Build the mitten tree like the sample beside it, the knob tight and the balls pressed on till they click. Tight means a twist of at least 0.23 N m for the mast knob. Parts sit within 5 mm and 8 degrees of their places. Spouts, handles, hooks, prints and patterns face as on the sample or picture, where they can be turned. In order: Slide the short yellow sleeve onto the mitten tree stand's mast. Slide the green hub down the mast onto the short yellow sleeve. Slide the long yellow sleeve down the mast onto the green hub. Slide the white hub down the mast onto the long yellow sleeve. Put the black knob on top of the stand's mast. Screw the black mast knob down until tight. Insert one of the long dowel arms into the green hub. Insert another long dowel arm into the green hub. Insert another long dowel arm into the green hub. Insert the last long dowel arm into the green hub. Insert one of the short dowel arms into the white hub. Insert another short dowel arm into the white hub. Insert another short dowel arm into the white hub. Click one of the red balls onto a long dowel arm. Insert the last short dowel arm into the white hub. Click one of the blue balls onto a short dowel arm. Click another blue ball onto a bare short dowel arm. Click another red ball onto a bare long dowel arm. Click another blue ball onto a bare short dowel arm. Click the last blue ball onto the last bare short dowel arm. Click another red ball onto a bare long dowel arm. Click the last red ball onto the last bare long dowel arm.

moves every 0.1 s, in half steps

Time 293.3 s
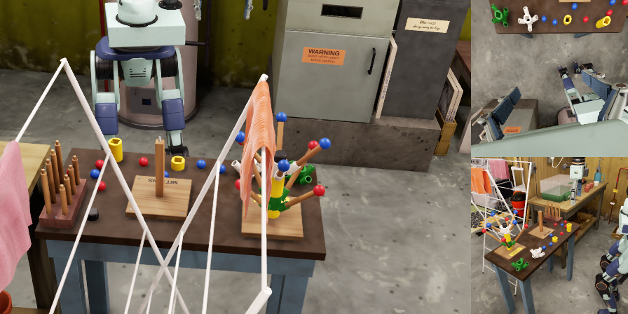C536 R500681682500600500402500478138e437589739

hold
B501502498
B505506494
B511513489
B517519483
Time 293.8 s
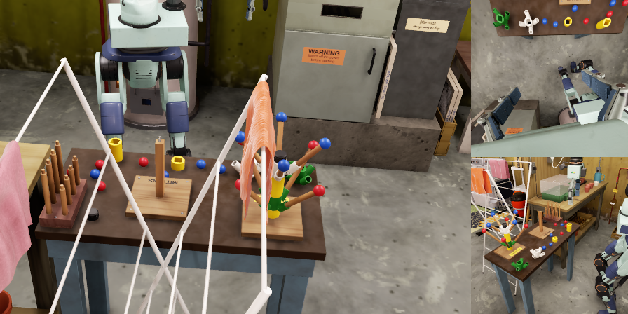C536 R502680678500600500402500481138e440589737

B522524478
B525528474
B527531472
B530533469
B531534469
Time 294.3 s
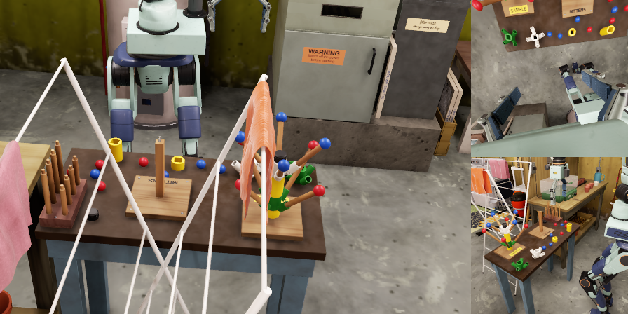C536 R512681661500600500401500490138e455589725

B531534469
B528531471
B525528473
B522525476
B518521480
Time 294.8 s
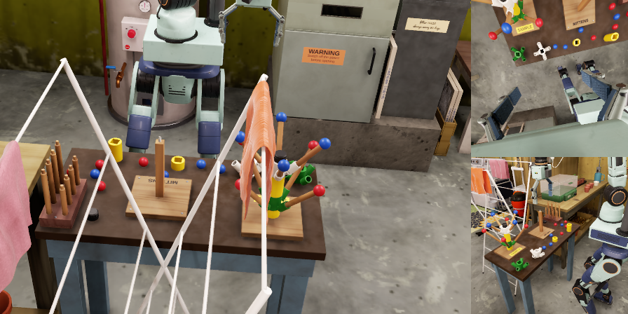C536 R520681639500600501400500502138e471589710

B514516486
B509510491
hold
hold
hold
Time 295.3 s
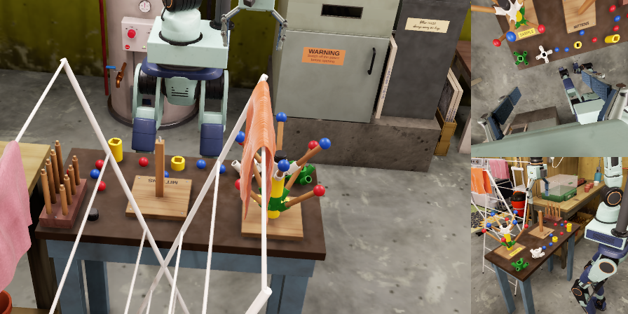C536 R522681635500600501400500504138e475589705

hold
hold
hold
R495514491501504497460
R489530481502510492460
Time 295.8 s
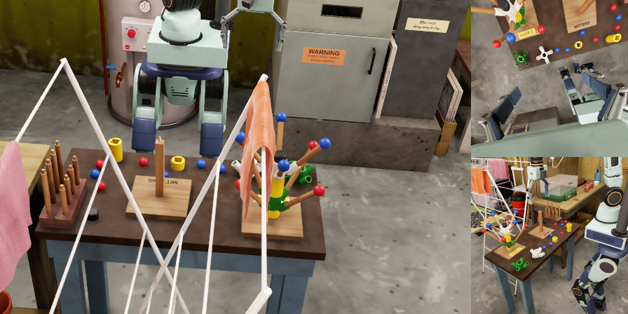C536 R521682634500600501400500505137e475589705

R482550469504516486460
R474564460504522484460
R466574457508526482460
R461578460508528479460
R454578469508528479468
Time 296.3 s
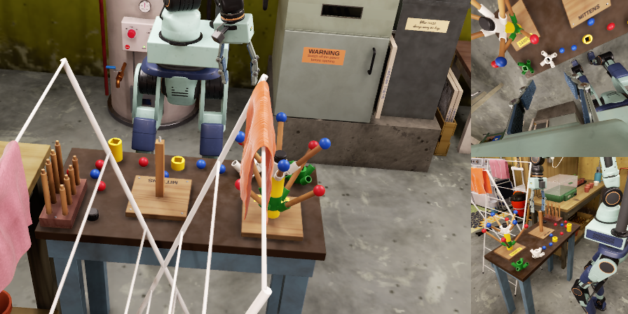C536 R513701623519598505406517529066e476591695

R448576475509530481500
R443570482510530482500
R440566489512530481500
R437560500513528483500
R432558507514528485500
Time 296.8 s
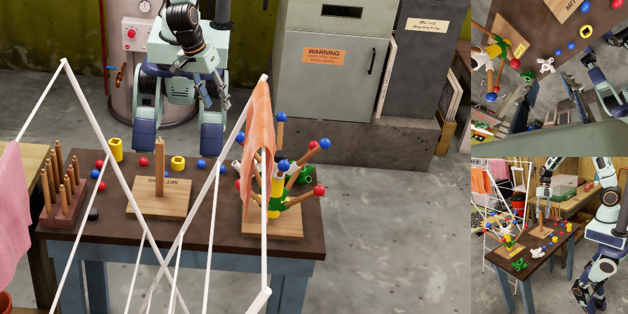C536 R497720621537592509421526556055e471596681

R426560513517530485500
R427560515517530485500
R432560514517528485500
R437562511520528486500
R438568509522528487500
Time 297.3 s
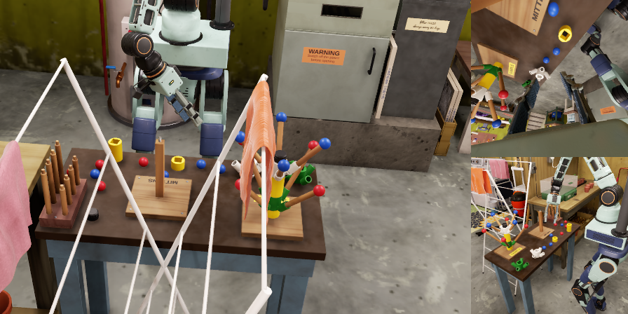C536 R478736624553584512444524579055e460605666

R444572507522528490500
R448574507522528490500
R452578505522528490500
R455580503523526491500
R462578502523524491500
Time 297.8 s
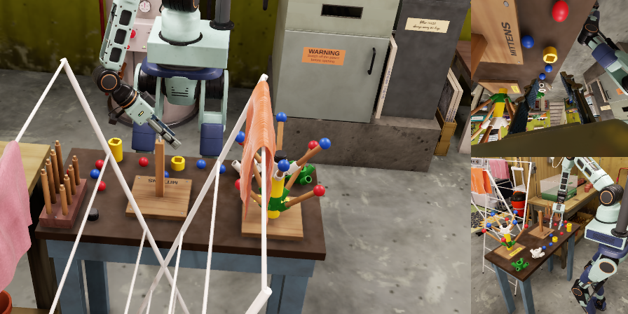C536 R465757625565575515467509594055e446624649

R469570499521520492500
R478560501518516494500
R494546501511512498500
R506534503504506500500
R508518502
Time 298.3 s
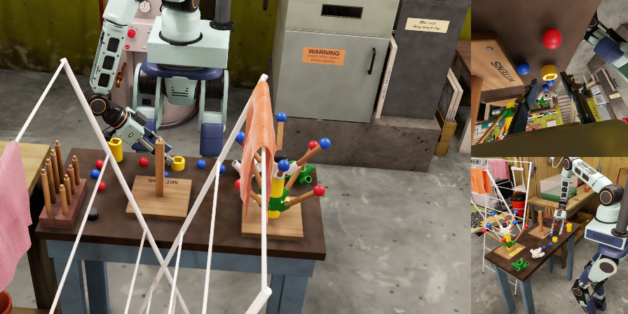C536 R462770626569570516478499598055e439641642

R505506501
Re508498498
hold
hold
hold
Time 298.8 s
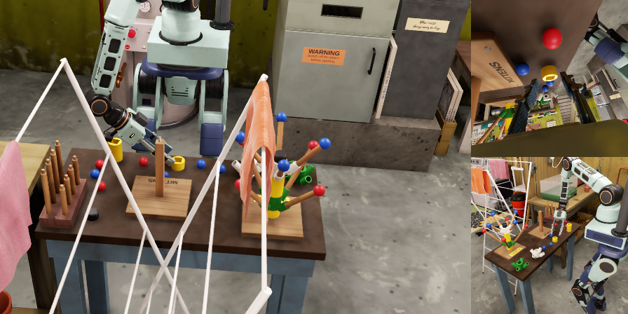C536 R463771626569570516478499598055e440641641

R508510502
R519522505
R526528505
R526526505500502500500
R520520507
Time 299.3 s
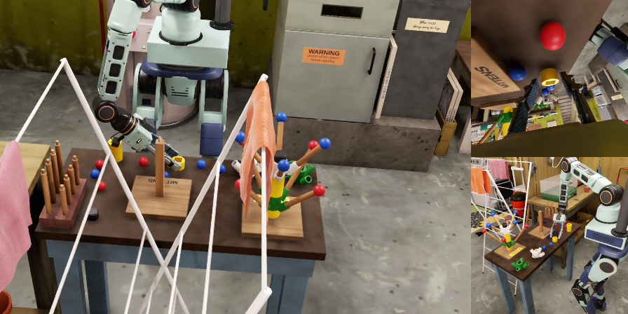C536 R468776627569570515479499598055e440644639

R515514505
R508508502
hold
hold
R500500500500500500460
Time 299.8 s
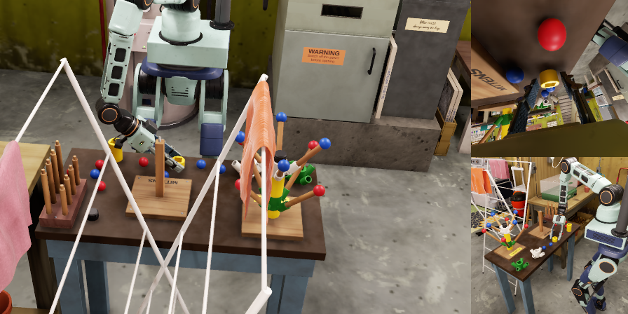C536 R470778628569570515479499598055e440646639

R500500500500500500460
R500500500500500500460
R500500500500500500460
R500500500500500500490
R500500500500500500490
R500500500500500500490
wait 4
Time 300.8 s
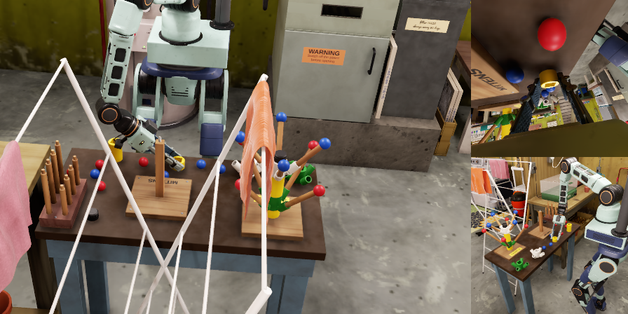C536 R470778628569570515479499598041e441646639

R500482500
R501462497
R503436489
R508420482
R508406470499498498500
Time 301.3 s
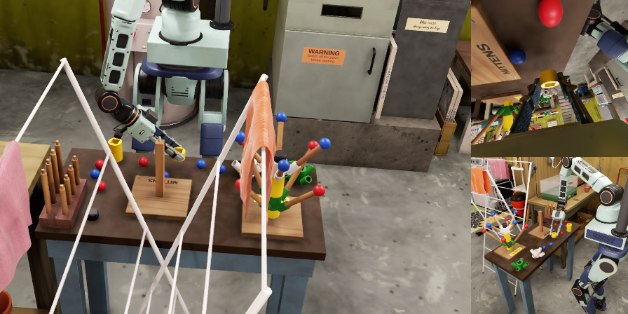C536 R470766625569571515479500598041e444635643

R506400462
R502400455499498498500
R496404449
R488406440500498500500e520472518
R483412438502498499500e514486508
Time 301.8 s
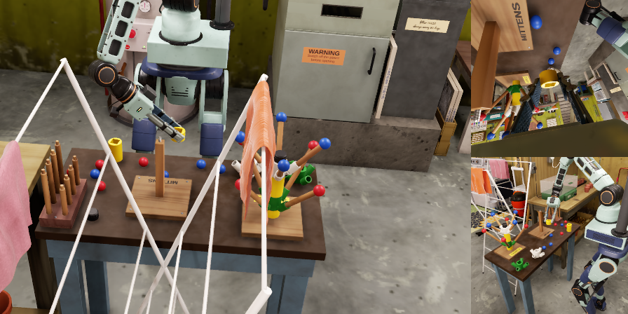C536 R470741614569571515478501598041e450622650

R477416430502498499500
R472422428
R471428431502500499500
R472436436502500499500
R474458439499498498500
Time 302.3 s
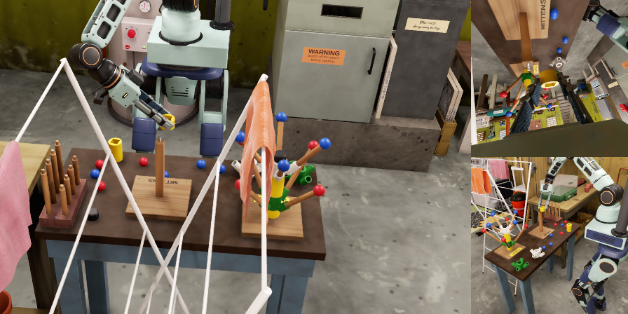C536 R463718595568571518476499597041e449623649

R478486443499498498500
R487512461499498498500
R493526481
R499520494
R499508498
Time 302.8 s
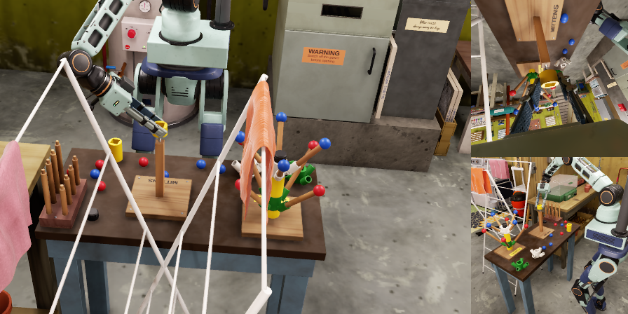C536 R460719586569570519474499597041e446632644

hold
R500502500
hold
hold
R500512500
R500526500502498499500
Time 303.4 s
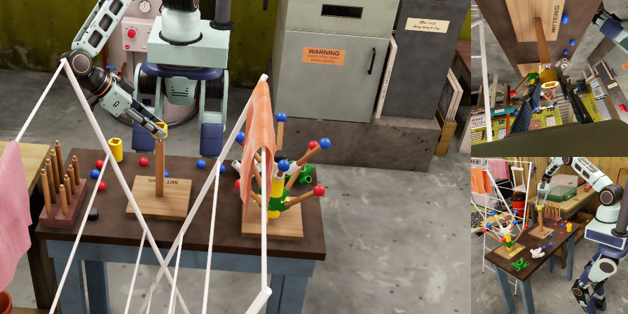C536 R460721586568571518474500597041e446632644

R500532500
R499530498
R500522500
R500518500
R500510500
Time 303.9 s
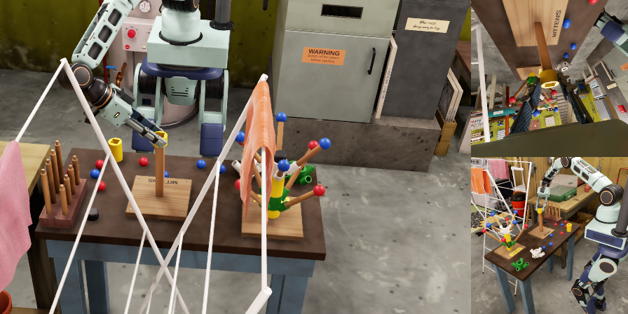C536 R460728586569570520474499596041e445636642

hold
hold
R500516500
R500534500
R500552500
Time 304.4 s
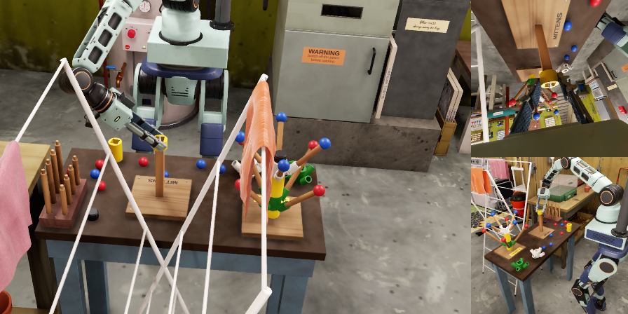C536 R460732586569570520473499596041e445639641

R500560500
R500566500
R500566500
R500568500
R500568500
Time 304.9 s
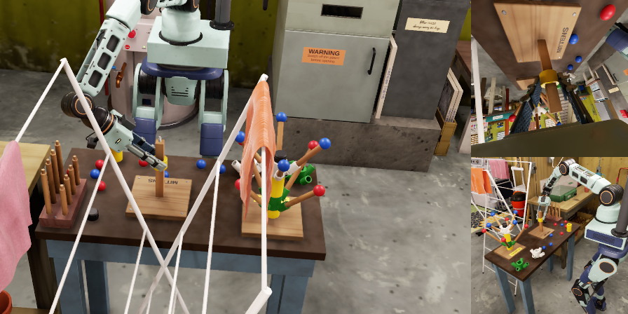C536 R460747586569570520473499596041e442649637

R500568500
R500566500
R500562500
R499558498
R498546501e498538492
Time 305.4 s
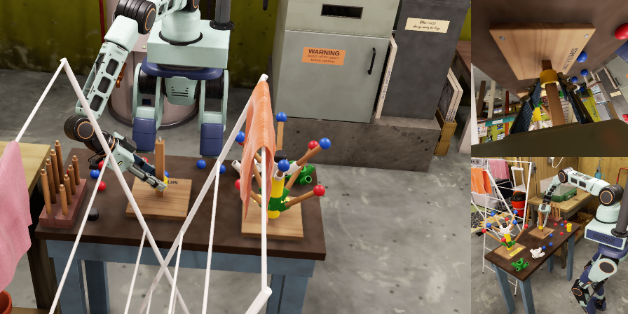C536 R460767586569570520473499596041e441663634

R498536501e503530494
R500526500
R500518500
R500510500
hold
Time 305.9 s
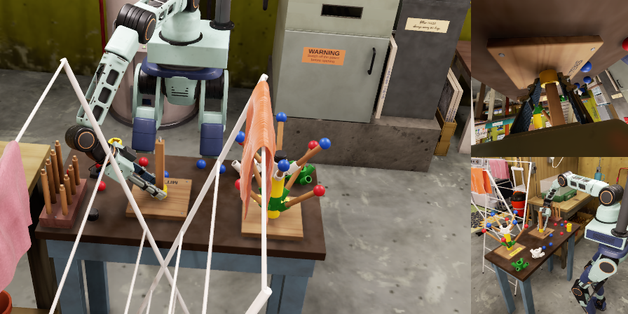C536 R460773586569570520473499596041e441668633

hold
R500500500500500500515
hold
hold
hold
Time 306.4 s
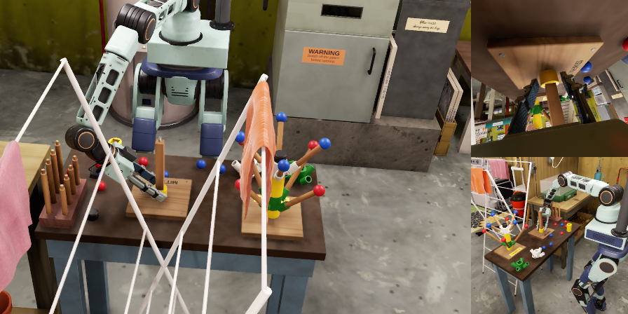C536 R460773586569570519474499596056e441668633

hold
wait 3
R489488497
R480474493
R477460493
R489452497
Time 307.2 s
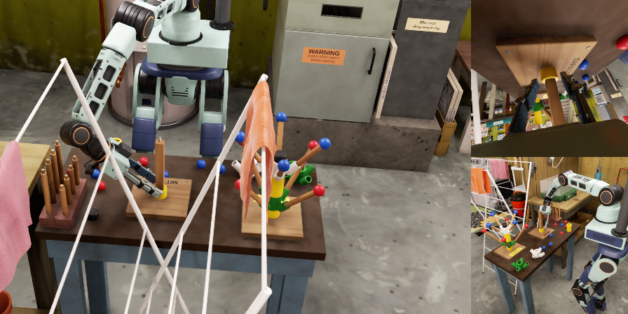C536 R456768585569570519474499596056e439666634

R515442503
R541432511498500501500
R555422514
R560416516499500503500
R561416518499500503500
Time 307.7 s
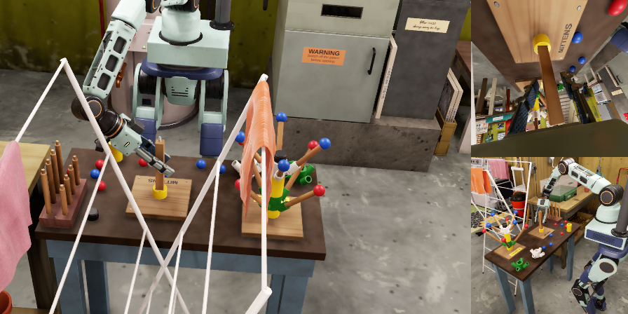C536 R466749588568571518474500597056e447644638

R562416519498500504500
R565416520496498505500
R568420521494498506500
R574428524492496507500
R576436527487494510500e559424558
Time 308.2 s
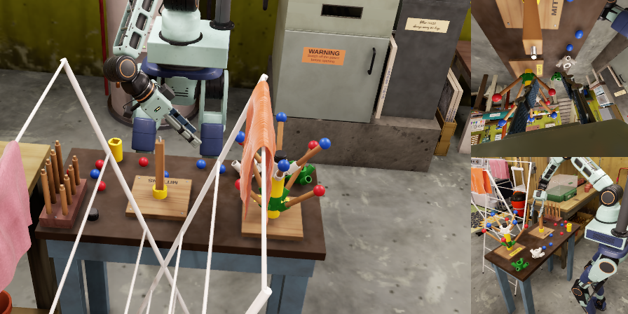C536 R485727593564576514473504596056e459620650

R583448530481492516500e564424569
R586462536477492520500
R578480535475490521500
R570494533475488521500
R565508532475486524500
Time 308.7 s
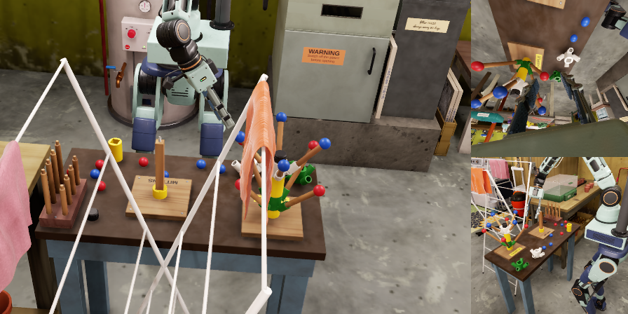C536 R504719601550586503465517592056e474602670

R562516531475486524500
R559522530476486523500
R557526529477486525500
R556528528477486525500
R560530527477484525500
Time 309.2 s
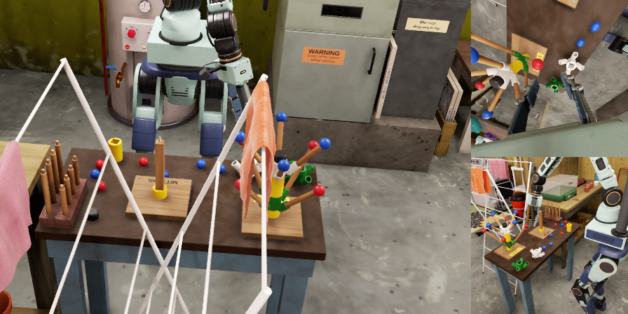C536 R522725611528595486446528580056e485598682

R563536528480482525500
R565540527482480524500
R564540525482480524500
R565544527482478524500
R569548527485476525500
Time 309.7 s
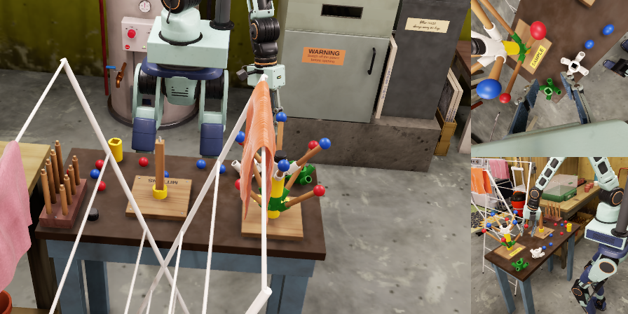C536 R539736618509596472426525562056e507603689

R571550526485476525500
R569552522486478524500
R570556524489476525500
R569558522491476524500
R566558522491476524500
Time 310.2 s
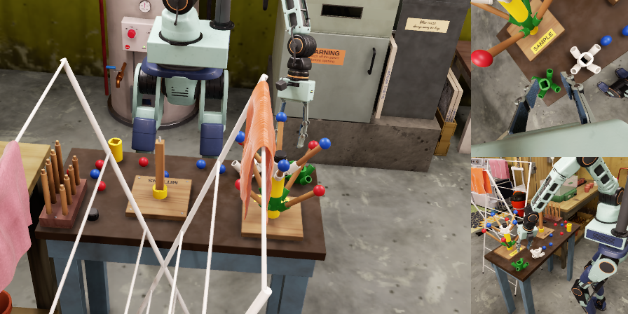C536 R556749623495593463411513544056e534620702

R557550518493478520500
R547544512496482516500
R527538503496490509500
R511532496498494504500
R503518494
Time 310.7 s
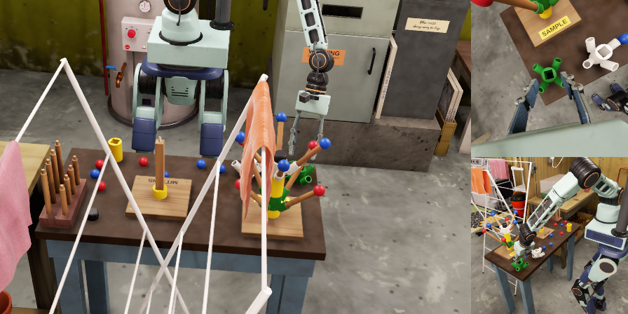C536 R568762626487589456404501529056e545636708

R500508496
hold
hold
hold
R497514495
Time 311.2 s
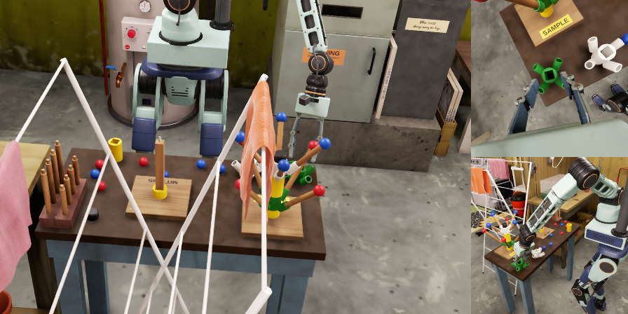C536 R568763625488589456404501528056e546636707

R496526489
R495534484501500502500
R495532484
R495528487
R498518492
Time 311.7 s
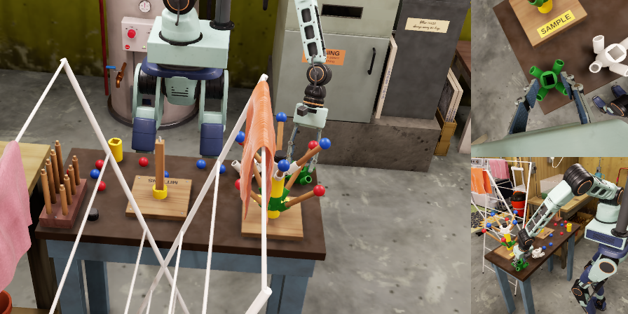C536 R567771622487589457404500528056e548642703

R500510496
hold
hold
R500498500500500500460
R500498500500500500460
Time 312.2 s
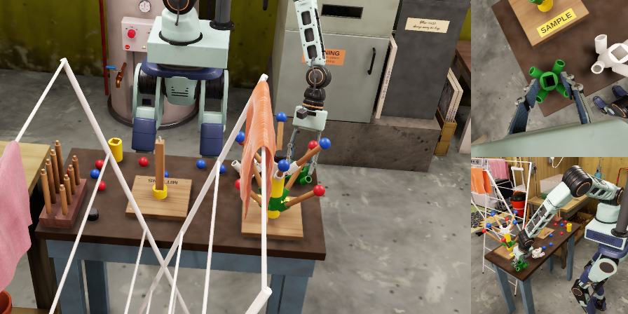C536 R567772621487589457404500528055e548643702

R500500500500500500460
R500500500500500500460
R500500500500500500490
R500500500500500500490
R500500500500500500490
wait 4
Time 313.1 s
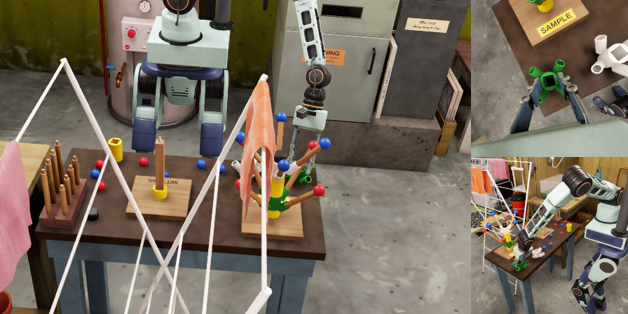C536 R567772621487589457404500528041e548643702

R500484500
R498462501500502500500
R498438501502506499500
R496420500502510499500
R492404498502516496500
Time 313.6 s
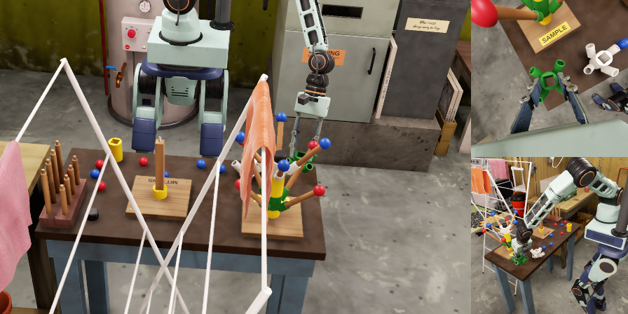C536 R566760621486590458405501532041e544634704

R490394499502520496500
R490394499502520496500
R492392498501520497500
R492392498501522497500
R489394497502522496500
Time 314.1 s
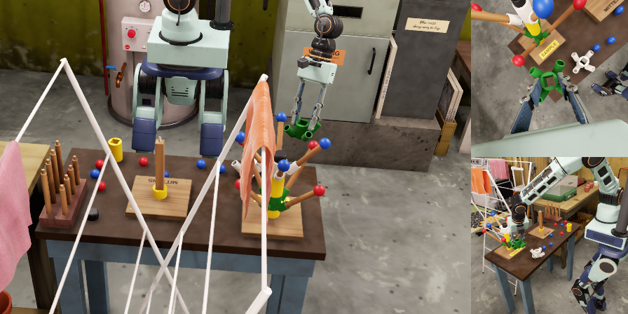C536 R564728621482591463414504551041e533618707

R483398494502522496500
R475396489501524497500
R460402484501528497500
R449412476502530496500
R432426468503532498500
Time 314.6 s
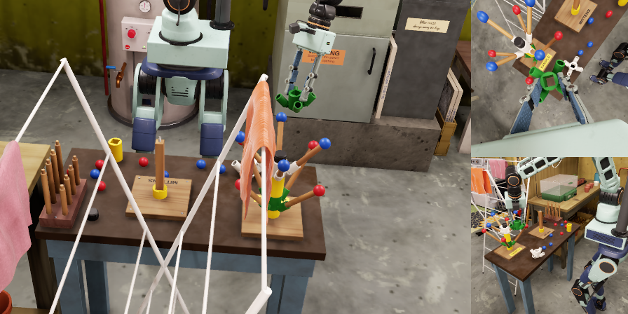C536 R554702617478593470430506571041e523608707

R421440463504534500500
R413460458503534501500
R407474455501532502500
R406488453501528502500e494504469
R402498451501528502500
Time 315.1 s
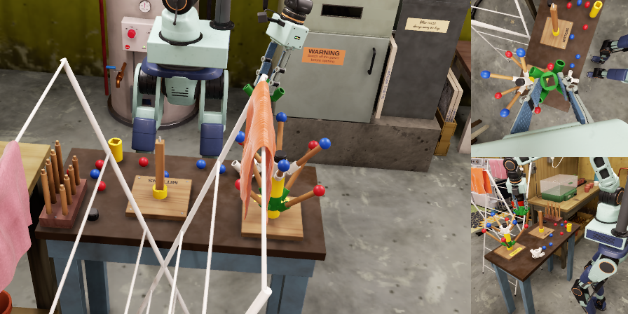C536 R531693606470593479452504588041e518606699

R406506453501528502500
R402508455499526503500
R400510459500526504500
R402514462500524504500
R400520464500524504500
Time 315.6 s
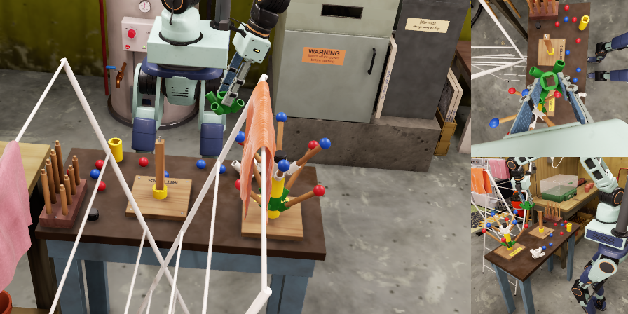C536 R502697594464593489477502597041e516610687

R398524469501524506500
R400526475500522507500
R399530478500520507500
R402534483501520506500
R406536486501518506500
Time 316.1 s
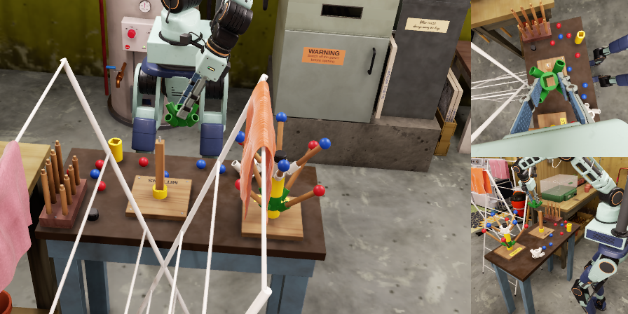C536 R478704588458591498495500600041e513616674

R421534491499514505500e495524464
R438530497499510505500
R460530498500506504500
R483528498
R495520499500502500500
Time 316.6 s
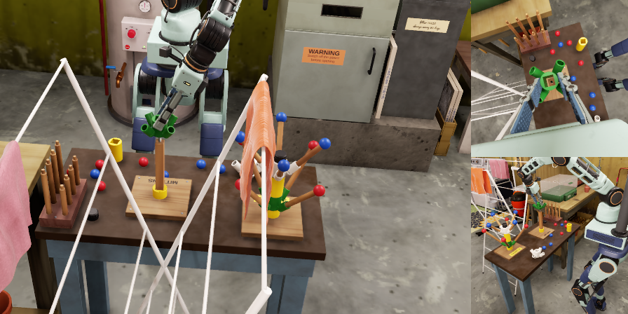C536 R463713586454589502504500600041e512621666

hold
R500500500
hold
hold
R502512499
R503526501
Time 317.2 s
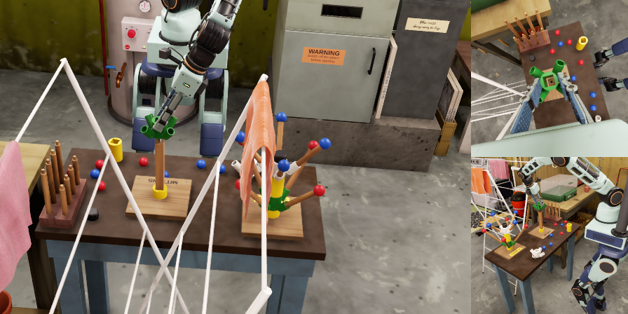C536 R463715586455589502505500600041e512622665

R500532500499500498500
R500528500
R500524500
R500518500
hold
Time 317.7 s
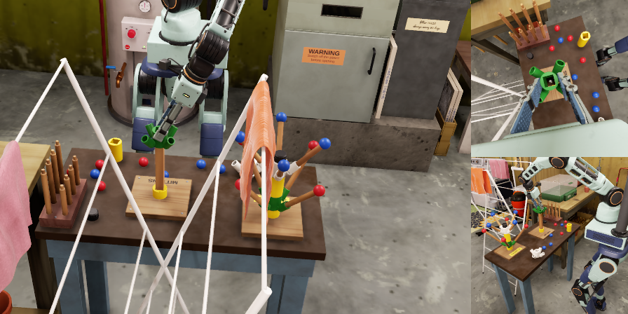C536 R463722586455589502505500600041e513624664

R500502500
hold
hold
R500514500
R500532500
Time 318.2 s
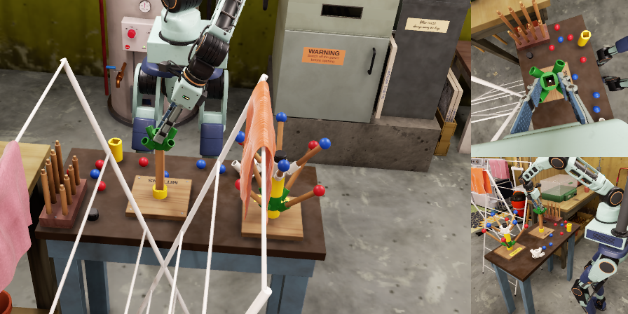C536 R463724586455590502505500600041e513625663

R500552500
R501562502
R500568500
R500568500
R500570500
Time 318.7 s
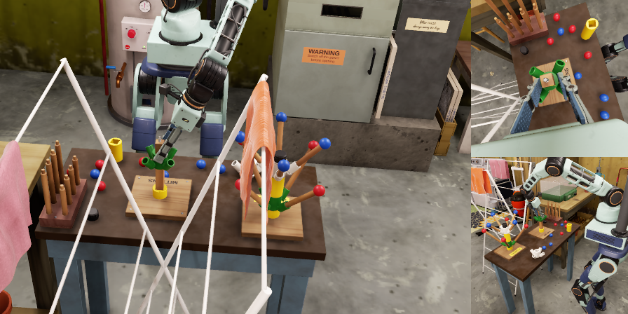C536 R463740586455589502505500600041e515633658

R500570500
R502562499
R502556499
R501544502
R500534500
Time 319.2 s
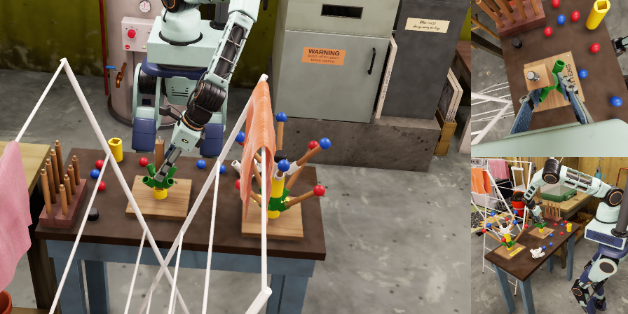C536 R463757586455589502505500600041e516642653

R500524500
R500516500
R501508502
R501502502
hold
hold
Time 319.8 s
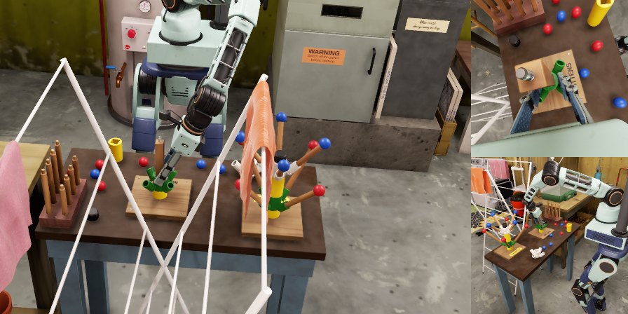C536 R463760586455589502505500600041e517645652

R500502500500500500515
hold
hold
hold
hold
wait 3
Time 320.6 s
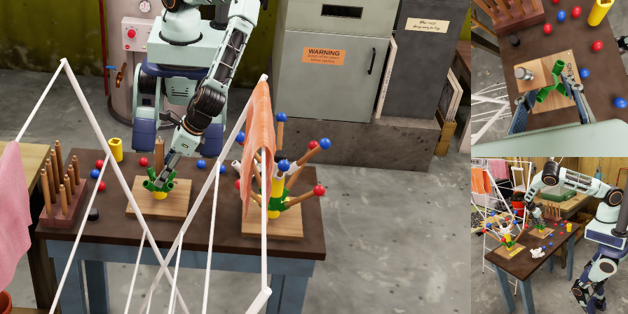C536 R463760586455589502505500600056e517645652

R509484499
R518464499
R530442499
R534430499
R538422498
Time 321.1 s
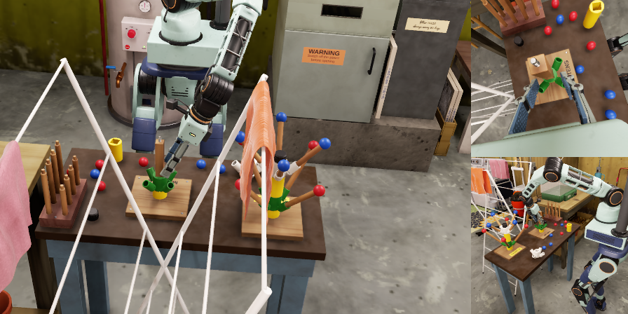C536 R469749586455589501505501600056e518639657

R539420500
R538422498
R534430499
R525446504503496501500
R515462510506490499500
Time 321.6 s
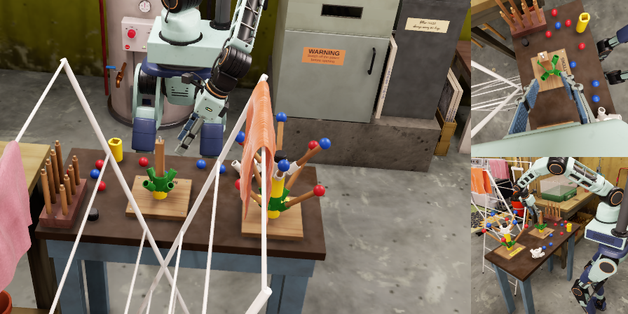C536 R478730586455589501503500600056e519629664

R506478518509484495500
R497488523510478494500
R487492533512472493500e483462522
R479494540516468491500e475456524
R471496545515464489500
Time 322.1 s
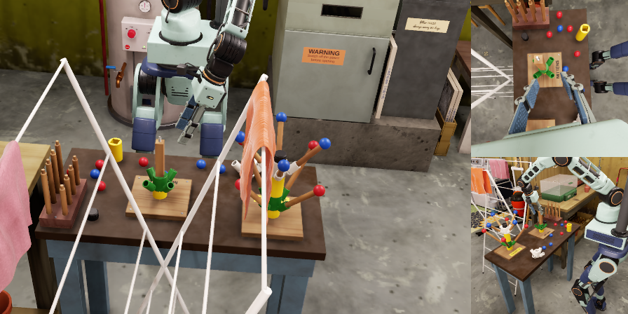C536 R476726594461592501480490598056e515620670

R461500548514466487500
R450502553514466487500
R440506556513466486500
R429510557510466485500
R421514560510466485500
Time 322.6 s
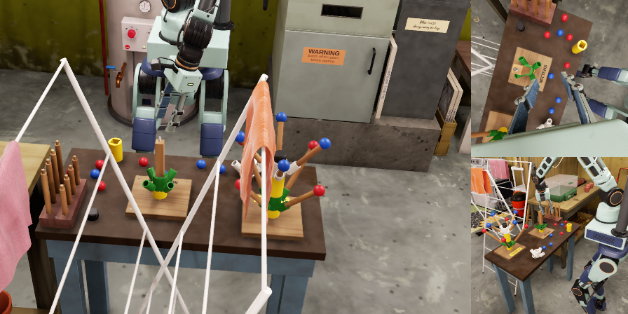C536 R464727607471596501451485586056e498605675

R415520561510466485500
R417526560507466484500
R421532555507466484500
R425536551506464487500
R428544544505464488500
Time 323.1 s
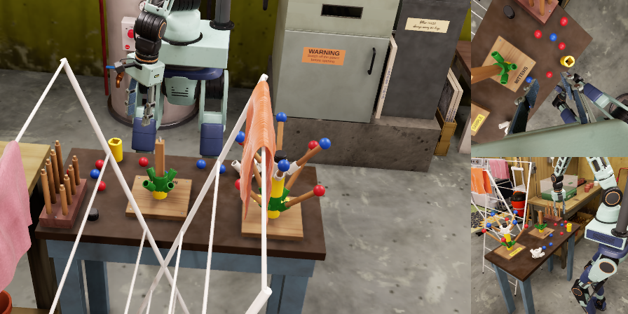C536 R440735624487599500422489562056e476599675

R435550540504464486500
R440556535505464488500
R446562531503466489500
R454558525501470490500
R463550519500474493500
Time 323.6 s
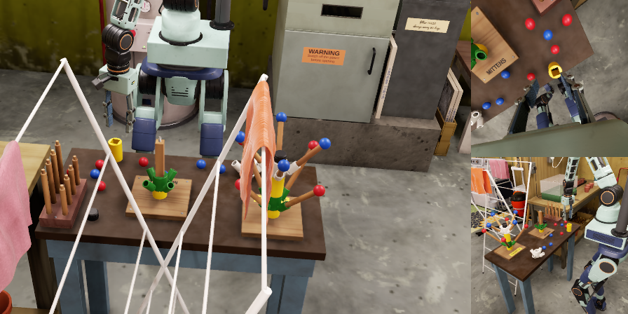C536 R426749632497600501407497536056e454604668

R476544514500482496500
R490536506499492498500
R497522502
hold
hold
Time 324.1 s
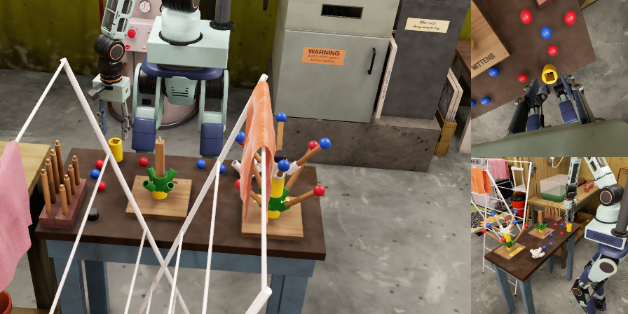C536 R422758635500600500403500526056e446609664

R500500500
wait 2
R500514500
R500528500
R500538500
R500538500
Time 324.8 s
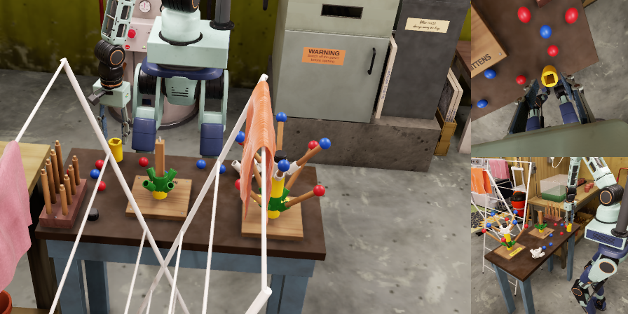C536 R422762635500600501403500526056e444612661

R500530500
R500522500
hold
R500502500
hold
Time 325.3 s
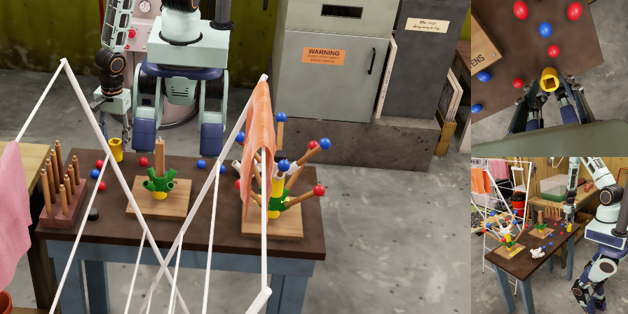C536 R422768635500600500403500526056e442616658

R500500500500500500460
R500500500500500500460
R500500500500500500460
R500500500500500500460
R500500500500500500490
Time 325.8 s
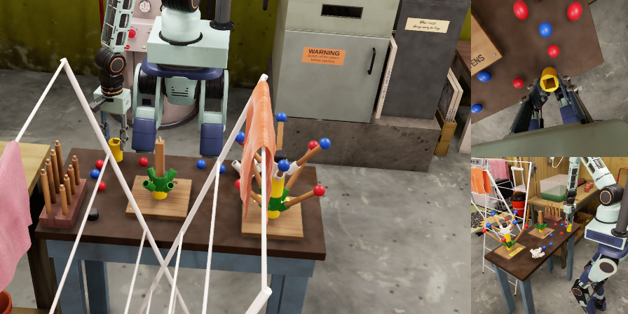C536 R422768635500600500403500526041e442616658

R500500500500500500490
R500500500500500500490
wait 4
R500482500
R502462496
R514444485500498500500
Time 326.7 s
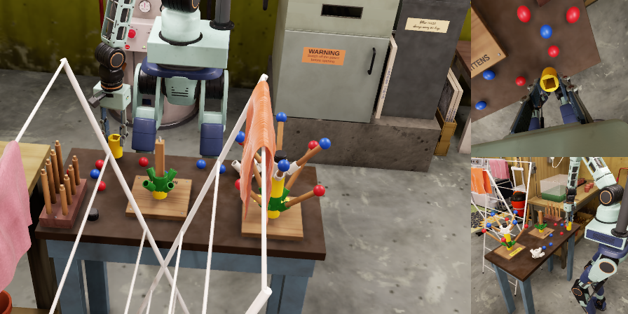C536 R422763634500600500403500526041e444613660

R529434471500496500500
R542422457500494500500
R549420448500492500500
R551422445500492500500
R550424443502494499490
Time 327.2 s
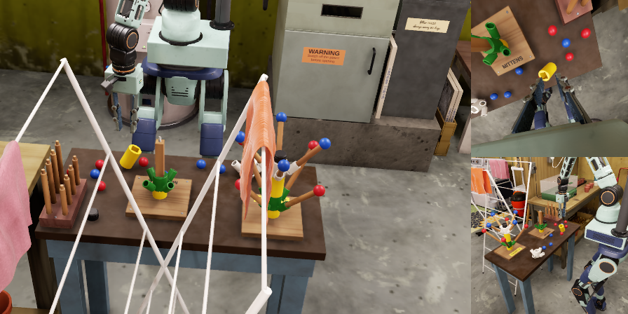C536 R434742622500600500402500520031e458603669

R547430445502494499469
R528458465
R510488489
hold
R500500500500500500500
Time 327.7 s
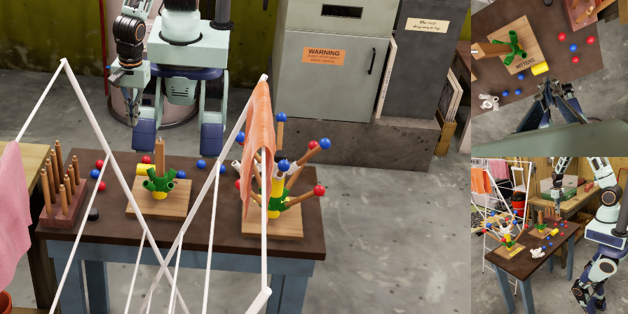C536 R439734616500600501402500518000e463601671

hold
hold
hold
R496506500500504496540
R494510501498510492540
R489516502496516486540
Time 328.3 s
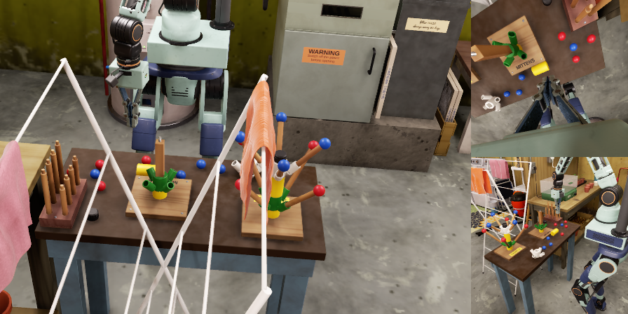C536 R439735615503600500402503521006e461601671

R488522503496520481540
R485526502499524478533
R485528502498526476500
R486528504499526475500
R486526504501528474500
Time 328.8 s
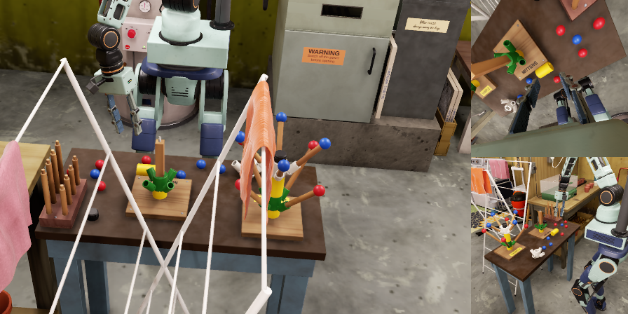C536 R435742616523597496412522542051e449606667

R487528501501528474500
R488526503501526474500
R489526502504524475500
R489526502505526474500
R489526502505526474500
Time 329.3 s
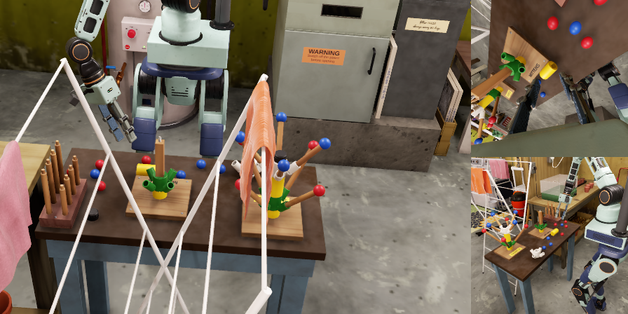C536 R432749617544589490433540563051e433615663

R489524502508524474500
R491526501510524473500
R494526501510524473500
R495526503510524473500
R495526503512522472500
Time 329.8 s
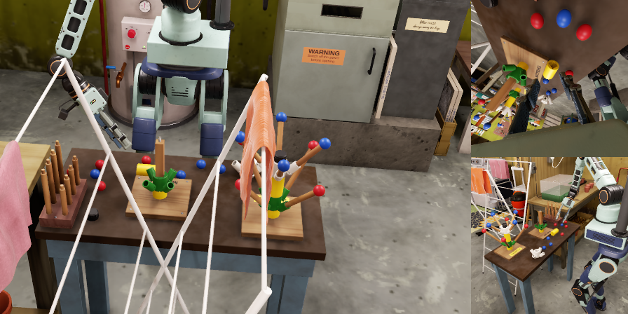C536 R430756617562577485460547579051e420628660

R497526502514522473500
R499528503514522473500
R502528503515520475500
R504528502515518475500
R504526502515518475500
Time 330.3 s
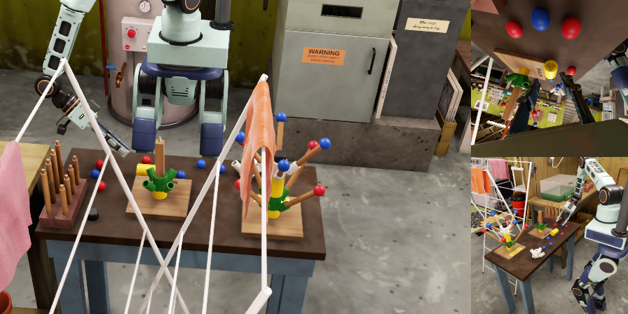C536 R430763618577562482488541590051e410643657

R505524504516516477500
R505520501514512480500
R507518500510510485500
R513518499507506492500
R520516498504504495500
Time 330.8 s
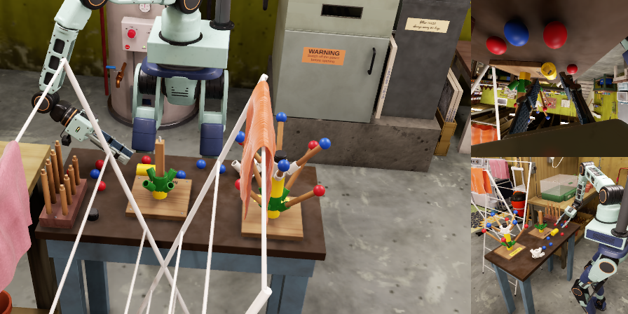C536 R431769618584551480503532595051e405655657

R516510495
R508506498
hold
hold
hold
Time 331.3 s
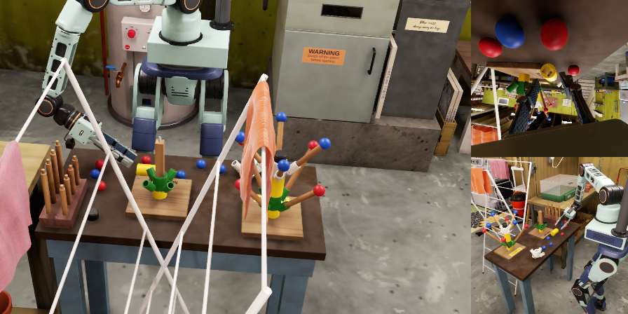C536 R434771617584550480505530595051e405657656

R512508497
R526516494
R534522491500498500500
R533522492
R525518492
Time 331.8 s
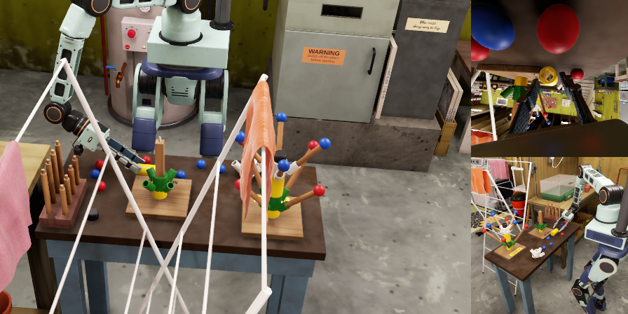C536 R440775616584550480504530595051e407659654

R519514496
R511508498
hold
hold
R499498498501500502460
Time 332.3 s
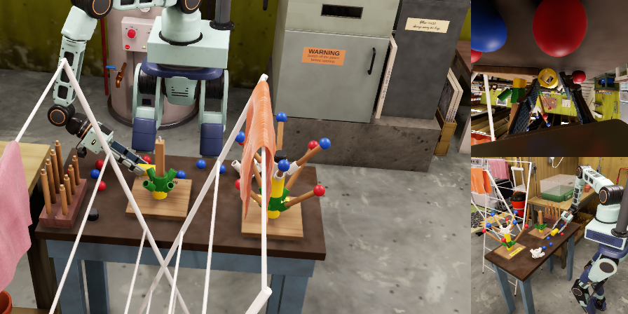C536 R443777615584550480504530595051e407660653

R499500498501500502460
R500500500500500500460
R500500500500500500460
R500500500500500500490
R500500500500500500490
R500500500500500500490
hold
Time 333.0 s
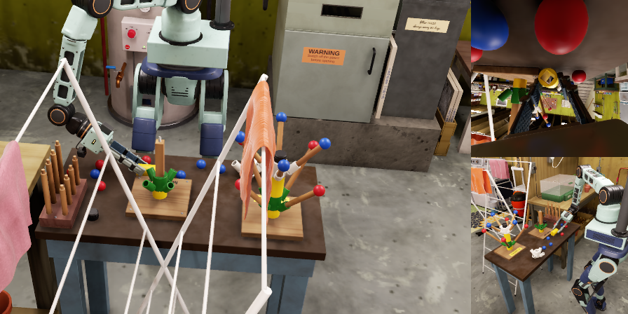C536 R443776615584551481504530595041e408660653

hold
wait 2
R500484504
R502466508
R508448509497498506500e519438505
R513434506492496514500e533410509
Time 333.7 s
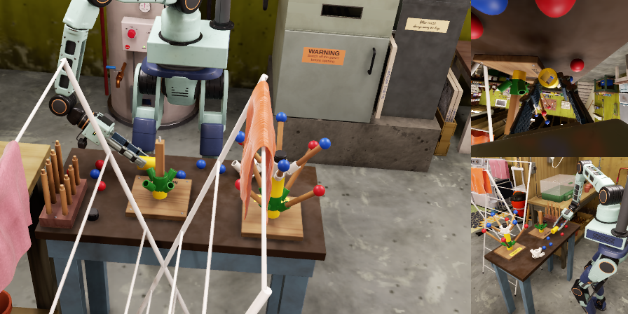C536 R444770616583552480503531595041e410652654

R521422504488496523500
R526414501487494529500
R529414497485492530500
R531416494486492531500
R529420490487492533500
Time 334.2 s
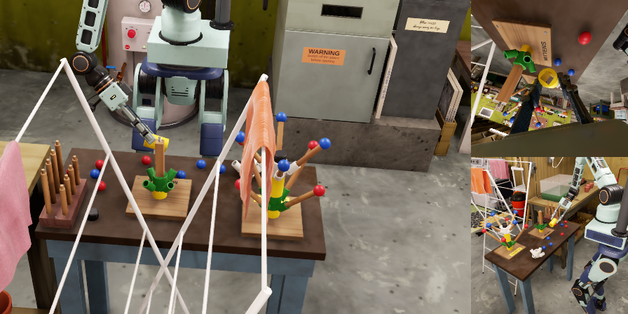C536 R451746616565572475487543589041e426619663

R528420484487492533500
R525426479489494532500
R522432473489494532500
R521434469491494533500
R520436463492494535500
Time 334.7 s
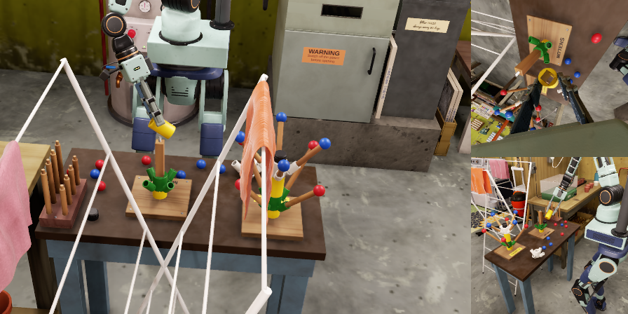C536 R457727609541586471467544584041e449599678

R517442458492496535500
R515446454491496536500
R515450454492496535500
R514456460494496534500
R513460462493494536500
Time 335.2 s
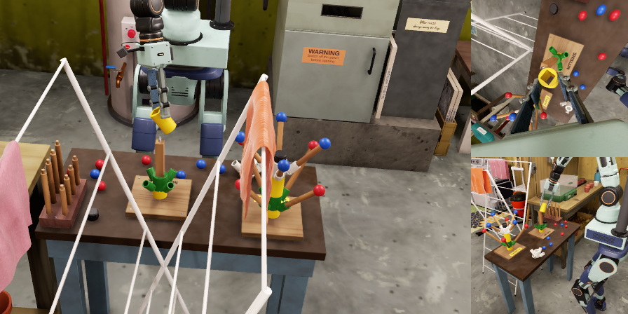C536 R461714599516593467452537579041e464592688

R512466465493492536500
R511472471495492535500
R506480475495492535500
R505488481497490534500
R505492485497488534500
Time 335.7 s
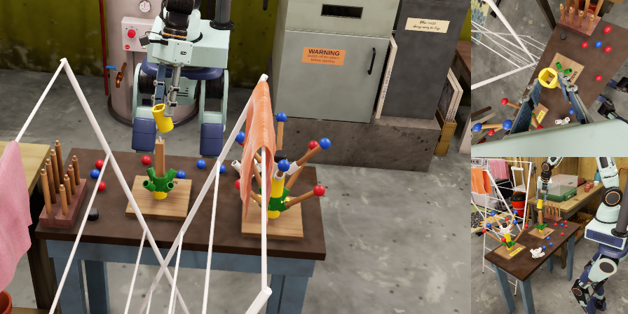C536 R463707591485592462434519572041e475592689

R504496491499488533500
R503498494499490531500
R501500495500492528500
R500506496501494522500
R501514497501496513500
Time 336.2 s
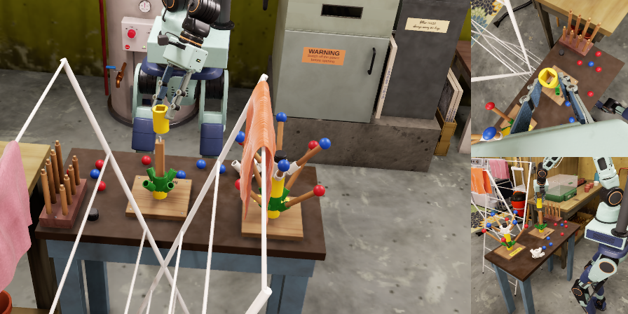C536 R464708589466585461425501567041e486595688

R500522500500496507500
R501518502500498504500
R500510500
hold
hold
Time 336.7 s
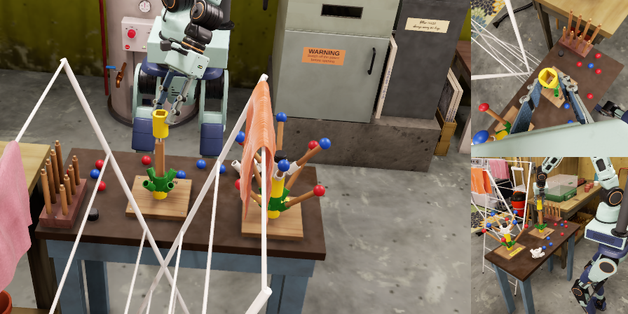C536 R464711589464585460425499566041e489597686

hold
R498512501
R496526500
R497534499
R497532499501500497500
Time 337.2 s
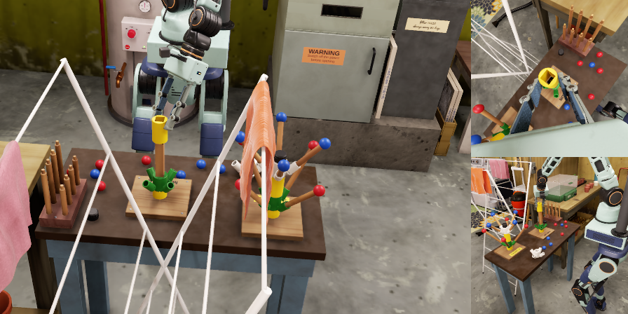C536 R464716589465585460425500566041e491598683

R498524501
R500518500
hold
hold
hold
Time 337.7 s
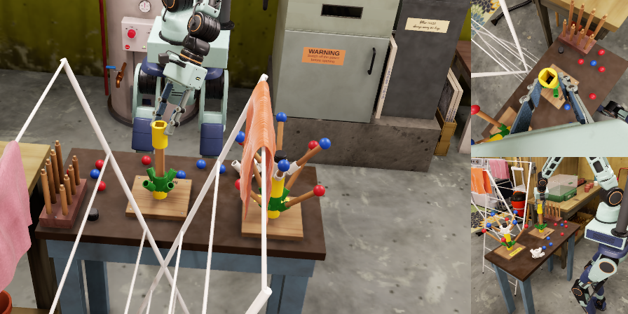C536 R463720589465585461425500566041e492600681

R500514500
R500530500
R500544500
R500552500
R500556500
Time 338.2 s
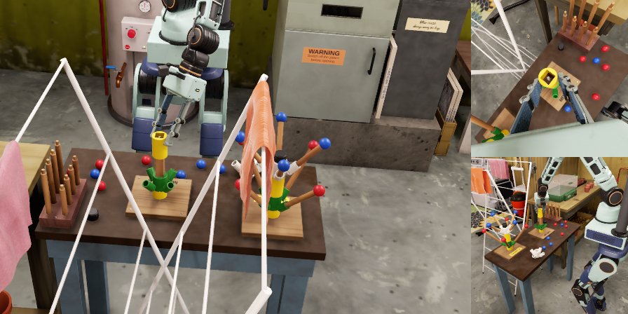C536 R463730589465585461425500566041e497604676

R500558500
R500554500
R500546500
R500536500
R500530500
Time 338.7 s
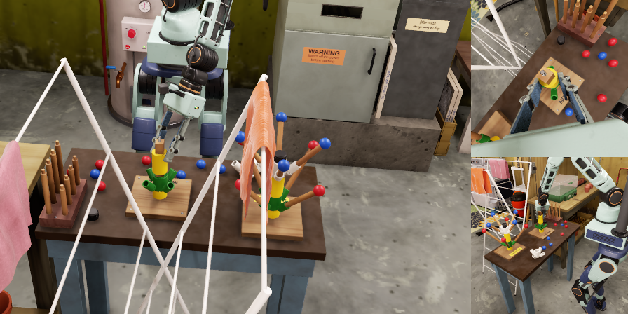C536 R463743589465585460425500566041e504613668

R500520500
R500514500
hold
hold
hold
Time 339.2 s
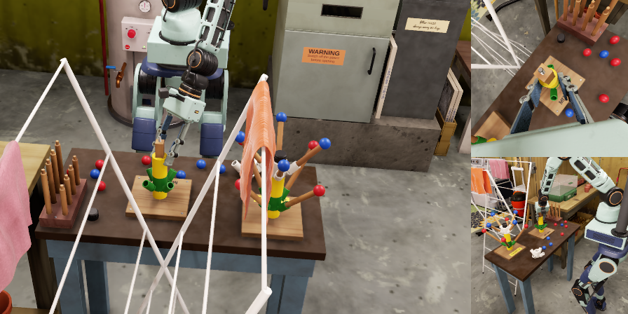C536 R463745589465585460425500566041e506616667

R500502500500500500515
hold
hold
hold
hold
hold
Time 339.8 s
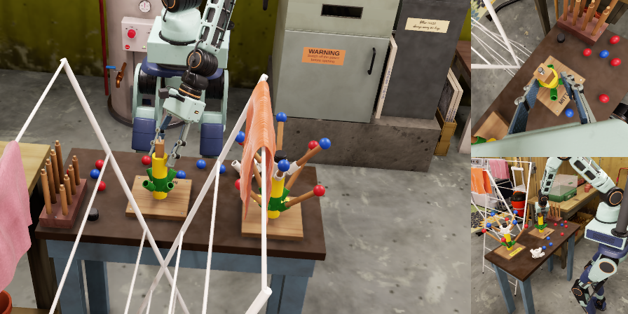C536 R463746589465585460425500566056e506616667

R507484508
R515468517
R526464529503500498500
R537470536507500496500
R556488544513498490500
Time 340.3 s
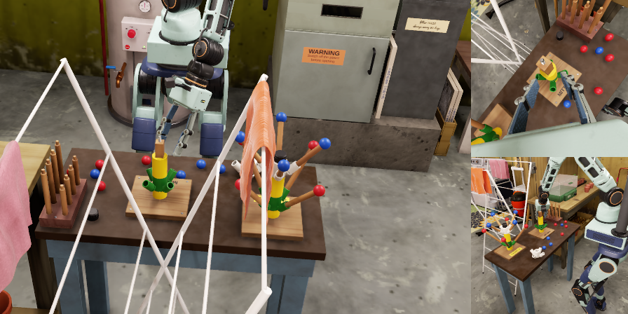C536 R469739595467586462425500566056e504609674

R575508553517498485500
R587520553519500484500
R596526553520498483500
R596526550520498483500
R599530551520498483500
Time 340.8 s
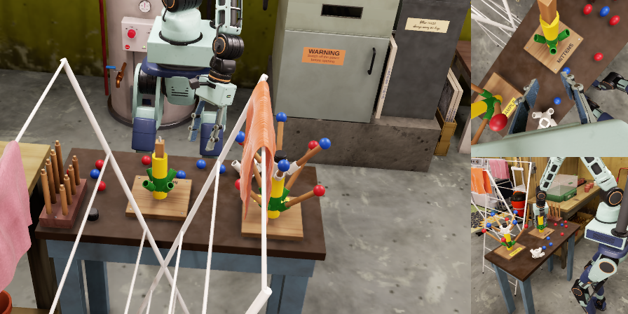C536 R492743609480595477424499564056e498605675

R598534549520498483500
R599538546520498483500
R593540545519498484500
R590540543517498485500
R578538535515498486500
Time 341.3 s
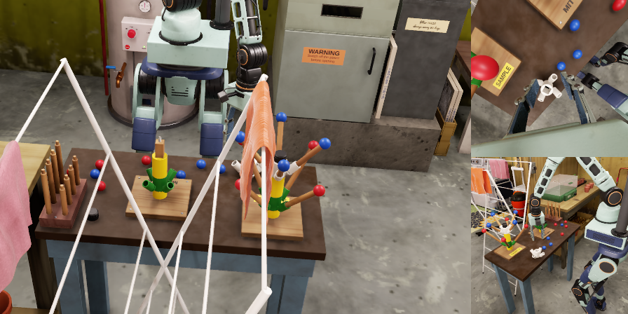C536 R518753622493600494422499563056e500610669

R565536527512500488500e499528466
R542534517508500490500e499526470
R520532507e504522479
R506522503
hold
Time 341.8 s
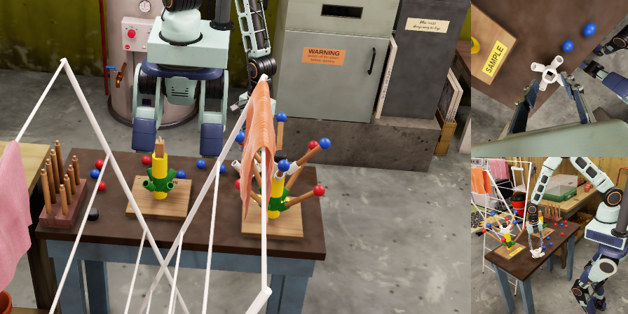C536 R528762626499600500422499563056e502617663

R500502500
hold
hold
hold
R498514501
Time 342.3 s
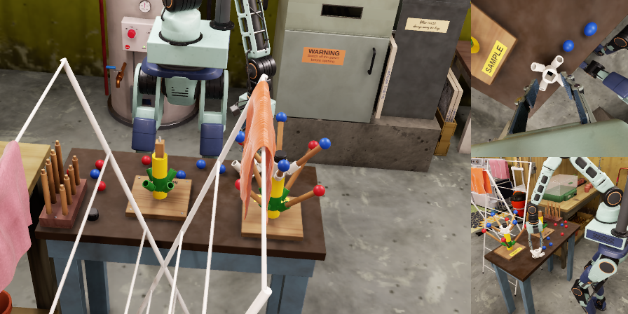C536 R528762626499600500422499563056e502617663

R498528501
R500536500499500498500
R500538500
R498532501
R500520500
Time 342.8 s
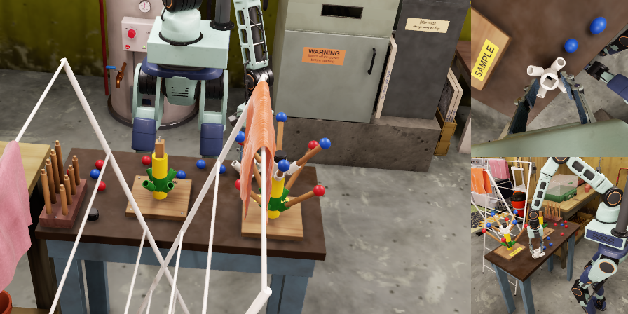C536 R528771626500600500422500563056e504623659

R500508500
hold
hold
R500500500500500500460
R500500500500500500460
R500500500500500500460
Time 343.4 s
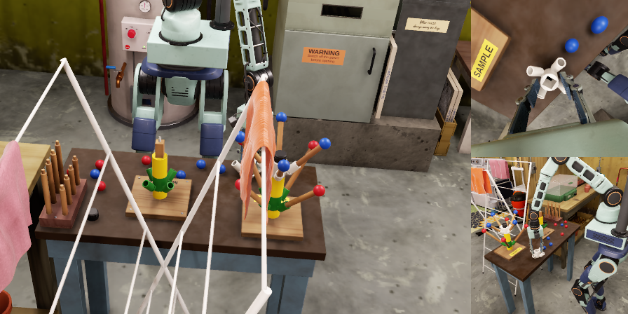C536 R528772626500600500422500563048e505623658

R500500500500500500460
R500500500500500500490
R500500500500500500490
R500500500500500500490
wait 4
R500484500
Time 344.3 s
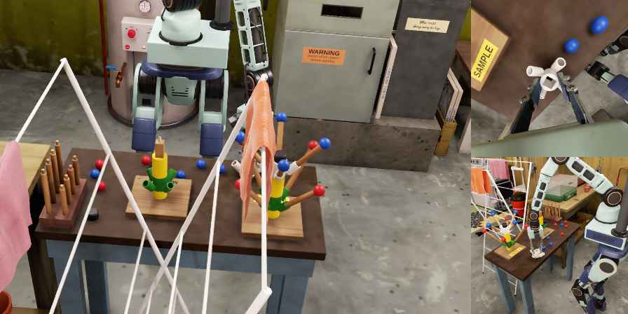C536 R528772626500600500422500563041e505623658

R495464499
R479446492500504500500
R460436484500506500500
R443430473502508499500
R431430466502508499500
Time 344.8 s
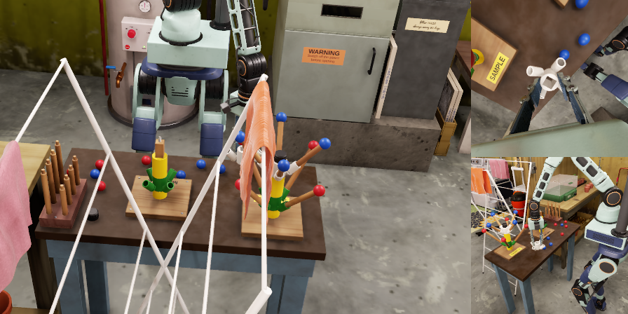C536 R520757622501600499424501566041e495613663

R427430462500508500500
R427430459500506500500
R427430455501504502500
R426434453
R428436452
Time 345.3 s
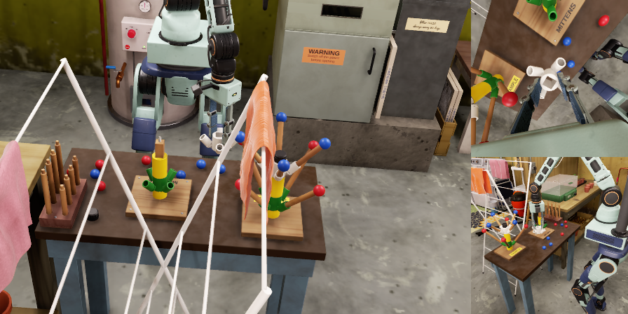C536 R501739611501600500428500569041e480605668

R427436450
R427436450
R429436449498498501500
R430436451
R428438452
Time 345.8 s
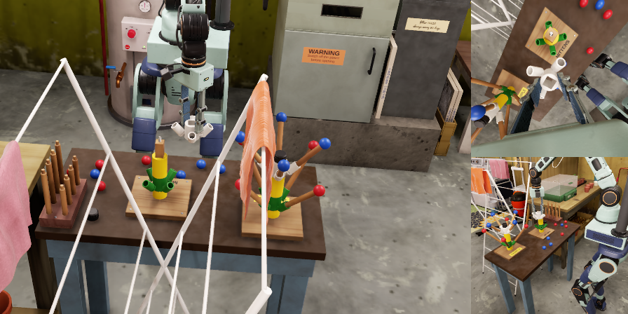C536 R481721598501600500427501568041e471602670

R430440451
R433446456
R438466465500506500500
R447490477500512500500
R466512485500512500500
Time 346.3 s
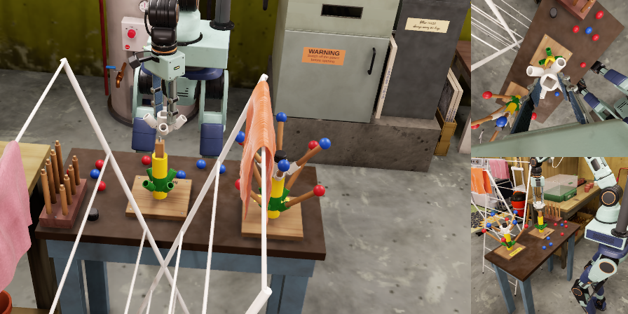C536 R464710587501600500430501571041e465604667

R484524493
R495520499
R498508501
hold
R502500499500502500500
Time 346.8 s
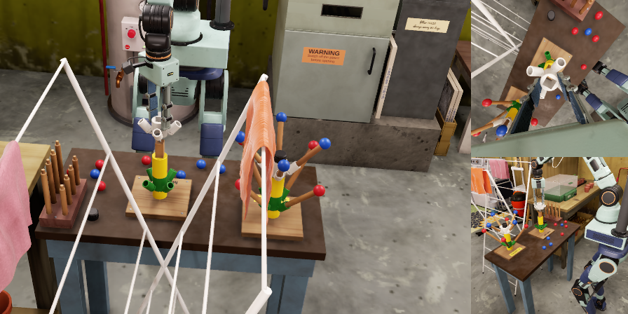C536 R461714586501600500432501573041e464605666

hold
R501500502
R499502503
R500512500
R500526500499500503500
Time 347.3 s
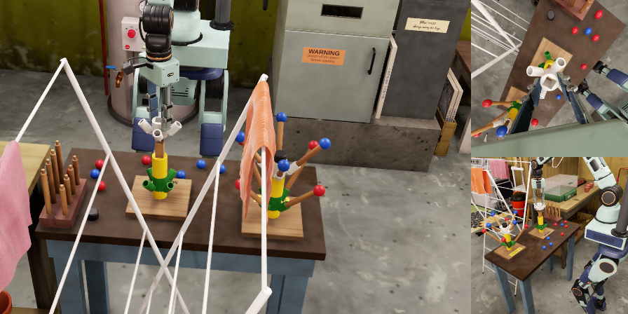C536 R462715587501600500433501574041e464605665

R500532500
R500528500
R500522500
R500518500
R500510500
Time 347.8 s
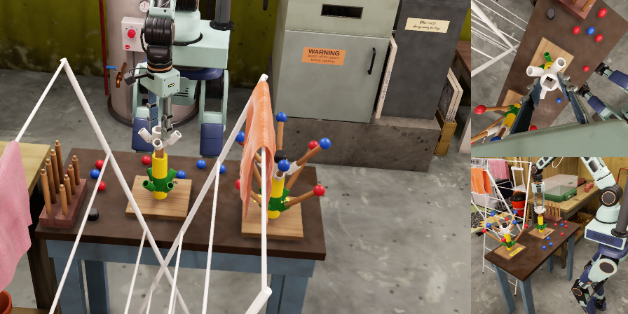C536 R462722586500600500433500574041e465607663

hold
hold
R500514500
R500530500
R500536500
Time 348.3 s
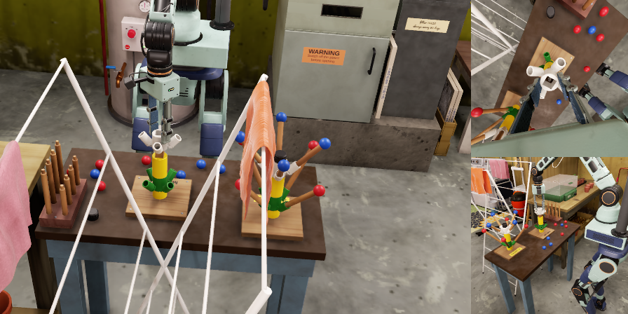C536 R462726587500600500433500574041e465609661

R500530500
R500524500500498500500
R500518500500496500500
hold
hold
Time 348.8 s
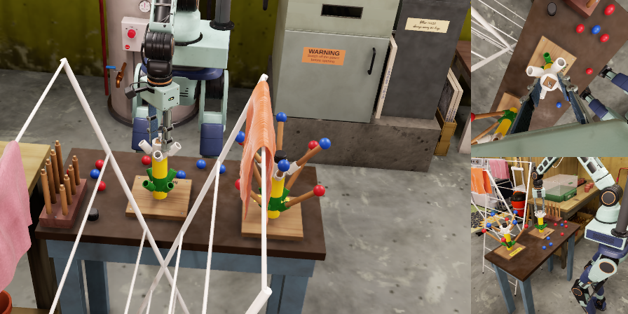C536 R462731587500600500431500573041e464611659

R501502502500500500515
hold
hold
hold
hold
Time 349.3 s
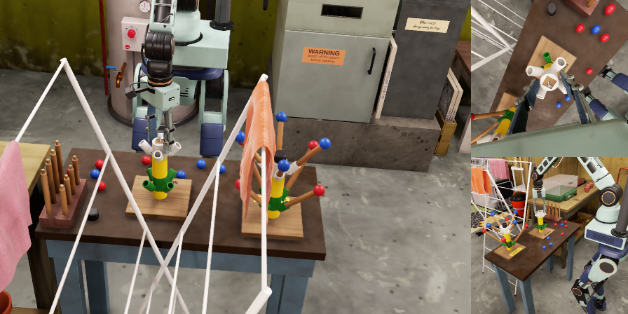C536 R462732587500600500431500573056e464611659

hold
R497484499
R497466499500498500492
R494454497
R485454490500500500500
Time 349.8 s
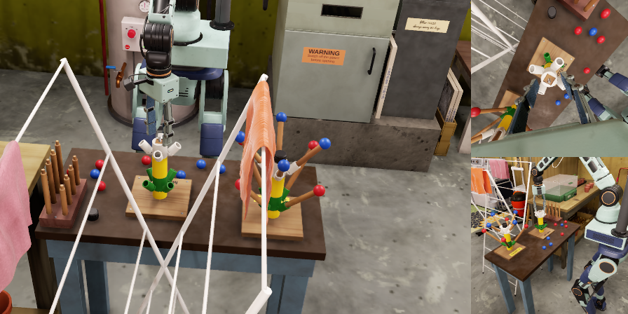C536 R461724586500600499431500572056e464608661

R465472479500506500500e479504496
R443496471500510500500
R422514462500514500500
R413522458500516500500
R409530458499518498500
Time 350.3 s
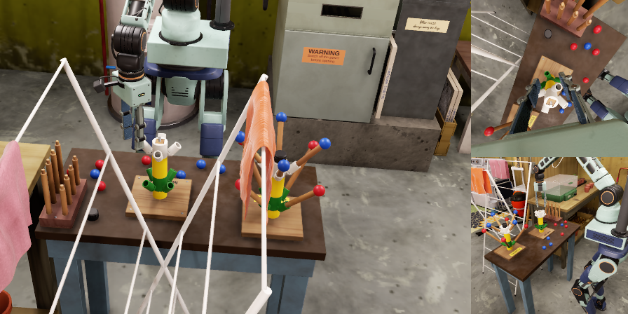C536 R445724578500600500438500579048e457614656

R409538458499518498500
R415552462500516500500
R427568466500514500500
R443582473498510501500
R455592478498508501500
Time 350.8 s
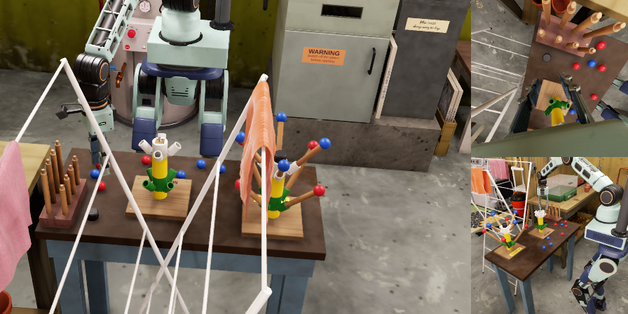C536 R422743568501600501450500587048e446632644

R467596482498506501500
R476596486498504501500
R481586491498504501500
R486568492
R490552494498502501500
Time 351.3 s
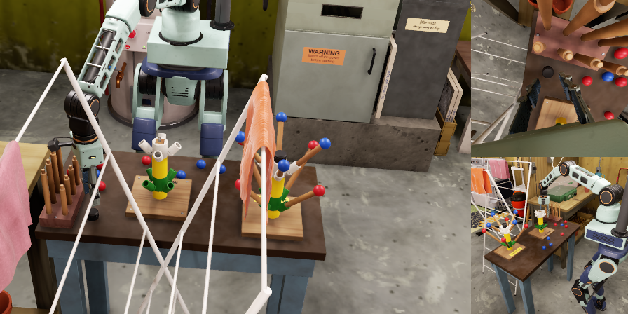C536 R417764565501600501453500588048e441650637

R495536496
R499520498
R502508499
hold
R501500502
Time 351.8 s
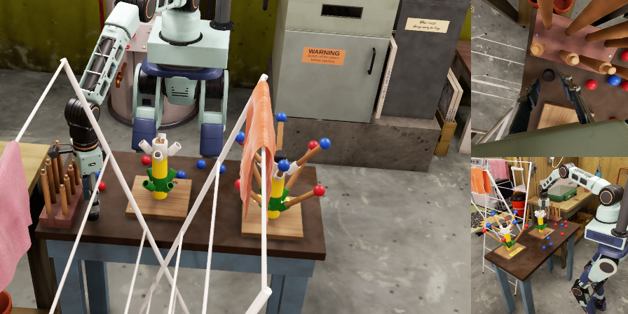C536 R416769565501600500454500589048e441654636

hold
hold
R502514499
R501528497
R501538497
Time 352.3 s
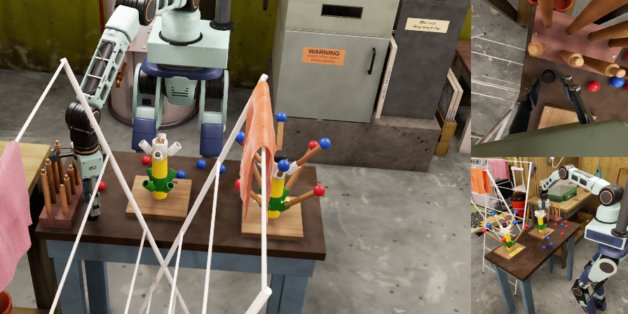C536 R417772565501600500454500589048e441656635

R501538497
R501532497
R502520499501500502500
R500508500
R500502500
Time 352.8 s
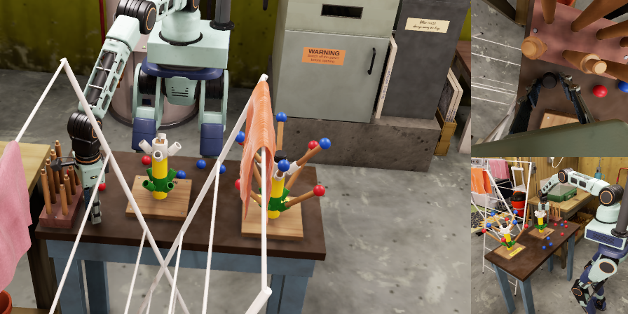C536 R417779564500600501454499589048e441662634

hold
R500500500500502500460
R500500500500500500460
R500500500500500500460
R500500500500500500463
hold
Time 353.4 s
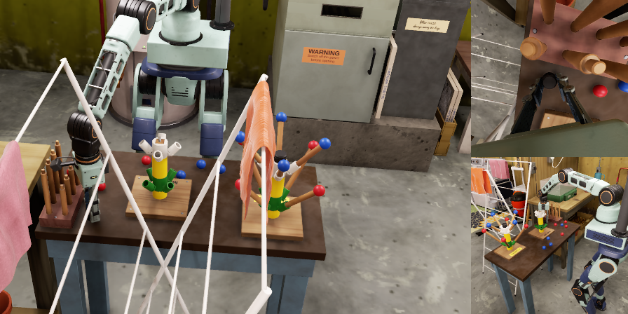C536 R417779564500600501454499589033e441662634

hold
hold
hold
R500484500
R502466499500498500500
R509442499500490500500
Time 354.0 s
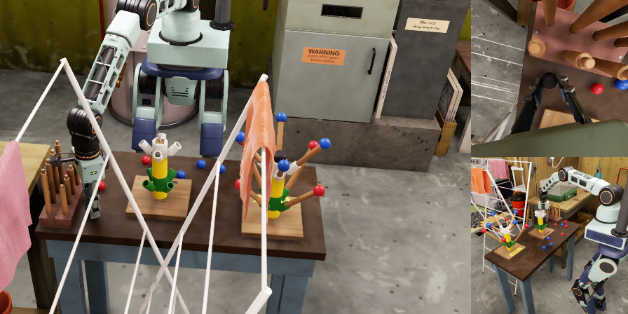C536 R417774564500600500453499588032e441659635

R520428502500482500500
R531412501500474500500
R537408504502466499500
R540406505503464501500
R541406506502464499500
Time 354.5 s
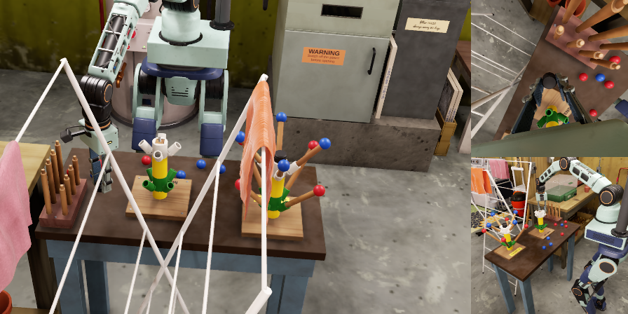C536 R426750565499600500430499572032e446641639

R545408510502464499500
R550412517502464499500
R556416525502464499500
R560420535502466499500
R564428542502466499500
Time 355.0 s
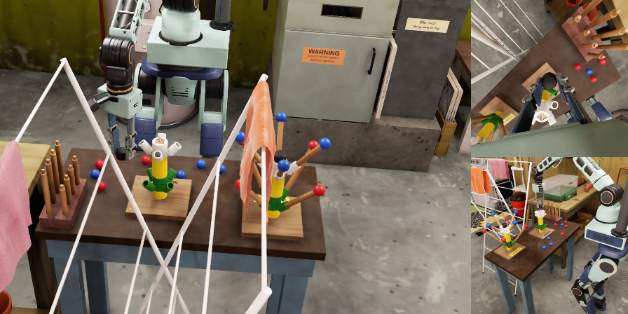C536 R440727572500600500411500545032e452623649

R566434545500466500500
R567444547500466500500
R564456546502466499500
R555474539503468501500
R546490531503472501500
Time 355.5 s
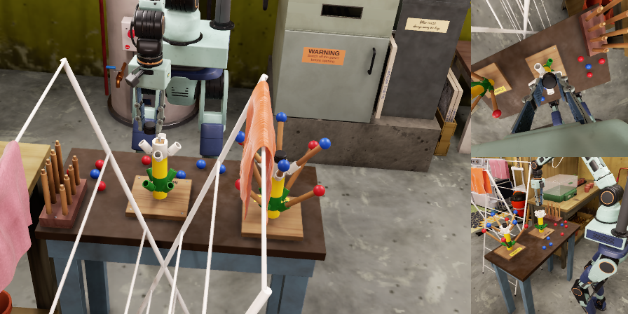C536 R457716583499600500401499515032e458608662

R536504523502478499500
R525512515502484499500e496496505
R512520509502492499500
R504522502501490497500
R501514502499456498500
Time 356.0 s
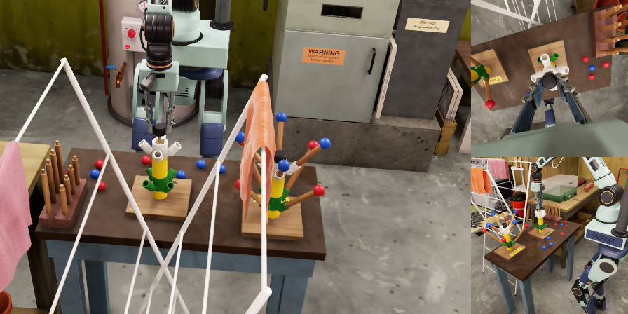C536 R462720586500600501400500499032e458607663

R500504500498420501500
R500498500498402501500
R500500500501398502500
R498500501501398502500
R499500498500398500500
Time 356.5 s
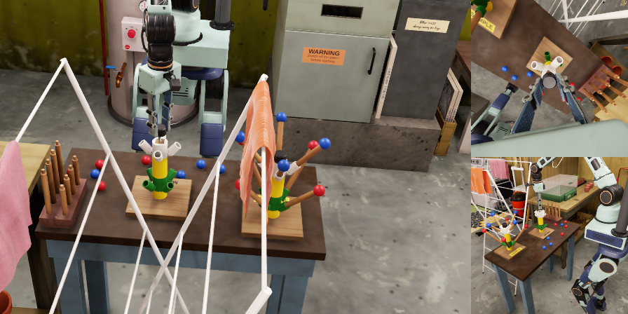C536 R462720586499600500441500420032e452608663

R500500500500398500500
R500500500500398500500
R500500500500398500500
R500500500500398500500
R500500500500400500500
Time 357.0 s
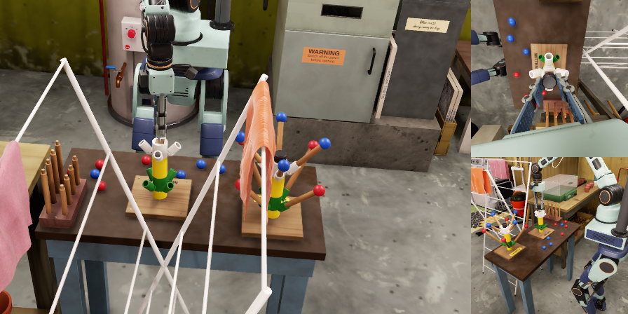C536 R462720586500600500532500405032e444610663

R500500500498400501500
R500500500498398501500
R500500500500398500500e464518498
R500500500500398500500
R500500500500398500500
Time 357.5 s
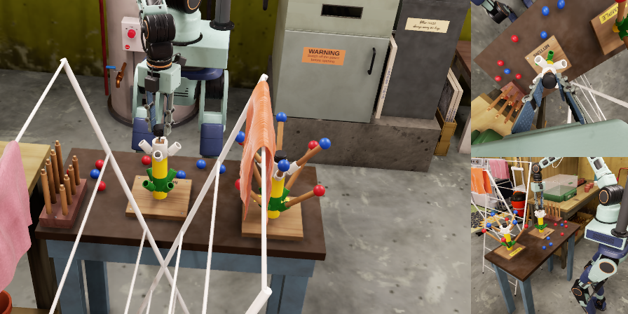C536 R462720586500600499596500472032e436614663

R501500502501398502500
R500500500501406502500
R499500498500440500500
hold
R500500500
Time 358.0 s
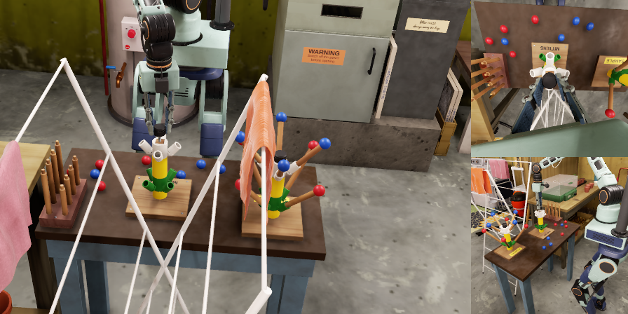C536 R462720586500600500596500526032e430617662

R500500500500500500500
hold
hold
R501508502502500499500
R504516502
R503522501502500499500
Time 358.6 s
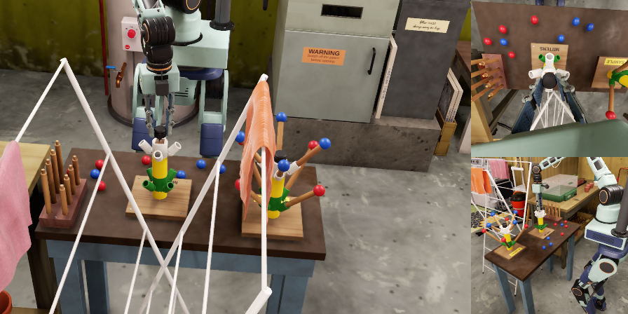C536 R462722587501600500596499527032e430618662

R500522500
R498518501
R500514500
hold
hold
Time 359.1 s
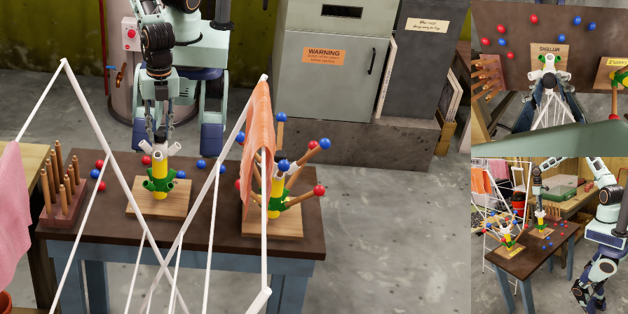C536 R462725586501600501596499527032e430620660

R501504502500544500500
R501504502500590500500
R501504502502608499500
R501504502501610497500
R501504502499610498500
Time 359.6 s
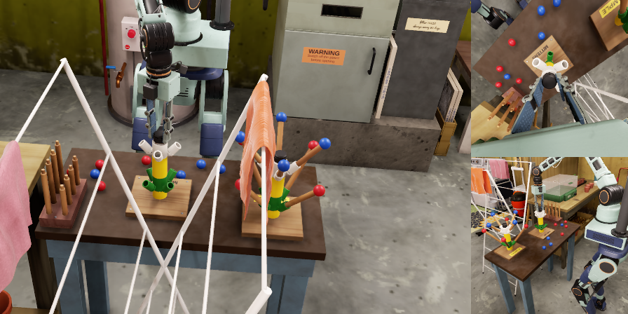C536 R461725586501600500584499446032e436616661

R501504502499608498500
R501504502499608498500
R501504502499610498500
R501504502499612498500e525488504
R501504502499610498500
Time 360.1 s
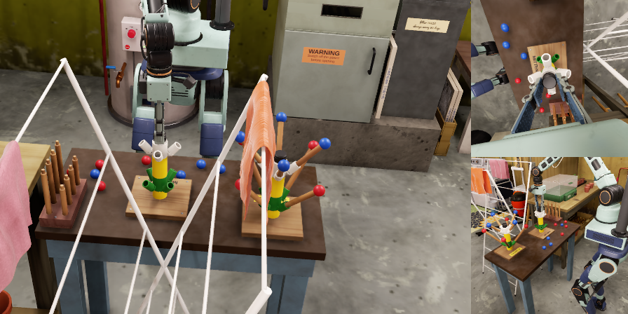C536 R461725587500600500498500400032e445611661

R501504502499608498500
R503504501499608498500
R503504501499608498500
R503504501497610499500
R503504501497612499500
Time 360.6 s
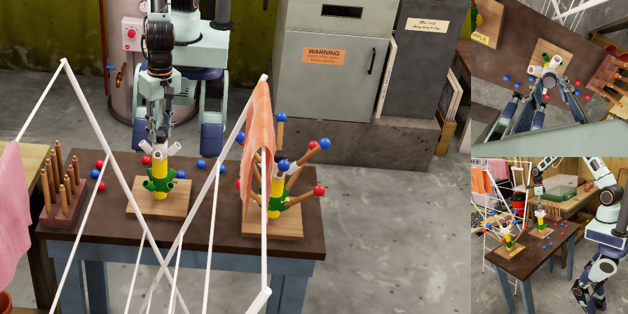C536 R461725587499600500414499449032e454609662

R503504501497610499500
R503504501499608498500
R503504501500608500500
R503504501500612500500
R503504501499610498500
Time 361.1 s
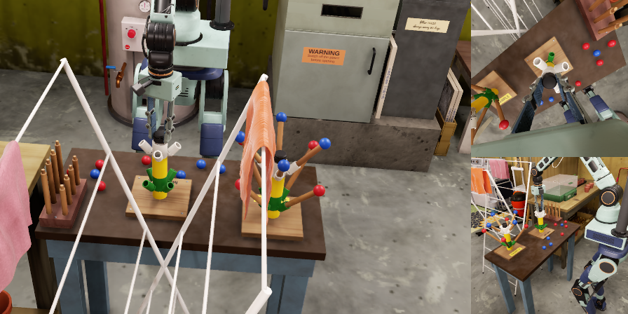C536 R462725587499600500411499546032e462608661

R503504501500608500500
R503504501499608498500
R503504501499610498500
R503504501499608498500
R503504501499608498500
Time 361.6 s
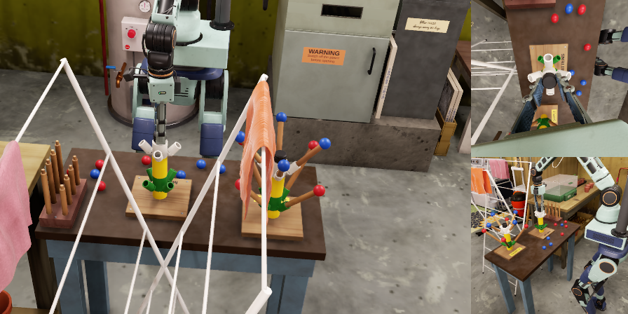C536 R462725587499600501492499600032e471609660

R503504501499610498500
R501506502499610498500
R501506502499610498500
R501506502499608498500
R501506502500602500500
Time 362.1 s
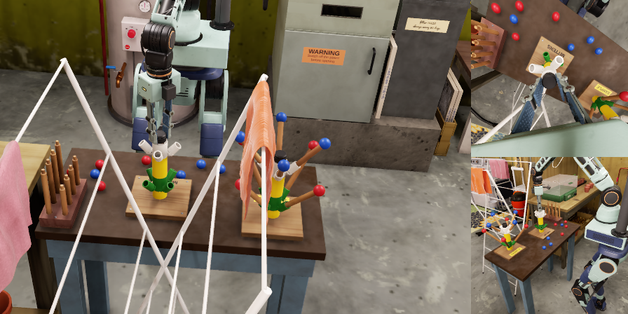C536 R462725586500600501580499560032e478611660

R501506502500566500500
hold
hold
hold
R501506502500500500516
hold
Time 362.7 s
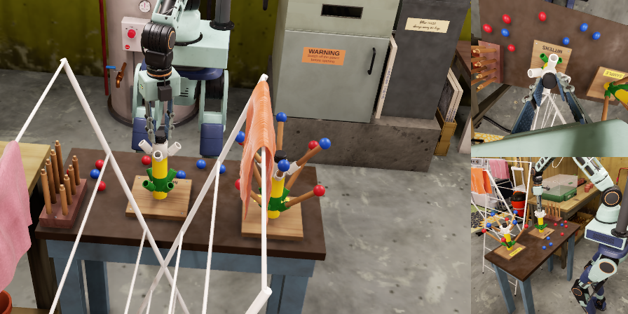C536 R462725586500600501590499543033e481611660

hold
hold
R500498500
hold
R500500500500478500500
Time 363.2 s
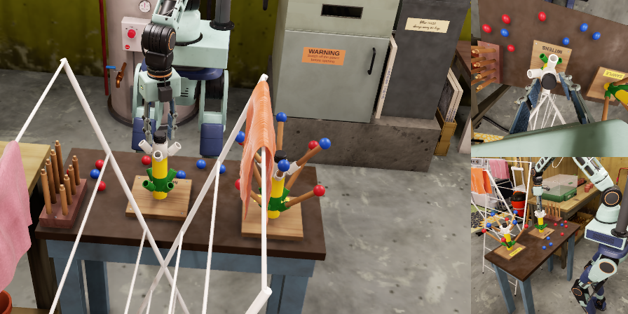C536 R462726587500600501590499543049e481611660

R500500500500436500500
R500500500500406500500
R500498500500398500500
R503500501500398500500
R501500502500396500500e466494501
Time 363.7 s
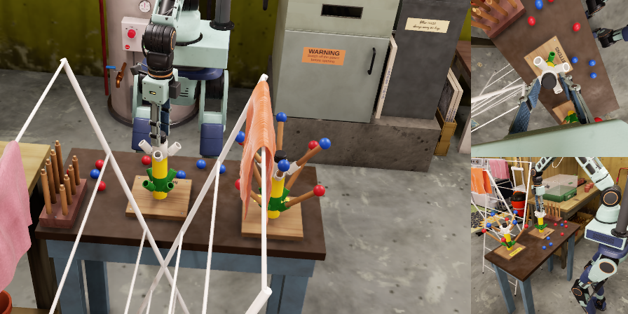C536 R462726587500600501523499597049e475610660

R500500500501396502500
R498498501500396500500
R500500500500398500500
R498500501500396500500
R500500500500396500500
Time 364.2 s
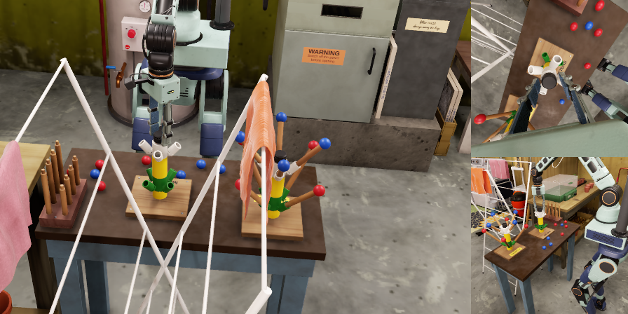C536 R462726587499600500432499573049e467609661

R500500500500398500500
R500500500500400500500
R500500500500398500500
R498500501500398500500
R498500501500396500500
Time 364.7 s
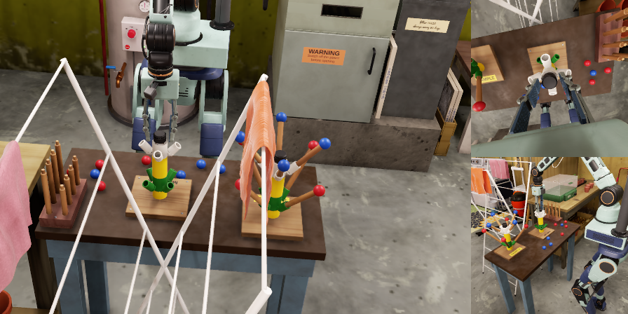C536 R462726587499600499400499495049e459608662

R500502500500396500500
R500502500500396500500
R500500500499396503500
R500500500498398501500
R500500500500396500500
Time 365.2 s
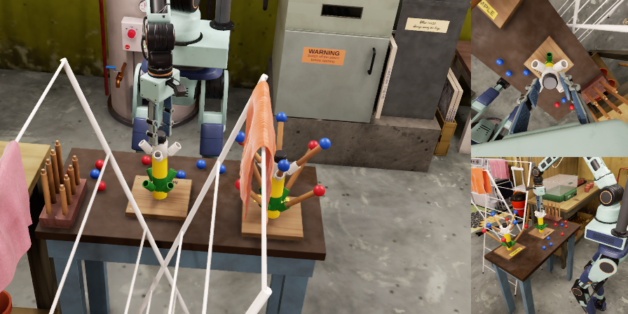C536 R462726587500600498456499410049e451609662

R497500499501398502500e460512498
R499500498501396502500
R499500498500398500500
R502500499500398500500
R502500499500398500500
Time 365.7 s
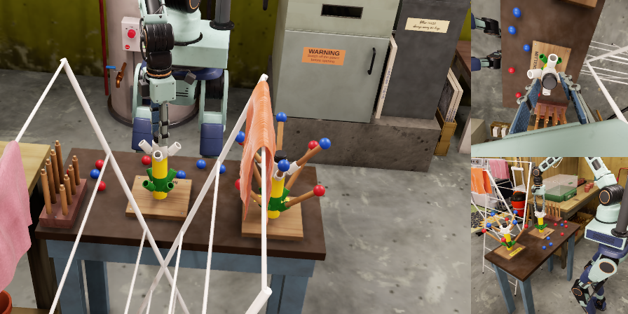C536 R462726587501600499541499409049e441613661

R500500500500396500500
R500500500500396500500
R500500500500420500500
R500502500500462500500
hold
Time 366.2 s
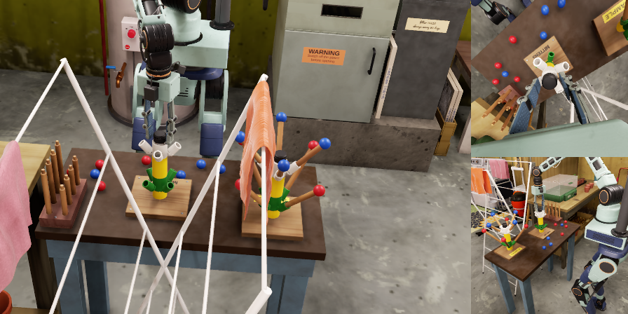C536 R462726587501600500593499463049e435616661

hold
R500500500500502500460
R500500500500502500460
R500500500500500500460
R500500500500500500460
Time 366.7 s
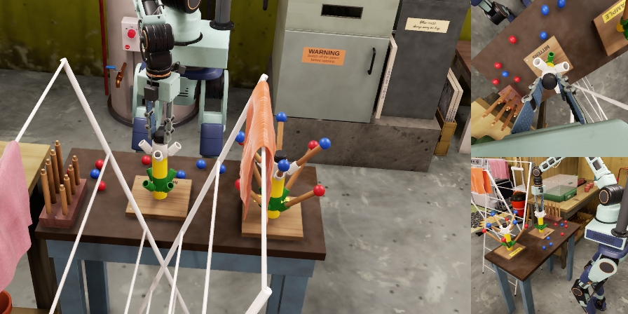C536 R462726587501600500593499462034e435616661

R500500500500500500490
R500500500500500500490
R500500500500524500490
R500500500500568500500
R500500500500598500500
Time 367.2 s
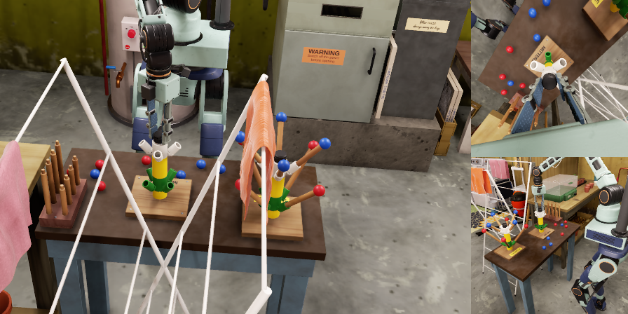C536 R462726587501600500575499434033e437615661

R500500500500606500500
R500500500499608498500
R501500502499608498500
R501500502499608498500
R501500502499606498500
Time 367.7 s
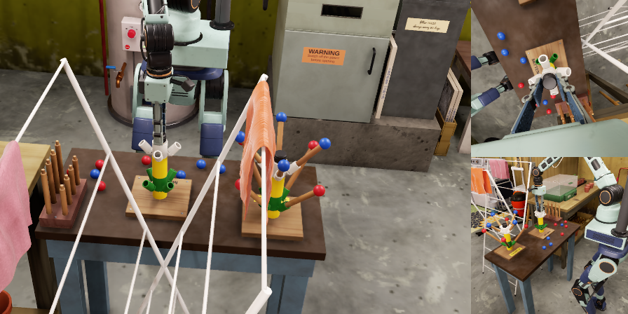C536 R461726587500600499484499401033e446611661

R501500502500608500500
R501500502500610500500
R501500502500608500500
R501500502500608500500
R501500502500608500500
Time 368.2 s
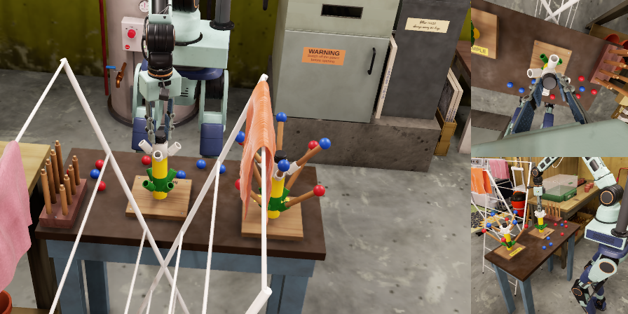C536 R462726587499600499412499453033e456609662

R501500502499608498500
R502500503499610498500
R502500503502608499500
R503500501502608499500
R504500502501608497500
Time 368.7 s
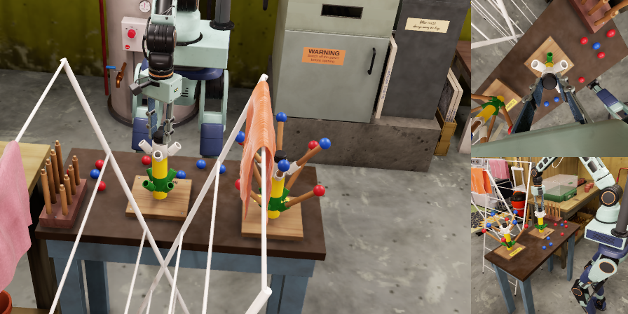C536 R462726587498600500419499559033e464609661

R504500502499610498500
R503500501499608498500e521502497
R503500501499608498500
R503500501499608498500
R503502501499610498500
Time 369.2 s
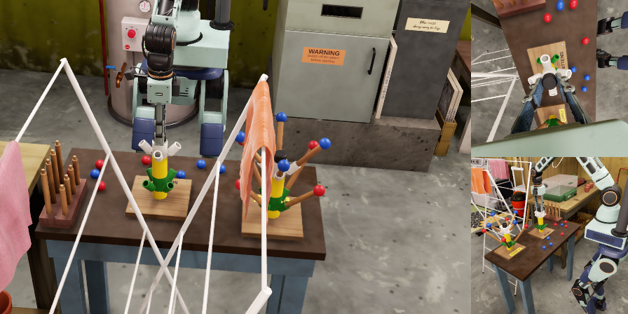C536 R462726587499600501509499600033e471610660

R503502501499608498500
R503502501499606498500
R503502501500608500500
R503502501500606500500
R503502501500608500500
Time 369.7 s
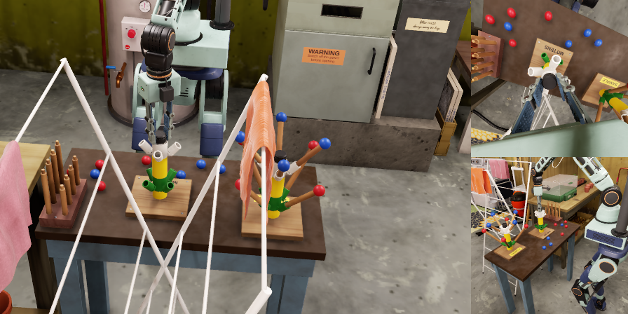C536 R461726586500600501584499554033e479611659

R503502501500608500500
R503502501500608500500
R503502501500584500500
R503502501499540498500
hold
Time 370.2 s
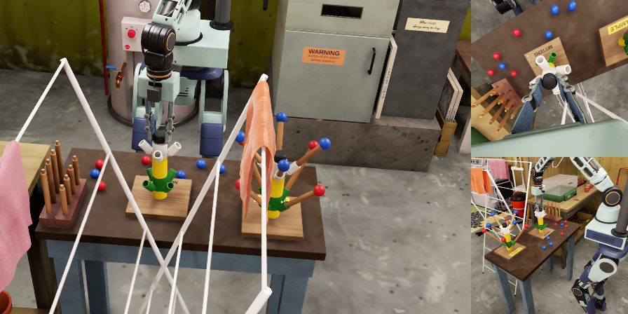C536 R461726586501600500598499478033e486613659

hold
R503502501502500499515
hold
hold
hold
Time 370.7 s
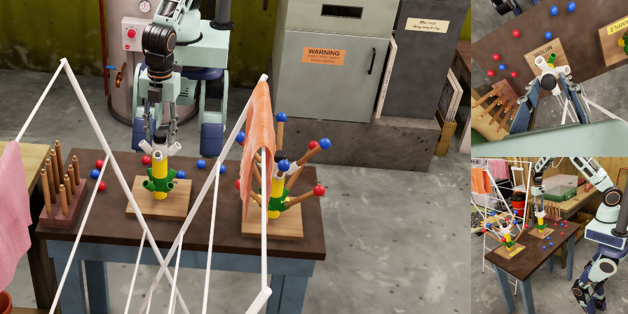C536 R462726587501600501598499478048e486613659

R498500501499492498500
R500500500500454500500
R500500500500414500500
R500498500500394500500
R498498501498392501500
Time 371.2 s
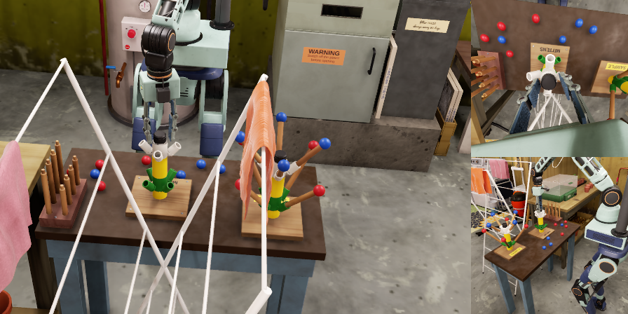C536 R462726587501600501595499532048e481612659

R500500500498392501500
R500500500500392500500
R500500500500392500500
R500500500500392500500
R501500502500394500500
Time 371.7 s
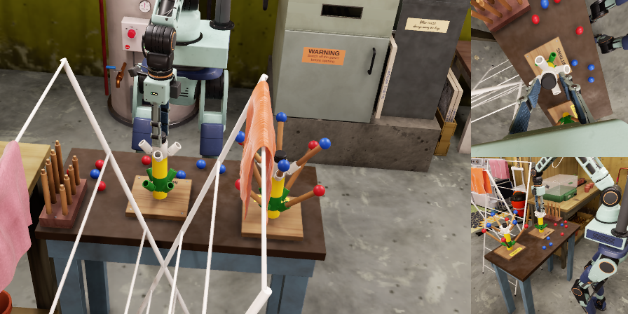C536 R462726587500600501513499599048e474610660

R500500500500394500500
R500500500500394500500
R500500500500392500500
R500500500501390502500
R498500501501390502500
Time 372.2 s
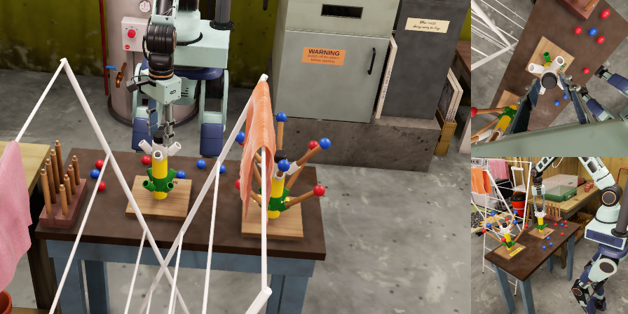C536 R462726587498600500422499563048e466609661

R500500500500392500500
R498500501500394500500
R498500501500392500500
R500500500500392500500
R500500500500394500500
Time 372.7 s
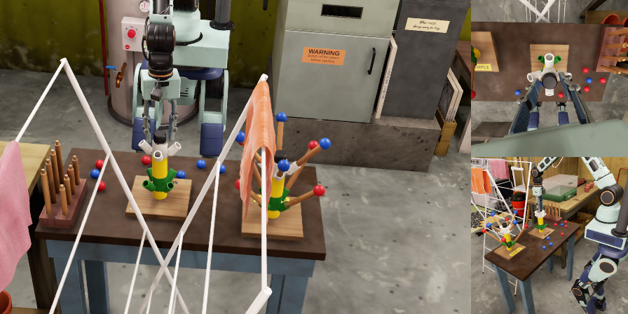C536 R462726587499600499403499476048e458609661

R500500500500394500500
R497500499500392500500
R497500499500390500500
R499500498500390500500
R500500500498392501500
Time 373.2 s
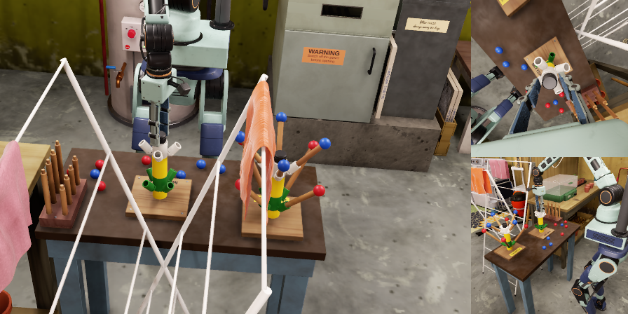C536 R461726587501600499478499402048e449610661

R500500500498392501500
R500500500501392502500
R501500497501392502500
R502500499500390500500
R500500500500390500500
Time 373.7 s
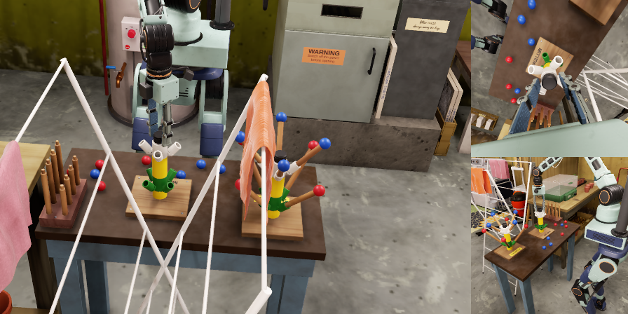C536 R462726587501600500572499431048e441613661

R500500500500402500500
R501500497500440500500
R500500500500478500500
hold
R500500500500500500460
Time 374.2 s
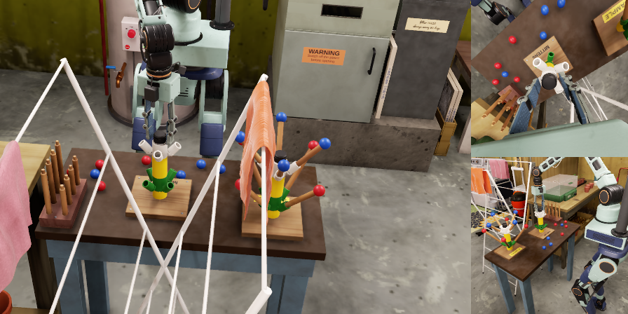C536 R462726587501600500592499462048e437616661

R500500500500500500460
R500502500500500500460
R500500500500500500461
R500500500
hold
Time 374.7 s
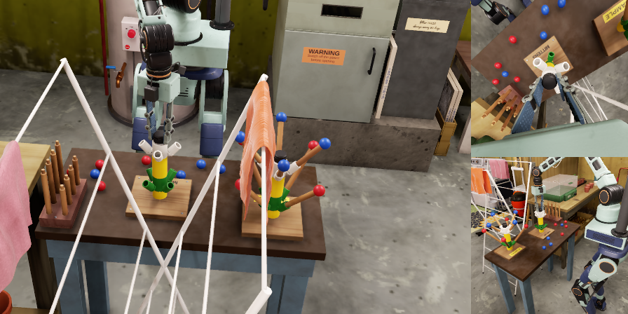C536 R462726587501600500593499462033e437616660

R500500500500508500500
R500500500500546500500
R500500500499586498500
R500500500499606498500
R500500500499606498500
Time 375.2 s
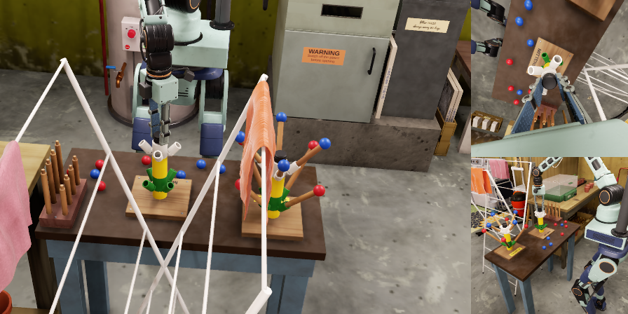C536 R461726587501600500552500415033e442613661

R501500502499608498500
R501500502499608498500e525488504
R501500502499606498500
R501500502499608498500
R501500502499610498500
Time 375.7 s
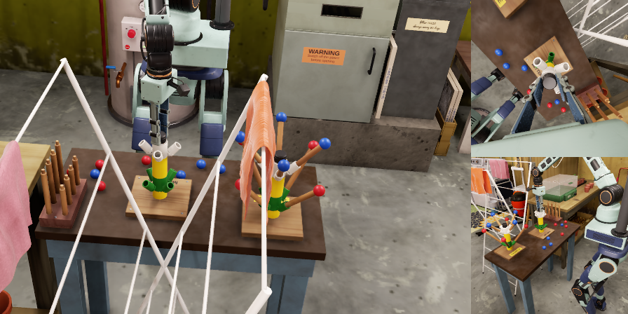C536 R461726587500600499454500411033e450610661

R501500502499610498500
R501502502500608500500
R501502502500610500500
R501502502500608500500
R502502503500608500500
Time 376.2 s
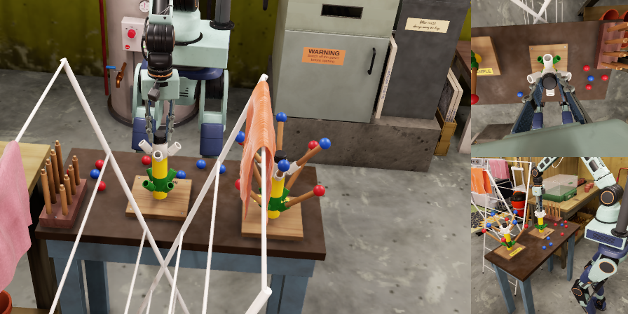C536 R462726587499600499400499492033e459609661

R502502503500606500500
R504502502500608500500
R504502502500606500500
R503502501500608500500
R503502501499606498500
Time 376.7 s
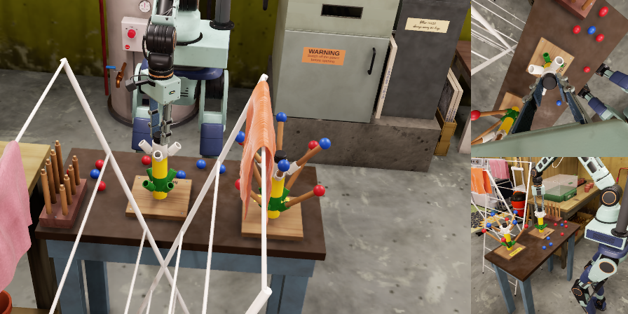C536 R462726587498600500433499574033e467609660

R503502501499608498500
R503502501501608497500
R503502501501610497500
R503502501499610498500
R503502501500608500500
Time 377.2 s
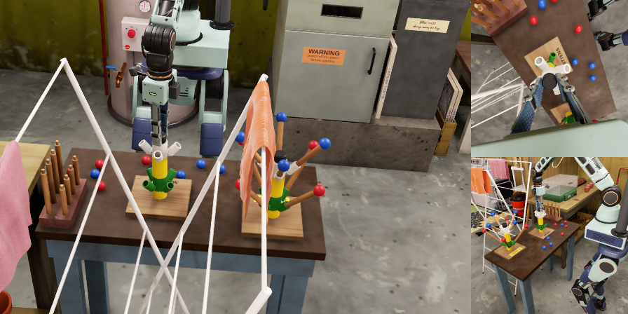C536 R462726586500600501538499593033e475610660

R503502501500608500500
R503502501500608500500
R503502501499608498500
R503502501499608498500
R501502502500608500500
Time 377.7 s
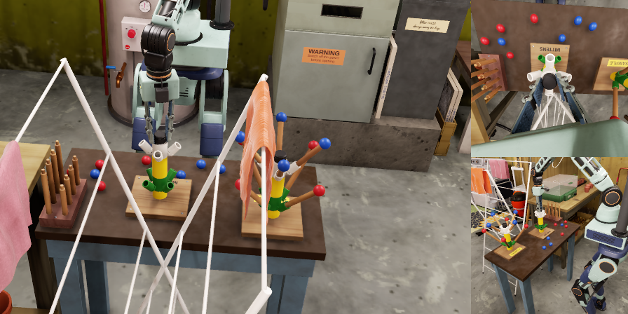C536 R461726586501600501599499517033e483612659

R501502502502602499500
R503502501500564500500
R503502501500522500500
hold
hold
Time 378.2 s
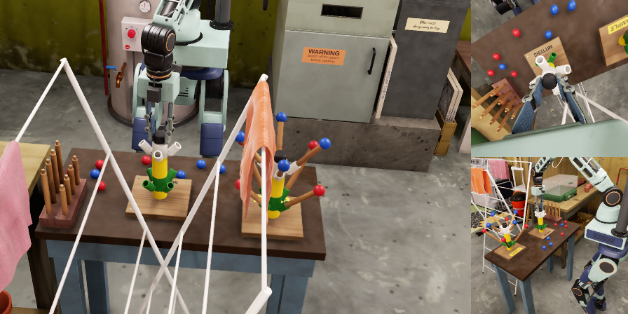C536 R461726586501600500598499478033e488614659

R503502501500498500516
hold
hold
hold
hold
hold
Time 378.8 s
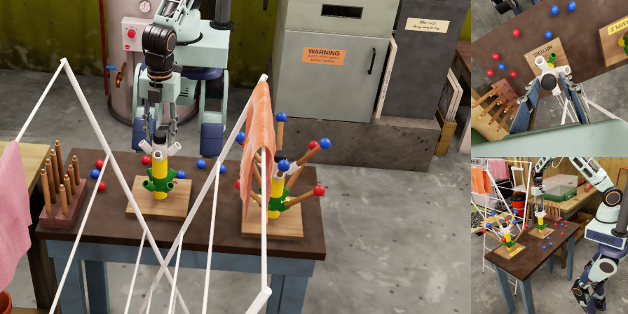C536 R462727587501600500598499479049e488614659

R500500500500476500500
R500500500500432500500
R500500500500402500500
R500500500500394500500
R500500500500392500500
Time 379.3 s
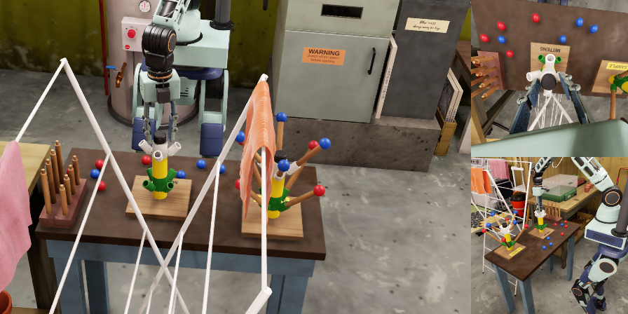C536 R462727587500600501595499531049e482612659

R500500500500392500500
R500500500500392500500
R501500502500392500500
R501498502500392500500
R500500500500390500500
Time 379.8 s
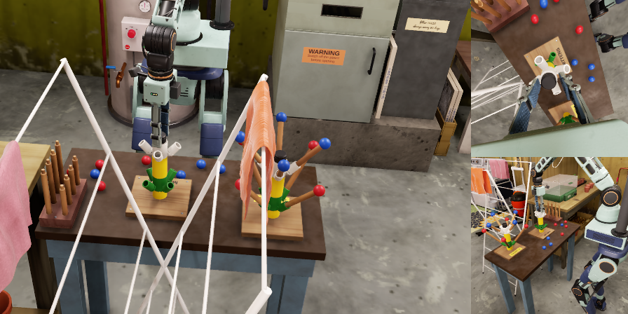C536 R462727587500600501514499599049e474610660

R498500501500390500500
R498500501500394500500
R500500500500394500500
R500500500499392503500
R498500501499392503500
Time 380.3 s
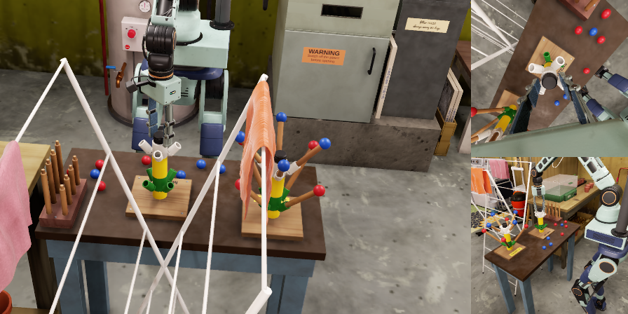C536 R462727587499600500429499571049e467609661

R500498500500392500500
R500500500502392499500
R498500501500392500500
R498500501500392500500
R500500500500394500500
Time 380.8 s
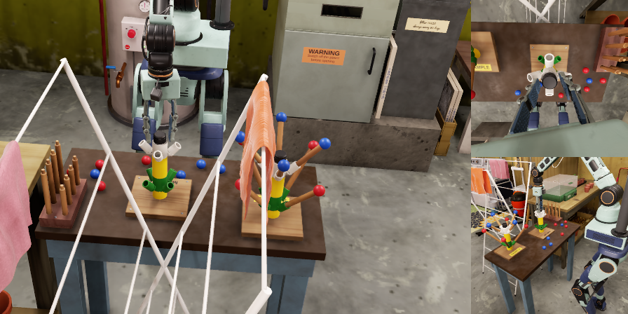C536 R462726587499600499406499467049e458608661

R499502498500394500500
R499502498500392500500
R500500500500390500500
R500500500498392501500
R500500500498394501500
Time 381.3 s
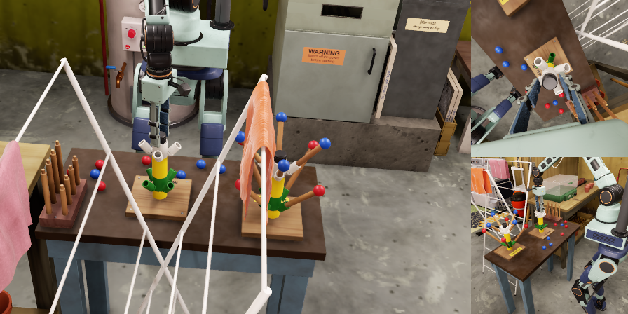C536 R462727587501600499469499405049e450610661

R500500500501394502500
R499500498501392502500
R499500498500390500500
R500500500500392500500
R502500499500394500500
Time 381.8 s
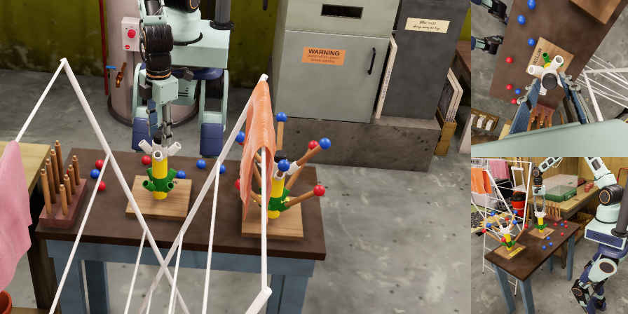C536 R461727587501600500571499430049e441613661

R502500499500416500500
R499500498500460500500
R500500500500490500500
hold
R501500502500500500460
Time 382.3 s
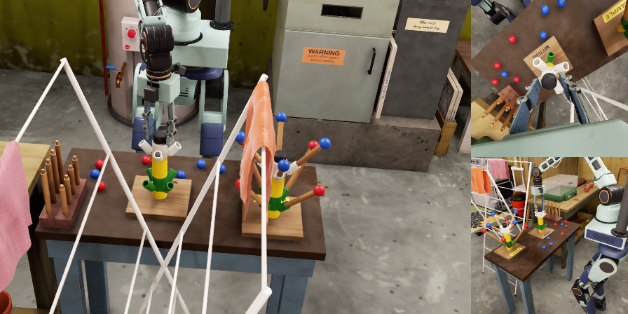C536 R462727586501600500593499462049e437615660

R500500500500500500460
R500500500500502500460
R500500500500502500463
hold
hold
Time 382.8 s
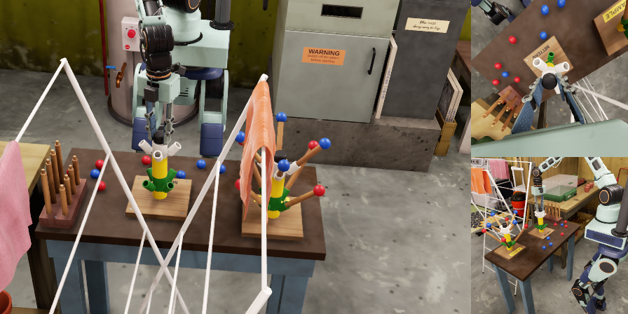C536 R462727587501600501592499462033e438615660

R500500500500524500500
R500500500500566500500
R500500500499598498500
R500500500499606498500
R501502502499608498500
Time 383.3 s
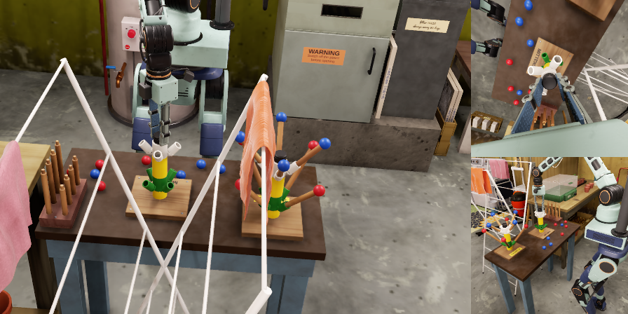C536 R461727587501600500552499414033e443612661

R501502502499608498500
R501502502500608500500
R501502502500608500500
R501502502500608500500
R501502502500610500500
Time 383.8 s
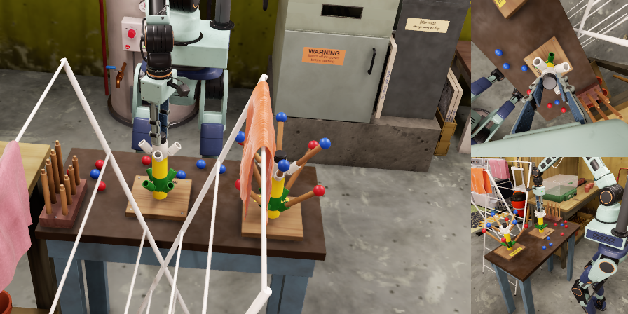C536 R461727587500600499455499411033e452610661

R501502502500608500500
R501502502500608500500
R501502502500608500500
R501502502500608500500
R502502503500608500500e523500500
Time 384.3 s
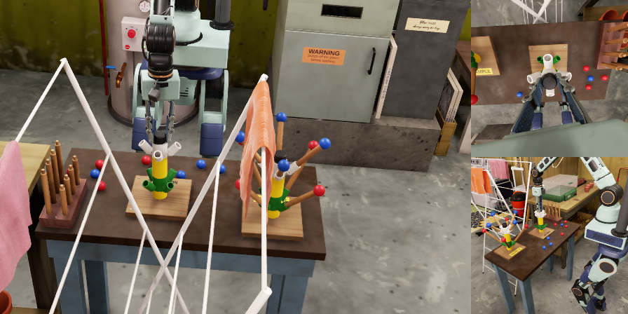C536 R462727587499600499400499493033e462609661

R502502503499606498500
R502502503499608498500
R503502501501610497500
R503502501501606497500
R503502501501608497500
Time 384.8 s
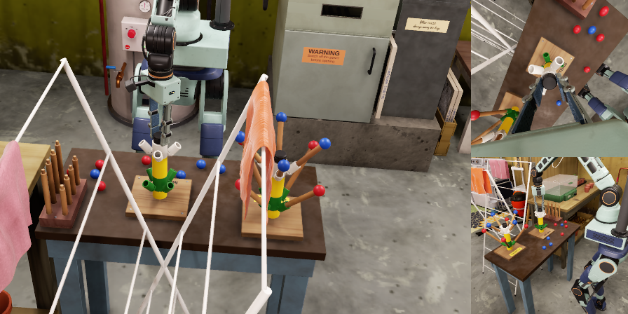C536 R462727587499600500440499580033e469609660

R503502501500610500500
R503502501500608500500
R503502501500606500500
R503502501499610498500
R501502502500612500500
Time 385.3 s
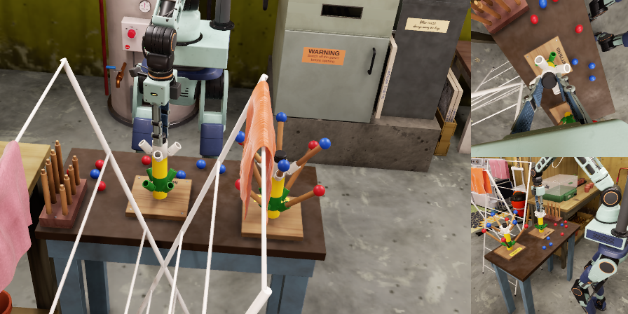C536 R462727586500600501536499593034e477611659

R498502504500612500500
R498502504502610499500
R499502505502614499500
R500504504502612499500
R501504502502612499500
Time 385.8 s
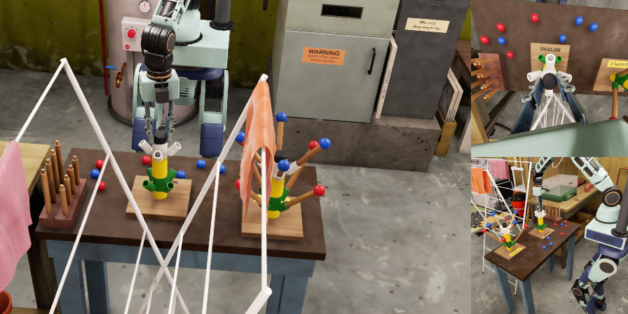C536 R461727587501600501598499518034e484613659

R503502501502588499500e533514497
R503502501500544500500
hold
hold
R501502497500504500515
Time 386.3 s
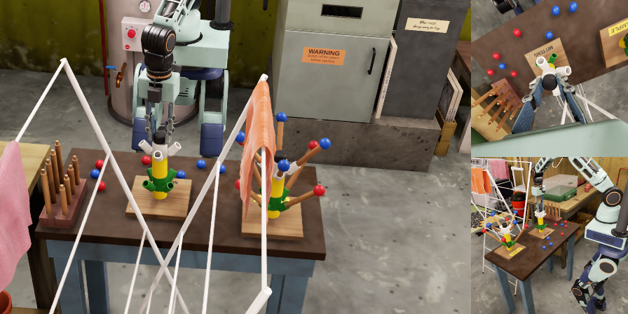C536 R462727587501600500598499480033e489615659

hold
hold
hold
R500500500499492498500
R500500500500456500500
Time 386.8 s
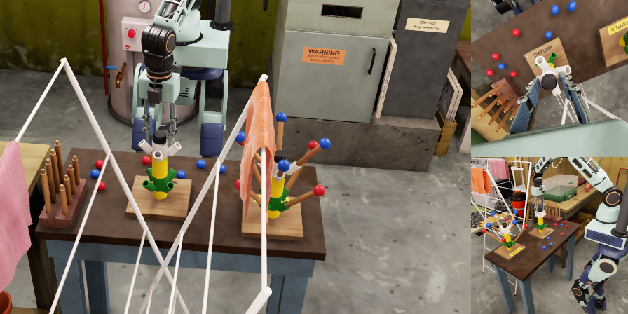C536 R462727587501600500598499479048e489615658

R500500500500418500500
R502500499500400500500
R500500500500396500500
R500500500500396500500
R500498500500398500500
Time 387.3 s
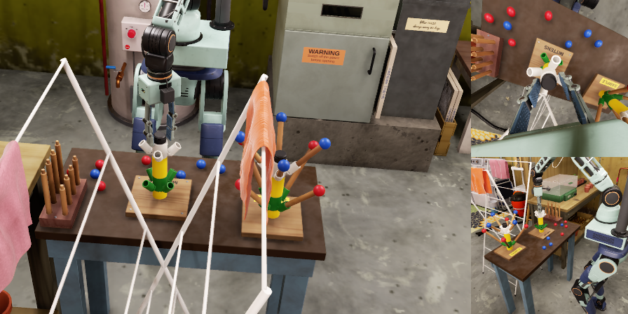C536 R462727587501600501583499556048e481612659

R501498502500398500500
R501500502500398500500
R500500500500396500500
R500500500500394500500
R500500500500394500500
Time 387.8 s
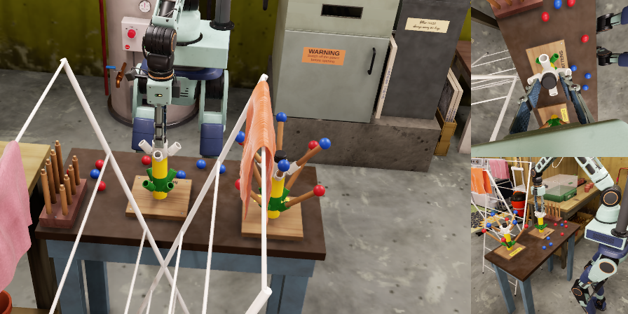C536 R462727587499600501491499600048e474610660

R498500501500398500500
R500500500498398501500
R500500500498404501500
R501500502500442500500
R500500500502478499500
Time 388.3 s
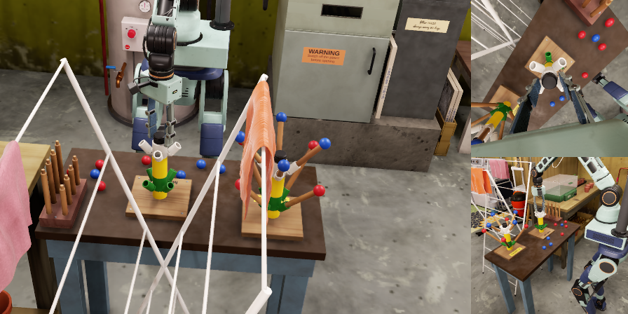C536 R462727587499600500420499560048e468609661

hold
R500500500500500500460
R500500500500502500460
R500500500500502500460
R500500500500500500465
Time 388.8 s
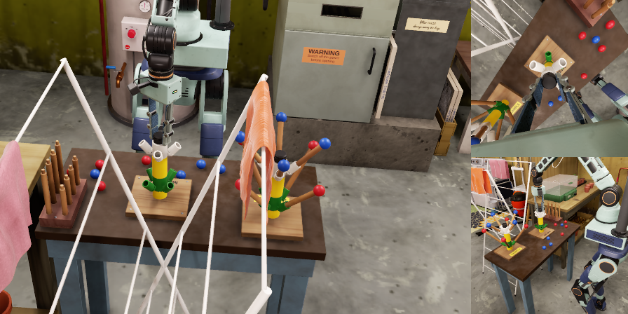C536 R462727587499600500419499559033e467609660

hold
hold
R500500500500508500500
R500500500500544500500
R502500499500586500500
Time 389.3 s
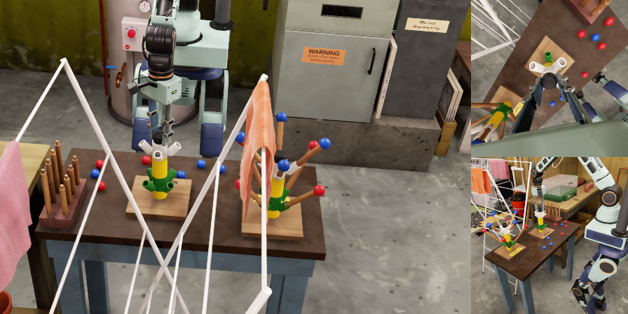C536 R462727587499600500427499568034e468609660

R503502501500608500500
R500502500500610500500
R500502500500610500500
R498502501500610500500
R498502501500608500500
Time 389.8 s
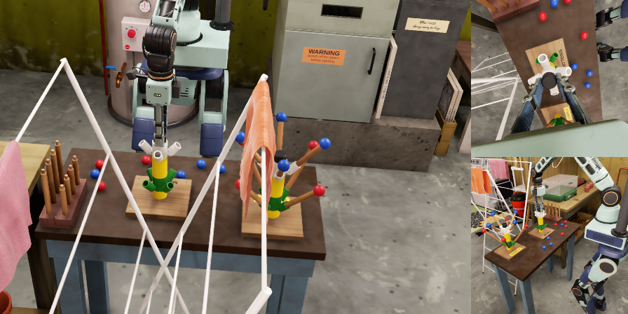C536 R462727586500600500518500598033e476611660

R497502502502608499500
R499502503502608499500
R498502504502608499500
R499502503502606499500
R500502504503608501500
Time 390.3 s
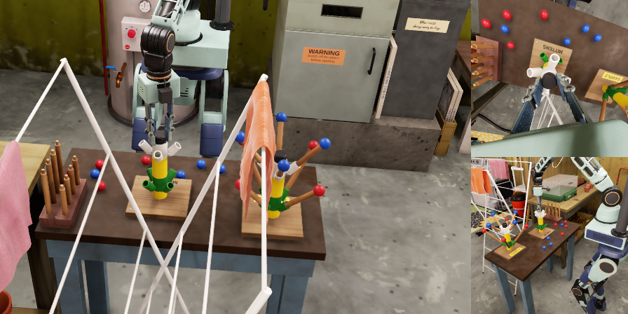C536 R462727586501600501592498539033e484613658

R502502503501608502500
R503502501500602500500
R503502501500566500500e526512497
hold
hold
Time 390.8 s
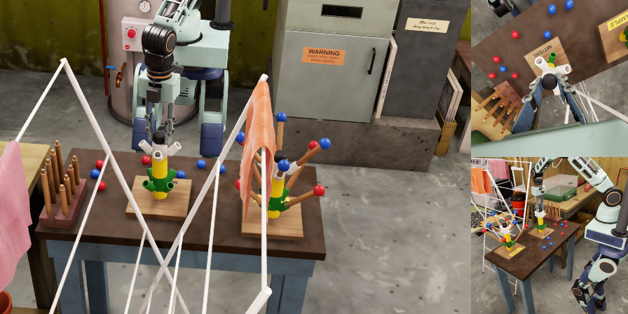C536 R461727587500600500596500473033e491616658

hold
R502502499499502498515
hold
hold
R498502501
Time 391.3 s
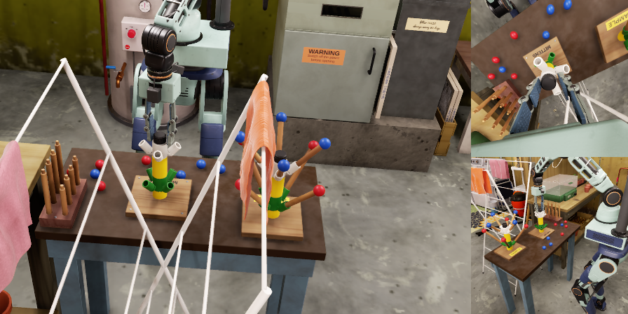C536 R462727586501600500596499472048e491616658

hold
hold
hold
hold
R500500500500462500500
R500496500501430502500
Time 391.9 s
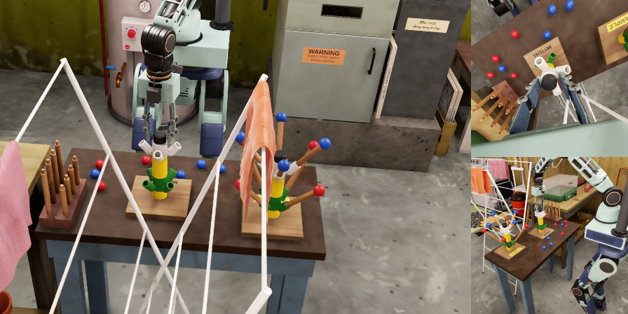C536 R462727587501600500598499482048e490615658

R497482499501446502500
R497466499500478500481
R491450501500492500500
R478440501500492500500
R451446503497486499500
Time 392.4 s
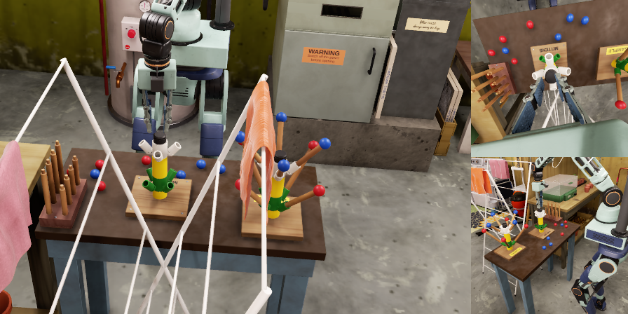C536 R459717587500600500599500510029e486611662

R424466505494480497500
R403492501493480495500
R396514496493484495500
R395526494492488498500
R397528495490488499500
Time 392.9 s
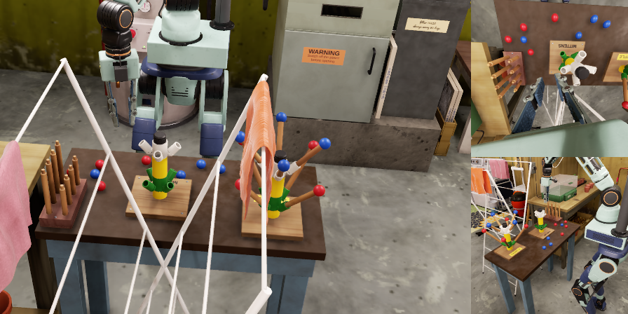C536 R437715587504600495597497525029e472609660

R397528495490490499500
R397528495489490497500
R397528495489490497500
R396528496490488499500
R399528494490488499500
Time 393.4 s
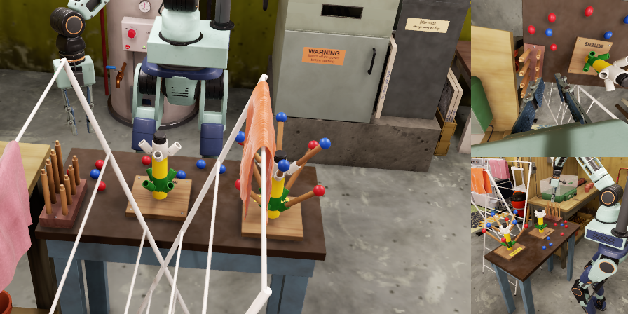C536 R407723585508599486593498537029e453616655

R406530494490490499500
R421534495488490500500
R443536494487490498500
R468536493492492498500
R487532494496496500500
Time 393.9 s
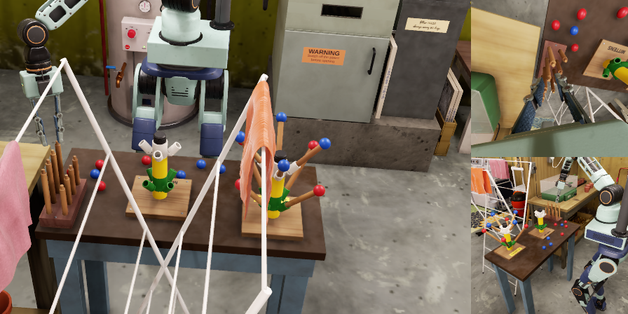C536 R388733584512597478589499545029e437625652

R499520494
R502508499
hold
hold
hold
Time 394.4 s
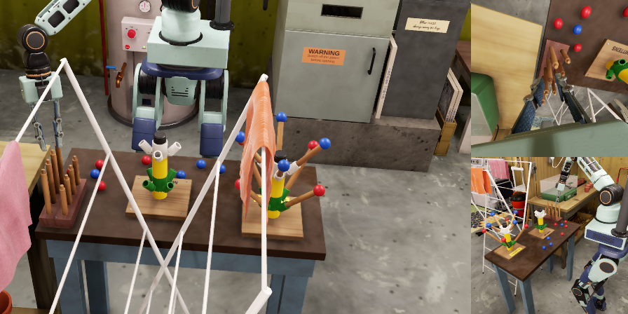C536 R388735583511597477589500546029e437626651

R502514496
R505528493
R506538490
R506536490
R505528493498500501500
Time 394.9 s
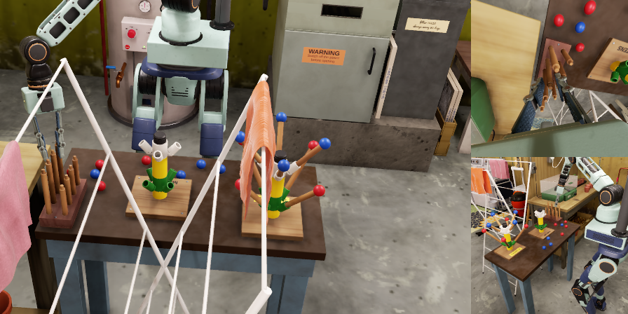C536 R389743581511597477589500546029e436630649

R504520495
R502510499
hold
R500500500
R500500500500500500471
hold
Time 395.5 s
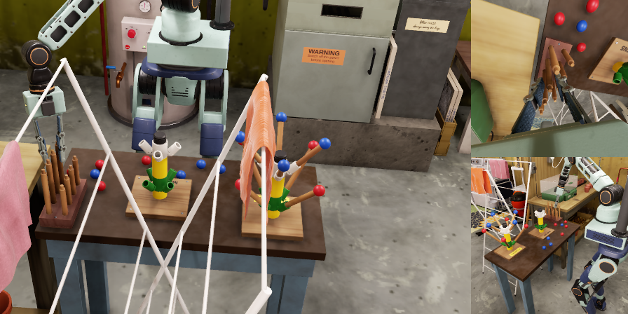C536 R389745581511597477589501546028e436631648

hold
hold
hold
hold
hold
hold
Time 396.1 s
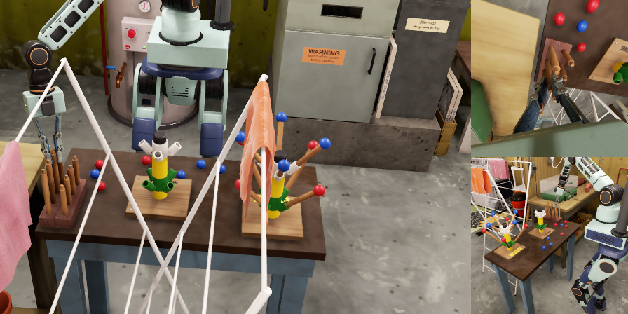C536 R389745581511597477589501546014e436631648

R500482500
R502462499
R503440501500498500500
R503430501499494503500
R507424500499484505500
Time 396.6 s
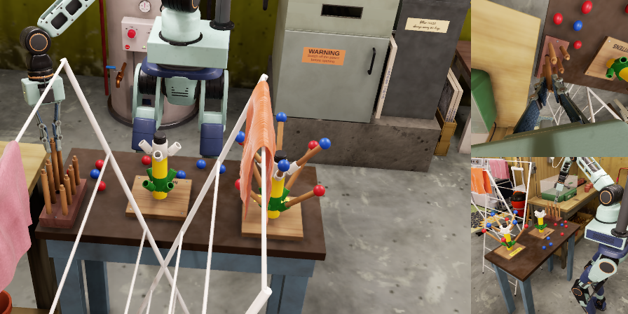C536 R390733580511597476588502548014e438625651

R515422503498474508500
R523420503495468512500
R532420502496466514500
R543422503498466513500
R551430505498466513500
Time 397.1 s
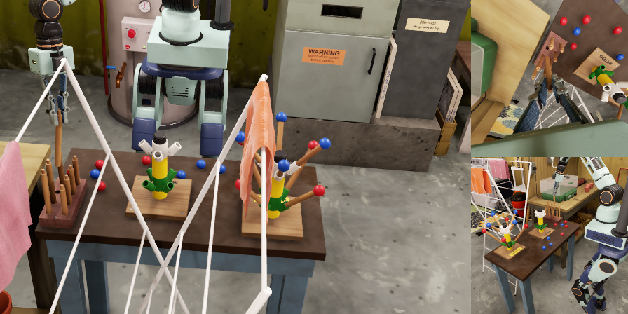C536 R397712581507597476570512570014e446612660

R559438505498464513500
R569446506497464511500
R577452506499464510500
R586458508500464512500
R596466509500464512500
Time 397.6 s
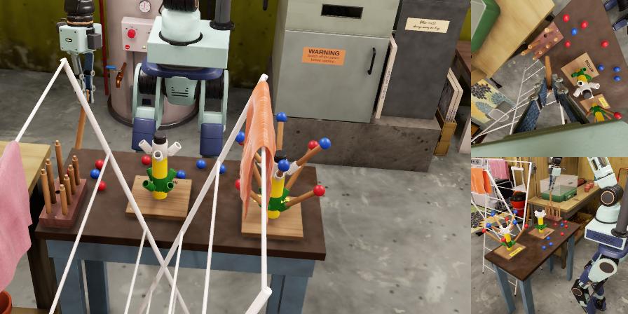C536 R416697583504597475541521589014e457601671

R603470509499464510500
R606472510499464510500
R605474508500464512500
R605474508500464512500
R606472510499466510500
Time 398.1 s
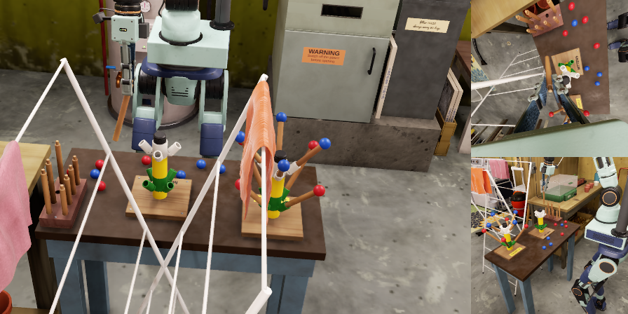C536 R445690586501597475506525597014e467595684

R607474512499464510500
R602478512500464512500
R602484512501464513500
R599490514501466513500
R595500521501466513500
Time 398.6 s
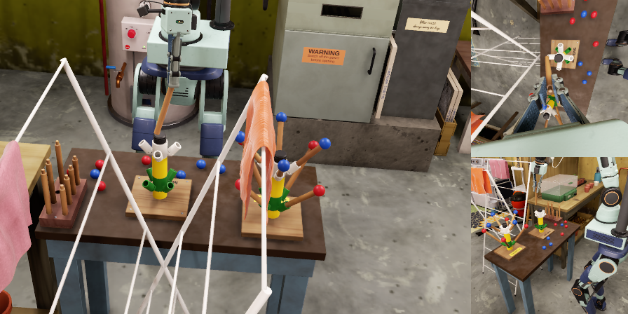C536 R470685589498597475474524594014e472592691

R589510525500466516500
R583526530501468518500
R576542535501470518500
R559564542500472521500
R543580546501476522500
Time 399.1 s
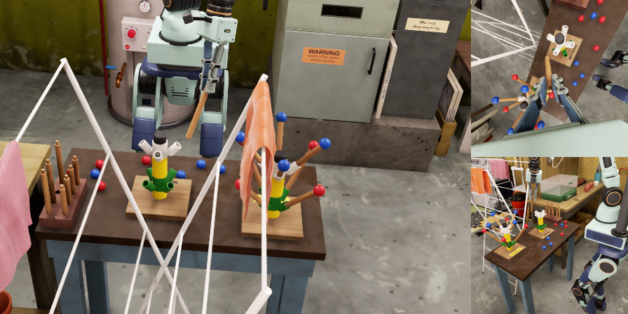C536 R494694598488596473441515580014e478592694

R521590548500484521500
R505596548500490521500
R491594544500494516500
R484592540499498514500
R480582533500500512500
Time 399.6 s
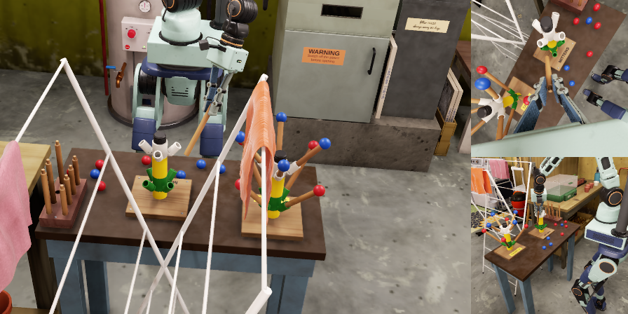C536 R494719610474592472433504574014e487595690

R480566525499500510500e543520482
R481550511e535518484
R486534499499500503500e522514482
R491518496
R495506499
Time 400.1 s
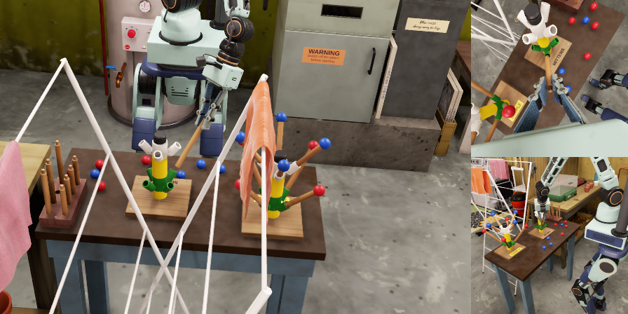C536 R490731613469591471432501574014e495599686

R497500499
hold
hold
hold
R495506496501502502500
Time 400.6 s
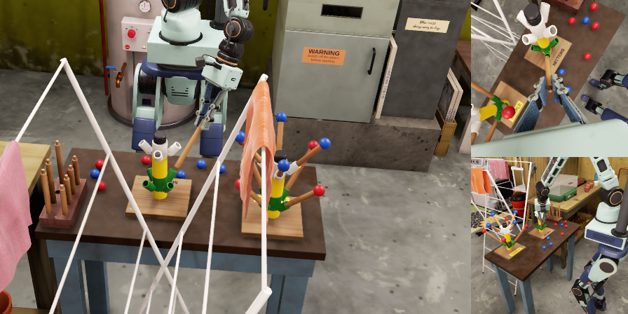C536 R490731613469591471433501574014e495599685

R489512490503502501500
R488516488
R489516490
R492512493
R492512493
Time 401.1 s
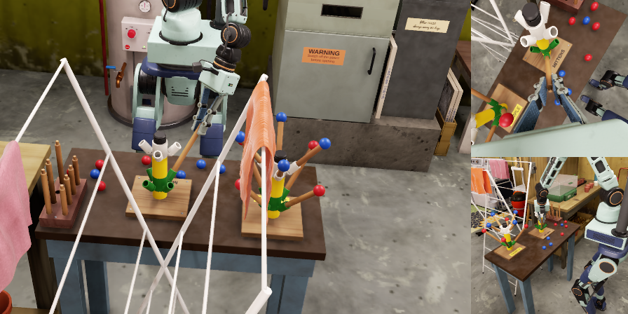C536 R488734611469591472433500574014e496601682

R492510493
R493508495
hold
hold
R489514493
R484522488498500501500
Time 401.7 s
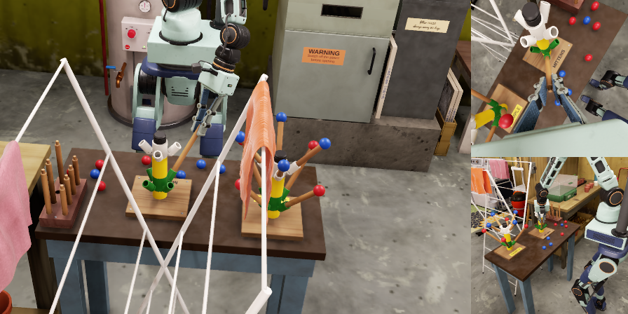C536 R487735610469591472433500574014e496601681

R479528484
R478530483
R479526484
R483522487
hold
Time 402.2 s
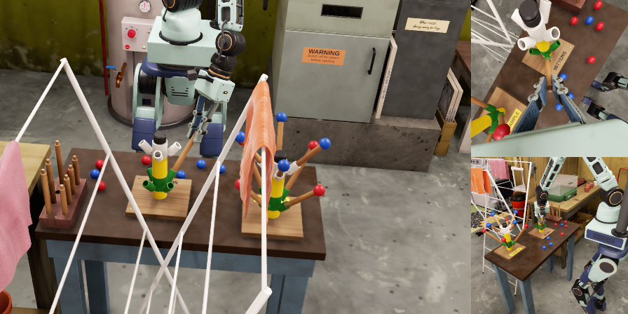C536 R485739608469591472433500574014e498604677

hold
R495506496500500500515
R499502498
R504498502
hold
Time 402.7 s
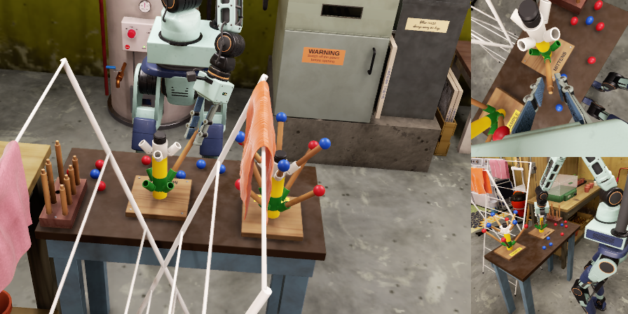C536 R484740607469591472433500574029e498604677

hold
hold
hold
R506484506
R511466510
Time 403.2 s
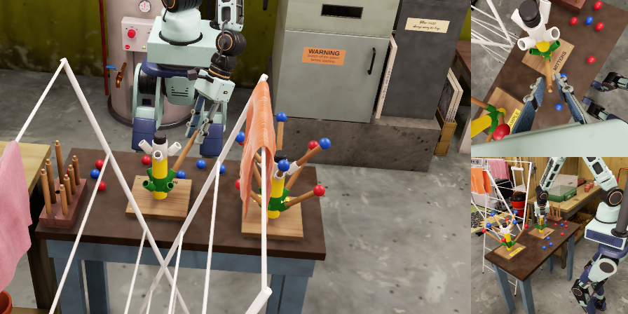C536 R485738608469591472433500574029e497603679

R516452516
R516444516
R497446506
R470452497
R443458485501500502500
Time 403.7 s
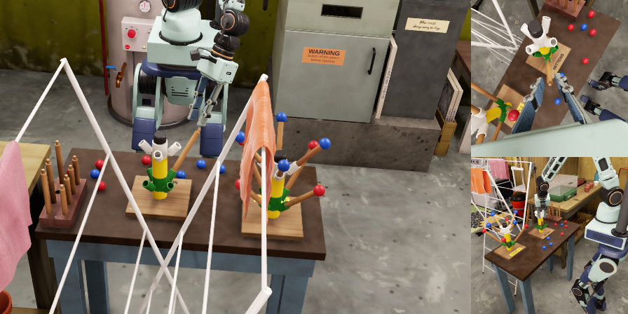C536 R485724610469591472433500574029e490596688

R421458476501498502500
R409466472499496503500
R401474470499494503500
R398486469499492503500
R399496466500490504500
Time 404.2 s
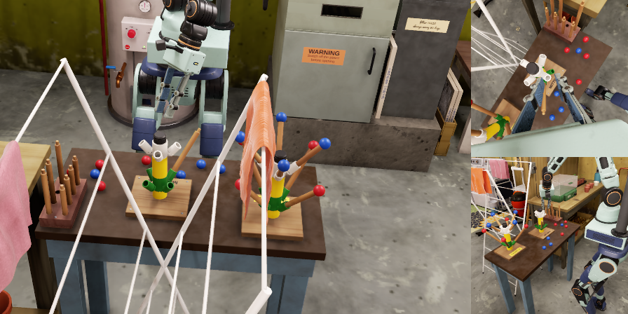C536 R461716603469590471430499571029e479593689

R401508465499490505500
R401518465499488505500
R401524465497486506500
R403528464497488506500
R407530464495490507500
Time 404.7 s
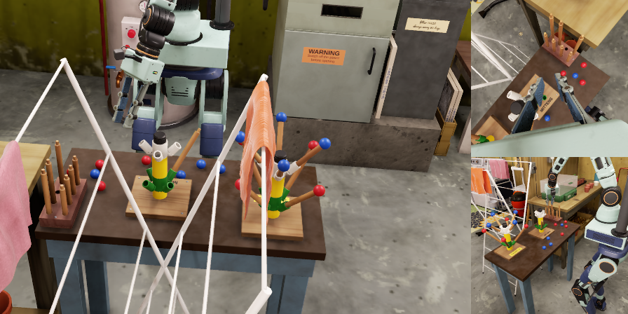C536 R434721594469589466422496563029e471597678

R405530465492490507500
R404530463488490507500
R403530461486490508500
R411532462485492506500
R416532463483494507500
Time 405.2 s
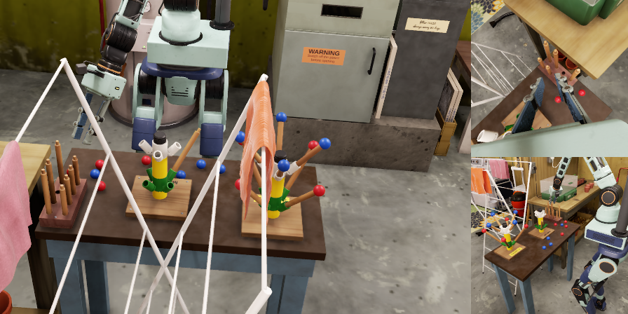C536 R408730584467583455417497556029e460605665

R424528465483496507500
R443524471486496504500
R458524476490498503500
R477522481
R495514487498500501500
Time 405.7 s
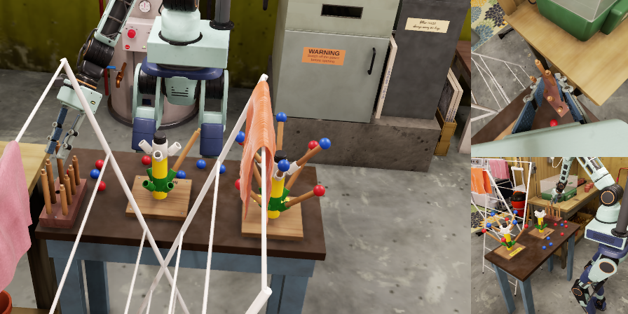C536 R393737576465577446416499554029e455615655

R498506497
hold
hold
R495510491
R491522484499500498500
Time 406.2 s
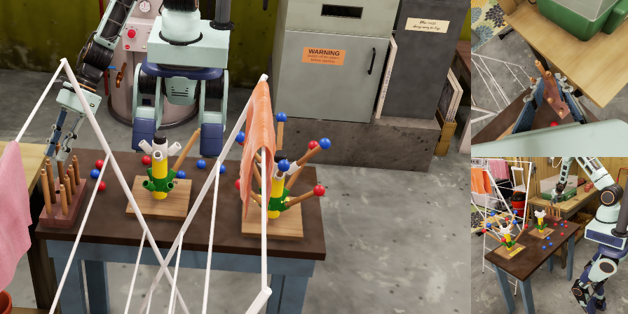C536 R393738575465577446416500554029e454616654

R488532479
R488528479
R491524484
R494516490
R496506493
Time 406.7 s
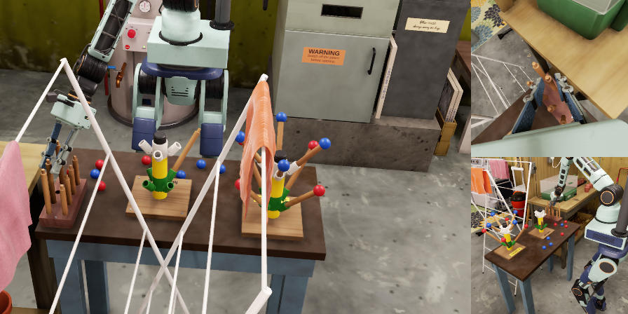C536 R390745570466577446416500554029e451623649

R499502498
hold
R501500502500500500471
hold
R500500500
hold
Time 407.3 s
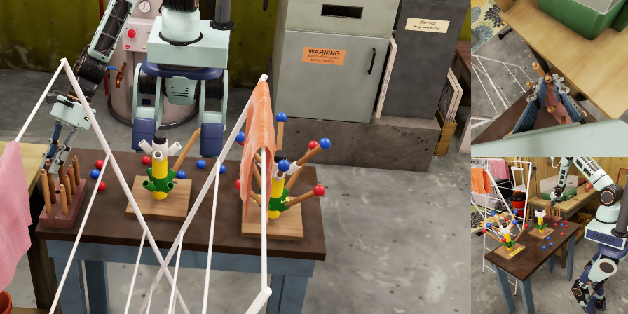C536 R390745570466577446416500554018e451623649

hold
hold
hold
hold
R500482500
R500462500
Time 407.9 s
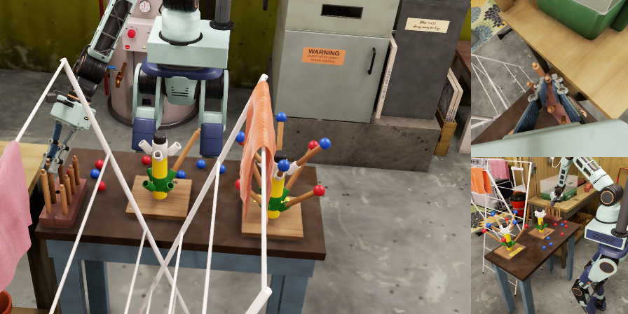C536 R390744570466577446416500554014e451622650

R501440502
R501426502500498500500
R505410504503496498500
R508400509505494497500
R518400508509492495500
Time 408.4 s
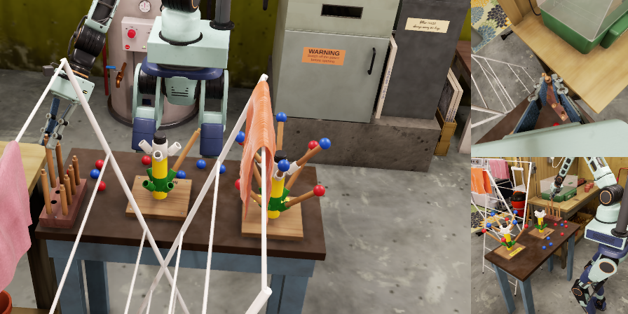C536 R391723571468578447415500552014e443608666

R534408503513492490500
R555430496515490482500
R575462489517490474500
R588488481520490470500
R594508478520490467500
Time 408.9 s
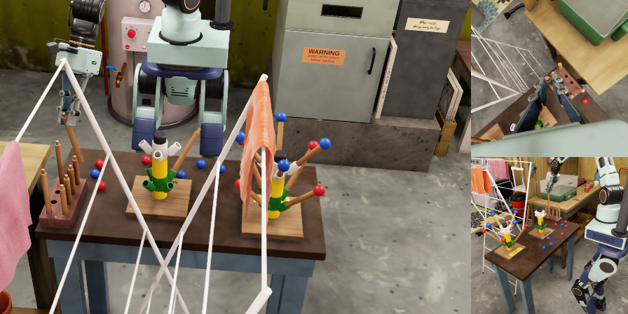C536 R405708570483588456411507546014e431605677

R588526476520492467500
R583536475520492467500
R572552472519490468500
R559564470517490469500
R540568474513490474500
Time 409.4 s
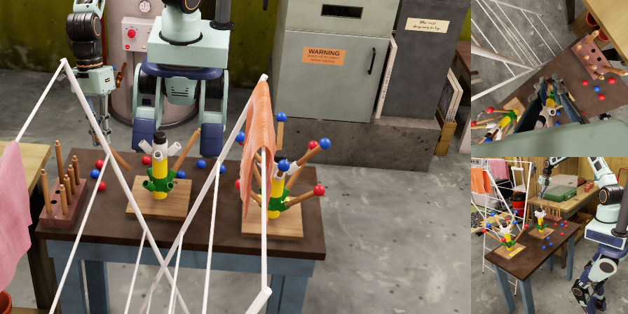C536 R428719563517595475413526541014e423622663

R527566479509492481500
R518552492506496490500
R515536503501498495500
R510518506
R502506503500500500500
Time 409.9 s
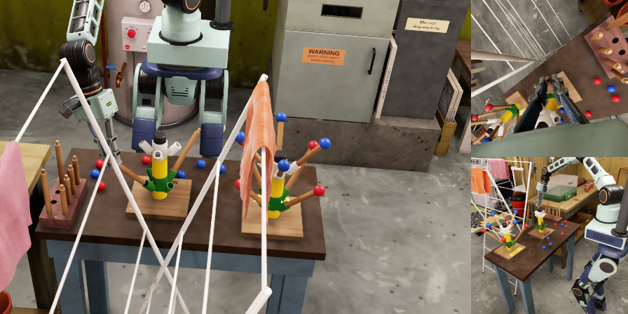C536 R433731561527594481414533539014e420633656

R501502502
hold
hold
hold
R503506505
R508514509502500499500
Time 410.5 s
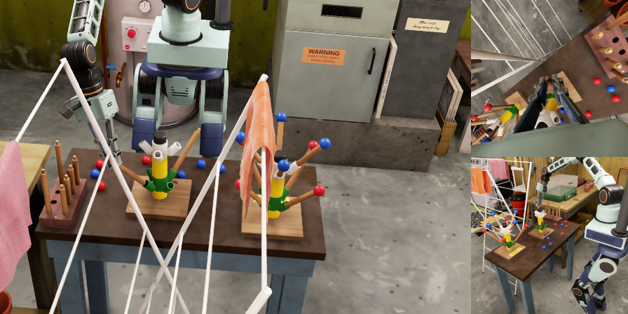C536 R434732561527594481414533539014e420633656

R510518513
R511516510
R510514508
R510514508
hold
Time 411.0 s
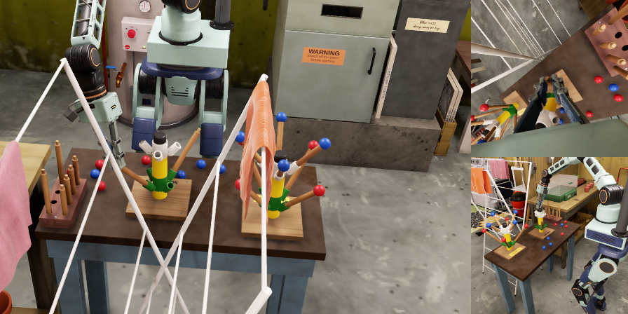C536 R435735564527594481414533539014e420632657

hold
R512518509
R517526513504498500500
R519530517
R520530518
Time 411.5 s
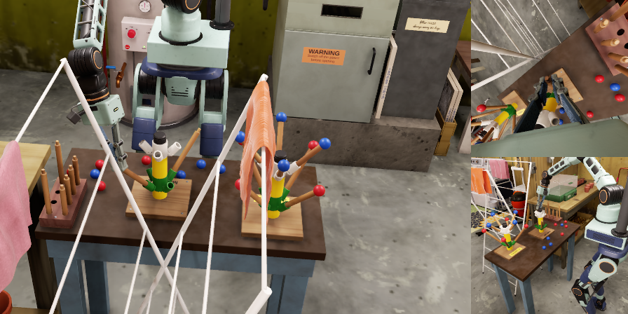C536 R437737565527594481414532539014e420632657

R519526517503498498500
R515522514
R512518509
hold
hold
R506508506502498499515e493508500
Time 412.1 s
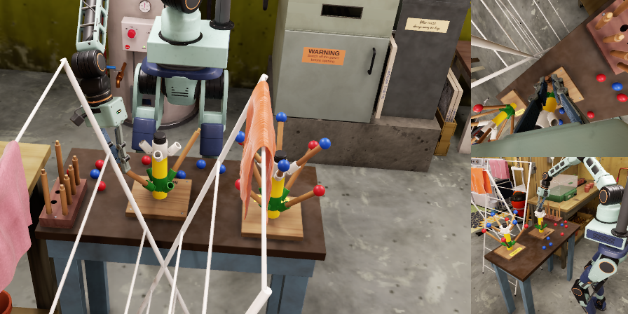C536 R438739566527594481414533539014e420632657

R501502502500500500500
R500500500
hold
hold
hold
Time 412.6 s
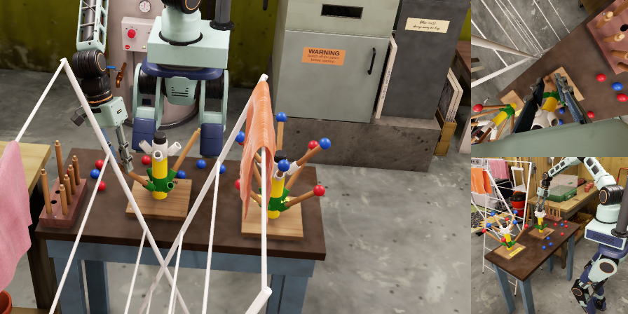C536 R438739566527594481414533539029e419632657

hold
R495484503
R488468507
R482452508
R477448509498500501500
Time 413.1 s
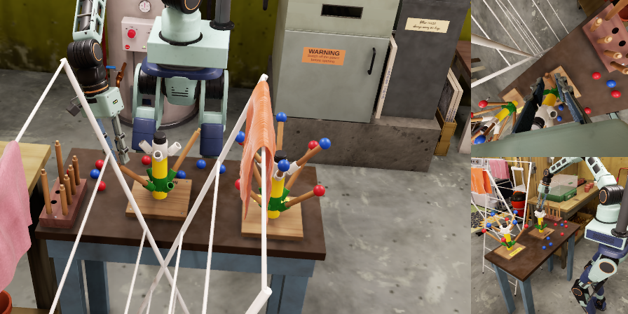C536 R436733567527594481414532539029e419629660

R467458503492498507500
R456472500486498513500
R443486498482498520500
R434494499477500525500
R433502504476500526500
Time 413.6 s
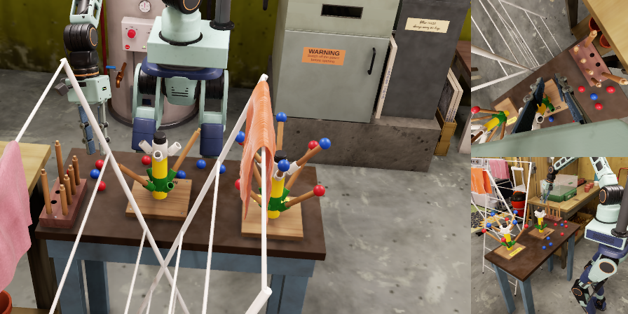C536 R421726568512593466409524533029e419620668

R431510508477500528500
R431516508477500528500
R431518505476500526500
R430520504477502525500
R430522499480502525500
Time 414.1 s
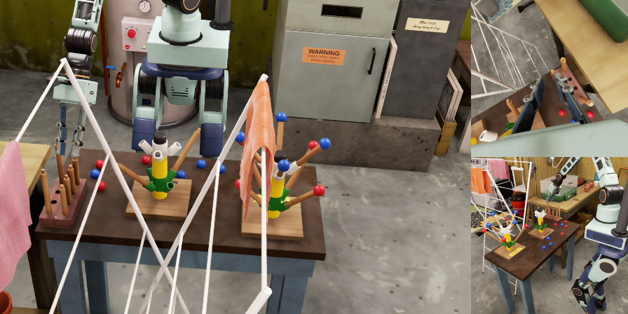C536 R402731569490584446405508530029e422614672

R437524491483500522500
R444524487487500517500
R460524486493500511500
R482522485
R493516488
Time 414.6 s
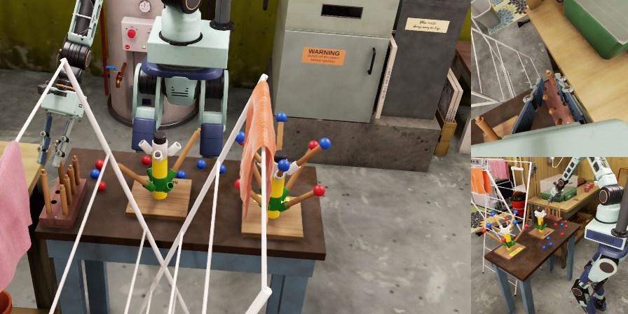C536 R391737566482578440404500529029e424618665

hold
hold
hold
hold
R497512490
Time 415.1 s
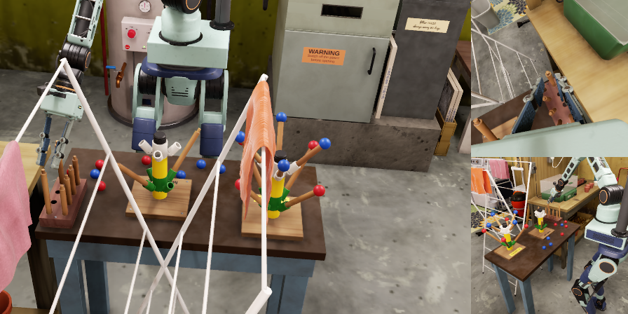C536 R391738565481578440404500529029e424619665

R494524482
R493532476498502501500
R493530476
R496524481
R496516489
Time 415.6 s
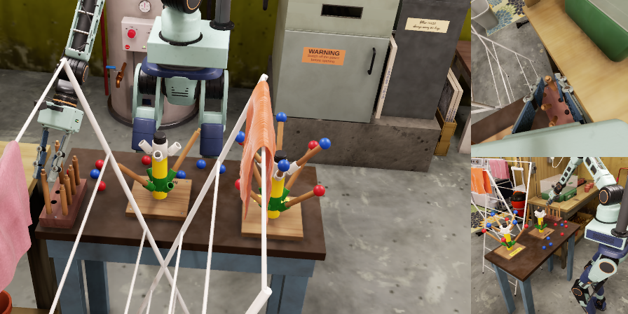C536 R389745560481577439405500530029e424626658

R499508494
hold
hold
R498500501500500500471
hold
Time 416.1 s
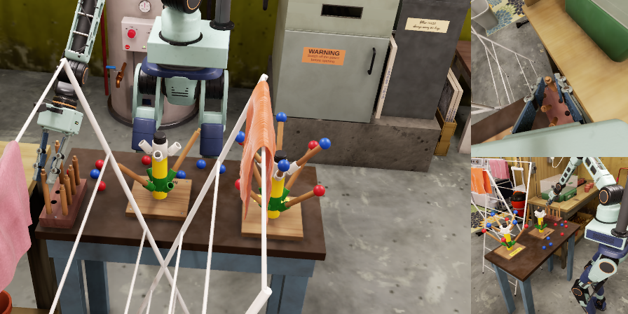C536 R389746559481577439405500530022e424627658

hold
hold
hold
hold
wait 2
R500482500
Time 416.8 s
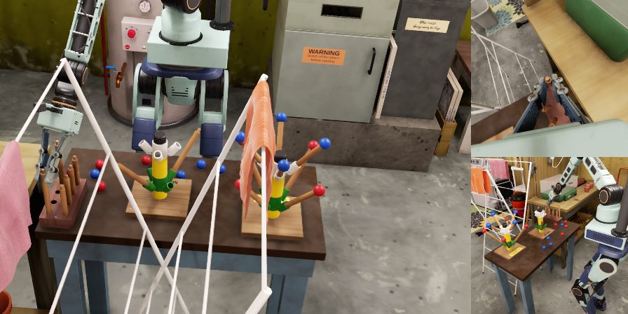C536 R389746559481577439405500530014e424627658

R500460500
R500438500501498502500
R503422498500494504500
R510406497503488510500
R522398494509482516500
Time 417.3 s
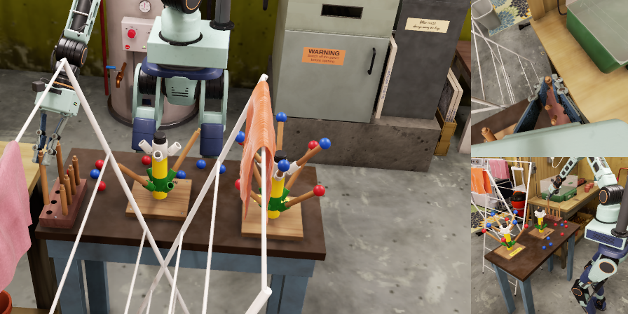C536 R389731559480577439404497528014e425618666

R542400492512482516500e523456535
R561410490513484514500e533460525
R576428488512490509500
R592444483513494506500
R599458484512496505500
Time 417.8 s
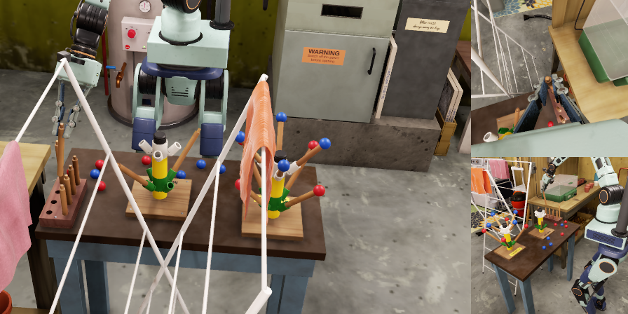C536 R405707556479581445402484513014e436608671

R602462484512498505500
R605462485514498504500
R605464485514500504500
R604464483513500502500
R605466485513498502500
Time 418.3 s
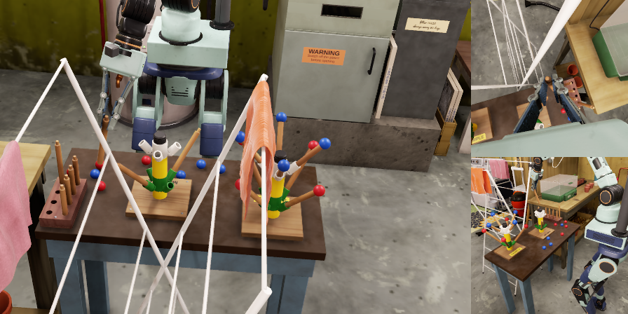C536 R436695552476587456403478509014e450606666

R606474487514496504500e537518469
R607482489515496505500
R609496492516494504500
R609512496517492506500
R605536501520488507500
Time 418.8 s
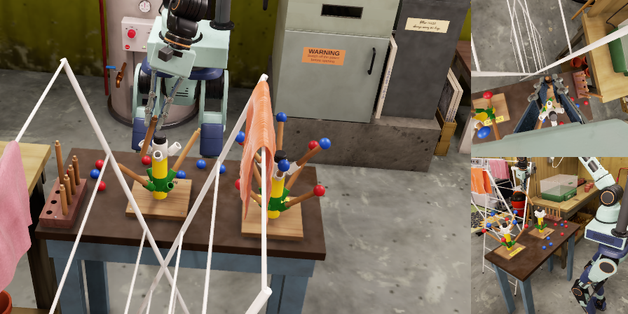C536 R462692550475591467404474502014e462613656

R595554507520486507500
R576574511517484506500
R563586517515484505500
R549594520515484505500
R538598522514482504500e513536474
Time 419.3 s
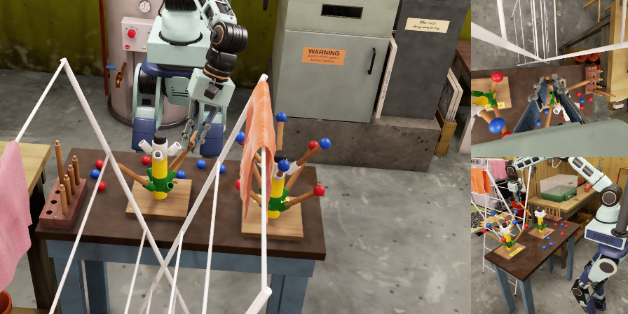C536 R485712553472594480407468482014e473625646

R523590519511484503500e503532477
R513574518508488502500
R503552517505492501500
R496536516
R492518510
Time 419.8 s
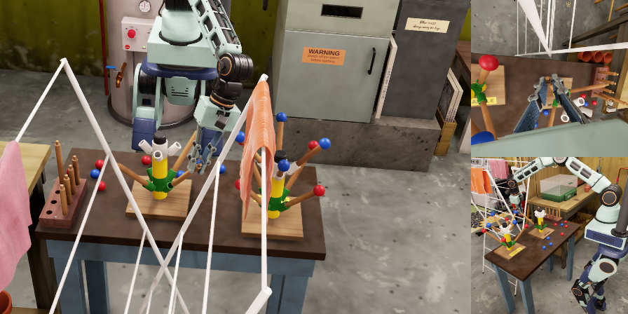C536 R489730558471594484410467470014e474630643

R495506503
hold
hold
R495506507
R490514515503498501500
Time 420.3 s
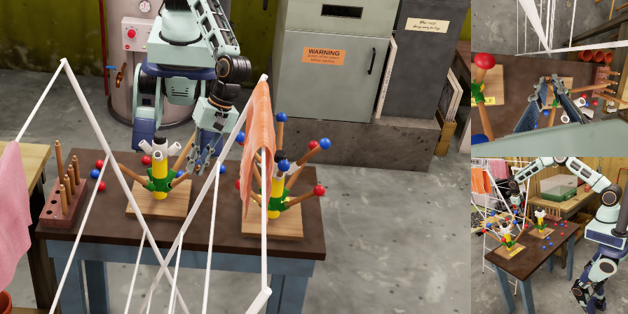C536 R487732559471594484410468470014e473630643

R487518514
R488518512
R490516511
R490516511
hold
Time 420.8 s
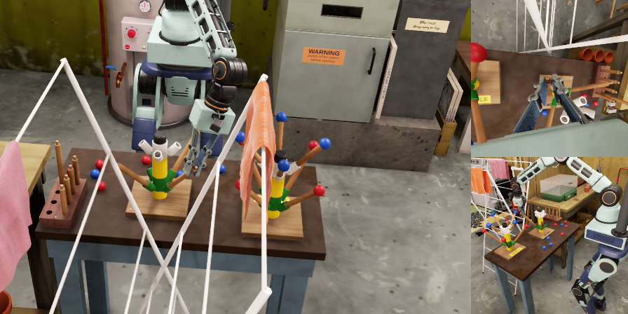C536 R486735561472594483411468469014e472628644

hold
hold
R488518512503502501500
R484526516
R482532520505502501500
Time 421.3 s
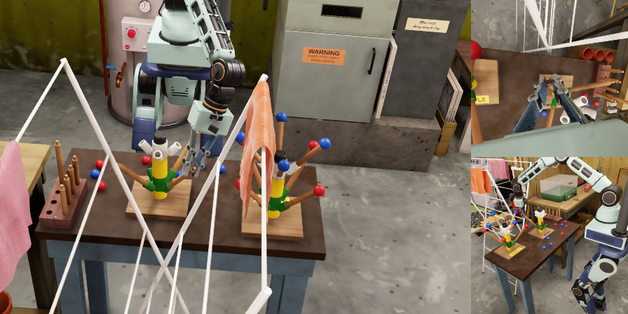C536 R484737563472594483410468470014e472628644

R481532518
R482530517
R486524515
R488518512
hold
hold
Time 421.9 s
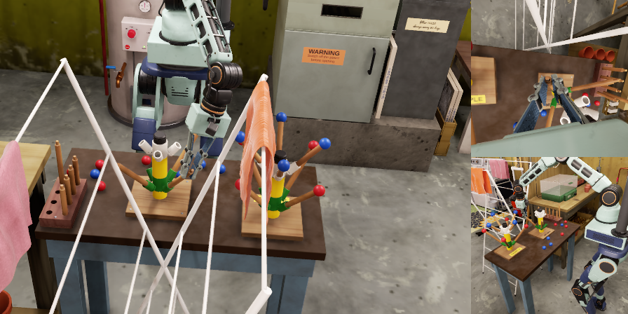C536 R483739564472594484410468470014e471628644

R494510506503502501515
R499502503502500499500
R501500502500500500500
hold
hold
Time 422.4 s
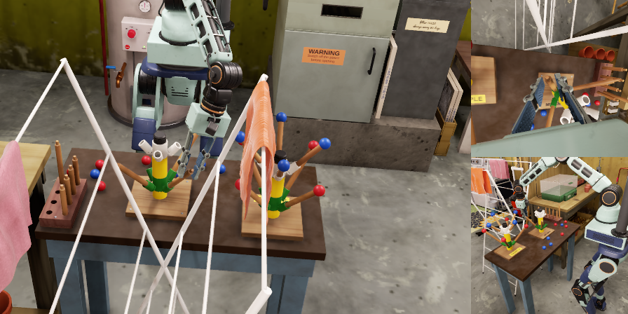C536 R483739564472594484410468470029e471628644

R501500497
hold
hold
R506484503
R510466506
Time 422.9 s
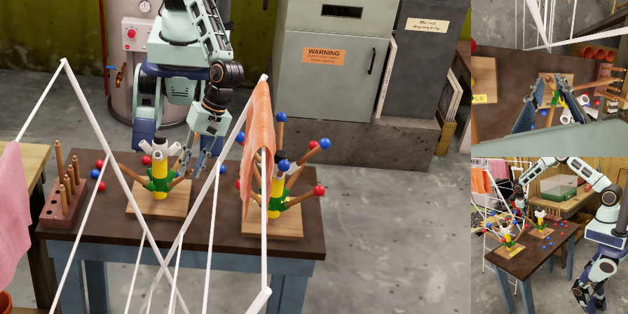C536 R484737564472594484410468470029e471627645

R512452509
R505446509
R478448513503498501500
R447456517
R422462520504498500500e449466528
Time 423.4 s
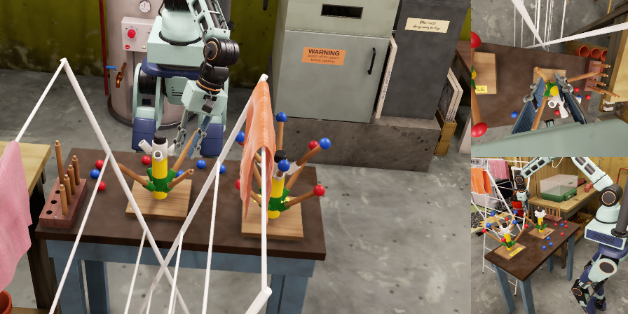C536 R478724568472595484411468468029e468619651

R405464521504496500500
R397472521506496499500
R395480522508498498500
R395492522510498497500
R394500520511498496500
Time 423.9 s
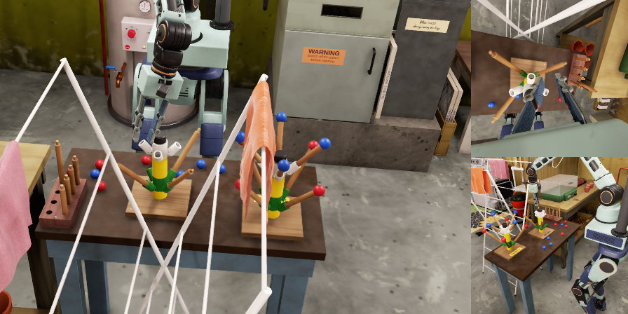C536 R450718574475596490411473463029e453612658

R391506520512498497500
R393512519512496497500
R395518519514498496500e441524498
R397520521518498494500
R397524521519498493500
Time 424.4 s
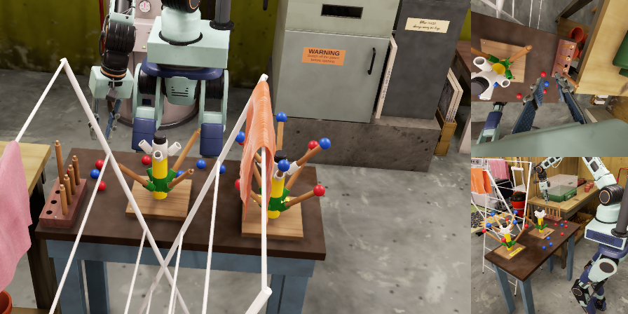C536 R421722579479598503411483458029e438617658

R396528524519498493500
R401530525519498493500
R407530527519496493500
R421530523518498492500
R437530518515498494500
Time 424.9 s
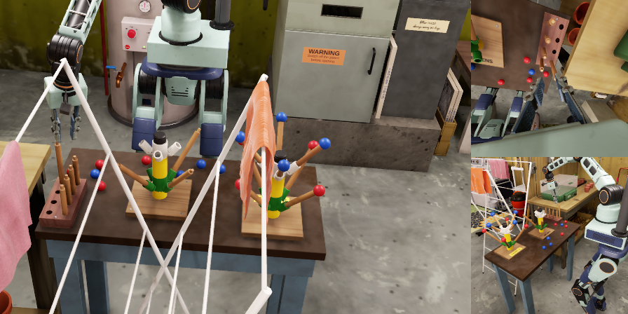C536 R396730586487597520411498454029e425632653

R457530514510498497500
R478528510504500500500
R491518505
R498508501501500502500
hold
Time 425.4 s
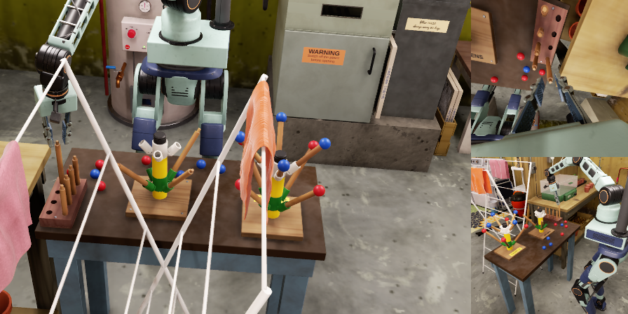C536 R392735588488596524411500454029e422638651

hold
hold
R498512504
R497528506
R494536510
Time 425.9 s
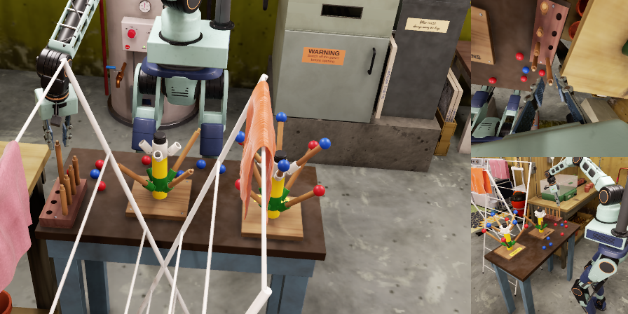C536 R392739589488596524411500454029e421639651

R494536510
R495528507
R498520504
R498510501
hold
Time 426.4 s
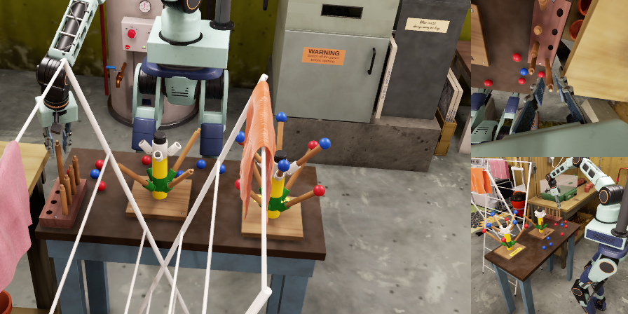C536 R391745590488596524411500454029e420641651

hold
R500498500498500501471
hold
hold
hold
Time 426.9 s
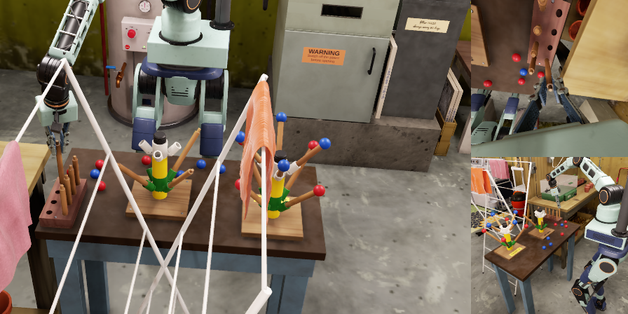C536 R391745590487596523411499454014e420640651

hold
hold
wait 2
R500484500
R500464500
R499448503e497476515
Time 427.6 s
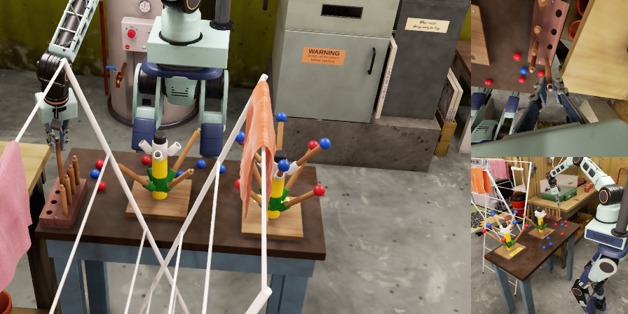C536 R391741590487596523411499454014e421638652

R498442508497502499500
R495450531493504492500
R495460551488508488500
R516464567483510482500
R544464572479512475500
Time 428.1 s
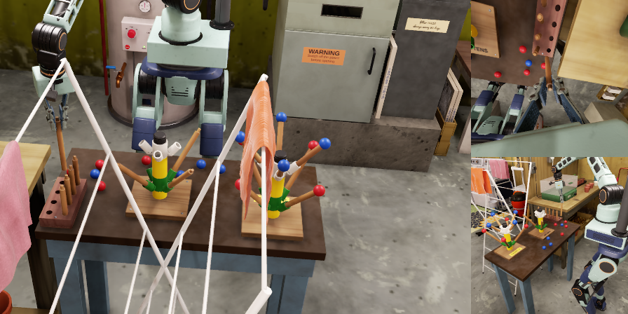C536 R390730598493598517410501457014e417623666

R569466566477512472500
R583474556478512471500
R593484545478510471500
R596494537478510471500
R596508525480512470500
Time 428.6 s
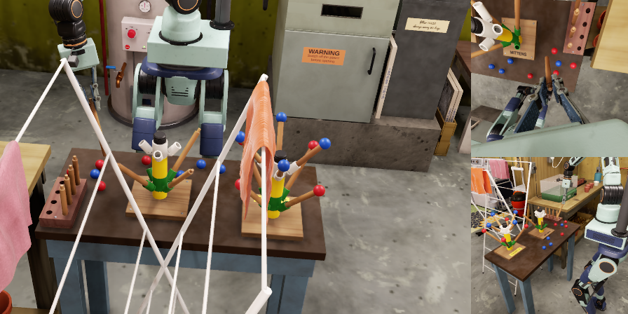C536 R413723615521598492407517466014e419606691

R592518515480510470500
R582524505482508473500e469512534
R569524499487508478500
R550526494491506484500
R531524489
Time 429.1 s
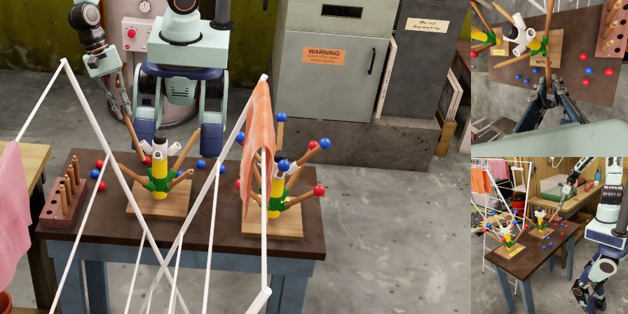C536 R433728617538590477410531470014e413607698

R514514492
R504506495
R499502498499500498500
R500500500
hold
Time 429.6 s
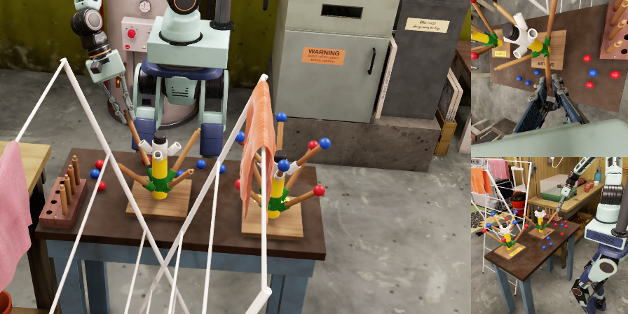C536 R435731615540588476410533470014e411609697

hold
R503508494
R507516489499500498500
R509518488
R510516489
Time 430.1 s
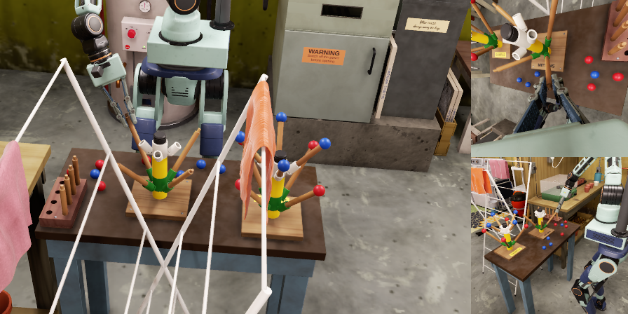C536 R437734614541588475411533470014e410611694

R509514492
R508514490
hold
hold
hold
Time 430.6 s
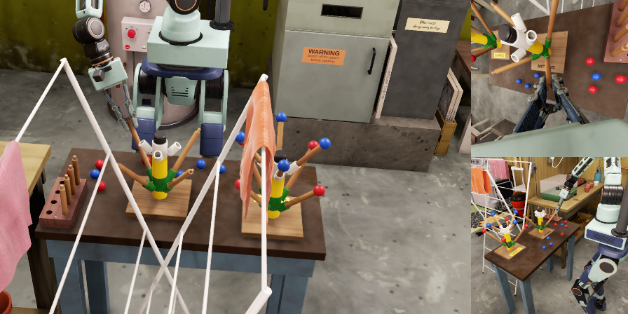C536 R438735612541588475411533470014e410612692

R508512493
R511518491
R514522487
R514522487
R512518488
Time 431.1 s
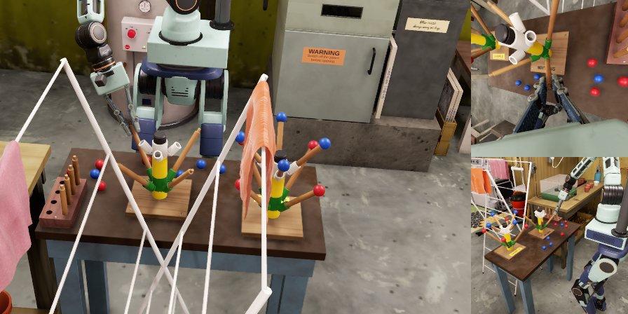C536 R439739611541588475411533470014e409614689

R509514492
hold
hold
R504506495500500500515
R500500500
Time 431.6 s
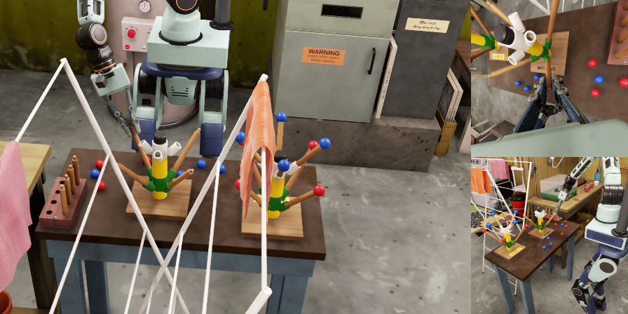C536 R440739610541588475411533470014e409615689

hold
hold
hold
hold
R493484504501500502500
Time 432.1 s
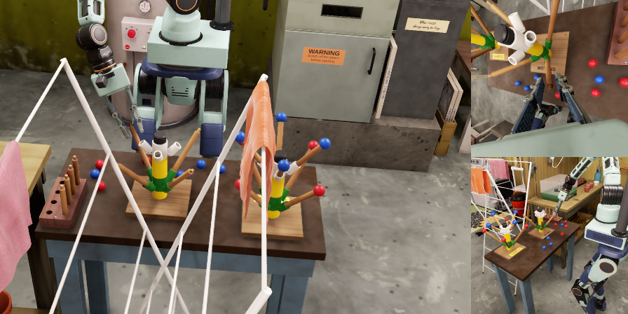C536 R440739610541588475411533470029e409614689

R484468509
R478454513
R470448513501500502500
R455456498500504504500
R442472480499506510500
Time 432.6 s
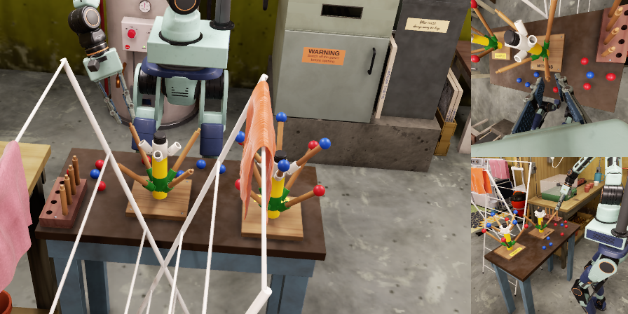C536 R432728612538589475409531471029e413608696

R428498461500512516500
R425518447500516521500
R423534436498522524500
R427544434498524524500
R437548435497524523500
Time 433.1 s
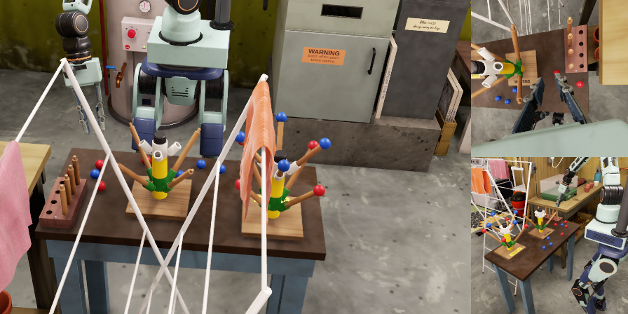C536 R412733598517594470402514486029e416611685

R442550437496524521500
R453550444497522518500
R467544455496518514500
R480536470498512508500
R490532483498506504500
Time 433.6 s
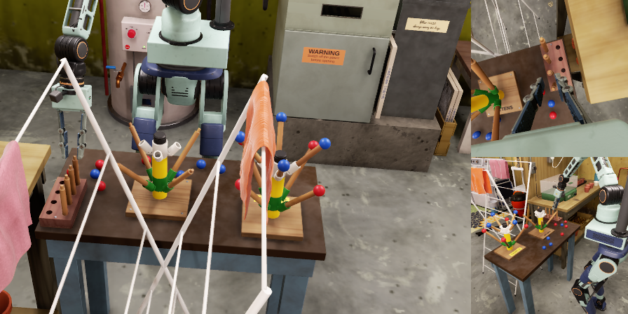C536 R401745585500595467400501503029e420618669

R498520492
R499508498
hold
hold
R501514495
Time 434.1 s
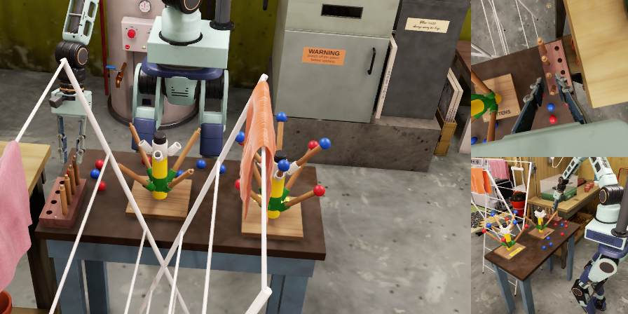C536 R401748584499594466400500504029e420620668

R501528490
R501538486
R501536486
R500528488
R499520494
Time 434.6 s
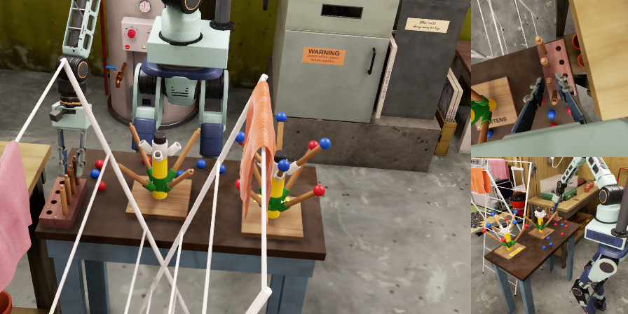C536 R401756581499594467400500504029e418626662

R498510497498500501500
hold
hold
R500500500500500500471
hold
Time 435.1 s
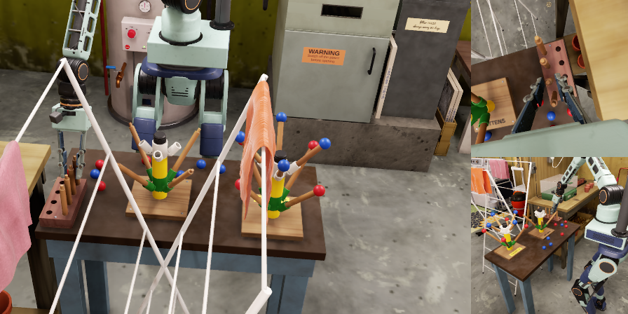C536 R401757580498594466400500504029e418627662

hold
hold
hold
hold
hold
hold
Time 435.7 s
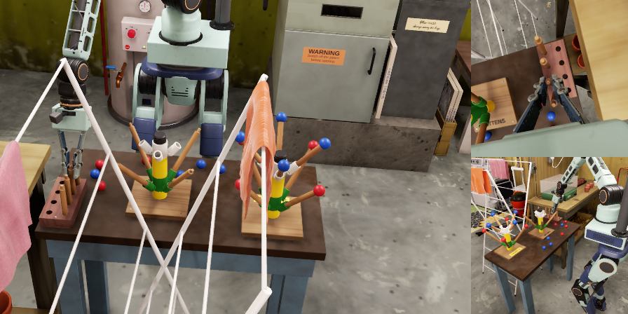C536 R401757580498594466400500504014e418627662

R500484500
R502464499
R503446501
R503440501501502497500
R509440499501508490500
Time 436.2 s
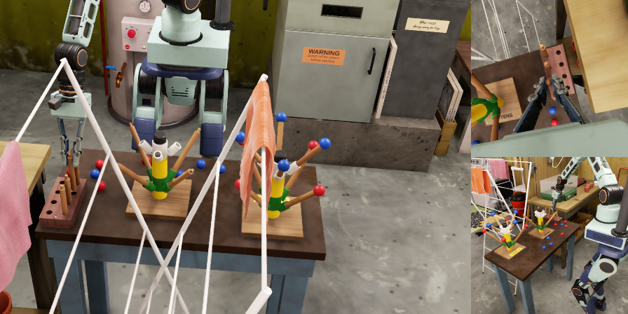C536 R402745580499594466400501505014e420621666

R515446498501514481500
R519444496502518476500
R521436497502520471500
R531432501503520470500
R535430505505520469500
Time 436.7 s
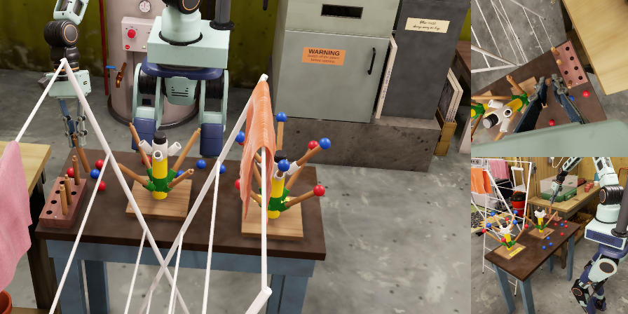C536 R408729580516593467406524523014e419616673

R544428511507518468500
R550428515505518469500e497480534
R552434518507518468500e498480532
R552446521509518467500
R545466518509516472500
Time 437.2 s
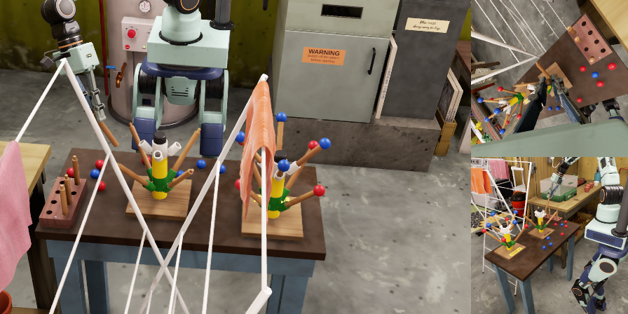C536 R420712584534588468420545539014e420610681

R541480518508516474500
R534492515508514479500
R528498512506512483500
R525508506505508488500
R522516506
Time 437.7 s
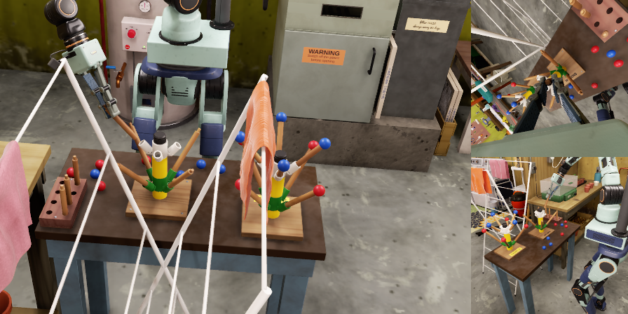C536 R430711588546583469435555552014e420609683

R514514501502500499500
R507506500
hold
hold
hold
R504508500
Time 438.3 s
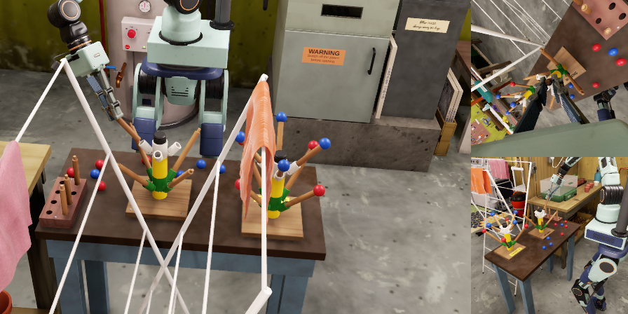C536 R431712588546583469435555552014e420609682

R511516498501500497500
R515520498
R513518499
R513514502
R514514501
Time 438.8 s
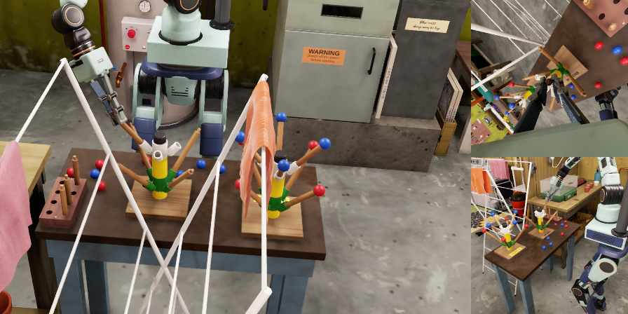C536 R434716588547583469435556552014e419610681

hold
hold
hold
R516516500
R523524500
R526528501
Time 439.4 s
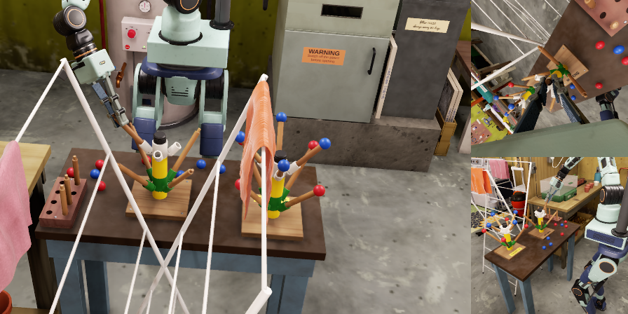C536 R435717588547583469435556552014e419611681

R526528501503498498500
R525526499
R522522501
R517516502
hold
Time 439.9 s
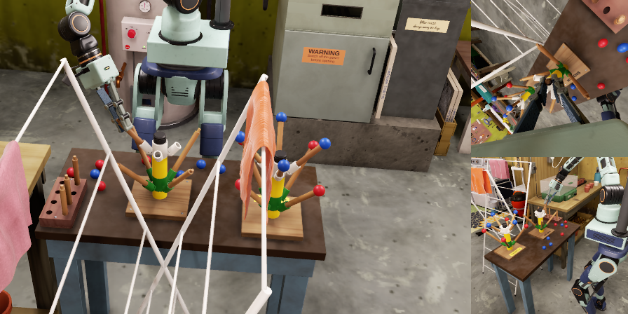C536 R437720587547583469436556552014e419612679

hold
R507508500502498499515
R500502500500500500500
hold
R496496500
hold
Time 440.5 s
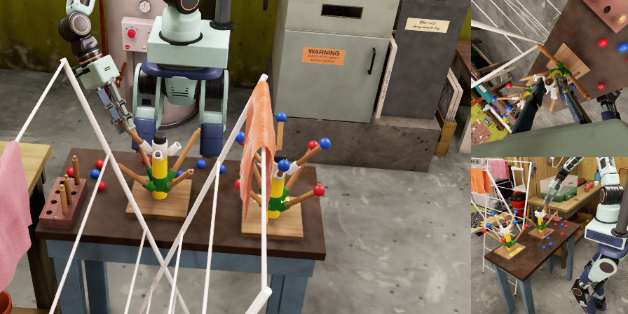C536 R438721588547583469436556552029e419612679

hold
hold
R491488505
R483472510
R477456516
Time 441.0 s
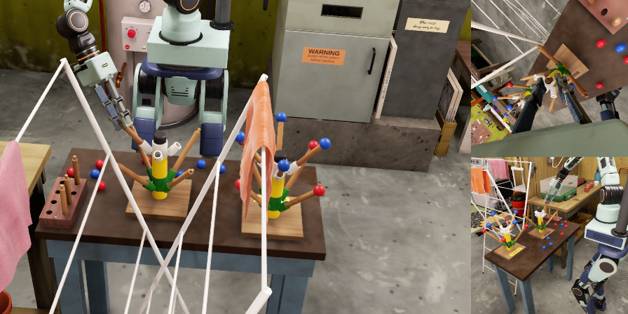C536 R435718588547583469436556552029e419610681

R471450517498502501500
R469458514496500505500
R471472505494498510500
R467486496491498517500
R464498491488498523500
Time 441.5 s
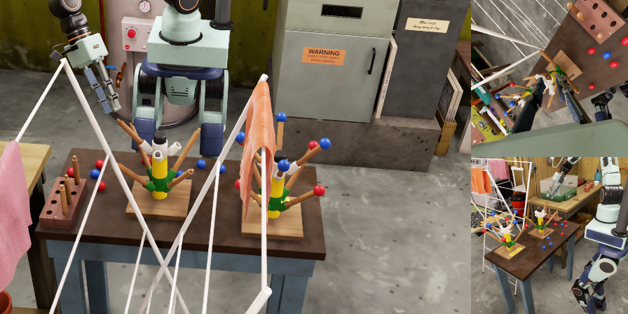C536 R428708591542584466432554550029e423605687

R459512485485498530500
R455522478484498532500
R452534473486498531500
R451542471484496532500
R454552473485496534500
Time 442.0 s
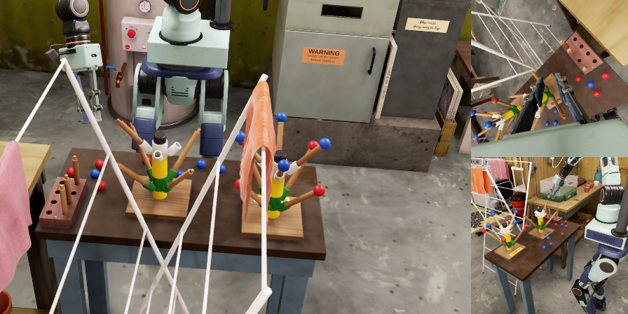C536 R415715585517587454417538541029e424604686

R461560477487496533500
R467570480487496533500
R470576485487496533500
R477578488487496533500
R483580491489494532500
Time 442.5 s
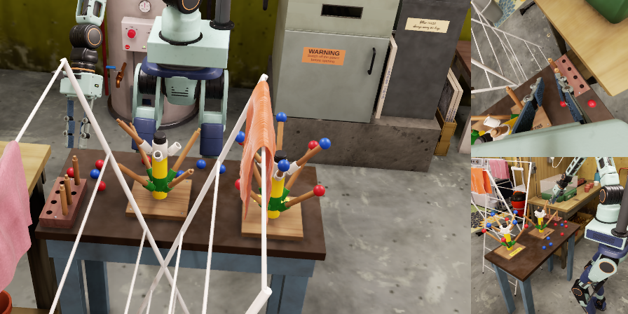C536 R406732580496583445408518534029e423611676

R486574492493496527500
R488560491494498522500
R491546489496498514500
R493532488
R494516490499500503500
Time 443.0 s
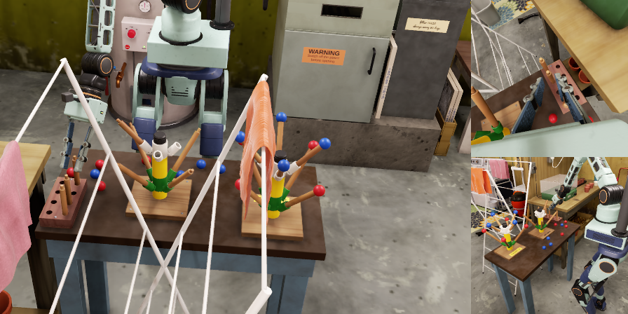C536 R403749577482577439405501530029e423619665

R498508497
hold
R500500500
hold
hold
R498512492
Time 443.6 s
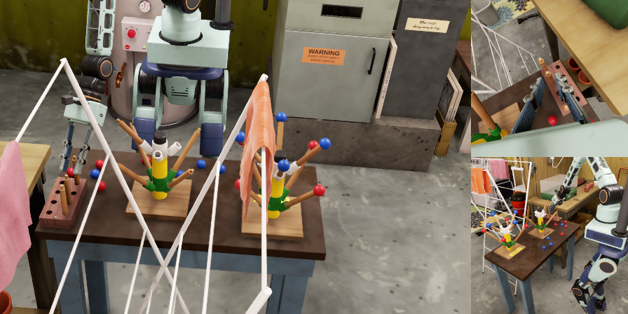C536 R402750576481577439405500530029e424620664

R494522482
R494530478
R496528477
R496524481
R496516489
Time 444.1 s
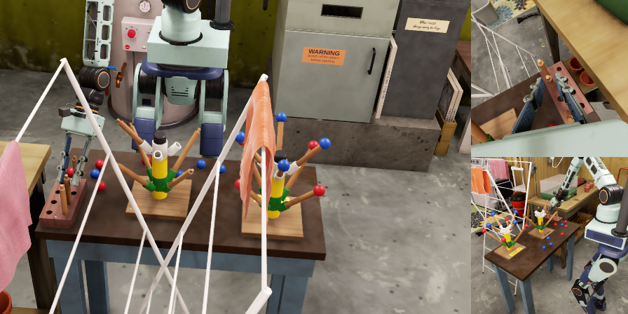C536 R401756571482577439404501530029e422627658

R497508495
hold
hold
R500500500500500500471
hold
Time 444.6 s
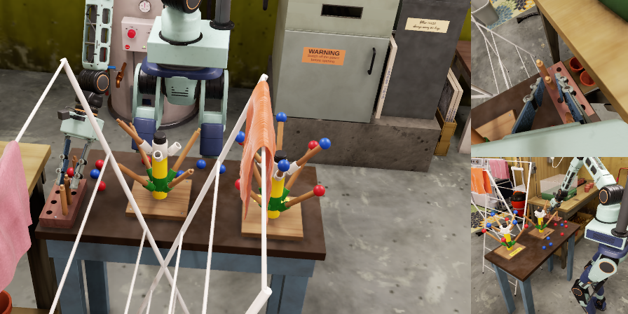C536 R401757570481577439405501530028e422628658

hold
hold
hold
hold
hold
hold
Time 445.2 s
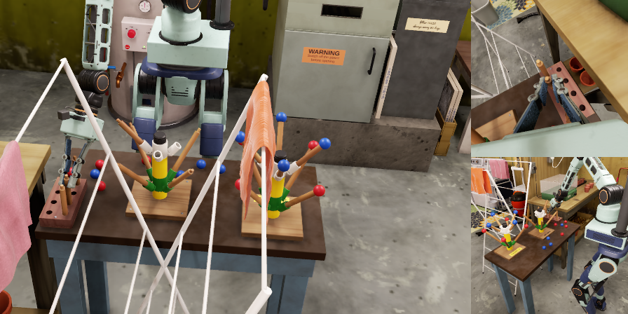C536 R401758570481577439405501530014e422628658

R500482500
R500460500
R504440500502500499500
R510426497506500499500
R525416492512500497500
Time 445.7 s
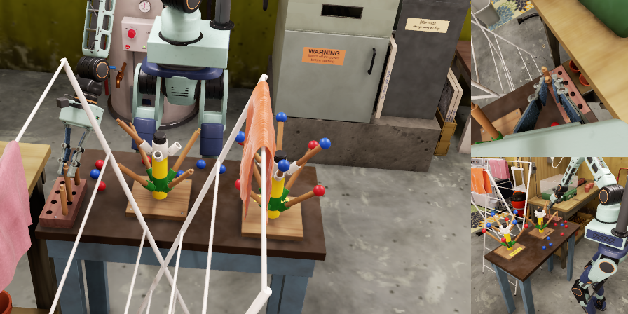C536 R402746570482578440404501530014e427620662

R541406487519500496500
R552404486520498495500
R558408485523496496500
R563416482526494497500
R572422476526492497500
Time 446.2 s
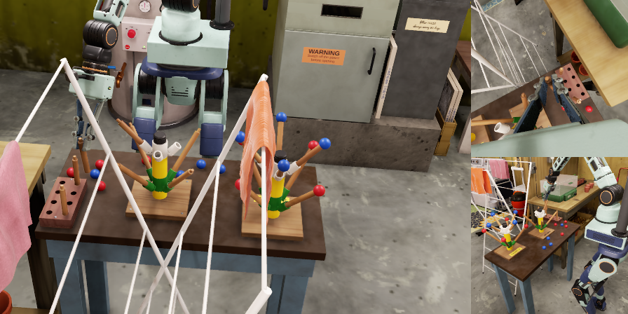C536 R414723567486588454404499527014e450608664

R583434475527488498500
R588444472527484498500
R594454471529482497500
R597466471527482496500
R598482473529484495500
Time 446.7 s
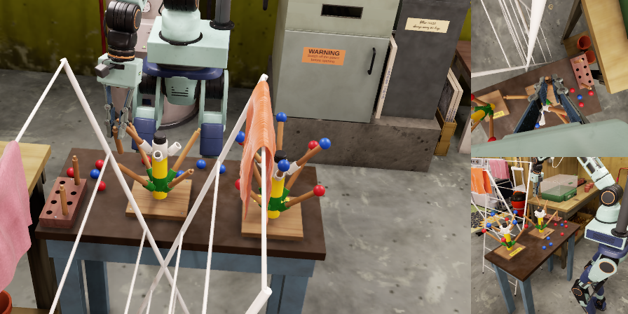C536 R437707559493597477401496514014e460613656

R596496474528486493500
R586512480525490492500
R570524489521494492500
R542528501513496495500
R521528508505498497500
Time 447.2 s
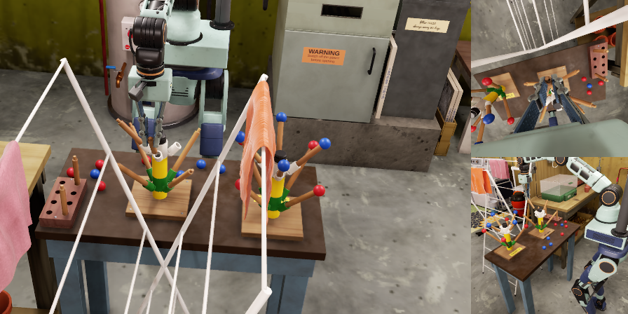C536 R460709555500600500400500503014e465631642

R509518511
hold
hold
hold
R498510508502500499500
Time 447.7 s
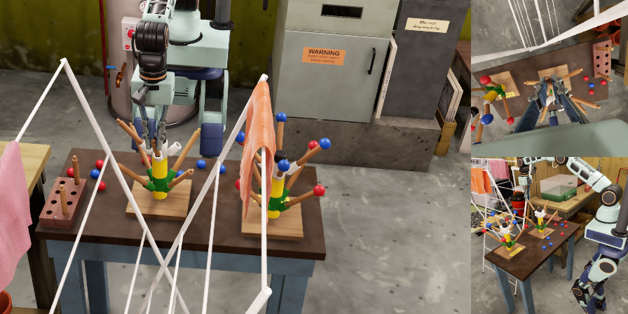C536 R461711556500600501400500503014e465630643

R499516514
R500520516
R500518516
R500518516
R501518513
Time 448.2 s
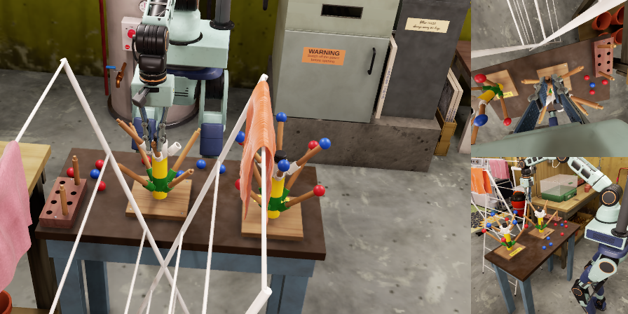C536 R461715559501600500400501503014e466626645

R500518512
hold
hold
R500524516
R501532522
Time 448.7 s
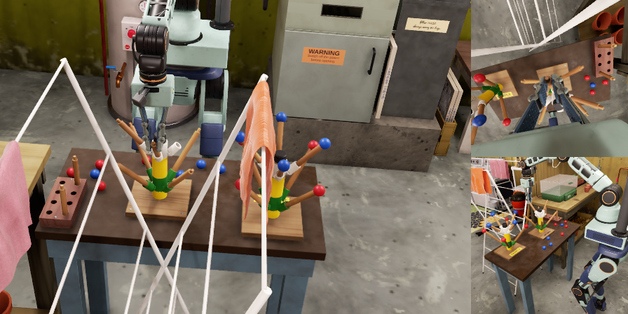C536 R461715560501600499400501503014e465625646

R503538529507500500500
R502540531
R501538530509500499500
R501532525
R500526521
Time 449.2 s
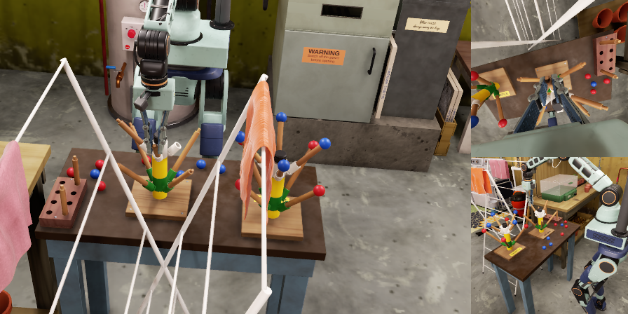C536 R461719563500600500400500503014e466623647

hold
hold
R499512510504500500515
R498504501502500499500
R498500497
hold
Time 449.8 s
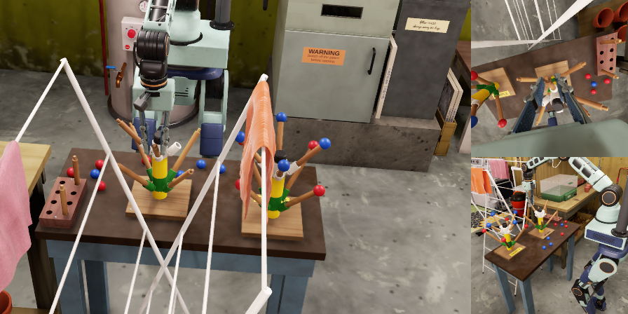C536 R461720563501600500400501503029e466624647

hold
R499482498
R499464498
R499448498
R494446501501498502500
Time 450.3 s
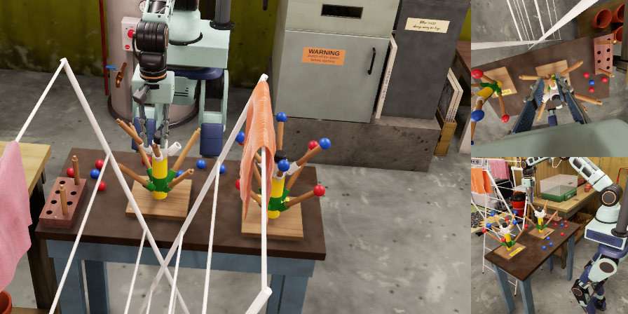C536 R461713563501600501400501503029e465622648

R478456510502490503500
R461472520504482502500
R435494527508476507500
R414510527513474511500
R405518528516474512500
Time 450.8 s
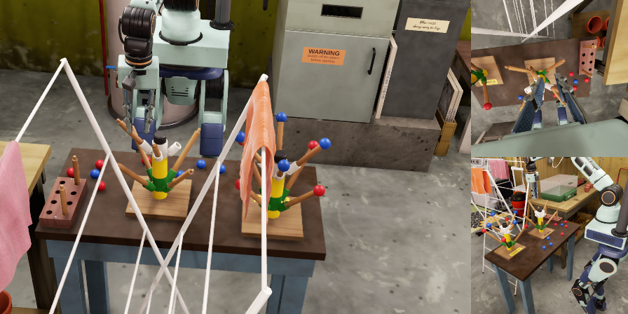C536 R448707568495600506401496486029e461620649

R399522529519472512500
R402526530520472511500
R408532528520472511500
R414540527520474511500
R421552528522474510500
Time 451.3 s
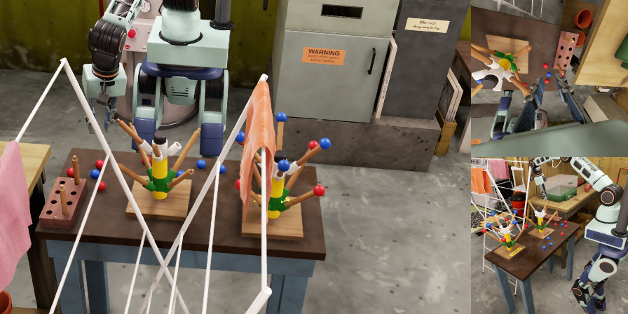C536 R422715576482596521409492459029e454628645

R434566525522472510500
R445580525524472509500
R460586523523476507500
R473588521519480505500
R484578516514482504500
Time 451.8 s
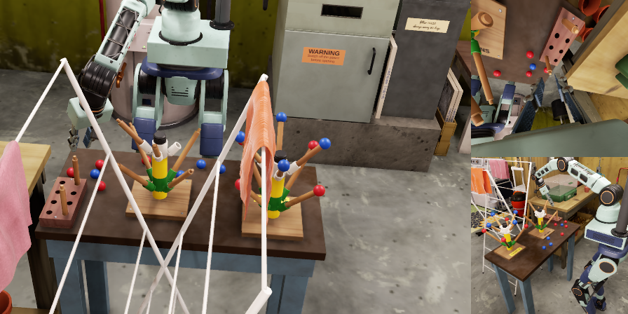C536 R408736582470589535421498438029e451643637

R487566514511486503500
R490548511506492503500
R492534510503496501500
R495518507
R498506504
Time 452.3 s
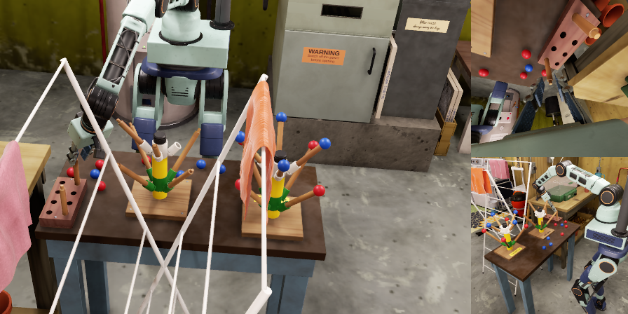C536 R405748586466586538426500433029e451649635

hold
hold
R496512505
R490526511
R486534515
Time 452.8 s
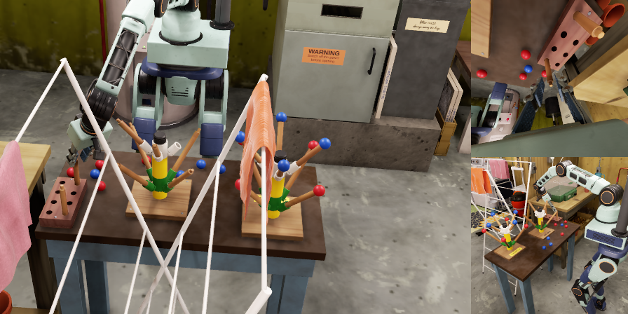C536 R404751587466586538426500433029e450650635

R486532515
R489526513498500501500
R493518508
R498508504
hold
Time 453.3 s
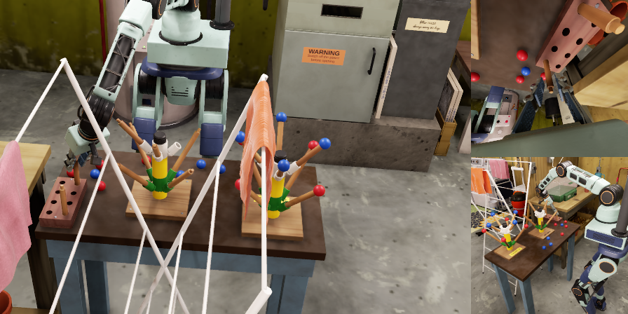C536 R402757590465586537426500433029e449651635

hold
R500500500499500498471
R500500500
R500500500500500500500
hold
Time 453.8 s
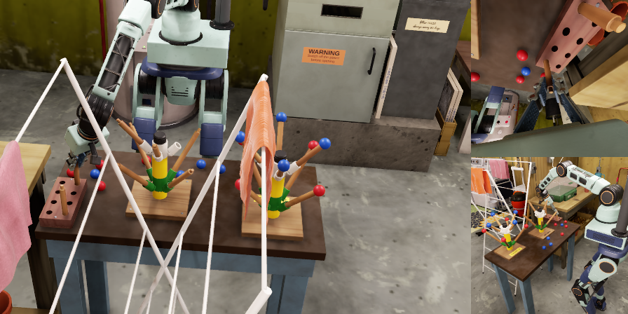C536 R402757590466586537426500433015e449650635

hold
hold
hold
hold
R500482500
R500464500
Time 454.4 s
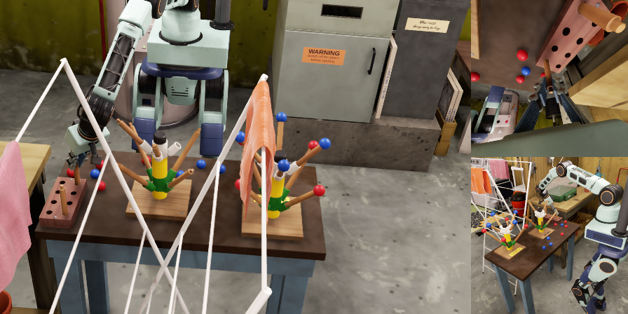C536 R402756590466586537426500433014e449649635

R502442499498502501500
R504430502496506500500
R512416509487512498500
R523408519480520498500
R535410528476524498500
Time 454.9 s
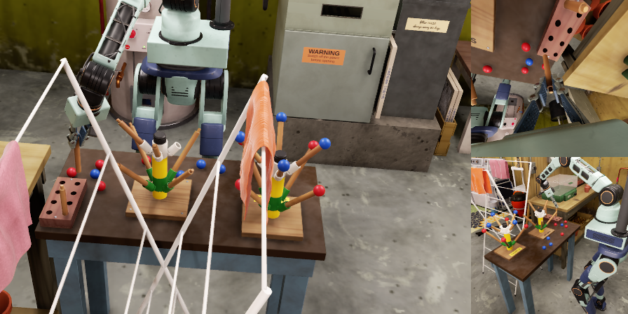C536 R404739591468589533422495438014e451631643

R546424531475526496500
R558434536476526495500
R568444541477526493500
R578454547477526493500
R582460549477528493500
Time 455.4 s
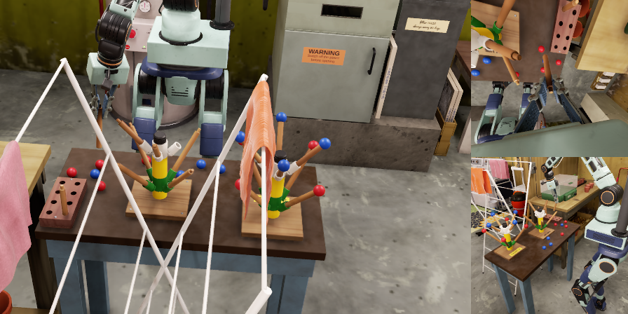C536 R421719602479597515408485463014e458606664

R587464549478528490500
R588464551479526487500
R585464550479526487500
R584466548481526488500
R584470544481524488500
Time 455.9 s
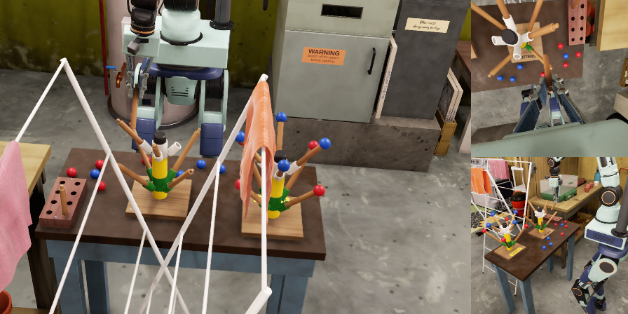C536 R445709616490599497401489491014e464592691

R580478534482520485500
R572496516485514486500
R561514497486508487500
R539524484490502492500
R518524483
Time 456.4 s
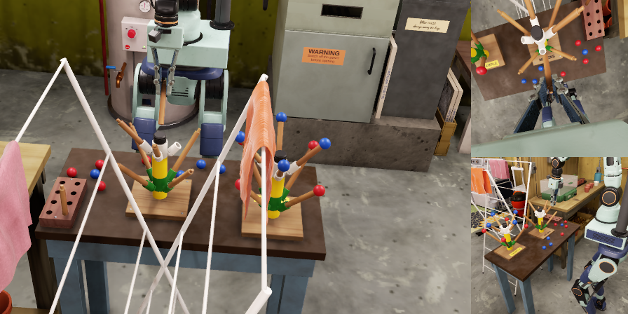C536 R461708620498599484400499503014e466589702

R505516488
R500508493
hold
R500500500498500501500
hold
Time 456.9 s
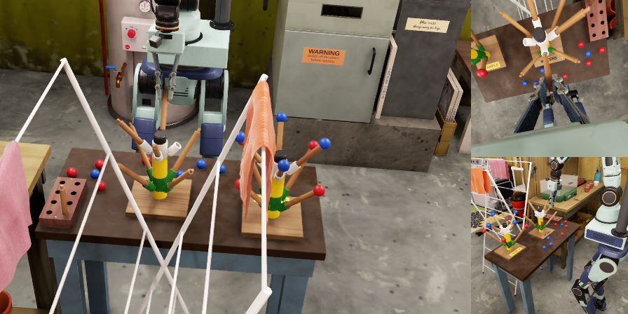C536 R462711617499599483400500503014e466589699

hold
R497506495
R496514489
R498520485
R501518486
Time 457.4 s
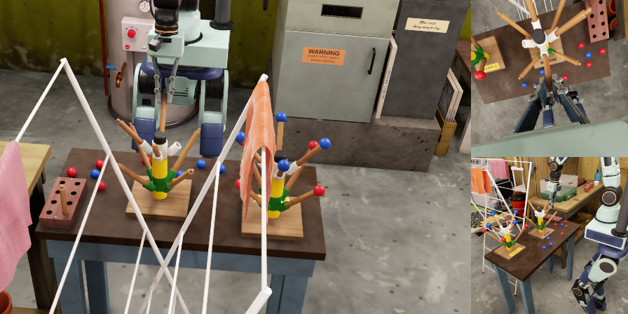C536 R462713616499599483400500503014e466590696

R500514488
R500512488
R500512488
R499510491
hold
hold
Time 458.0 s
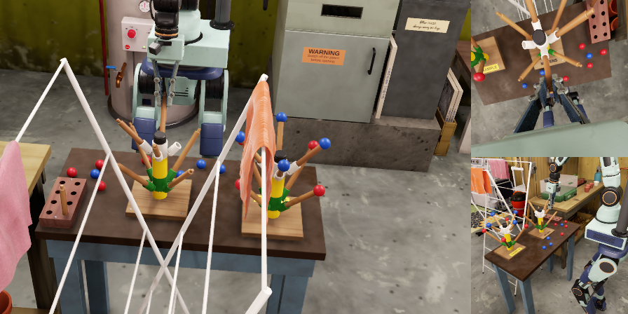C536 R462715614499599483400500503014e466591694

R498516485
R500524479497500499500
R498530473
R500532472
R501528474
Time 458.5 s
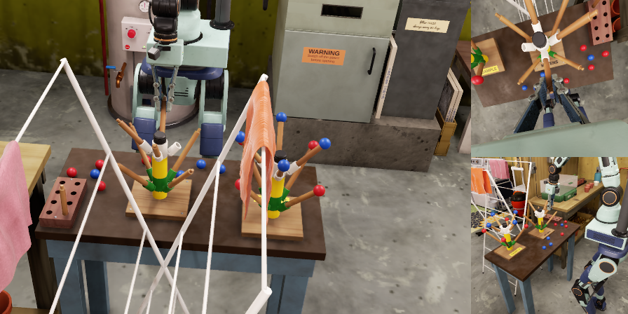C536 R462718612500598483400500503014e466592690

R501524478
hold
R499512487
R500510488
hold
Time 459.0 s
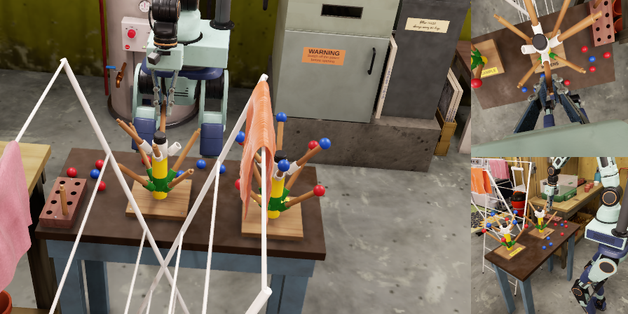C536 R462720610500598483400500503014e466593687

R499508491498500501515
R499504494
R498500501502500499500
R500494507
hold
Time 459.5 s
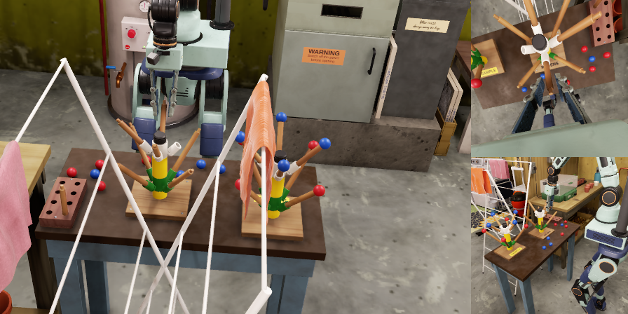C536 R462720610500599483400500503029e466593688

hold
hold
hold
R500484504
R500466507500500500515
R500446512
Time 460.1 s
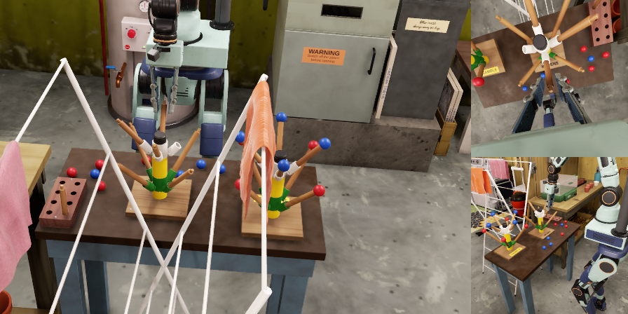C536 R462717611500599483400500503029e466591691

R494438513498502501500
R471442514496510500500
R445458516494518501500
R426486516492520502500
R419516515490522503500
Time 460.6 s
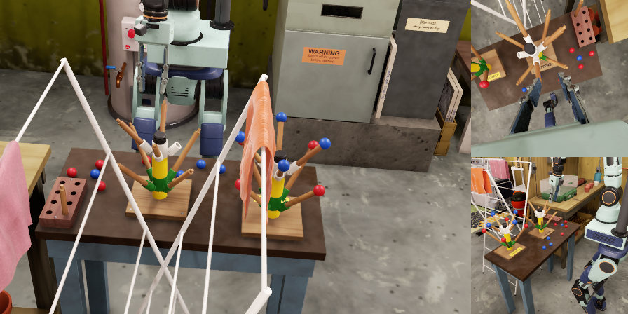C536 R451705615497598478401500513044e465588703

R419546512489520504500
R423568510490518506500
R428576507490518506500
R429578509489518504500
R427578510489516504500
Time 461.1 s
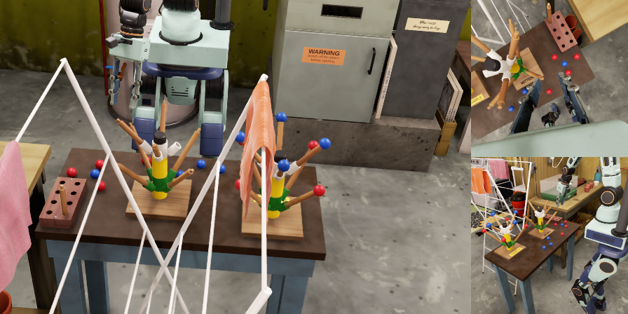C536 R431722618488595470405498531044e461591695

R428578507487516505500
R430580506485516506500
R431582505483514507500
R435584503482514508500
R440584500481514507500
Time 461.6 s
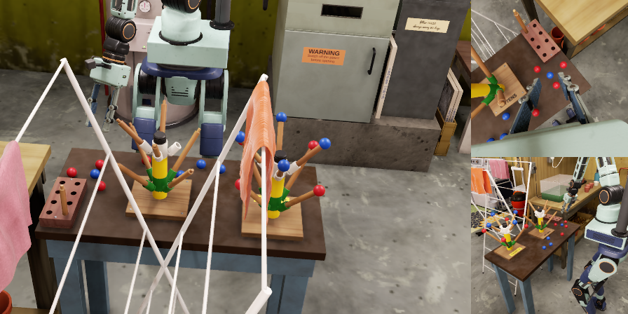C536 R412744620478589459410498544044e440600679

R445582497479512508500
R448578498478510510500
R456570496482508508500
R465562492483508507500
R477546488
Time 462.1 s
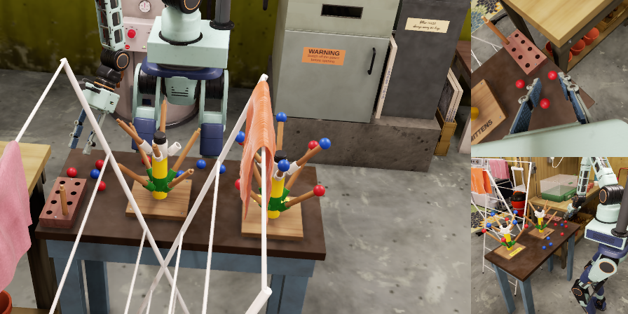C536 R398764619467578447415500553044e418621667

R486532487495502503500
R492516491
hold
R499500498
hold
hold
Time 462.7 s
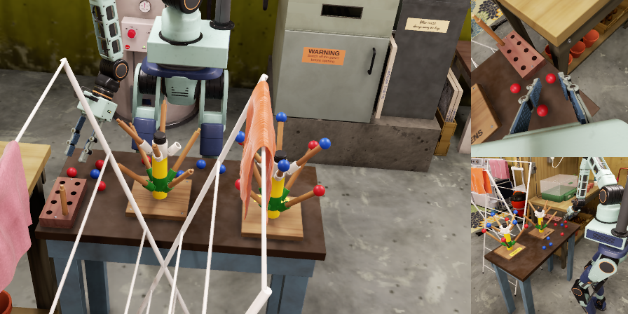C536 R396768617466577446416501554044e415627664

hold
R496512493
R491524484
R488530479502500499500
R488528479
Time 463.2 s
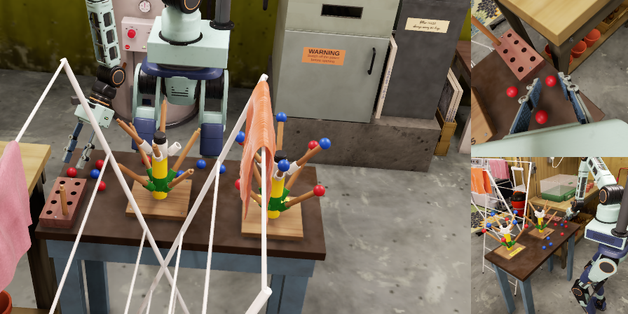C536 R395772614466577446416500554044e414631662

R488522484
R491516489
hold
hold
R500500500500500500460
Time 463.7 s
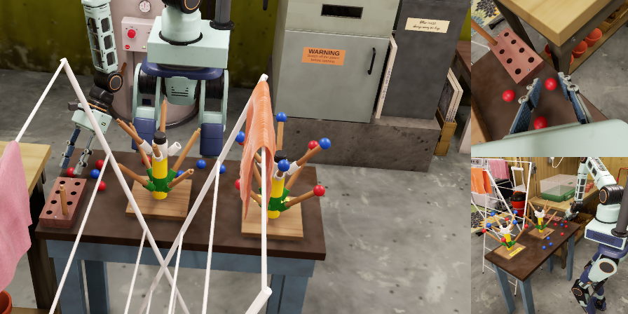C536 R393776611466577446416500554044e413635660

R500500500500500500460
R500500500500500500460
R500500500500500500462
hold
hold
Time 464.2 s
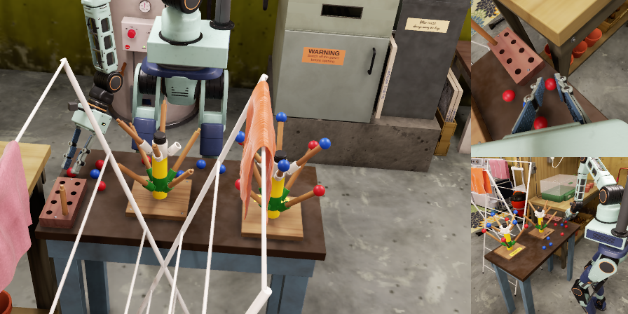C536 R393776611466577446416500554027e413635660

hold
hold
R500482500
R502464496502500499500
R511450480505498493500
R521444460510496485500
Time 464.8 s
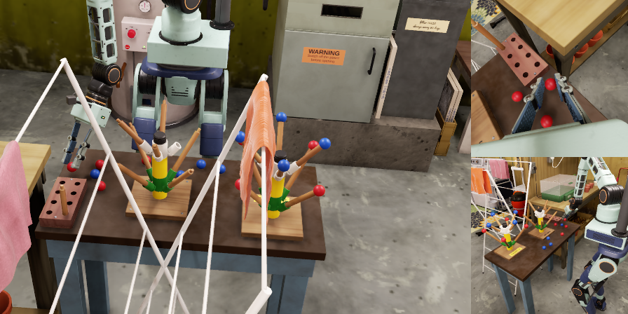C536 R394768608470580448415502553028e416628663

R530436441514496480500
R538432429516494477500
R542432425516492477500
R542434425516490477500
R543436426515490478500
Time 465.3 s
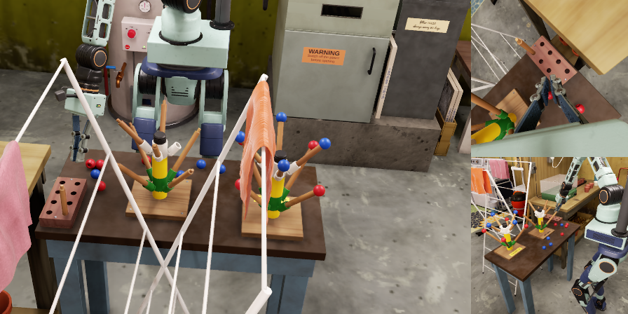C536 R403752591488590458414511549007e428615666

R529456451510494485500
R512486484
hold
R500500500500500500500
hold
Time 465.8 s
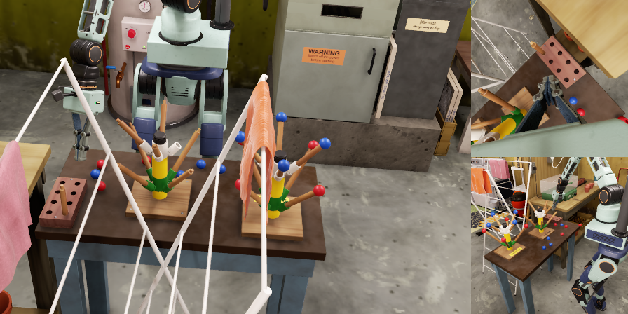C536 R407746585495592462413515547000e431614665

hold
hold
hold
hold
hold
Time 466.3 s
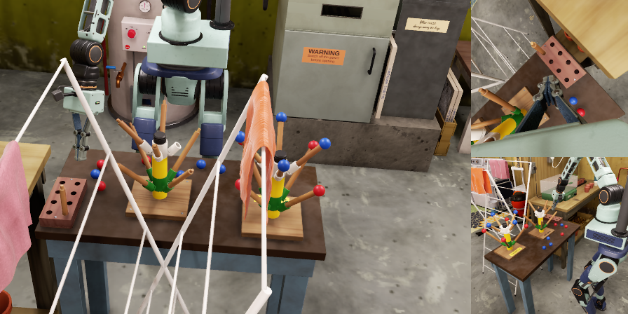C536 R407746585495592462413515547000e431614665

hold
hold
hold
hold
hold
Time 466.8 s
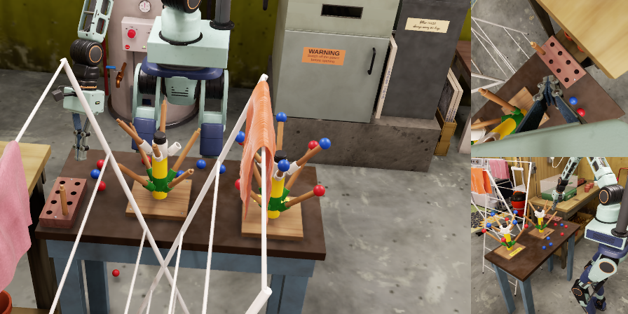C536 R407746585495592462413515547000e431614665

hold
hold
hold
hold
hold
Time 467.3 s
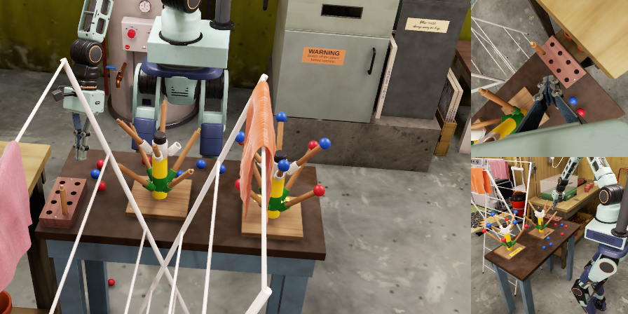C536 R407746585495592462413515547000e431614665

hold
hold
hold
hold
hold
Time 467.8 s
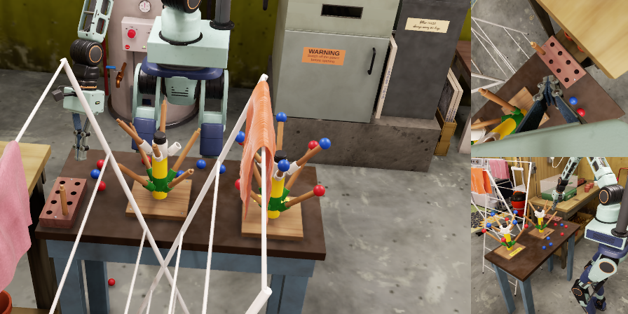C536 R407746585495592462413515547000e431614665

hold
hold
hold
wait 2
R497502518503496501540
R493502539506490503540
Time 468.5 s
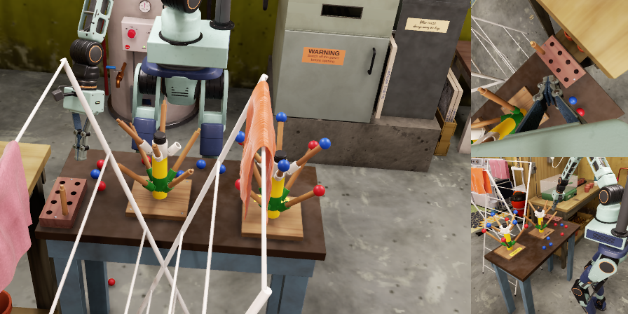C536 R407746586495593463413514547000e430614666

R488504563509484504540
R485506581512480505539
R481506599515476505500
R481506606516474507500
R480508609517474506500
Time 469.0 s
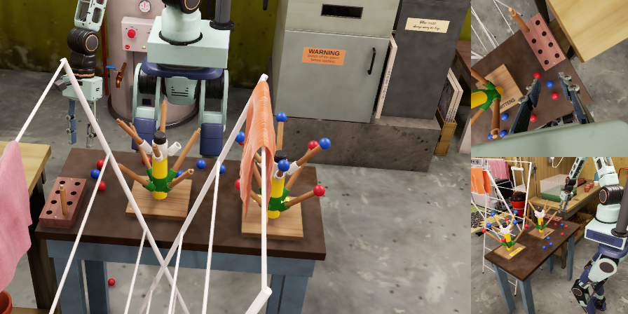C536 R403747609497596473405505530046e427609675

R480508609516472504500
R478508610518472503500
R478508610518472503500
R480508609517472502500
R480508609517472502500
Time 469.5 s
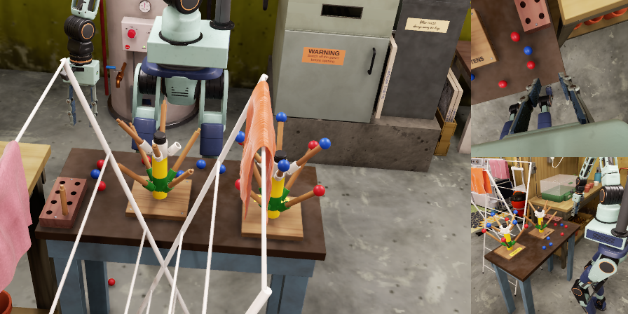C536 R398749638499599487400499504046e422605687

R478508610517472502500
R481506602516474500500
R482506592513478499500
R487504577511482498500
R490504559507488500500
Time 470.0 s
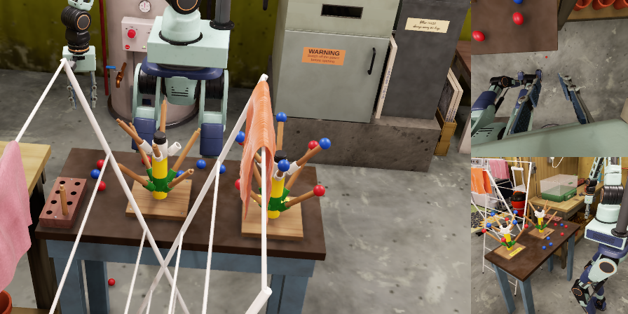C536 R393751665501600499402501481046e420603696

R493502539
R496502521503500501500
hold
R499500503502500499500
hold
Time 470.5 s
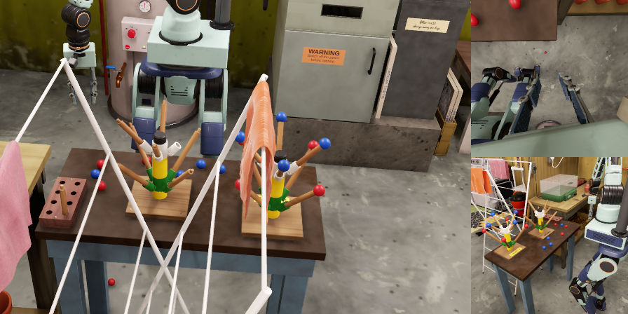C536 R392751670501600501402501479046e419603698

hold
hold
B497501505
B489503518
R500500500 B478505535
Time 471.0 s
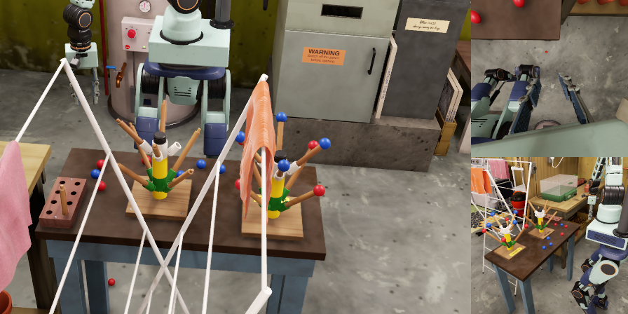C536 R395751671501600501403501475046e420603699

B467507551
B462507558
B462507559
B468507551
B477505538
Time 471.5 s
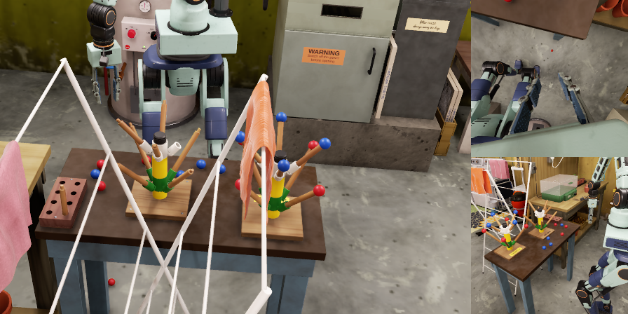C536 R410751676501600501409501458046e430603709

B487503522
hold
hold
hold
hold
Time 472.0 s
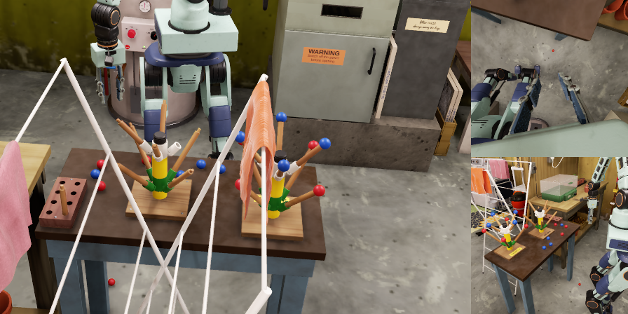C536 R413751677501600501411501454046e432603711

hold
hold
R500504500
R500510500e500510500
R500518500e501520502
R500524500e501526502
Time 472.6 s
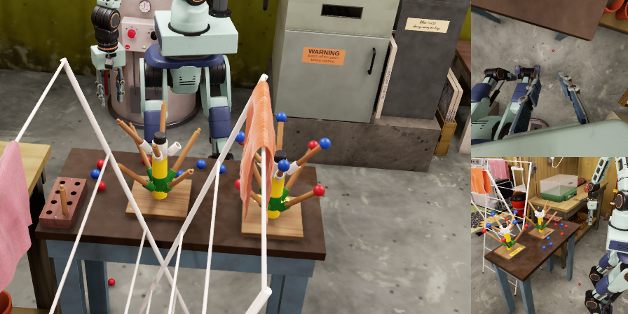C536 R413754677501600501411501454046e432605711

R500530500e501532502
R500536500e501538502
R500544500e499544498
R500550500e497546495
R500552500e496546493
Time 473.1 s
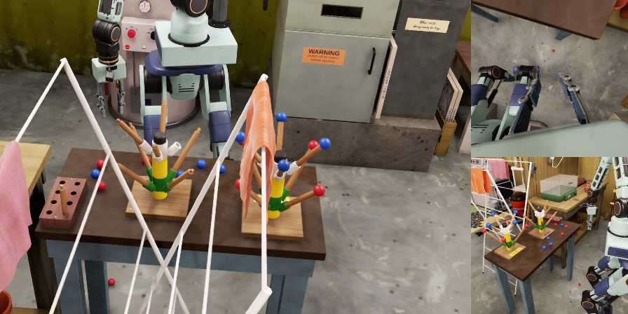C536 R413766677501600501411501454046e431616710

R500548500e497544495
R500542500e500540500
R500538500e501540502
R500538500e501538502
R500538500e503540501
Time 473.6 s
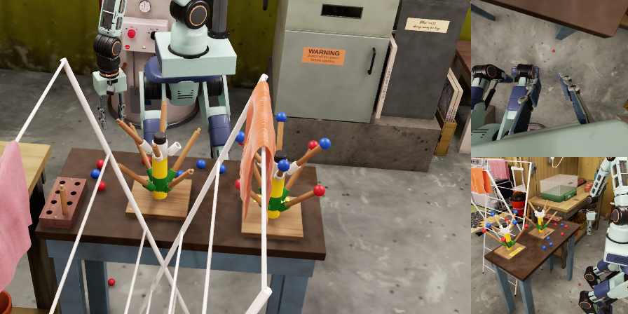C536 R413778677501600501411501454046e431627710

R500540500e503540501
R500542500e500542500
R500540500e500540500
R500538500e501540502
R500540500e500540500
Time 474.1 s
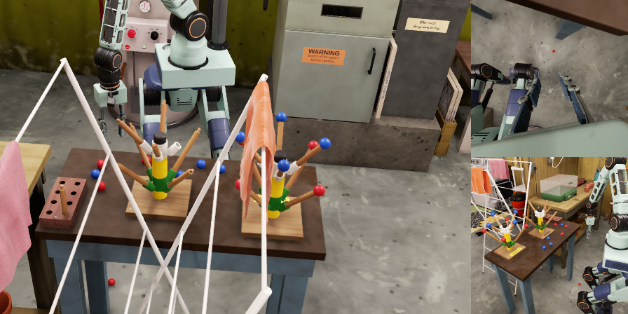C536 R412789677501600501411501454046e431639710

R500542500e500540500
R500546500e499544498
R500540500e500542500
R500540500e501540502
R500542500e500542500
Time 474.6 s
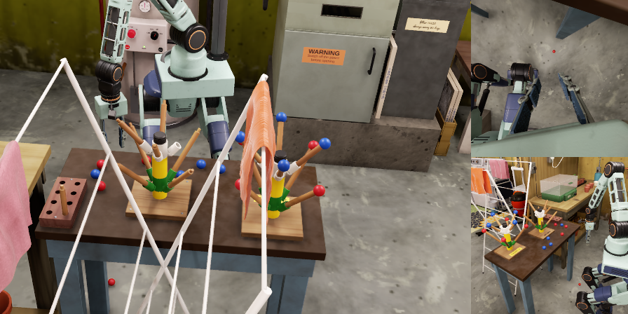C536 R412800677501600501411501454046e431650710

R500542500e500542500
R500538500e501540502
R500540500e500540500
R500542500e500540500
R500542500e500542500
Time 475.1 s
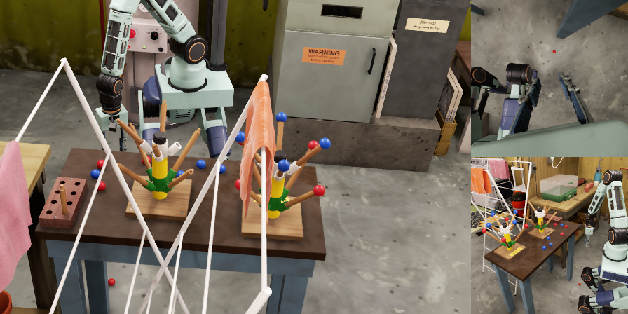C536 R412812677501600501411501454046e431662709

R500538500e501540502
R500540500e500540500
R500538500e501538502
R500542500e500542500
R500542500e500542500
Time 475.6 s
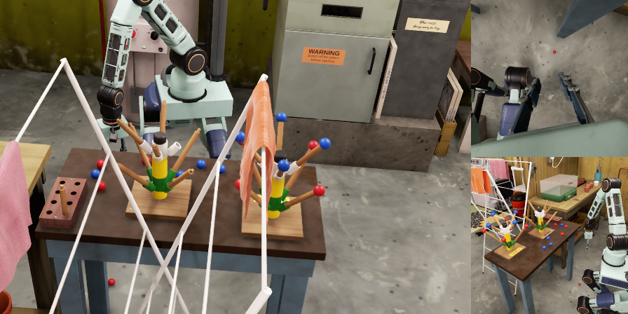C536 R412823677501600501411501454046e431673710

R500542500e500542500
R500540500e500540500
R500542500e500540500
R500540500e500540500
R500540500e501540502
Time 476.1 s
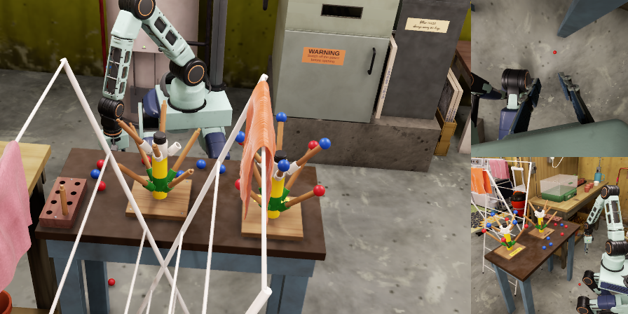C536 R412834677501600501411501454046e431684710

R500538500e503540501
R500538500e504538502
R500534500e504536507
R500526500e504530507
R501520502e502522503
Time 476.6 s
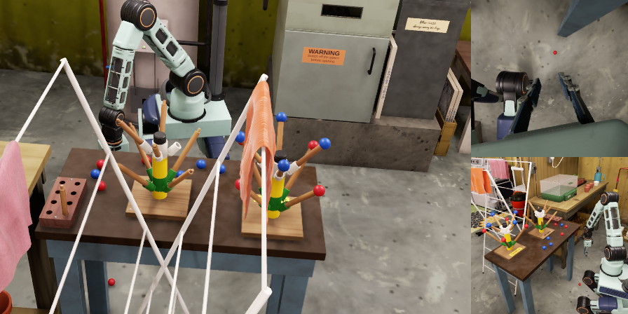C536 R412843677501600501411501454046e432694711

R500512500e500512500
hold
hold
hold
R499520498
R498540497
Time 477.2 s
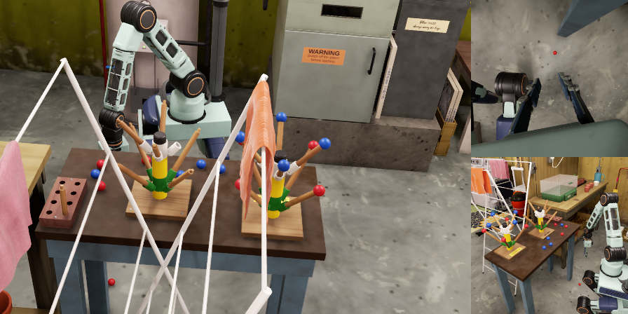C536 R412845677501600501411501454046e431696710

R496564493
R492582491
R490596492
R490604492
R491610489
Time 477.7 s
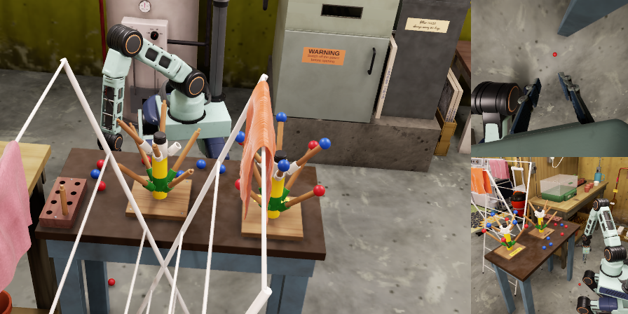C536 R410868675501600502411502454046e421713694

R491606489
R492608491
R491608489
R489608490
R489608490
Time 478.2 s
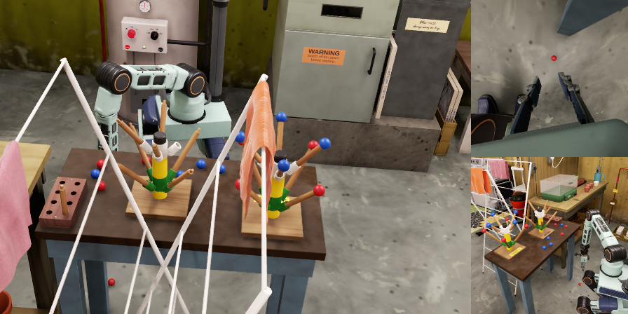C536 R408898672501600502411502454046e414741681

R489608490
R491608489
R491606489
R491606489
R490602492
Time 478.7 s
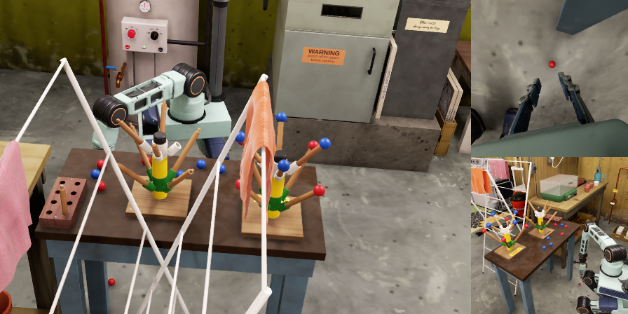C536 R405928669501600502411502454046e411770677

R492596493
R494582494
R497570495
R498552497
R499538498
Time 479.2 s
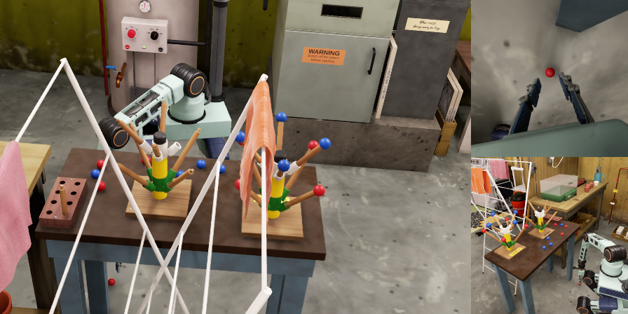C536 R404948668501600502411502454046e412792680

R499522498
R500510500498500501500
hold
hold
R499510498
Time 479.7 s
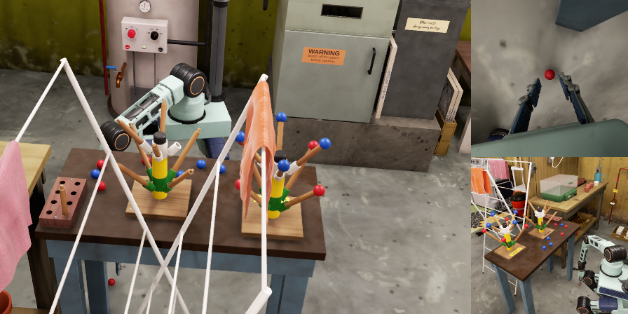C536 R404952667500600501411501454046e412795680

R501524497
R501534497500498500500
R501538497
R501538497
R501532497
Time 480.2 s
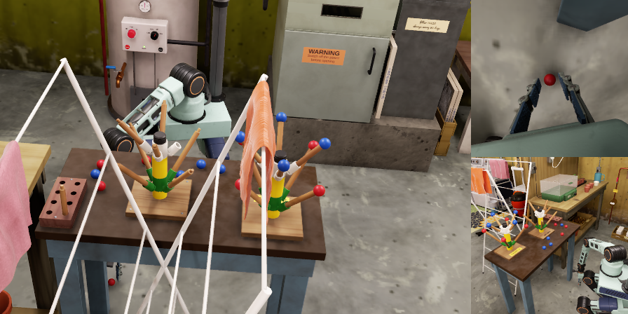C536 R404961667501600501412501453046e414805683

R501522497
R501516497
R501508497500498500500
R500502500
R500500500
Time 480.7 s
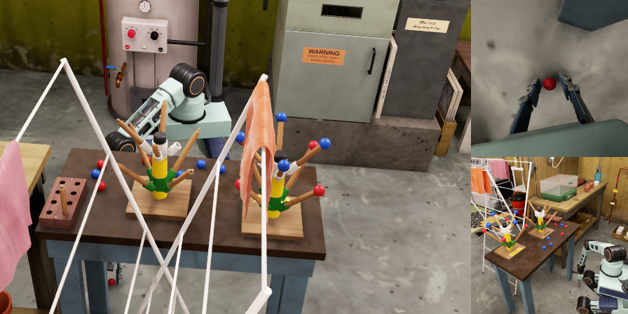C536 R404964666501600501412501452046e415809685

R500500500500500500460
R500500500500500500460
R500500500500500500460
R500500500500500500463
hold
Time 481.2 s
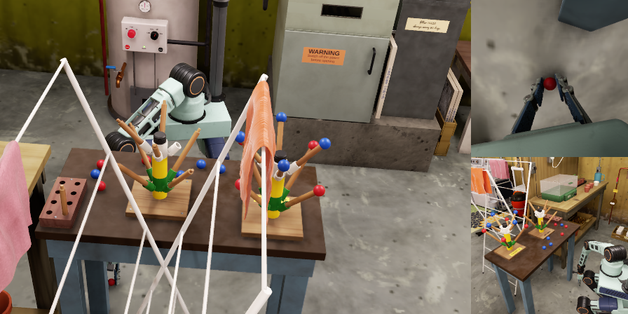C536 R404964666501600501412501452029e415809685

hold
hold
hold
R500484500
R500464500
R498440501
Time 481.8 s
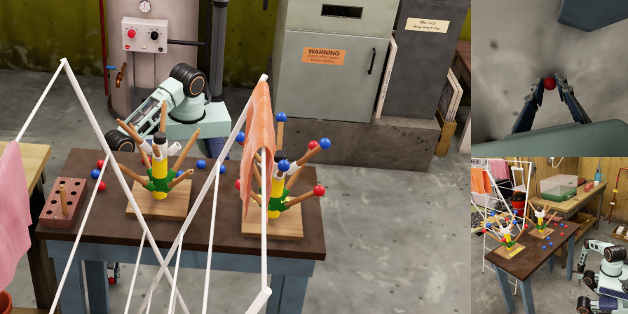C536 R404961666500600501412501452029e415805683

R501426506
R501410509
R503402512
R502396515
R504394519
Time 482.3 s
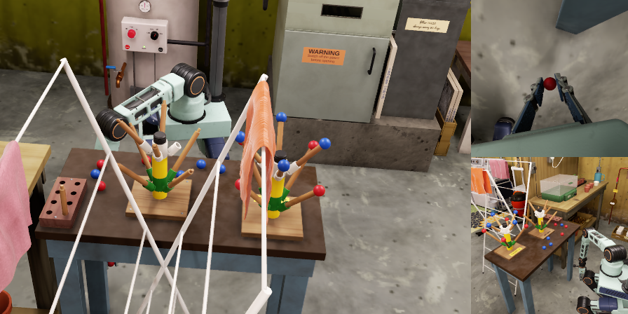C536 R404939668500600500412500453029e411778677

R504394519
R501394518
R501394518
R503396517
R503396517
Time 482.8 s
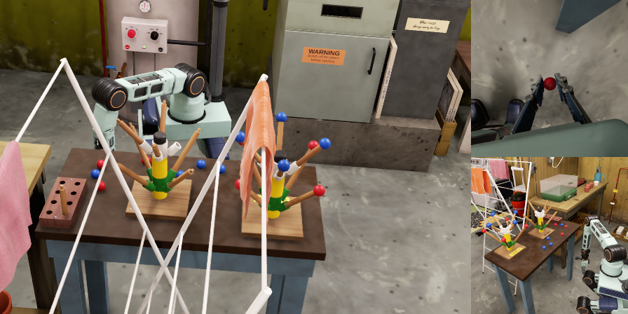C536 R405910673500600500412500453029e411749680

R501394518
R501396518
R503398517
R503394517
R501396518
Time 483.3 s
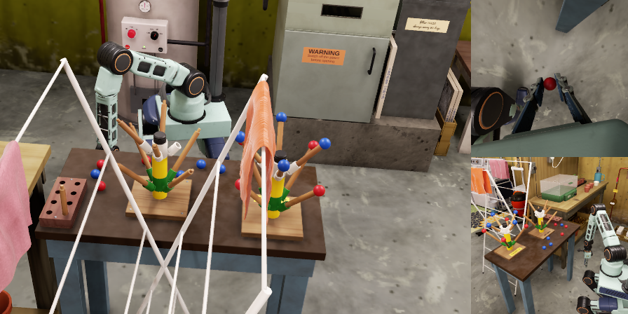C536 R406878679500600501412500453029e415721692

R500402516
R501410513
R500422512
R501438509
R501458506
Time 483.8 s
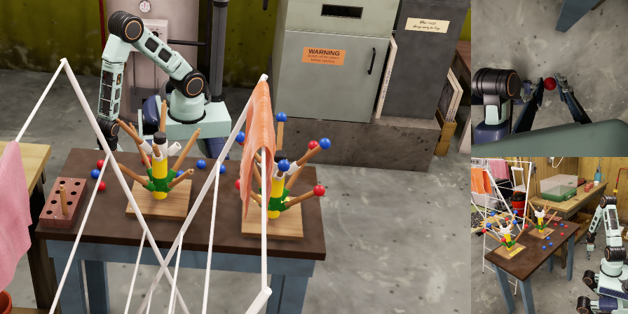C536 R407855682500600501412501453029e422703708

R500472504
R499486503
hold
hold
hold
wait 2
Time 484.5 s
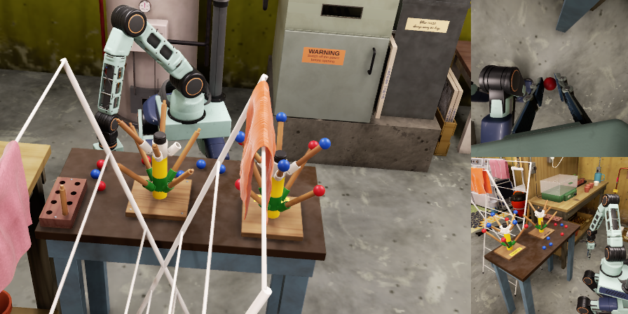C536 R407851683501600501412501453029e424700711

R500496500e506496494
R500490500e506490494
R500484500e501482497
R500476500e499476498
R500470500e500470500
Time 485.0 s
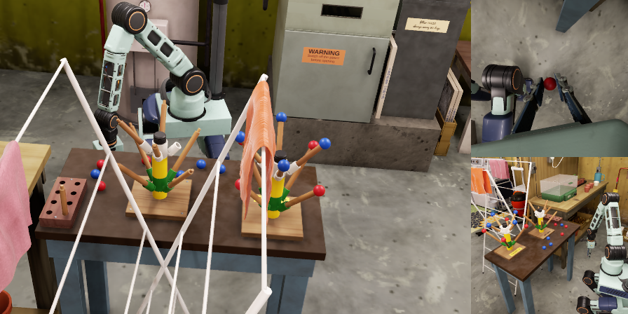C536 R407848683501600501412501453029e424696711

R500464500e500464500
R500458500e501458502
R500452500e503454505
R500450500e503454505
R500452500e502454503
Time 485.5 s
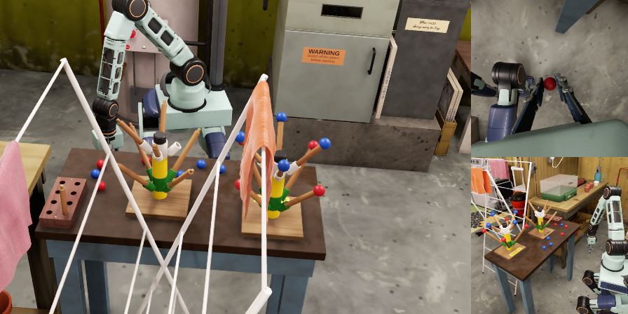C536 R406836683501600501412501453029e425685712

R500458500e500458500
R500462500e499460498
R500460500e499460498
R500458500e500458500
R500458500e500458500
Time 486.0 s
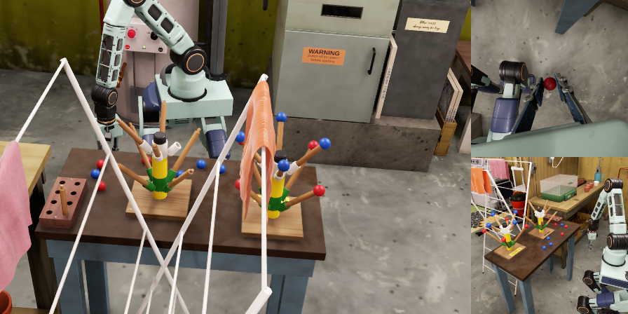C536 R406824683501600501412501453029e425673712

R500458500e500458500
R500458500e500458500
R500458500e501458502
R500458500e501458502
R500460500e500460500
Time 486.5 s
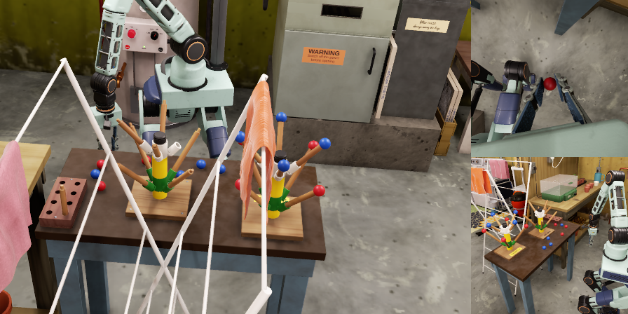C536 R406812683501600501412501453029e425662712

R500462500e499460498
R500462500e499460498
R500462500e499460498
R500460500e499460498
R500458500e500458500
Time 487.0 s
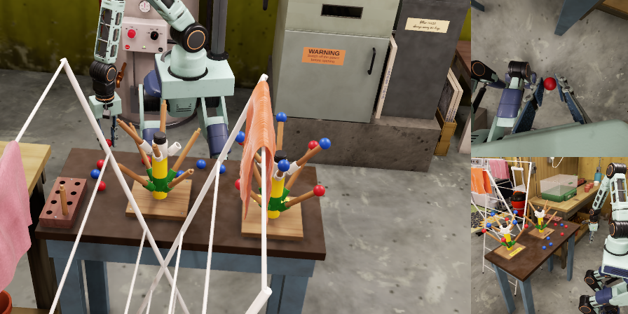C536 R406802683501600501412501453029e425651712

R500458500e500458500
R502460499e498460501
R502458499e499458503
R500460500e500460500
R498458501e500458500
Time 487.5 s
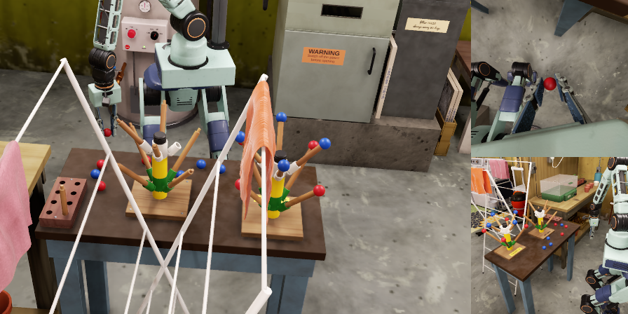C536 R407791683501600501412501453029e425640712

R500462500e499460498
R500460500e499460498
R500456500e501458502
R500456500e501458502
R500462500e499460498
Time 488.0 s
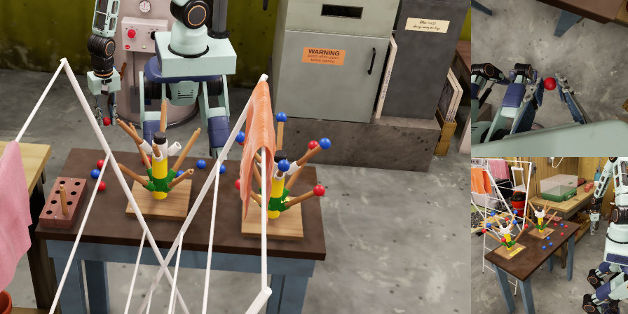C536 R407780683501600501412501453029e425628712

R500462500e499460498
R500460500e500460500
R500460500e500460500
R500460500e500460500
R500460500e500460500
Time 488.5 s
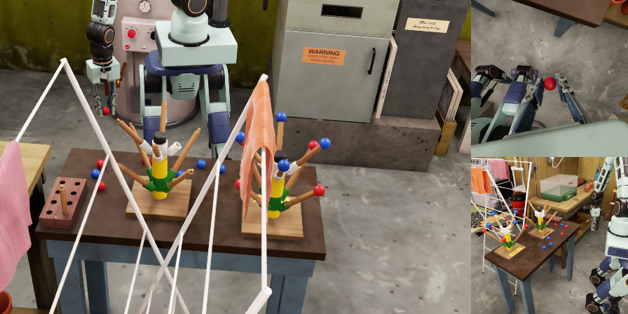C536 R407769683501600501412501453029e425618712

R500460500e499460498
R500466500e497464495
R499472498e493468492
R500480500e495476496
R500486500e499484498
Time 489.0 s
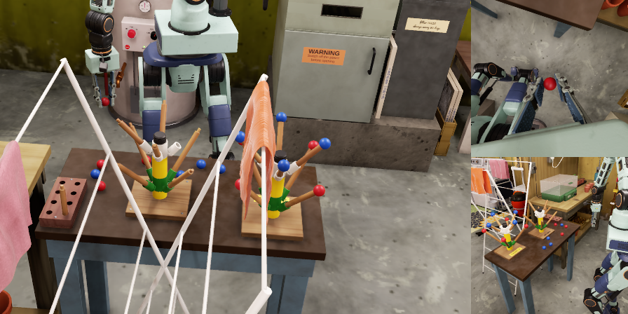C536 R406760683501600501412501453029e424609711

hold
R500496500
hold
hold
hold
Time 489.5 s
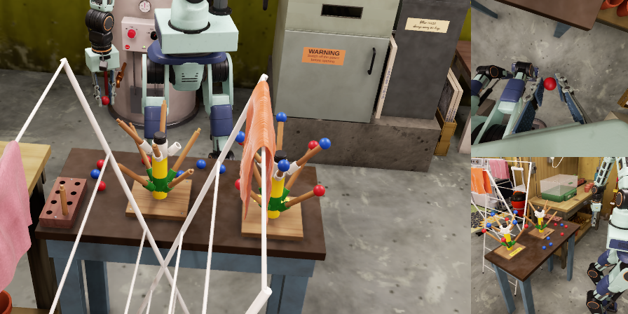C536 R407759683501600501412501453029e424608711

B502499498
B508498487
B519495469
B530491452
B536489443
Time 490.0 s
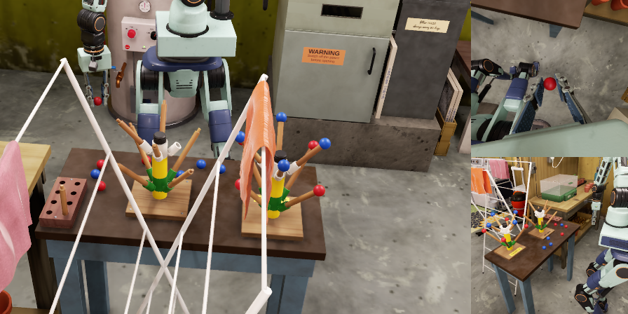C536 R399759680501600501407501462029e421608707

B537488440
B534489444
B527492456
B516496474
hold
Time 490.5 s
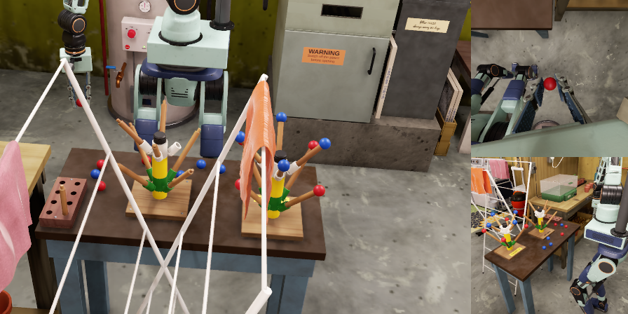C536 R387759677501600501403501477029e412608700

hold
hold
hold
hold
R500496493496498498500
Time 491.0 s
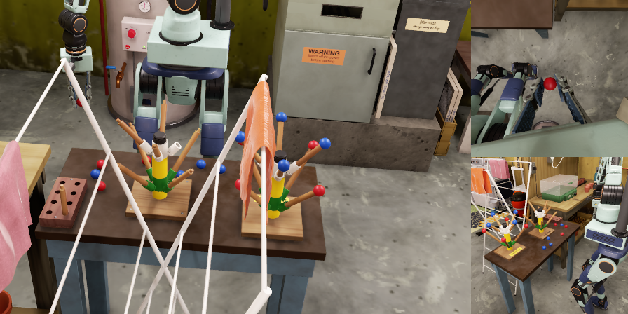C536 R387759678501600501403501477029e412608700

R497492483492494493500
R496488473486490487500
R495484464481488483500
R495482456477486481500
R496480454475484480500
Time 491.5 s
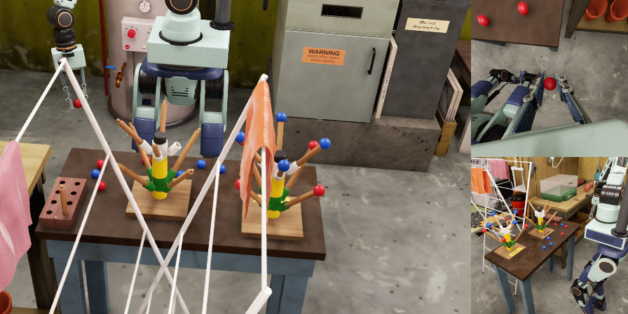C536 R387755670513598488406509467029e405611713

R500484452472484479500
R504488451470486480500
R510492450468486481500
R515494450468486481500
R517498450468488481500
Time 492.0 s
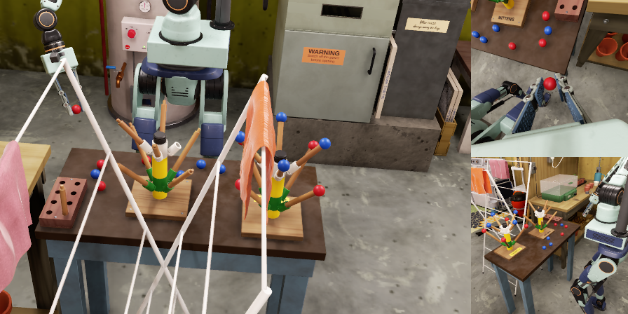C536 R389752655536586464415514450029e394624730

R520504451468490481500
R522512450469490483500
R523520447468490484500
R521530448468490484500
R520538447468490484500
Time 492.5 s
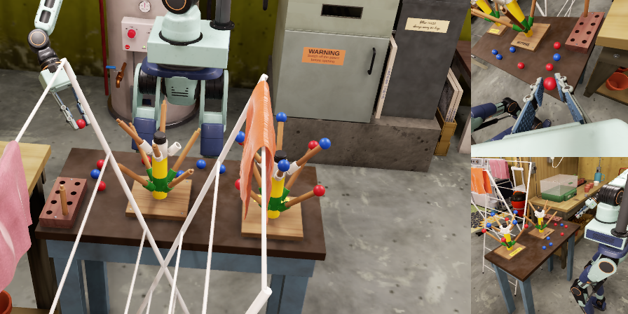C536 R394756642551568447422511439029e382650740

R518548443469492486500
R516556444470492488500
R513558451473494490500
R510552462478498494500
R507544477486500496500
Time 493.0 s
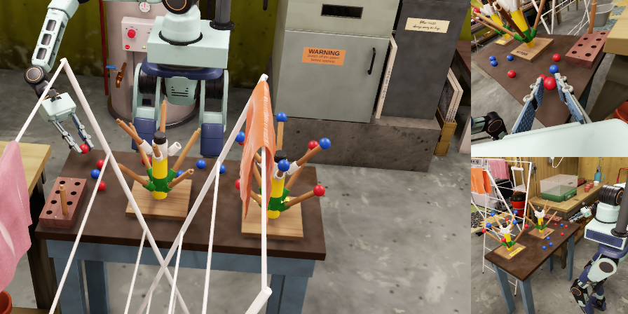C536 R398770628562546436427502431029e378683738

R501534490495500499500
R501520497
R500508500
hold
hold
hold
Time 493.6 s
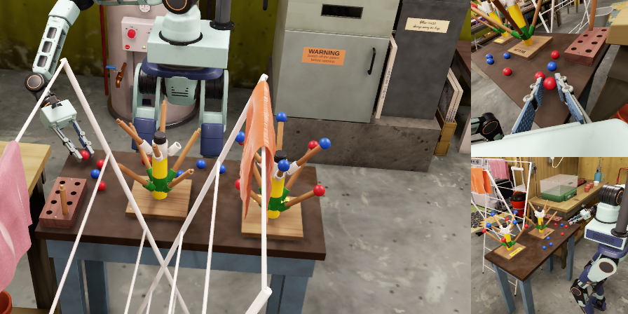C536 R398775627562544435427501431029e378689737

R500510500
R497520499
R497522499
R500516500
R500510500
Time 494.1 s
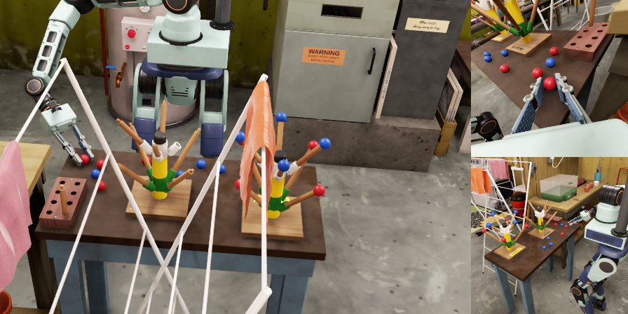C536 R398779627562544435427501431029e378692736

hold
hold
R500500500501502502515
hold
R500500500500500500500
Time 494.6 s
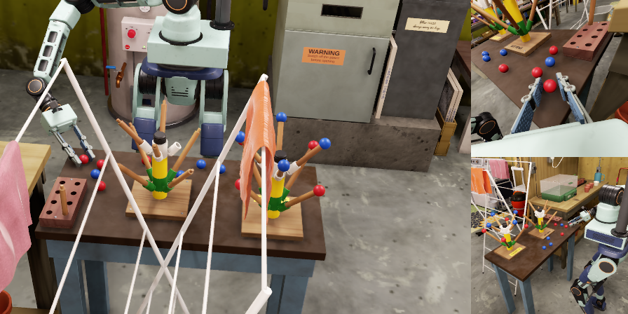C536 R398780627561544435427501432041e378692736

hold
hold
R500500500
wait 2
R500498500502500503500
R500496500507500508500
R498496501511500510500
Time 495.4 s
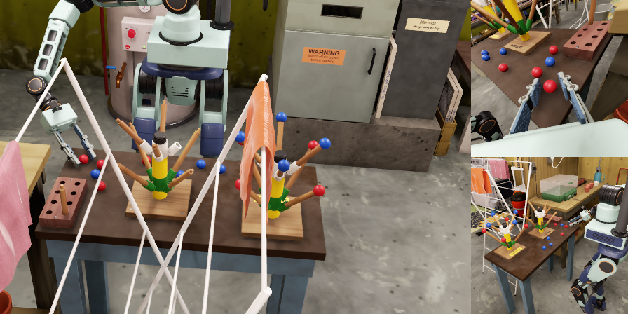C536 R398779627560547436427500432044e378690735

R499496503514500513500
R499494503515500514500
R498492501515500514500
R498494501515500514500
R499494503515500514500
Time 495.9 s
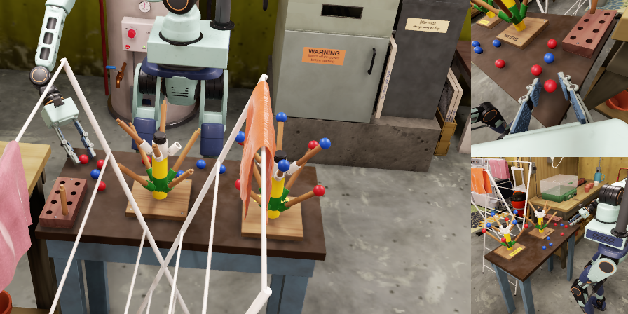C536 R398778627554561442427501432044e376674730

R501494502514500513500
R498494501514500513500
R498494501513498511500
R500494500510498508500
R501498502506500506500
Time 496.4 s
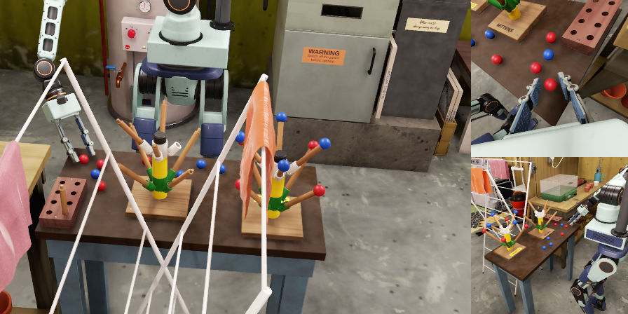C536 R398776628546574452427501432044e377661722

R500500500505500504500
hold
R500500500
hold
R500500500500500500460
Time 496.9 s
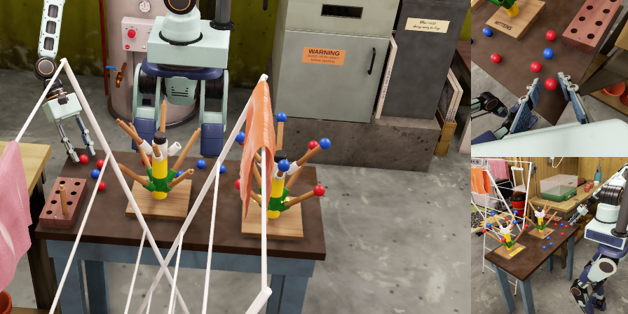C536 R398776628545576453427501432044e378659720

R500500500500500500460
R500500500500500500460
R500500500500500500463
R500500500
R500500500
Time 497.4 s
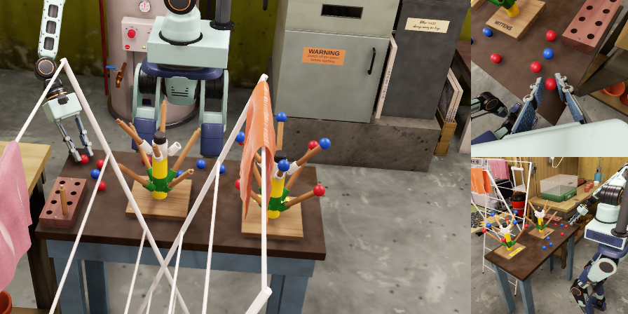C536 R398776628545576453427501432029e378659720

hold
hold
R500482500
R502464496
R512450481505506497500
R522444462512512493500
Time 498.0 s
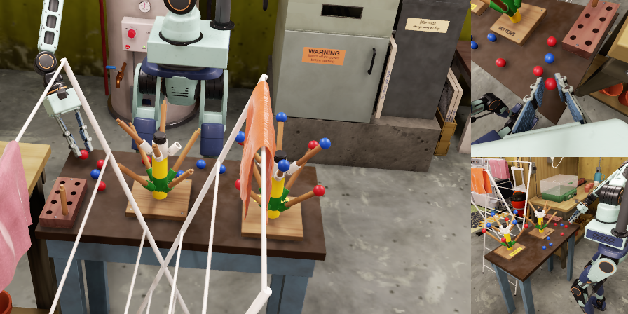C536 R398771627544576453427501432029e379653719

R531436442518518492500
R537434432520522491500
R538432427519524489500
R536432426520524486500
R532432424520526486500
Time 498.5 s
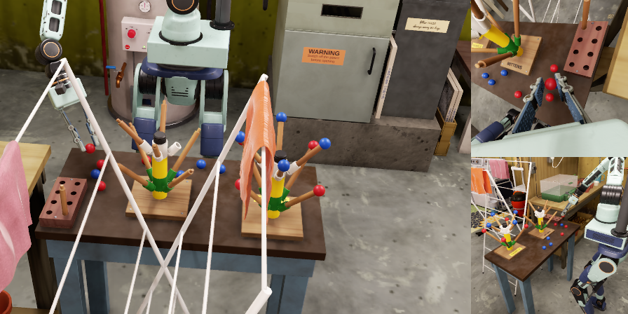C536 R408752609543581459415521452029e389634700

R532434424519526489500
R531432422519528489500
R528432421519528489500
R525434420519530489500
R528436417519530489500
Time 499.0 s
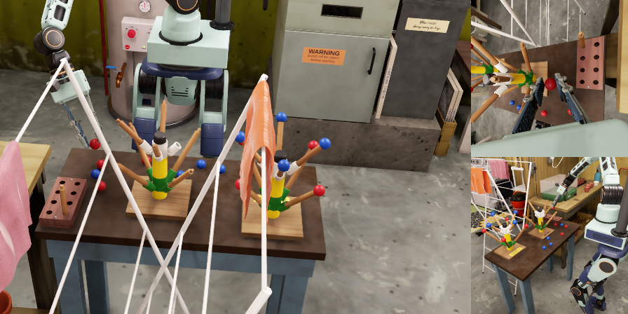C536 R415733587541584464409537481029e404623682

R530446417520528491500
R531454415523528491500
R531470415522526494500
R530484420521524497500
R526492429520520498500
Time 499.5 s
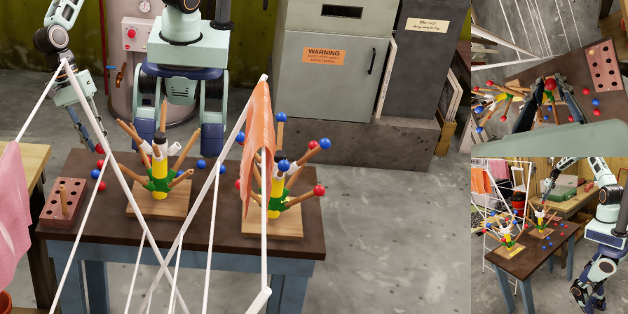C536 R424723565539588472411543512029e418627662

R523500445515514498500
R520512467509510499500
R516518491503506501500
R510512501
R503504501
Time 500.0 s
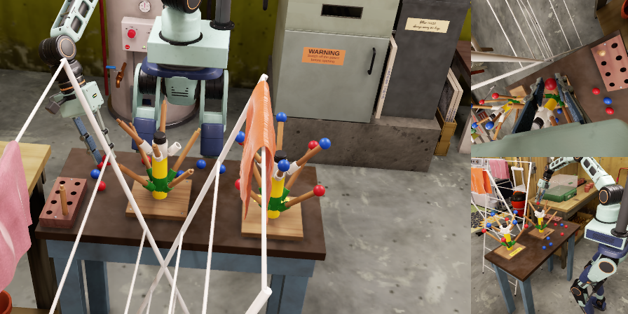C536 R429725557537590476412542523029e423632654

R501502502502500499500
hold
hold
hold
R504506502
R508514507503500501500
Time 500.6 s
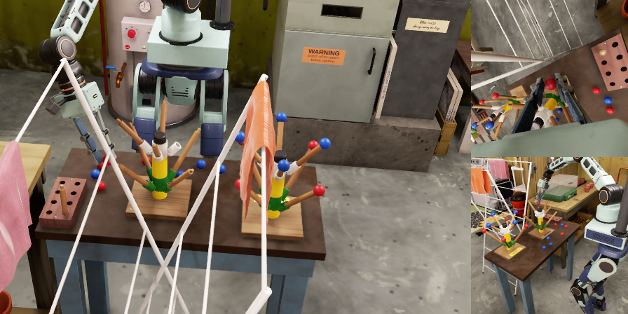C536 R429725557538590477412543523029e423633653

R510516508
R508514507
R508514507502500499500
R510514508
R506510506502498499500
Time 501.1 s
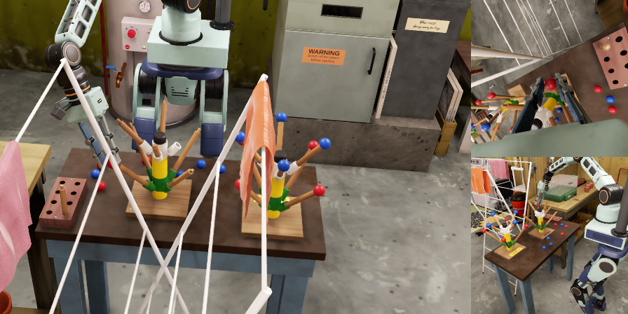C536 R431729559538590478412542524029e424632653

hold
hold
hold
R511516510
R516526516504498500500
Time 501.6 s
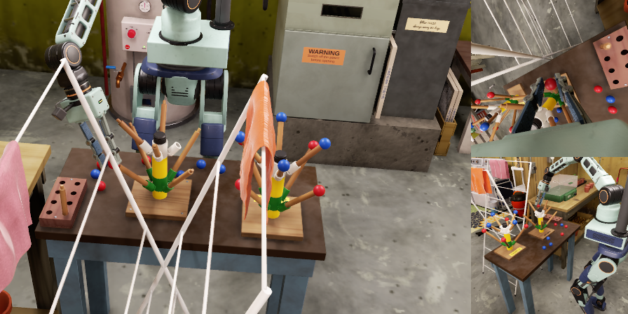C536 R432730560538590478412542523029e424632653

R519530517
R523534519508498498500
R523534519
R520530514
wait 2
R510514508503498498500
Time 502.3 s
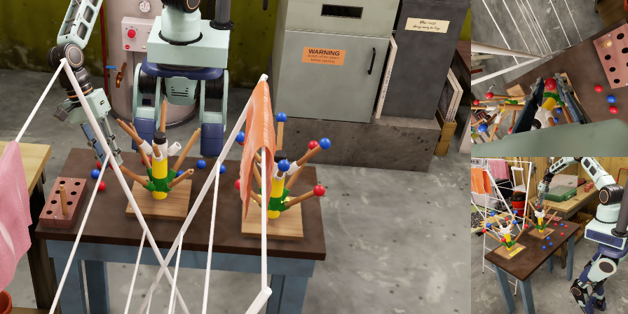C536 R432731561538590479412542524029e424632654

R501502502500500500515
R500500500
hold
hold
hold
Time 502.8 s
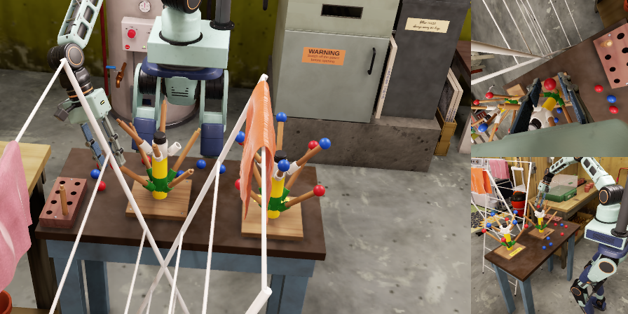C536 R432731561537590478412542524044e424632654

hold
hold
R492486502
R484472505498500501485
R472468507499500505500
R460476507499502510500
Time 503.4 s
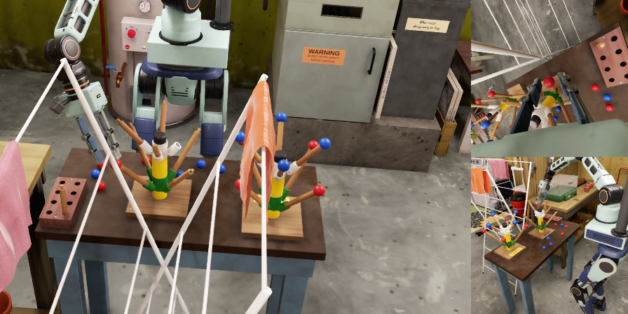C536 R429727562536591478412541524038e424629656

R446494503497504518500
R437514502495504524500
R439532503495504531500
R442544504494506534500
R446550503492508535500
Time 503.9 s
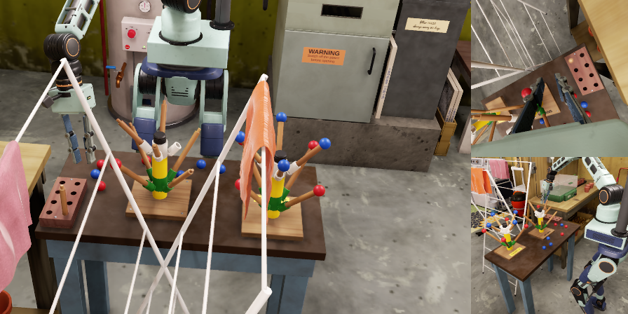C536 R413732563513595473406520526029e427625657

R447556501493506532500
R452556498495506526500
R460552495496504521500
R473542493496502514500
R488530491500502507500
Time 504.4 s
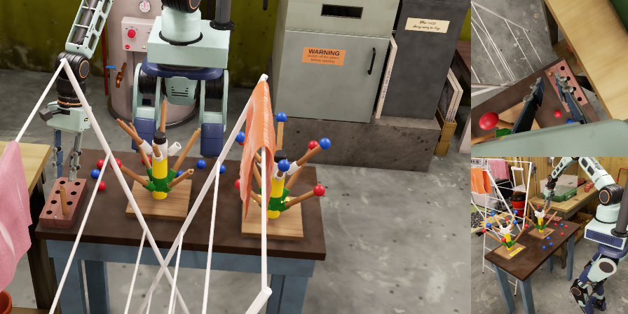C536 R401745562491594468404501529029e431628652

R495520496
R499508498
hold
R500500500
hold
hold
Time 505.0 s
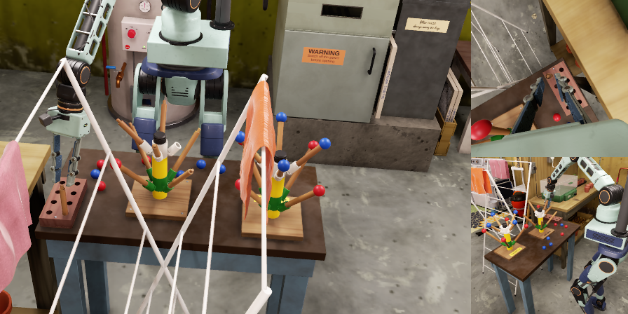C536 R401748561490594468405500530029e432630650

R500514496
R498528489
R497536488497500499500
R498534489
R498526492
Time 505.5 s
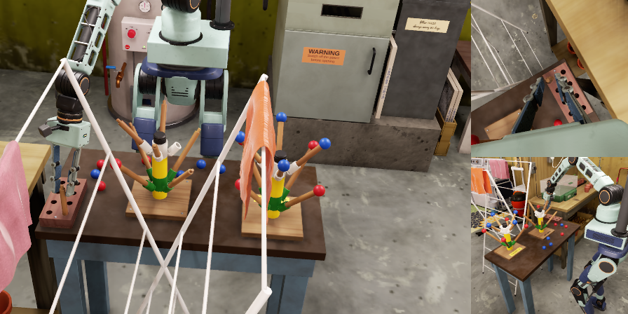C536 R400755559490594467405500530029e431635648

R499518494
R498510497
hold
R500500500
R500500500500500500471
hold
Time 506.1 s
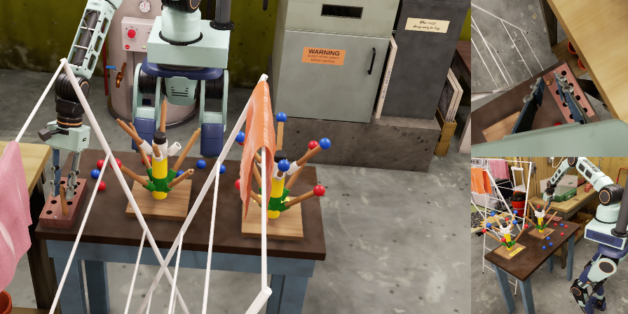C536 R400757558490594467405500530029e430637647

hold
hold
hold
hold
hold
hold
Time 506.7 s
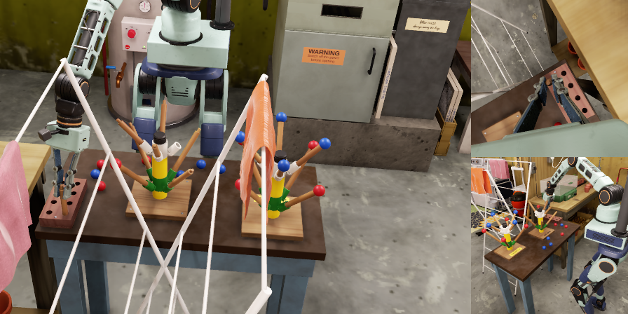C536 R400757558490594467405500530014e430637647

R500484500
R502464499
R505442501
R511432503499498503500
R529424511501492506500
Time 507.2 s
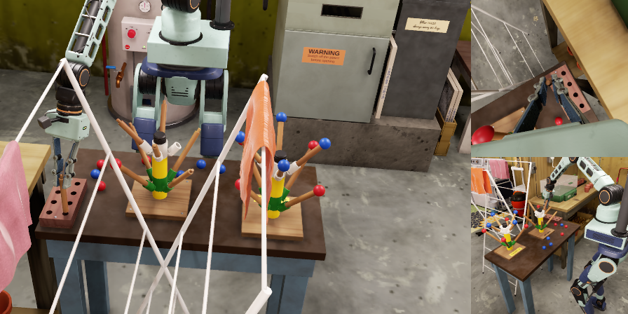C536 R401746558490594467404500529014e433630650

R549418516502486511500
R559416519503484512500
R562416519504484514500
R562418519505484513500e548442539
R565416520505484513500
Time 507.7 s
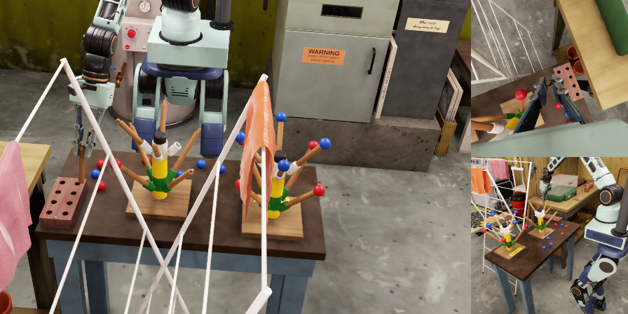C536 R417723563484593466402488515014e446612660

R568422521504484514500
R577426520504486514500
R581432520504488514500
R586438520504488514500
R590450519504492514500
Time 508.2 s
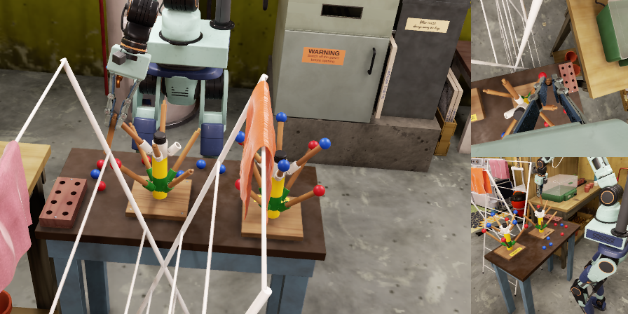C536 R437704569476591466403475502014e461601671

R596456518505494516500
R598464517505494516500
R598470517502494515500
R603480518502494515500
R603490521503494517500
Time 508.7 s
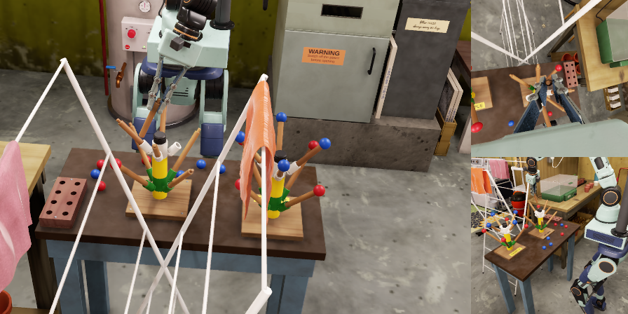C536 R464694574464587467408461496014e475598677

R600506525505492520500
R599522530508490521500
R589540534509486523500
R577550533509486523500
R558552531508488518500
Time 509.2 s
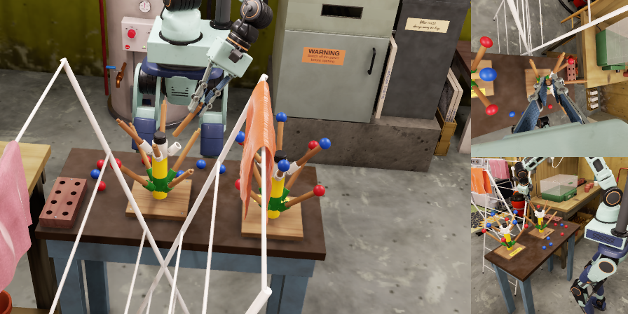C536 R487700581452581467418445485014e490602674

R541550527508488514500
R517544518508492509500
R501534509
R492518502
R494506501500498500500
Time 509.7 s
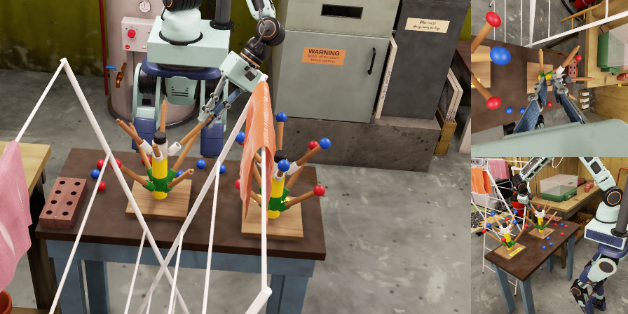C536 R493711586446578468425438477014e495606671

R498502501
hold
hold
hold
R494508501501502502500
R488514500502502503500
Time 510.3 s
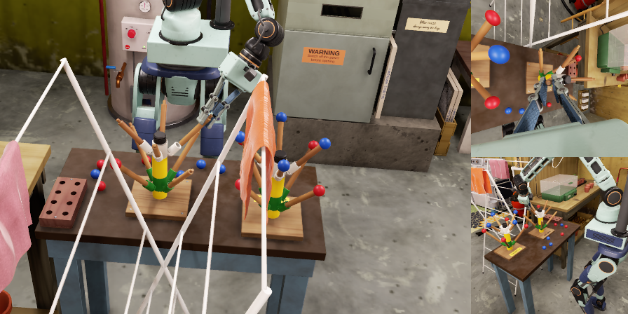C536 R493712587446578468425438476014e495606671

R486518499
R485516502
R487514501
R487514501
hold
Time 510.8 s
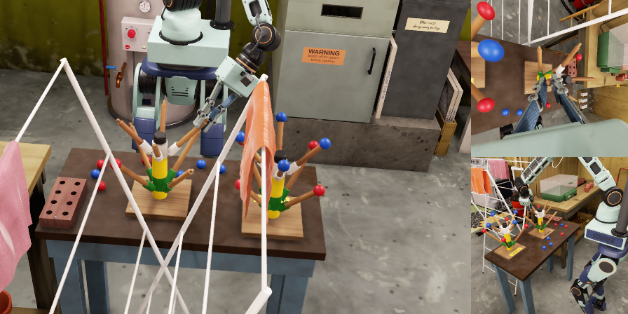C536 R490715587445577468426437476014e496607670

hold
R490510499
hold
R488510500
R482516501502502499500
R477524500
R472530500
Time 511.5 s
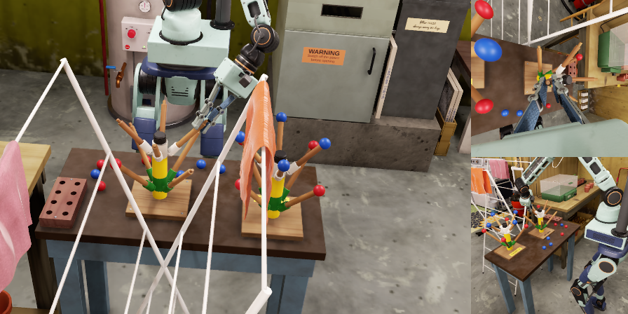C536 R489717587445577468426437476014e496608669

R470532501503502501500
R473528502
R478524501
R482518501
hold
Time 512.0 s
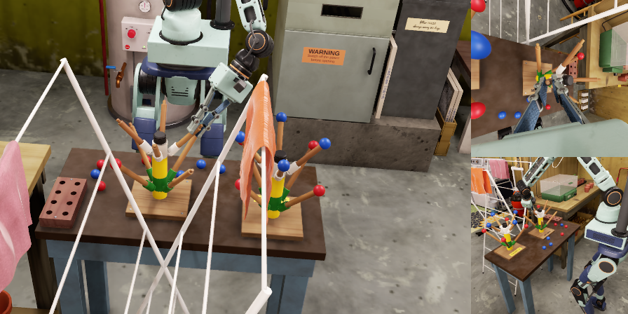C536 R487720586445577468426437476014e495608668

hold
R493508500503502501515
R499502498500502500500
R503498498
hold
hold
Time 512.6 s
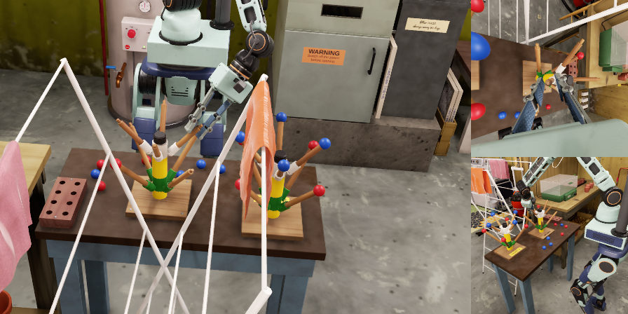C536 R487720586445577469426437477029e496609668

hold
R508486507
R519472512
R529460518
R530456524502498499515
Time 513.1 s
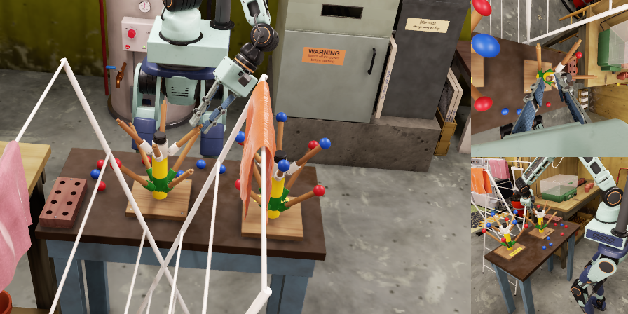C536 R490715589445577469426437477029e495606671

R518468538504498495500
R503490554507496492500
R491518568514496487500
R485540578516496484500
R485558581517494478500
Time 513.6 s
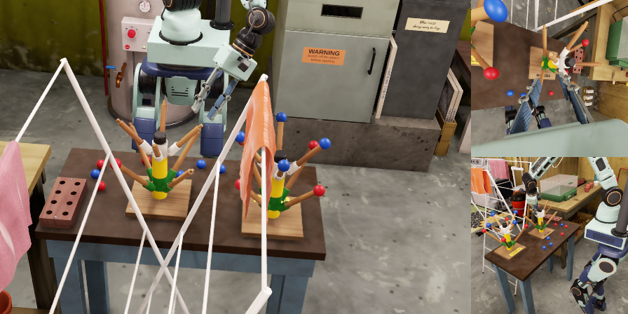C536 R491715604454584473421447469044e489599680

R486570580519494477500
R489578569518496476500
R492588562518496476500
R496594553519496473500
R500598544519496473500
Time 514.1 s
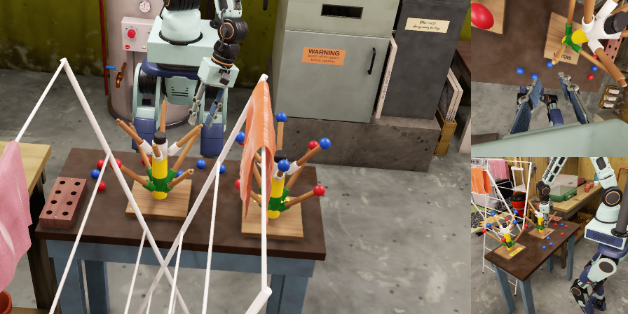C536 R488737623476596487414472458044e483598678

R504598530517496474500
R505596525517498474500
R505584520514498476500
R502568515509498481500
R502552511506500490500
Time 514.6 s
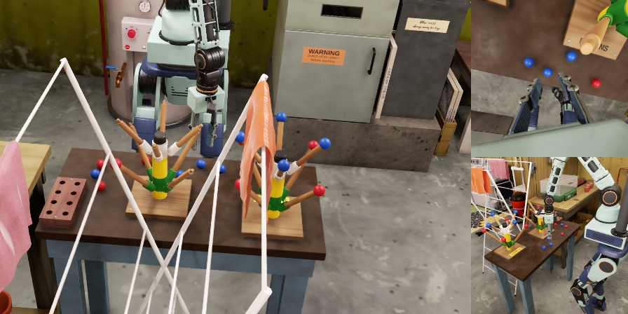C536 R489761630497600500411498454044e474610659

R502536503502500496500
R501520502
R498508501
hold
hold
R500500500
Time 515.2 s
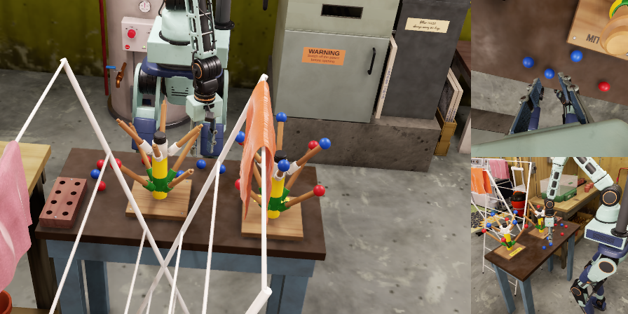C536 R490766630499600501411500454044e474614655

R500502500
R500516500
R499530498501500497500
R499536498
R499538498
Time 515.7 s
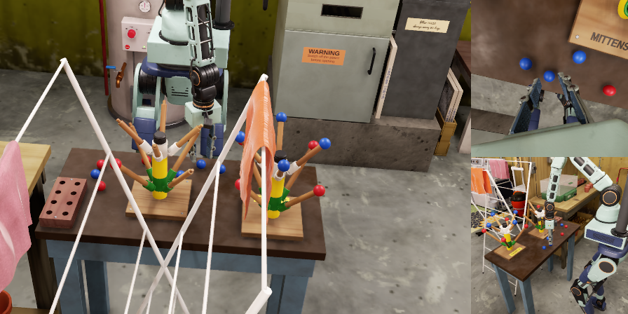C536 R489773630500600502411501454044e475618651

R502530499
R500522500498502501500
R500510500
hold
hold
R500500500500500500460
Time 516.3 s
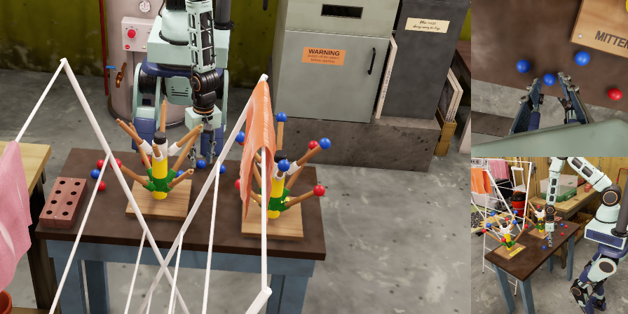C536 R489777630500600501411500454044e478622649

R500500500500500500460
R500500500500500500460
R500500500500500500464
hold
hold
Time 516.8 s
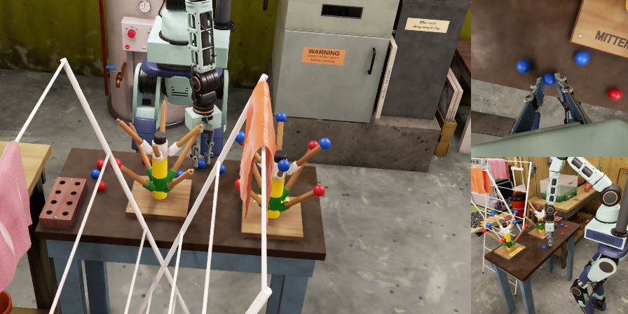C536 R489777630500600501411500455028e478622649

hold
hold
R500484500
R502464499
R504442495501502502500e478460534
R509428488501502506500e486454543
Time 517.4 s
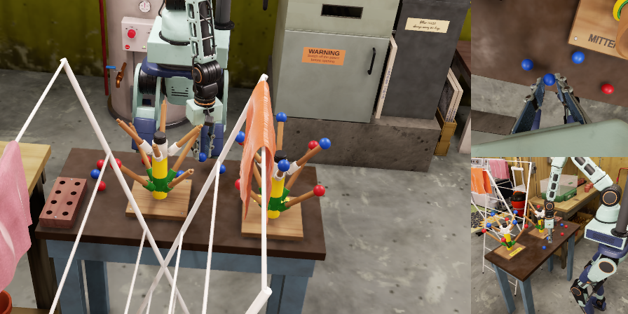C536 R490768629499600501411499455027e475616653

R515412482500504512500e498450552
R518404480499506514500e507450556
R520400479502504515500e512456556
R520400479502504515500e511464551
R520402479502504515500
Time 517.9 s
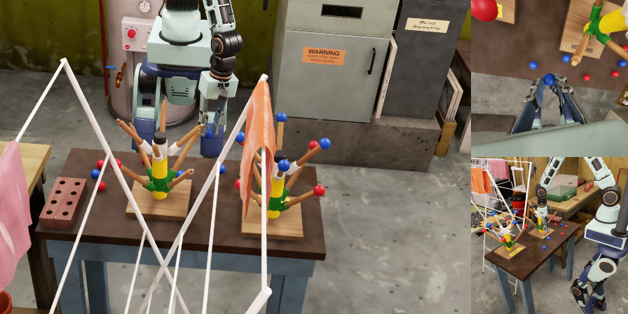C536 R495741624486599501410487459027e476603668

R518402476500506516500
R520406470499506519500
R521410460499508522500
R523418447498510524500
R523426436497512527500
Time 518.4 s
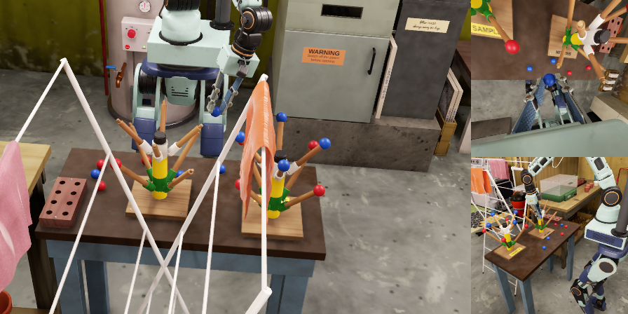C536 R500718615470595502411472465027e482601674

R523438424496512533500
R521446416494512534500
R512458414494510534500
R504468412496508533500
R492486419496504528500
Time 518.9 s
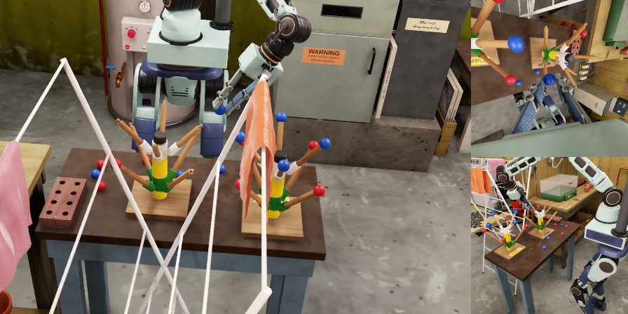C536 R504704593444583503420446475027e497617659

R482502434497502523500
R479512459496500514500
R479520480500498507500
R484514493499498503500
R492506498
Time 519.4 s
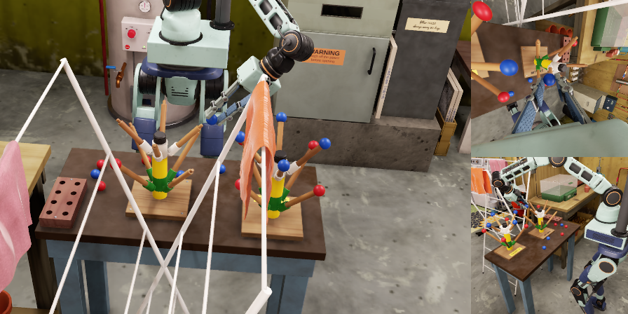C536 R500706583435576502426437476027e501627653

hold
hold
hold
R497504506
R492508514501502502500
R489508513
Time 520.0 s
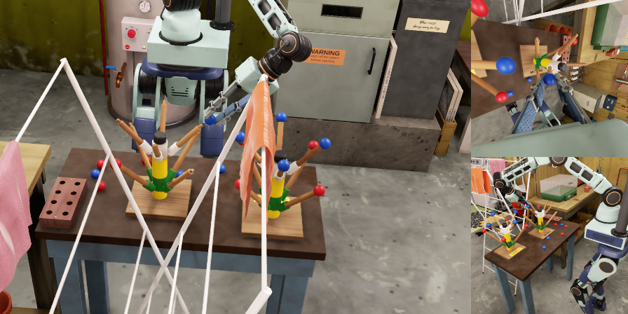C536 R498707585434575503426437476027e501626653

R491510508
R489512504
R489512502
R488512500
R488514500
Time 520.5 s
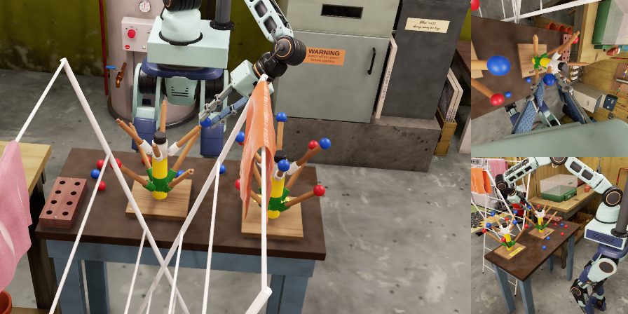C536 R496710586434575503426436476027e500625654

R491510501
hold
hold
R488514500
R479524500
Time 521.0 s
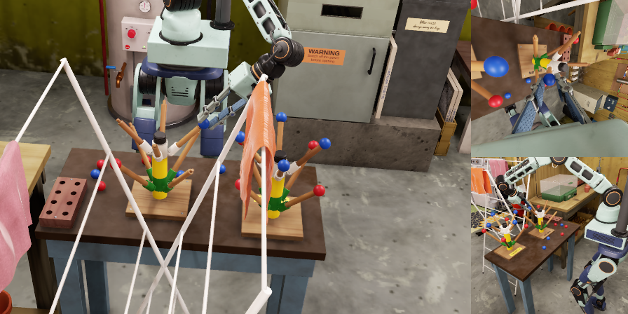C536 R494712586434575503426436476027e499625654

R475528501
R472530500
R477526500
R477526500
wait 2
R488514500502500499500
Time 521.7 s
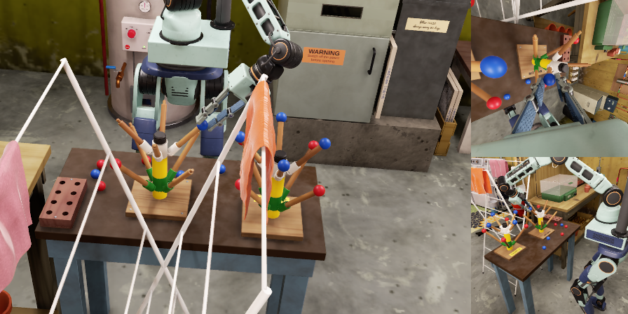C536 R494713586434575502427436477027e499625653

R498504501500500500516
R500502500
hold
R500500500
hold
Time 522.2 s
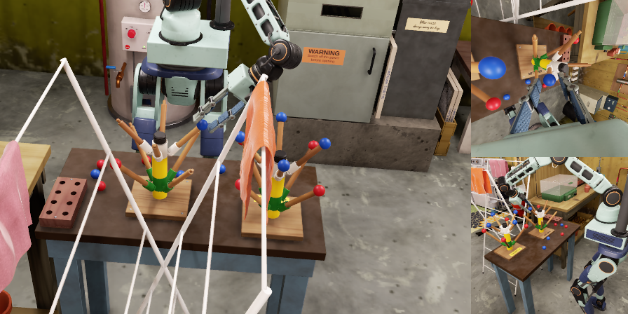C536 R493713586434575502427436477044e499625654

hold
hold
hold
hold
R512488500
R524476502
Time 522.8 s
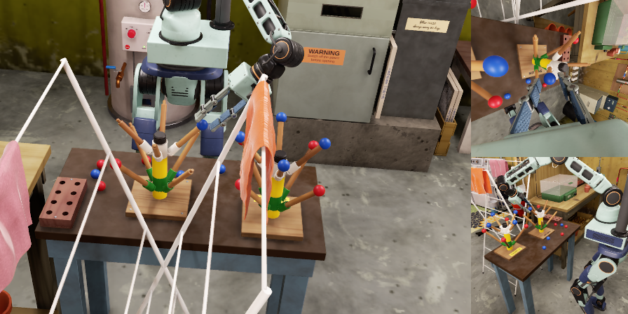C536 R495711586434575502427436477044e500624654

R532472511
R531478526
R525496550497500495500
R517516573495500491500
R505536583493498483500
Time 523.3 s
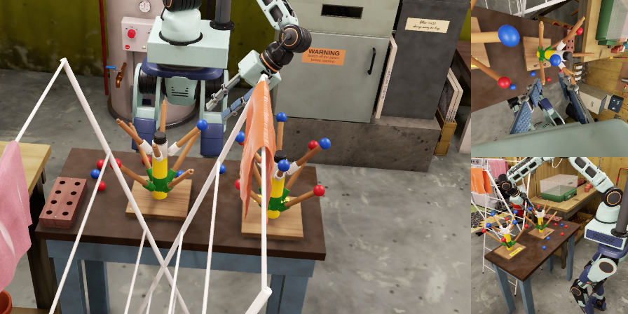C536 R502709596436577500425438478044e500617661

R495552586491498477500
R487558584490498476500
R483564582488498475500
R475572568486500471500
R467580554485502470500
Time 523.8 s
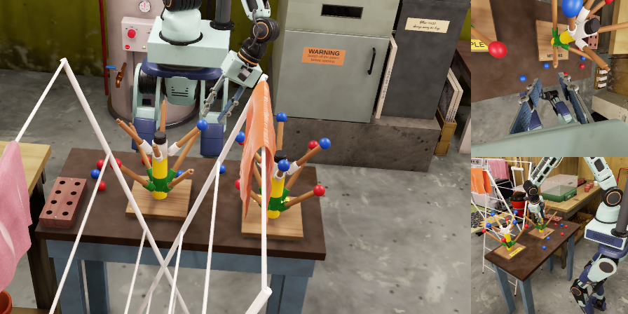C536 R497728619458590487412456483044e491602676

R459580533484506468500
R456580516482508469500e476494498
R451578499483510471500
R450578490485510470500
R463562489488508475500
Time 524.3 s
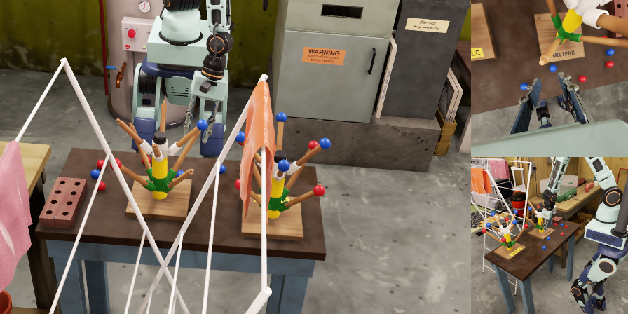C536 R484749621482595475402480496044e487602674

R471552494491508480500
R476544495492506482500
R474542492493506483500e594554487
R472544488490506483500e574566468
R472544484489506485500e547564458
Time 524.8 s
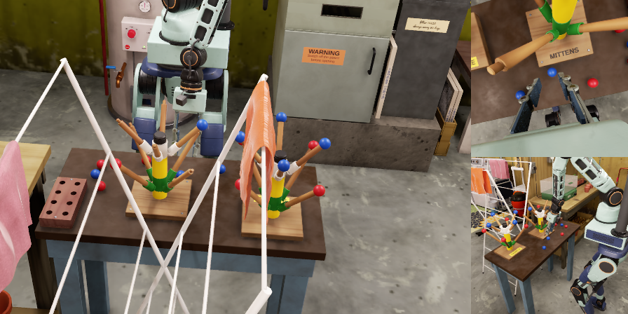C536 R476762619496595468400497504044e506614668

R482536485493504492500e530552464
R494528490498502497500
R499514494
R499506498
hold
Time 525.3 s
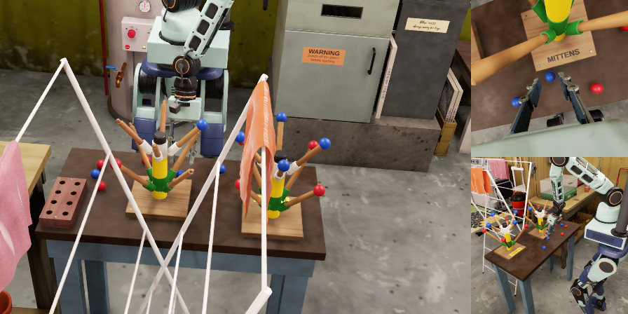C536 R475767617498594467400500505044e510622662

hold
hold
R500512496
R499526491
R499536487
R499536487
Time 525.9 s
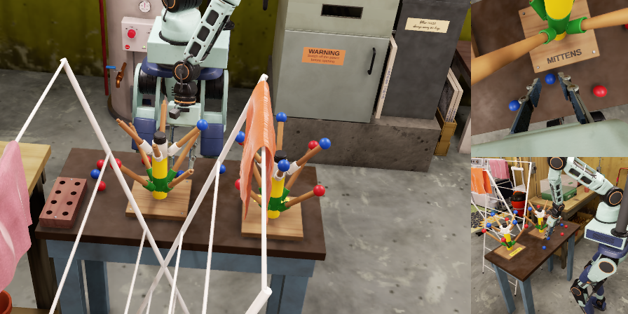C536 R475771615498594467400500505044e512628659

R499528491
R499518494498500501500
R499508498
hold
R500500500
R500500500500500500460
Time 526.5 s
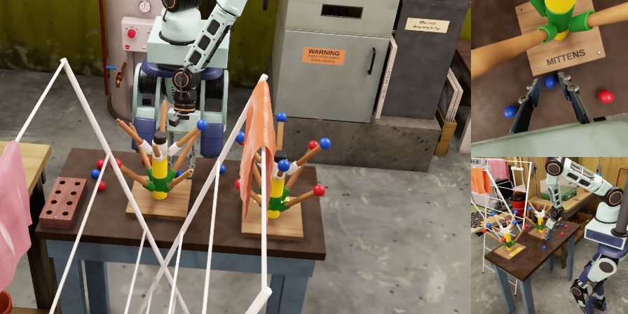C536 R474776614498594466400500505044e514633657

R500500500500500500460
R500500500500500500460e505504501
R500500500500500500462
hold
hold
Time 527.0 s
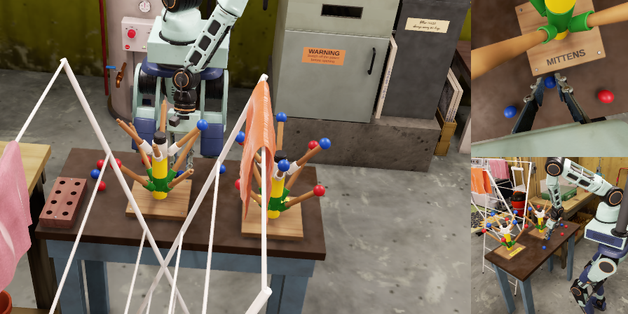C536 R474776614498594466400500505027e514633657

hold
hold
R500482500
R503460501
R511436507
R523422512501500497500e462412554
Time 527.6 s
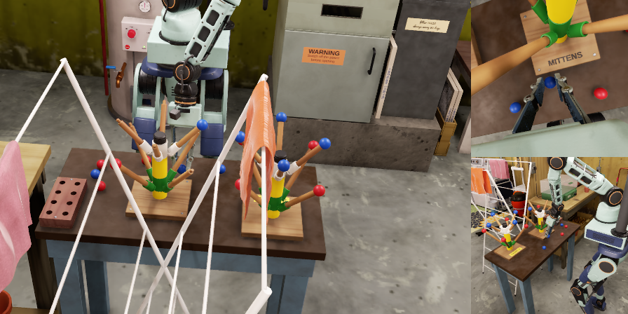C536 R475770614498594466400499505027e510624661

R535408517e442398571
R537408520501500497500e419396575
R525434515e425426553
R513460506e445458530
R511476503501500497500e457474518
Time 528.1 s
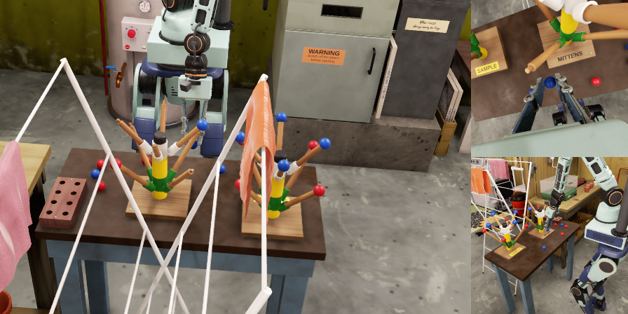C536 R483748618500594466400501505027e494603677

R510478506e456478516
R509480511503500498500e436478510
R508476507e412476505
R507472496499500498500e414480508
R509474499e433486512
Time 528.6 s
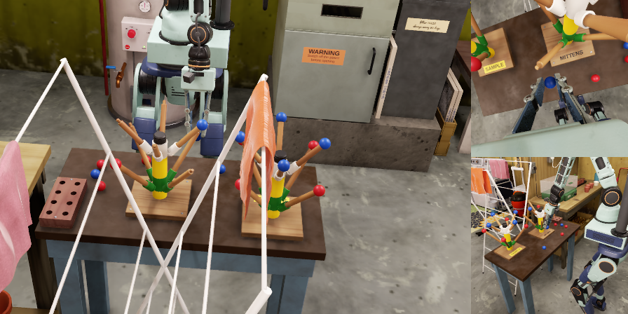C536 R485742619501594467400503505027e477596680

R511462503498500497500
R510442506500504496500
R510432506503504494500e452476556
R502430499504508491500e469478562
R492424491504512486500e481482567
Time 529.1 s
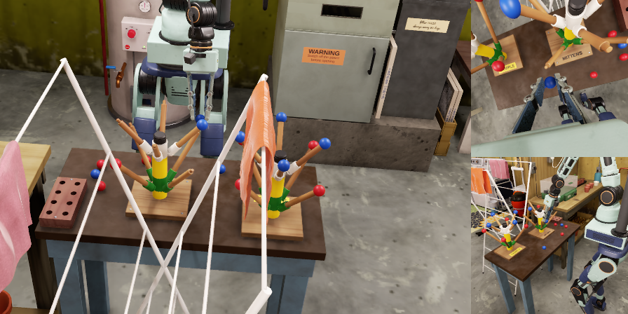C536 R487726620504594467401507510027e464591693

R478422483504516484500
R459424469504522479500
R438432457505526476500
R423448452506528475500
R416462447507530477500
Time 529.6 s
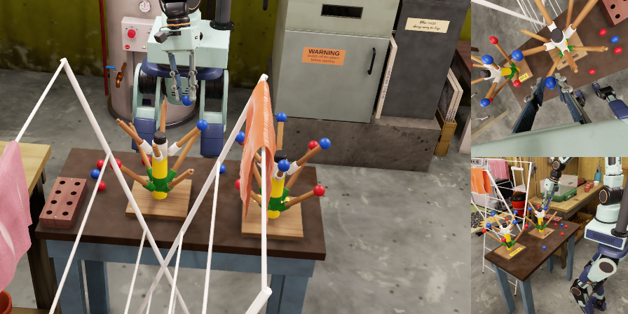C536 R475707612515594470408525530027e459589703

R409470444508532479500
R409476444508530479500
R408478445510530478500
R410480446510530478500
R408480445511530480500
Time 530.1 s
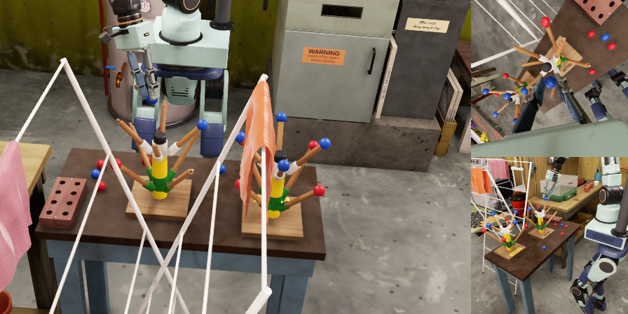C536 R450700597527592473427538557027e444594692

R405486449511528480500
R408500461508520479500
R411512471507514480500e423550464
R425522483506508483500
R445528493504502486500
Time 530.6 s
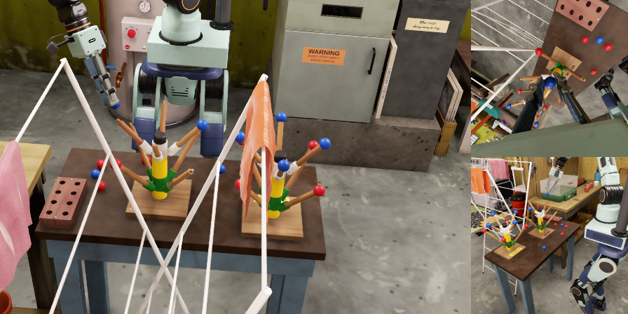C536 R427701587540588476446544572027e425606681

R476530498501500490500
R497526499
R504516500
hold
R503500501
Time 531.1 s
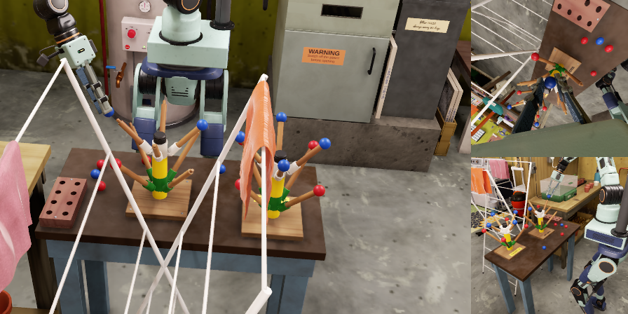C536 R424706587544587477448546572027e421610679

hold
hold
R500500500
R500502500
R506508499500498500500
R513514499
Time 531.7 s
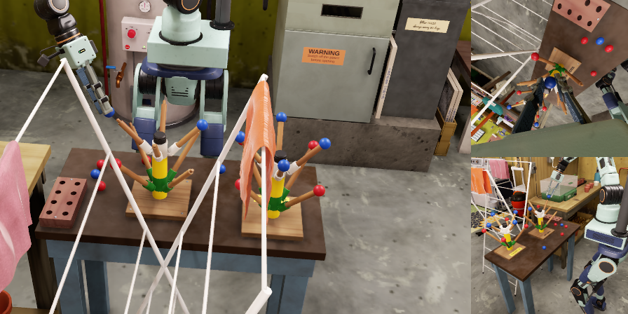C536 R424707587544587477448546572027e421611678

R515516498
R513514499
R512512500502500499500
R512512500
R507508500
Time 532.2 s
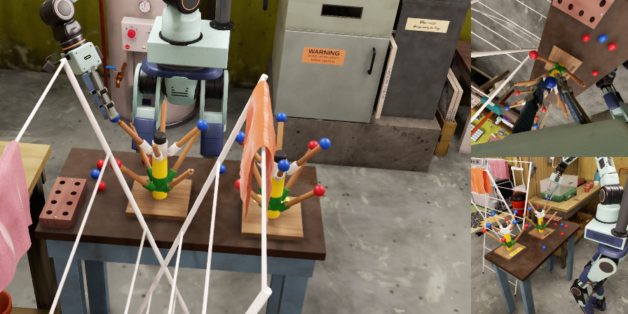C536 R428710586544587477448545572027e421611677

hold
R507506500
hold
hold
R509510499
R512512500
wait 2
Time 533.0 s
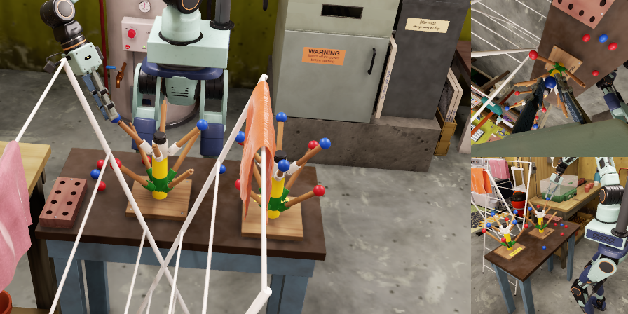C536 R428711587545587477448546572027e421611677

R503500501
R493490500
R483482498
R478478499498500501500
R484484500
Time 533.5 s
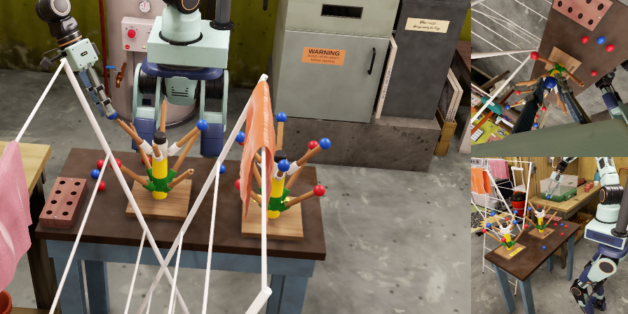C536 R425708586544587478448546572027e421611678

R490488499
hold
R497498499
hold
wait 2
R506504503500502500500
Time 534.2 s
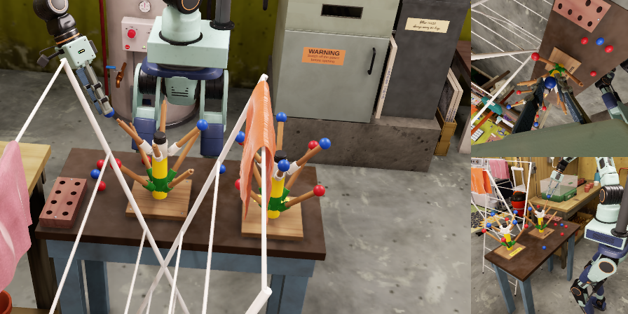C536 R424707586544587477447546572027e421611678

R515510505
R516512504
R514512501
R512512500
R512512500502500499500
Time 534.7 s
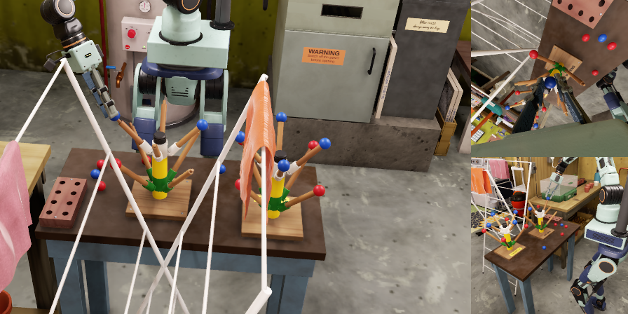C536 R428710587544587477448546572027e422610678

R507508500
hold
hold
hold
R513514502
R523524500502498499500
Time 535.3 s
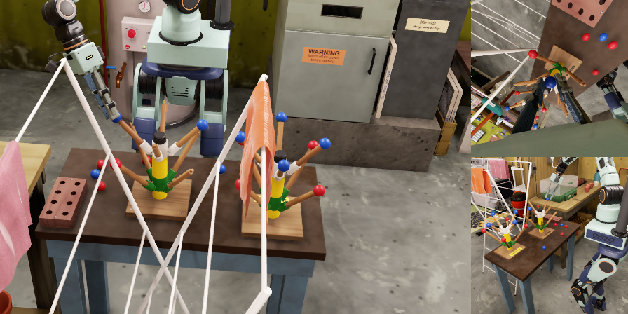C536 R429711587544587477449546573027e422610678

R528528500
R529530502
R526528501503498498500
hold
hold
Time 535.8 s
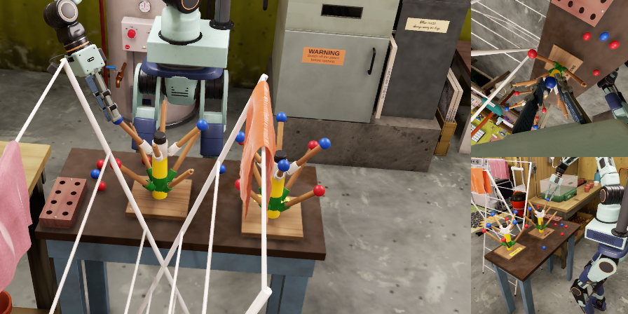C536 R429712587544587477449546573027e422611677

R514514501502498499500
R503502501500500500517
R500500500
R500500500
hold
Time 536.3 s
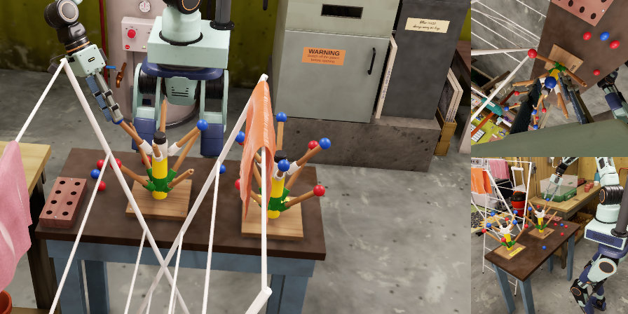C536 R430712587544587477449546573044e422610678

hold
hold
hold
R491484505
R485470511
R485466525
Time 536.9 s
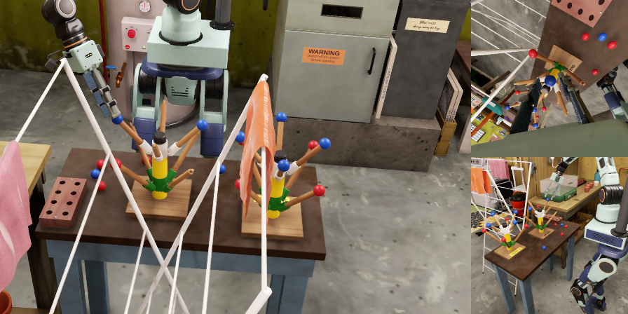C536 R428709588544587477449546573044e422609679

R491474540501500502500
R506492561501500506500
R522516577504498511500
R535544579507496517500
R541562574512496521500
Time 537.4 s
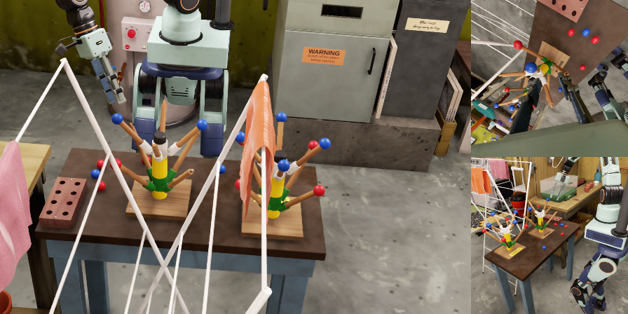C536 R430708603539590478446541573044e430600689

R544572572513496522500
R542572568511494523500
R536576562511492523500
R534586559511490523500e517504474
R530592547509486520500e510514457
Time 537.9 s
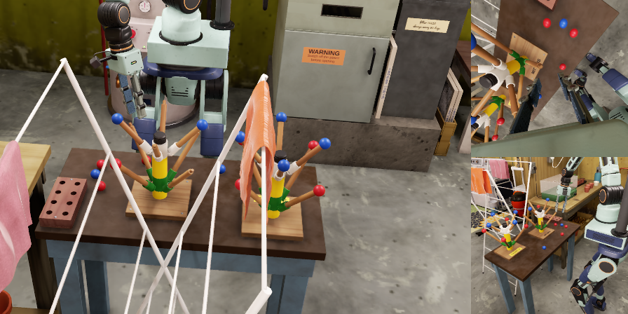C536 R441729622520598490435521573044e440597687

R525594539508482518500e513524439
R517598529508478518500e516534424
R512598521507476517500e522544415
R508590514506480515500e524546419
R504574507504484511500e526544429
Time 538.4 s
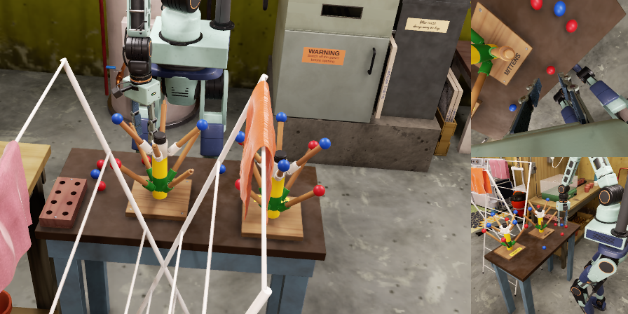C536 R446755630505600499420504560044e444607667

R502554503501490506500
R499538503502494503500
R498522501501498502500
R500510500
hold
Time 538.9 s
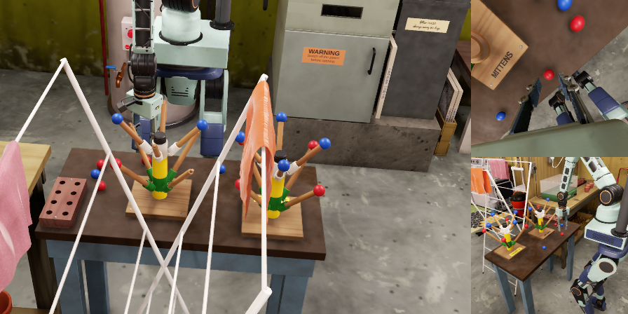C536 R446767631500600501416499554044e446613659

hold
hold
R500514500
R502528499
R502538499
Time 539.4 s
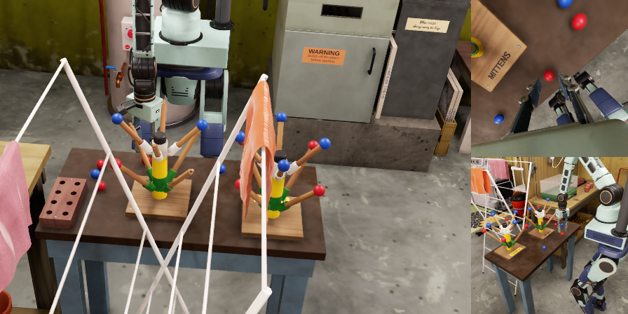C536 R446771631500600501416499555044e447615656

R502538499
R500530500
R500520500
R502510499497498499500
hold
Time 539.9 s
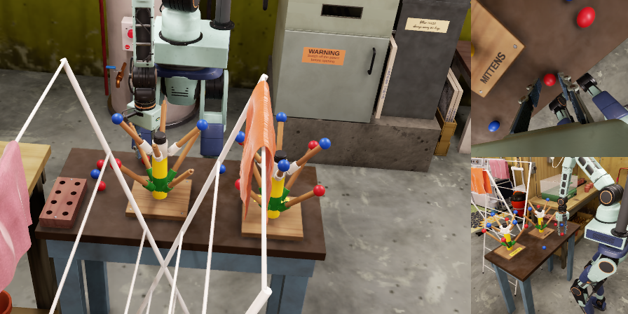C536 R446777631500600500416500554044e447621651

R501500502500500500500
R500498500500500500460
R500500500500500500460
R498500501500500500460
R500500500500500500464
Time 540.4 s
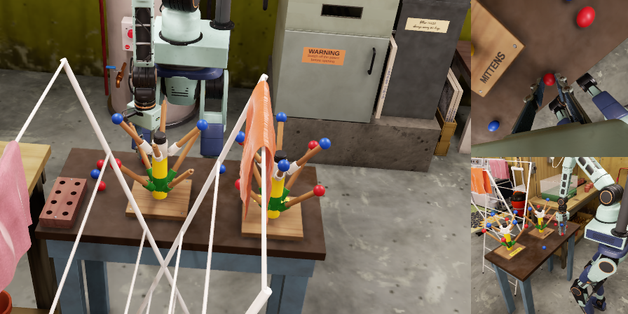C536 R446777631500600500416500554028e447621651

hold
hold
hold
hold
R500482500
R500462500
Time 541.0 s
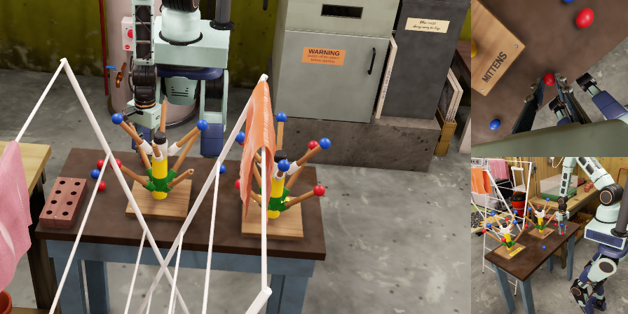C536 R446775631500600500416500554027e447620652

R498436501500498500500
R497416502500496500500
R499402503500494500500
R504396502497494502500
R519396501495492507500
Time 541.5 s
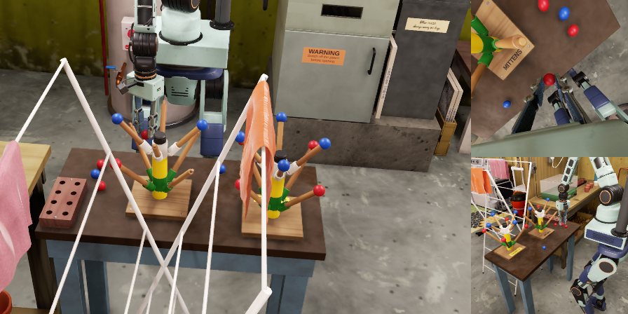C536 R447750631499600498414500550027e448603671

R537398497491488512500
R559408491487488517500
R574422487484488521500
R585436483483488526500
R591448482480486530500
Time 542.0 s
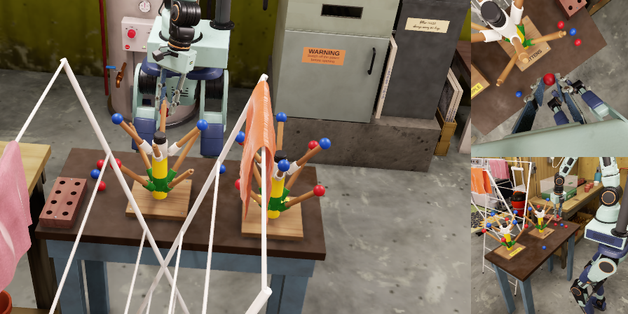C536 R462729629483597485410490542027e467591692

R595456479478488529500e544496520
R594462475479490528500e539504500
R592472467479492528500
R588486465478494527500
R576496463480496521500
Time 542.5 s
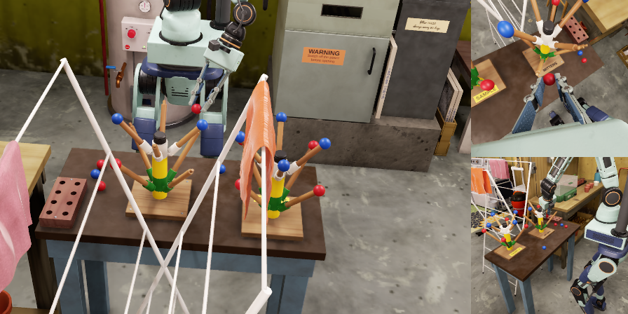C536 R489720620458583463411472537027e481593690

R556504465484498516500
R531514470490500511500
R510520478494500506500
R497516488
hold
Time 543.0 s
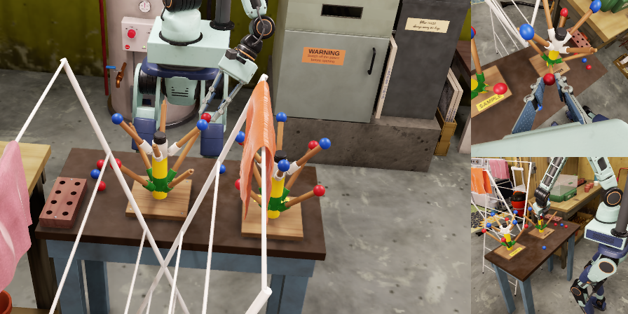C536 R494723614452577457414468539027e490599681

hold
hold
hold
R498510504
R492520507
R493520504
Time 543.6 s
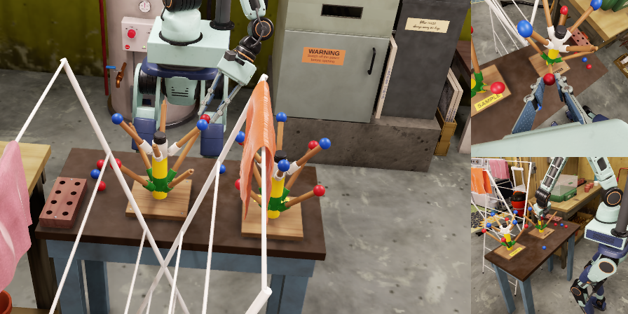C536 R494725615452577457414468539027e491600680

R494516501
R492514498
R492514493
R490514492
R492514493
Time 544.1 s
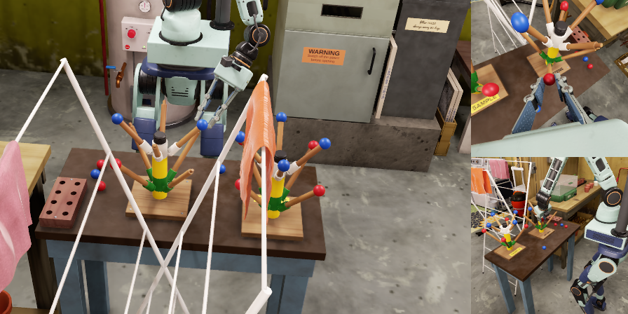C536 R491730614452577457414468539027e492601678

R495508496
hold
R496504498
hold
R495506496
R490514492
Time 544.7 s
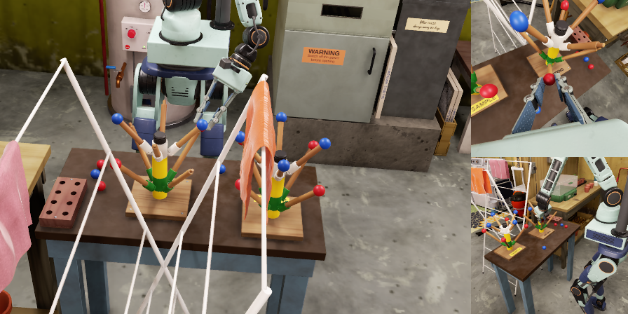C536 R491731614452577457413468538027e492602677

R486522487
R480526486
R479526484
R479528484
hold
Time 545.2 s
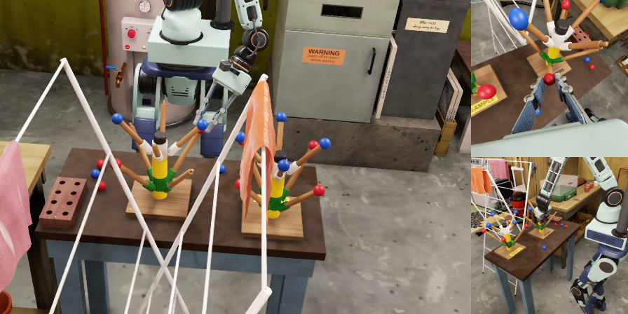C536 R491732613452576456414468538027e493603675

R499504494502500499500
hold
hold
hold
hold
hold
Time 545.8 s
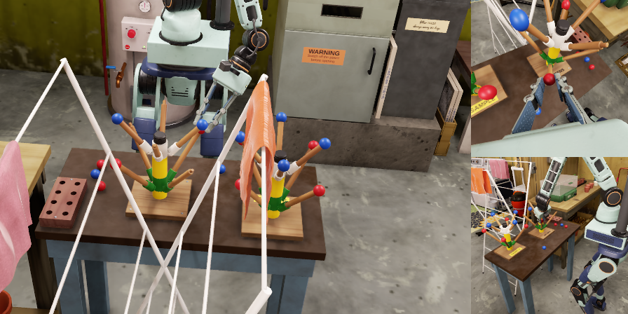C536 R491732613452576457414468538027e493603676

R495504496500500500516
hold
hold
hold
hold
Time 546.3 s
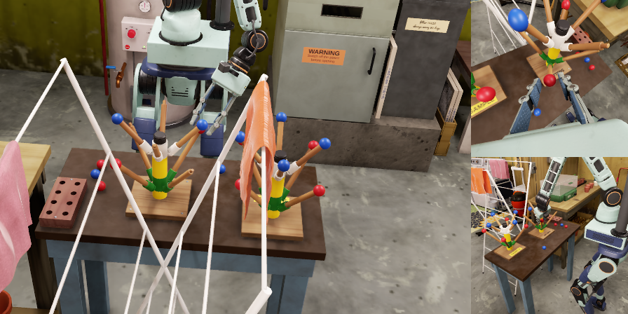C536 R490732612452576457414468539044e493603675

hold
hold
hold
R503500501
hold
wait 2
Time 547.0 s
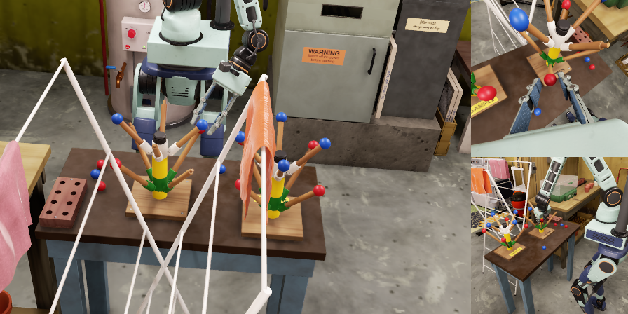C536 R491732612452576457414468538044e493603675

R510488508
R516476516
R520472518498502501500
R522474517498506501500
R524488514497514499500
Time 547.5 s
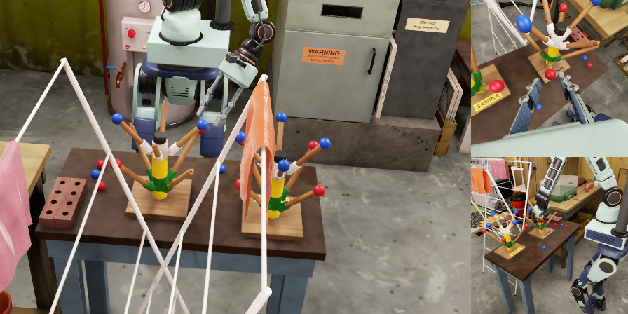C536 R495726616451576457415468542044e493601679

R523506512496520498500
R530532515494526497500
R538552522491530496500
R545566525489532497500
R546570527490534499500
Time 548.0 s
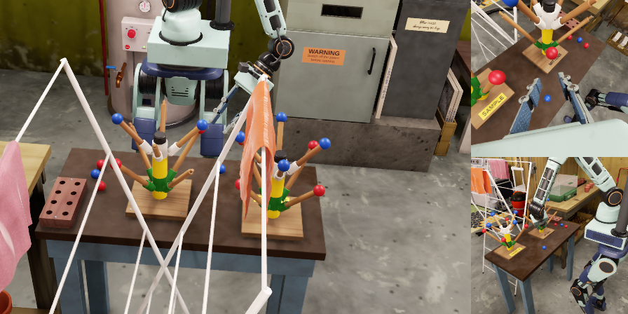C536 R505738622442574466428474565044e504610673

R545570525490534499500
R542570524487534498500
R534562519486532499500
R530560515486532499500
R522554510484530500500e538562482
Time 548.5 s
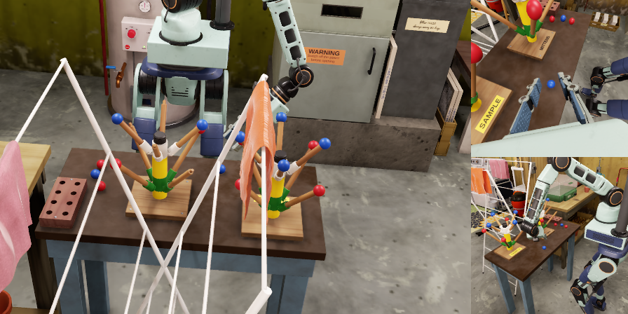C536 R515756627433570477453484587044e521629666

R518550508483528498500
R512544505483528498500
R507536500484526500500
R503530498487520501500
R496524498488516500500
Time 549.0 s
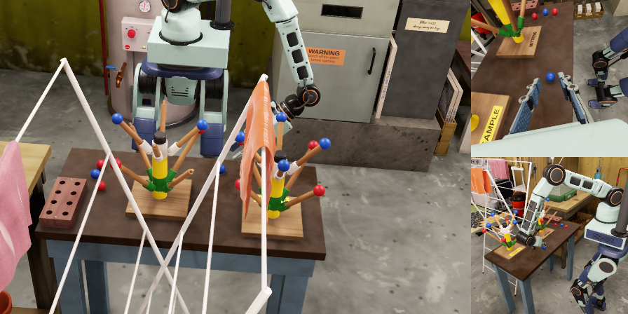C536 R517766628427567483475497597044e528643663

R488522495493510500500
R485520495497504499500
R488514495
R494506497
R497502499
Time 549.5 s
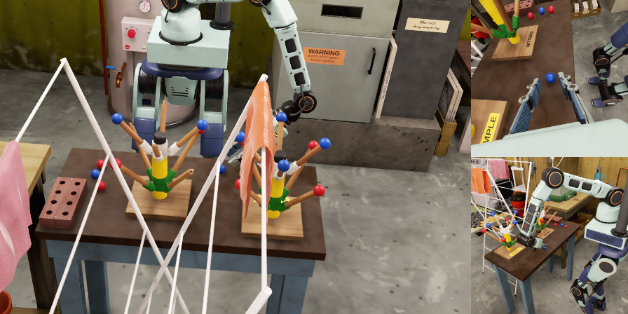C536 R514770627427566484478500598043e529647662

hold
hold
hold
R490508499
R479518496499502498500
R471524494
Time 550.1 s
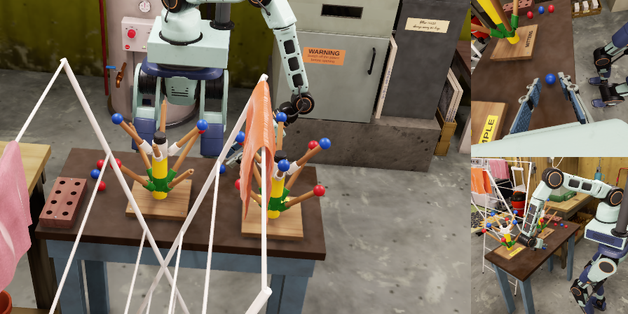C536 R512771626427567484478500598044e529647661

R471526494
R477520497
R486514496
R494506497
hold
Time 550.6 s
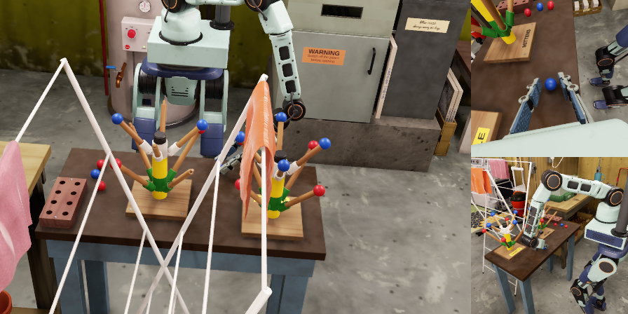C536 R507776625427567484479500598044e528650660

hold
R500500500498500501460
R500500500498500501460
R500500500500500500460
hold
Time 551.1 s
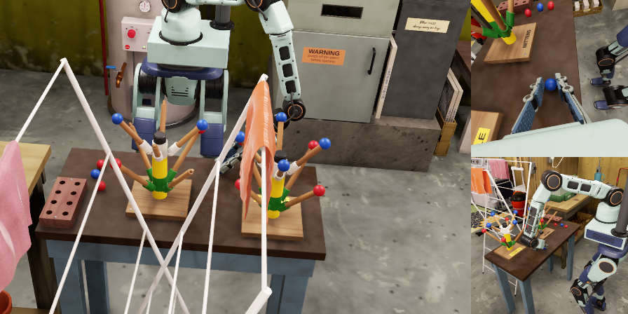C536 R507776625427567484479501598029e528650660

hold
hold
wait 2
R500482500
R500462500e485466502
R501440497505496497500
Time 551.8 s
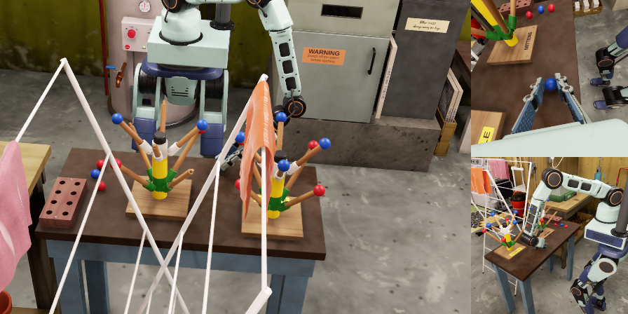C536 R507773625427567484479501598029e527646660

R500422496512490497500
R500406493517484497500
R499398491519480496500
R495394484522478494500
R492394479523478496500e428420516
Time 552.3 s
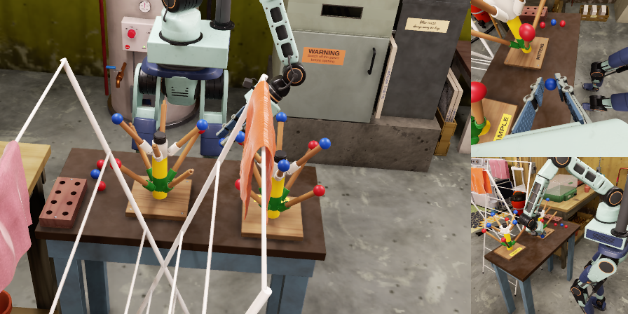C536 R507747623434573483463488592029e514623665

R485400474523476496500e427432515
R483402466522474494500
R474406460522472494500
R471414454522472494500
R465418448522472494500
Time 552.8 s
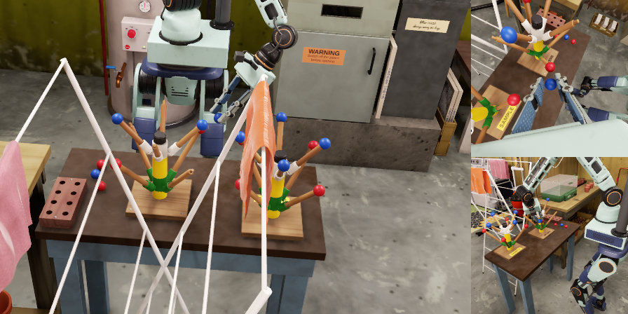C536 R502721613443580484441473576029e494606671

R461424444520470495500
R456432440519470493500
R452436433519468493500
R449440428518468494500
R446448427515468494500
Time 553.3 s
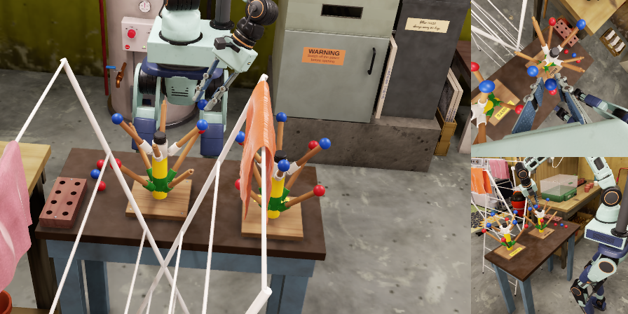C536 R489702596453587485420466550029e481601673

R445450426515468494500
R442450425514468492500
R444460419515468489500
R442470416513468486500
R445492414509472481500e446536451
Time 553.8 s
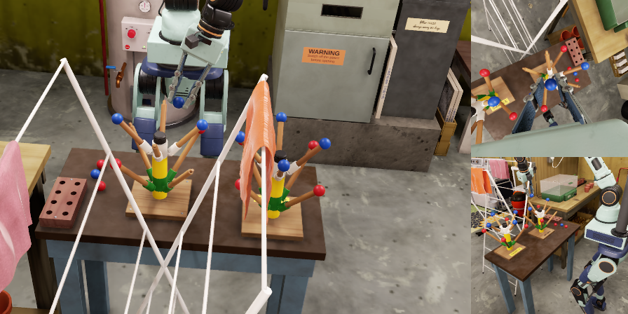C536 R474691575467593486407470520029e470604666

R449508412505476476500e441548442
R452528414503482473500
R461540421502486471500
R469546435500492472500
R479546452499496478500
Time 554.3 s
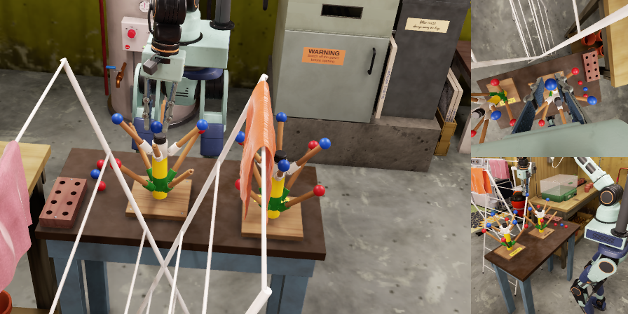C536 R462698553493599487400494504029e455621649

R489540477499498487500
R496532498499500494500
R499518505
R500506504499500498500
hold
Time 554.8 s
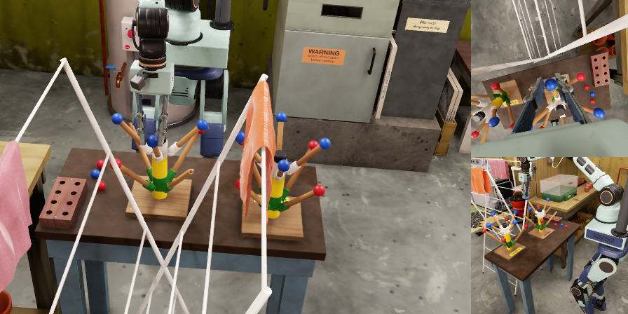C536 R461705551500599486400501503029e451624647

hold
R501500502
hold
hold
R500508504503500501500
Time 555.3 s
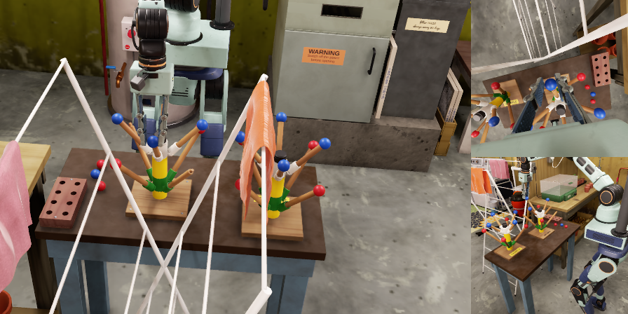C536 R461705551501599486400501503029e451624648

R501514509
R502518511503498501500
R500514512
R500514512502500499500
R500512512
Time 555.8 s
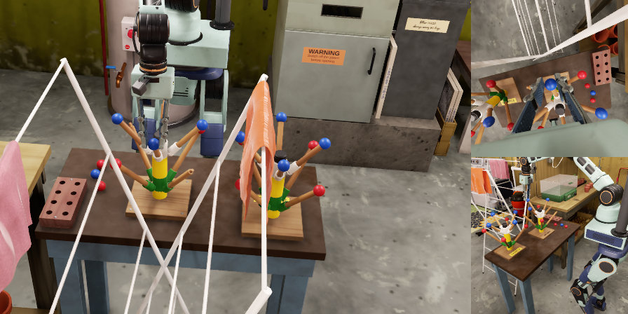C536 R461709554500599488400501502029e450624648

R500508507503500501500
hold
hold
R501516513
R501526522504500500500
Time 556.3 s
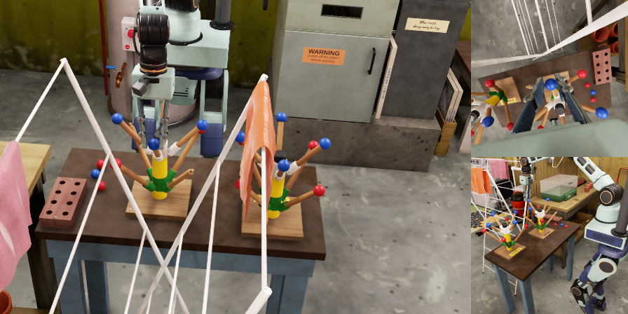C536 R461709554500599489400501503029e450623649

R501532525506500499500
R500536528509500499500
R500536528
R501532522
hold
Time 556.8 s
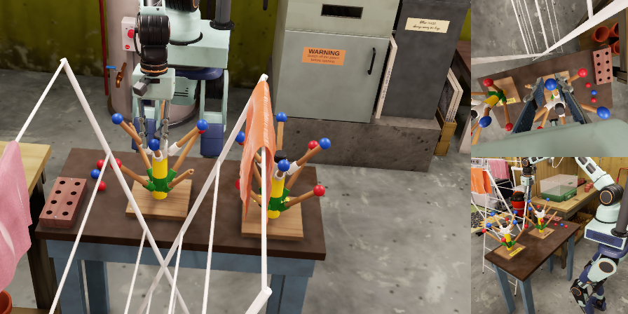C536 R461711556500599487400501503028e450621650

R500532523
hold
hold
R500516512507500500500
R501504502503500501515
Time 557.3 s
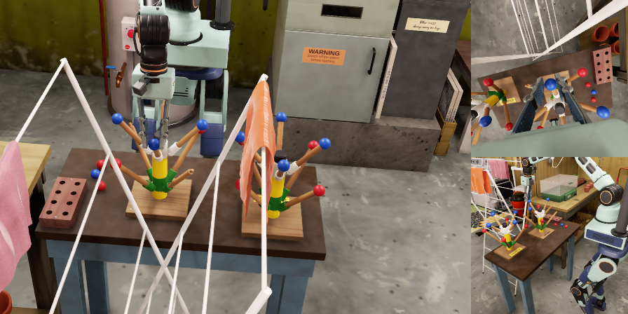C536 R461711556500599488400501503029e450621650

R500502500
R500500500500500500500
hold
R500498500
hold
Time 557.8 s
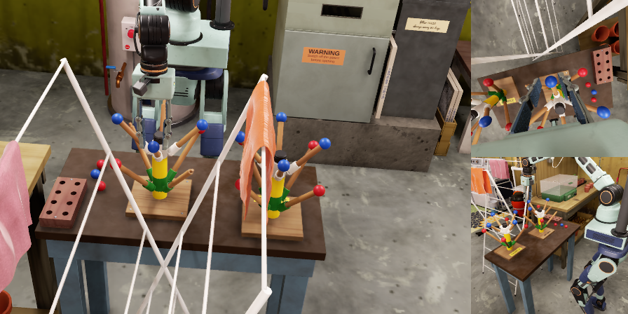C536 R461711556500599487400501503044e450621650

hold
hold
R499484503
R497466506
R485456518498502501500
R472458531500504500500
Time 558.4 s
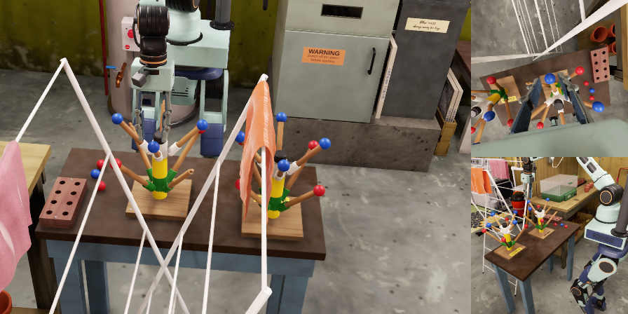C536 R460705558500599487400500504044e450618653

R451466547503508498500
R435474563508512498500
R426482576514514496500
R426490580519514493500e464484533
R429500581525512492500e462500518
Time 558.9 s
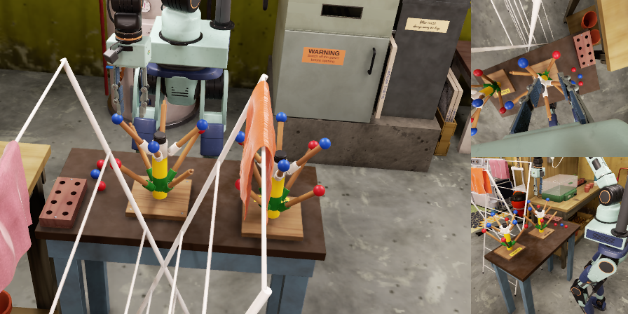C536 R445698573501600493401502513044e443609664

R428510584533512492500e464510505
R432520582535512493500
R433534579536512495500
R436554570535512496500
R443570554530508496500
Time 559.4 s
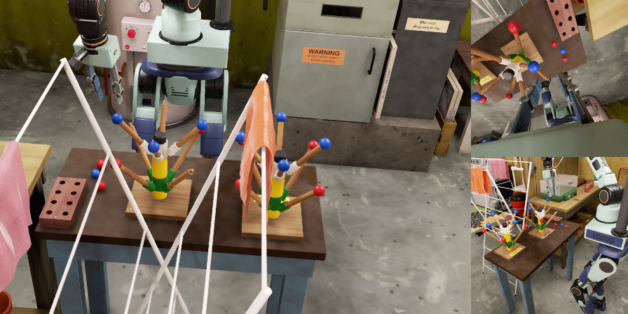C536 R425705597509597524404503526044e433614663

R454588536524506498500
R465598520517504497500
R471606510512502497500
R474606503511500498500
R478606501509500499500
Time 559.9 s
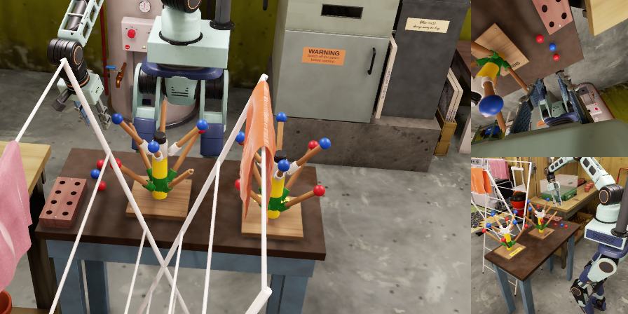C536 R415731602513591540405501530044e426632652

R479606500509500499500e478582466
R479602500509500499500
R478598501507500500500
R482586501504500500500
R488570503504500500500
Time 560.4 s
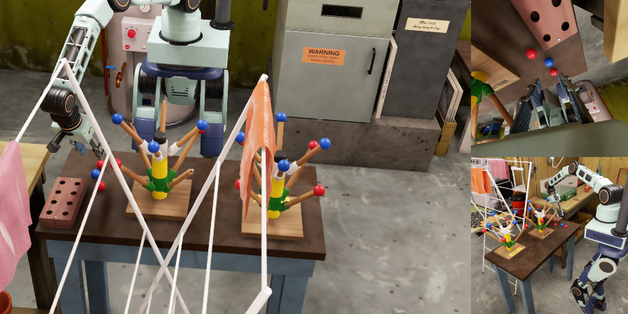C536 R410758603515587547405500530044e422655644

R492554507
R499536510
R501518509
R500508504
R500502500
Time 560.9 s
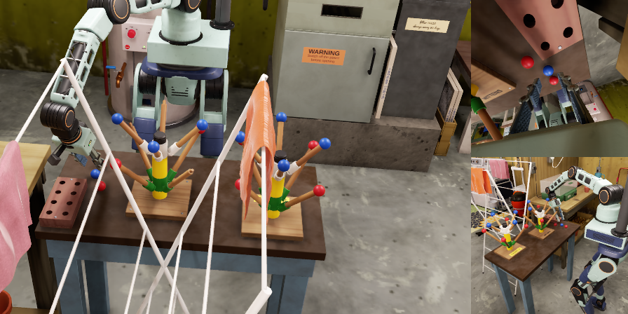C536 R409767605515586549405499530044e421661643

hold
hold
R501512506
R504524514
R506532518
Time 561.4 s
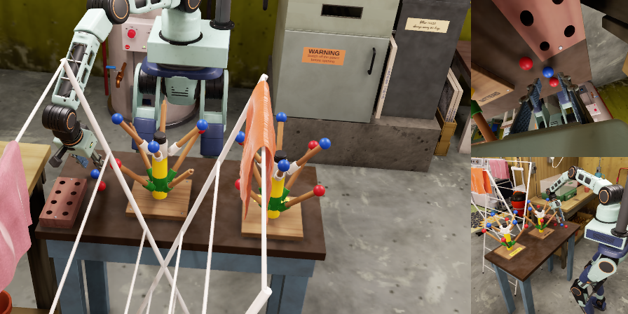C536 R409771607515586548405499530044e421662643

R506532518499502498500
R504526514
R502518508
R503510505
hold
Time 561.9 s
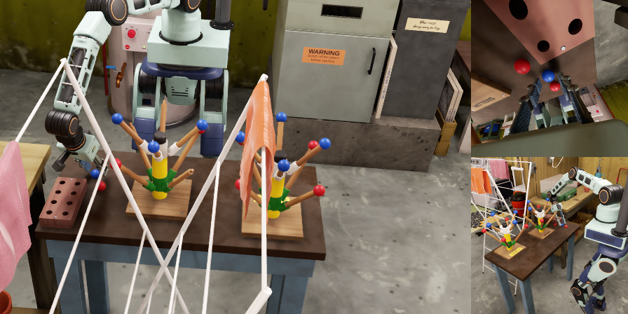C536 R410776610516586548405500531044e420663643

hold
R499498498500500500460
R500498500500500500460
R500500500500500500460
R500500500500500500467
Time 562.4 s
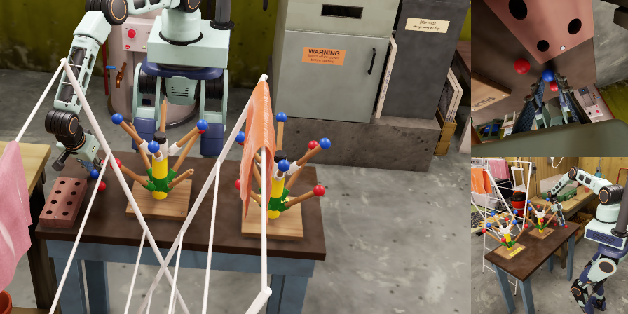C536 R410776609516586548405500531028e420663643

hold
hold
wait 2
R500482500
R501462502500502500500
R509438511493508500500
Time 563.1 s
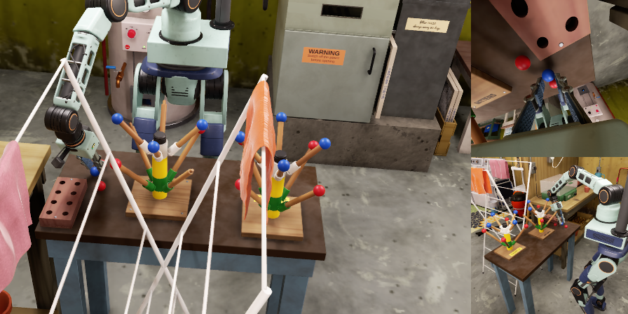C536 R410773609516586548405500531028e420659644

R519422524486516499500e478388554
R526408533478522499500e482366576
R533404536476526498500e495364586
R537402536476528495500
R545404537477526493500
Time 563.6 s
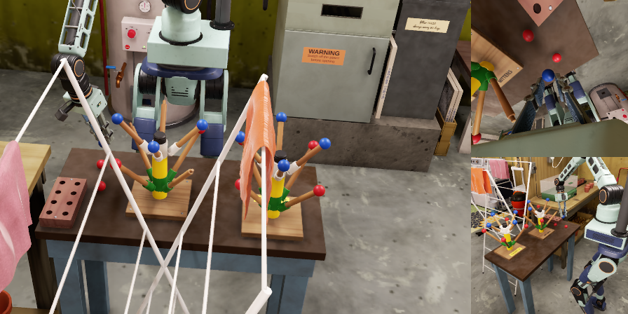C536 R418748618524594525413509549028e418624664

R549408536477526493500
R552408534476526491500
R559408533475526489500
R562412531477524488500
R566412529478524485500
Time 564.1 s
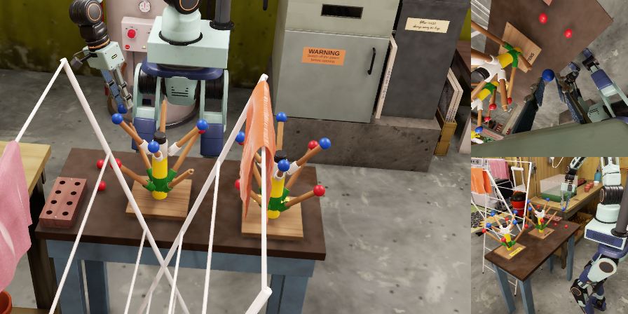C536 R433723627533594496428528564028e430599692

R566416526477522484500
R571422510477522484500
R572432488477522484500
R567450468479518484500
R555468459482512485500
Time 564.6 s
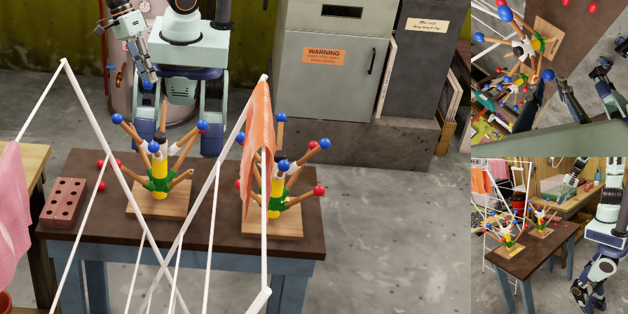C536 R450705628540587471446548569028e454588709

R535488461488506488500
R517506469494504494500
R507510480
hold
hold
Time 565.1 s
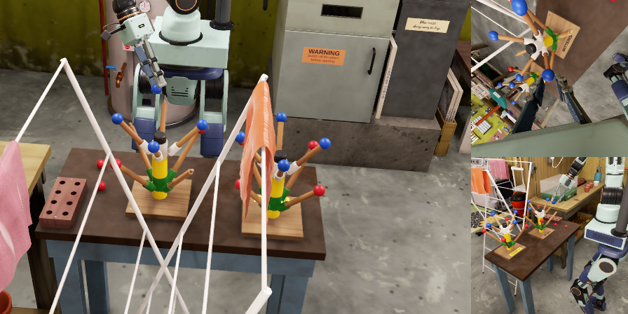C536 R456704621544582463453556568028e452589708

R500500500
hold
hold
R517506506
R532512511498500501500
R530516508
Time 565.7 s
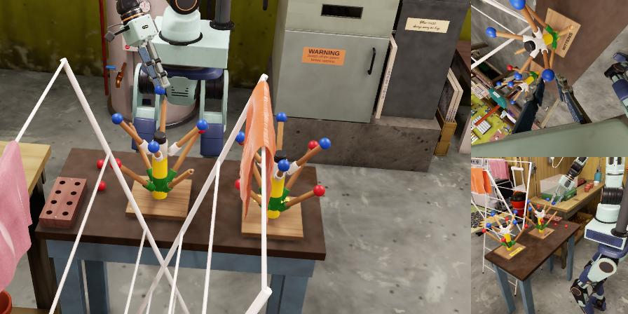C536 R459705621544582463452556568028e454588708

R519516501
R508514493
R503514489
R500514488
R499514487
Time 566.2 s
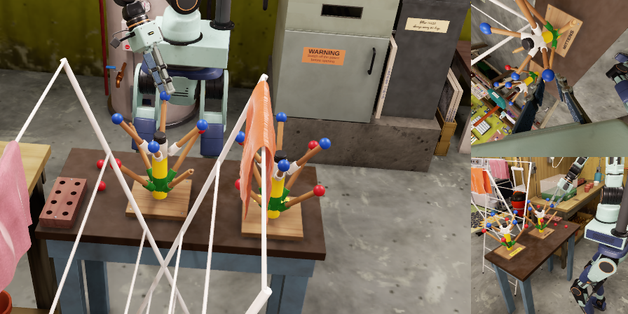C536 R463710620543582462452556567028e450589706

Re482504497
R499506494
R498504497498502501500
hold
hold
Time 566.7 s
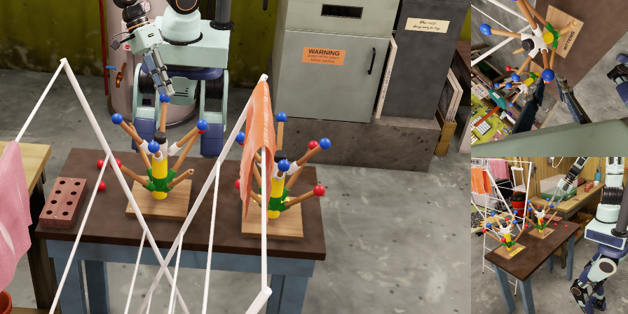C536 R462710620543582461452557567028e448590705

R497512488
R498522480
R498524476499502503500
R499522478
R498522476
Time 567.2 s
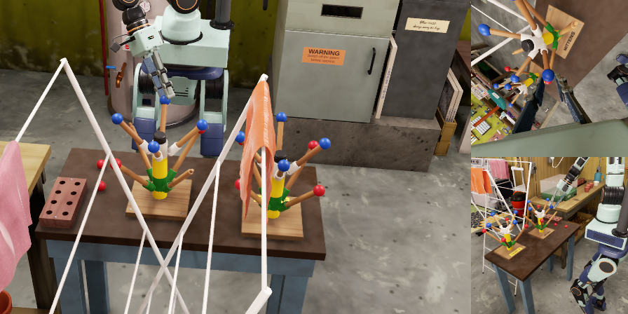C536 R463712619543582461452557567028e445591703

R496522477499502503500
hold
R498522476
hold
hold
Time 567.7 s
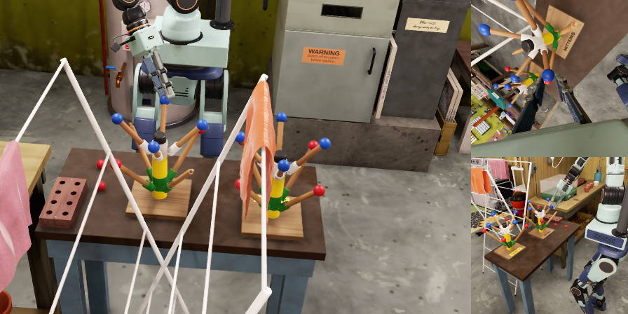C536 R463712619543582461452557567028e445591704

R497512488
R498504497500500500516
R502502499
hold
hold
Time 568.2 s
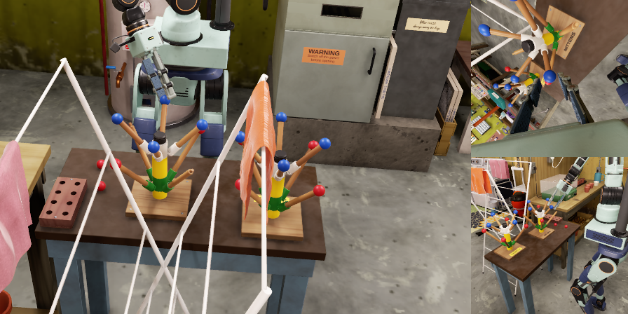C536 R462712618543582461452557567044e446591704

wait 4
R498500501
hold
R498500501
hold
hold
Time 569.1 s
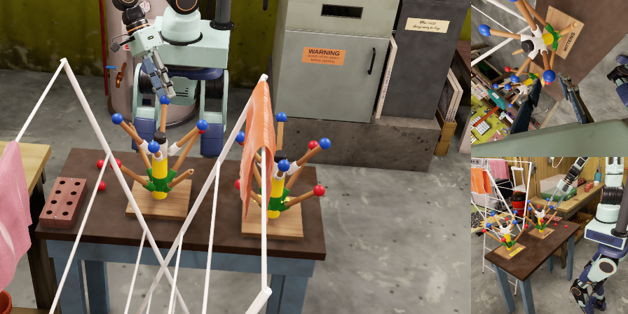C536 R462712619543582461452557567044e446590704

R495486507
R485474514
R473472518501498502500
R459482517506494506500
R439506515512490509500
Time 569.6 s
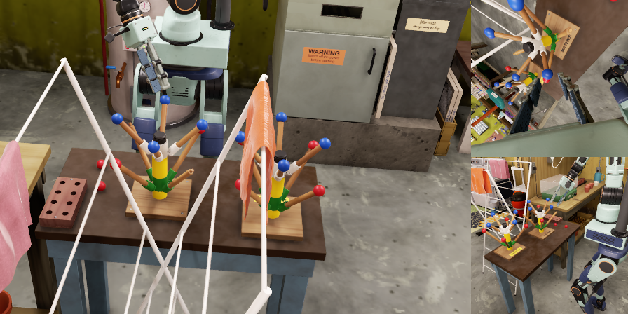C536 R458707622542582462450556566044e451589708

R425530511517486513500
R420554505518486515500
R420568503516486516500
R422574501516484516500
R426576499518484515500
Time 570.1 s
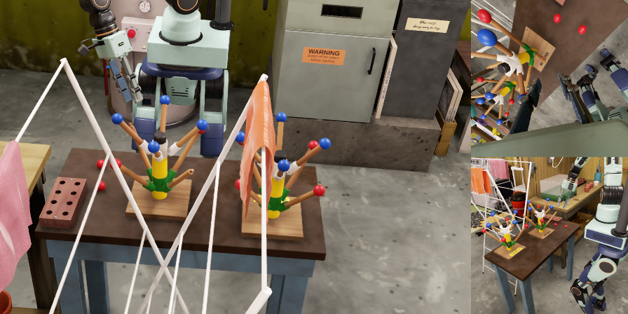C536 R435721624535592482434537566044e433596697

R432580498520486514500
R435584496521486516500
R442588492521484516500e460560424
R449592488521484516500
R457592486521486513500
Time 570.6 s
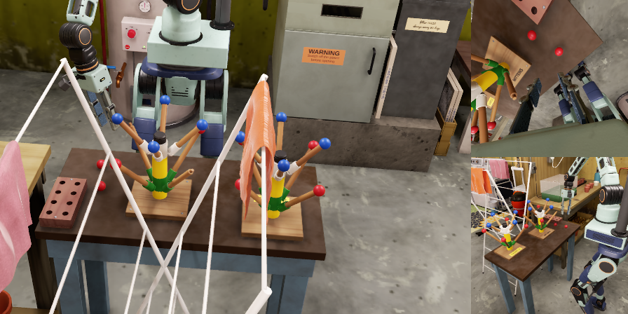C536 R420742623525597503423518561044e420612677

R463588484520488511500
R471578487518490510500
R481566491512492509500
R491550496506494506500
R498536501502498503500
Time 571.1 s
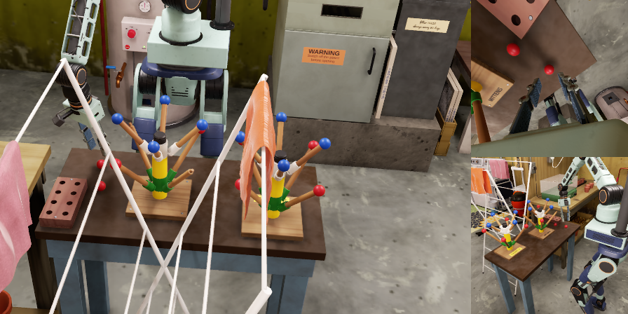C536 R411763620516596521416502554044e418630660

R501520502501500502500
hold
R500502500
hold
hold
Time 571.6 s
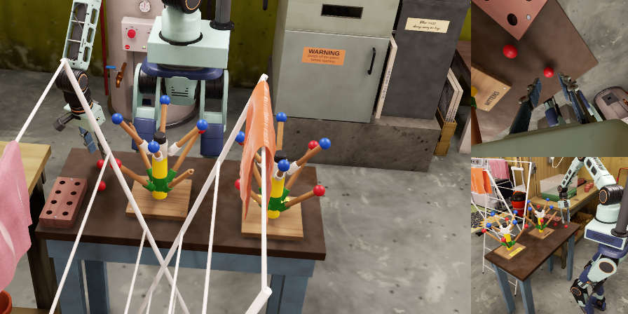C536 R411767621515596522416500554044e418631658

hold
hold
hold
R502500499
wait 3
R502514503
R503528505
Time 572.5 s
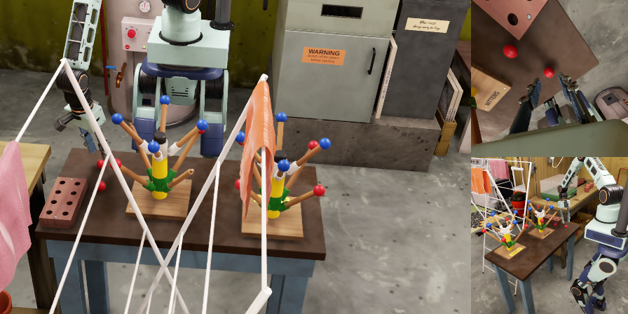C536 R412768621515596522416501554044e418632658

R507536508
R507536508
R504530507
R502520503
hold
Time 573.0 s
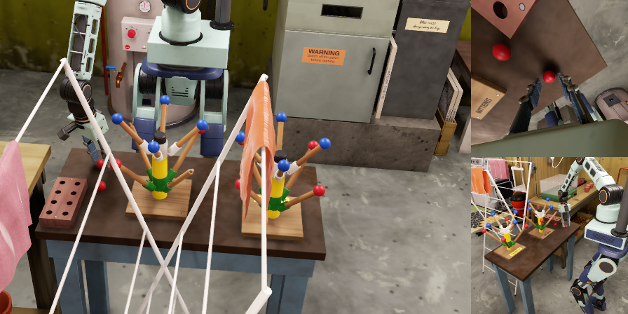C536 R413776622515596522416501554044e417637655

R501502502
R501500502501500502460
R500500500501500502460
R499500498500500500460
R500500500500500500466
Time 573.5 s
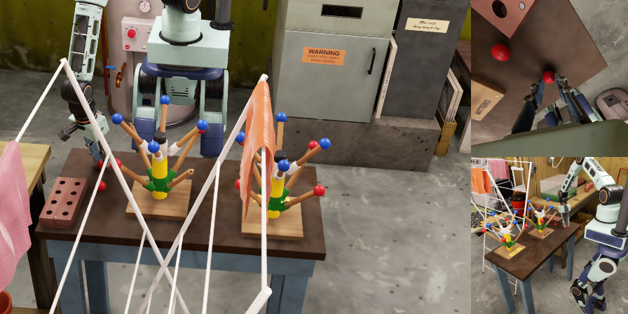C536 R413776622514596523416500554029e417637655

hold
hold
hold
hold
R500482500
R500462500499498498500
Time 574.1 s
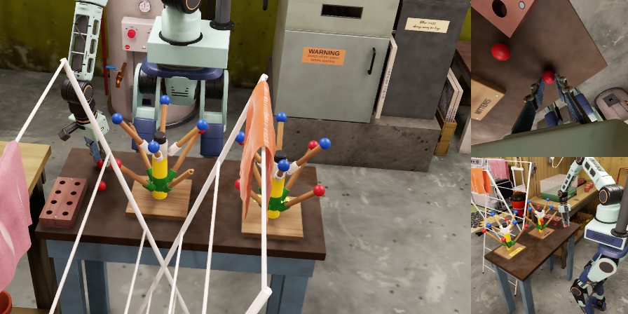C536 R413776623514596523416500554028e418636655

R503446505495494496500
R506436510489488490500e486448552
R511424510483482487500e478442569
R515418505478480483500e480442577
R524418498477478481500e488448574
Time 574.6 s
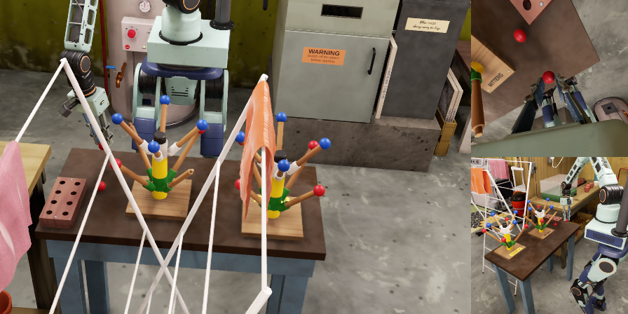C536 R415759624519597514411511544028e415621670

R528414493476478482500e491452575
R529412490474478483500
R529412490472478484500
R529416490472478484500
R530416487473480486500
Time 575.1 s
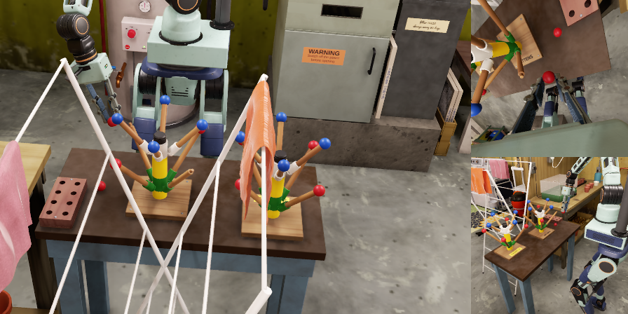C536 R423733622534594494408534517028e415609690

R527430487473482486500
R524448486474484487500
R517470485478486490500
R514486485483490491500
R514504485489494493500
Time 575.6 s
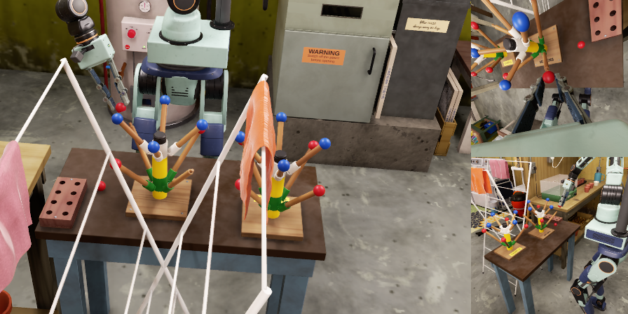C536 R429721618545587480411545495028e413606700

R513514486494496497500
R510514489
hold
R502502499
hold
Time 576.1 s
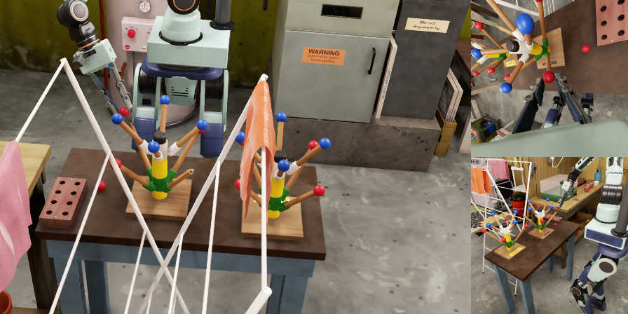C536 R431723616546586478411546492028e411609699

hold
hold
R502512511499502498500
R504522519
R506522515497500499500
R507516505
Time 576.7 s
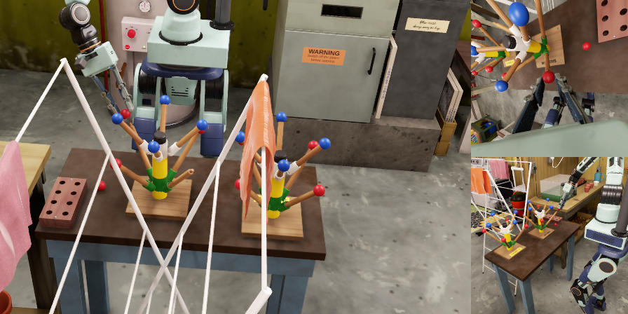C536 R432727618547585477412547493028e409609701

R508514498500500500500
R506514494
R507514492
R507514492
R506510494
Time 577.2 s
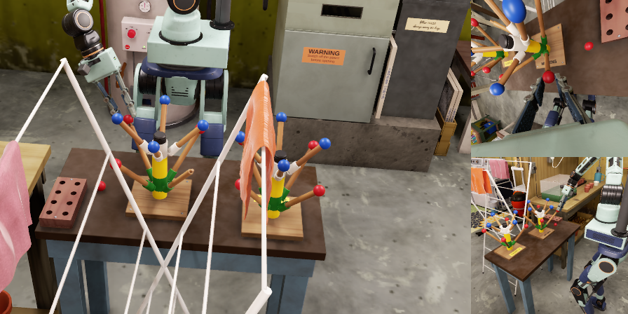C536 R434730617547585477412547493028e408611698

hold
hold
hold
R508514490
R514524485
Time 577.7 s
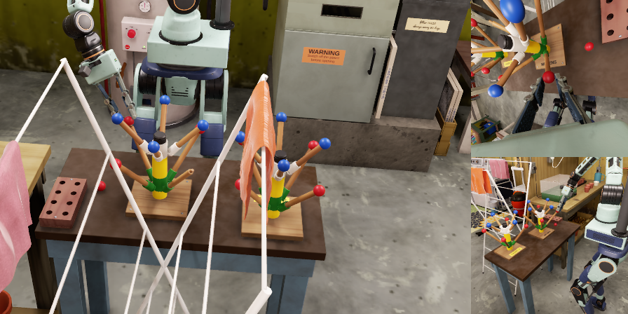C536 R434731616547585477412546493028e407612697

R516524484497502499500
R519526482
R519524484
hold
R519524484
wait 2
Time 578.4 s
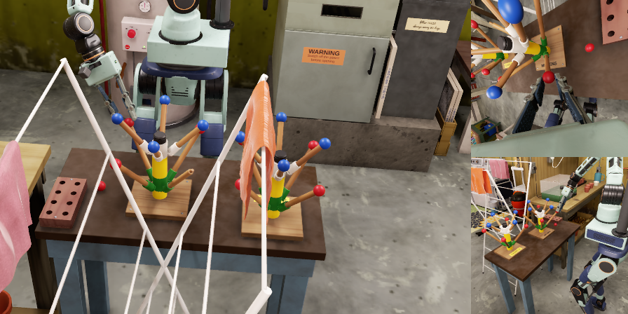C536 R434732616547584475412547493028e406613697

R509514492500500500500
R502504499500500500516
R500500500
hold
hold
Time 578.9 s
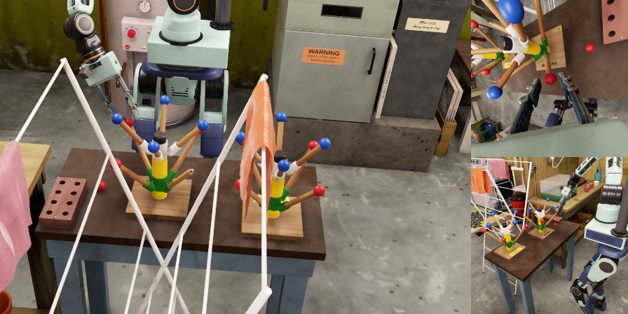C536 R435732616547584475412547492044e406613698

hold
hold
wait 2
R491486505
R482472508
R467470503497502502500
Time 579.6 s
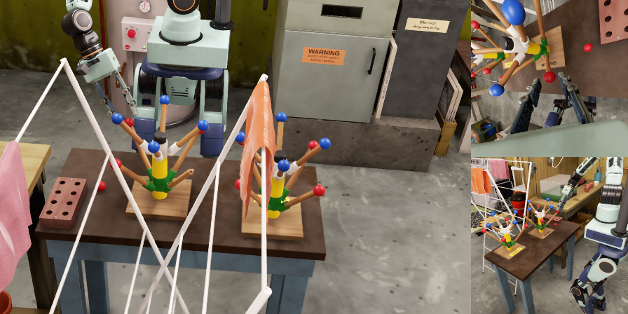C536 R433729617547585475412547492044e407611700

R456478491494504506500e499496522
R440498473491506512500
R432520459485510518500
R444546447481512523500
R463566445478514527500
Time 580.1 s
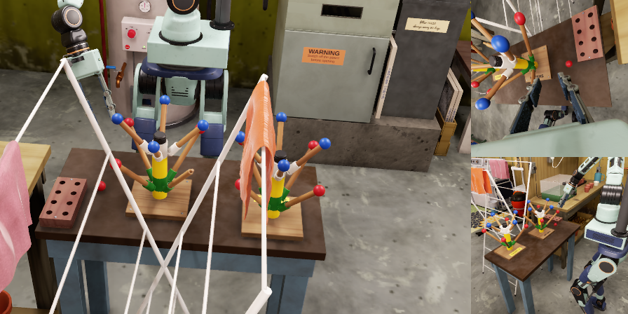C536 R418731609534586462406534494044e405613700

R484584454478514527500
R495594468478514529500
R504596491477514528500
R508594509478512527500
R509582520481508523500
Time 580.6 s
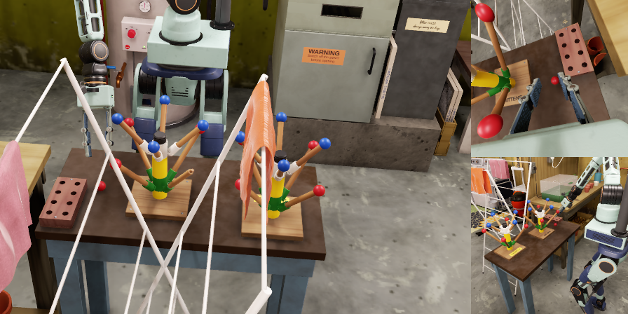C536 R416753602510582444401513501044e400624688

R508568518485506518500
R507552508490504511500
R503536494496504505500
R500520493
R500508496
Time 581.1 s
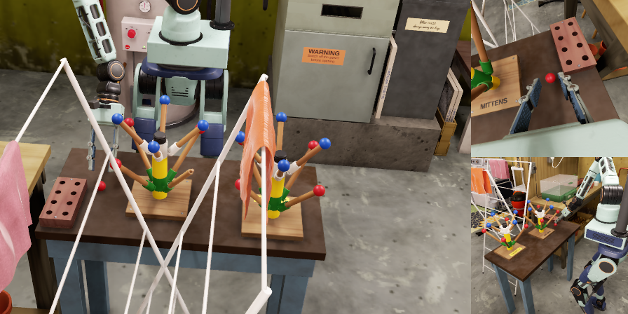C536 R417768604498577436400501505044e395636681

hold
hold
hold
R499510491
R501522481
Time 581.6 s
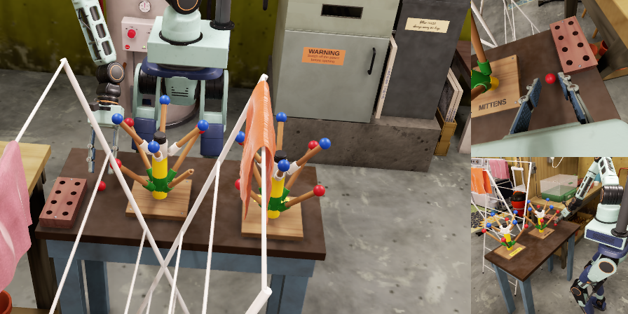C536 R417769603498577436400501505044e395637680

R500530477501498502500
R500528477
R500522479
R499516487
R499508494
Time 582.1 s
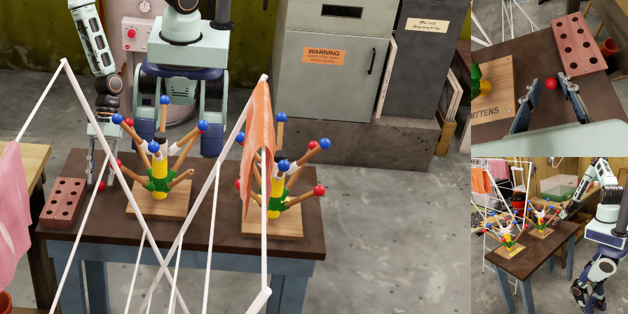C536 R417776597498577436400500504044e395644674

R499502498
R501500502502500499500
R501500502502500499460
R500500500500500500460
R499500498500500500460
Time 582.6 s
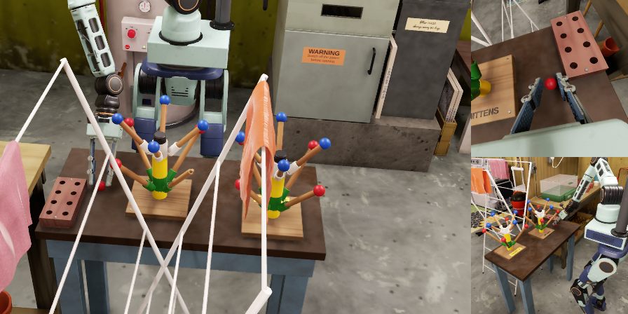C536 R417776597498577437400501504029e395644674

R500500500500500500465
hold
hold
hold
hold
R500482500
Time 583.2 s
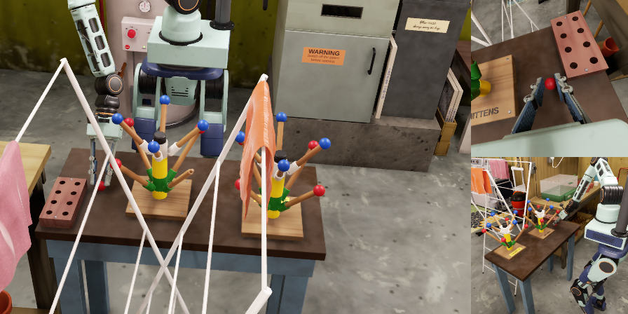C536 R417776597498578437400501504027e395644674

R499460498
R494436490e520442518
R488418479501498502500e531428521
R483406471e541420522
R479398464501498502500e549420525
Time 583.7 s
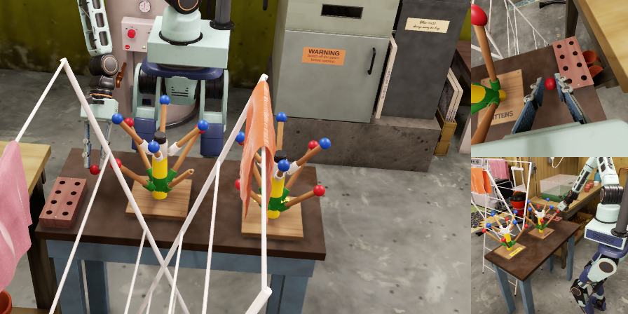C536 R414755592498578437400500503027e402628679

R478396462e554424524
R481396463501498502500e554432522
R488394460502498503500e565434516
R498398462505498504500
R516402460506498506500
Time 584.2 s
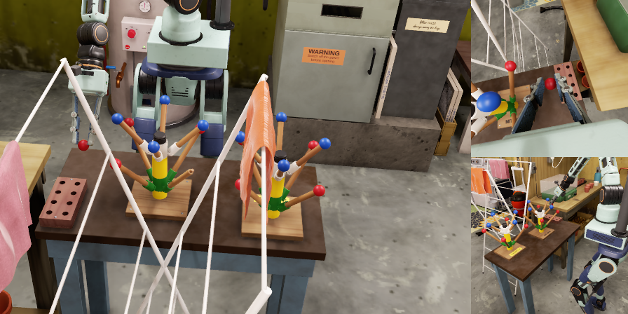C536 R411730583497579439400498501027e419609684

R531404459507496508500
R555416459511496510500
R573426462514494513500
R588442467515494514500
R595456472515494514500
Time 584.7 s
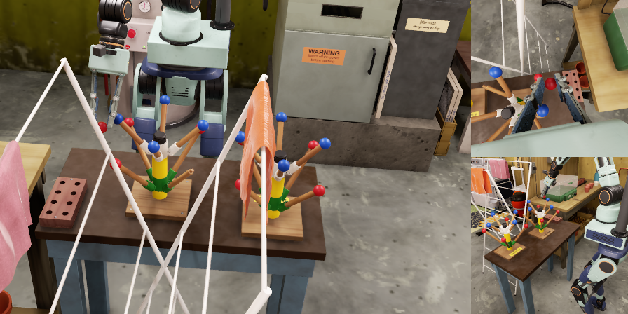C536 R429707572491586449401487495027e448598679

R606470475515494514500
R611480477515492514500
R613488480516492512500
R610490482516492512500
R611496479518492510500
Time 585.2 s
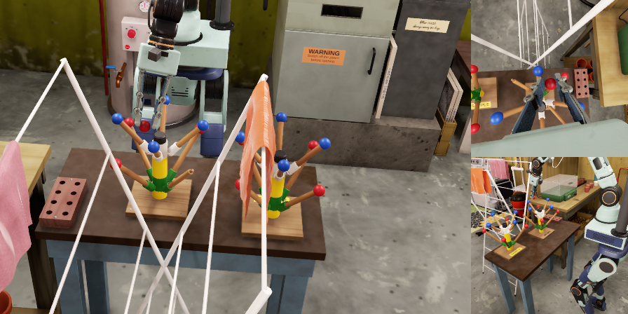C536 R458702566484591462404476486027e468600673

R609504476519492512500
R604520472519492512500
R602536468519492512500
R588552465518494510500
R577562465517494509500
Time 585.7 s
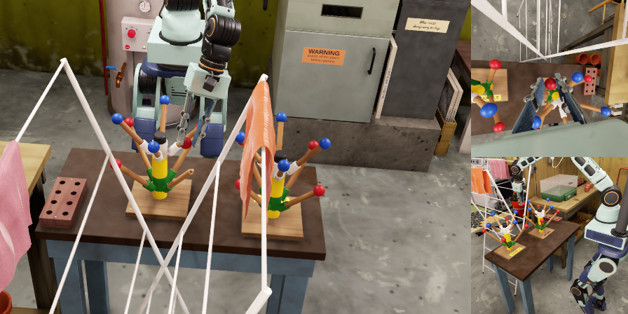C536 R485711558475594478408469475027e483614657

R556564469514494508500
R541560476510496506500
R521548488506498503500
R504536500
R496518505
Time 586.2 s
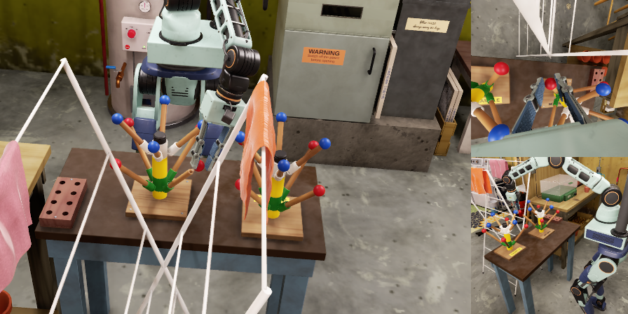C536 R492724555471594484410468470027e490630646

R496508505
hold
hold
hold
R495506503
R491512508502500499500
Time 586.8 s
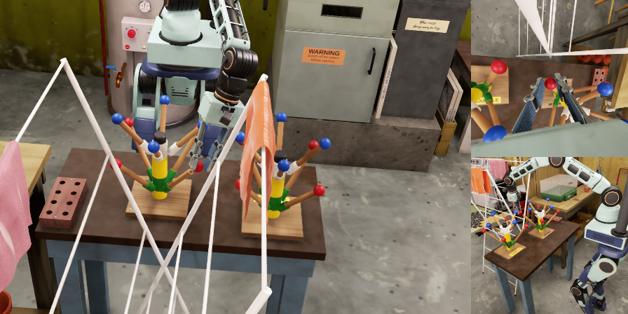C536 R491726555471594484410468470027e489629646

R491514508
R493512508
R493514508
R491514508501500502500
hold
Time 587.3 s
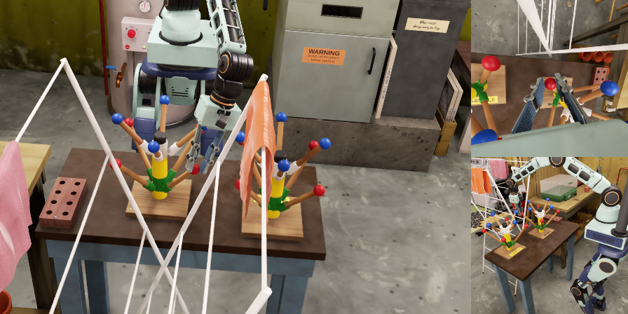C536 R489729557472595485410468470027e489628647

R496504505
hold
hold
R492516510503502501500
R486526515504502500500
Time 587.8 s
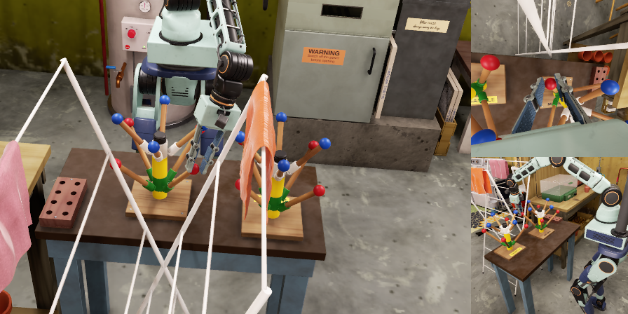C536 R489729558472595484410468470027e488628647

R482530517505502501500
R480532521508502502500
R480534521
hold
hold
R491514508504500502500
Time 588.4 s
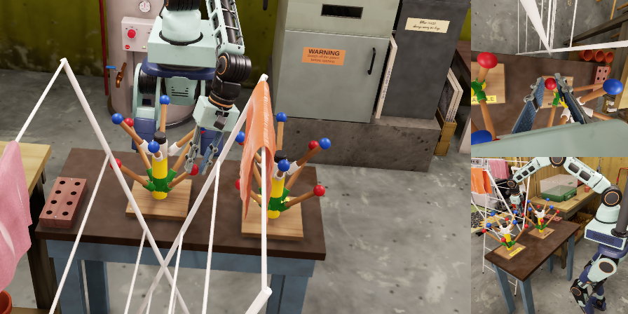C536 R488730559472595485410469470027e488628647

R498502501503500501516
R499500498502500499500
R501500497500500500500
hold
hold
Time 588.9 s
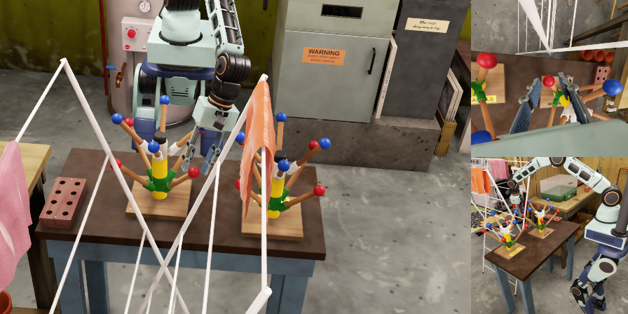C536 R488730559472595485410469470044e488628647

hold
R505484504
R510462508
R510436513
R506420518500500500531
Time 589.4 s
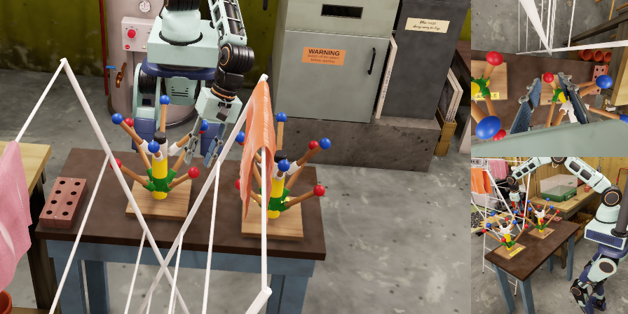C536 R489725560472595485410469470044e488624650

R501410522
R497410523
R495422519
R495436515
R497454511
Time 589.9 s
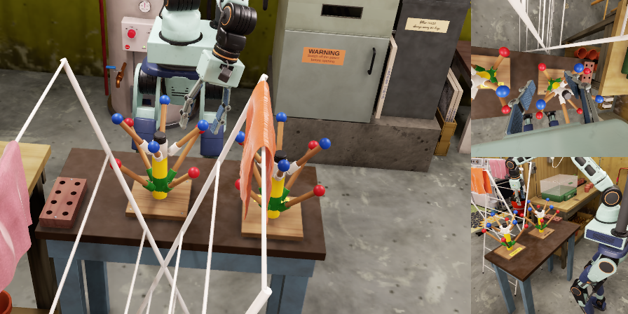C536 R489701565472595485410469470075e486613658

R500470507
R499488503
R500498500
hold
hold
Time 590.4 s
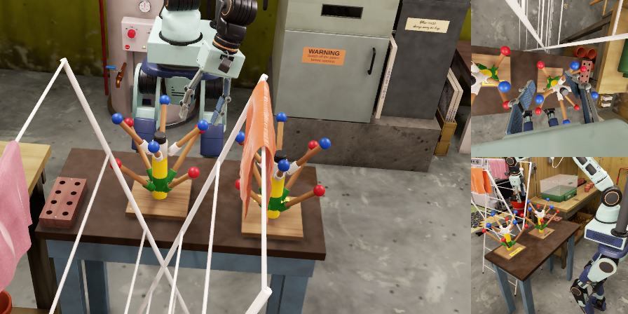C536 R489697566472595485410469470075e485612660

hold
hold
hold
hold
hold
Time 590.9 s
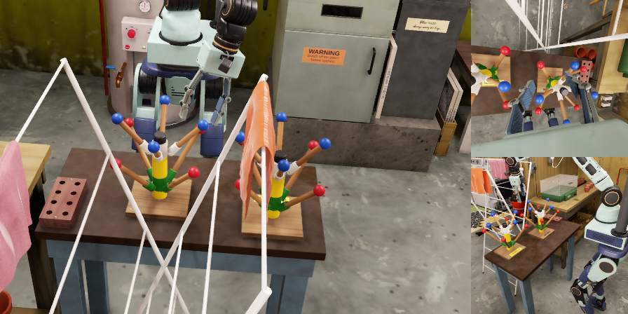C536 R489697566472595485410469470075e485612660

done
